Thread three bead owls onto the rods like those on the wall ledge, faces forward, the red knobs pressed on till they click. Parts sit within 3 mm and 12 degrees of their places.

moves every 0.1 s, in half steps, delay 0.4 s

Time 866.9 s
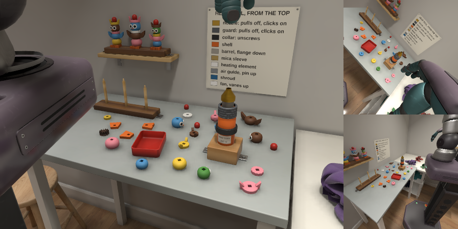C525 R515501324500600500515500599096t515488623i521606624m504606625r487607622l472604602e458408349

hold
R500502500
R500510500e500512500
R500524500e500524500
R498538501e497540499
R498550501e500548500
R498562501e507554502
R500562500e510554503
R500558500e507554502
R500554500e503552501
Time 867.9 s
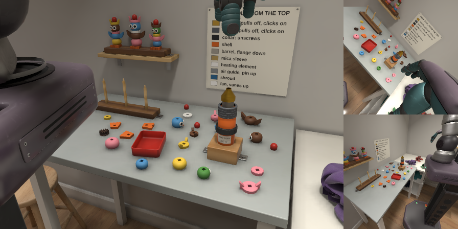C525 R515506324500600500515500599096t515488623i521606624m504606625r487607622l472604602e459413349

R500552500e500552500
R500550500e497552499
R500550500e497552499
R498552501e498552501
R498550501e498552501
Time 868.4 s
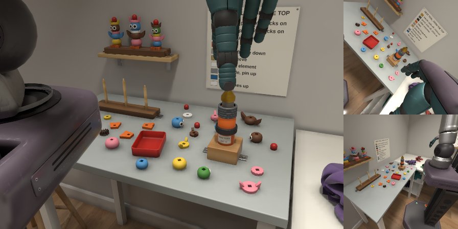C525 R515518324499600500515500599096t515488623i521606624m504606625r487607622l472604602e460425349

R500550500e498552501
R500550500e498552501
R500554500e500552500
R500552500e500552500
R500554500e500552500
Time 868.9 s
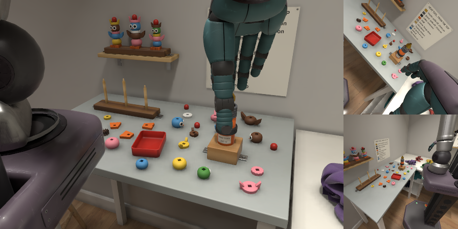C525 R515529324500600500515500599096t515488623i521606624m504606625r487607622l472604602e460436349

R500552500e498552501
R498552501e498552501
R498546501e494552500
R498536501e489548498
R500524500e490534497
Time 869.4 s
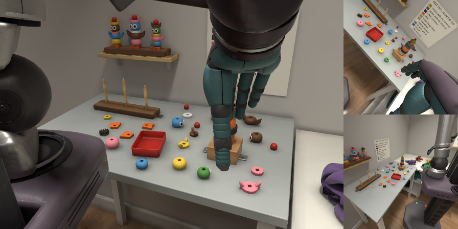C525 R515541324500600500515500599096t515488623i521606624m504606625r487607622l472604602e460447349

hold
hold
hold
hold
Ri499500500m500495500r500499500
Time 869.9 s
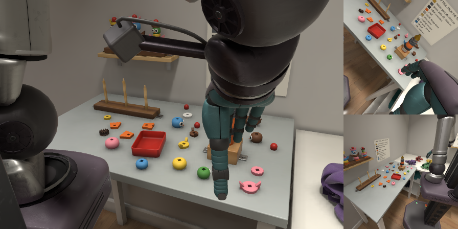C525 R515549324500600500515500599096t515488623i521606624m504606625r487607622l472604602e458456349

Ri497500500m500471496r500482501l500495503
Ri495500500m501446477r501452490l503467506
Ri495500500m502446460r502437461l507440489
Rm502467454r502454449l507441461
Rm501488470r502480458l502468454
Rm500499488r501497482l501493467
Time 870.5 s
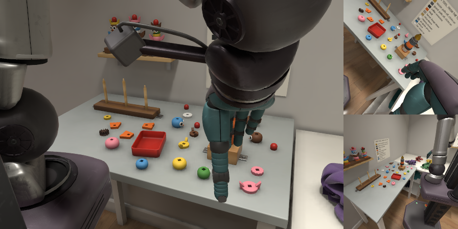C525 R515549324500600500515500599088t515488623i518605624m504577621r488587622l472596607e458456349

Rm500499496l501501490
Rr500500495l501500496
hold
Rr500500498
Rr500500499
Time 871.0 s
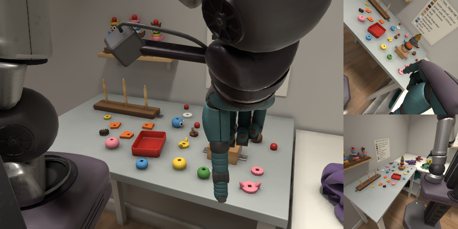C525 R515549324500600500515500599072t515488623i515605624m506544576r490540571l478539562e458456349

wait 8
R495500517t500509502i500485502
R489502536501500502500t500512501i500483498
R481504568t500511501i500485496
R474510594501502504500t500510498i500488486
R466516616502502506500t500510493i501488485
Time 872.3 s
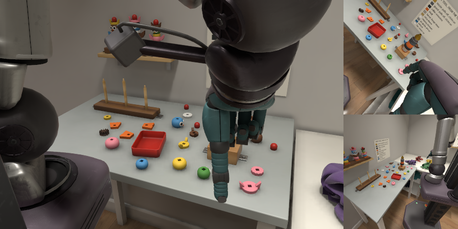C525 R515549325499600500515500599069t515489623i515603624m506543574r490540566l479539560e458456349

R462522626501502508500t500512486i501493490
R463528630501502508500t500511484i500497494
R464532632501502508500t501509492i500499499l500500499
R463536630503502509500t500512500i501488495m500500498r500501498l500501498
R463538630503502509500t500502498i500499499m500501500r500501500l500501500
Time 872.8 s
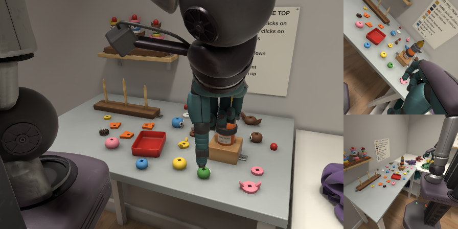C525 R509552344496600501516500599036t516509618i516577609m506543574r490540566l479539560e441454341

R464540627503502509500t500508496i501492497m500500499r500501498l500500499
R465542629503502509500t500496496i499506502m500500501r500500501l500500501
R464544627503502509500t500497498
R464546627503504509500
R463548625503504509500
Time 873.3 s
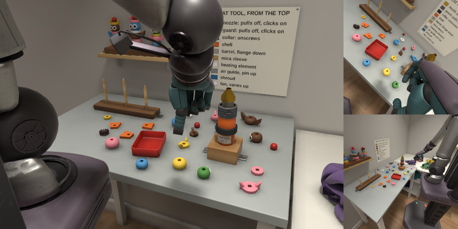C525 R501559372489599501517500598022t516520608i517572606m506544573r490541566l479539559e437454337

R465548625504504511500
R465550625504502511500
R468552626503502509500
R467554624503502509500
R467554624503504509500
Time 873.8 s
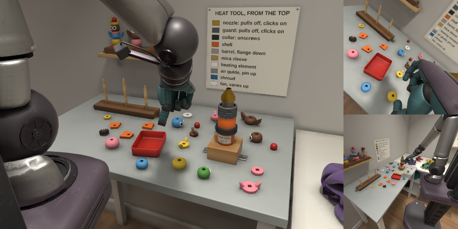C525 R493569399481598503519500598027t516518606i516576608m506543574r490540566l478539560e445454348

R467556624503504509500
R467558624503502509500
R467560622503502508500
R468560621505502507500
R470558614505502507500
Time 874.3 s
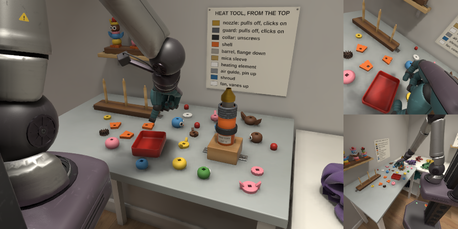C525 R486580426474596505521501598027t516518606i516576608m506543574r490540566l478539560e453459369

R473554603504502505500
R477548586504502505500
R483542567
R489532546
R495524527
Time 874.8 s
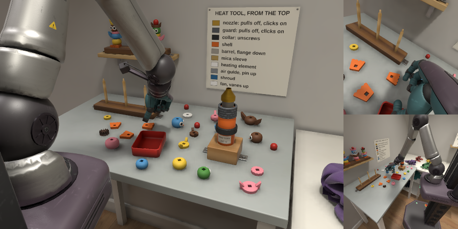C525 R478593451468595506522501598027t516518606i516576608m506543574r490540566l478539560e458470388

R498512513
R499506504
hold
hold
hold
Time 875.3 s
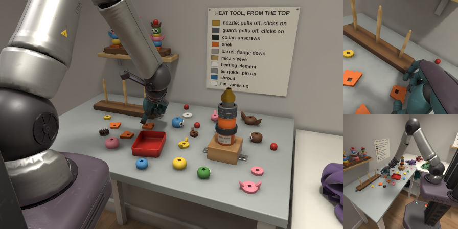C525 R476599461467594507523500597027t516518606i516576608m506543574r490540566l478539560e459476396

hold
hold
R501498496
hold
hold
R501498497
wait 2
R503504503
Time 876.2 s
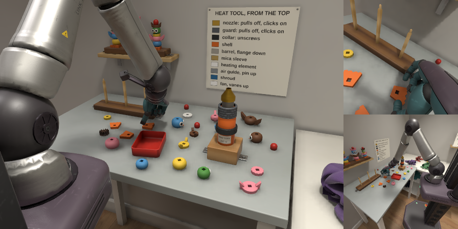C525 R476600461467594508523500597027t516518606i516576608m506543574r490540566l478539560e459476397

R504512505
R505526507499500503500
R504536505
R503534501
R500528500
R499514498
R499506498
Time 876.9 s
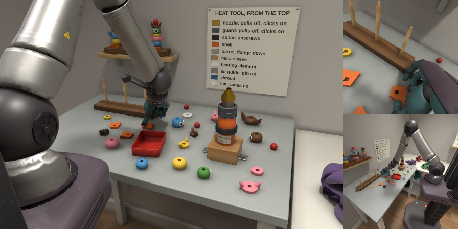C525 R477603462466594507523501597027t516518606i516576608m506543574r490540566l478539560e461479399

hold
hold
R499500498
R500504500
R500506500
R500508500
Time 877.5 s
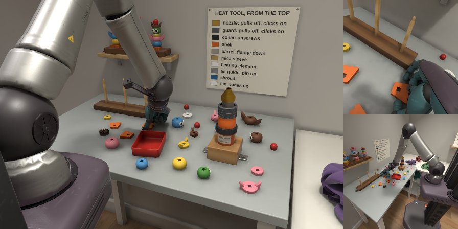C525 R477607462466594507523501597027t516518606i516576608m506543574r490540566l478539560e462482401

R501508497
R501508497
R501508496
R499498498
hold
R499498498
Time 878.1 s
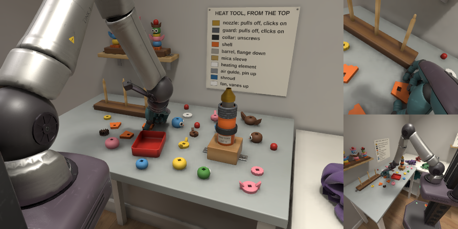C525 R477608462466594507523501597027t516518606i516576607m506543574r490540566l478539560e462483402

Ri500501500
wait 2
R499500498t501505500i501495500
R499500496
Ri500495500
Ri500495500
Rt500501500i500495500
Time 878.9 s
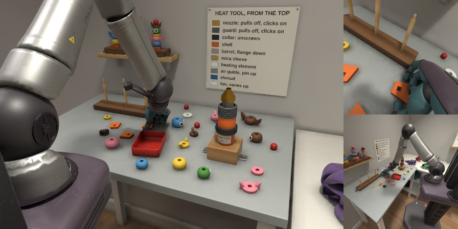C525 R477608462466594507523501597027t516518606i516577607m506543574r490540566l478539560e462482402

Rt500501500i501495500
Rt499499499i500499499
Rt500503499i501497498m500500498r500500497l501500498
Rt500507498i501494497m500500497
Rr500500497l501500497
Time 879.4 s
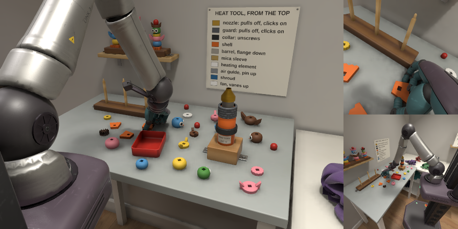C525 R476608462466594507523501597019t517522607i517569608m506543574r490540566l478539560e462482402

Rt501508498i501491498m500500497r500500497l501500497
Rm500500497r500500497
R500492500t501508498m500500497r500500497l500500498
R498480501500502500500i501491497m500500497r500500497l500500498
R491456505502512499500m500500497l500500498
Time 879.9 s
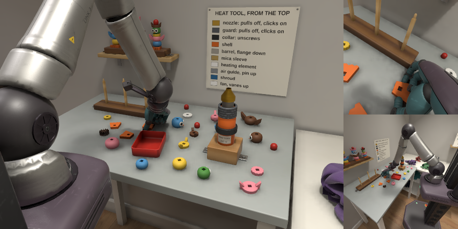C525 R476608462466594507523501597018t517523606i517569607m506544571r490540563l479539557e462482402

R479428514502530499500m500500497r500501497l500501498
R464410525502548499500
R451406536500562500500t500508497m500500497l500501498
R442416541500568500500
R439426545500570500500m500501498r499501499l500501499
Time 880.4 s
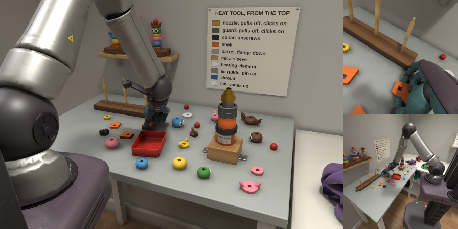C525 R476604463467594509526500596017t518523607i517568608m506544566r490540559l479540554e459478399

R439436543500570500500
R437442545500568500500
R437444545500570500500r500501499
R435446550502572499500
R432448554501574497500e377548501
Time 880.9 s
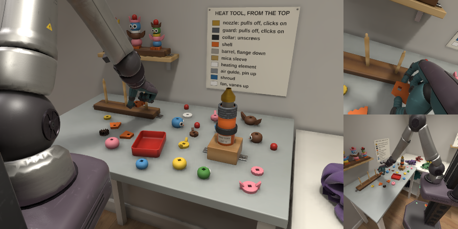C525 R466587472474594523566500575017t518524607i517568608m506544563r490541557l478541551e435469389

R427450557501576497500
R426454560501576497500
R422460561501576497500
R418466563500574500500
R417476561500568500500
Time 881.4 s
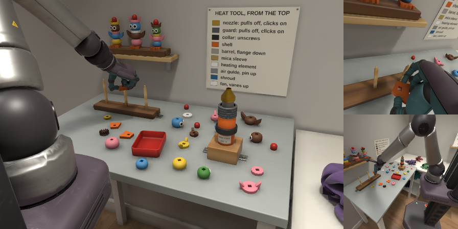C525 R453576483489594532595501532018t518524607i517568608m506545563r490542556l478542551e407476388

R422486557500558500500
R434502548500546500500
R451514536500534500500
R471522521500522500500
R486520509
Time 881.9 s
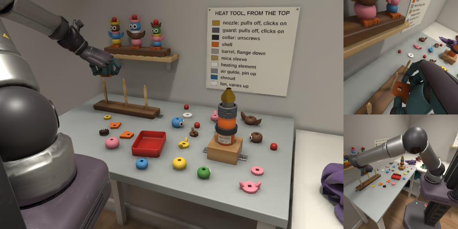C525 R437568497508594534598500478018t518524607i517568608m506545563r490542556l478542551e397494400

R494512502
hold
R501500497501500502500
hold
hold
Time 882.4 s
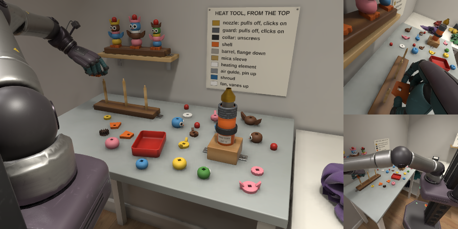C525 R429572503515594531591499459018t518524607i517568608m506545563r490542556l478542551e398507409

hold
hold
hold
hold
R504496499
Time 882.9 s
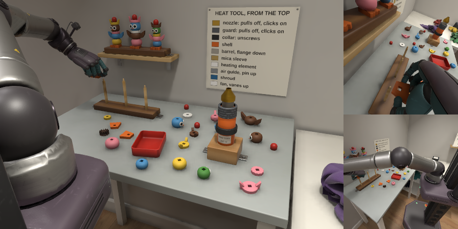C525 R428572503514594531591500458018t518524607i517568608m506545563r490542556l478542551e398507409

hold
hold
R501498497
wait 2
R503498501
R506498504500498500500
R511502513500494500500
R516506520500490500500
R514508521500490500500
R511510513500492500500
R506510506
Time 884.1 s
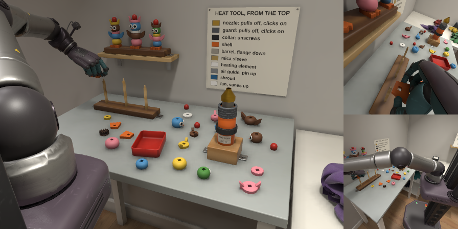C525 R429572504514594531591500459018t518524607i517568608m506545563r490542556l478542551e399507410

hold
hold
R501498497
hold
hold
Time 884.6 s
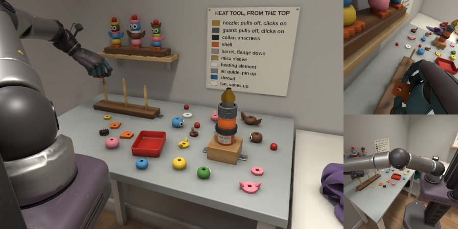C525 R431574507513594532593500464018t518524607i517568608m506545563r490542556l478542551e400509411

hold
R501500497
R501502497t499508497i502490496
R501506497
R501508497
R501510497
R501512497
R503512497
R503512497
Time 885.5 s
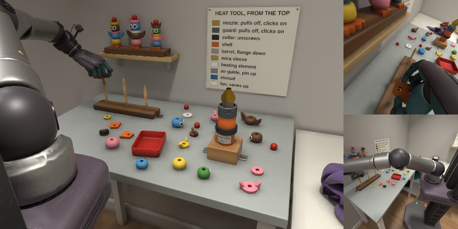C525 R431575507513594532593500464018t517524607i517568608m506545563r490542556l478542551e400509411

R502512499t501508498i501491497
R501510497t501506499
R501508497i500497500
R499506498t501499501i500500502m500500501
Rt500497501i499502503m500500503r500500502l501499501
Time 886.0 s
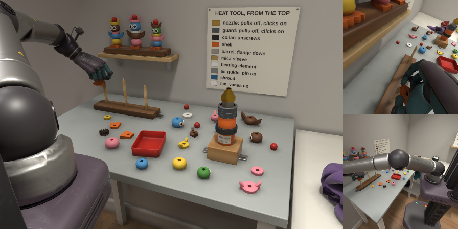C525 R431578507512594532593500464007t516530604i519560605m506545563r490542556l478542551e399510412

Rm500500504r500499503l501499502
Rt500502500i500498501r500499503l501499503
Rt500502500
Rm500499502r500500501
Rt500502500i500496499r500500501l500500501
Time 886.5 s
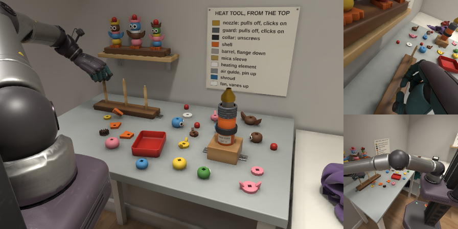C525 R431579507512594532593500464005t518532605i518559606m506544564r490542557l479541552e399511412

hold
hold
Rt500501500i501496499
Rt500501500
Ri501496499
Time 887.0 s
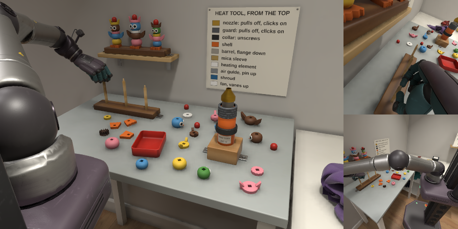C525 R431579507513594532593500464002t518534605i518558607m506543568r490541560l479540555e399511412

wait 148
R501488497500498500500i500497499r500500501
R506474492500492500500t499494503i499504500m500500502r500500502l500500501
R519458476500474500500t499486503i498515501m500500505l501498503
R532452457500454500500t498483502i497520500r500500503l500499504
R545460440500438500500t498486501i498516500m500500504l501499503
R549474434500430500500r500500502l500500502
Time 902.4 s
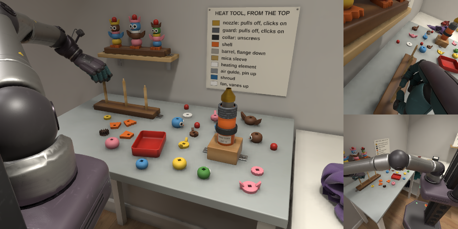C525 R431578507512594532594500465000t518535605i519557607m506543568r490541561l478540555e399509411

R549490434500426500500t499496499r500500502
R546502437500426500500r500499501
R543510440498424501500t501499499r500499501
R541514443498424501500r500499501
R540516446500424500500
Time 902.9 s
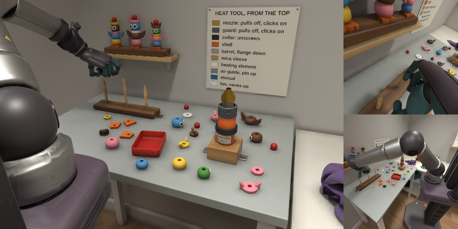C525 R439571497498594534600500507028t515517608i516577608m506543574r490541565l479539559e399486395

R537520449501426502500
R531520455501434502500
R527518463500442500500
R523516469502450499500
R520518472502452499500
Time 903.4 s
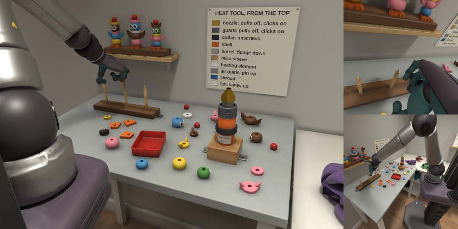C525 R446574485480594527581500559029t516516607i516578608m506543574r490540566l479539559e418470386

R519520474501454502500
R519522474501454502500
R519526474499454503500
R519528474500454500500
R519532476501452502500
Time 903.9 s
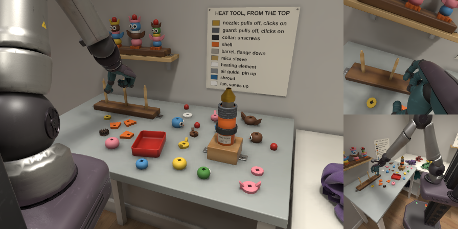C525 R451579478472594517552500585029t516516607i516578608m506543574r490540566l479539559e446466384

R517536477501446502500e699598468
R519546474499438503500e717642460
R519554476501434502500
R518558479501434504500
R514558485503440503500
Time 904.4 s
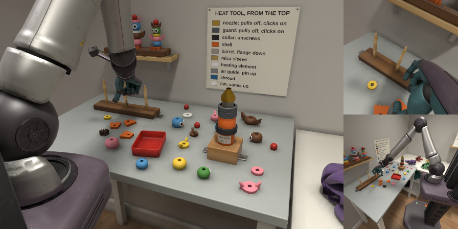C525 R454586472467594506519501598029t516516607i516578608m506543574r490540566l479539559e483476380

R507554489501450502500
R502548493501462502500
R498536494500476500500
R499524496
hold
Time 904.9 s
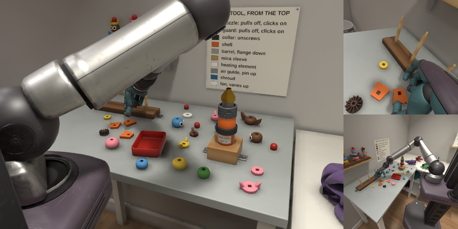C525 R458597468467594491475500597029t516516607i516578608m506543574r490540566l479539559e516512374

R497504499
hold
hold
hold
hold
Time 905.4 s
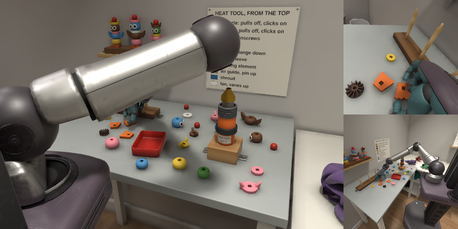C525 R458602467468594488465500594029t516516607i516578608m506543574r490540566l479539559e519520374

hold
R497500499
R496500499
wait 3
R499502503500498500500
R500506506
R501518508
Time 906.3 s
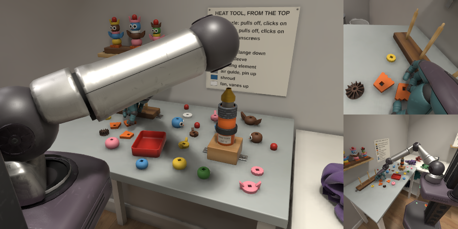C525 R457603468468594488465500594029t516516607i516578608m506543574r490540566l479539559e518520375

R501528508t500504500i500495500
R499528504t500505499
R499522503i501495500
R499512498t501504500i501495500
R499506498t501501500i501495500
Ri500498500
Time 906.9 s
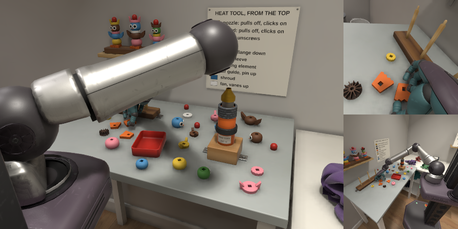C525 R458606469468594487464500593027t516517607i516575608m506543574r490540566l479539559e518523377

Rt499503500i500497499m500500498r500500497l500501498
Rt499506499i500495498m500500497l501500497
Rm500500497r500500497l501501497
Rt499507498i501493498m500500497r500500497l501501498
Rm500500497r500500497l501500498
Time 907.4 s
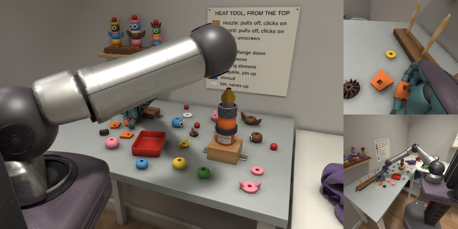C525 R458608470468594488464500593022t517520606i517571607m506543574r490540566l479539559e518524378

Rm500500497r500500497l500500498
hold
R499498498m500500497r500500497l500500498
R497484499
R496456501500508500500m500500497r500501497l500501498e497470491
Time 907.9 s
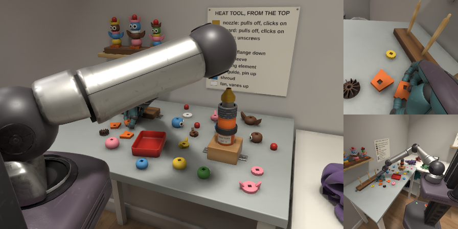C525 R458608469468594487464500593021t517521606i517571607m506543568r490540560l479540555e518524378

R492422507502518499500t499505499i501493498m500500497l500501498e485430488
R488400515502530499500t499503499i501495499m500501498
R481392524502538499500t499502499i501496499r499502500l500501500
R473398533500542500500m500501501
R467404539500544500500m500500502r499501501l500500501
R462414547500546500500r500500501
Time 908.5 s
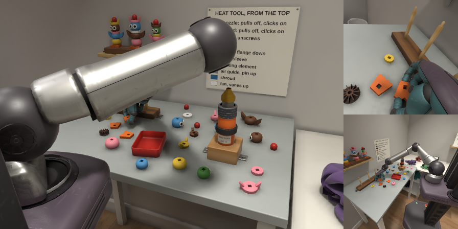C525 R457600470468594490470500595021t517521607i517571608m506543564r491541557l479541552e516514376

R457422553502546499500t500503499i500496499
R453430559502546499500i500495498m500500499
R450436564502546499500t500504499i501494498r500501499l500500499
R446444570503546501500t500503499i501495498m500501498l500501499
R442454576503546501500i501496499r500501498
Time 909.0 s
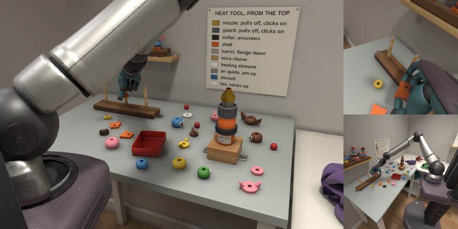C525 R451580479466594500501501600020t516522606i517571608m506544565r490542558l478541552e495485381

R441468578502544499500i501495499
R441482578502540499500t500504499
R445502568502534499500t500505499i501493498e393516552
R457520553502526499500t500506498e417524548
R471530533501518497500t500503499i500495498m500500499e439524538
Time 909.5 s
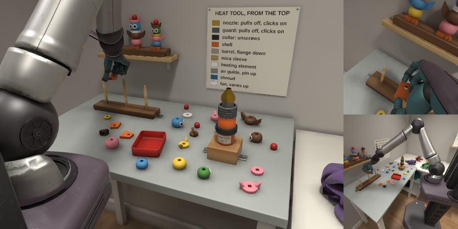C525 R440569494467594511533501594021t516522606i517571608m506545563r490543557l478542552e463472390

R485530518i500496499e461520527
R494522506502506499500t500502499m500500501r500500501e478512516
Rm500499502r500499501l501499501e490506508
Rm500499503r500499502
hold
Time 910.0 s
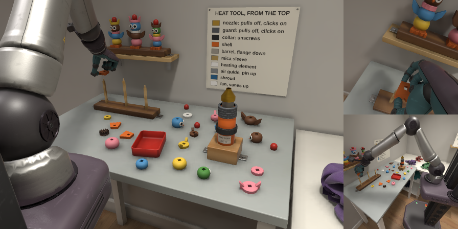C525 R430571507471594518552500585021t516522607i517571608m506545563r490543556l478542551e446476399

hold
hold
hold
R503498497
R505498496
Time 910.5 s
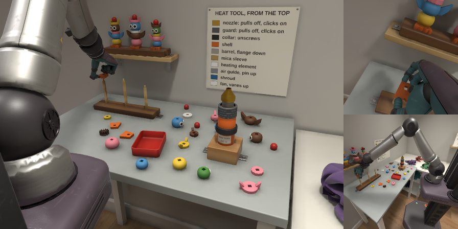C525 R429574507471594519554499584020t516522607i517571608m506544566r490542558l479541552e445477400

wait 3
R511498488500502500500
R523496475500504500500
R543490453500510500500
R559484433500516500500
R575480417500524500500
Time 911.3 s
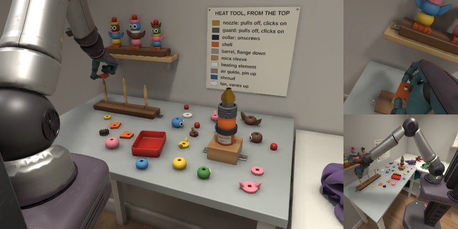C525 R430574507471594519554499584020t516522607i517571608m506544566r490542558l479541552e445476400

R582478408501528502500
R583482405501532502500
R584488403501532502500
R583502403500534500500l500500501
R581520406500534500500t500503499i501495498e465484466
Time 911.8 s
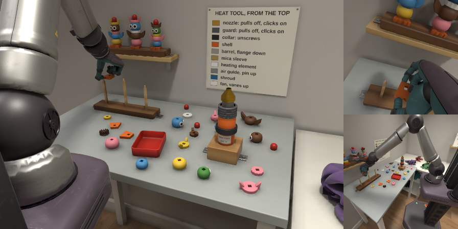C525 R441571496474594522562499578020t516522607i517571608m506544566r490542558l479541552e442468389

R573548417500532500500i501494498m500501499r500501499l500500499e441504500
R562574429498530501500t500502499i501496498
R543592449498526501500l501500500
R526598465500522500500m500500501r500499500e325606581
R515594482502516499500i500496499m500499501r500499501e329630581
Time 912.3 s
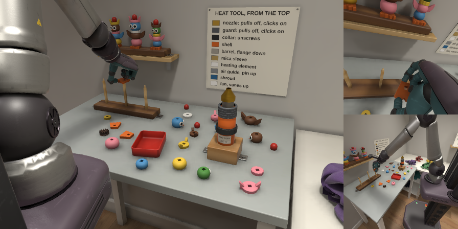C525 R458572476479594528579499561020t516522607i517571608m506544566r490542558l478541553e435463380

R509590495e362638572
R506582498e400628559
R504574499
R502556499
R502538499
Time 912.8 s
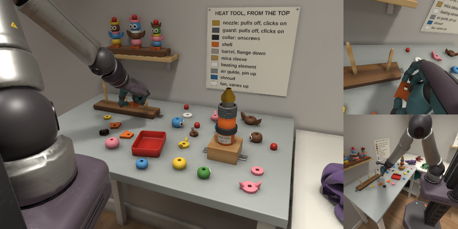C525 R465592467483594530588501547021t517522607i517571607m506544566r490542558l479541553e404484395

R502522499
hold
hold
hold
hold
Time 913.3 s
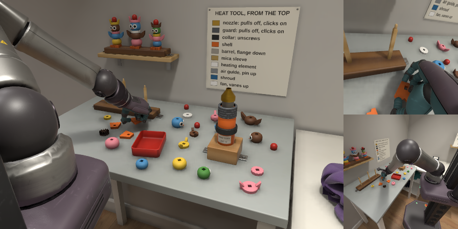C525 R466605467483594531589500546020t517522606i517571608m506544566r490542558l479541553e394500402

R503502497
R501504497
R501508497
R501510497
R501508497
hold
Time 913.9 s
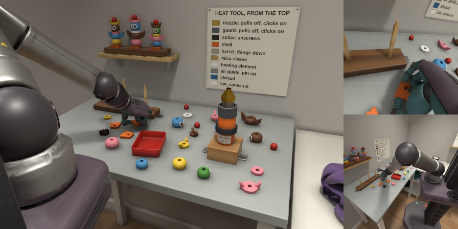C525 R466607467484594531589500546020t517522606i517571608m506544566r490542558l479541553e393501403

hold
hold
Rt499501499i500497499
Rt500501500i500499500
Rt500499500i500501500
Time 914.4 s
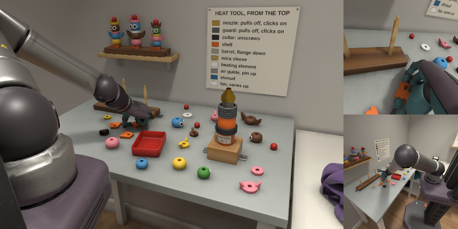C525 R466608467484594531589500546020t517522606i517571608m506544566r490542558l479541553e393503403

Rt500496500i500503500
Rt498494500i499506499
Rt497494500i499506499m500499504r500498503l500499502
Rt500497500i500504500m500500506r500499505l501498503
Rt501500500i500501500m500500506r500500504l501498503
Rm500500505r500500503l500498503
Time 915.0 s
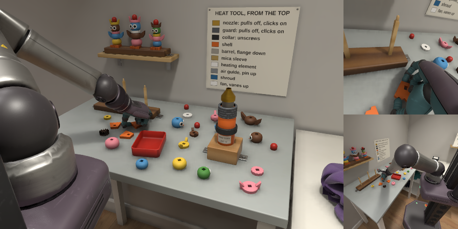C525 R466608467484594531589500546025t516519607i516574608m506544566r490542558l479541553e393503403

Rr500500502l500500502
Rl500500502
R502494499r499500502
R501488497l500500501
R501476497l500500501
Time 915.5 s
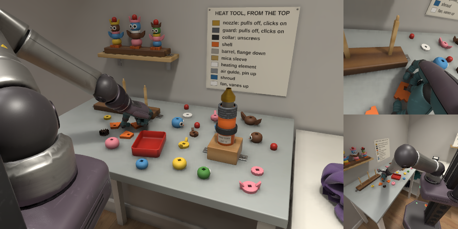C525 R466608467484594531589500546029t516517607i516578607m506543574r491541564l479538557e393503403

R501470497
R502472499
R502478499
hold
hold
R501498497
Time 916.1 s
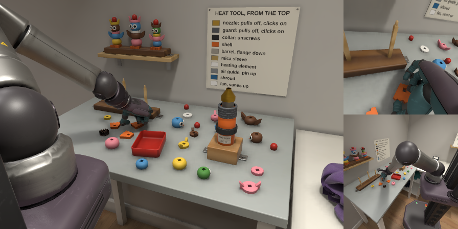C525 R466604467484594531589500546029t516517607i516578607m506543574r490541566l479538559e395497401

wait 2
R501490497500498500500e497498497
R501480496500494500500e499490492
R499476492500490500500e500486489
R500478489500488500500e499488490
R498496488500486500500e489508500
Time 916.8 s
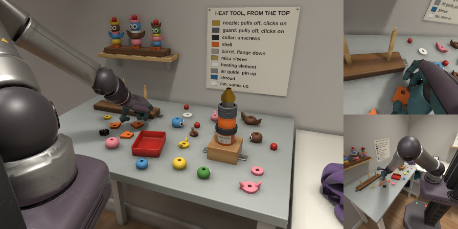C525 R466602467484594531589500546029t516517607i516578607m506543574r490541566l479538559e396495401

R499514490499486498500
R499524492
R501520496500494500500
R501512497
hold
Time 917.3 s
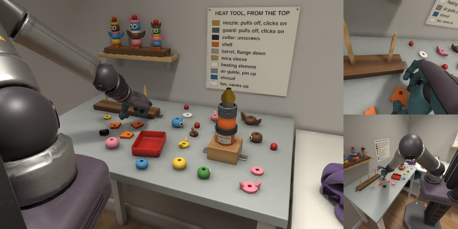C525 R465599466481594529585500553029t516517607i516578607m506543574r490541566l479538559e395495400

hold
hold
R504502499500498500500
R506508500
R509518501
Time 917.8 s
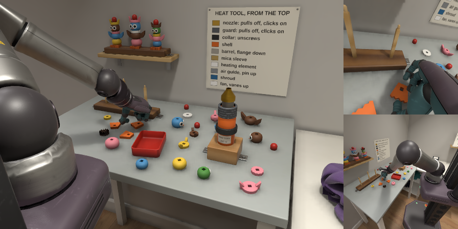C525 R465603465481594529583500556029t516517607i516578607m506543574r490541566l479538559e393499401

R509526501500498500500t501505500i501495501
R506528500
R504522499i500495500
Rt500503500i500495500
R501504497i500495500
Rt499498500i500499500
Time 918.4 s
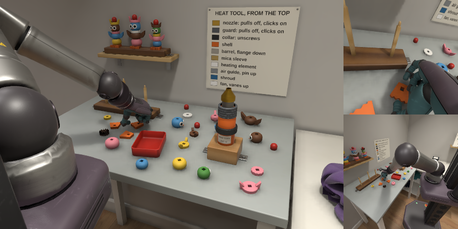C525 R466606466480594528582500557026t516519607i517576608m506543574r490541566l479538559e393504404

Rt500500499i501498499l500501500
Rt500504499i501496498m500500497r500500497l501501498
Rt501506498i501494497
Rm500500497l501500497
Rt501507498i501493498m500500497r500500497
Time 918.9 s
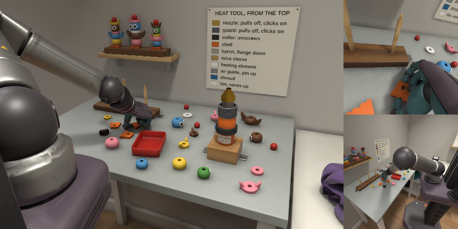C525 R467608466480594528582500557022t516520607i517571608m506543574r490541566l479538559e393506405

Rm500500497l500500498
Rm500500497r500500497l500500498
R502490499m500500497r500501497l500501498
R500476500e503480490
R497448503500496500500i501492498m500500497r500501497l500501498e514450478
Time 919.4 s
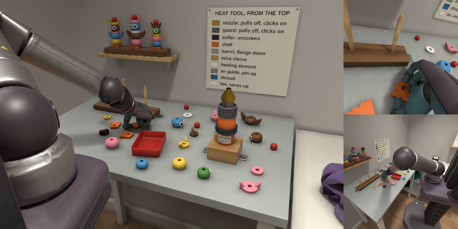C525 R466609466480594528582500557020t517522606i517570607m506543570r490541562l479539556e393506405

R491416510500488500500e529414462
R482392521500482500500e549386447
R471380533500476500500m500501498r500501498l500501498e563378438
R460382548500472500500e565390437
R448390563500468500500e551420446
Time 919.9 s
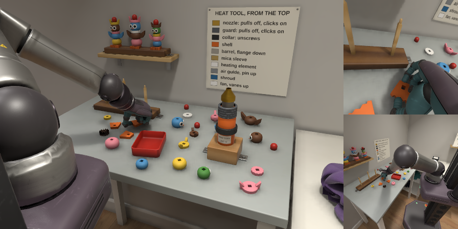C525 R466603466480594528581500558020t517522606i517571608m506543565r490541558l478540553e394498402

R437404575500466500500
R430418584500466500500
R423432589500466500500
R419446594500468500500
R417464595500470500500
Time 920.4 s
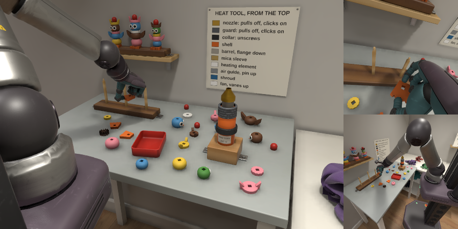C525 R458580476475594523569500573020t517522607i517570608m506544563r490542556l478541551e405478390

R420484592500474500500
R430504580502478499500
R445522562502484499500
R464530542503488501500
R480530522
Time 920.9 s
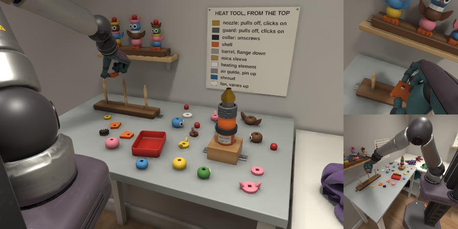C525 R441568496470594516550500587020t517522607i517570608m506544563r490542556l478541551e403483394

R493522509
hold
R499504498500500500500
R501498497
R501498497
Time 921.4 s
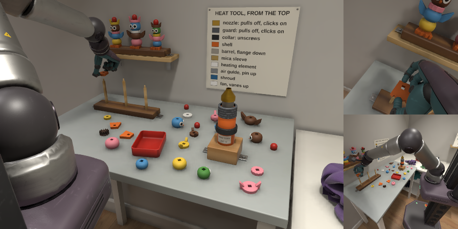C525 R431572507469594514540500592020t517522607i517570608m506544563r490542556l478541551e402490400

hold
hold
R502500499
R502504499500498500500
R502506499
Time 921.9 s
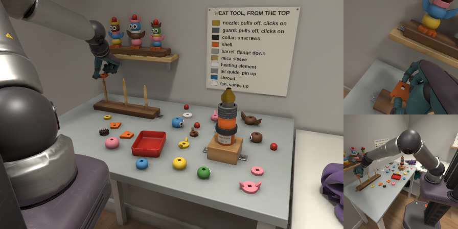C525 R431574507469594514540500592020t517522607i517570608m506544563r490542556l478541551e402490400

R501508497
R501508497
R501510497
R501510497
R501512497
R501512497
R502516499
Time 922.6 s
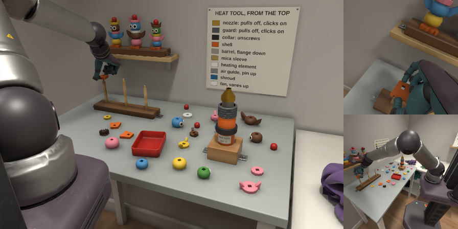C525 R431575507469594513539500592020t517522607i517570608m506544563r490542556l478541551e403491401

R502514499
R504510499
R504508499
hold
R502498499
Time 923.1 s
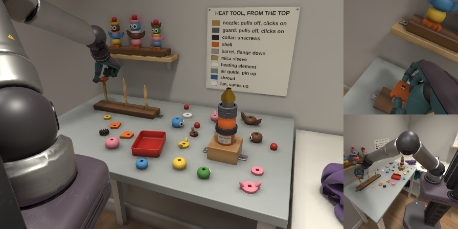C525 R430578507469594513539500592020t518522607i517570608m506544563r490542556l478541551e403492402

R504496499
hold
hold
hold
hold
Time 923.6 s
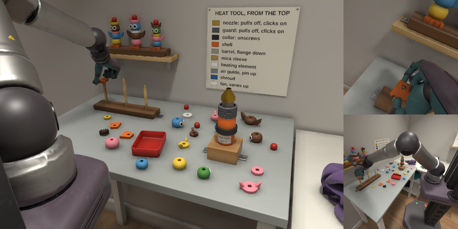C525 R430579507469594513539500592020t518522607i517570608m506544563r490542556l478541551e403492402

R504494499
R504488499
R504478499
R504472499
R502472499
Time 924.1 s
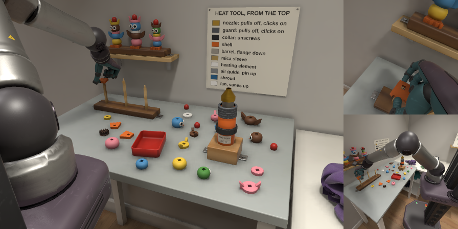C525 R430579507469594513539500592020t518522607i517570608m506544563r490542556l478541551e403492402

R502478499
R499486498
hold
hold
hold
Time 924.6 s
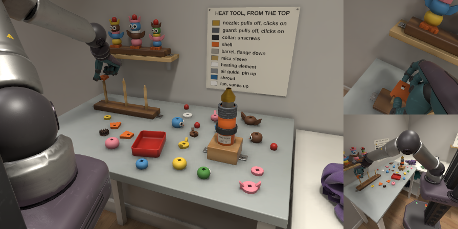C525 R431575507469594513540500592020t518522607i517570608m506544563r490542556l478541551e403490401

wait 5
R501500497502498499500
R501502497t498506498m500501499r500501500
R501504497
R501506497501498502500
R501508497
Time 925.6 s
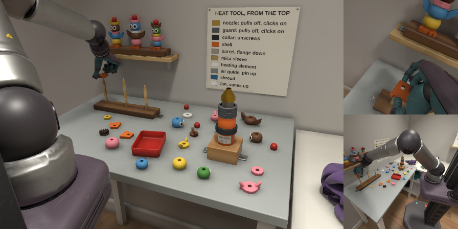C525 R431574507469594513539500592020t518522607i517570608m506544563r490542556l478541551e403490401

R501510497
R501510497500498500500
R501512497
R503512497
R503512497
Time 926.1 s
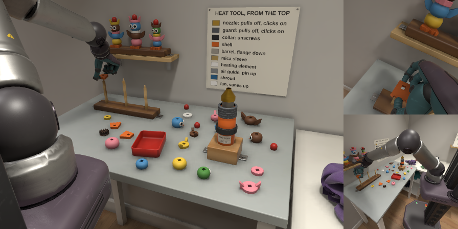C525 R431575507468594513538500592021t516522607i517570608m506545562r490543556l478541551e403490401

R502514499
R502512499
R502510499
hold
hold
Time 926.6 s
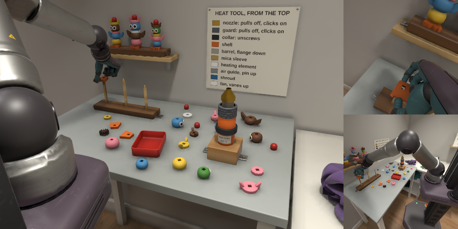C525 R430578507468594513537500593021t516522607i517570608m506545562r490543556l478541551e404491402

R502498499
hold
Rt501506498
hold
hold
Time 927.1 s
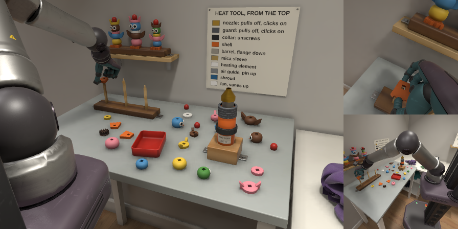C525 R430579507468594513537499593020t517522606i517570607m506545562r490543556l478541551e404491403

hold
R503496497
R503490497
R501480497
R502472499
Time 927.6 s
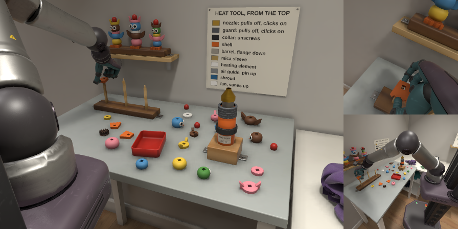C525 R431579507468594513537500593021t518522607i517570608m506545562r490543556l478541551e404491402

R502472499
R502478499
R501488497
hold
hold
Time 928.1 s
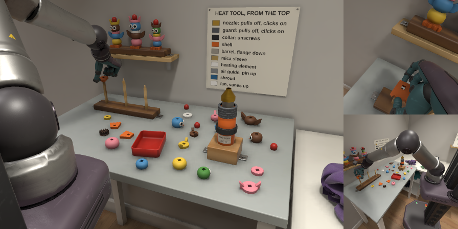C525 R431576507468594513537500593021t518522607i517570608m506545562r490543556l478541551e404490401

hold
R501500497500502500500
R501502496
R499506496500504500500
R499508496499504503500
R499510496499504503500
R501510497
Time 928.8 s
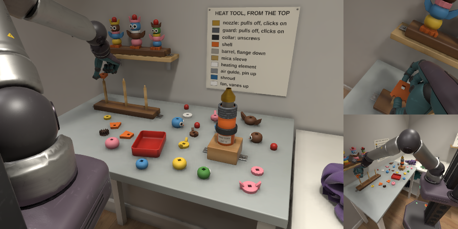C525 R431574507468594513538500593021t518522606i517570608m506545562r490543556l478541551e403490401

R501512497
R501512497
R501512497
R503512497
R503512497
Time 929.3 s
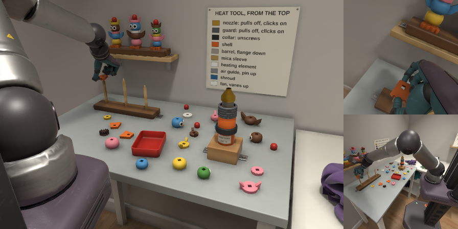C525 R430576507468594513540501592021t518522606i517570608m506545562r490543556l478541551e403491401

R503512497
R501508497
hold
hold
Rt498506499i501492497
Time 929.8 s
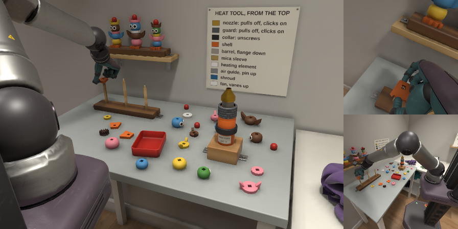C525 R430579507468594513540501592021t518522606i517570608m506545562r490543556l478541551e403492402

hold
hold
R503510497
R503526497t501506498
R503552497
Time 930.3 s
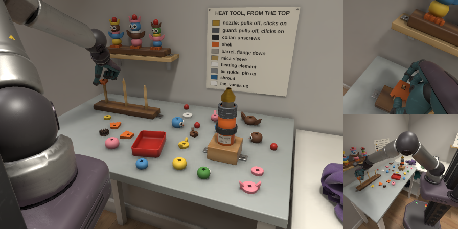C525 R430580507468594513540501592020t517522607i517570608m506545562r490543556l478541551e403492402

R501572497
R501586497
R501586497
R503574497
R501556497t500505499i501494498
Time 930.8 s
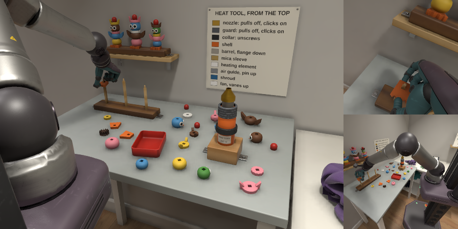C525 R430585507468594513540501592020t517522607i517570608m506545562r490543556l478541551e404495405

R503536497t500502499i500498499
R501520497t500499500i500501500
Rt500497500i500503500
Rt499495500i500504500
hold
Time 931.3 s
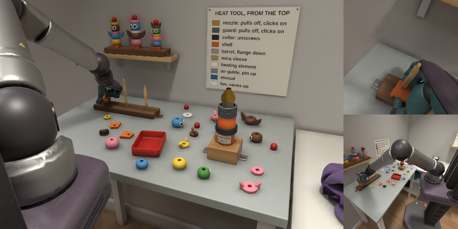C525 R430601507468594513540501592021t517522607i517570608m506545562r490543556l478541551e405501410

Rt498497500i499503500
Rt499497500
Ri499502500
R501492497t498495501i499505500m500499505r500498503l500499504
R501480497i499504500m500499506r500497504l500499503
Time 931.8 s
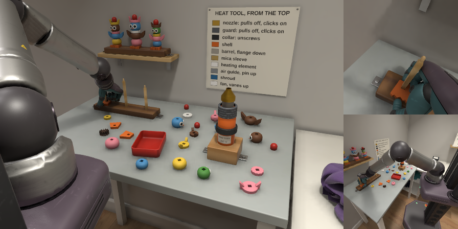C525 R430603506468594513540501592027t517518606i517574608m506545562r490543556l478541551e405502411

R501452497t498496501i500502500r500499505l501498506
R501418497t500501500m500500506r500499503l501499503
R504392492499496498500i500499500m500500506
R507376485498486494500t501503499r500500502l500500502
R518380466496474489500m500499503r500500502
R531394443495464485500
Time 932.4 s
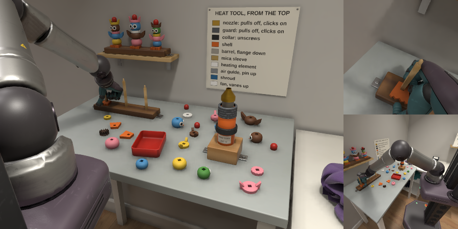C525 R430598507468594513540501592033t515513608i516579608m506544568r490541560l478540555e405498408

R543422417495456480500r500500502l500500502
R552452399496450478500r500500502
R555482390496446478500r500500502l501500501
R554504388498444477500l501500501
R555522390500442477500
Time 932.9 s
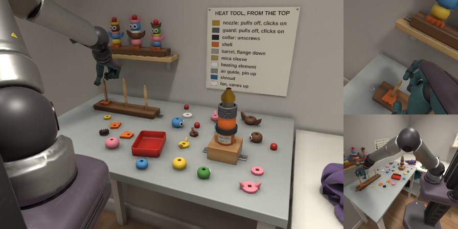C525 R433575500473596507525500597029t516516607i516578608m506543574r490541563l478539558e408484398

R553534392504440475500
R552546395506440475500e541480490
R550554395507440476500
R549564398508442476500
R548570402509444478500
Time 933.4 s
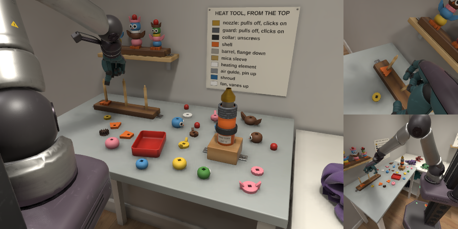C525 R445573477489599498486500599029t516516607i516578608m506543574r490541565l479539560e418472390

R543576411510448481500
R537580424512454485500
R529578439511464488500
R521572457507472491500
R513558472504482494500
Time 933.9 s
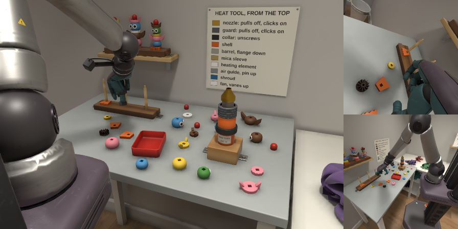C525 R456586456506600503446500584029t516516607i516578608m506543574r490541566l479539560e427471391

R507542485503488497500
R504524492
hold
R501504497
hold
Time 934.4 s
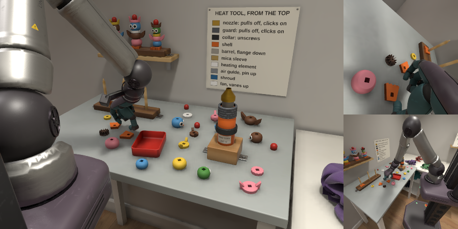C525 R461601446511599511429500570029t516516607i516578608m506543574r490541566l479539560e432478401

hold
hold
hold
hold
R501500504
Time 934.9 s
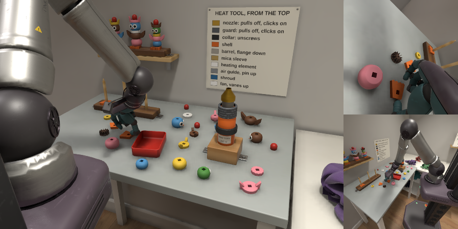C525 R461603445512599512427500569029t516516607i516578608m506543574r490541566l479539560e433479402

R501504510
R503514516e497520520
R504524518t501505500i501495500
R504528511
R502524506i501495500
Rt500503500i500495500
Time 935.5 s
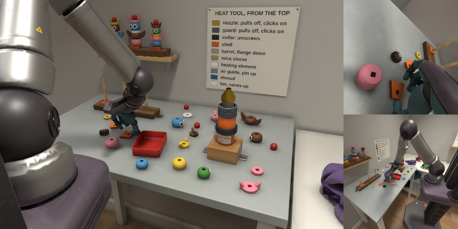C525 R461604447512599512427500569029t516516607i516578608m506543574r490541566l479539560e433480403

Ri500495500
Rt500498499i500499500
Rt500501499i500497499m500500498r500500499l500500499
Rt501505498i501495498m500500497r500500497l500500497
Rm500500497l501500497
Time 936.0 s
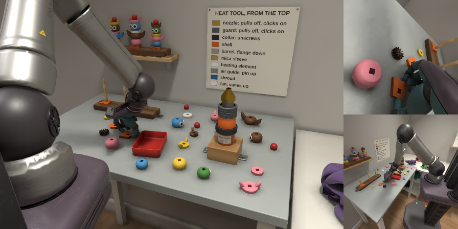C525 R462608449511599512427500569022t516520607i517572607m506543574r490541566l479539560e433484407

Rt500507499i501493499m500500497r500500497
Rm500500497r500500497l501501498
Rm500500497l500500498
R501502497t500507498m500500497r500500497l500500498
R501494497m500500497r500500497l500500498
R501480497
R509458501500502500500i501492498m500500497r500501497l500501498
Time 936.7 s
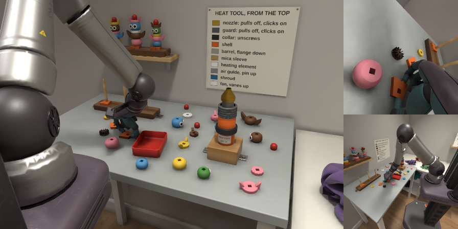C525 R462608449511599512427500569021t517521606i517571607m506543569r490541561l479540556e433484407

R523436511502510499500
R548436521500520500500
R575452537500530500500m500501498r499501499l500501498
R590482545500536500500
R592510546500538500500
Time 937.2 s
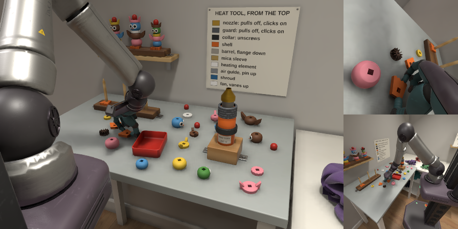C525 R462605449511599512428500569020t517522606i517571608m506543565r491541558l479540553e433480403

R579532538502534499500
R561544527502528499500
R540546518502518499500
R522538509502512499500e507536527
R510528503t500503499i501496498
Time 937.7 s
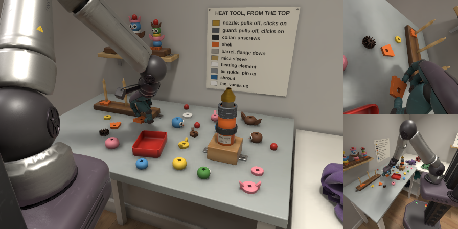C525 R478599457514599509445500584020t517522606i517571608m506544563r490542556l478541551e437483406

R502520499t500499500i500499500
R500514500t500498500i500502500
Rt498496500i499504500
Rt498496500i499505500
hold
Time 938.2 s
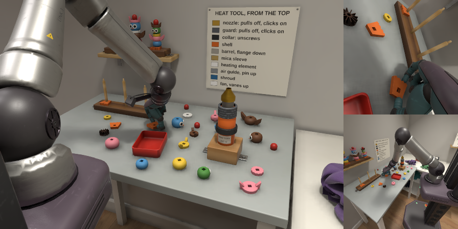C525 R485607460515599508455499590020t517522606i517571608m506544563r490542556l478541551e440489411

R499500498t501499500
Ri499504501
R499498498t501499500i499505501m500500502r500499502l500499501
R499486498i499505501m500499506r500500504l500499503
R499474498498502501500i499505501r500499503
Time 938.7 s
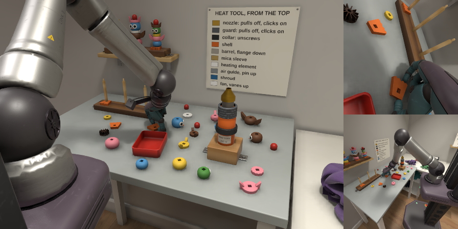C525 R485609460515598508455499590027t516518606i516575607m506544563r490542556l478541551e440490412

R499466498499518503500i500501500m500500506r500499507l501499506
R499468498498538507500i500498500m500500506r500499505l500500504
R501474497497558510500m500500505l500500503
R501484497498568511500r500500502l500500502
R501490497498574513500r500500502
R499494498500576513500m500500501
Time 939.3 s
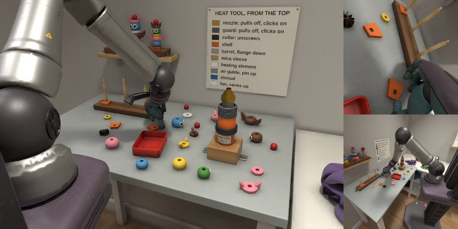C525 R485604460514599506464499593029t516517607i516579608m506544571r490540563l478540557e438486409

R499492498503578514500l501500501e467486484
R499494496505578513500e469488485
R499494496505578513500l501499501
R501494496507576513500
R501494496506576511500
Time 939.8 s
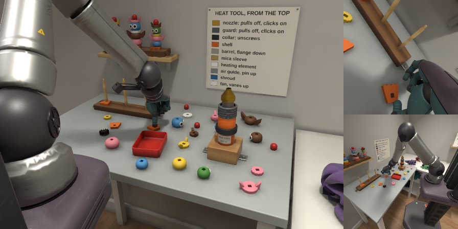C525 R485602460506600500516499599028t516517607i516578608m506543574r490540566l478540559e432482404

R499494496508576510500
R497494499510576509500
R497494499512576509500
R497496497511578507500
R497498497513578506500e463516504
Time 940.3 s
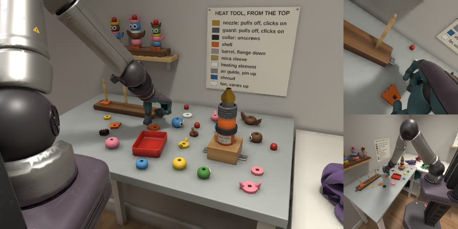C525 R484601460497600503567499574028t516517607i516578608m506543574r490540566l479539560e428479401

R495500498512578504500
R496502499513576502500
R496502499513576502500
R497504499515576499500
R497504499514576497500
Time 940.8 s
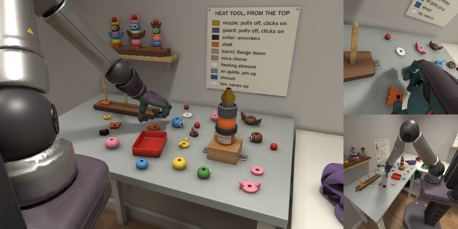C525 R484600460497599514597500525028t516517607i516578608m506543574r490540566l479539560e420482402

R497504499514576497500
R497504499513576495500e486542526
R497506499513576495500
R497506499511572494500
R499506498508564493500
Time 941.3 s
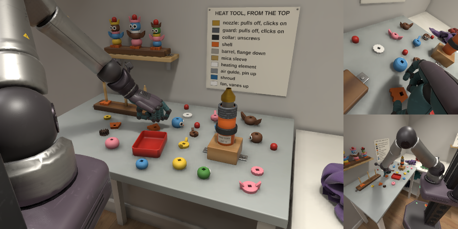C525 R483601461508597523595499469028t516517607i516578608m506543574r490540566l479539560e412489405

R499504498506554494500
R501504497504544494500
R502506499503530497500
R502508499
R502506499502506499500
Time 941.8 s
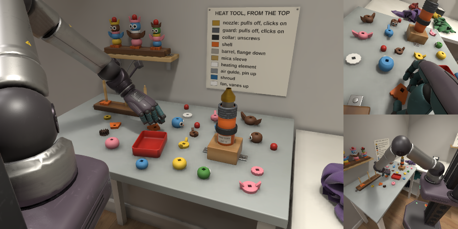C525 R483602460525594522568499427028t516517607i516578608m506543574r490540566l479539560e411498411

hold
R501500497
hold
hold
R502502495501504502500
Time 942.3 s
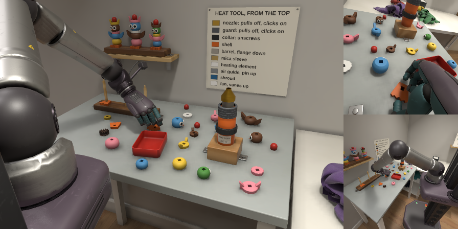C525 R483604461529594520557499418028t516517607i516578608m506543574r490540566l479539560e412502413

R503506490501506504500
R502516489499508504500
R502526489499508503500t501505500i501496500
R503528490
R502524495i501495500
Rt500503500i500495500
Ri500495500
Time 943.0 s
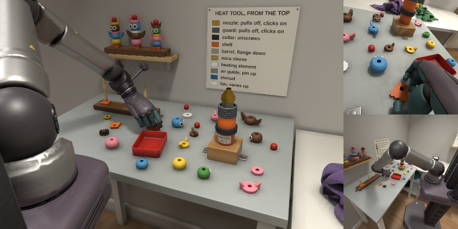C525 R483606459528594518554500416028t516517607i516577608m506543574r490540566l479539560e413503414

R501504497t499497500i500499500
Rt499500499i500498499m500500499r500500499l500500499
Rt500504499i501496498m500500497r500500497l500500497
Rt500506499i501495498l501500497
Rm500500497r500500497
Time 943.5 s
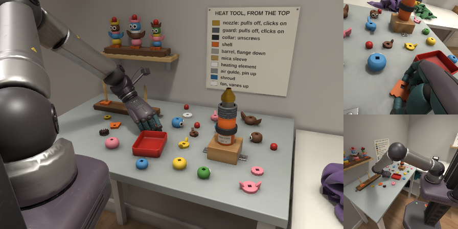C525 R484609459529594518553500415021t517521606i517571608m506543574r490540566l479539560e413505415

Rt500507499i501493498m500500497r500500497l501501497
Rm500500497
Rm500500497r500500497
R501494497500498500500t499506499m500500497r500500497l500500498
R501480497500496500500
R500456500500484500500m500500497r500501497l500500498
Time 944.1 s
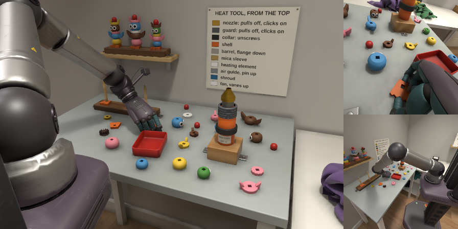C525 R483609459528594518553500415020t517522606i517571607m506543570r490540562l479539555e413505415

R496430506500464500500t500504499i501495499m500500497l500501498
R491414512500444500500t500502499i500497500m500501498l500501499
R486408515500432500500r500502500l500501500
R484412520500426500500m500501501e494412428
R481418526500422500500r500501501l500500501e505416428
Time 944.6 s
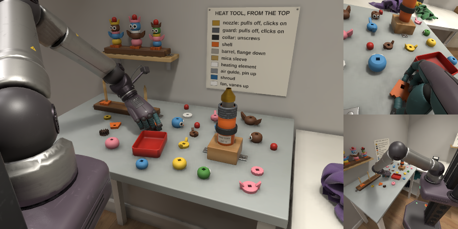C525 R483605459527594520557500418020t517522606i517571607m506544566r490540558l479540553e412500412

R477426531500422500500e514424431
R472432535500422500500
R471438538500422500500
R468442541500422500500
R467448544500420500500
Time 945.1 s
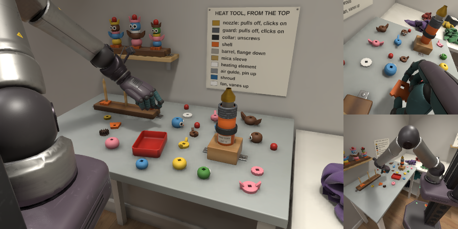C525 R479587464514594530590501457021t517522606i517571608m506545565r490542558l478541552e411482397

R463452547502420499500
R462456549502422499500i501495498
R460460554500422500500t500503499
R457466558500422500500t500502499
R454472563501420502500t500503499r499500499
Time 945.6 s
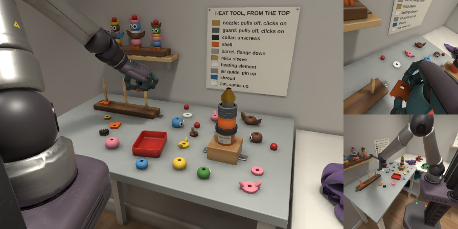C525 R472574473495594532599501514021t517522606i517571608m506545565r490542558l478541553e420470386

R451478566501424502500t500504499i501494498m500500499l500501499
R451490566501430502500t500505499m500500498r500501498
R455504558503440501500i501493498
R463520547501450502500t500506498l500500499
R475526532501464502500
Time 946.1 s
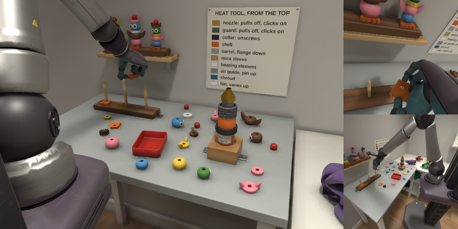C525 R461567485478595524575501566020t517522606i517571608m506545565r490542558l478541553e442465384

R487528517501478502500
R494520506t500504499i501495498
Rt500502499i500496499l501500500
Rm500500501r500499501l501500501
Rm500500502
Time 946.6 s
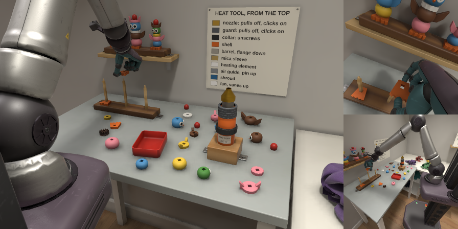C525 R453569496470594514544501590020t517522606i517571608m506545563r490543556l478542551e461472390

Rr500499502l501499502
hold
R499500498
R499502496501500502500
R497504497
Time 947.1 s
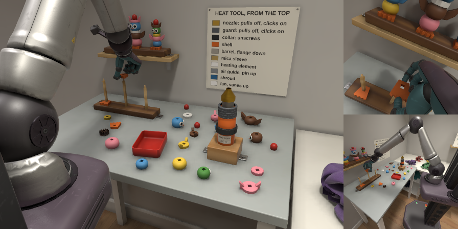C525 R453571497469594513542501591020t517522606i517571608m506545565r490542557l478541552e462473391

R499506496
R499506496503502501500
R499508496
R499510498
R501510497
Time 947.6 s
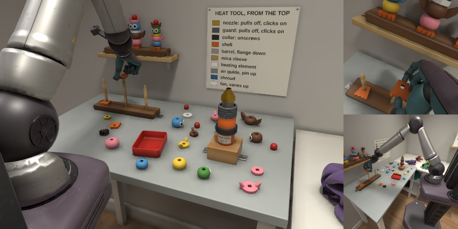C525 R452572497468594514542501591020t517522606i517571608m506545565r490542558l479540553e462473391

R502512499
R501512497
R501512497
R501510497
R501510497
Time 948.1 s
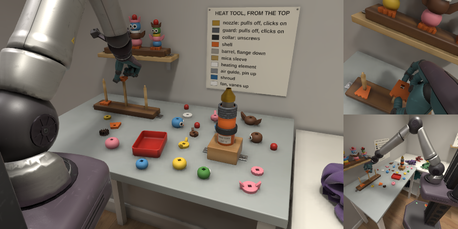C525 R452574497468594515543500590020t517522606i517571608m506545565r490542558l479540553e461473392

hold
hold
R499500498
hold
hold
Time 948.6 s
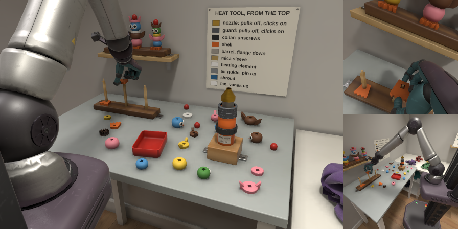C525 R452577496468594515543500590020t517522606i517571608m506545565r490542558l479540553e461474393

hold
R501508497
R501520497
R501542497
R499558498
R501572497
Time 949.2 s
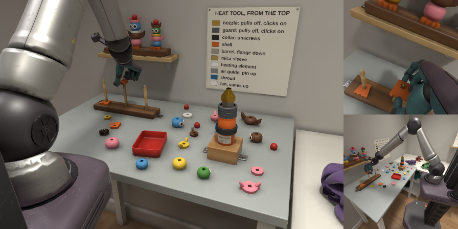C525 R452577497468594515543500590020t517522606i517571608m506545565r490542558l479540553e461475393

R499578498
R501578497
R499572498
R501556497
R501538497t500501500i501497499m500500501
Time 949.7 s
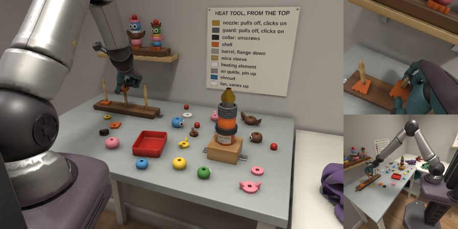C525 R452588497468594515543500590020t517522606i517571608m506545565r490542558l479540553e460480400

R501522497i500499500m500500501
R501512497t500499500i500501500m500500499
Rt499497500i499503500m500500499
Rt498495500i499504500
hold
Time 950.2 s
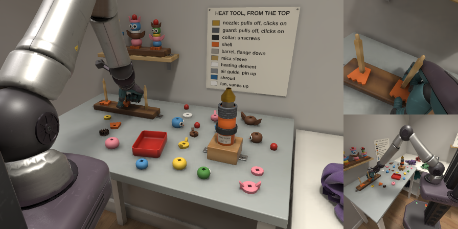C525 R452601496468594515543500590021t517522606i517571608m506545566r490542558l479540553e458486406

Ri500503500
Rt501499500i500502500
Rt501499500i500502500
R501494497500502500500t501497501i500503500m500499504r500500502l500499502
R501482496500506500500i499503500m500500506r500500503
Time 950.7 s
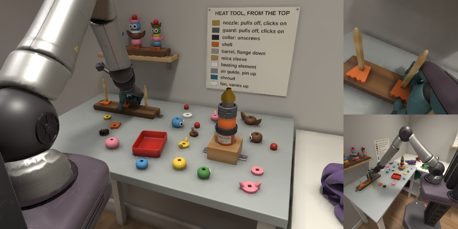C525 R452602496468594515543500590027t515518606i516575608m506545565r490542558l479540553e458486406

R499472490499518498500m500500506r500500504l500498503
R496466482497534497500t499500500i500500499m500500505r499500503l501499503
R496468476496550495500i500499500m500499504
R495468474495562493500r500500502l500500502
R496472472495570491500
R494474470495574491500l500500501e295542472
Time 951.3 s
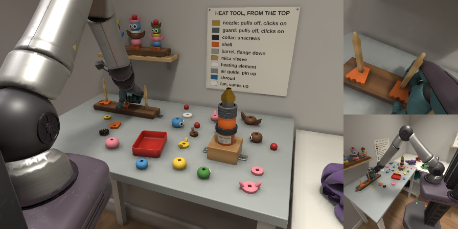C525 R452600496470594516548501588031t516515607i516579608m506544571r490542562l479539556e449483405

R493478467493578492500r500499501l500500501
R494482466493582492500
R494488464491582493500r500499501l500501501
R494492464490582495500r500499501
R492496465489582498500
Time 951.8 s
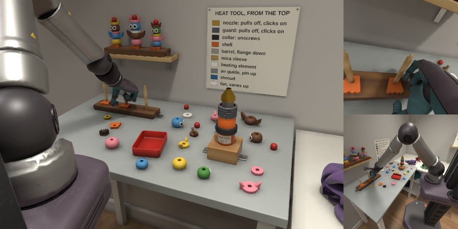C525 R452595490483596522582502557030t515516607i516578608m506543574r490542564l479538558e408486401

R494500464489584500500
R494504466487584500500
R496506465488582502500
R496508465489582504500
R496508465489582506500
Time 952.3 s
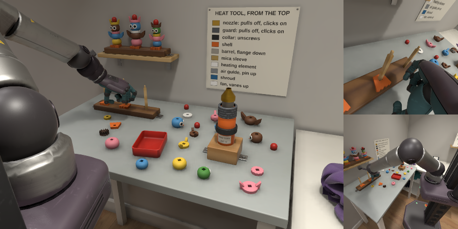C525 R451593483499598520600501500030t515516607i516578608m506543574r490540566l479539559e390500399

R496512465489582506500
R496516465490582508500
R496518465491582510500
R497522467493580511500
R498524471493574511500
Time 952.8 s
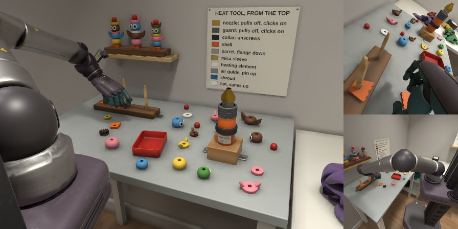C525 R450595476507599511582501443030t515516607i516578608m506543574r490540566l479539559e393510408

R498526475495564510500
R500524481496552508500
R500522487498536505500
R499520492499522504500
R501514496
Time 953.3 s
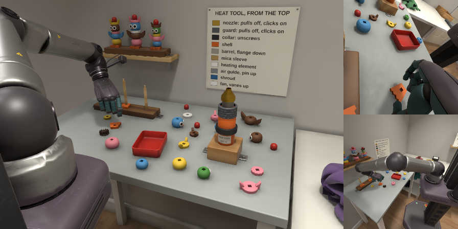C525 R448599469504600502538500407030t515516607i516578608m506543574r490540566l479539559e404516416

R501506497501504502500
hold
hold
R500502494
R498506488501500502500
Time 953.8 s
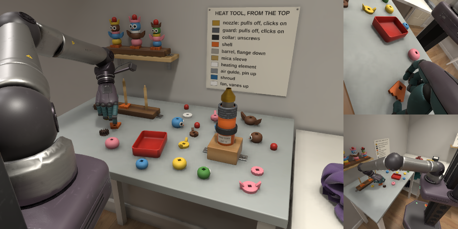C525 R448604467501600500517500401030t515516607i516578608m506543574r490540566l479539559e408518419

R495516487499500503500
R495524487t501503499i501495500
R497528491t501504499
R498524494i501495500
Rt501505500i501495500
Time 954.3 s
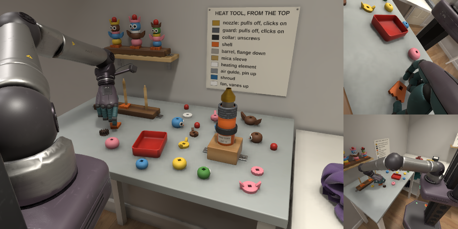C525 R447605466500600500517500401030t515516607i516578608m506543574r490540566l479539559e407517418

R501504497i500495500
hold
Rt500499500i500499500
Rt500502499i501497499m500500498r500500498l500500498
Rt500505498i501494498m500500497r500500497l501500497
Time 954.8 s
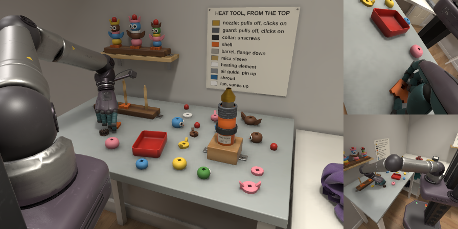C525 R447609465500600499517499401021t517521607i517571608m506543574r490540566l479539559e407519419

Rm500500497
Rt500507498i501492498m500500497r500500497l501501497
Rm500500497r500500497
Rm500500497l500500498
R503496497501498502500m500500497r500500497l500500498
R505484496501496502500
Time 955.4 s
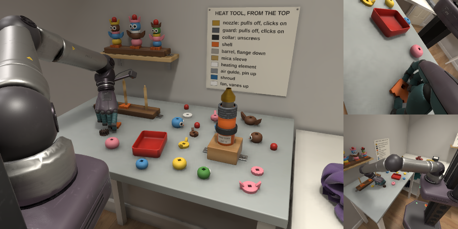C525 R447609465500600500517500401020t516521606i517571607m506543571r490540563l479540556e407519419

R511476496500482500500m500500497r500501497l500501498
R517472494500462500500
R521476493500442500500m500500497l500501498
R525480491500430500500m500501498r499501499e455474467
R526486491500424500500e451474462
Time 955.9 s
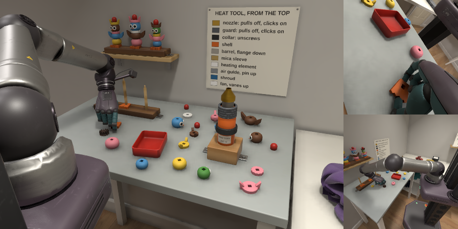C525 R447607465499600500520500402020t516522607i517571607m506543567r490540559l479540553e407518418

R526490491500422500500
R526492491500420500500m500501499r500501499
R525496491499420498500
R526498491499420498500
R526502491499422498500
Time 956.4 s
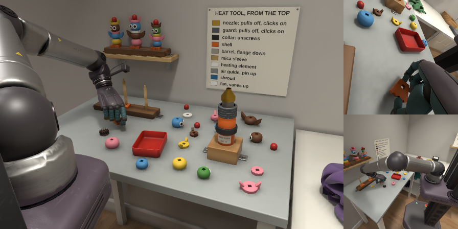C525 R452604463499600500564501423020t516522607i517571607m506544563r490541557l478541551e398512412

R526506491500424500500
R523508492500430500500
R519510493502438499500
R515512495502450499500
R513514495502462499500
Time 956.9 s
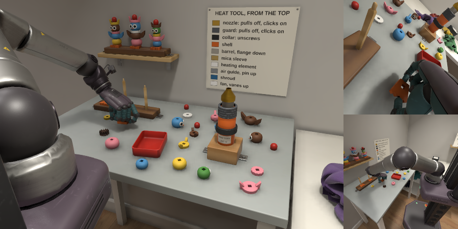C525 R458604462499600499596500471021t516522607i517571607m506545563r490542556l478541551e392504403

R509514497500476500500
R506514498t500503499i500496499
R503514497t500499500i500499500
R503514497t500498500i500502500
Rt499496500i500504500
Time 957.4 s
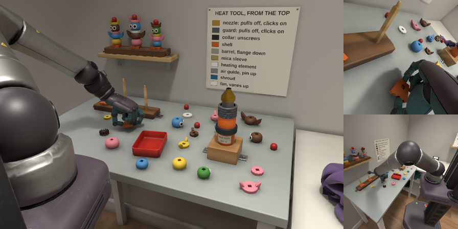C525 R461607461500600499600500507021t516522607i517571607m506545563r490542556l478541551e393499401

Rt498496500
hold
Ri499503500
Rt501498500
R499500498t501497500i499504500m500499502r500499502l500499502
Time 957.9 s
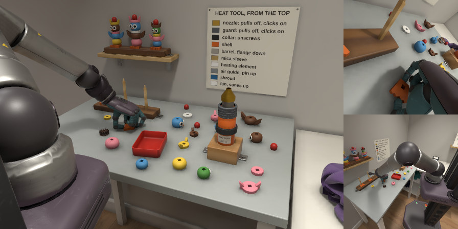C525 R461609461500600499600500508025t515519606i517573607m506545563r490542556l478541551e393500402

R499490498i499504501m500499506r500500504
R499476498502500499500t501496501m500498507r500499503l500498505
R499464498509500501500t501499500i500500501m500499507r500499506
R499456496518502502500t500501500i500499500m500500506
R499462496529504503500r500499505l501500502
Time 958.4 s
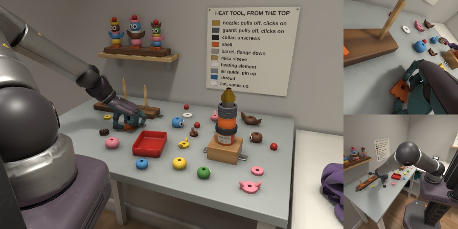C525 R461609461500600499600501508029t515516607i516578607m506544565r490541558l478541553e393500401

R495470498535506503500r500500502l501500502
R495486498537506502500m500500501r500500502
R494500500535504503500l500500502
R496510499530504502500
R497512499524504502500
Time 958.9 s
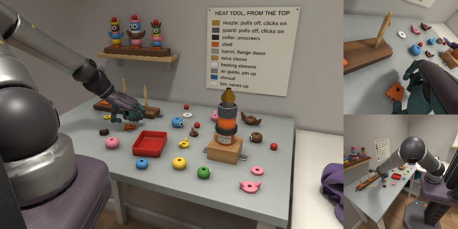C525 R460602461499599513600500506029t516516607i516578608m506544573r490540565l479539557e391495396

R499512498515502501500
R501512497
hold
R501504497502500499500
hold
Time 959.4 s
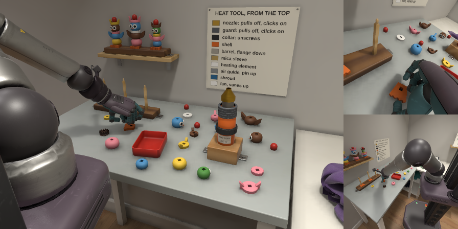C525 R459603462498594533600501503029t516516607i516578608m506543574r490540566l478539559e386497393

R501500497
hold
hold
R506502498500504500500
R509506497500508500500
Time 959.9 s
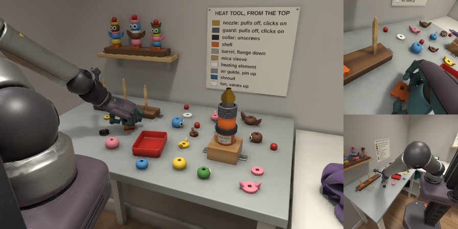C525 R459604462499594534600500503029t516516607i516578608m506543574r490540566l478539559e385498393

R511516496500510500500
R509526497501510502500t501506500i501496500
R508528497
R506522498t501505499i501495500
R503512497i500495500
Ri500495500
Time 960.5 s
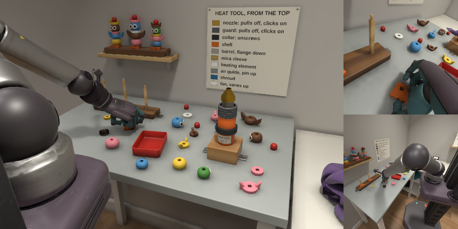C525 R460606462500594534600500499028t516517607i516577608m506543574r490540566l478539559e385501395

Rt500497500i500499500
Rt499500500i500498500m500500499r500500499
R499504498498500501500t499504499i500496498m500500497r500500497l501500497
Rt500506499i501495498
R501502497m500500497r500500497
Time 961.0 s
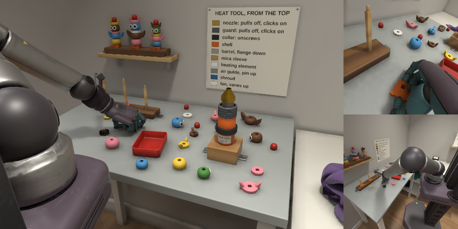C525 R461609462500594535600501497022t517520606i517572607m506543574r490540566l478539559e385503396

Rt500506499i501493499m500500497r500500497l501501498
Rm500500497l501501498
Rm500500497r500500497l500501498
R501494497t500506499m500500497r500500497l500500498
R501480497
R502452499500490500500t500507498m500500497r500501497l500501498
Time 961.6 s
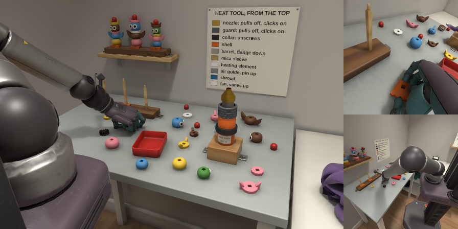C525 R461609462500594534600501497020t517522606i517571607m506544569r490540562l479540556e385503396

R505418502500474500500t500504499i501495499m500500497l500501498
R509396507502454499500t499502499i500497499m500501498
R514390514500438500500m500501500r499502500
R516398522500430500500l500500501
R519410529500430500500t500502499m500500502r500501501
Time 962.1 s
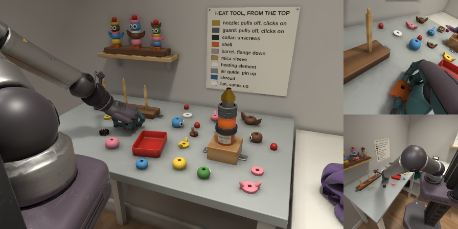C525 R461605462499594534600501500020t517522606i517571608m506544565r490541558l479541553e387497394

R521422535502432499500
R521436537502442499500
R521448537502452499500
R521460535502458499500t500503499i501495498m500500499
R521466535500460500500r499500499
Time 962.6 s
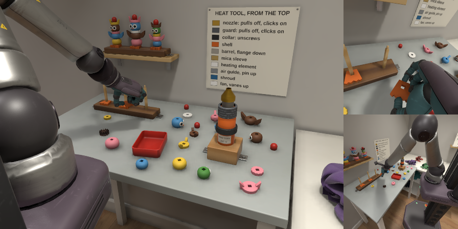C525 R463584467484594529590501544020t516522606i517571608m506544565r490542558l478541552e416470385

R525474540501460502500t500504499l500500499
R526480544501460502500i501494498m500501498
R528484550503462501500t500506499r500501499l500501499e640526500
R528496550503462501500t500506498i501493497r500501499e628538508
R528508550501466502500e620550515
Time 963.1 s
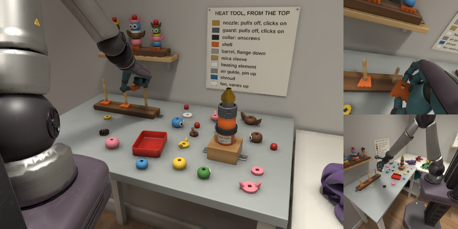C525 R467574475475594523569501572020t517522606i517571608m506544565r490542558l478541553e447464381

R522518539501474502500i501493498e595548517
R514520523501484502500r500500499e562538514
R505514509503492501500t500503499i500496499e530522508
R501508502m500499501r500500501
Ri501496499m500499502l501499501
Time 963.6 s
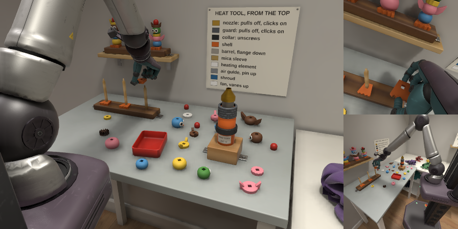C525 R472573485470594515547501588021t516522606i517571607m506545563r490543557l478542551e473471382

Rr500499502
hold
hold
hold
R497502497500502500500
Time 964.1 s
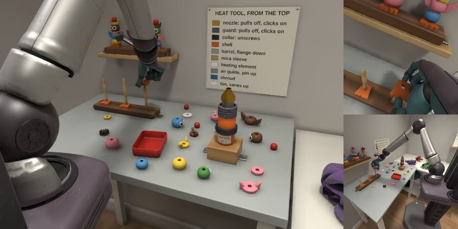C525 R474576487468594515542500591020t516522606i517571608m506544564r490543557l478541552e477474383

R497504497
R497506497500504500500
R497506499
R497508499
R499510498
R501512497
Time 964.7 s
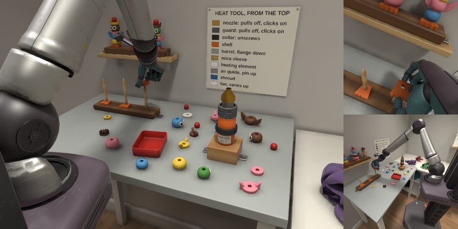C525 R473576487468594515543500590020t516522606i517571608m506544565r490542558l479541552e476474384

R499512498
R499512498
R499512498
R499512498
R499510498
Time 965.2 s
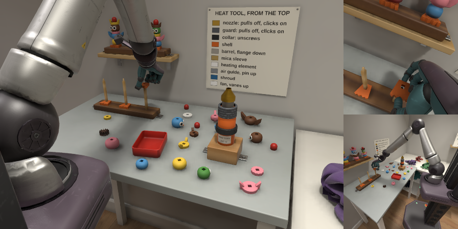C525 R473579487469594515544500590020t516522606i517571608m506544565r490542558l479541552e475475385

hold
hold
hold
R501508497
R501522497
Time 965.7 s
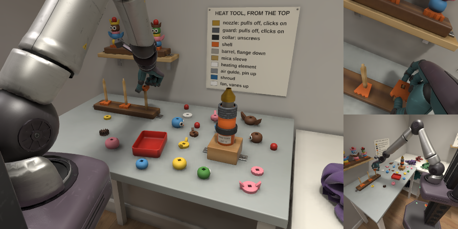C525 R473581487469594515544500590020t516522606i517571608m506544565r490542558l479541552e476476387

R499544498
R499562498
R499576498
R501578497
R501568497
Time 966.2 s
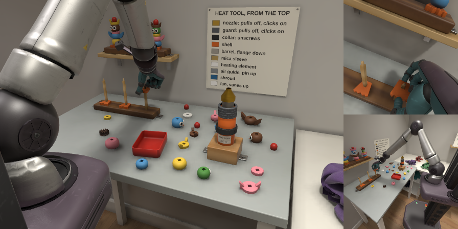C525 R473585487469594515544500590020t516522606i517571608m506544565r490542558l479541552e476477388

R499552498t501502499i500497499m500500501l500500501
R499532498t500501500i500499500l500500501
R499518498t500499500i500501500m500500499l500500499
Rt499497500i500503500m500500499l500500499
Rt498495500i500505500
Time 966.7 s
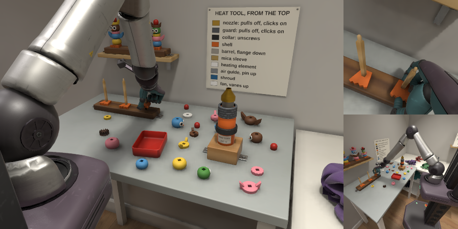C525 R473600487468594515544500590020t517522606i517571608m506544565r490542558l478541553e479485396

hold
hold
Rt500497500
Ri499501500
R501496496
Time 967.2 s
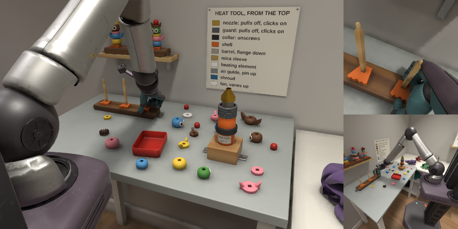C525 R473602487469594515544500590026t516519606i517575608m506544565r490542558l478541552e479486397

R501486491500502500500t500497500
R505476483500504500500
R507468476500506500500t500499500m500500503r500500502l500500502
R511468464500510500500t500501500m500500506l500500503
R514466455500518500500m500499507l501499503
R515468452500522500500m500500506r500500502
R510474463500520500500m500500504l500500502
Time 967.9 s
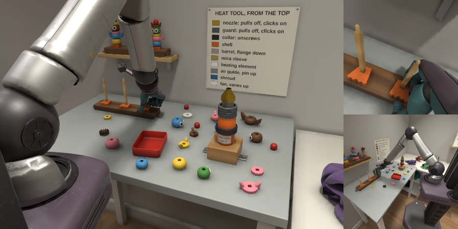C525 R473600486469594516546500589029t516516607i516577608m506544565r490542558l478541552e478483395

R508484476500514500500r500500502l500500502
R504492488r500500502
Rr500500502l500500502
Rr500500502
hold
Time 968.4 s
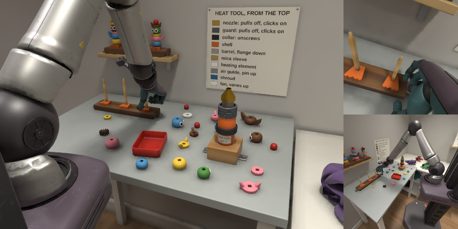C525 R476594478471594519556500583028t516517607i516577608m506544573r490542561l478540556e470475390

Rr500499501
Rr500499501l501499501
Rt501499504i499503506
Rt502491512i498512514r500499501
Rt502481516i499522516
Rt498475512i501524509
Rt499480505
Rt499488500i501506499
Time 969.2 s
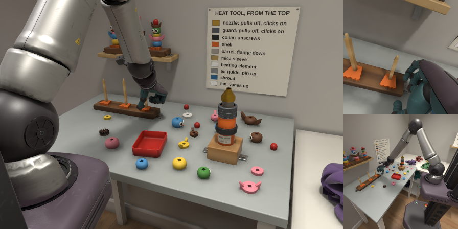C525 R476593477471594520558500582030t516516609i515579611m506544574r490541565l478539559e469475390

Rt499495499
hold
hold
hold
hold
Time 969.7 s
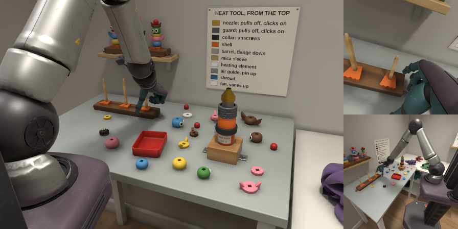C525 R476593477471594520558500582070t516489623i516605623m506544574r490540566l479539559e469475390

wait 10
R505498483500504500500t500513501i499488502
R511496464500512500500t500517502i499481502
R521492433499526498500t500516501i500482501
R527488408499538498500t500513500i500487500
R533484389499550498500t500511500i500495500
R539480380499560498500t500505500i500494500
R540478378499568498500t500504500
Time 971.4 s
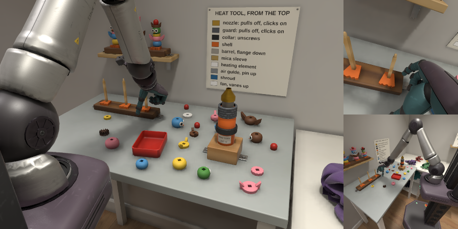C525 R477593474472594521561501579052t515500624i515591625m506544574r490540566l479539559e466473389

R539478380499570498500t500499500i500498500
R537478383499570498500t500505500i500495500m500500499r500500499
R536480386499570498500t500503500i500499500m500500501r500500501
R534482386497572499500t500504500i500496500m500499500r500501500
R534484386497572499500t500501500i500501500m500500501r500500501
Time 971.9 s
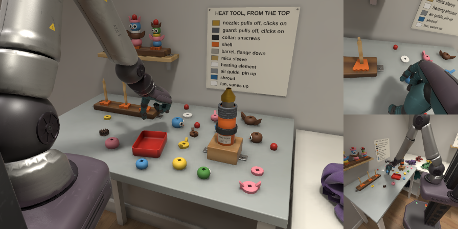C525 R485590451483594529587500549035t515512624i515580625m506544574r490540566l479539559e443465383

R536486386499570498500i500501500
R538490385501568497500t500499500
R537502389499564498500
R534518399499556498500
R528534422497544499500e466582561
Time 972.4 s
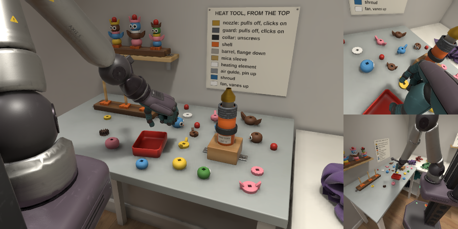C525 R493587426500595531600500500030t515515624i515577625m506543574r490540566l479539559e411472385

R520546442498534501500e495562557
R511544466498522501500e505544545
R505534483e508526529
R504520492500504500500e508512516
Re505506507
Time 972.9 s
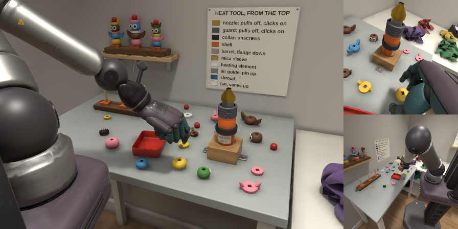C525 R501590405514595528591499459032t515514624i515579625m506544575r490540566l479539559e396491397

hold
hold
hold
R505504496501500502500
R510512492
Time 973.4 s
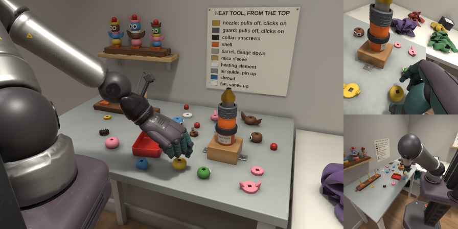C525 R501596402516595527588499453032t515514624i515579625m506544575r490540566l479539559e398494401

R511528490
R509540490t500505500i500495500
R506538494
R503530497t500505500
Rt500504500i500496500
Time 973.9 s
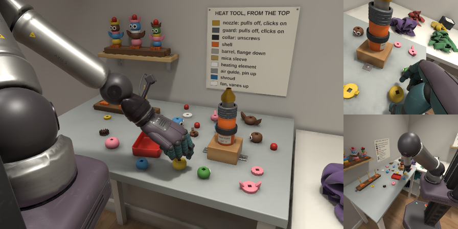C525 R502598401515595527588500452032t515514624i515579625m506544575r490540566l479539559e404490401

Rt500504500i500496500
R501502497t500504500i500496500
Rt500501500i500499500
Rt501506499i501495499m500500499r500500499
Rt501512497i501488497m500500497r500500497l500500498
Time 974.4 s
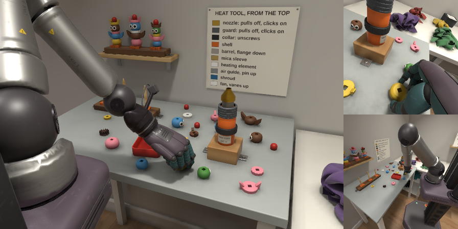C525 R503603401515595527588500453023t515520624i515573625m506544575r490540566l479539559e418484403

Rt501517496i502483496l501500497
Rm500500497r500500497
Rt501517496i502483496m500500497r500500497l501501497
Rm500500497r500500497
R499492498i502484496m500500497r500500497l500500498
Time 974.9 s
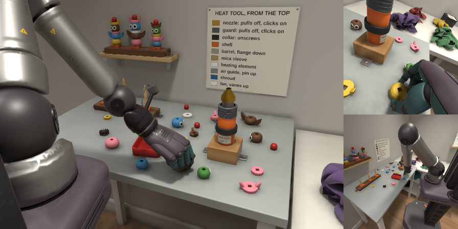C525 R503604401515595527588500453019t515523624i515571625m506544572r490540564l479539558e418484403

R498478501500498500500m500500497r500500497l500500498
R488460515500494500500e392546489
R477444536500490500500m500500497r500501497l500501498e350570476
R461432558500486500500
R449430577500482500500m500500497l500501498
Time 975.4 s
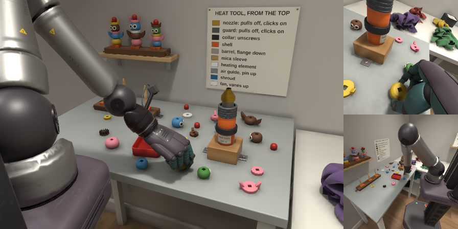C525 R503602401515595527588500453019t515523624i515570625m506544568r490540560l479540554e415485403

R440434589500480500500
R435442599502476499500m500501498r499501499l500501499
R430450603502474499500
R429456606501470502500
R430460607501470502500r500502499
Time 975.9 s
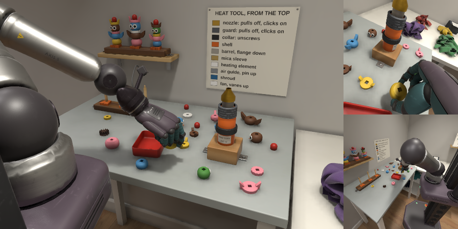C525 R495590413512595528593500462019t515523624i515570625m506544564r490541557l478541551e385499394

R430464607501468502500
R430468607500468500500
R428470608500468500500e488504485
R428472610500468500500e493504492
R428472610503468501500e499500498
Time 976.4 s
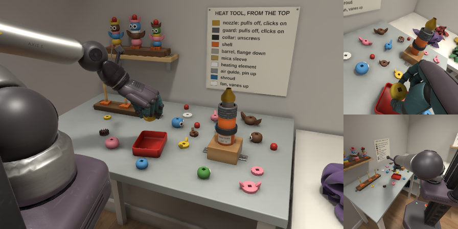C525 R480580436505595530598500482020t515523624i515570625m506545563r490543556l478542551e375503384

R428474610501468502500e504498505
R428476610501468502500e508498512
R428478610501468502500e510500518
R426478611503468501500
R426480611503470501500
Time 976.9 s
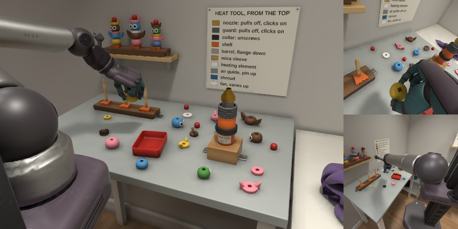C525 R464575460498595530600500506020t515523624i515570625m506545563r490543556l478542551e373504383

R426482611500472500500
R428484608500474500500
R432486602500476500500
R440488593503480501500
R449492577503484501500
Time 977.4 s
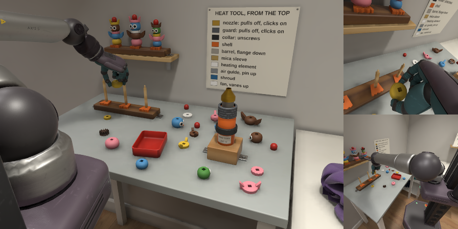C525 R448571485491595529596501528020t515523624i515570625m506545563r490543556l478542551e376505388

R458494561503490501500
R472498542
R481502526500496500500e503520516
Re501514510
hold
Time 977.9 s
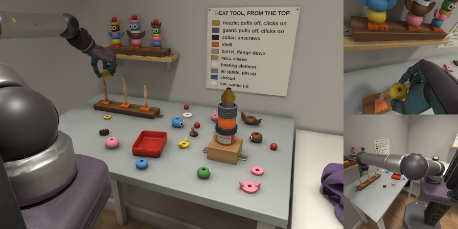C525 R435569504487595528591501541020t515523624i515570625m506545563r490543556l478542551e380508395

hold
hold
R501502497503500501500
R501508496503498501500
R501514496
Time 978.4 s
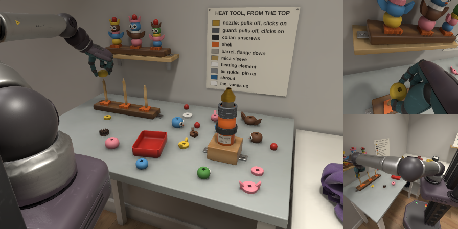C525 R432569508486595527591501542020t515523624i515570625m506545563r490543556l478542551e381511397

R501518496
R501520497
R501522497
R501532497
R501546497
R501564497
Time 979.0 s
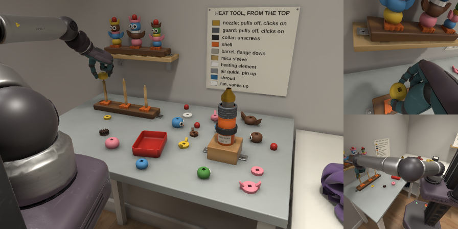C525 R432572507486595528590501543020t515523624i515570625m506545563r490543556l478542551e380511397

R501578497
R502582499e494548513
R501578497t501512497i502488497
R501558497t500504499i500496499
R501538497t500499500i500501500
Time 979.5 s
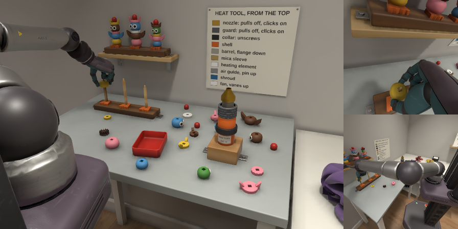C525 R432583507486595528590501543020t515523624i515571625m506545563r490543556l478542551e380516399

Rt500497500i500503500
Rt500496500i500503500
hold
Rm500499502r500499502l500499501
Rt500498500i500501500m500499506r500498504l500498504
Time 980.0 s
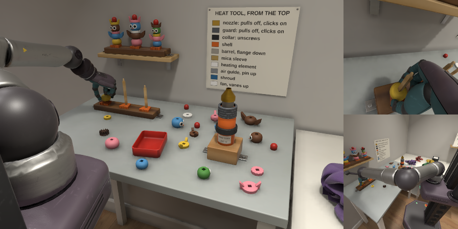C525 R432595507486595528590501543023t515521624i515573625m506545563r490543556l478542551e379523400

Ri500501500r500497505l501497504
R502492495t500494500i500507500m500500506r500499506l501499505
R505480490m500500506
R508464470r500500504l500500503
R516448442500502500500l500499502
R522446412500504500500r500500502l500500502
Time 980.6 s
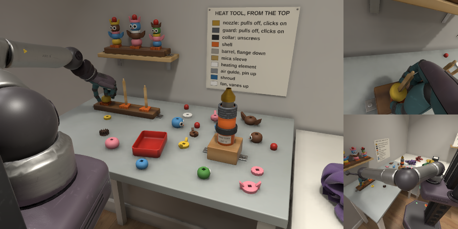C525 R432596507486595528590501543027t515517624i515575625m506544568r490540560l478539555e379522400

R527450389500506500500m500500501r500500502e473432429
R530462375500506500500e473436423
R530472369500506500500l501500501
R532480368499508498500
R534486367497508499500
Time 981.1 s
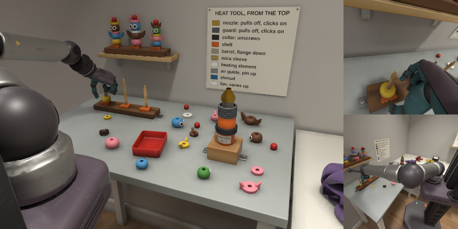C525 R434587497486595528591501542035t515512624i515582625m506544573r490540565l478539559e376511392

R533492365497508499500
R533498365498508501500
R533506365500508500500
R532516368500508500500
R530526375e518454447
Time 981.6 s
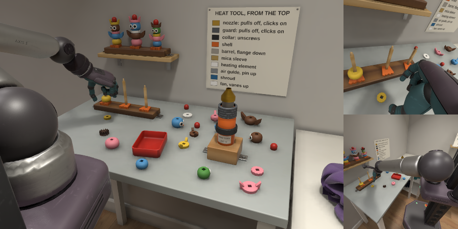C525 R441582470488595529593500537035t515512624i515582625m506544574r490540566l479539560e373498375

R528538386498506501500e527454467
R524546407
R519552434498504501500
R513546457
R507538478499502498500
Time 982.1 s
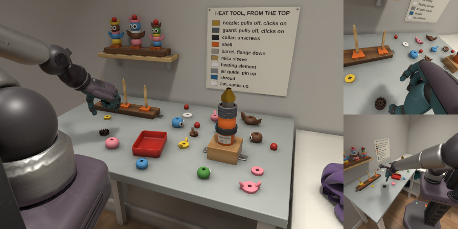C525 R447584442490595530595500533035t515512624i515582625m506544574r490540566l479539560e376486362

R502524489
hold
hold
hold
hold
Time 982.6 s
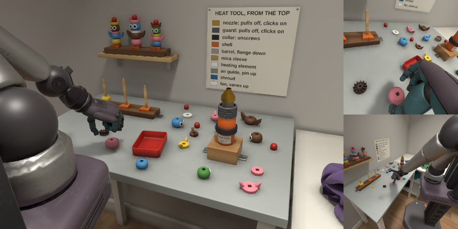C525 R450594431491595529595500530035t515512624i515582625m506544574r490540566l479539560e386478367

hold
hold
R503500501
hold
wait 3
R509506497501500502500
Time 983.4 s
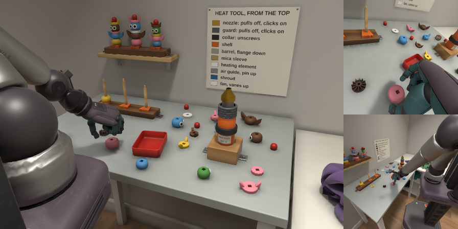C525 R450595431491595529595500530035t515512624i515582625m506544574r490540566l479539560e387478368

R513514495
R516528497
R512540498t500505500i500495500
R506540498
R502532499t500505500i500495500
R501518497t500504500i500495500
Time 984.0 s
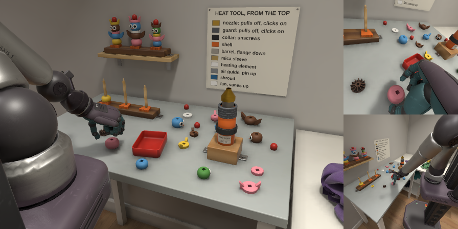C525 R451596430490595529595500530035t515512624i515582625m506544574r490540566l479539560e394475373

R501508497t500503500
Rt500503500i500496500
Rt500500501i500500501
Rt501506499i501494499m500500499r500500498l500500499
Rt501513498i501488498m500500497r500500497l500500497
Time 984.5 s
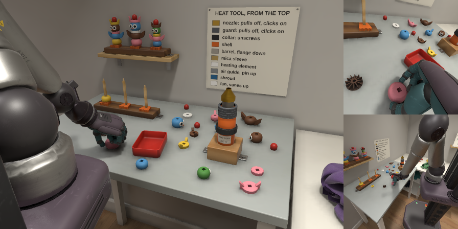C525 R452603430490595529595500530027t515518624i515575625m506544574r490540566l479539560e400476382

Rt501517496i502484496
Rt501516497m500500497r500500497l501500497
Rt501517496i502483496m500500497r500500497l501501498
Rt501517497m500500497l501501498
R500492500m500500497r500500497l500500498
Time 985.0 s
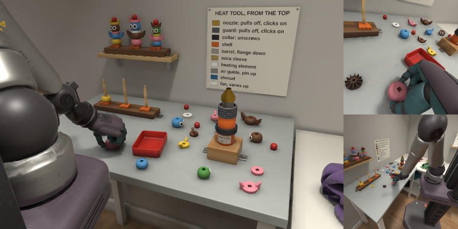C525 R452603430490595529595500530024t515520624i515573625m506544572r490540564l479539558e400476382

R498480501m500500497l500500498
R496462508
R491450516m500500497r500501497l500501498
R483438529
R473428550501500502500e345602410
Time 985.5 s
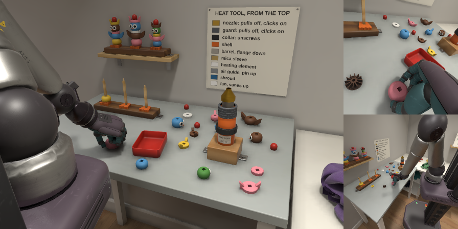C525 R452603430490595529595500530023t515520624i515573625m506544568r490540560l479540555e399475380

R464418572503502501500m500501498r499501498l500501498e357618425
R463418589e399608459
R469424600
R478432607500502500500t502517496r500502499
R487438613500502500500
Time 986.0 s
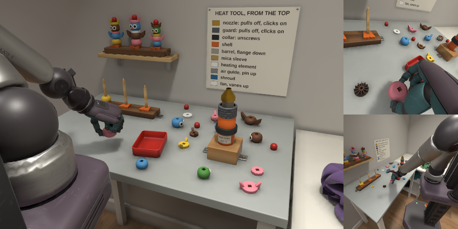C525 R449591437490595529595501530023t515520624i515573625m506544565r490541557l479541552e375488364

R494444616500502500500
R504450619500502500500
R516456619500502500500e524532587
R527458618502502499500
R535466611502502499500
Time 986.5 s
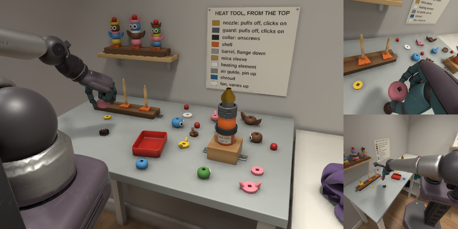C525 R443576459490595530596501528023t515520624i515573625m506545563r490543556l478542551e368501370

R540470601
R542480583
R538486565
R530492544
R523496528
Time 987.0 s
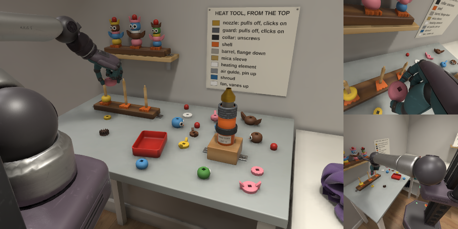C525 R447568484491595529596501527023t515520624i515573625m506545563r490543556l478542551e376507389

R514500516
hold
R504500501
hold
R501498497500502500500
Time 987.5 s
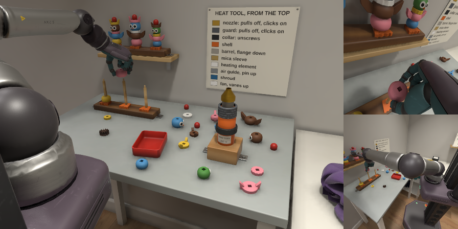C525 R454566496491595530596501527023t515520624i515573625m506545563r490543556l478542551e383508398

R501498497
hold
hold
hold
R499504496500504500500
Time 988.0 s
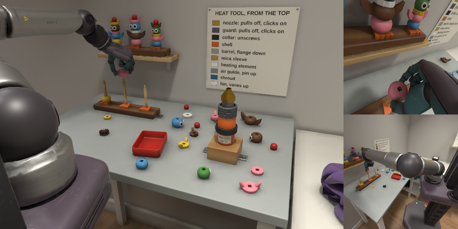C525 R454566497491595530597501526023t515520624i515573625m506545563r490543556l478542551e383508398

R499510496500506500500
R497516497500506500500
R499518498
R501520497
R503524497
R503536497e494524506
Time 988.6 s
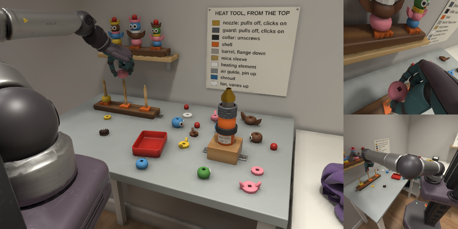C525 R454568497492595530597500523023t515520624i515573625m506545563r490543556l478542551e382510398

R501552497
R501572497
R501586497
R501592497
R501586497t501513498i501487498
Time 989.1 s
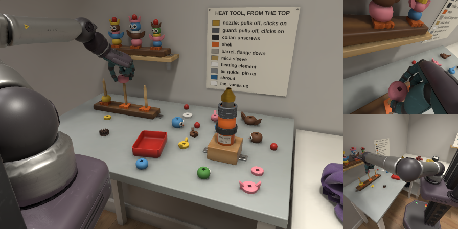C525 R454575497493595530597500523023t515520624i515573625m506545563r490543556l478542551e381514399

R501566497t500504499i500496499
R501542497t500499500i500501500e498530507
R501520497t500497500i500503500
Rt500496500i500504500
hold
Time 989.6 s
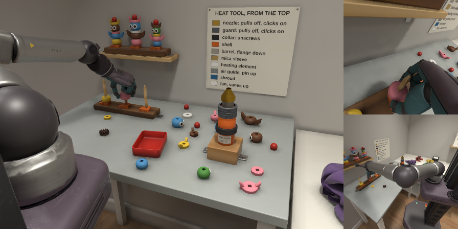C525 R454593497493595530597501523024t515520624i515574625m506545563r490543556l478542551e381522402

Rt500497500i500501500m500500501r500499501l500500501
Rm500499505r500498504l500499503
Ri500501500m500498507l501497504
R503490497500502500500t500499500m500498508r500498506l500499504
R502476493i500502500m500500506r500500504l500499502
R507458476500508500500t500504500i500497500m500501504r500499506l500500505
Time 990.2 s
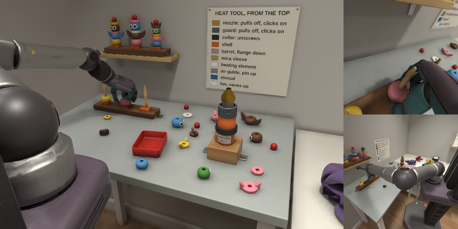C525 R454595497493595530597501523031t515515624i515578625m506545564r490543556l478542551e381524402

R513444447502518499500t500509499i501491499m500501500r500500503l501500503
R521444414503530501500t500504500i500496500m500500501r500500503l501500504
R527454389501540502500t500499500i500501500m500500501
R532470374500546500500t500496501i500504501r500500501e457510451
R534484367500552500500e456524452
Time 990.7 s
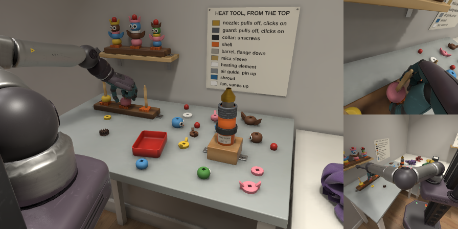C525 R454591495494595530598500520029t515516624i515578625m506544573r490540564l478539557e379521400

R533494365500556500500e459534457
R533502363500558500500e468534464
R533508365498560501500e472534469
R533512365498560501500e476536474
R533516365498562501500
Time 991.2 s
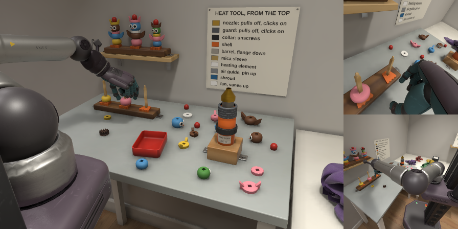C525 R460584471503595532599500489028t515517624i515577625m506544574r490540566l479539560e370522389

R534520367500560500500
R534524367499558498500
R534526367498556501500
R533528372498552501500e499526504
R530530379498546501500e503526508
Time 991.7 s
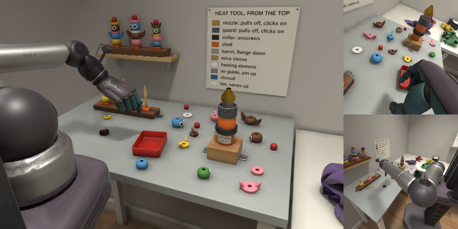C525 R467585443516595527586501448028t515517625i515577626m506544574r490540566l479539560e365529384

R527530395500538500500e500524506
R522528412500528500500
R517524435500520500500
R512520456498512501500
R508514474
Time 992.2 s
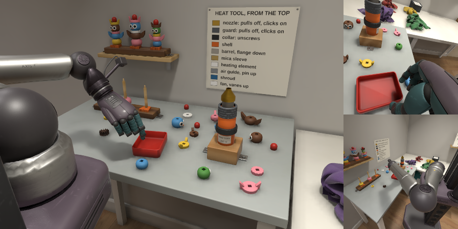C525 R474591416525595519560500420028t515517625i515577626m506544574r490540566l479539560e365534384

hold
hold
hold
R502504495500496500500
R505510490500492500500
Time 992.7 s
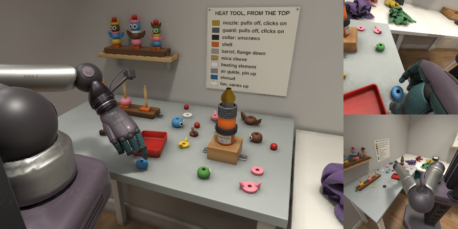C525 R477596404527595516550500413028t515517625i515577626m506544574r490540566l479539560e365535385

R504526486500490500500
R504538488500492500500t500507500i500495500
R504538492
R502530495i500495500
R501518497t500505500i500495500
Rt500505500i500495500
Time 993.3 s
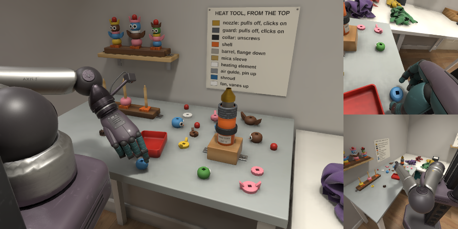C525 R477599403526595517554500416028t515517625i515577626m506544574r490540566l479539560e365536384

Ri500494500
Rt500505499i500494499l500500499
Rt501511497i502488497m500500497r500500497l500500497
Rt501517495i502483495
Rm500500497r500500497
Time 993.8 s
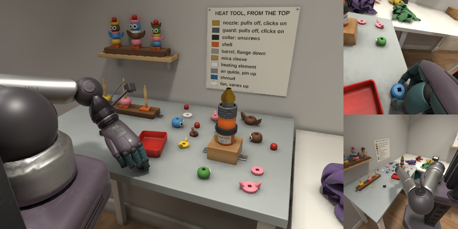C525 R477604402526595517555500416017t515525625i515570626m506544574r490540566l479539560e365537385

Rt502519495i502482495m500500497r500500497l501501498
Rm500500497r500500497l501501498
Rm500500497l501501498
R502492499m500500497r500500497l500500498
R499476503500498500500e495496491
R491454516500488500500m500500497r500501497l500500498e490484478
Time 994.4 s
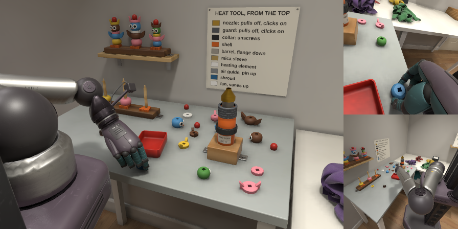C525 R477604402526595517555500416015t515526624i515569625m507544570r490540562l479540556e365537385

R479432537500474500500e482468460
R471420561500458500500m500500497r500501498l500501498e480456450
R465420582500448500500e482452449
R465430599500440500500e490448459
R468440607500434500500t501519495m500501499r499501499l500501499e495444468
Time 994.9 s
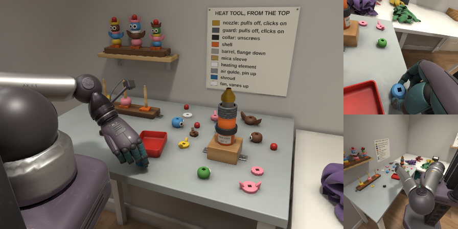C525 R476599404526595518558500418015t515526624i515569625m507544566r490541558l479540553e363535382

R474448613500430500500e505440483
R481452615502428499500e516432497
R488458617502428499500
R495462618502428499500
R500468621500428500500
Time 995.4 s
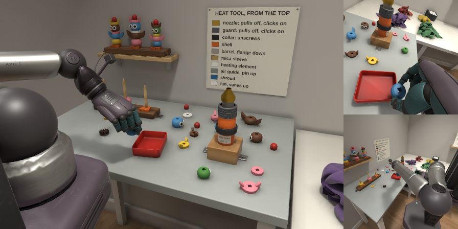C525 R469584424516595526585500448016t515526624i515569625m507544563r490542556l478542551e362523374

R507470623501428502500
R514474624501430502500e607380551
R523474626503432501500e626386557
R529478624502436499500e638402560
R534480620502444499500e641420558
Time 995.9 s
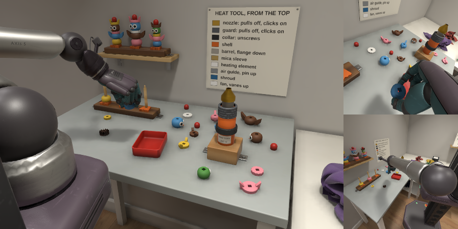C525 R466576449500595530600500499016t514526624i515569625m507545563r490542556l478542551e372503380

R535484604502454499500e627446553
R535488587503464501500e606470548
R529494564503474501500e577488539
R523500543503484501500e550498529
R515502524
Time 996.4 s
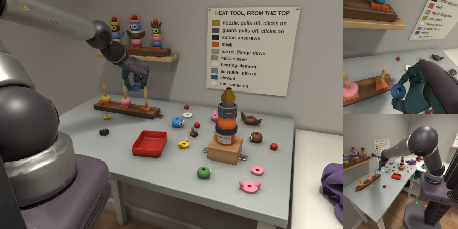C525 R470572476486596526590501544016t514526624i515569625m507545563r490542556l478542551e399484392

hold
hold
hold
R499504498503506501500
R499508498503510501500t503519495r500501500
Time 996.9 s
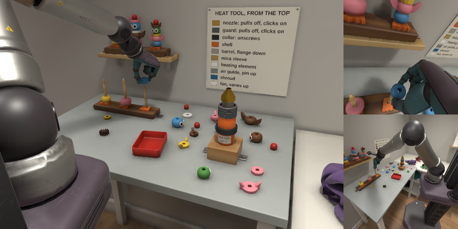C525 R475571488482595524582501558016t514526624i515569625m507545563r490542556l478542551e410482398

R497512497
R499516496502506499500
R501518497
R501522497500502500500
R502526499
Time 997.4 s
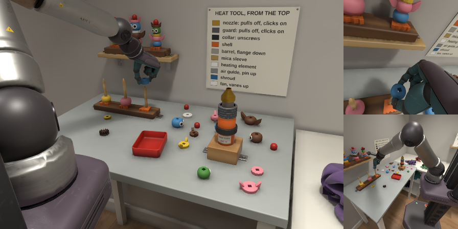C525 R475572488483595526584500554016t515526624i515569625m507545563r490543556l478542551e408484399

R501536497
R501554497
R501570497
R501580497
R501578497t501514497i501487497
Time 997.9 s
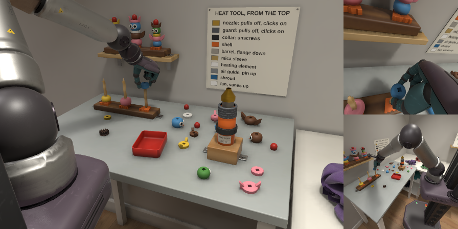C525 R475578488483595527585500553016t515526624i515569625m507545563r490543556l478542551e409486400

R501562497t500505499i500495499
R501540497t500499500i500501500
R501518497t500497500i501503500
R501506497t500496500i501504500
hold
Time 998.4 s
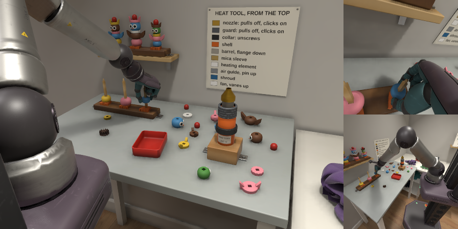C525 R474593488483595527585500553016t515525625i514569626m507545563r490543556l478542551e417487406

Ri500501500m500499502r500499502l500499501
Rm500499506l500498503
Rm500499508r500498506l501498506
R505492496t500495500i500505500m500499507r500499504l501499503e487506500
R509480495500502500500m500500506e478506497
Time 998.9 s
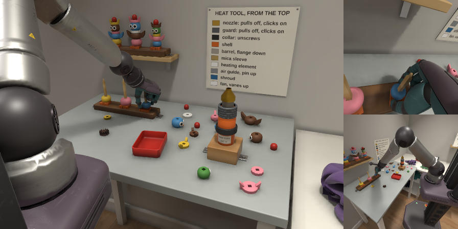C525 R475596488483595527585500553023t515521625i515573626m507545563r490543556l478542551e419487406

R524466485500512500500r500500502l500500502e452516496
R547454471500528500500
R568452457498546501500r500500502
R581456448497560499500r500500502l500500502
R587462446497568499500r500500502
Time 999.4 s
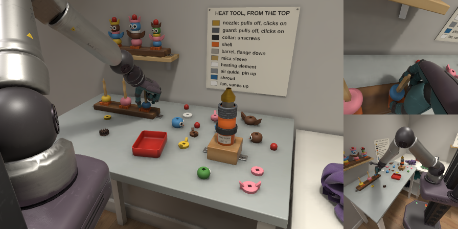C525 R476593487484595527586500551029t515517625i515578626m507543573r490541562l478540556e416488406

R589468445497572499500r500500502
R589476445497574499500
R587482446497574499500r500499501l501499501
R586488449497576499500e513600544
R582492450498576501500e533590546
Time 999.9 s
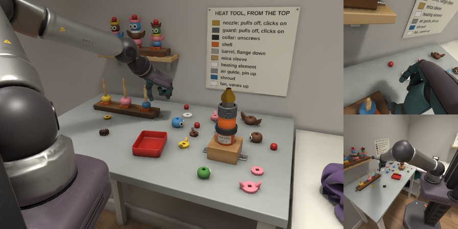C525 R493585477495595530599501513030t515516625i515578626m507543574r490541565l478540559e399505409

R583496452498576501500
R583500452498576501500
R585502451498574501500
R587506451498574501500
R588512448499574503500
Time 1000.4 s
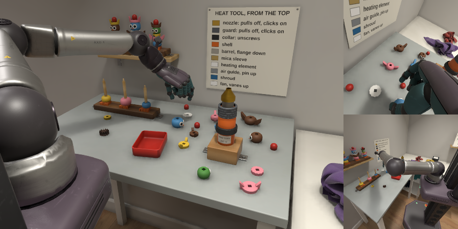C525 R511583466511596526591501459030t515516625i515578626m507543574r490540566l479539560e402524418

R590518447499574503500e622534533
R588526450499568503500e626534526
R582536454499562503500e622536516
R567544462501550502500
R549548470501540502500
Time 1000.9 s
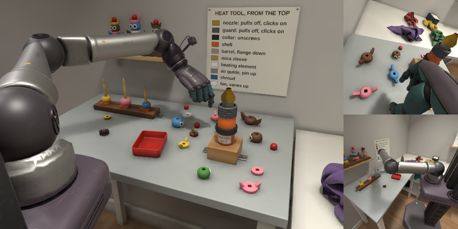C525 R529584456522596515556500417030t515516625i515578626m507543574r490540566l479539560e423533426

R529542481501528502500
R516534490500516500500
R507524495500508500500
hold
hold
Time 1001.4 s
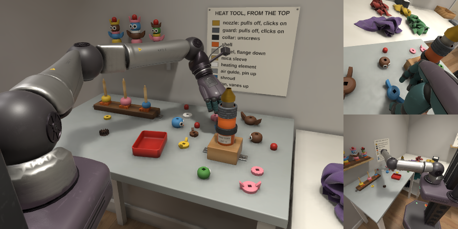C525 R543593448524597506522500403030t515516625i515578626m507543574r490540566l479539560e444539428

hold
hold
hold
R499498498
R497498499
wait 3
R499502492501500502500
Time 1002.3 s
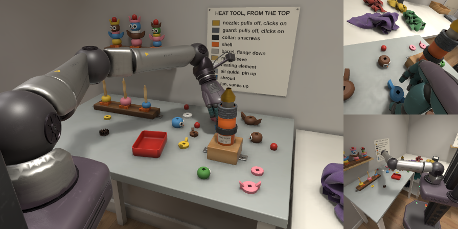C525 R544596447524597505519500402030t515516625i515578626m507543574r490540566l479539560e446541428

R497510486501498502500
R497526484
R497538486t500505500i500495500
R499538492
R500530494t500505500i500495500
R499518496t500505500i500494500
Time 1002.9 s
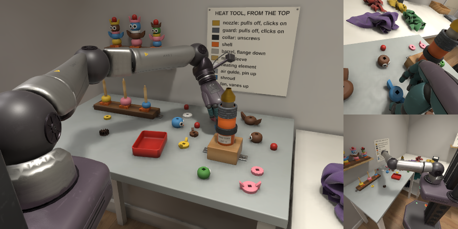C525 R543597446523597505519501402030t515516625i515578626m507543574r490540566l479539560e444541428

Rt500505500i500494500
R499502498t500505500i500494500
Rt500504499i500495499
Rt500511497i501489497m500500498r500501498l500500498
Rt501517495i502483495m500500497r500500497l501500497
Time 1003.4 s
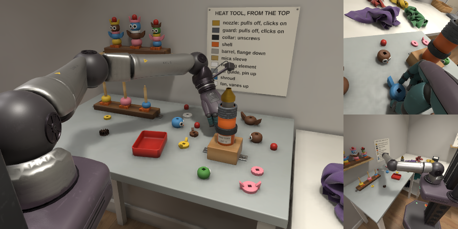C525 R543604445523597505520501402021t515522625i515571626m507543574r490540566l479539560e444544429

Rt501518495m500500497
Rt501518495i502483495m500500497r500500497l501501497
Rt501518496m500500497r500500497
Rm500500497l500500498
R493494498m500500497r500500497l500500498
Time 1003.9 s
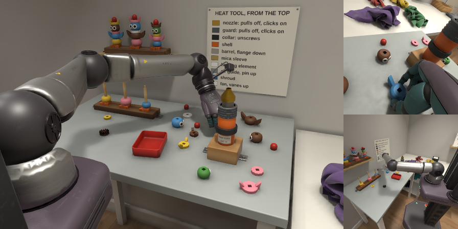C525 R543604445523597505520501402018t515523624i515569625m507544572r490540564l479539558e444544429

R481484494500496500500
R457474492500486500500m500500497r500501497l500501498
R424464489500470500500
R399460489500454500500m500500497r500501498l500501498e354464481
R382458490500442500500e333460465
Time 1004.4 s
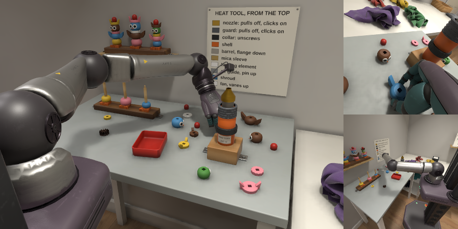C525 R542604445523597505520501402018t515523624i515569625m507544567r490540560l479539554e443544429

R378460496498434501500e337456451
R380462502498428501500m500501499r499501499l500501499e345450438
R384466509498426501500e358450429
R388468514500424500500
R394468518500424500500r500502499
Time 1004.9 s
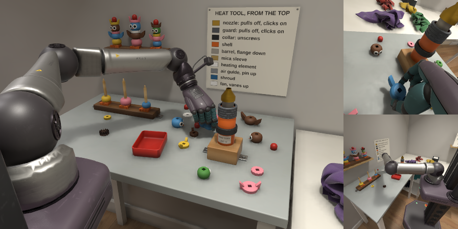C525 R524597444521597512547501411018t515523624i514569625m507544564r490541557l478541552e414536424

R398468523500424500500
R402470528499422498500
R404470534499422498500
R405472538500422500500
R409470543500422500500e498392427
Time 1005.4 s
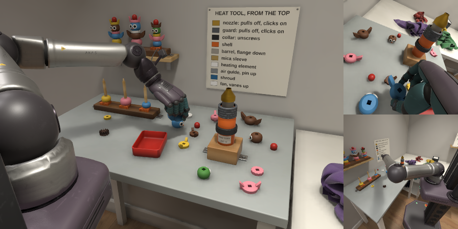C525 R499589447511597521586501449018t515523624i514569625m507545563r490543556l478542551e388522408

R411472548500422500500e524384434
R414472551500420500500e548380443
R416472557500420500500e574378451
R417472561500420500500
R418472567500422500500
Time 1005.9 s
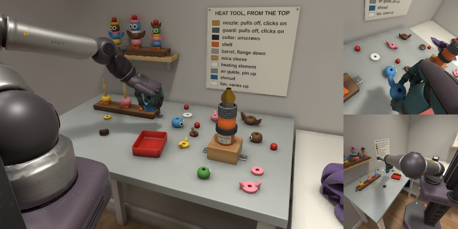C525 R478583456499597524600500505018t515523624i514569625m507545563r490543556l478542551e383500391

R420472573500422500500
R422470578500422500500
R424470584501422502500
R426468590501424502500t500518496
R428470597503426501500e585500542
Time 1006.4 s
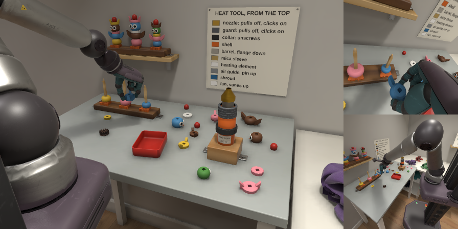C525 R460578469486597518581501559018t515523624i514569625m507545563r490543556l478542551e402477384

R431472600503430501500
R438478600501438502500
R448482593501448502500
R460488580499458503500
R473494561499470503500
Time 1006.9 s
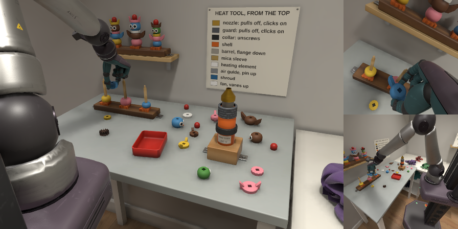C525 R443572488479597508537500593019t514523624i514569625m507545563r490543556l478542551e423472389

R483498542501482502500
R492500524500492500500
R495500510500496500500
hold
R501500497501500502500
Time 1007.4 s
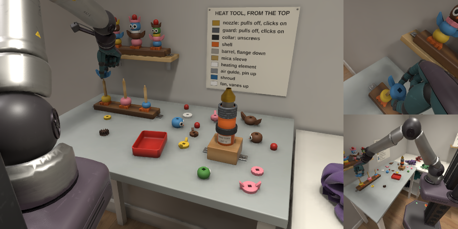C525 R433568506476597500504501600019t514523624i514569625m507545563r490543556l478542551e428480401

hold
hold
R501504497503496501500e510492509
R501510497503494501500e515494512
R503516497
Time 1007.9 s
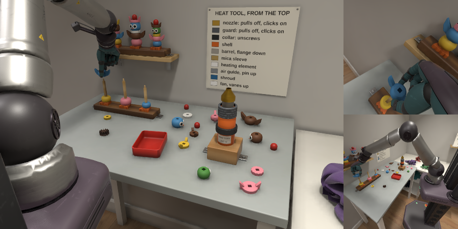C525 R432569508476597499501501600019t514523624i514569625m507545563r490543556l478542551e428482402

R501522497
R503522497
R501524497
R501534497
R501550497
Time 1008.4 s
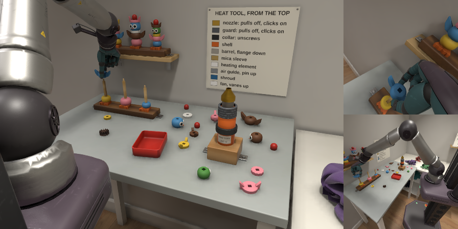C525 R432571508475597500499500600019t514523624i514569625m507545563r490543556l478542551e430481404

R501568497
R501576497t500514497i502487497
R501564497t500505499i501496499
R503544497t500499500i500501500
R501522497t500497500i500503500
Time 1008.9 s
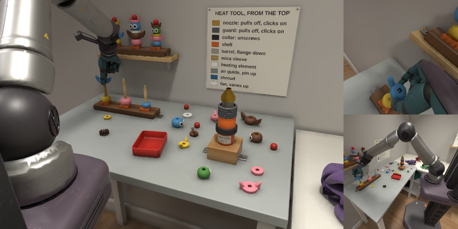C525 R432579508475597500499500600019t514523624i514569625m507545563r490543556l478542551e432484407

Rt500496500i500504500
hold
Rm500499502r500499502l500499501
Rt501499500m500499506r500498503l500498504
Rt501500500m500499508r500498506l501497504
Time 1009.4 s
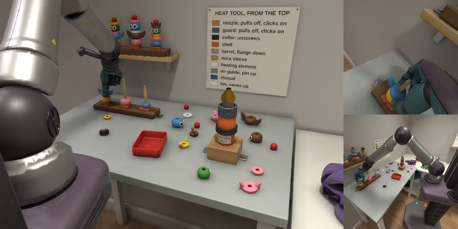C525 R432590508475597500499500600022t514521624i514572625m507545563r490543556l478542551e435488410

Rm500499507r500499504l501499505
R504498499m499500506
Rr500500502l500500503
R503498497r500500502
Rl500500502
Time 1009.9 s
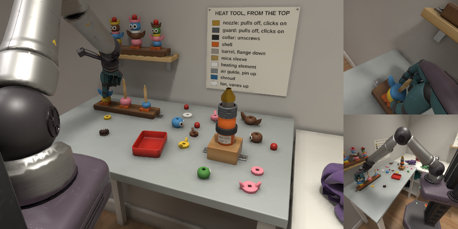C525 R432590508475597500499500600025t515518624i515574625m507543569r490541560l478539555e435488410

Rr500500502
Rr500500502l501500501
Rl501500501
Rr500499501
R501490497t500494500i500506500r500499501
R501474497
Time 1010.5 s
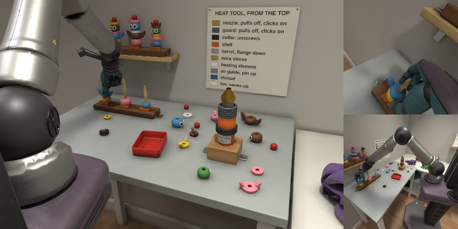C525 R432590508475597500499500600025t515518624i515575625m506543574r490541565l479539559e435488410

R505448496
R510418492500502500500e479468471
R526402478498504501500e484456459
R552404461500508500500e497446448
R580422444501512502500
R601444433501514502500
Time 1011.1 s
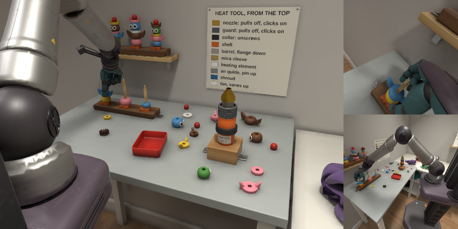C525 R432585508475597500499500600034t515513624i515580625m506543574r490540566l479539560e433484407

R615464428498516501500
R621482428498518501500
R624494431500520500500
R627502432500520500500e540482475
R628508436500520500500e538490482
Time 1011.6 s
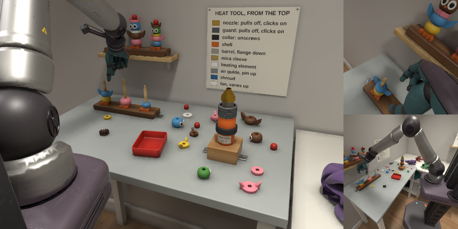C525 R446568498475597502506500600034t514513624i515580625m506543574r490540566l479539560e437473396

R629514438500520500500
R628518442500522500500
R629522444500522500500
R630524448500522500500
R629528451500522500500
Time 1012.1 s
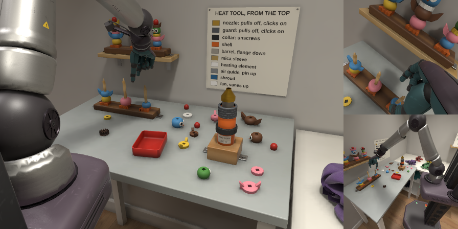C525 R473567484475597505521500598034t514513624i515580625m506543574r490540566l479539560e446469390

R630530454500522500500e550522516
R632532458500522500500
R633532462500522500500
R632534464500522500500
R630536467500522500500
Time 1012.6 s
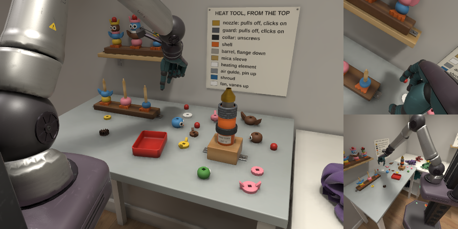C525 R500573473476597509536500593034t514513624i515580625m506543574r490540566l479539560e457471390

R631540469499522498500
R632542473499520498500e568556525
R631542475500518500500e570564524
R627542481502516499500e571570522
R619542484502516499500
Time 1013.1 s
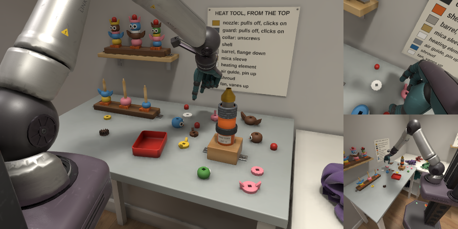C525 R528580466477597513551500586034t514513624i515580625m506543574r490540566l479539560e471479395

R602538490502512499500
R584534492500510500500
R562528495
R541522496499504498500
R523514498
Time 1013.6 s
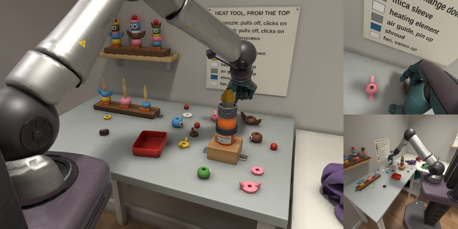C525 R556589462479597516561500579034t514513624i515580625m506543574r490540566l479539560e486493399

R512506498501502497500
hold
hold
hold
hold
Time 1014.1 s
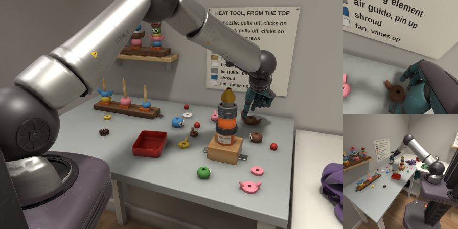C525 R567595461480597516564501577034t514513624i515580625m506543574r490540566l479539560e492501400

hold
R496496499
R494496500
hold
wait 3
R504504501500498500500
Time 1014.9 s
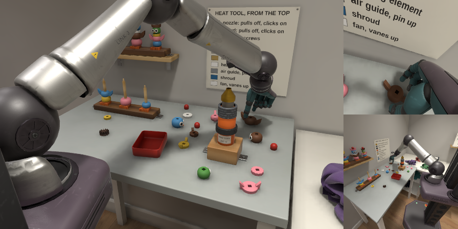C525 R567595461481597517565500576034t514513624i515580625m506543574r490540566l479539560e491501399

R510512503
R510528503500498500500
R508538504500498500500t500507500i500495500
R504540501
R502532499i500495500
R499518498t500504500i500495500
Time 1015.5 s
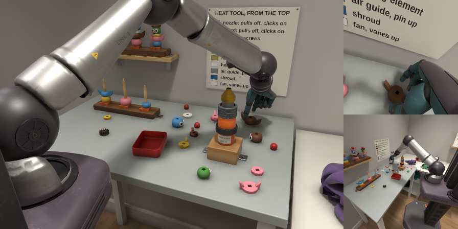C525 R568596461480597516564500577034t514513624i515580625m506543574r490540566l479539560e493503400

Rt500504500i500495500
Ri500495500
Ri500497500
Rt501509498i501491498m500500498r500500498l500500498
Rt502515497i502485497m500500497r500500497
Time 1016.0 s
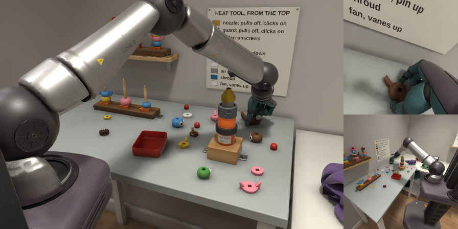C525 R569603462480597516563500577024t515520624i515575625m506543574r490540566l479539560e495507400

Rt501517496i502483496l501500497
Rt501518496i502482496m500500497r500500497
Rm500500497r500500497l501501497
Rm500500497
R497492499m500500497r500500497l500500498
R493478498m501500497l500500498
R478458497500498500500m501500497r500501497l500500498e475468502
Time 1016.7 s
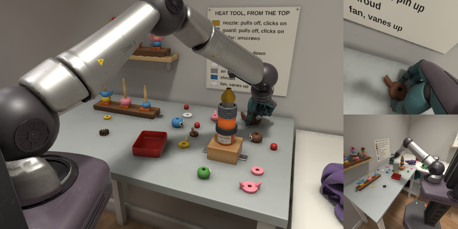C525 R569603462480597516563500577021t515522624i515572625m506543569r490540562l479539556e495507400

R452436496500496500500
R425426497500492500500m500501498l500501498
R402424498500490500500
R388432501500488500500m500501498r499501499
R379440506500486500500
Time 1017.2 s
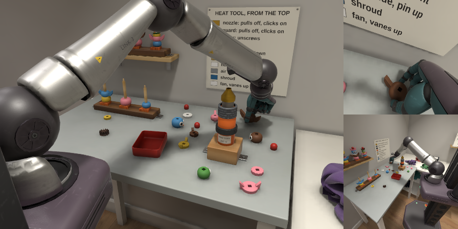C525 R566598462480597516563500578021t515521624i515572625m507543565r490541558l479540553e492502400

R374448510500486500500e423430485
R373454513498484501500i502483496r500501499l500501499
R373458517498484501500
R374460521498484501500
R373462525500484500500
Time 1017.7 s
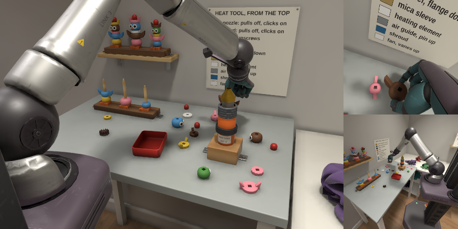C525 R543584463479597514556500583022t515521624i515572625m507545563r490542557l478541551e477484396

R373466530500484500500
R372468534500484500500e435472485
R373470538500484500500e437478488
R376472539500484500500e440482491
R377472543501484502500e445486494
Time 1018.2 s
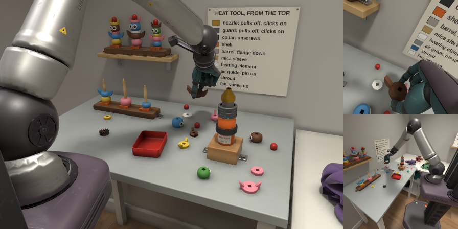C525 R516576468478597511546500589022t515522624i515572625m507545563r490542556l478542551e462473392

R379474547500484500500
R379476553498484501500
R380478557500484500500
R383480560500486500500
R390482560501488502500
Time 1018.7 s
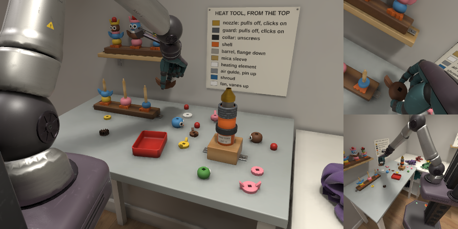C525 R489570477477597508535500594022t515522624i515572625m507545563r490542556l478542551e450469390

R400484559500490500500
R415488553500492500500
R429492546500494500500
R449496535e469516519
R466500525e478514516
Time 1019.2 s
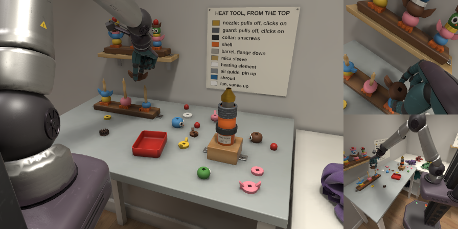C525 R465566490476597505526501597022t515522624i515572625m507545563r490542556l478542551e439470392

R481500513503498501500e487510511
R491500505e496506506
Re499502503
R499498498500500500500
hold
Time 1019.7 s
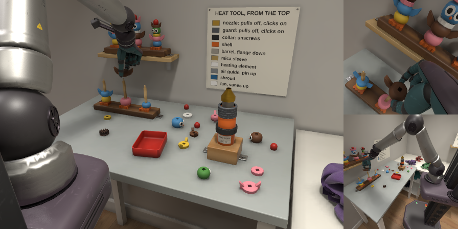C525 R454566498476597505523501597022t515522624i515572625m507545563r490542556l478542551e433473396

hold
R505504496500502500500
R506512494
R506518494
R503520497
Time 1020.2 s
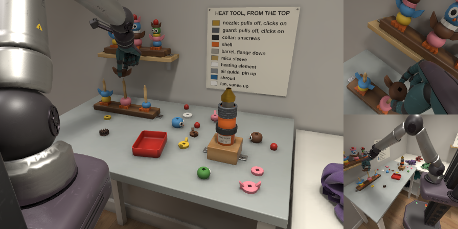C525 R453566498476597505522501597022t515522624i515572625m507545563r490542556l478542551e433473396

R501522497
R501526497
R501540497
R501558497
R501576497502502499500
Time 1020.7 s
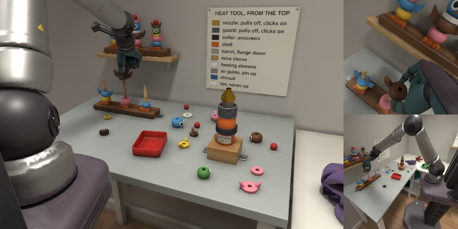C525 R454570498476597505523501597022t515522624i515572625m507545563r490542556l478542551e434474397

R501582497t501513497i501487497
R501568497t500505499i500496499
R501548497500500500500t500499500i500501500
R501524497t500497500i501503500
Rt500496500i500504500
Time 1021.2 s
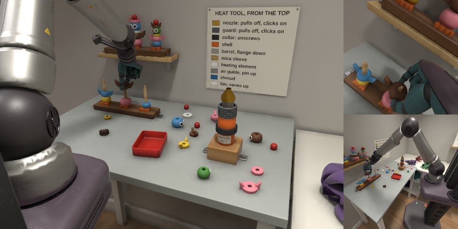C525 R454582498476597506524500597022t515521624i515572625m507545563r490542556l478542551e438478402

Ri500503500
Ri500501500m500499502r500499502l500499501
Rm500499506r500499504l500498504
Rm500498507l501497504
Ri500501500m499499507r500499506l501499505
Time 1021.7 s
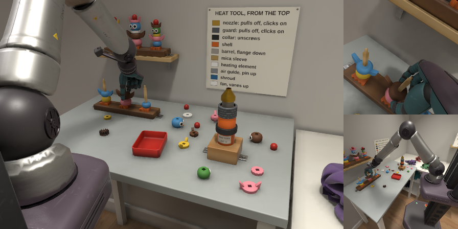C525 R454589497476597505524500597028t515517624i515576625m507545563r490542556l478542551e441480404

Rm499500506
R504500499r500499505l500500502
R506500498r500500502l500500502
Rm500501501r500500502
Rl500500502
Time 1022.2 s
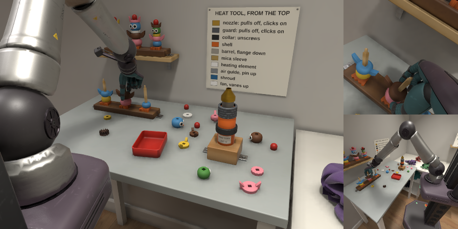C525 R454589497476597505524500597028t515517624i515577625m506542571r490541563l479540556e441480404

Rr500500501
hold
Rl501500501
R501490497t500497500i500502500
R501474497
R506448492501506502500t500503500i500497500
R515418482501516502500t501511499i501491499m500500498r500500498l500500498
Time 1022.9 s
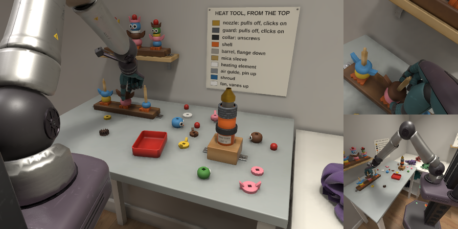C525 R454589497476597505524500597029t515517624i515578625m506544574r490540566l478539559e442481404

R534402465501528504500t500504500i500497500m501500500r500499500l500499500
R557404446501538504500t501509499i501491499m500500498r500500499l500500499e453452438
R581424434501546504500t500496501i500503501m500500501r500500501l500500501
R599446427503552503500
R612468427504556505500i499505501m500500502
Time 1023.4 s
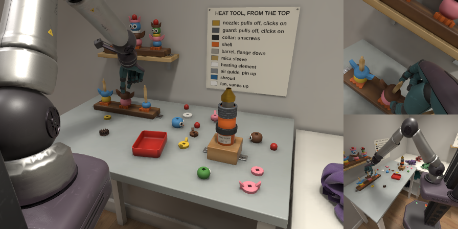C525 R457577495476597508531500595021t515522624i515573625m506544573r490540565l479539559e437475398

R617488429504560505500t500497500
R622502436504562505500
R621514445503562503500
R623524452505564502500e475534545
R623532459505564502500
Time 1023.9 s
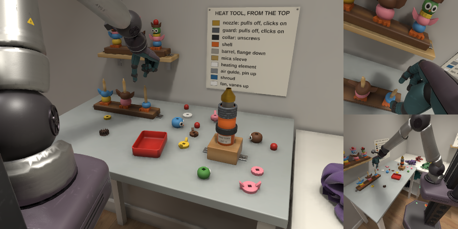C525 R477566481478596519564500577026t515518625i515576626m506544574r490540566l479539559e432468388

R624540467505564502500
R623546476504562501500
R621554483506560500500
R618560491506558500500
R611566495506554500500
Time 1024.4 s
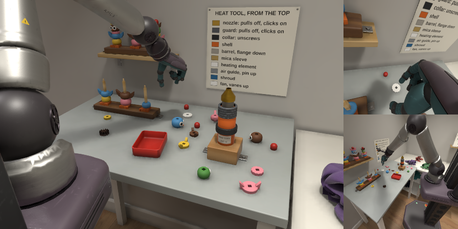C525 R503572472486594531592500539027t515517625i515576626m506544574r490540566l479539559e428475397

R600570501504548499500
R580570506504540499500
R561568504504530499500
R537556504504522499500e508586535
R522542501e504560522
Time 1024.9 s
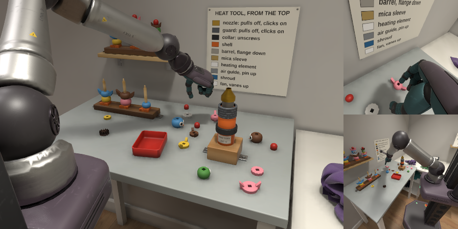C525 R528585470500593537600500499027t515517625i515576626m506544574r490540566l479539559e428498416

R509526501
R504512499500502500500
hold
hold
hold
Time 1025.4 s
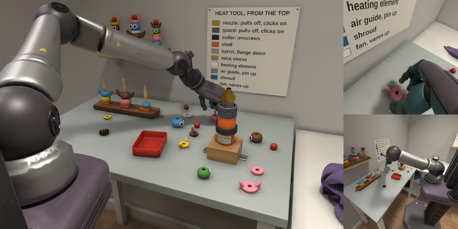C525 R537596471506592538599500484027t515517625i515576626m506544574r490540566l479539559e430515424

R503504497
R508510497
R509524497
R509534497t500506500i500494500
R505536496
R503528497t500506500i500493500
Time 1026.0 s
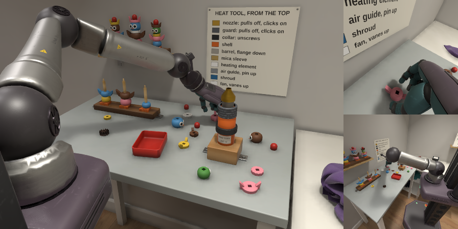C525 R538598471506592538599500483027t515517625i515576626m506544574r490540566l479539559e430516424

R501516497t500505500i500493500
Rt500505500i500493500
Rt500502499i500496499
R499500498499500503500t500509498i501490497m500500498r500500499l500500499
Rt501515496i502484495m500500497r500500497l501500497
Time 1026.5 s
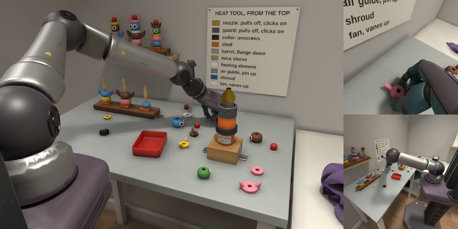C525 R539604471506592538599500483018t515523625i515569626m506544574r490540566l479539559e433519425

Rt501518495i503483495
Rt501519495i503483495m500500497r500500497
Rm500500497r500500497l501500498
Rm500500497l501500498
Rm500500497r500500497l500500498
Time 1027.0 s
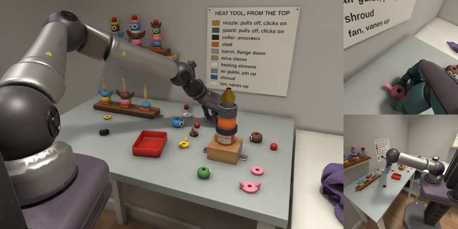C525 R539604471506593537599501483016t515524624i515567625m506544572r490540563l479539557e433519425

R499492498m500500497r500500497l500500498
R497478499
R488454502500490500500m500500497r500501497l500501498
R472426506500476500500
R453408512500462500500
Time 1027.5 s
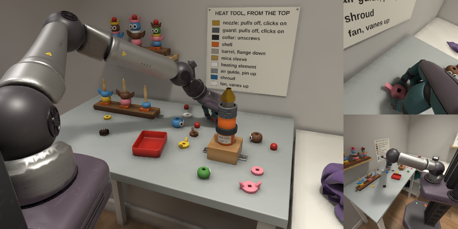C525 R539604471506593537599501483015t515525624i516567625m506544567r490540560l479539554e433519425

R435404514500450500500t502518496m500501498r499501499l500501499
R420412520500442500500e530356417
R411420523500438500500
R405428525500434500500r500502499l500501499
R402434528500432500500
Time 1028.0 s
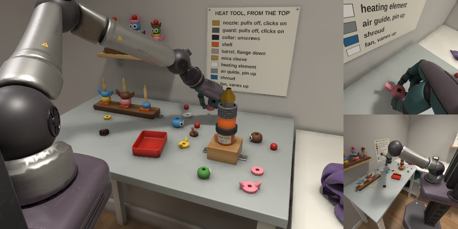C525 R532590473499593537600501502015t515525624i516567625m506544564r490541557l479540552e434500418

R397438528500430500500
R395446528500430500500
R390452530500432500500
R388460531501434502500e515476465
R388468531501440502500
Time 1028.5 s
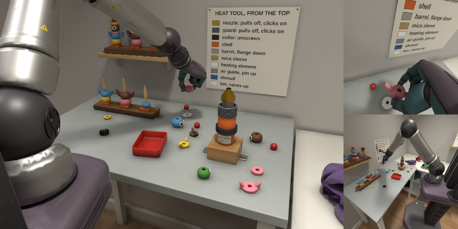C525 R511575479482593533588501547016t515525624i516567625m506545563r490543556l478542551e443475399

R392480530501446502500
R405496525500456500500
R424512520500466500500
R448522514501478502500
R470524506501486502500t503518495
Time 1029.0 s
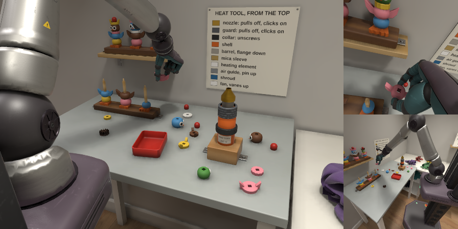C525 R487567485469593521557501582016t515525624i516567625m506545563r490543556l478542551e447469391

R487518500
hold
R499502498
hold
hold
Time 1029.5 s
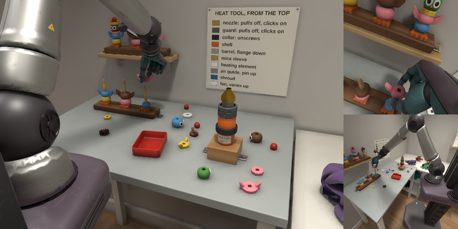C525 R475570488466593515542501591016t516525624i516567625m506545563r490543556l478542551e448471392

R499506498
R499512496502502499500
R499518496
R501518497
R501520497
R501522497
R499532498
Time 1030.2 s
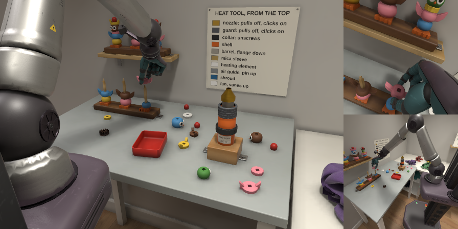C525 R475572488466593516543500590016t516525624i516567625m506545563r490543556l478542551e449471393

R499544498
R501562497e526526527
R501572497t500513497i501487497
R501562497t500505499i500496499
R501544497t500499500i500501500
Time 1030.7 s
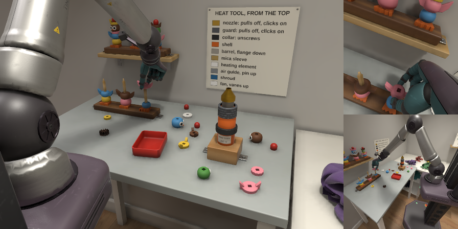C525 R475577488466592516543500590015t517525624i516567625m506545563r490543556l478542551e453473395

R501522497t500497500i501503500
Rt500496500i501504500
hold
Ri500503500m500500502r500499501l500499501
Rt499500500m500499505r500499502
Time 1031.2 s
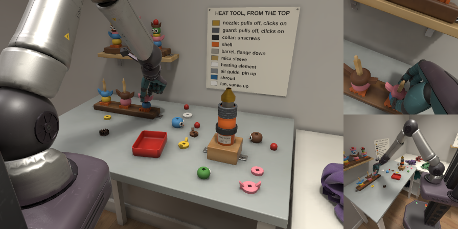C525 R475590488466592516543500590018t517524625i515568626m506545563r490543556l478542551e458478399

Ri499501500m500500506r500498506l501498505
R501494491t498501500m500500506r500499504l501499504
R500486481m500500506l501499506
R503474459500502500500t499500500m500499505r500498503
R504462433500506500500r500498503l500499504
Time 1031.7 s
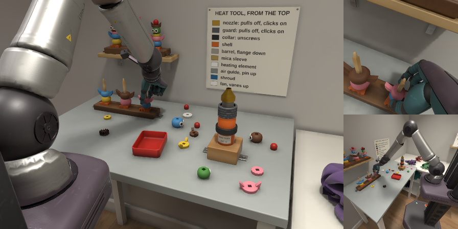C525 R475590488466593516543500590023t517521625i516573626m506544566r490542557l478541552e458478399

R506458409500510500500r500499503l500500502
R508458397500514500500i500496499r500500502l500500501
R512464407500516500500
R512474426497516499500i500499500r500501502
R508484451
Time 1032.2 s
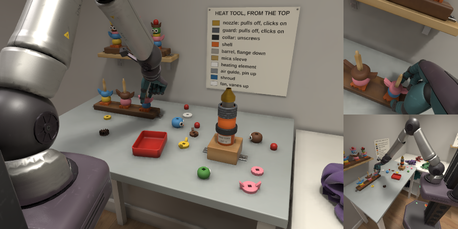C525 R476586481466593517545500589023t515521625i515574626m506543574r490539563l478539559e457472391

R503492473500506500500
R500498489500502500500
hold
hold
hold
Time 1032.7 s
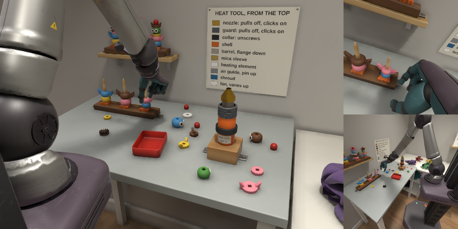C525 R477580465469593520553500584022t515521625i515572625m507543574r490540566l478539559e455464380

Ri500501500
Rt500497501i500505501
Rt500487502i500516502
Rt500475500i500525500
Rt500472498i500527497
Rt500478496
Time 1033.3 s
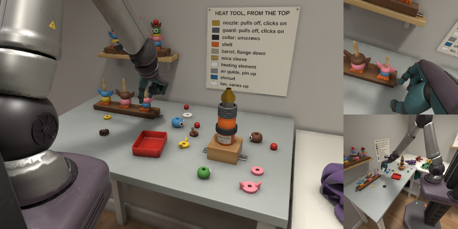C525 R477580464469593520554500584023t515520625i515574626m507543574r490540566l478539559e455464380

Rt500488497
hold
hold
hold
hold
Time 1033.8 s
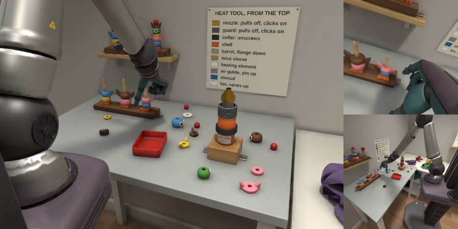C525 R477580464469593520554500584070t515489623i515605624m507543574r490540566l478539559e455464380

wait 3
R501484497t500509502i500496501
R500470494500502500500t500517501i500489502
R502454480500504500500t500517498i500485500
R503448459500508500500t500513494i500487496
R508454425500514500500t501511487i500489490
R513466398500518500500t501510485i501488483
R521486380500522500500t501510488i501489486
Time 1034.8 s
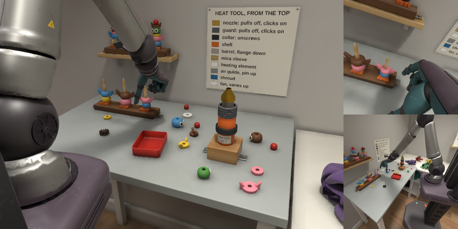C525 R478576464469593520555500584052t515502624i515594626m507543574r490540566l478539559e454462377

R532502374499524498500t500505494i500497493
R541514375497526499500t500503498i500497498
R548522377497526499500
R556528383498528501500
R565534388500528500500t500501500
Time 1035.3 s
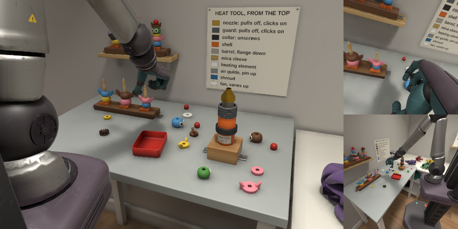C525 R481570444472593524565500576027t516518607i516576608m507543574r490540566l478539559e448456360

R574538396497530499500
R581540404497530499500
R588544412497532499500
R592546419497532499500
R599546427497530499500
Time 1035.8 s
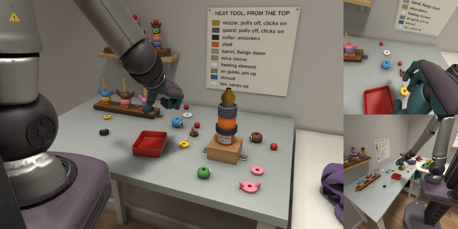C525 R493575419478593529579500561025t516519607i516575608m507543574r490540566l478539559e447455354

R604546434499530498500
R607548443499528498500
R610548451499528498500
R613550460497526499500
R615550466497526499500
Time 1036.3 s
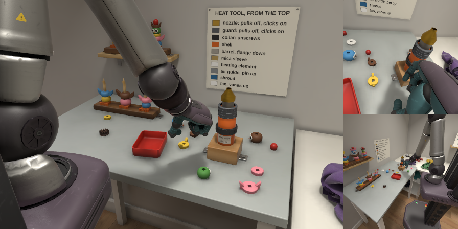C525 R513585403485594531591501541025t516519607i516575608m507543574r490540566l478539559e458459366

R610548474499522498500e580558540
R600542482499520498500e572554530
R583536490499516498500
R566530496499512498500
R546524499
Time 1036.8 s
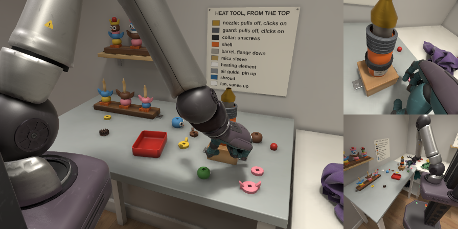C525 R538596394492594533597501523025t516519607i516575608m506543574r490540566l478539559e476471379

R528516501500504500500
R513508500
hold
hold
hold
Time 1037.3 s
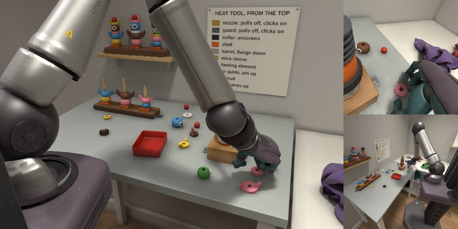C525 R552603393495594533599500516025t516519607i516575608m506543574r490540566l478539559e486479383

R503502497
R508508497499498498500
R509518497
R506528498t501504500i501495500
R501528497
R499522498i501495500
R499512498t500502500i500495500
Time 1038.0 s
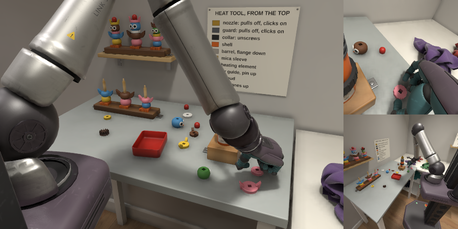C525 R553604393495594533599500515025t516519607i516575608m506543574r490540566l478539559e488481384

Ri500495500
Rt500503500i501495500
Rt499500500i500499500
Rt499502500i500498499m500500499r500500499l501500499
Rt499505499i500496498m500500497r500500497l501500497
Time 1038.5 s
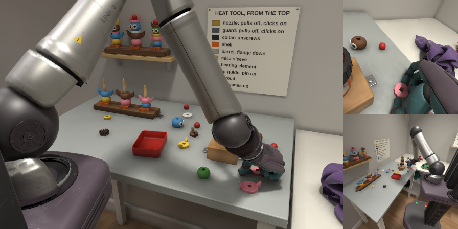C525 R554609393495594533599500516018t517523606i517568608m507543574r490540566l478539559e490485386

Ri501495498
Rt500506498i501493497m500500497r500500497
Rm500500497r500500497l500500498
Rt500506498m500500497l500500498
R500494500m500500497r500500497l500501498
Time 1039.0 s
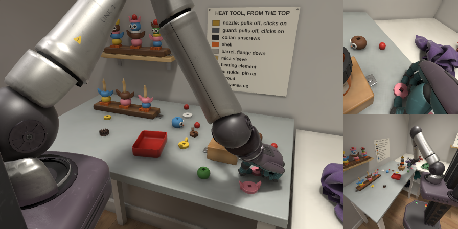C525 R554609393495594533599500516015t518524606i517566608m507544572r490540564l479539557e490485386

R500480500m500500497r500500497l501501498
R500450500t499504499i501493498m500500497l500501498
R497416499500500500500t499502499i501495499m500500497r500501498l500501498e457430443
R497388499i501496499m500501498
R497372499m500501500r499502500
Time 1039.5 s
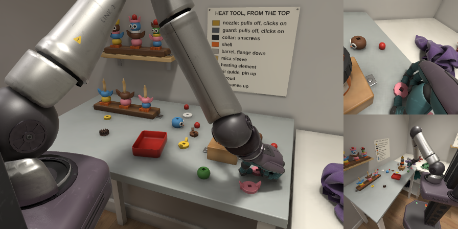C525 R554608393495594533599500516015t518525607i517567608m507544567r490540560l479540554e489484386

R489368500500498500500m500500501l500500501
R473372503500494500500m500500502
R448384510500488500500r500500501
R423400516500484500500
R401418526500480500500
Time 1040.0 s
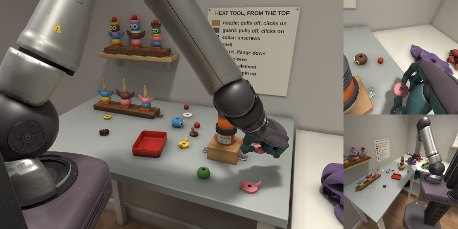C525 R553586393495594533599500516015t517525607i518567608m507544565r490542558l478541552e477467371

R387434535498478501500i501495498
R381446542498476501500t500503498i501494497m500500499r500500499
R379456547499476503500m500500498r500501498l500500499
R380462551501474502500t500504498i501493497l500500498
R380468557501474502500t500505498i501492497m500501498r500501498
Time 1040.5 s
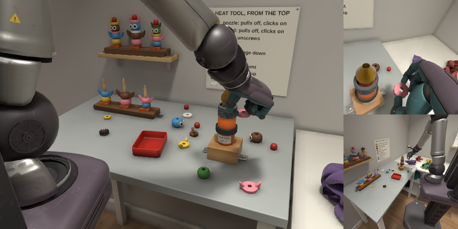C525 R538565398492594532596499527015t517525607i518567608m507544566r490542559l478541553e455456355

R382472563500472500500l500501499
R386476568500472500500
R387480571500470500500m500500499r500500499
R389484575499470503500
R390486579499470503500
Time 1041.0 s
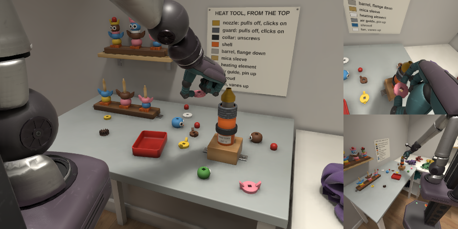C525 R512557409486595529590500544016t517525607i518567608m507545564r490543557l478541552e439454339

R391488583501470502500
R394492586501470502500
R398494589500468500500
R402498594500468500500
R403498598501468502500t500504498i501493498l501500499
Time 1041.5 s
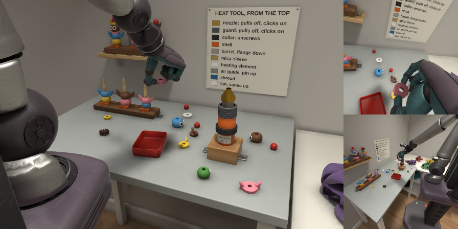C525 R488553425480595525578500563016t517525607i518567608m507545563r490543556l478542551e437454334

R406502601501470502500t500505498
R409504604501470502500i501492497
R414508604500470500500
R417510608500470500500
R420512611503472501500i501493497
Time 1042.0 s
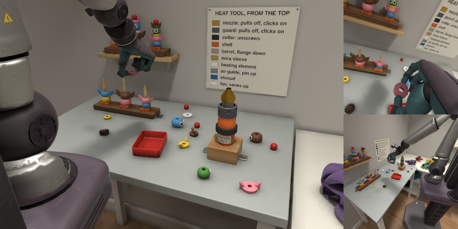C525 R467553445474595519561501579016t517525607i518567608m507545563r490543556l478542551e442454344

R425516613503474501500
R430520616503474501500
R435522616500474500500
R440528619500476500500
R444534619500476500500
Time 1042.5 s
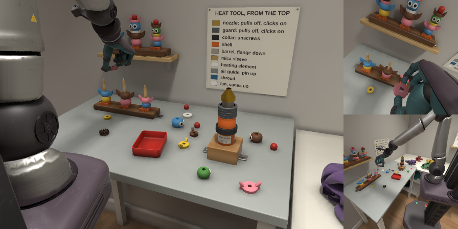C525 R449555469470595513543501590016t517525607i517567608m507545563r490543556l478542551e446457363

R451540615503478501500
R461546605503482501500
R471548586503486501500
R482548564502490499500
R491542541502492499500
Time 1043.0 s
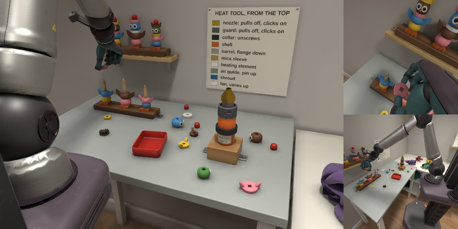C525 R436562494468595507526502597016t517525607i517567608m507545563r490543556l478542551e449467387

R495534523
R500524511t500503498i501494498
Rt500502499i501496499m500500501r500500501l500499501
Rm500499502r500500502l500499502
Rm500499503r500499502
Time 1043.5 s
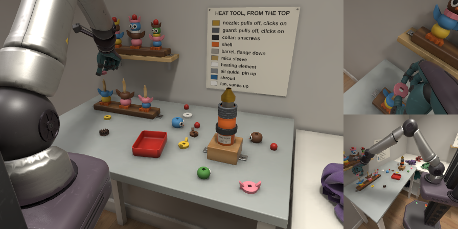C525 R431572508468595505518501598016t517525607i517567608m507545563r490543556l478542551e451479401

Ri500496498r500499502l501499502
hold
R501500497
R502504495501498502500
R502510493
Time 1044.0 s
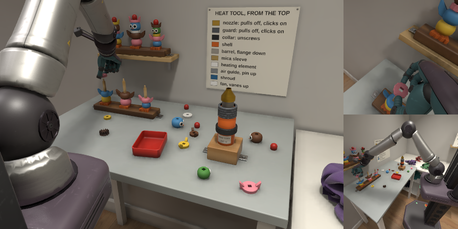C525 R431574509468595505518501598015t518525607i517567609m507544566r490542558l478541553e451480402

R502516493
R500520494
R501524496
R501528497
R502542499
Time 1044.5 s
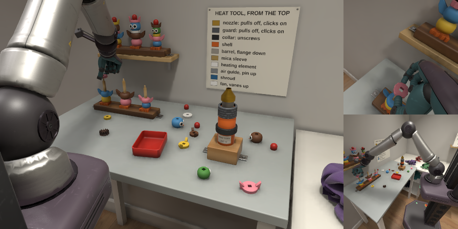C525 R431575508467594505517501599015t518525607i517567608m507544566r490542559l479540553e453480403

R502554499t500501499i501497499m500500501
R501556497i500499500
R501544497t500499500i500501500m500500499
R501526497t499497500i499503500m500500499
R501510497503500501500t499495500i499504499
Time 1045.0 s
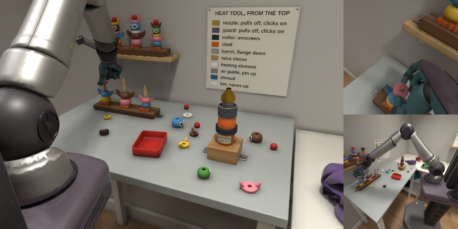C525 R431583508467594505517501599015t518525607i517567608m507544566r490542559l479540553e454484406

hold
Rt500499500i500503500m500500502r500500501l500500501
Ri500501500m500499505r500500503l500500503
Rm500500506r500500504
R501492497t499496500i499505500m500500506l500500503
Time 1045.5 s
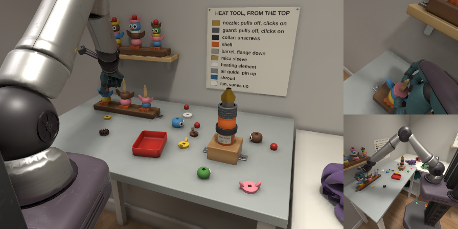C525 R431589508467594506517500599022t517521607i517571608m507544566r490542559l479540553e456487408

R502478499
R503454497r500500502l500500502
R506430494m500500501
R518418479r500500502
R539420459r500499501l500500501
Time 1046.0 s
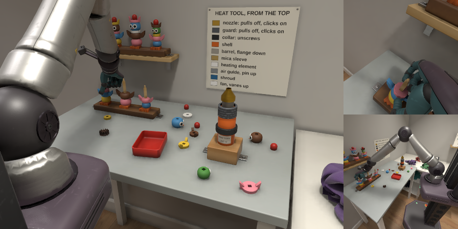C525 R431588508466594506517500599026t516518607i516576608m507544573r490542563l478540557e456486407

R564434441r500499501
R585452428498502501500r500499501
R601472424l501499501
R608486426
R614500432
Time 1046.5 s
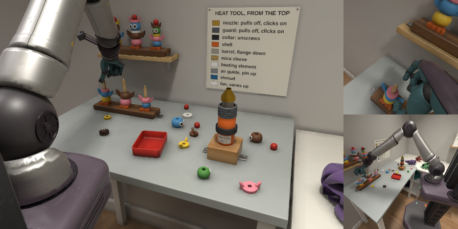C525 R437573503467594506517500599028t516517607i516577608m507544574r490541565l478540559e458477398

R619508439500502500500
R621516447
R621522453
R624528461
R624534467500502500500
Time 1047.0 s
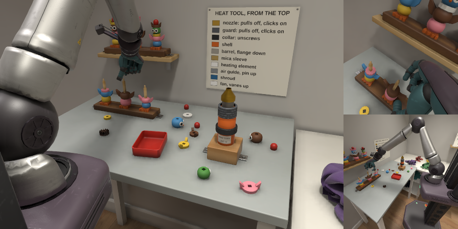C525 R459570488467594506518500598028t516517607i516577608m507544574r490540566l479539560e473472384

R625540475
R621546481
R619554490500502500500
R613562496
R600572501
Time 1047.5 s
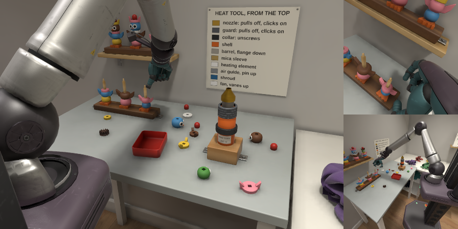C525 R486577480467594506520500598028t516517607i516577608m507544574r490540566l479539560e490479377

R580578506499502498500
R553578505
R529572503
R511558500
R504542499
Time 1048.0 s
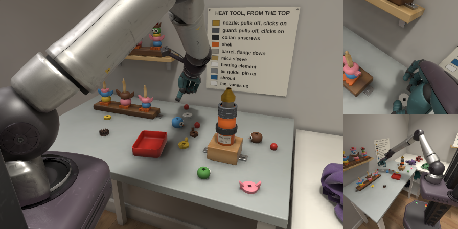C525 R509590479467594507521501598028t516517607i516577608m507544574r490540566l479539560e504493378

R499524498
hold
hold
hold
hold
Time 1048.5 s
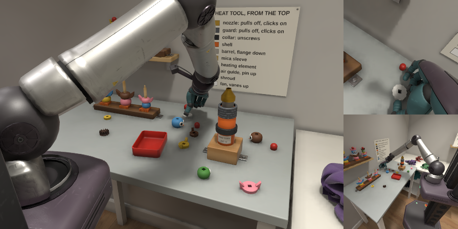C525 R513602480467594507521501598028t516517607i516577608m507544574r490540566l479539560e509502380

hold
hold
R497498499
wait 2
R499502503502498499500
R500506506
R503518508
R500526506t501505500i501495500
R501526502t501506500
R500520500i501495500
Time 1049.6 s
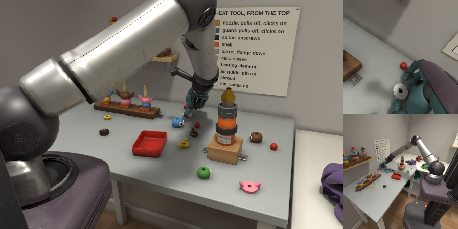C525 R513603480467594507521500598028t516517607i516577608m507544574r490540566l479539560e509503380

R499512498i500495500
Ri500495500
Ri500497500
R497502499t499499499i500499499
Rt499501499i501497498m500500498r500500498l500500498
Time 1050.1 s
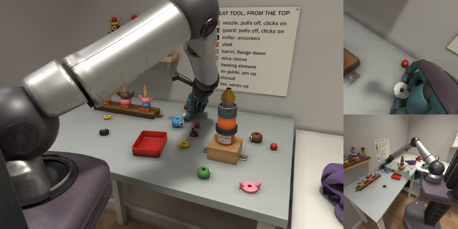C525 R513608481467594507520500598020t517522607i517572608m507544574r490540566l479539560e510507382

Rt499504499i501495498m500500497r500500497
Rm500500497l501500497
Rt500506499i501494499m500500497r500500497
Ri501494499m500500497r500500497l501501497
Rm500500497
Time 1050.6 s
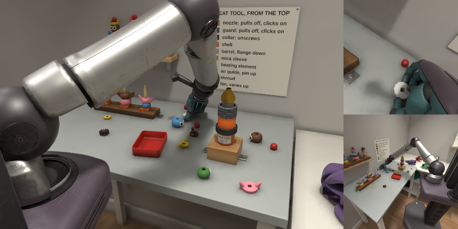C525 R513608481467594507520500598019t517522606i517569607m507544573r490540565l479539559e510507382

R497494499i501493498m500500497r500500497l500500498
R497482499m500500497r500500497l500500498
R490456495502504499500i501494498m500500497l500500498
R480422492502508499500t499502499i500496499m500500497r499501498l500501498
R464400487502514499500i500497499m500501499
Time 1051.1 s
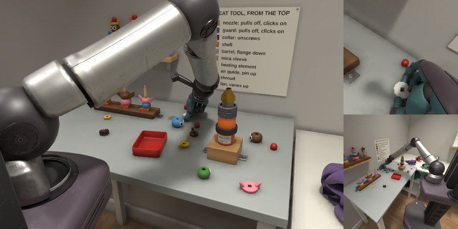C525 R513608481467594507520500598018t518523606i517569608m507544568r491540561l479540555e510507382

R445392481500518500500m500500501r499502500l500501500
R425398480500520500500l500500501
R409406483500522500500t500502499i501495499r500501501
R397418490500526500500t500503499i501494498r500501500
R387430499500526500500m500501499r500501499l500501499
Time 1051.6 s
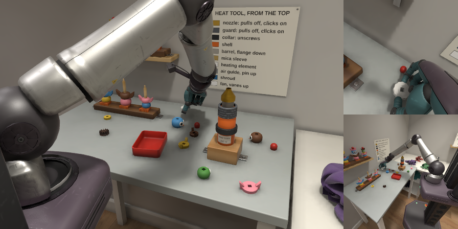C525 R509595480468594509526499597018t517523607i517569608m507544564r490541558l479541552e503493378

R382442509500526500500t500501499i500496499
R382454520500526500500t500502499l501500500
R383462530500526500500m500500501r500499501
R388468544500524500500e345478542
R393474552500522500500e354494543
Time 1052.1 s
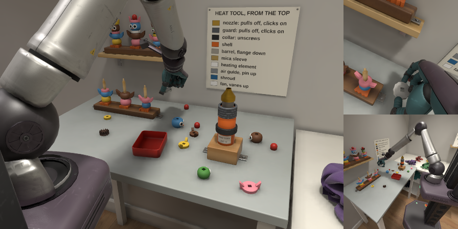C525 R489578479470594515542499591018t517523607i517569608m507544565r490542558l478541553e479472379

R402482560500520500500m500499501r500500501l500500501
R415490560500516500500
R433496555502512499500
R450500545502510499500
R469504532
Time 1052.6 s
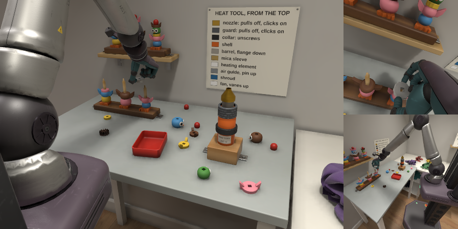C525 R466571487473594519557500582019t517523607i517569608m507545566r490542559l479541553e447467387

R482504521
R493504509
hold
hold
hold
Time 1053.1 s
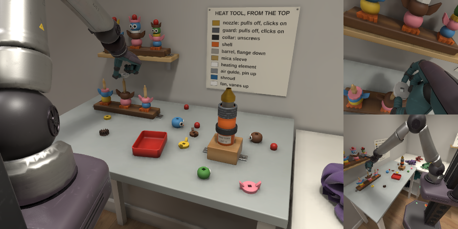C525 R453571498475594522564499577018t517523607i517569608m507544567r490542559l478541554e433472394

hold
hold
R503500497
R505500496
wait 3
R501502497498496501500
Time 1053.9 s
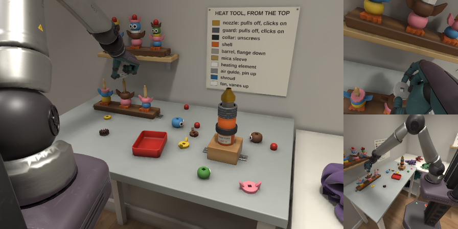C525 R453572499475594522564499577018t517523607i517569608m507544567r490542559l478541554e432472394

R501506497499494503500
R501512497499494503500
R501518497
R501522497
R501528497
R501546497
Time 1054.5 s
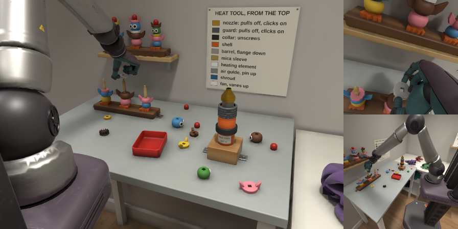C525 R453573498474594520562500578018t517523607i517569608m507544567r490542559l478541554e435472395

R501562497t500501500i500497499
R501562497i500499500
R501548497t500499500i500501500
R501528497t500497500i500503500
Rt499495500i500504500
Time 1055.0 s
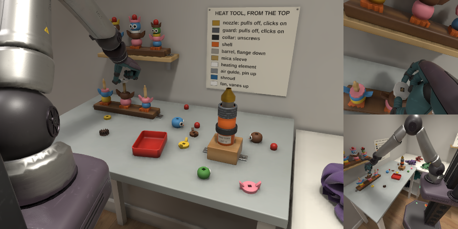C525 R453579498473594520562501579018t517523607i517569608m507544567r490542559l478541554e437475399

hold
Rt499499499i499503499m500500503r500500502l500500502
Rm500500505r500499504
Ri500501499m500500506r500499505l500500503
R501492496t500499500i500501500r500498503
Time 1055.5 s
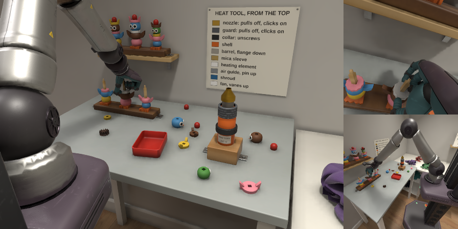C525 R453588498473594520562501579024t517519607i517573609m507544567r490542559l478541554e437478402

R501480491500502500500i500501500m500500503r500500502
R503470473500510500500r500500502l500500501
R503468448500524500500
R498482427500538500500
R485504421500550500500
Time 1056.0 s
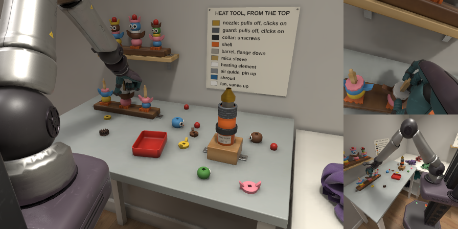C525 R453587498473594520562501579026t516519606i516575608m507544573r490540564l478541557e437478401

R468526428499558498500t500501500i500499500l501498502e310552471
R450546448499566498500t500503499i500497499m500500499r500500499l501499501
R436556468501568497500t500501500i500499500m499500500r500499500l501499501
R429560491501566497500t500503500i500497500m500500499r500500499
R432558505503558497500t500499500i500500501m500500501r500500501
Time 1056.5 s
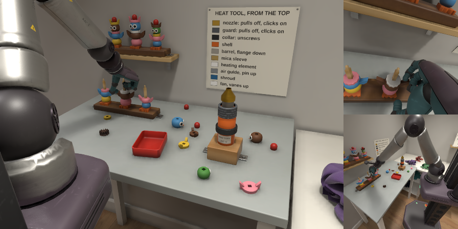C525 R452585486478594525578502563027t516518606i516576608m507544574r490540566l478541558e413477394

R445556511501546497500t500502500i500497500m500500499r500500499
R461548509502532499500t500499500i500499500m500500501r500500501
R477538506500520500500t500502500i500497499m500500499r500500499l500500499
R488524502t501500500i500501500m500500501r500500501l500500501
R496514499
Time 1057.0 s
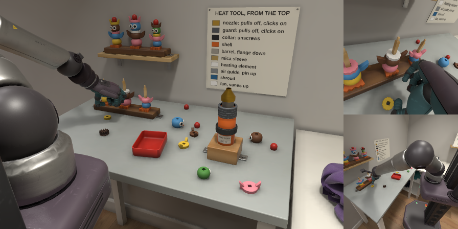C525 R439597482493594532598500521023t516520606i516573608m506544574r490540566l479539559e377506390

Rl500500501
R502500499
hold
hold
hold
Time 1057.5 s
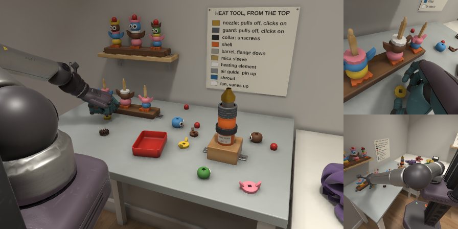C525 R435604484497594533600500509022t517521606i517573608m506544574r490540566l479539560e374514391

hold
R505502496500502500500
R509506497500504500500
R511518496
R511526496501504502500t500505500i500495500
R507528495
R503522497i501495500
R501512497500500500500i500495500
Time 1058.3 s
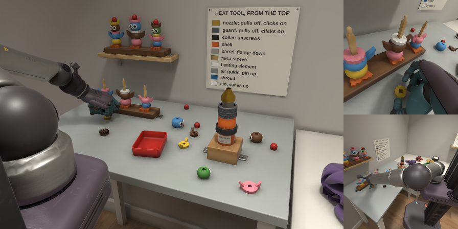C525 R436604484497595533600500508022t517521606i517573608m506544574r490540566l479539560e374515392

Rt500501500i500495500
Rt500502500i500495500
Rt500499500i500499499
Rt500502499i501498498m500500498r500500498l500500498
Rt500504498i501496497m500500497r500500497
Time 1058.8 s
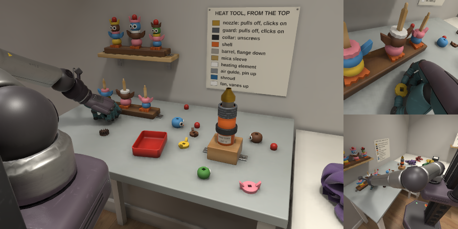C525 R437609483497594533600501507015t517525606i517567608m506544574r490540566l479539560e374517393

Rt500505499i501495498m500500497l501500497
Rt500505499i501494499m500500497r500500497
Rm500500497r500500497l501501497
Ri501493498m500500497r500500497
R502492499m500500497r500500497l500500498
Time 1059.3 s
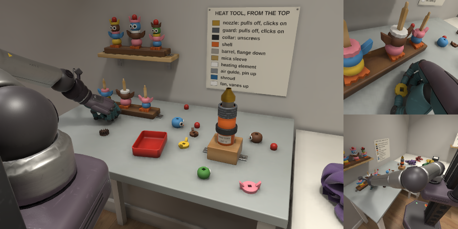C525 R437609483497595532600501507012t518527606i518565607m506544572r490540564l479539558e374518393

R504478499500498500500m500500497r500500497l500500498
R506452500500492500500t500503499i501494498m500500497l500500498
R513420500500482500500t499501499i500496499m500500497r500501498l500501498
R522398501500470500500t499500499i500497499m500501498
R532390501500462500500m500501500r499502500l500501500
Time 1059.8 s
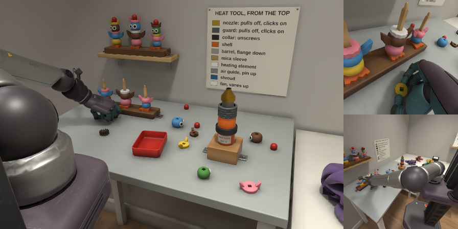C525 R437608483497595532600501507012t518527606i518565608m506544567r490540560l479540554e375517393

R544392504500458500500m500500502l500500501
R553400505500456500500t500501499
R564410507500456500500
R573422508500454500500
R584432511500454500500
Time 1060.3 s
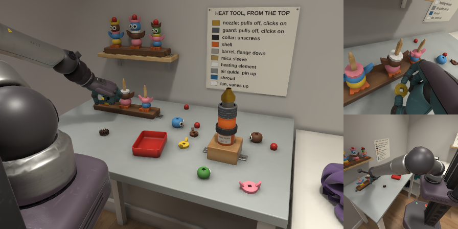C525 R441589484490595531596501528013t517526606i517565608m506544565r490542558l478541553e384496390

R593442512500454500500
R598458512500456500500
R598476512502460499500t500502499i501496498
R589496511502468499500t500503499i501495498m500500499e653484506
R573518508503474501500t500504499m500501498r500501498l500500499e627502511
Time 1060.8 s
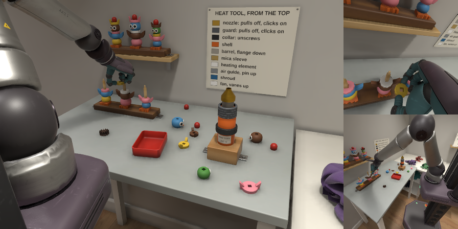C525 R456573486481595525582501558013t517526606i517565608m506544566r490542559l478541553e414473389

R550530504501482502500t500503499l500501498e596512513
R528532501501488502500t499501499i500497499
R512522498m500500501r500500501l501500500
R504512499l501499501
Rt500501499m500499502r500499502l501499502
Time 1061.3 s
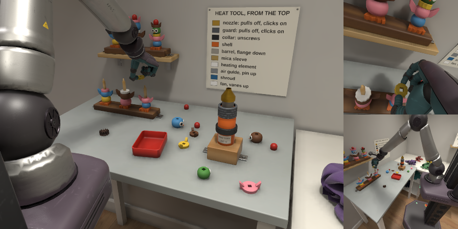C525 R473573489475595521566501575013t517527607i518565608m506545565r490542557l478541552e445469390

hold
hold
R499506496502500499500
R499512496
R499518496
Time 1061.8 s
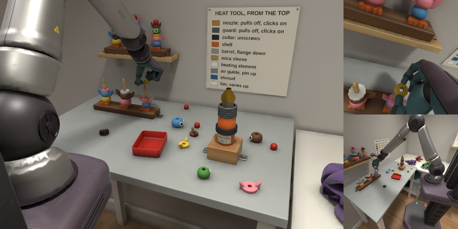C525 R474576489474594520564501577013t517527606i517565608m506544566r490542559l479541553e450470391

R499520498
R501522497
R501526497
R501540497
R499552498
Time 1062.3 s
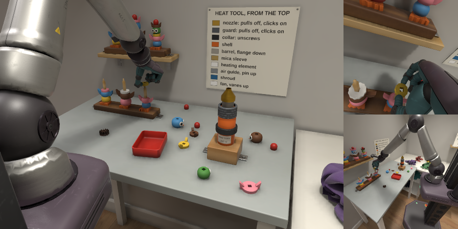C525 R474578489474594521564500577013t517527606i517565608m506544567r490542559l479541554e451471392

R501554497t500501500i500499500
R501542497t500499500i500501500
R501524497t500496501i500503500
Rt499495500i499504499
hold
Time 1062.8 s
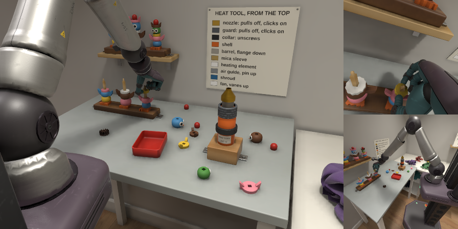C525 R474587489474594521564501577013t517527606i517565608m506544567r490542559l479541554e454475396

Rt500499500i500503500m500500503r500500502l500500502
Rt500501500m500500505r500499504l500500503
Ri500501500m500500506r500499505
R501494497500502500500r500499504
R505484496m500500503l500500502
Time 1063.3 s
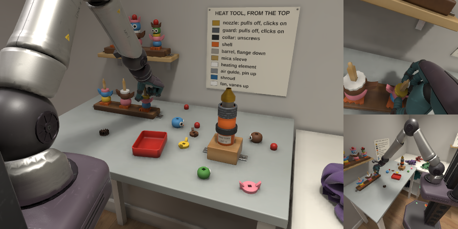C525 R474591489474594521564500577020t517522607i517570608m506544567r490542559l478541554e456476398

R508474493500504500500r500500502
R515470488502506499500
R524468483499510498500l500499501
R533468478499516498500
R534468477499520498500
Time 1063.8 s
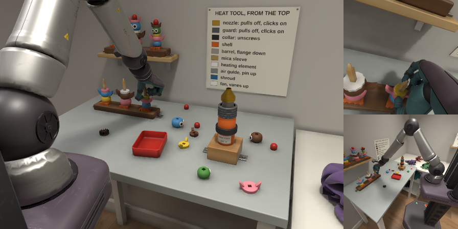C525 R475589488475594521565500576019t517523607i517571608m506544574r490540565l478540558e455475397

R528474482500520500500l501500501
R517484488500514500500l501500501
hold
hold
hold
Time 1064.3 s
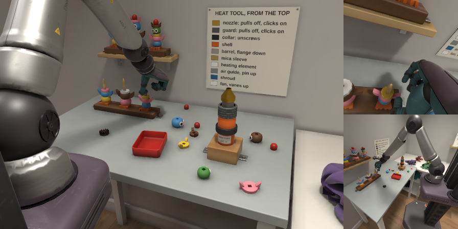C525 R481583485478595524573500568019t517523607i517571608m506544574r490540566l478540559e448472394

R501498497
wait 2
Rt501498504i499504506
Rt501489513i498514515
Rt501476517i498527516
Rt499471512i500529509
Rt498476505
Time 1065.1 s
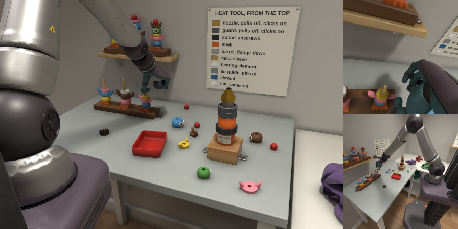C525 R482582484479595524575500566020t517523607i517572609m506544574r490540566l479540560e446472394

Rt498487500i501508499
Rt498494499
hold
hold
hold
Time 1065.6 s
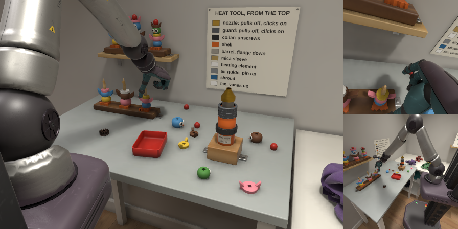C525 R482582484479595524575500566069t516490624i515605624m506544574r490540566l479540560e446472394

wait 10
R503498497t500501500i500498501
R514498491500504500500t500511501i499483501
R529498481499512498500
R555498464497526499500t500515501i500487501
R578496449497540499500t500513500i500488500
R596496436497552499500t500513500i500493500
R604494434497560497500t500504500i500500499
R606494433495566498500t500507500i500496500m500500499r500500499l500500499
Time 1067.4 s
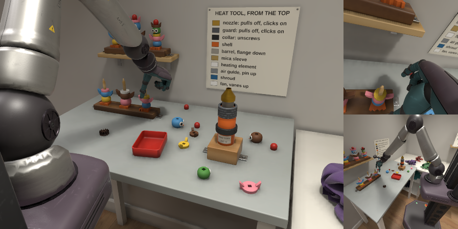C525 R485582482480595525578500563054t515498624i515589625m506544574r490540566l479540560e444472394

R602492434495570498500t500504500m500500501r500499500l500499500
R601490437495572498500t500504500r500499500
R599490438495574498500t500499500i500499500m500500501r500500501
R598492440495574498500t500504500i501495500m500500499r500501500
R598496440494574500500t500502500i500499500m500500499
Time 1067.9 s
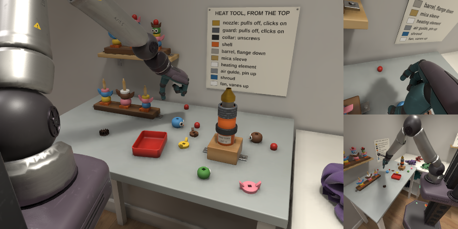C525 R505581470491596527596501528037t515511624i515582625m506544574r490540566l479540559e429479401

R598500440494574500500t500504500i500495500
R600502440494574502500t500501500i500502500
R600506440494574502500i500502500
R601508437494574502500t500499500
R603516436495572504500
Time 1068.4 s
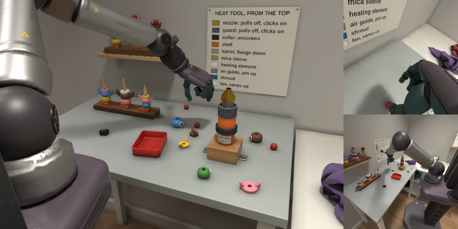C525 R527580457506597524597500474029t515516624i515576626m506544574r490540566l479539560e422499415

R603522436497568503500
R598532440497562503500
R587542446497554503500e615568508
R566548460499542503500
R545550471499530503500
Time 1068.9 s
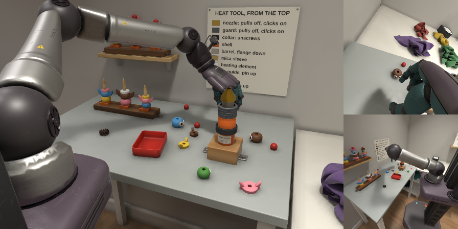C525 R549582443515598514569500428030t515516624i515578626m506544574r490541566l479539560e440515425

R524542483501520502500
R510532492
R503518497
hold
hold
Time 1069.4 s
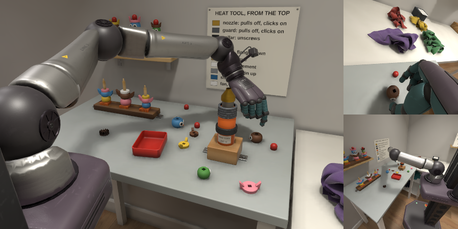C525 R564592434516598507541500409030t515515624i515578626m506544574r490541566l479539560e459527425

hold
hold
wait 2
R497498499
hold
hold
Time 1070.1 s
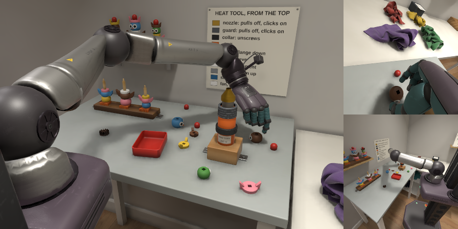C525 R565595433516598507538500408030t515515624i515578626m506544574r490541566l479539560e461528425

hold
R497502492500502500500
R497510486
R496526482
R497540484t500505500i500495500
R499542490
R498534494t500505500i500495500
R499520498t500505500i500495500
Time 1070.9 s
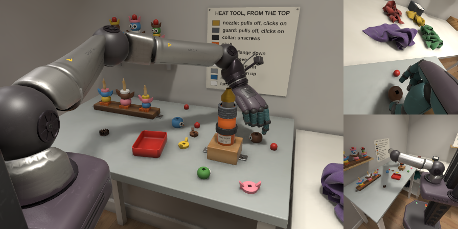C525 R564597432516598507537500407030t515515624i515578626m506544574r490541566l479539560e460529425

Rt500504500i500495500m500500501
Rt500504500i500494500
Rt500502499i500497499
Rt501509498i501491498m500500498r500500498l500501499
Rt501515496i502485496m500500497r500500497l501500497
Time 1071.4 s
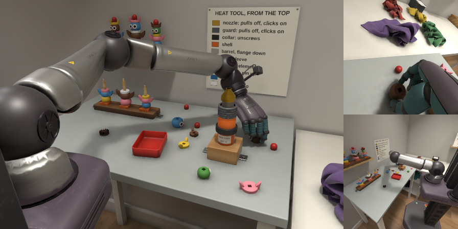C525 R564603431516598507537500407020t515522625i515571626m506543574r490541566l479539560e460532426

Rt501518496i502484496l501501497
Ri502483496m500500497r500500497
Rm500500497r500500497l501501497
Rm500500497
R499490498i502483495m500500497r500500497l500500498
R499474498m500500497r500500497l500500498
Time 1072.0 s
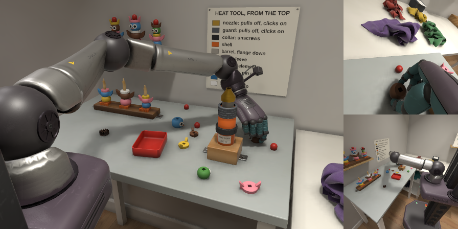C525 R564604431516598507537500407018t515523624i515569625m506543572r490540563l479539557e460532426

R496446499
R491414503500496500500m500500497r500501497l500501498e482460498
R473394514500490500500
R448390527500482500500
R423400540500476500500m500501498r499501499l500501499
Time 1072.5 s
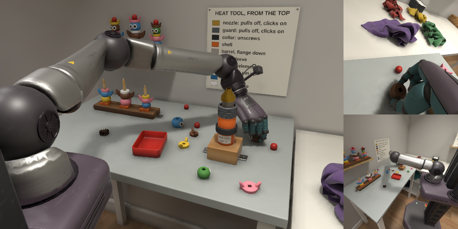C525 R564601431516598507537500407018t515523624i515569625m506544567r490540559l479540553e460530426

R405416550500472500500
R395432556500468500500
R390444560500466500500t502517496m500501499r500501499
R388454561500464500500e393464480
R386462561500464500500e398468474
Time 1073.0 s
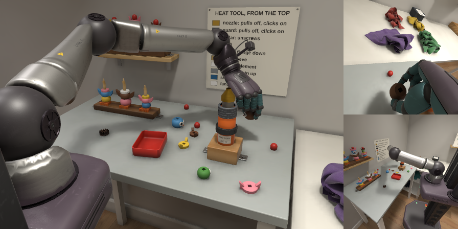C525 R555581436515598509547500412018t515523624i515569625m506544564r490542557l478541551e446517425

R386468561500462500500e403472471
R387472563498462501500e410474466
R387476563499460503500e415476464
R387480563501460502500
R388482563501460502500
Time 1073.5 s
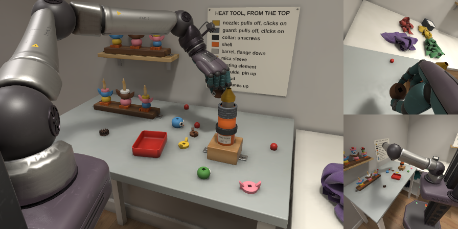C525 R532570450513598512568500427019t515523624i515569625m506545562r490543556l478542551e423508420

R388486563500460500500
R387488563500460500500
R387490563500458500500
R387492563501458502500
R387492563501460502500
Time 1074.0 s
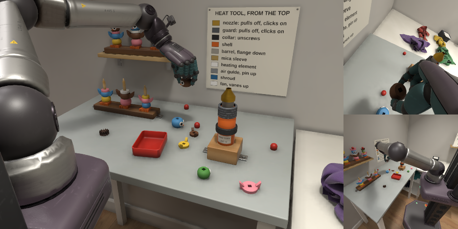C525 R507565464508599515587500450019t515523624i515569625m506545562r490543556l478542551e406503412

R387494563501460502500e460498470
R385496564500460500500
R385500564500462500500
R383500566500462500500
R383502566501464502500
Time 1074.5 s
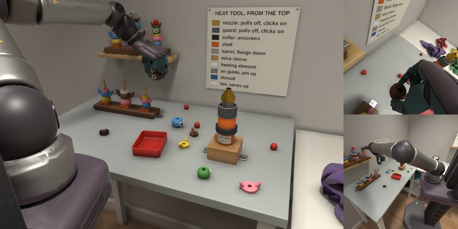C525 R482563478503599517598500478019t515523624i515569625m506545562r490543556l478542551e396500404

R383504566501466502500
R385508564501470502500
R392510561500472500500
R404512553500476500500
R422514544502482499500
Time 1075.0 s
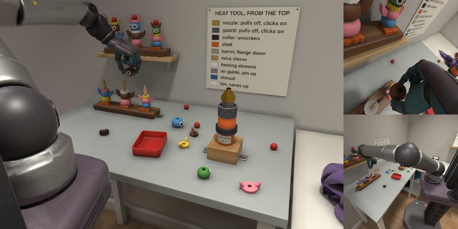C525 R457564493499599517600500506019t515523624i515569625m506545562r490543556l478542551e390501401

R443514531503488501500e491528510
R462514520e494524508
R480512509501496502500
R491506503
hold
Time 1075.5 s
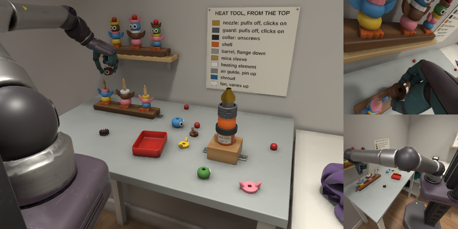C525 R436566505496599516597500523019t515523624i515569625m506545562r490543556l478542551e388506402

hold
hold
hold
hold
R505498496
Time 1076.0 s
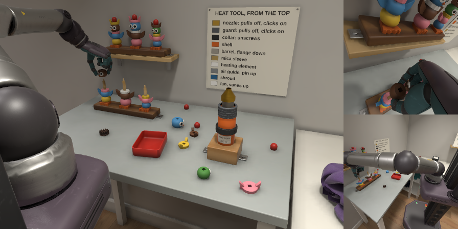C525 R432569507495599516597501526019t515523624i515569625m506545562r490543556l478542551e388508402

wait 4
R502502499500504500500
R502508499502510499500
R502514499
R502518499
R501520497500502500500
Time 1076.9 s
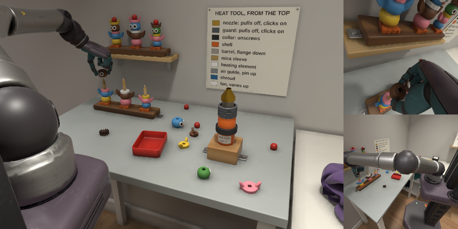C525 R432569507495599516597501525019t515523624i515569625m506545562r490543556l478542551e388508402

R501524497
R501534497
R501544497t501513497i502488497
R501546497t500504499i500496499
R501540497t500499500i500501500
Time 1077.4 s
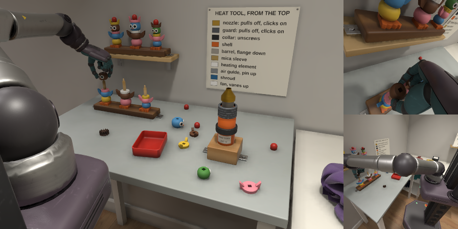C525 R432573507496598517598500521019t515523624i515569625m506545562r490543556l478542551e387511404

R501526497t500497500i500503500
Rt500496500i500504500
hold
Rm500499502r500499502l500499501
Ri500501500m500498506r500499504l501498503
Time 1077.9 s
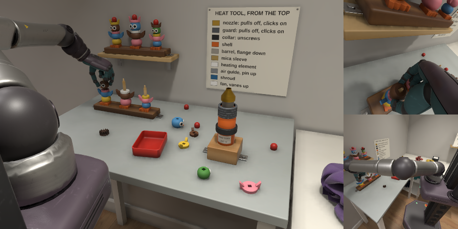C525 R432582507496599517598500521022t515521624i515571625m506545562r490543556l478542551e387515405

Ri500501500m500498507l501498506
R504490499t500495500i500506500m500499507r500499506l500500504
R503478497i500506500m500500506l500500502
R510454492502494499500r500500503l500500502
R522430484503488501500r500500502
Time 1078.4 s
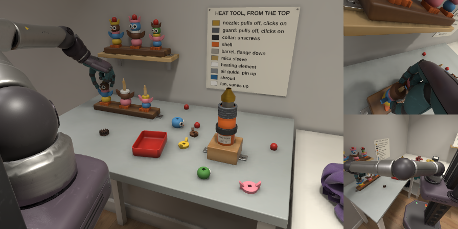C525 R432582507496599517598500521025t515518624i515574625m506543567r490541559l479540554e387515405

R544418470504482501500m500500501r500500502e503430467
R568424453505476502500m500500501r500500502l500500502e511414458
R587444440507472502500r500500502
R601468431508468504500
R606490429508466504500l501499501
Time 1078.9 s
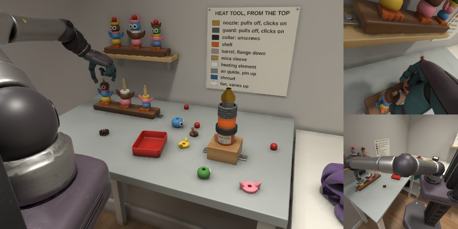C525 R435572505495598518596500527033t515514624i515580625m506543573r490541564l478540558e387507401

R608506428508466504500
R606518429508464504500
R601526431506464504500
R594528435506466504500
R580526444506470504500e659436476
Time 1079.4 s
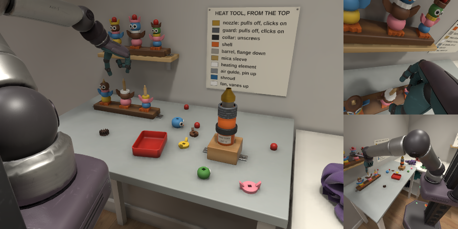C525 R455565492488597521588501548033t515513624i515580625m506543574r490541566l479539560e398485393

R570524452506472504500e651454477
R563526457505474502500e648468474
R562526459505476502500e649480471
R562528459503478503500e649490467
R560528460503478503500e646500464
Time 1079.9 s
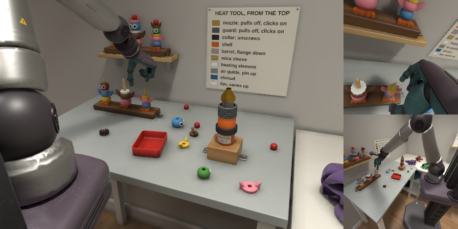C525 R473571480479595521574501567033t515513624i515580625m506543574r490541566l479539560e430468388

R564532458503478503500e646512462
R566538458504476505500e639522462
R571542454504476505500e631532462
R571548454504476505500e620540466
R569550455506480504500e605542472
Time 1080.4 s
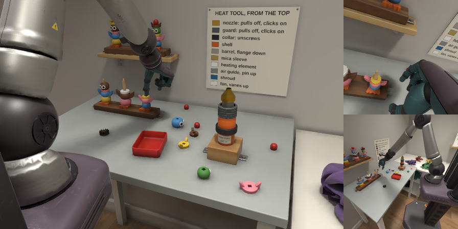C525 R486578471474594520562501579033t515513624i515580625m506543574r490541566l479539560e461466381

R557550463503482503500e584542481
R541546471503488503500e564538488
R523536481501492502500e545530495
R513526489e529520498
R505512496500498500500e515512499
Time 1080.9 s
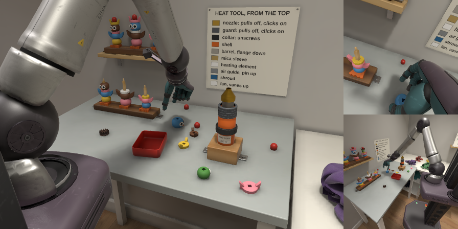C525 R500588462467593518549500587033t515513624i515580625m506543574r490541566l479539560e485473374

Re506506500
R499500498
hold
hold
hold
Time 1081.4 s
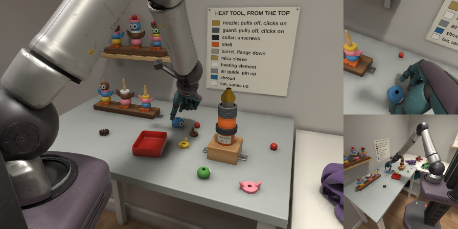C525 R504593460466592517545500589033t515513624i515580625m506543574r490541566l479539560e491478373

hold
R496500499
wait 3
R501504502
R504514505502500499500
R505530507
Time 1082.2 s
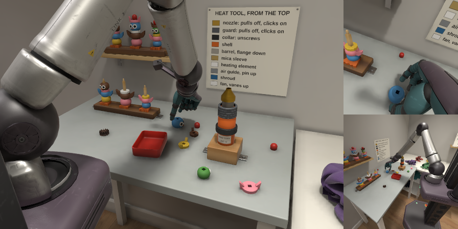C525 R503593460466592517545500589033t515513624i515580625m506543574r490541566l479539560e492478373

R506544504t500505500i500495500
R503542503
R503534501i500495500e535534498
R500518500t500504500i500495500e517520500
Rt500504500i500495500e507508502
Ri500495500
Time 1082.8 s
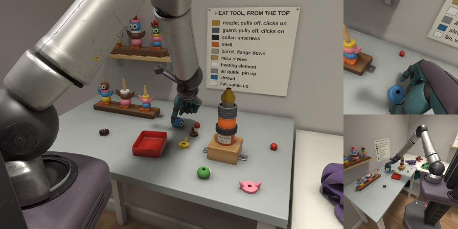C525 R504599461466592517545500589030t515515624i515578625m506543574r490541566l479539560e499484372

hold
Rt500509499i501490498m500500498r500500498l500501498
Rt501516497i502485496m500500497r500500497l501500497
Rt501517496i502484496m500500497
Rt501519496i502483496m500500497r500500497l501500497
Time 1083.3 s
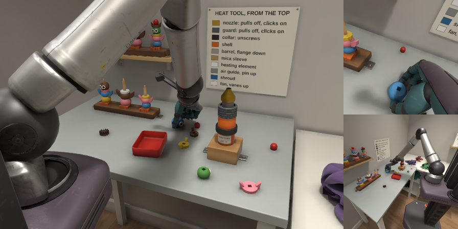C525 R504602462466592518545500589024t515519624i515573626m506543574r490541566l479539560e502487372

Rm500500497r500500497
Rm500500497l500500498
R497490499m500500497r500500497l500500498
R496476499500502500500
R489456506500510500500t502518496m500500497r500500497l500501498
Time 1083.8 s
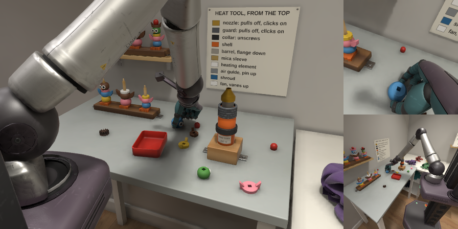C525 R504602462466592518545500589022t515520624i515571625m506543570r490540563l479539556e502487372

R476436511500524500500e499478456
R465422516500536500500m500500497r500501498l500501498e523492433
R454412525500550500500e516490443
R440406536502562499500e480474486
R427410547501570497500m500501499r499501499l500501499e448464527
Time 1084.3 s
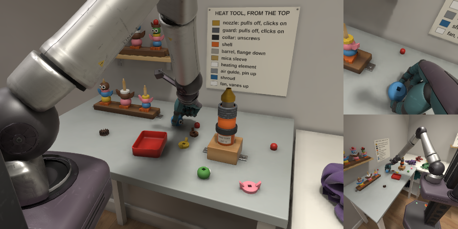C525 R503598462467592519548500588022t515520624i515571625m507543566r490540559l479540553e498483371

R422418549501574497500
R418428550500576500500
R416434551500576500500m500501499r500501499
R414440551500576500500
R411444555500576500500
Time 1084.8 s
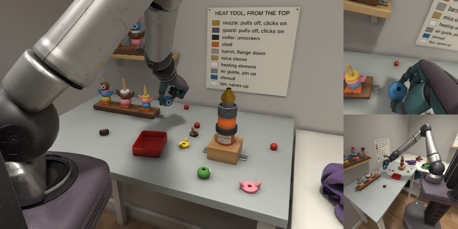C525 R493580470477592530579500561022t515520624i515571625m507544563r490541557l478541551e494478368

R408450558500576500500
R402456560499574498500
R402466560499568498500
R405478557499560498500
R422496549500548500500
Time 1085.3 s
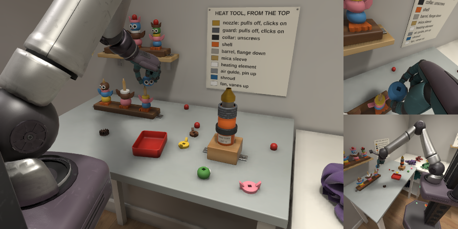C525 R476566482496592538600500510023t515520624i515571625m506545562r490542556l478541551e478478388

R439510538500536500500
R464520523502522499500
R481520511502512499500
R494514502
R499506498500502500500
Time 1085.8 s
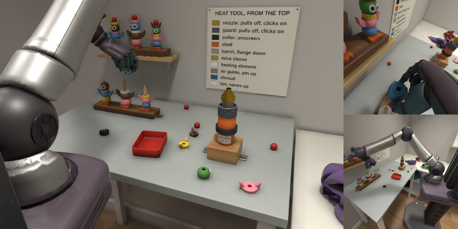C525 R457562494513593535594500465023t515520624i515571625m506545562r490542556l478541551e461491410

hold
hold
hold
hold
R504498499
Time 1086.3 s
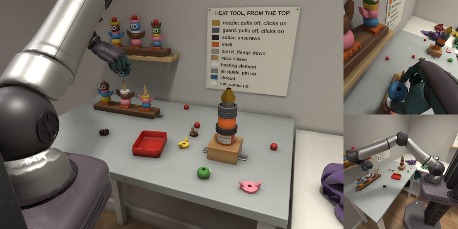C525 R453565497516592534591500458023t515520624i515571625m506545562r490542556l478541551e457495413

R506498498
hold
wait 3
R501504496
R500510494499500503500
R500516494
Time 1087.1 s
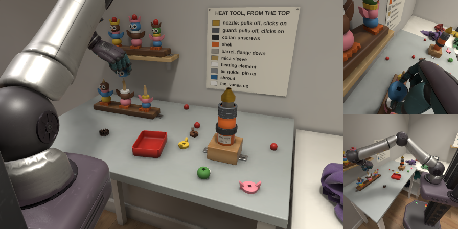C525 R454565497516593534591500458023t515520624i515571625m506545562r490542556l478541551e458495413

R501520496
R501522497
R501526497
R501538497
R501550497t501513497i502487497
R501550497t500505499i500496499
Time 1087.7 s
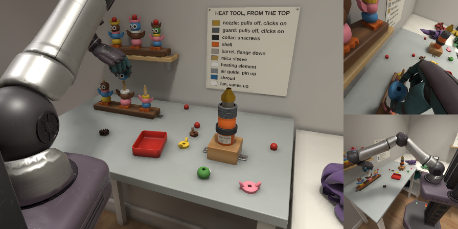C525 R454569496515593534591500458023t515520624i515571625m506545562r490542556l478541551e458496414

R501540497t500499500i500501500
R501522497t500497500i500503500
R501510497t500496500i500504500
hold
Rm500499503r500499502l500499501
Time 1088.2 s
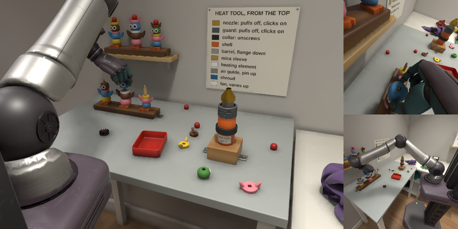C525 R453578496515593534591500458024t515519624i515573625m506545562r490542556l478541551e458500416

Ri500501500m500499506r500497503l501497503
Ri500501500r500498506l501498505
R502490495t500499500i500502500m500500506r500499504l500499503
R503478490m500500506r500500503l500500502
R506464475502492499500t500503500i500497500m500500506r500500505l500500504
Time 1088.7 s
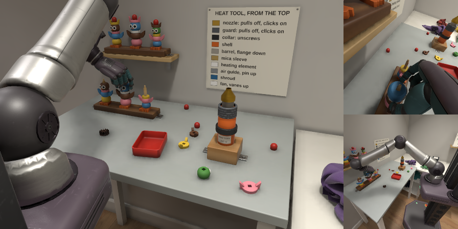C525 R453579496515593534591500458029t515516624i515577625m507544565r490541558l478540552e458500416

R512456449502482499500t501509499i501490499m500500502r500500503l501500503
R523456420504470499500t500504500i500496500m500500501r500500503l501500503e556418425
R533466395504462501500t500500501i500501500m500500501
R541480382504454501500l500500501
R545492374504448501500t500498500
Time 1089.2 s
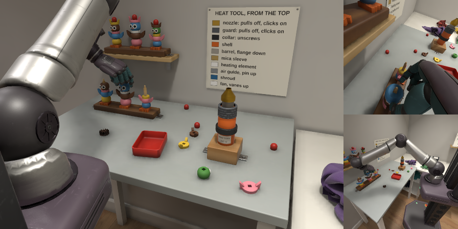C525 R454575493514593535592500462026t515518624i515575625m507544574r490540565l478539558e461495412

R549502375504444499500
R552510376504440499500
R555514379504438501500
R558518382505436502500e506440347
R558518386503438503500e496452357
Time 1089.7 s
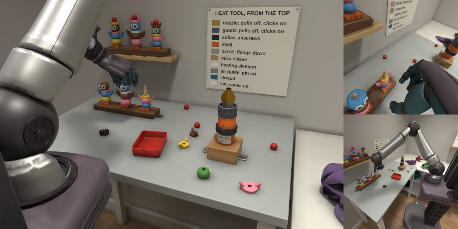C525 R462570470502591542600501494026t515518624i515575625m507544574r490540566l479539559e473475387

R555520396503440503500e498468374
R553520403503442503500e515486385
R551522410503444503500e541506388
R554522411501446504500e572530379
R558524412502444506500e593558359
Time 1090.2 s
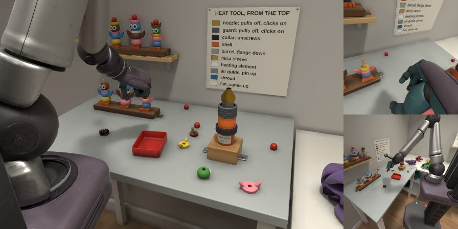C525 R473573447482589542592500539026t515518624i515575625m507544574r490540566l479539559e475462357

R566524409504440505500
R573526406506438504500
R579526404506436504500
R581530406504438505500
R583534405502438506500
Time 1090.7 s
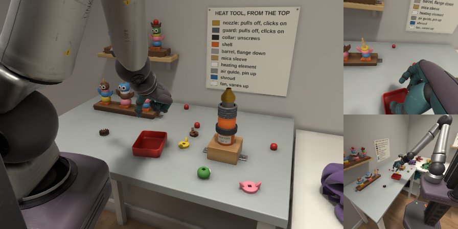C525 R484578428463587532568502573026t515518624i515575625m507544574r490540566l479539559e489469330

R585536409500440506500e540574450
R585538411500442506500e538552487
R581538416500448506500e536530519
R576536427500454506500e535518539
R567532438499464504500e532514544
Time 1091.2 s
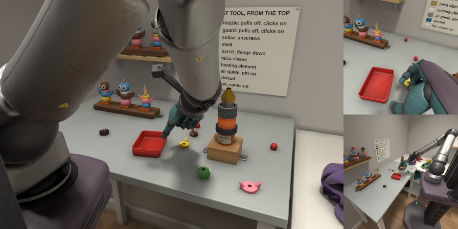C525 R501584407450585515529500596026t515518624i515575625m507544574r490540566l479539559e501489305

R557526452499472503500e528512543
R541520466499480503500e521508537
R526518478e514506529
R513512489500494500500e509502518
hold
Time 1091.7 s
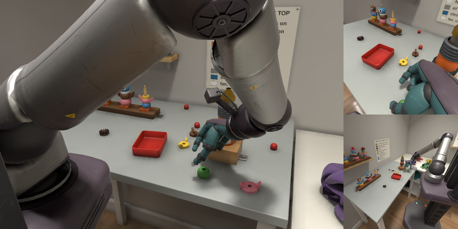C525 R517592391444583498498500600026t515518624i515575625m507544574r490540566l479539559e508495311

hold
hold
hold
hold
hold
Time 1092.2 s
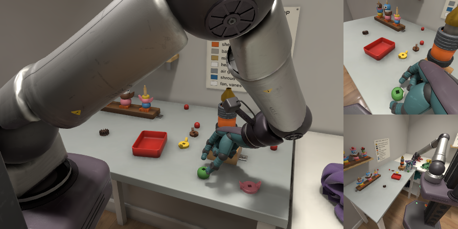C525 R521594389444583495492500600026t515518624i515575625m507544574r490540566l479539559e510495315

R496500501
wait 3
R493504505500496500500
R491512510500494500500
R491528512500494500500
R493540511t500505500i500496500
R496542506502498499500
R497534503t500505500i500496500
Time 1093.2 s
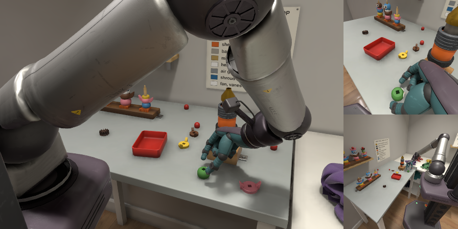C525 R520595389444583495491500600026t515518624i515575625m507544574r490540566l479539559e511496315

Rt500504500i500496500
R497508499500500500500t500503500i500496500
Rt500503500i500496500
Rt499500500i500498500
Rt500505499i501495499m500500499
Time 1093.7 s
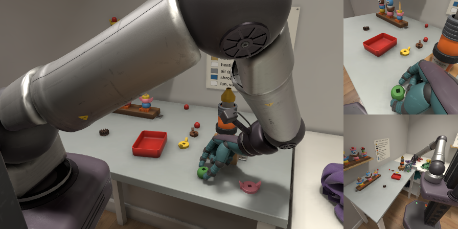C525 R519602391444583494489500599020t515523624i515572625m507544574r490540566l479539559e515501317

Rt501511497i502489497m500500497r500500497l501501498
Rt501517496i502484496
Rm500500497r500500497l501500497
Rt501516496i501484496m500500497r500500497l500500498
Rm500500497r500500497l500500498
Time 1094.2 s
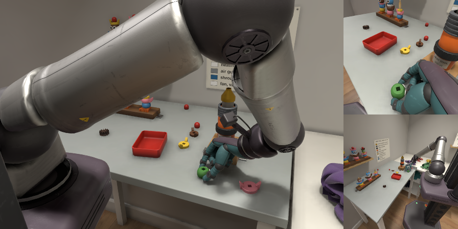C525 R519603391444583494489500599016t515525624i515569625m507544574r490540566l479539559e515502317

R496492501m500500497r500500497l500500498
R495478504500502500500i503484496m500500497r500500497l500501498
R483458512500514500500
R467438526500530500500t502516496m500500497r500501498l500501498e455432492
R449428543500546500500e434404506
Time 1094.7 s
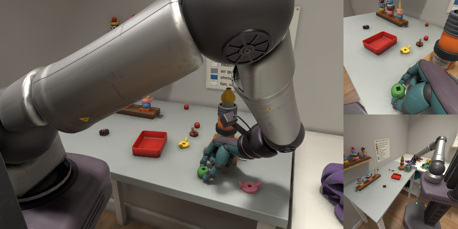C525 R519603391444583494489500599015t515526624i515568625m507544569r490540561l479540555e515502317

R436428560500558500500m500500497r500501498l500501498e422392519
R431440569500568500500e422406513
R432450573502572499500
R434458572500574500500m500501499r499501499l500501499
R436464571500576500500
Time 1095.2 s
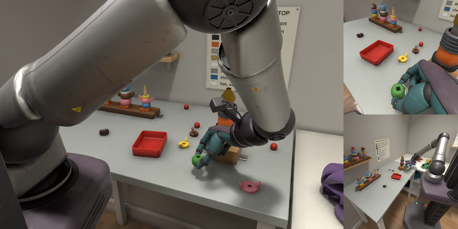C525 R513592396444583504507500600015t515526624i516568625m507544565r490540558l478541553e505487317

R436472571498576501500
R439476568498574501500r500502500e554584443
R446474570499574498500e580592491
R453470576501576497500e589572566
R452472580503578497500e583544638
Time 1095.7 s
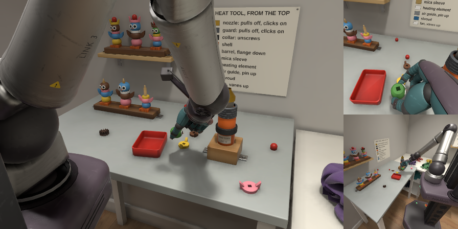C525 R500582413454583532557500582015t515526624i516568625m507545563r490541556l478542551e496480312

R453474582501578497500e559514698
R454478586501578497500
R455478590501578497500
R454480592501578496500
R455480594501578496500e444510725
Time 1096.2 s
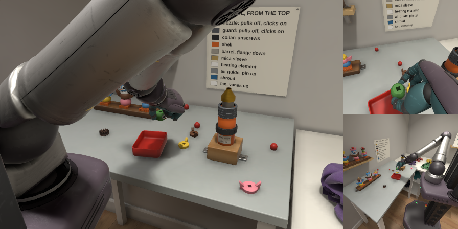C525 R490577430477583551591501540015t515526624i516568625m507545563r490543556l478542551e512493326

R456482598499576496500e429526707
R459484601499576498500e414526683
R462486604499574498500e387508661
R466486609499574498500e365496641
R471484610501570497500e358500622
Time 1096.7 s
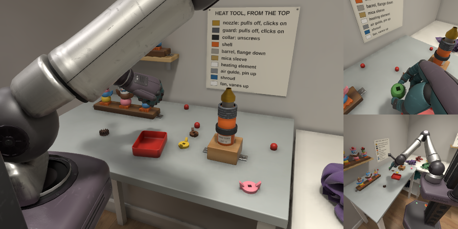C525 R482573449508583556599500485015t515526624i516568625m507545563r490543556l478542551e506494374

R475484609502562499500e366516607
R482488600502552499500t503516496e381528589
R487492585502542499500e400536571
R493494566502530499500e421534553
R497498546502518499500e444528534
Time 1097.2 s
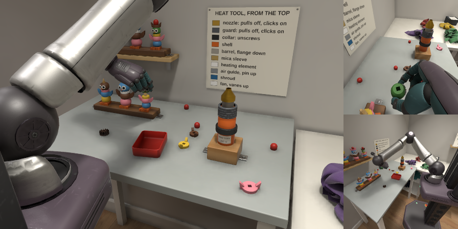C525 R476571471536583542577499436015t515526624i516568625m507545563r490543556l478542551e480496404

R501500527e466516518
hold
hold
hold
hold
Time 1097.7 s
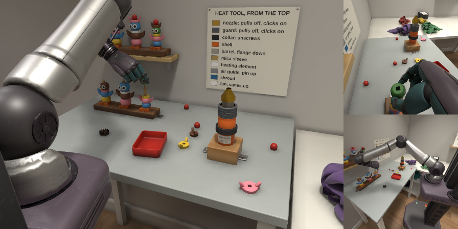C525 R474571487546583531558499418015t516526624i516568625m507545563r490543556l478542551e464502416

hold
hold
R503498497
hold
R503498497
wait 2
R499502496503504501500
R497508497503508503500
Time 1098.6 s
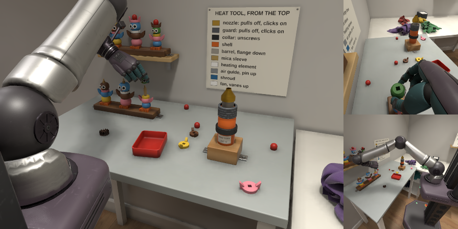C525 R474571488546583532558499418015t517526624i516568625m507545563r490543556l478542551e463502416

R497514497
R499520496
R501522496
R501524497
R501532497
R499540498t500512497i501488497
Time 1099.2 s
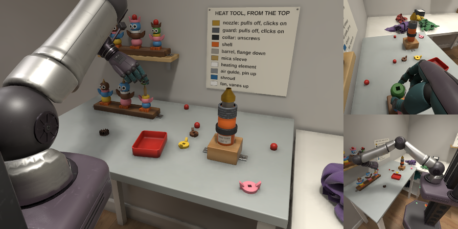C525 R474573487546583531555501416015t517526624i516568625m507545563r490543556l478542551e463503416

R501542497t500504499i500496499
R501536497t500499500i500501500
R501522497t500497500i500503500
Rt500496500i500504500
hold
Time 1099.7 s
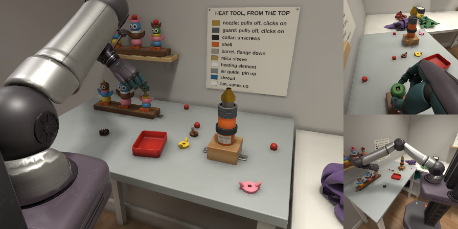C525 R474580487546583531555501416016t516526624i515568625m507545563r490543556l478542551e464507418

R499500498m500499502r500499501l500499501
Rt499498500m500499505r500500503l501498504
Rm500498507r500498506l500498503
Rm500499507r500499503l501498505
R501496497m499500506r500497504l500500503
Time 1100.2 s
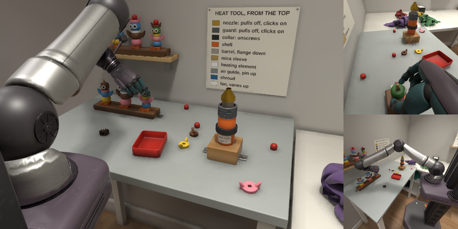C525 R474583487546583531555501416022t516522624i515573625m507545563r490543556l478542551e464508419

R502488493r500498504l500501503
R501476485m500500503l500500502
R501472468499496503500
R501472453498492505500m500500501r500501501
R501476449496488506500r500501501l501500501
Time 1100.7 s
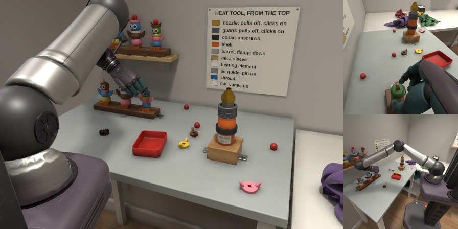C525 R474583487546583531555501416023t515520624i515573625m506543573r490540563l478540557e464508419

R501480455496488506500l501500501
R501488472
Rl500499501
R502498493500498500500
hold
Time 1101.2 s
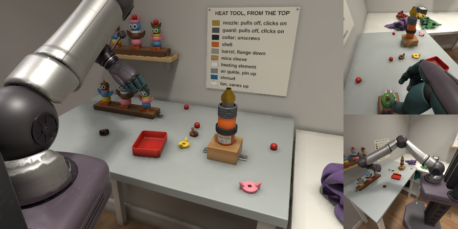C525 R473578479542585532560501420023t515520624i515573625m506543574r490540566l479540559e469499412

R501498497
hold
Rt500499500i500502500
Rt499492501i499510501
Rt499481502i499521501
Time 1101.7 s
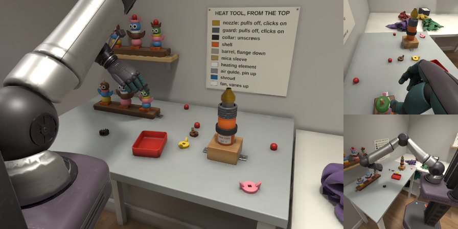C525 R473577478541585533561501421023t515520624i515573625m506543574r490540566l479539560e470497411

Rt500473500i500524500
Rt501475498i501522497
Ri501513497
Rt500493498
hold
hold
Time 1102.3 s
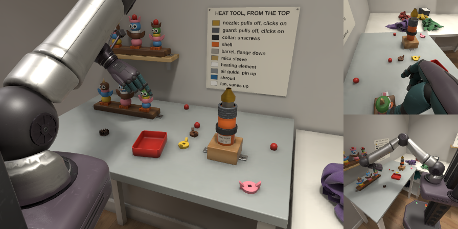C525 R473577478541585533561501421061t515495625i515600626m506543574r490540566l479539560e469497411

hold
R510500486499496503500t500515501i500489501
R521502469497492503500t500516501i500489502
R543506440492480507500t500514499i500487501
R558512418489470512500t500509494i500488491
R571520401484458516500t501511486i500489489
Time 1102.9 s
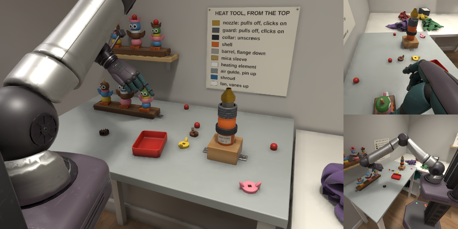C525 R473577477541585533562501421068t515490624i515603624m506543574r490540566l479539560e470497411

R577526393481452517500t501510484i501488483
R577534393476446517500t501509489i501493491
R575540395475446513500t499502499i500496498l500500499
R574546396472444512500t500502498i500498498l501500500e555474402
R570550399474446511500t499501500i500498499l500500499e551482410
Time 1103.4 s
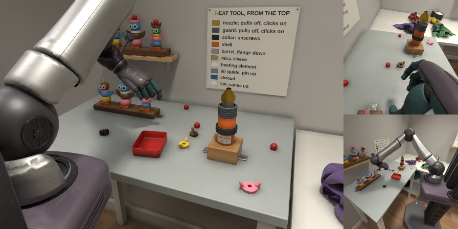C525 R485581461526591533578501437034t516513613i516581614m506543574r490540566l479539560e482486395

R565554407475452509500t500506498i501495497m500500497r500500497l500501498e545492423
R558556418479458505500t500501498i500500498m500501500r500500501l500500501
R545558435482468504500i500501499m500500501r500500501l500500501
R531554451488476502500
R519544470492484501500
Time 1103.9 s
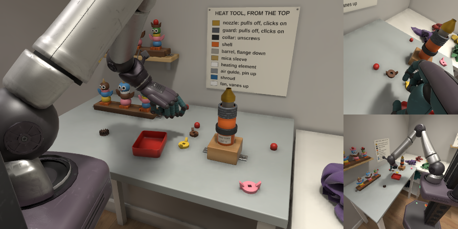C525 R499591440506597522596501473026t516518608i516575609m506543574r490540565l479539559e494480375

R509530484
R502516493
hold
hold
R499500498
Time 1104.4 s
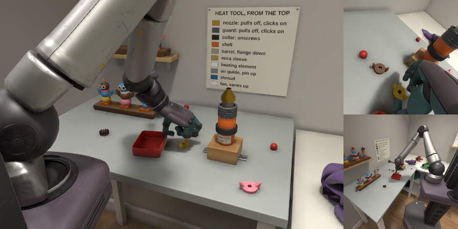C525 R506602430501599514600501490026t516518606i516576608m506543574r490540566l478539560e499483370

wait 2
R502504495
R506508492502500499500
R509522488
R507534491t500505500i501495500
R504536494
R501526497i501495500
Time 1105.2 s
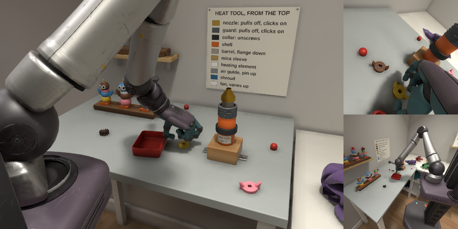C525 R506603429500599514600501490027t517518606i516576608m506543574r490540566l478539560e499483371

Ri500495500
Rt500501500i500495500
Ri500495500
Rt500499500i500499500
Rt500502500i500498499m500500498r500500499l501500499
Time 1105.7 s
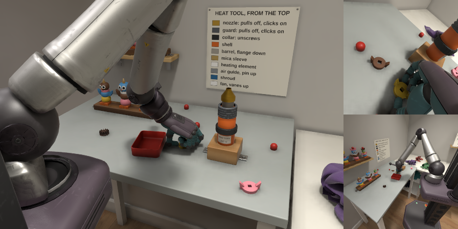C525 R508608428501599514600501490019t516522606i517570608m506543575r490540566l478539560e502487373

Rt500505499i501496498m500500497r500500497l501500497
R499502498i501495498m500500497
Rt500506499i501494498m500500497r500500497
Ri501493498m500500497r500500497l501500497
Rm500500497
R501494497m500500497r500500497
R501480497m500500497r500500497l500500498
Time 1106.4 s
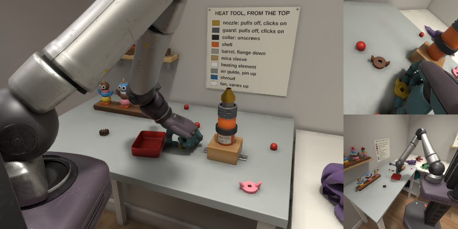C525 R507608428501599514600501490017t517524606i517568607m506543572r490540563l479539557e502487373

R489456504502496499500e484470480
R468430511502488499500m500500497r500501497l500500498e470452470
R443416524500476500500e458444470
R420418539500464500500e450446479
R404428553500454500500m500501498r499501499l500501499e452456489
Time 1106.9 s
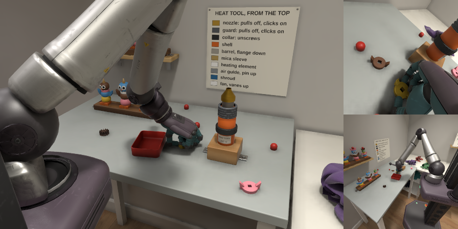C525 R508607428501599514600501490016t517524607i517568608m506543567r491540559l479539554e501485372

R397438562500448500500e460468499
R394448567500444500500e468480507
R394454573500442500500m500501499r500501499l500501499e477488512
R397460576500440500500e485498518
R399464582501438502500
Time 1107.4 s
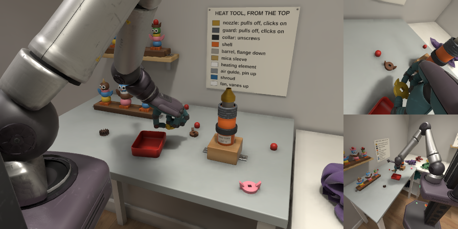C525 R493591436498599514599500513016t517524607i517568608m506544564r490541557l479540552e491475368

R403466587501436502500
R407470590501436502500
R410472593500436500500
R410474595500436500500
R414476598501438502500e517546555
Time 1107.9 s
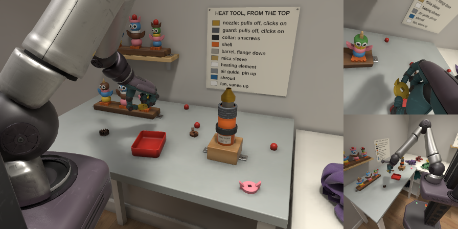C525 R471582452492599512584501554017t517524607i517568608m506545562r490542556l478541551e488474372

R418478603503438501500
R421480608503440501500
R425482611502442499500
R431486611501448502500
R438488609501454502500
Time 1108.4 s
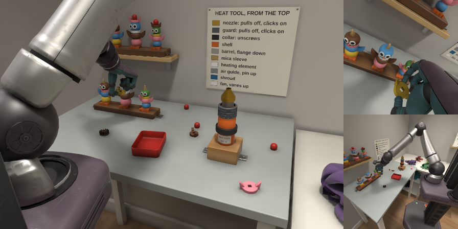C525 R452577473487599506551501586017t517524607i517568608m506545562r490542556l478541551e490482382

R450492598501462502500
R461496582502470499500
R473500561502480499500
R480502541
R490502525500494500500
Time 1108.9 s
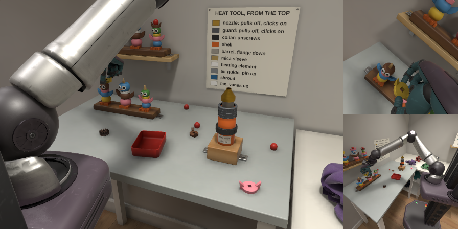C525 R437573496485599501514502599017t517524607i517568608m506545562r490542556l478541551e490498399

hold
hold
R501498497503500501500
R501498497
hold
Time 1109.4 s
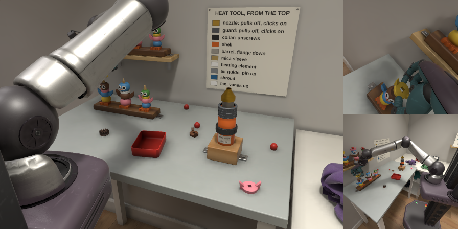C525 R432574508485599499502502600017t517524607i517568608m506545562r490542556l478541551e487506406

hold
R499502498500498500500
R499508496500496500500
R499512496
R499516496
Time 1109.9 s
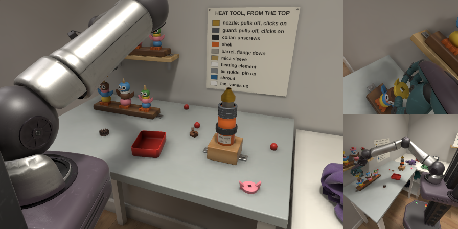C525 R432574508485599500502501600017t517524607i517568608m506545562r490542556l478541551e487505406

R499518498
R499518498t500504498i500495499r500501500l500501500
R499518498t500501500i500498500l500501500
R501518497t500499500i500501500r500499500l500499500
Rt500496500i500503499r500499500l500499500
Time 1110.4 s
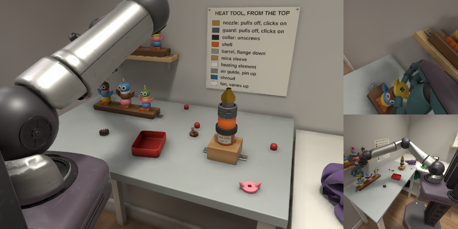C525 R432577508485599499500501600017t517524607i517568608m506545562r490542556l478541551e488507407

Rt499495500i500504499
hold
Rt500499500i500503500m500499503r500499502l501500501
Rm500498507r500499506l501499503
Rm500498508l501498506
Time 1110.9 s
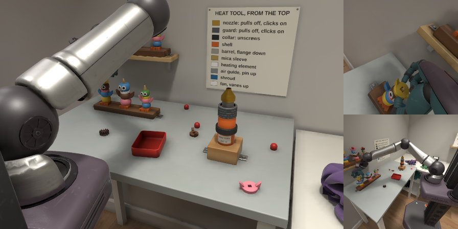C525 R432580508485599499500501600022t517521607i517571607m506545562r490542556l478541551e488508407

R501492496t500496500i499505500m500499507
R500480489502502499500m500500505r500500502
R505464471501508497500r500500502l500500502
R512452445501520497500m500501502r500500502
R521448416499534498500r500500502l500500502
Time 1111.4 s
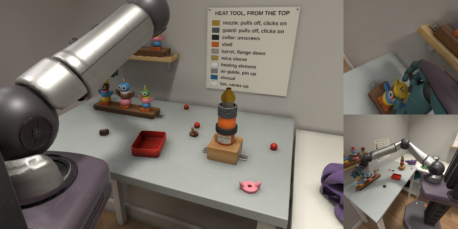C525 R432580508485599499500501600024t517519607i517574607m506543570r490540562l479539556e488508407

R531452394499544496500r500500502
R537460381499552496500r500500502
R544468377498556494500
R548476377498560494500
R553482380498562494500e468422422
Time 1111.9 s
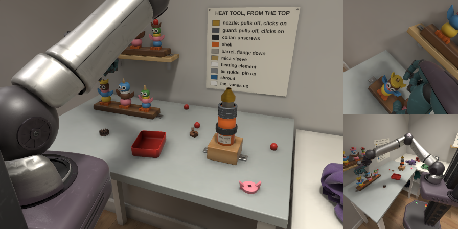C525 R435571496486599502516500599030t516516607i516578607m506544574r490540565l478539559e488493397

R556486381496564495500
R557488385496566495500
R560490386496568495500
R561492390494570496500
R564494393494570496500
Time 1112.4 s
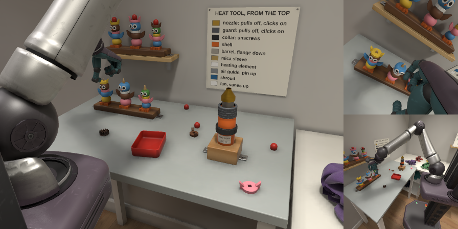C525 R444566470492599506556500583030t516516607i516578607m506544574r490540566l478539559e482474379

R567496396492572496500
R569498400493572498500
R571500401493572498500
R572502405493572498500
R575504406493572498500
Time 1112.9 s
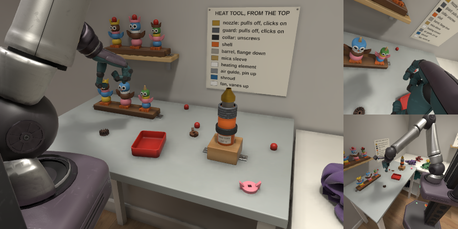C525 R458565447498600506589499545030t516516607i516578607m506544574r490540566l478539559e473464367

R576506410494572500500
R579506411494574500500
R582508414492574501500
R585510417492572503500e523506486
R588512418492572503500
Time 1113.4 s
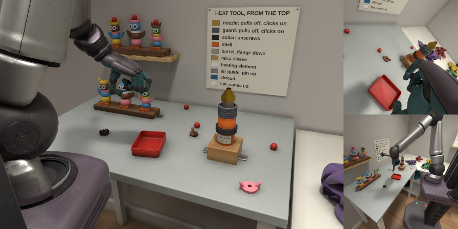C525 R473566427501600502600499493030t516516607i516578607m506544574r490540566l478539559e469460360

R590514419494572502500
R592516423494572502500
R595518426495570504500
R598522428495570504500
R600524429497570503500
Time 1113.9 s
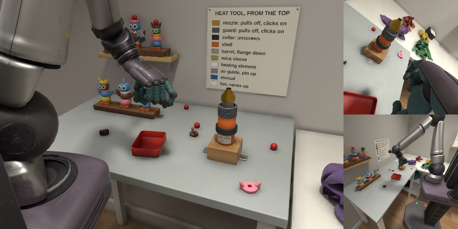C525 R491568409498600497582499443030t516516607i516578607m506544574r490540566l478539559e473461356

R603528432497568503500
R606532435498566505500
R607536437498564505500e577548490
R610542440499562504500e581556489
R610550444499560503500
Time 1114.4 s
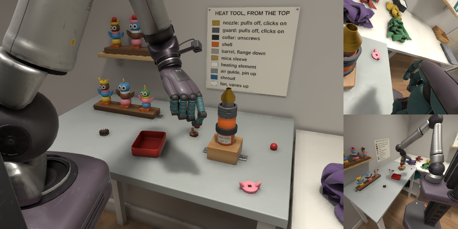C525 R512573394493600496543499410030t516516607i516578607m506544574r490540566l478539559e483466355

R608558451499558503500
R596568460499552503500
R580578470501544502500
R554580479501532502500
R530574488500520500500
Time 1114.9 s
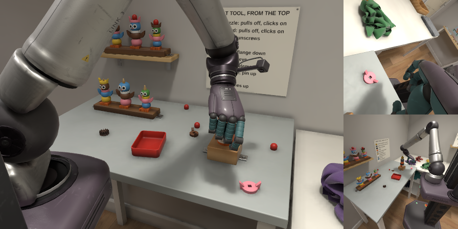C525 R535582382488599499498499400030t516516607i516578607m506544574r490540566l478539559e500478353

R511560494
R501544497
R498528501502500499500
R498514501502500499500
hold
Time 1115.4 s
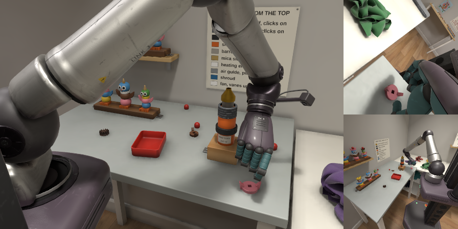C525 R547598378486599502475498403030t516516607i516578607m506544574r490540566l478539559e512492354

hold
hold
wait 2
R496498499
hold
R496498499
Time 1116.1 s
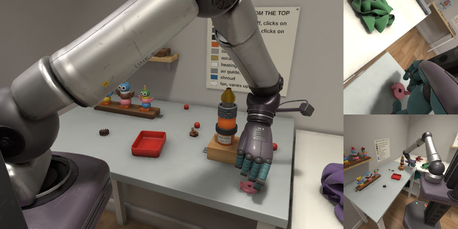C525 R547602378487599502475499403030t516516607i516578607m506544574r490540566l478539559e513494355

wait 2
R490500497500502500500
R485504493502504499500
R480518490503506501500
R481532490503506501500t500505499i500495500
R485536493
R492528494t500505500
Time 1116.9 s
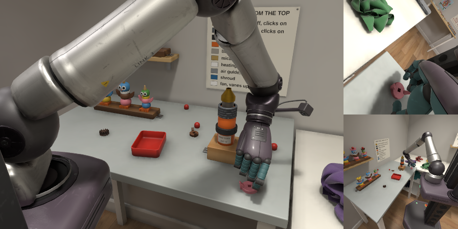C525 R546602378487599503474499403030t516516607i516578607m506544574r490540566l478539559e513494354

R495516498t501503500i501495500
Ri501495500
Rt500502500
Rt499498500i500499500
Rt499501499i500498499m500500499r500500499l501501499
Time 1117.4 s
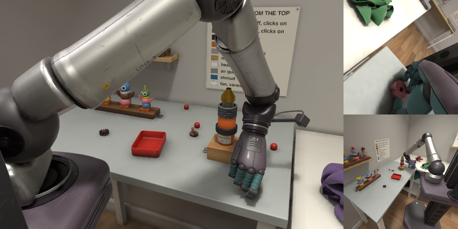C525 R543608377486599504471500404022t516521606i517573607m506544574r490540566l478539559e515496354

R500502500502500499500t500504499i500496499m500500497r500500497l501501497
hold
Rt501506499i501494499m500500497r500500497
Rm500500497r500500497l500500498
Rt501506499i501494499m500500497l500500498
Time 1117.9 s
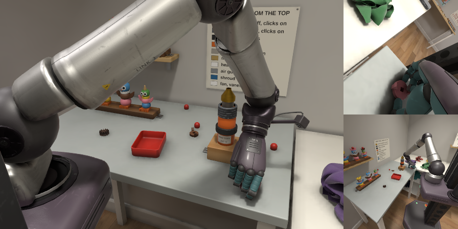C525 R543608377486599504471500404021t516521606i517571607m506544573r490540565l479539558e515496354

R498492501m500500497r500500497l500500498
R498478501m500500497r500500497l500501498
R498452501m500500497l500501498
R497422499m500500497r500501497l500501498
R490406501500496500500
R472406506500490500500m500501498l500501498
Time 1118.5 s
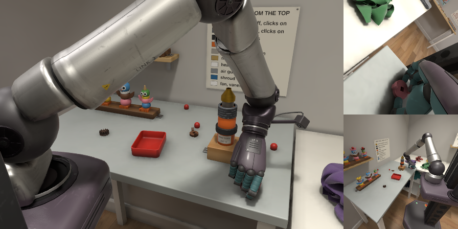C525 R543608377486599505471500404019t517522606i517570607m506544568r490540560l479540554e514495354

R448418516500480500500m500501498r499501499
R421430530500468500500
R400440541500456500500
R389450552500446500500r500502499
R386458557498442501500
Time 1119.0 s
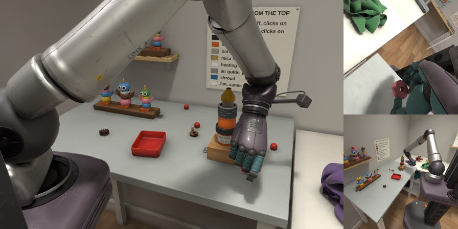C525 R541592378486599504475501403020t517523607i517570607m506545564r491541557l478541551e506484351

R388466563498438501500
R392472568498436501500
R395474571500434500500
R399478574501434502500e464484530
R404480576501432502500e471490531
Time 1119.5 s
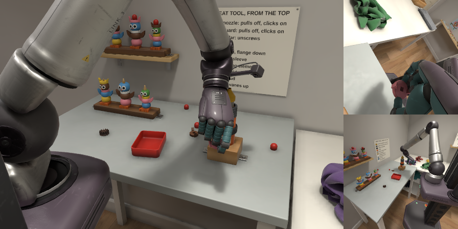C525 R520580388486599499510500400020t517523607i517570607m506545563r490543556l478542551e492472355

R407482579501430502500e477496536
R412482582500430500500
R415484585500428500500
R419486588500428500500
R422488591501428502500
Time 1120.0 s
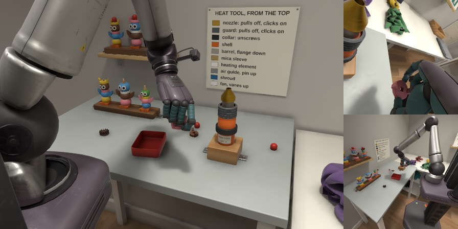C525 R499576403488599492556500417020t517523607i517570607m506545563r490543556l478542551e484468362

R425488594501430502500
R430490597501430502500
R433492600502428499500
R436492603502428499500
R439492604502430499500
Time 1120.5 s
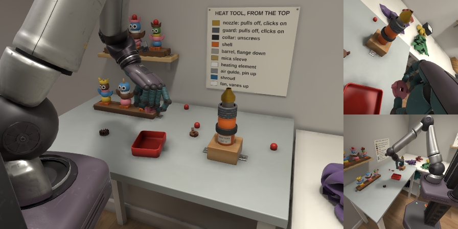C525 R481572422494599487590500457020t517523607i517570607m506545563r490543556l478542551e481470372

R445492608501432502500
R448494612501432502500
R452494617501432502500
R454496618502434499500
R460496620502438499500
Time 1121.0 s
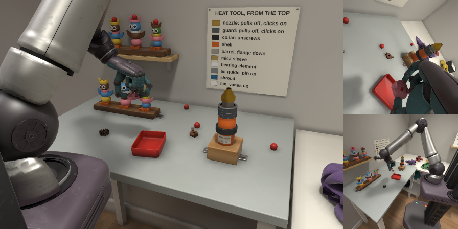C525 R468571444501599485600500507020t517523607i517570607m506545563r490543556l478542551e478474383

R465498625502440499500e503548552
R473498622503444501500
R479500615503450501500
R487502602503460501500
R493502583502470499500
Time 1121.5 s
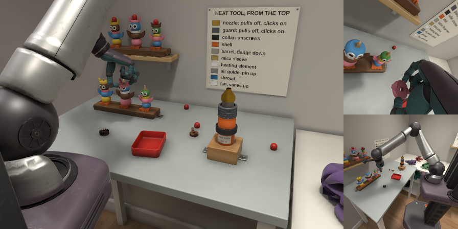C525 R458570470507599487585501553020t517523607i517570607m506545563r490543556l478542551e477482394

R497504563502480499500
R501504544502488499500
R501504527501492502500
hold
hold
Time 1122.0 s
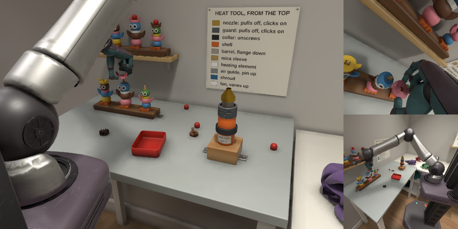C525 R454570492511599490564501577020t517523607i517570607m506545563r490543556l478542551e477491403

hold
hold
hold
hold
R503498497
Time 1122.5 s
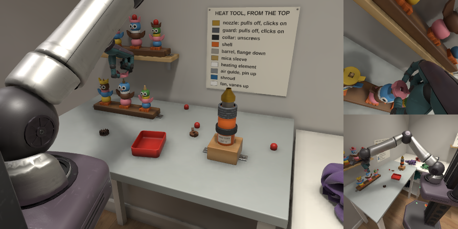C525 R454571497510599490560501580020t517523607i517570607m506545563r490543556l478542551e477493405

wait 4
R501502496502496499500
R501508496504492499500
R501512496
R499516496
R499518498500498500500
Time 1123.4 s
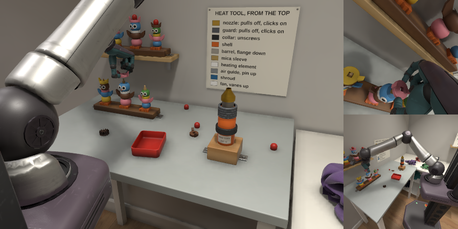C525 R455571497510599491560501580020t517523607i517570607m506545563r490543556l478542551e477493404

R499520498t501504498i501495499
R499520498t500502500i500498500
R501520497t500499500i500501500
R501514497t499496500i499503499
Rt498495500i499504499
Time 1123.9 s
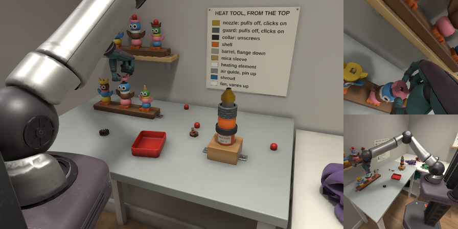C525 R455575497511599492557500582020t517523607i517570607m506545563r490543556l478542551e478494404

hold
Rt500498500m500499503r500498502l500499502
Ri500501501m500499506r500499504l500499503
Rm500500507r500498507l501498506
R501492497t500499500i500502500m500500506l500499504
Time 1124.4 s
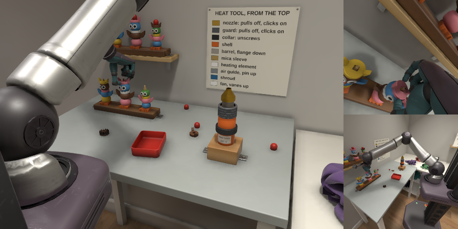C525 R455578497511599492557500582027t516518607i516574607m506545563r490543556l478542551e478495405

R502478495m500500505r500500504
R512466487501502502500m500499504r500500502l500500502
R529456473501504502500r500500502
R552464454501508504500m500500502
R575478436503510503500r500500502l500500502
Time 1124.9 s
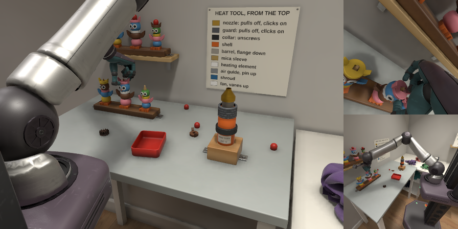C525 R455577497511599492557500582028t516517607i516577607m506544571r490541563l478540556e478495405

R590500424504514505500r500499501e553468428
R594518418504516505500r500499501e553474428
R596532418504518505500l501500501e550482432
R594540418504518505500l501499501
R592544419504518505500t500502500i500499500
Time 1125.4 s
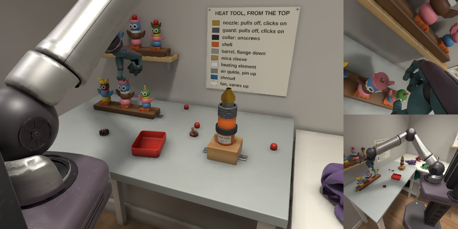C525 R466571487509599493561500579029t516516607i516577607m506544574r490541565l478540559e485487394

R590548419504520505500t500504500i500497500m500500499r500500499l500500499
R590552419504520505500t500502500i500499500m500499500r500500501l500500499
R589556422506520504500t500503499i500497499m500500499r500500499
R587558423506518504500t500501500i500499501m500500501r500500501l500500501e538508451
R585560423506518504500i500498500m500500499r500500499l501500500e539514454
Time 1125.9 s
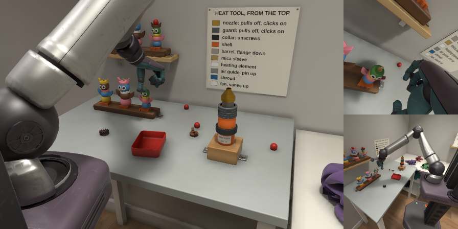C525 R485579470504600496571500570027t516518607i516576607m506544574r490540566l479539560e494484380

R580560427504516505500t500503499i500496499m500500498r500500498l500500498e539520459
R574558434503512503500t500499500i500500501m500500501r500500501l501500500e534520465
R561552445503510503500t500499500i500501501m500500501r500500501l500500501e530522470
R550546455503508501500
R535536467
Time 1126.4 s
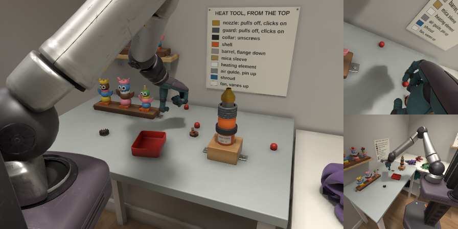C525 R504592455501600499580500560022t516521606i517573607m506543573r490540565l479539559e502485369

R522526479
R511516488500502500500
hold
hold
hold
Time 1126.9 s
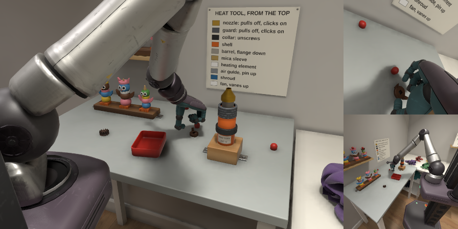C525 R514601446499600501583500555023t516520606i517574608m506543574r490540566l479539560e507489365

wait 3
R497498499
hold
hold
R504502499
R508506497
R512518498
R511528496t501505500i501495500
R508530497
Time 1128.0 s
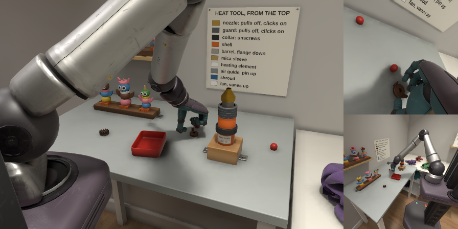C525 R515603445499600501584500555023t516520606i517574608m506543574r490540566l479539560e507490365

R503524497i501495500
R499514498t500503500i500495500
Ri500495500
Ri500495500
Rt500499499i500499499
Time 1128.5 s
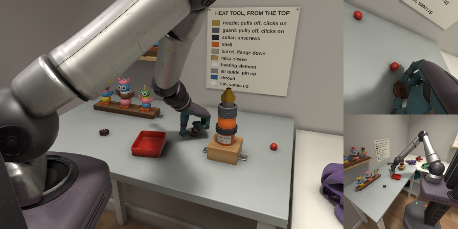C525 R517607445499600501584500555017t517524606i517570608m506543574r490540566l479539560e509493366

Rt500502499i500497499m500500498r500500498l500500498
Rt501505498i501495498m500500497r500500497
Rm500500497l501500497
Rt501505499i501493499m500500497r500500497l501501497
Rm500500497r500500497
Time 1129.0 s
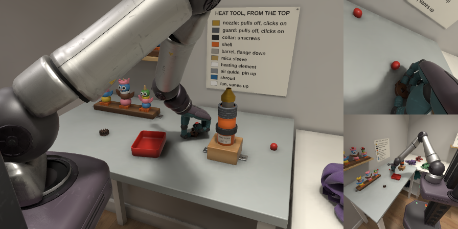C525 R517608445499600501584500555015t517525606i517566607m506543574r490540566l479539559e510494366

Rm500500497r500500497l500500498
R497492499t500505498i501493498m500500497r500500497l500500498
R496478499500498500500e495488491
R488452508500492500500m500500497r500501497l500501498e484470484
R478424521500480500500t499503499i501495498m500500497l500501498e473452478
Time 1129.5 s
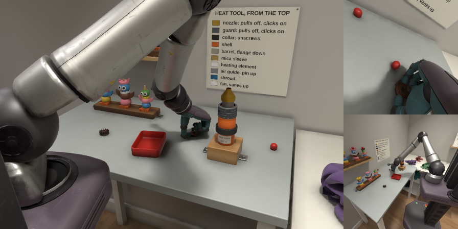C525 R517608445500600501584500555013t518526606i517566608m506543569r490540561l479540555e510494366

R465408533500470500500t499501499i500496498e463444479
R453404546500462500500m500501500r499502500e462448482
R443412556500456500500r499501501l500500501e469462490
R438420560500454500500i501496499m500500502e477476495
R435430563500452500500e488488502
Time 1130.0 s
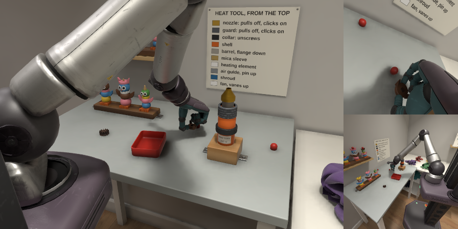C525 R514598448499600501578500562013t517526607i517566608m506544565r491541558l479541552e506487363

R435438563500452500500e498500507
R432444566500452500500e507512514
R430450567500452500500
R427456570500452500500
R426460573500454500500
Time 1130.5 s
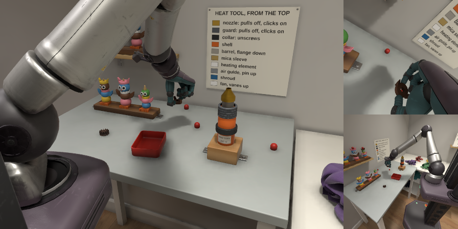C525 R501581461499600500554500584014t517526606i518566608m506544566r490542559l478541553e501482362

R425468575501456502500
R422478574501460502500
R428494568500466500500
R441510555500472500500
R459520540500480500500
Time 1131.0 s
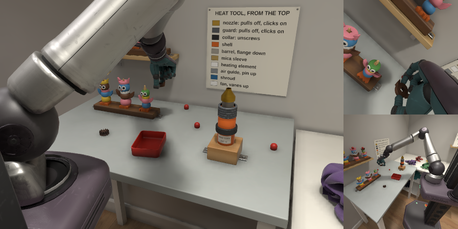C525 R486572476499600500522501598014t517526606i518566608m506544566r490542559l478541553e504488369

R476524521500488500500
R488518508
R496510501
hold
hold
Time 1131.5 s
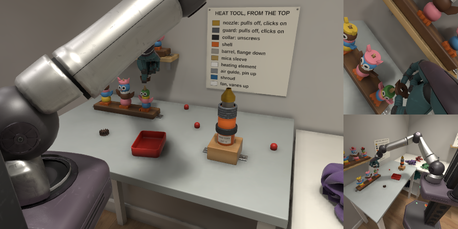C525 R475574488499600499503501600014t517526606i518566608m506544566r490542559l478541553e505497380

R499500498
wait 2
R499498498504498501500
R499498496507498502500
R499498496512496504500
R498498494517494505500
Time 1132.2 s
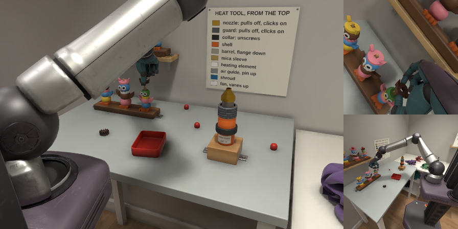C525 R475575488499600499502501600014t517526606i518566608m506544566r490542559l478541553e505498381

R499500496515494505500
R499502496510496505500
hold
hold
R499500498502500499500
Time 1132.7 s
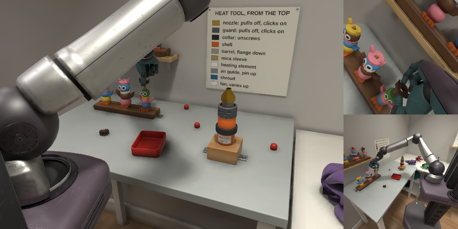C525 R475575488497600506499494600014t517526606i518566608m506544566r490542559l478541553e507498378

hold
hold
hold
hold
R499502498
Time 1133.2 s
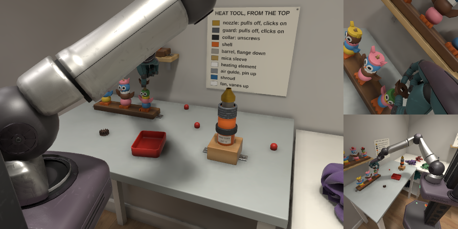C525 R474576488496599510498490599014t517526606i518566608m506544566r490542559l478541553e508499377

R499504498
R499508498
R499510498
R499510498
R499510498
R499510498
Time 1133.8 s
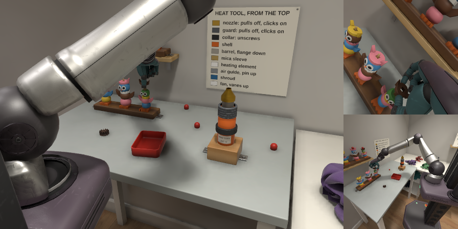C525 R474577488496599510498490599014t517526606i518566608m506544566r490542559l478541553e508499377

R499512498
R499512498
R499510498
R499510498
R499508498
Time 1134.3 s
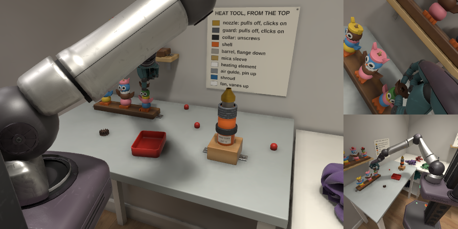C525 R474579488496599510498490599014t517526606i518566608m506544566r490542559l478541553e508499378

hold
hold
hold
hold
hold
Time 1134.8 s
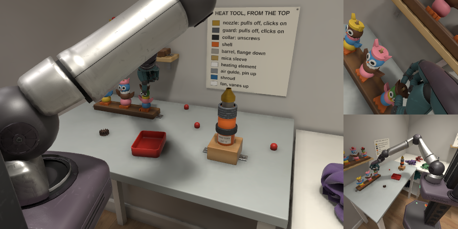C525 R475581488496599510498490599013t517526606i518566608m506544566r490542559l478541553e508500379

R499500496
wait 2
Rt501500500i500497498r500500501
Rt501500500i500499499r500500501
Rt500499500i500501500r500500499
Rt499497500i500503500r500500499
Rt499495500i500504500
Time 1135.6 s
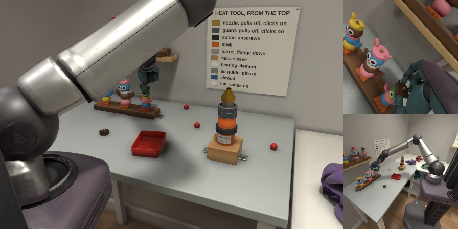C525 R475582488496599510498490599013t517526606i518567608m506544566r490542559l478541553e508500379

Rt499496500
Rt500499500i500503500m500500501r500500501l500500501
Rm500500504r500500502l501498503
Rm500500506
Rm500500506r500500502l501499503
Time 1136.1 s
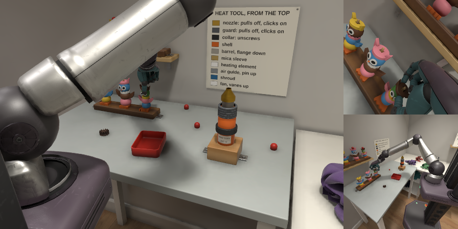C525 R474582488496599510498490599019t517523606i517570608m506544566r490542559l478541553e508500379

Ri499499499r500500502l500499502
Rt500499500m500500502l500500502
Rr500500502l500500502
Rr500500502
Rr500500502l500500502
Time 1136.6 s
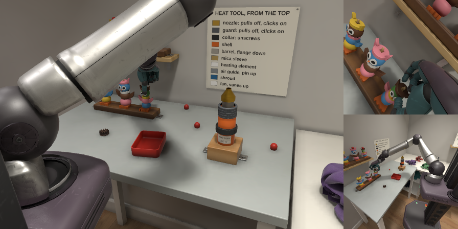C525 R474582488496599510498490599020t517523606i517573608m506543573r490542561l479539556e508500379

R501492497t500498500i500502500
R504480494500502500500r500499501
R520468484498506501500r500499501
R542462468497514499500
R566468453497522499500r500499501
R583482441496532499500
R592498436496536499500
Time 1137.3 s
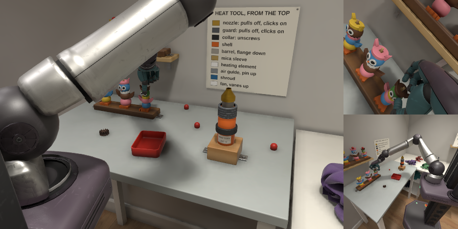C525 R475580488496599510499490599023t517520606i517573607m506543574r490541565l478539560e508499377

R591512434493540498500
R590524437493540498500t500504500i500496500
R586532438493542498500
R585542440494542500500
R581550442494542500500t500501500i500499500
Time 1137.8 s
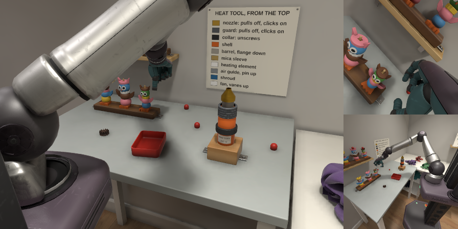C525 R490576477498600508518493598023t517520606i517574607m506543574r490540566l478539560e508491366

R574560446496538499500t500502499i500497499m500500498r500501498l501501498
R564566452496534499500t500499500i500499500m500500501r500501500l501500500
R551568463496528499500t500501499i500496499m500500499r500500499l501500499
R534564475496522499500t500500501i500501501m500500501r500500501l500500501
R520552484498516501500
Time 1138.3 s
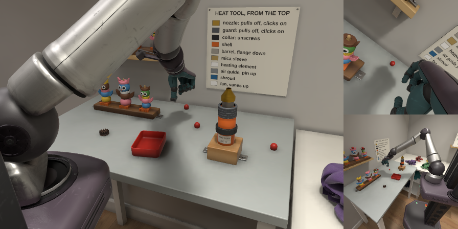C525 R509585464500600503547497588018t517524606i517570607m506543574r490540566l478539560e506487362

R509538490m500500501r500500501
R502522495500504500500
R499510498e507512502
hold
R499500498
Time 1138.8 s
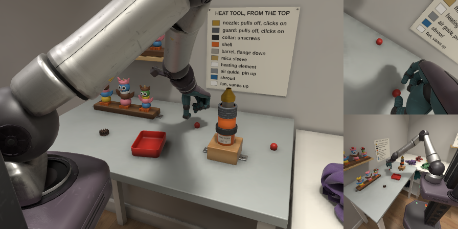C525 R518598458499600501562500578016t517525606i517569608m506543574r490540566l479539560e509492365

hold
hold
R506502498
R513508500
R517524500
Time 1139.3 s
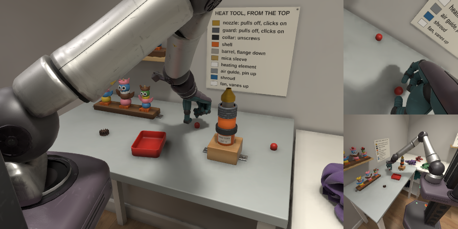C525 R518600458499600501563500578016t517525607i517569608m506543574r490540566l479539560e510494365

R515536501t501505500i501495500
R511540500
R504532499i500495500
R499518498i500495500
Rt500501500i500495500
Rt500502500i501495500
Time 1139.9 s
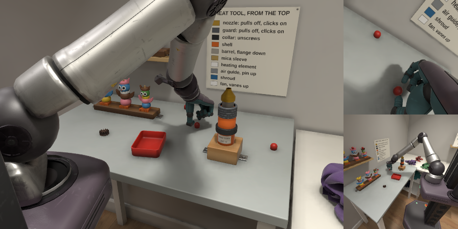C525 R521605458499600500563500578014t517526607i518567608m506543574r490540566l479539560e512498367

Rt500499499i500499499
Rt500502498i500497498m500500498r500500498l500500498
Rt501505497i501495497m500500497r500500497
Rm500500497l501500497
Rt500507498i501493497m500500497r500500497
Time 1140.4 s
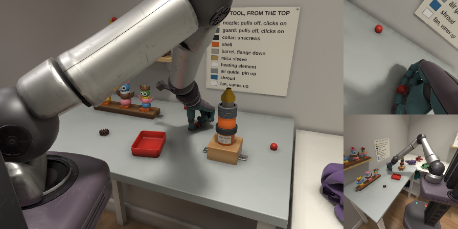C525 R521608458499600501563500578008t517529607i518561608m506543574r490540566l479539560e513499367

Rt500506498m500500497r500500497l501501497
Rm500500497
R498492501m500500497r500500497l500500498
R496478501m500500497l500500498
R486456507m500500497r500501497l500500498e487474494
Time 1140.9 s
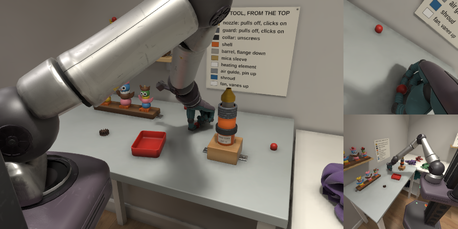C525 R521608458499600501563500578006t518531606i518561608m506543570r490540563l479539557e513499367

R467430516e475460496
R446414527m500500497r500501498l500501498e465452504
R425408539e458450515
R412412546m500501498r500501498e455456524
R405420550e456464532
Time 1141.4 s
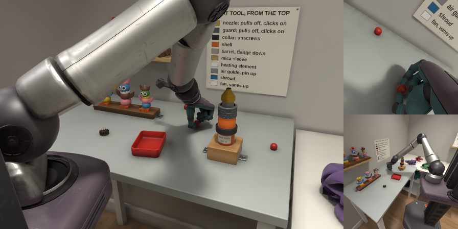C525 R520604459500600501563500578006t518531606i518561608m506544566r490541559l479540553e511496367

R400426552500502500500e456472539
R397430555m500501500r499501499l500501499
R393436557
R393440557
R391446557
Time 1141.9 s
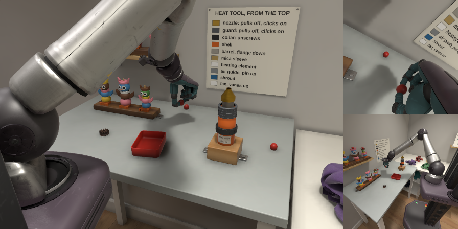C525 R504586468500600501563500578006t518531606i518561608m506544563r490542556l478541551e502486371

R389450558
R387454559
R386456561
R386462561500502500500
R386468561
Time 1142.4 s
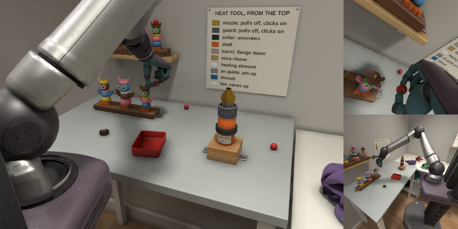C525 R481573480500600500563500577007t518531606i518561608m506545563r490543555l478542551e492484383

R384478562
R384486562
R389498558
R400514552
R417530542
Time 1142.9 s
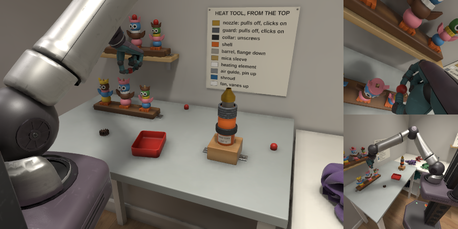C525 R457565494499600500564500577007t518531606i518561608m506545563r490543555l478542551e479487397

R441542531
R466542518
R486534507503500501500
R494522502
R499510498
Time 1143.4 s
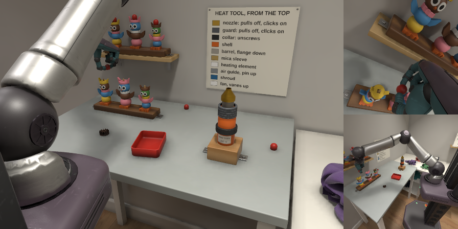C525 R436567506500600499564501577007t518531606i518561608m506545563r490543555l478542551e466495411

hold
hold
hold
hold
hold
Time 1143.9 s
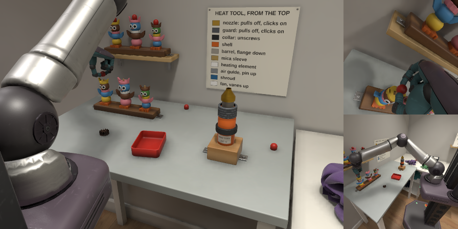C525 R432573508499600500564500577007t518531606i518561608m506545563r490543555l478542551e464498413

R503498497
hold
R504498499
hold
hold
R501498497
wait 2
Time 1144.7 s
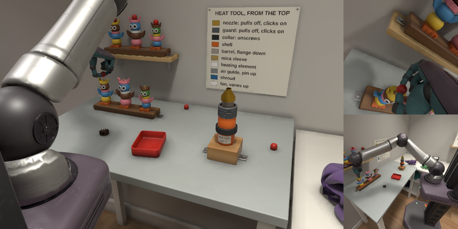C525 R433573508499600500564500577007t518531606i518561608m506545563r490543555l478542551e465498413

R501500496
R500504494
R498506494
R498508494
R499510496
R501510497
R501510497
R501510497
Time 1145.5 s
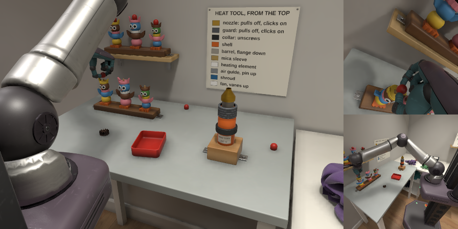C525 R432574507499600500564500577007t518531606i518561608m506545563r490543555l478542551e465498413

hold
hold
hold
hold
Rt501503499i501496499
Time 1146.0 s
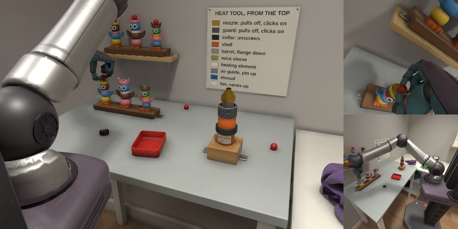C525 R432577507499600500564500577007t518531606i518561608m506545563r490543555l478542551e465499414

Rt500499500i500499500
Rt500498500i500502500
Rt499495500i499504499
Rt500496501
Rt500498500
Ri500502500m500499504r500499504l500498503
Rm500500506l500499503
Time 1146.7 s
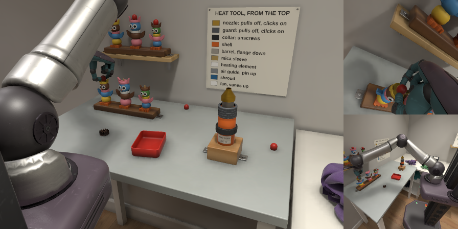C525 R432577507499600500564500577009t518530607i518563608m506545563r490543555l478542551e465499414

Rm500500506r500498507l501498506
Rm500500506r500499504l501500504
Rm500499505
Rm500499504r500500502l500500502
Rr500500502
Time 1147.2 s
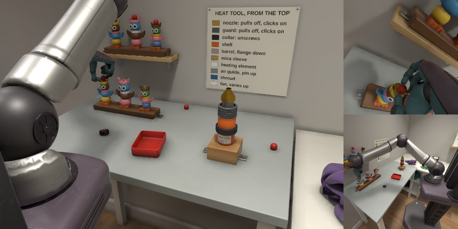C525 R432577507499600500564500577014t518527607i517567608m506545567r490541559l478541553e465499414

Rm500500501
R501496497t499498500i499502500m500500501r500500502l500500501
R501484497
R502464495t499498500r500500502l501500501
R510436481499498498500i500501500
R523416464497494499500l501499501e528456460
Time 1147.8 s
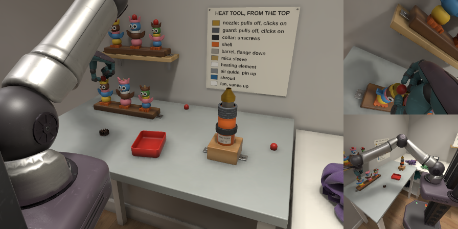C525 R432577507499600500564500577013t518527607i517567608m506544574r490541564l478540558e465499414

R546418437497488497500e550442438
R564434418497484497500
R586464406496482495500
R598488406496480495500
R609514417496480495500
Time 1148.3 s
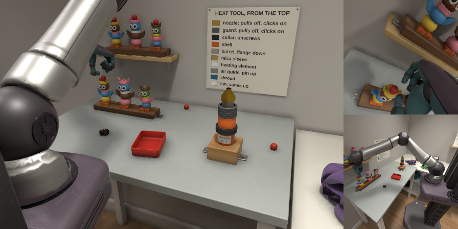C525 R434566504500600500563500578017t517525607i517569608m506544574r490540566l479539559e469491407

R615530430496478495500
R619544447495478493500
R625554463495476493500
R624562480495476493500
R623568495495476493500
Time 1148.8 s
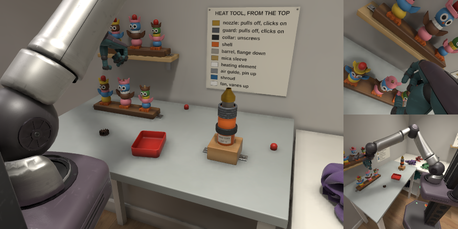C525 R453562486504600498551500586017t517525607i517569608m506544574r490540566l479539560e484481387

R618570511497478492500e566560494
R615572525497478492500e561570506
R609574540498480494500
R606576548498480494500
R595574554500482494500
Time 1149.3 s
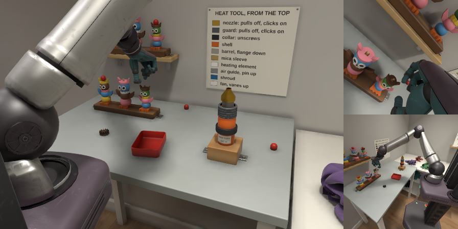C525 R479574480509599496535500594017t517525607i517569608m506544574r490540566l479539560e497487380

R582570554500484494500
R564560550501488496500
R548552540501490496500
R531538527
R516528516
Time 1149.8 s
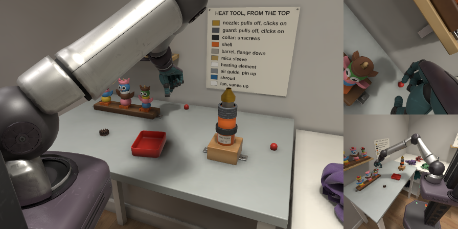C525 R502590489514599496521501598017t517525607i517569608m506544574r490540566l479539560e507504385

R507514508
hold
hold
hold
hold
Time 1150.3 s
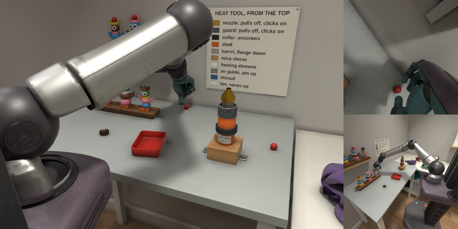C525 R511600497516599497516501599017t517525607i517569608m506544574r490540566l479539560e509514389

hold
R497498499
R496498499
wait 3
R503498501
R510502503
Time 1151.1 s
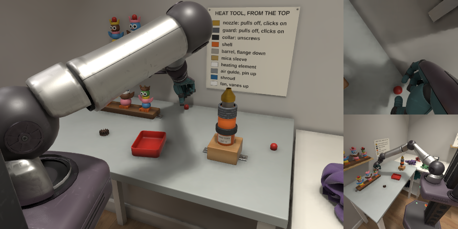C525 R511600497516599497516500599017t517525607i517569608m506544574r490540566l479539560e508514390

R515510507
R520520508503498501500
R515530507
R512534504t501505500i501495500
R504530501
R502522499
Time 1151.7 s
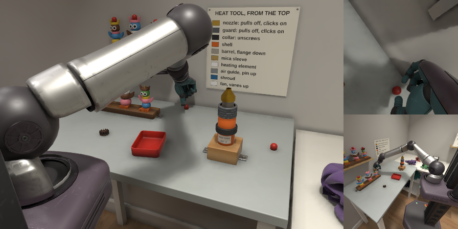C525 R513602498516599497516500599017t517525607i517569608m506544574r490540566l479539560e509517390

R499512498t500502500i500495500
Rt500501500i500495500
Rt500501500i500495500
Rt500499499i500499499
Rt500502498i500498498m500500498r500500498l500500499
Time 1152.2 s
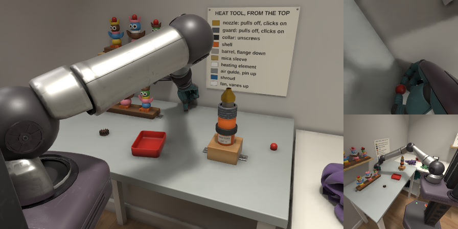C525 R515608499516599498515500599009t518529607i518564608m506544574r490540566l479539560e509521391

Rt500505497i501495497m500500497r500500497l500500497
Rt501506498m500500497l501500497
Rt501506498i501493498m500500497r500500497
Rm500500497r500500497l501501497
Rt500506498m500500497
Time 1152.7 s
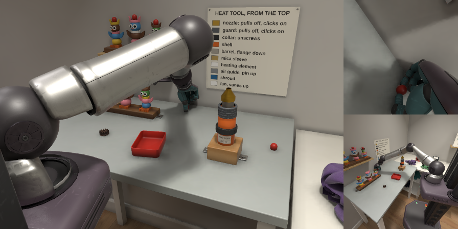C525 R515608499516599498515500599007t517530606i518561607m506544573r490540565l479539559e509521391

R497490497m500500497r500500497
R495478493500502500500m500500497r500501497l500500498
R488454479500506500500
R475430458500510500500i502492496m500500497r500501497l500500498
R458414436499516498500
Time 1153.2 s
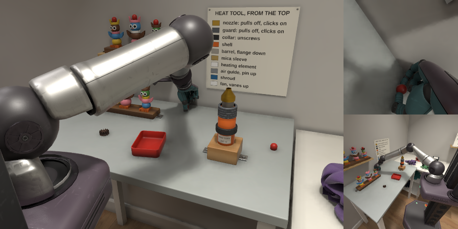C525 R515608499516599498515500599006t518531606i518561608m506544568r490540561l479540555e509521391

R443412422500520500500t500504498i501493496m500501497r500501498l500501498
R427418418500524500500t500505498i501492496
R416422419500526500500r500501499l500501499e461402461
R403426430498528501500r499501499
R393430444498528501500l500501500
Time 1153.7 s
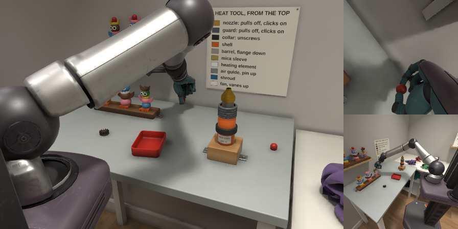C525 R509594490516599497523499597006t518532606i518561608m506544564r490541557l479540552e507505385

R382434467498530501500
R376440491497530499500
R375446518500530500500
R377454543500528500500
R387464563500526500500
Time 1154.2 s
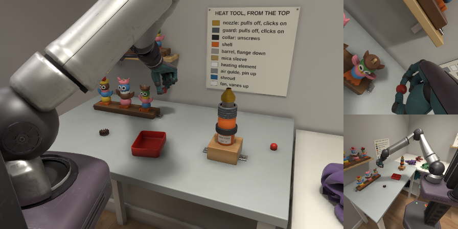C525 R489579477515599494542499591006t518532606i518561608m506545563r489542556l478542551e497486379

R401474573498522501500
R420486573498518501500
R438494566500514500500
R457502551
R474508535
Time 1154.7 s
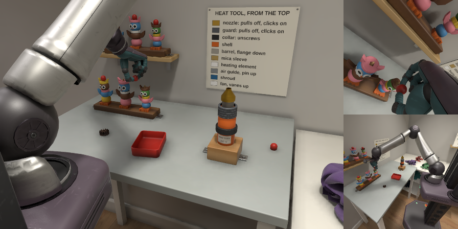C525 R464570486513599490559500581006t518532606i518561608m506545563r489543556l478542551e482485394

R486508520502502499500t499504498i501493496r500501500
hold
R499500503
Rt500504498
hold
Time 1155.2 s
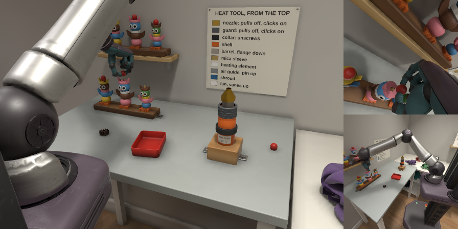C525 R454570497513599489564500577006t518532606i518561608m506545563r489543556l478542551e474492405

hold
hold
hold
R503500497
hold
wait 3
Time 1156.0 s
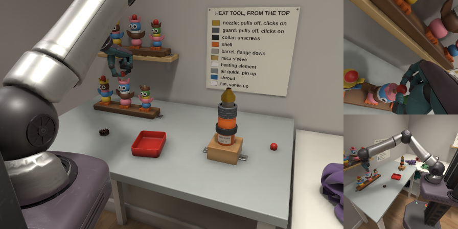C525 R454571497513599489565500576006t518532606i518561608m506545563r490543556l478542551e473492406

hold
R501502497
R501504497
R501508496
R499508498
R499510498i501492496
R499510498
R501512497
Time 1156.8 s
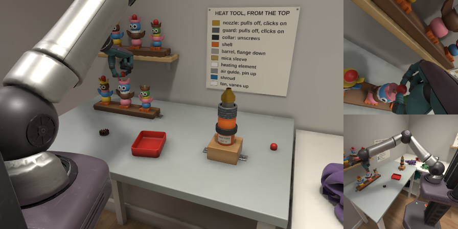C525 R454571497513599489565500576006t518532606i518561608m506545563r490543556l478542551e473492406

hold
R501506497
hold
hold
hold
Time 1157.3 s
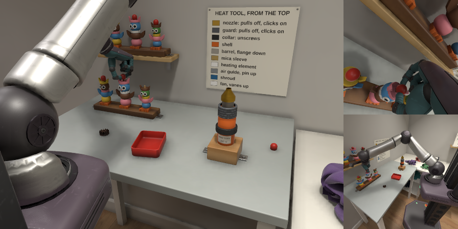C525 R454574497513599489565500576006t518532606i518561608m506545563r490543556l478542551e474493407

R499498498t500503499i501494497
Rt500501500i500498499
Rt500499500i500501500
Rt500496501i500503500
Rt500495501i500504500
hold
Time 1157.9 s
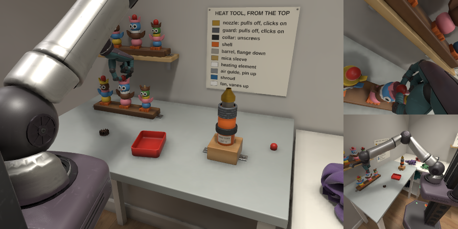C525 R454575497513599489565500576007t518531606i518561608m506545563r490543556l478542551e474493407

Rt500499499i500503500m500499503r500498502l500499502
Rm500499507r500499503
Rm500498508r500498507l501498506
Rm500499507r500500505l501499503
Rm500500505r500499503l501498504
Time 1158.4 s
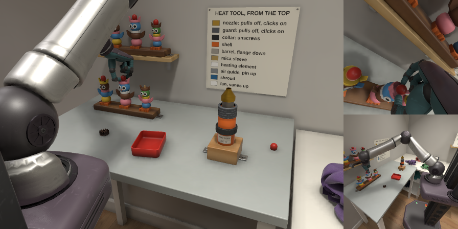C525 R454575497513599489565500576014t518526608i518566608m506545563r490543556l478542551e473493407

Rr500500502l501499503
Rr500500502
Rr500500502
Rm500500501r500500502l500500501
R503490497t499498500i499502500l500500501
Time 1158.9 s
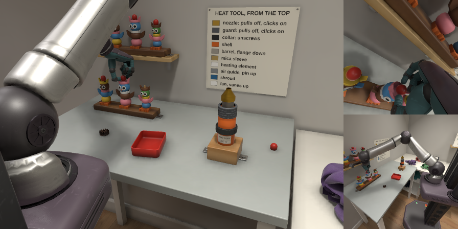C525 R454574497513599489565500576013t518527606i518567608m506543573r490541563l478539557e473493407

R506478494r500499501
R522462484501502502500e520486478
R544450468501502504500t500499500
R572446451504504505500
R595450437506504506500
R606462429507504508500
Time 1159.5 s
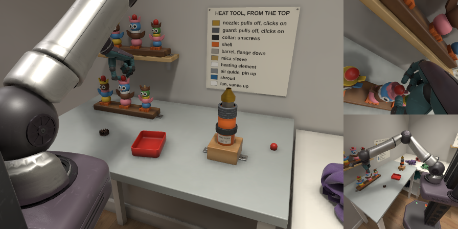C525 R455572496513599489565500576016t517525606i517569608m506543574r490540566l479539559e474492405

R613474424508506510500
R615484422508506512500
R616490421508506512500
R616494421510506511500
R616498421510508511500
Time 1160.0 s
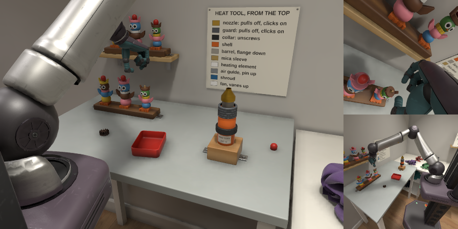C525 R474563484508599493567500574016t517525606i517569608m506543574r490540566l479539559e486482387

R615500422510508511500
R615504422510508511500e539500399
R615506422511508513500
R616510421513508512500
R615512422513506512500
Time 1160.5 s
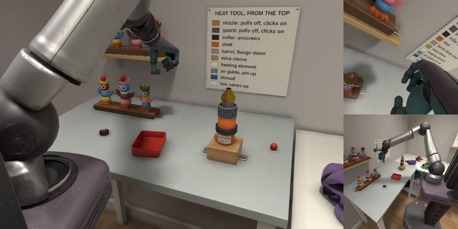C525 R498561468499600501571500571016t517525606i517569608m506543574r490540566l479539559e495477365

R615514422512506511500
R613516422512508511500
R615518422512508511500
R613522422512508511500
R613526422512506509500
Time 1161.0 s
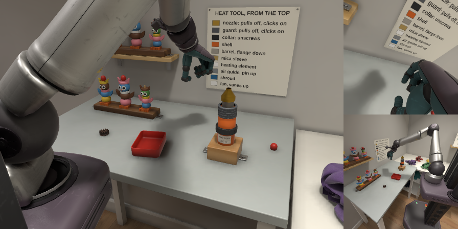C525 R522564452490599510574500567016t517525606i517569608m506543574r490540566l479539559e503480344

R611530423512506509500
R611534423512506509500
R610540426512506509500
R606546429509506507500
R596556435508506506500
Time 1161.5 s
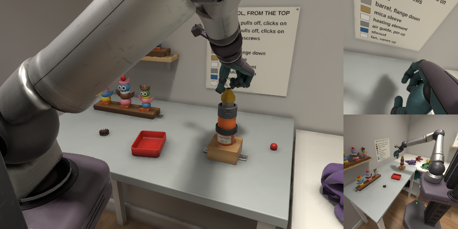C525 R547568436484597519577500563016t517525606i517569608m506543574r490540566l479539559e511491326

R578566445506506504500
R554576460505504502500
R530586477
R511588490e516544503
R501578497500500500500e514534510
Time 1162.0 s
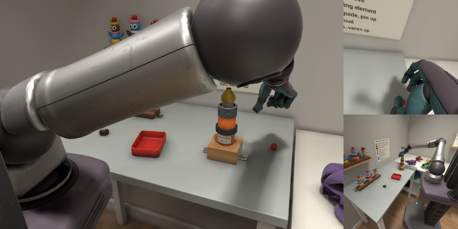C525 R568579421480594527580500560016t517525606i517569608m506543574r490540566l479539559e518510314

R498562501e510524511
R498544501
R498526501
R497512499
R497504499
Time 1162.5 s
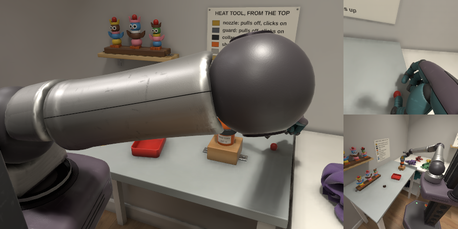C525 R572596419479594528581500559016t517525606i517569608m506543574r490540566l479539559e521520313

hold
hold
hold
hold
R498498501
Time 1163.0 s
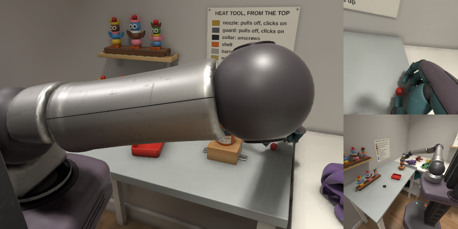C525 R572600419479594528581500559016t517525606i517569608m506543574r490540566l479539559e521521314

R496498501
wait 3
R503504503
R508510504
R510526505502500499500
R508538504t501505500i501495500
R503540503
R501532502i501495500
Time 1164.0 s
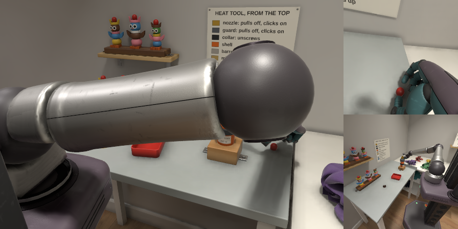C525 R573601419479594528581500559016t517525606i517569608m506543574r490540566l479539559e522522315

Ri500495500
Rt500501500i500495500
Rt500502500i501495500
R497500499t499499500i500498499
Rt500502498i501497497m500500498r500500498l500500499
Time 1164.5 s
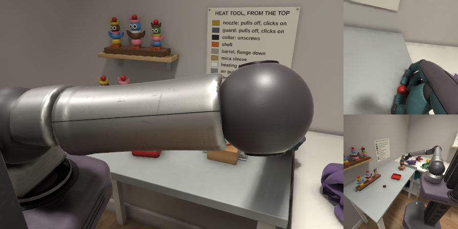C525 R574608420479594529581500559009t518529606i518564608m506543574r490540566l479539559e523527316

Rt501505497i501495496m500500497r500500497l501500497
Rt501506497m500500497
Rt500506498i501493497m500500497r500500497l501501497
Rm500500497r500500497l501501497
Ri501492497m500500497
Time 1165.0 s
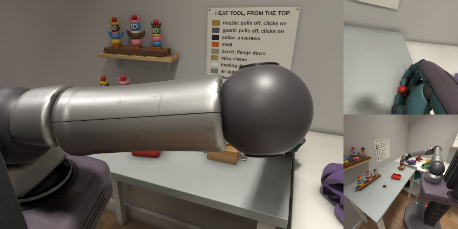C525 R574608420479594529581500559007t518530606i518561607m507543573r490540564l479539558e523527316

R500490500m500500497r500500497l500500498
R500476500m500500497r500501497l500500498
R499454503
R497432510m500500497r500501498l500501498
R495422529
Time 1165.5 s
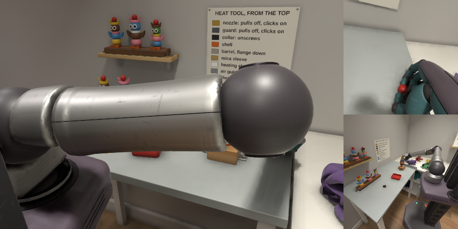C525 R574608420479594529581500559006t518531606i518561608m507543568r490540560l479540554e523527316

R491424560
R483438591m500501498r500501499l500501499
R474452613e509462592
R460468622
R448480622m500501499r499501499
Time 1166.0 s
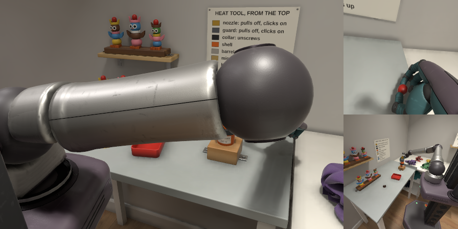C525 R574595424479594529581500559006t518532606i518561608m507543565r490541557l478541552e522521318

R433492617
R419502607
R404510595
R390518579
R382522563
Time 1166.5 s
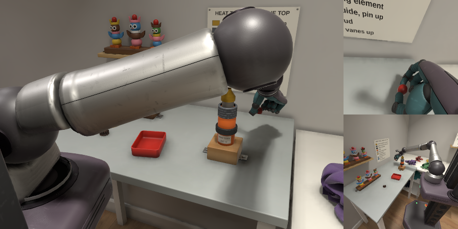C525 R566589449479594528580500559006t518532606i518561608m507545563r490542556l478541551e524514338

R376528546500502500500
R372532528
R369534514e473470550
R373538500e487490530
R382538490500500500500e500510519
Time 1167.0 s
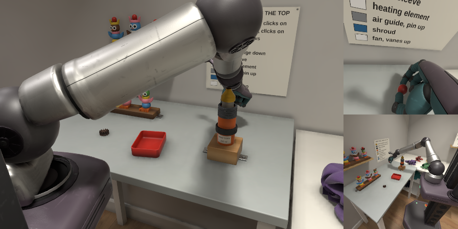C525 R543593466479594528581500559007t518532606i518561608m507545562r489542556l478542551e519504356

R400538486
R420534484
R444530486
R464526489
R481520494t500502499i501496498
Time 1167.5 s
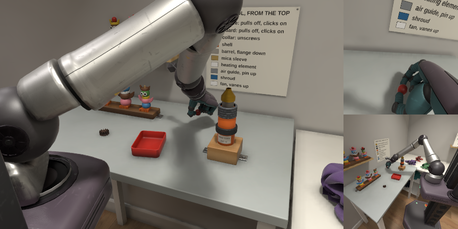C525 R518601467479594528581500559007t518532606i518561608m507545562r489542556l478542551e516502363

R490518495t499500500i500499500
R495514498t500498500i500502500
Rt500495501i500504500
R499502498t500495501i499504499
Rt500497500
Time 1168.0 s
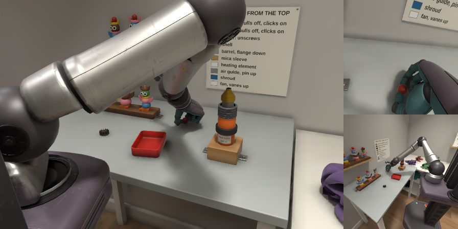C525 R510607465479594528581500559007t518531606i518562608m507545562r489542556l478542551e518506364

Ri500502500m500499504r500500503l500500502
Ri500501500
Rm500499506r500500503l500500503
Rm500499505r500500503l500500503
R499490498t499498500i499503500m500500506r500500503l501498503
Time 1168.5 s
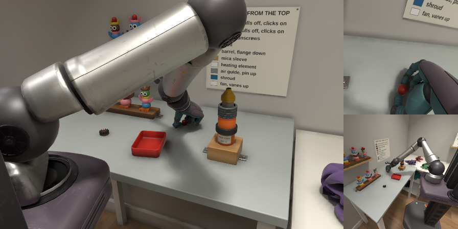C525 R510608465479594528581500559014t518527607i517566608m507545563r489542557l478542551e518507364

R499476498m500500505r501497504l501499503
R497462499497494499500i500502500r500498504e485466495
R495452498492484494500m500500502l500500502e472446499
R493452498488476489500r500500502
R490458497486470486500r500500502
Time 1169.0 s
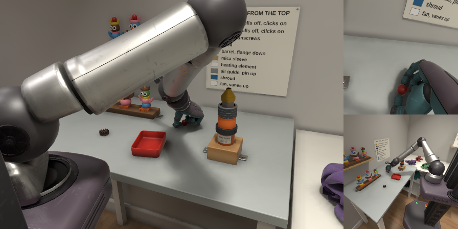C525 R510607465479594528581500559016t517525606i517569608m507544572r490542562l478540556e517506364

R488472496486470486500l501500501
R487490494487474488500
R490504495490480491500
R494512496494488494500l500499501
R495512498
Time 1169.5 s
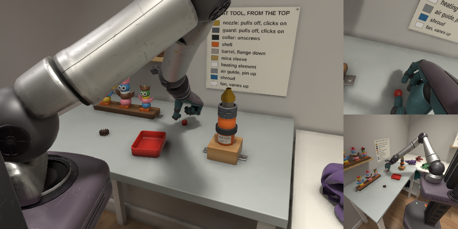C525 R509598464482597517570500571017t517525606i517569608m507544574r490540566l478540558e511495365

R497508499499498498500
hold
hold
R499498498
hold
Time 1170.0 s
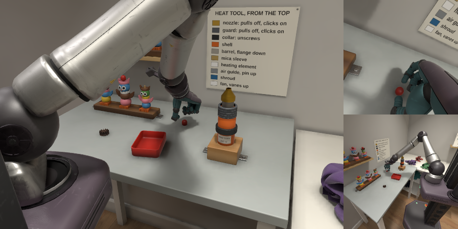C525 R507600464485598511563500577017t517525606i517569608m507544574r490540566l478539559e509494367

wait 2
R506502500
R511508502
R516524503
R513536502t500505500i500495500e520536508
R507540502
R502532499i501495500
R500518500i501495500
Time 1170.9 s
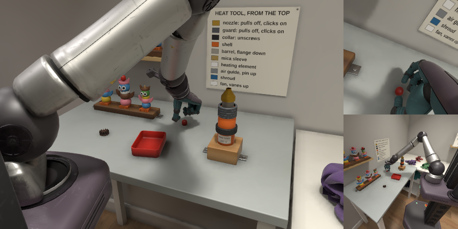C525 R509601464486598511563500577017t517525606i517569608m507544574r490540566l478539559e510495368

Ri501495500
Rt500501500i500495500
Rt500499499i500499499
Rt500502498i500497498m500500499r500500498l501500499
Rt501505497i501495496m500500497r500500497l501500497
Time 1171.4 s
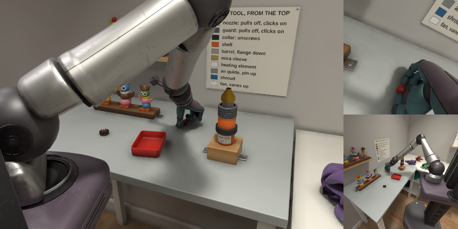C525 R510608465486598511563500577009t517530606i518563608m507544574r490540566l478539559e513500369

Rt501506498
Rt501506498i501493497m500500497r500500497
Rm500500497r500500497l501500498
Rt499504499i501493498m500500497l501501498
R499490498t499501500i501496499m500500497r500500497l501501498
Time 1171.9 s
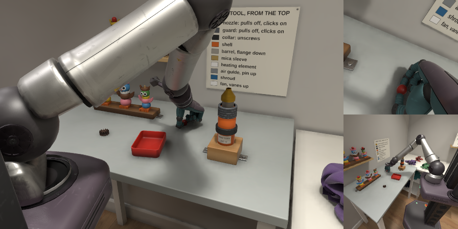C525 R510608465486598511563500577007t518531605i518561607m507544572r490540564l479539558e513501369

R497478499m500500497l500500498
R491452503r500501498l500501498
R481422511e468446492
R465400521
R449392531
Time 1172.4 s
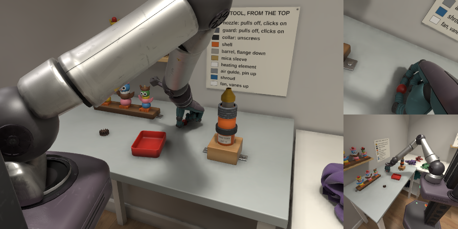C525 R510607465486598511563500577006t518531606i518562608m507544568r490540561l479540555e512499369

R434394540
R422400549
R415410555
R409420560
R405436561
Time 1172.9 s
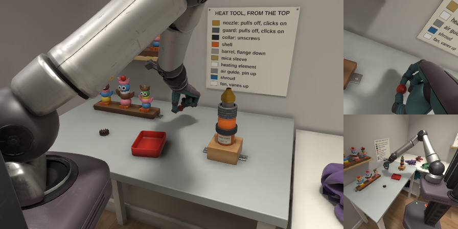C525 R504590469486598512563500577006t518531606i518562609m507544566r490541559l479541553e504487368

R406452558
R418476550
R434502540
R455518529502502499500
R476524515i500495498r500501499
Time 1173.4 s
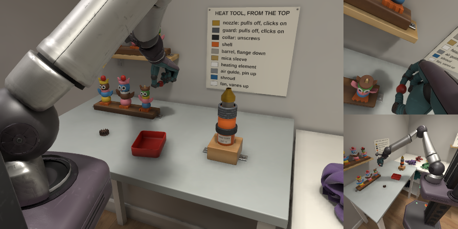C525 R486573481486598511563500577006t518531606i518562609m507544566r490541559l479541553e495482376

R491518505e502514516
R497510499i501495497
Rm500501499r499501499
hold
hold
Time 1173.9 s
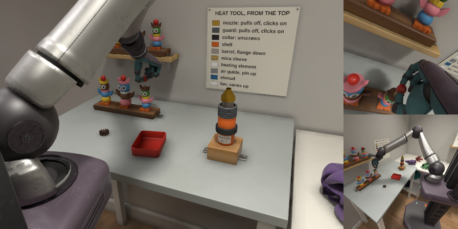C525 R475574488486598512564500577006t518531607i518562608m507544566r490541559l479541553e492485384

hold
hold
R501498497t499501499
Rm500500501
hold
Rr500500501
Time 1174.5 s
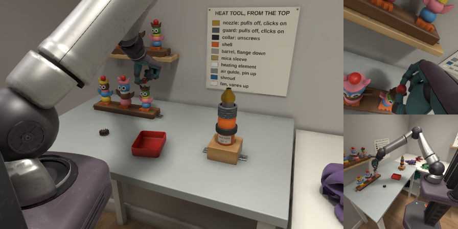C525 R475575488486598512564500577007t518531607i518561608m507545565r490542558l479541553e492485384

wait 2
R499500498
R499504498
R499508496
R499508496
R499508498
R499510498
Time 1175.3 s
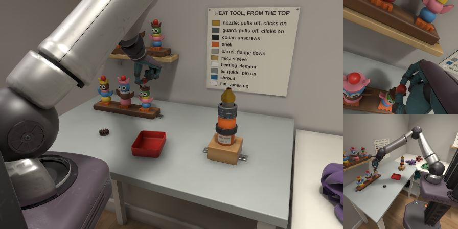C525 R475575488486598512564500577007t517531607i518561608m507545566r490542559l479541553e492485384

R499512498
R499512498
R501508497
R501504497
hold
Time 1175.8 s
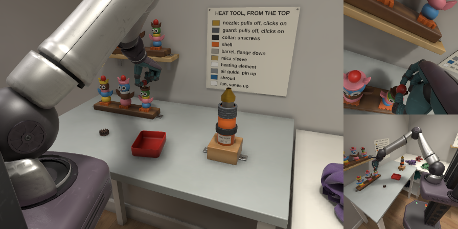C525 R475577488486598512564500577007t517531607i518561608m507545566r490542559l479541553e492486385

R499500498
R499500498
hold
Ri500497499
Rt500501500i500499500
Rt500499500i500501500
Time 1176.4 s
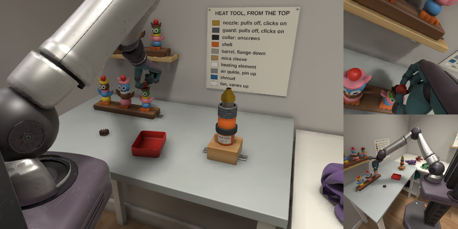C525 R475579488486598512564500577007t517531607i518561608m507545566r490542559l479541553e492487385

Rt500496501i500503500
Rt500495500i500504500
hold
Rt500499499i500503499m500499503r500500502l500499502
Rm500499505l501498503
Rm500500506l501498503
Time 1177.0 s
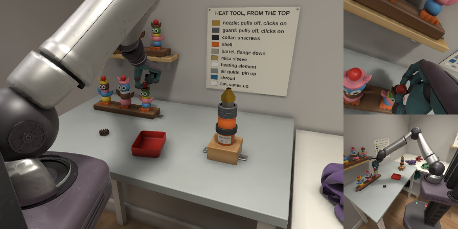C525 R475579488486598512564500577010t517529607i518564608m507545566r490542559l479541553e492487385

Rm500500505r500500502l501498503
Rr500500502l500500502
Rl500500502
Rm500500501r500500502
Rr500500502l500500502
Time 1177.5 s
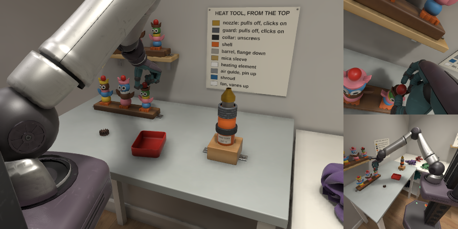C525 R475579488486598512564500577014t518526606i518567607m507544571r490541561l479539556e492487385

Rr500500502
R499490498i499500500
R499476498r500499501
R499460498498500494500r500499501
R499448496492500484500
R496446495489500476500
R496454495489500476500
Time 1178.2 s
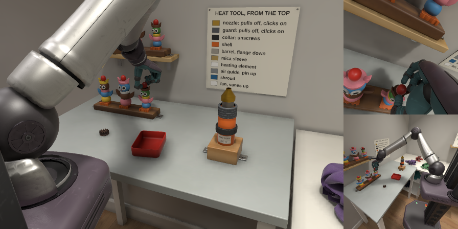C525 R475578488486598512564500577014t518526606i517567607m507544574r490541565l479539559e492486385

R496468495493500481500
hold
hold
hold
hold
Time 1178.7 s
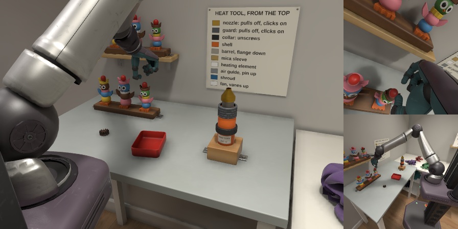C525 R475569487499600506564496577014t518526606i517567607m507544574r490540566l479539559e487481385

Rt504502501i500503502m500500501
Rt525515503i499521509m499499515r500499507l500500501
Rt543533496i502548507m497529546r499507532l500500514
Rt544550482i508566491m497581545r494547553l492522541
Rt524558469i507551484m499603516r494592535l481565537
Rt498551467i508530482m501580487r494593504l479577515
Rt490530478i504509493m501535481l486561490
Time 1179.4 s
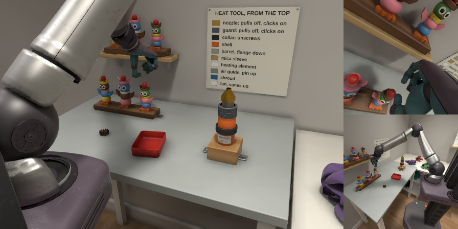C525 R475568487501600505564495577012t531533609i516579614m506542582r490539569l478539560e486481385

Rt494510491i502502499m500508494l496525487
Rt498493506i497481515m499485509r500496503l500506496
Rt494478514i493449525m499431512r502455517l502483509
Rt482465515i493421520m501403480r505412498l512441509
R499498498500500500500t470457505i497433509m502421458r507413461l518424479
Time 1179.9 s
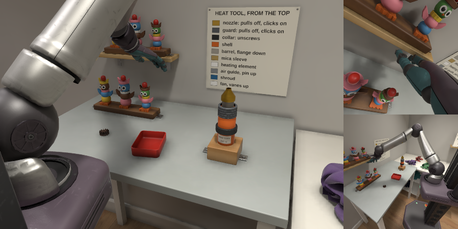C525 R474568487501600505564496577024t561602573i524638603m505645610r483637604l459615592e486481385

Rt469461494i500459498m502463453r506447448l515441461
Rt478475493i501485497r503485463l510477461
Rt490489496
Rt496495498i500495499r500500496l501500494
R501504497t498498499l500500498
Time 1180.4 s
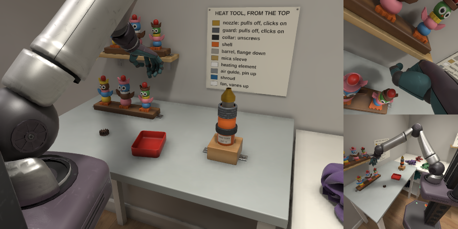C525 R475568487501600505564495577000t539564587i517560628m505548589r489545591l471547589e486481385

R501512497t498498499i500496499
R501520497i500499500
R499526498
R499528498
R499532496
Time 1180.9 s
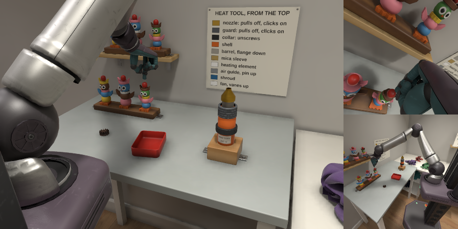C525 R475568487501600505564495577000t522545580i517549625m506544575r490541567l478538560e486481385

R498540494
R498546494
R495548493
hold
R495548491
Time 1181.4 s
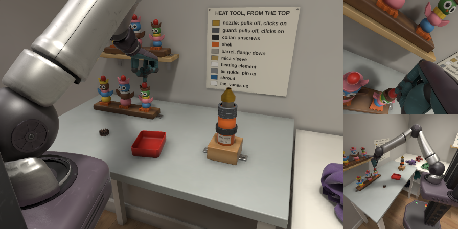C525 R475571488502600507564494577000t521544580i517547624m506544575r490541566l478539560e486482387

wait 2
R495532491
R493514492i499504501
R490488495
R481460500i499504501
R458440513i499504501
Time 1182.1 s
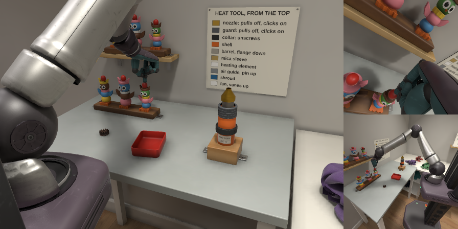C525 R476571488502600508564492577000t521544580i518546624m506544575r490541566l478539560e486482387

R433436526i500503501
R413458535i500502501
R406480539
R421502534i500501500
R443516524i500499500
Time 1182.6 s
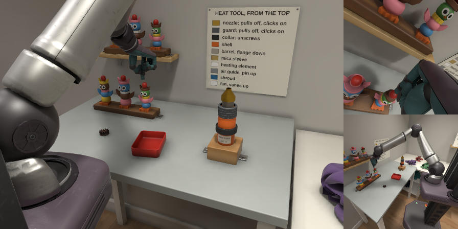C525 R471565489501600505564495577000t521544580i517547624m506544575r490541566l478539560e483480387

R468528511
R486534503
R497536499
R499536498
R499544496
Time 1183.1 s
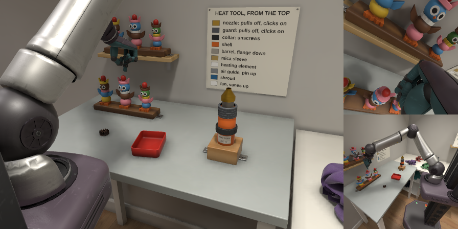C525 R455563496501600505564496577000t521544580i517548625m506544575r490541566l478539560e476484396

R498550494
R495550493
hold
Ri499504501
Ri499505502
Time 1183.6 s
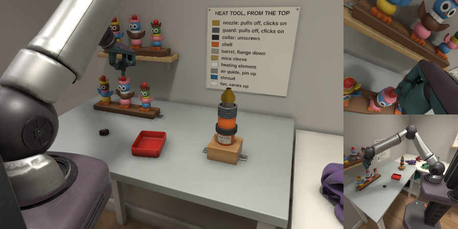C525 R455566497502600507564493577000t521544580i518545623m506544575r490541566l478539560e476485398

Ri499506502
Ri499506502
Ri499507502
hold
R495544493i499507502
R494530494i498509503
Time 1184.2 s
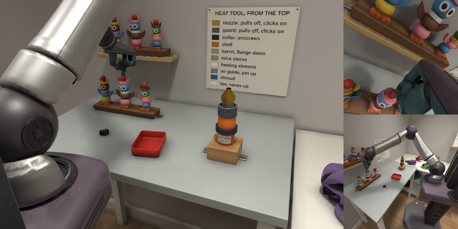C525 R455567498502600508564493576000t521544580i518545623m506544575r490541566l478539560e476485398

R494512494i498510503
R492490494i499506502
R484476502i498509502
R464466513i500501500
R442466522i500497500
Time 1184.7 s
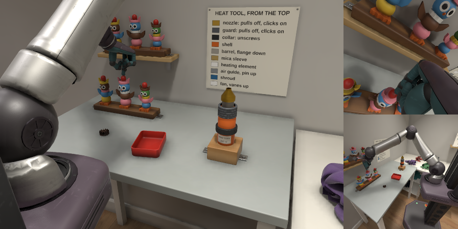C525 R454566497501600507564494577000t521544580i517548624m506544575r490541566l478539560e476485398

R422478532i501494499
R413494537
R413512537
R430524529
R455532518i500499500
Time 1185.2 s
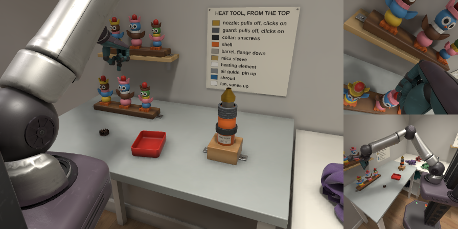C525 R445562501501600505564496577000t521544580i517551625m506544575r490541566l478539560e471485401

R479536507
R494534500
R499536498
R501534497
R501538496
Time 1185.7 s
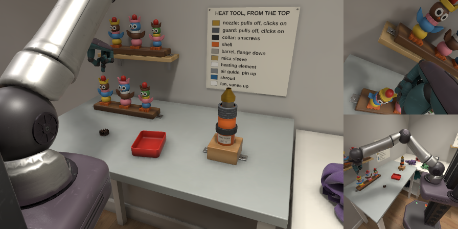C525 R432566507501600505564496577000t521544580i517548625m506544575r490541566l478539560e463491409

R499546496
R498550494
hold
R495548491494500500500
Ri499503501
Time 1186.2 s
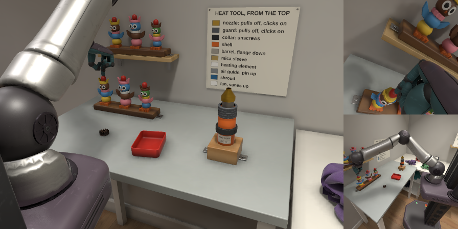C525 R433569507501600507564494577000t521544580i517546624m506544575r490541566l478539560e463493411

Ri499504501
hold
hold
R495548493i499507502
R495546493
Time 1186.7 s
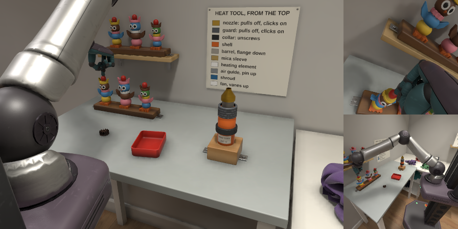C525 R433569508502600508564493576000t521544580i518545624m506544575r490541566l478539560e462493411

R495532493i499508503
R495516493
R495484491i499506502e507496495
R495454487i499505502
R494426464
R489410434i500499500
R483422402i501497499
R477438387i501496499
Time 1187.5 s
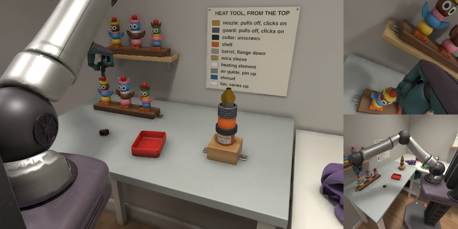C525 R432569507502600505564495577000t521544580i517550625m506544575r490541566l478539560e463492410

R475454381
R478464383
R483476402
R488484430
R492492460
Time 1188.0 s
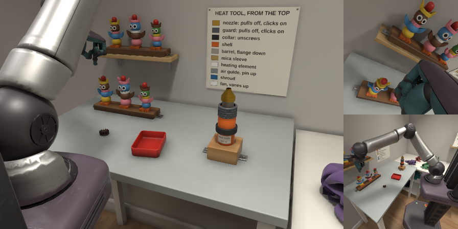C525 R428553491501600506564495577000t521544580i518547624m506544575r490541566l478539560e465477396

hold
hold
hold
hold
Rt500500502i499503501
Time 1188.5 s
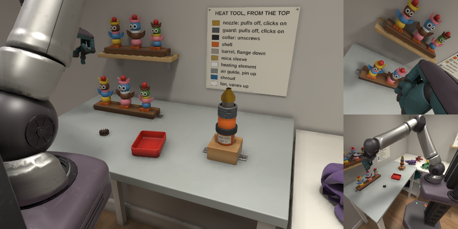C525 R425549475502600505564495577000t521544580i518548625m506544575r490541566l478539560e464470386

Rt499498518i499517504m500501511r500498504l500500501
Rt497481538i500533504m499513533r499501525l501498514
Rt495458541i503549500m498543547r497527550l499510538
Rt495448526i504538498m498557539r497556550l495543547
Ri504529495m499544518r498560530l493565529
Rt499480499m500527503r500544507l496552507
Rt500493498m500511499r501518499l499526495
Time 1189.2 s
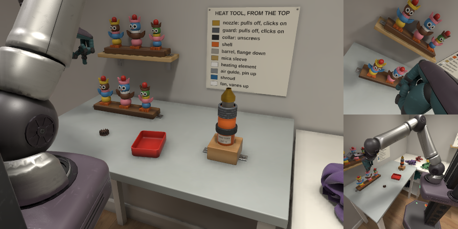C525 R425549474502600505564495577006t519537607i517569629m505548597r490538581l479536568e464470386

Rt500497499r500509499l500511495
hold
Rm500501500
hold
hold
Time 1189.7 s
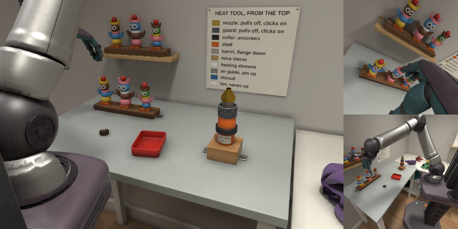C525 R425549474501600505564495577096t515489623i521605624m504605625r488604622l472599605e464470386

hold
hold
hold
hold
hold
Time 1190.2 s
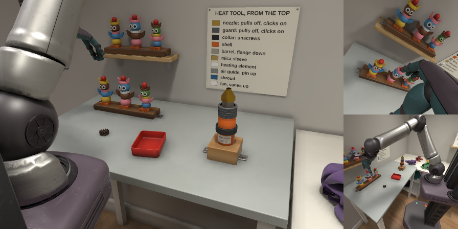C525 R425549474502600505564495577096t515488623i521606624m504606625r487607622l472604602e464470386

hold
hold
hold
hold
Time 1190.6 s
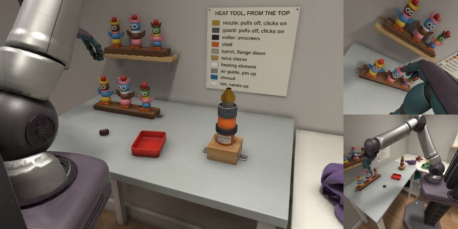C525 R425549474502600505564495577096t515488623i521606624m504606625r487607622l472604602e464470386

hold
hold
hold
hold
hold
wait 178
done
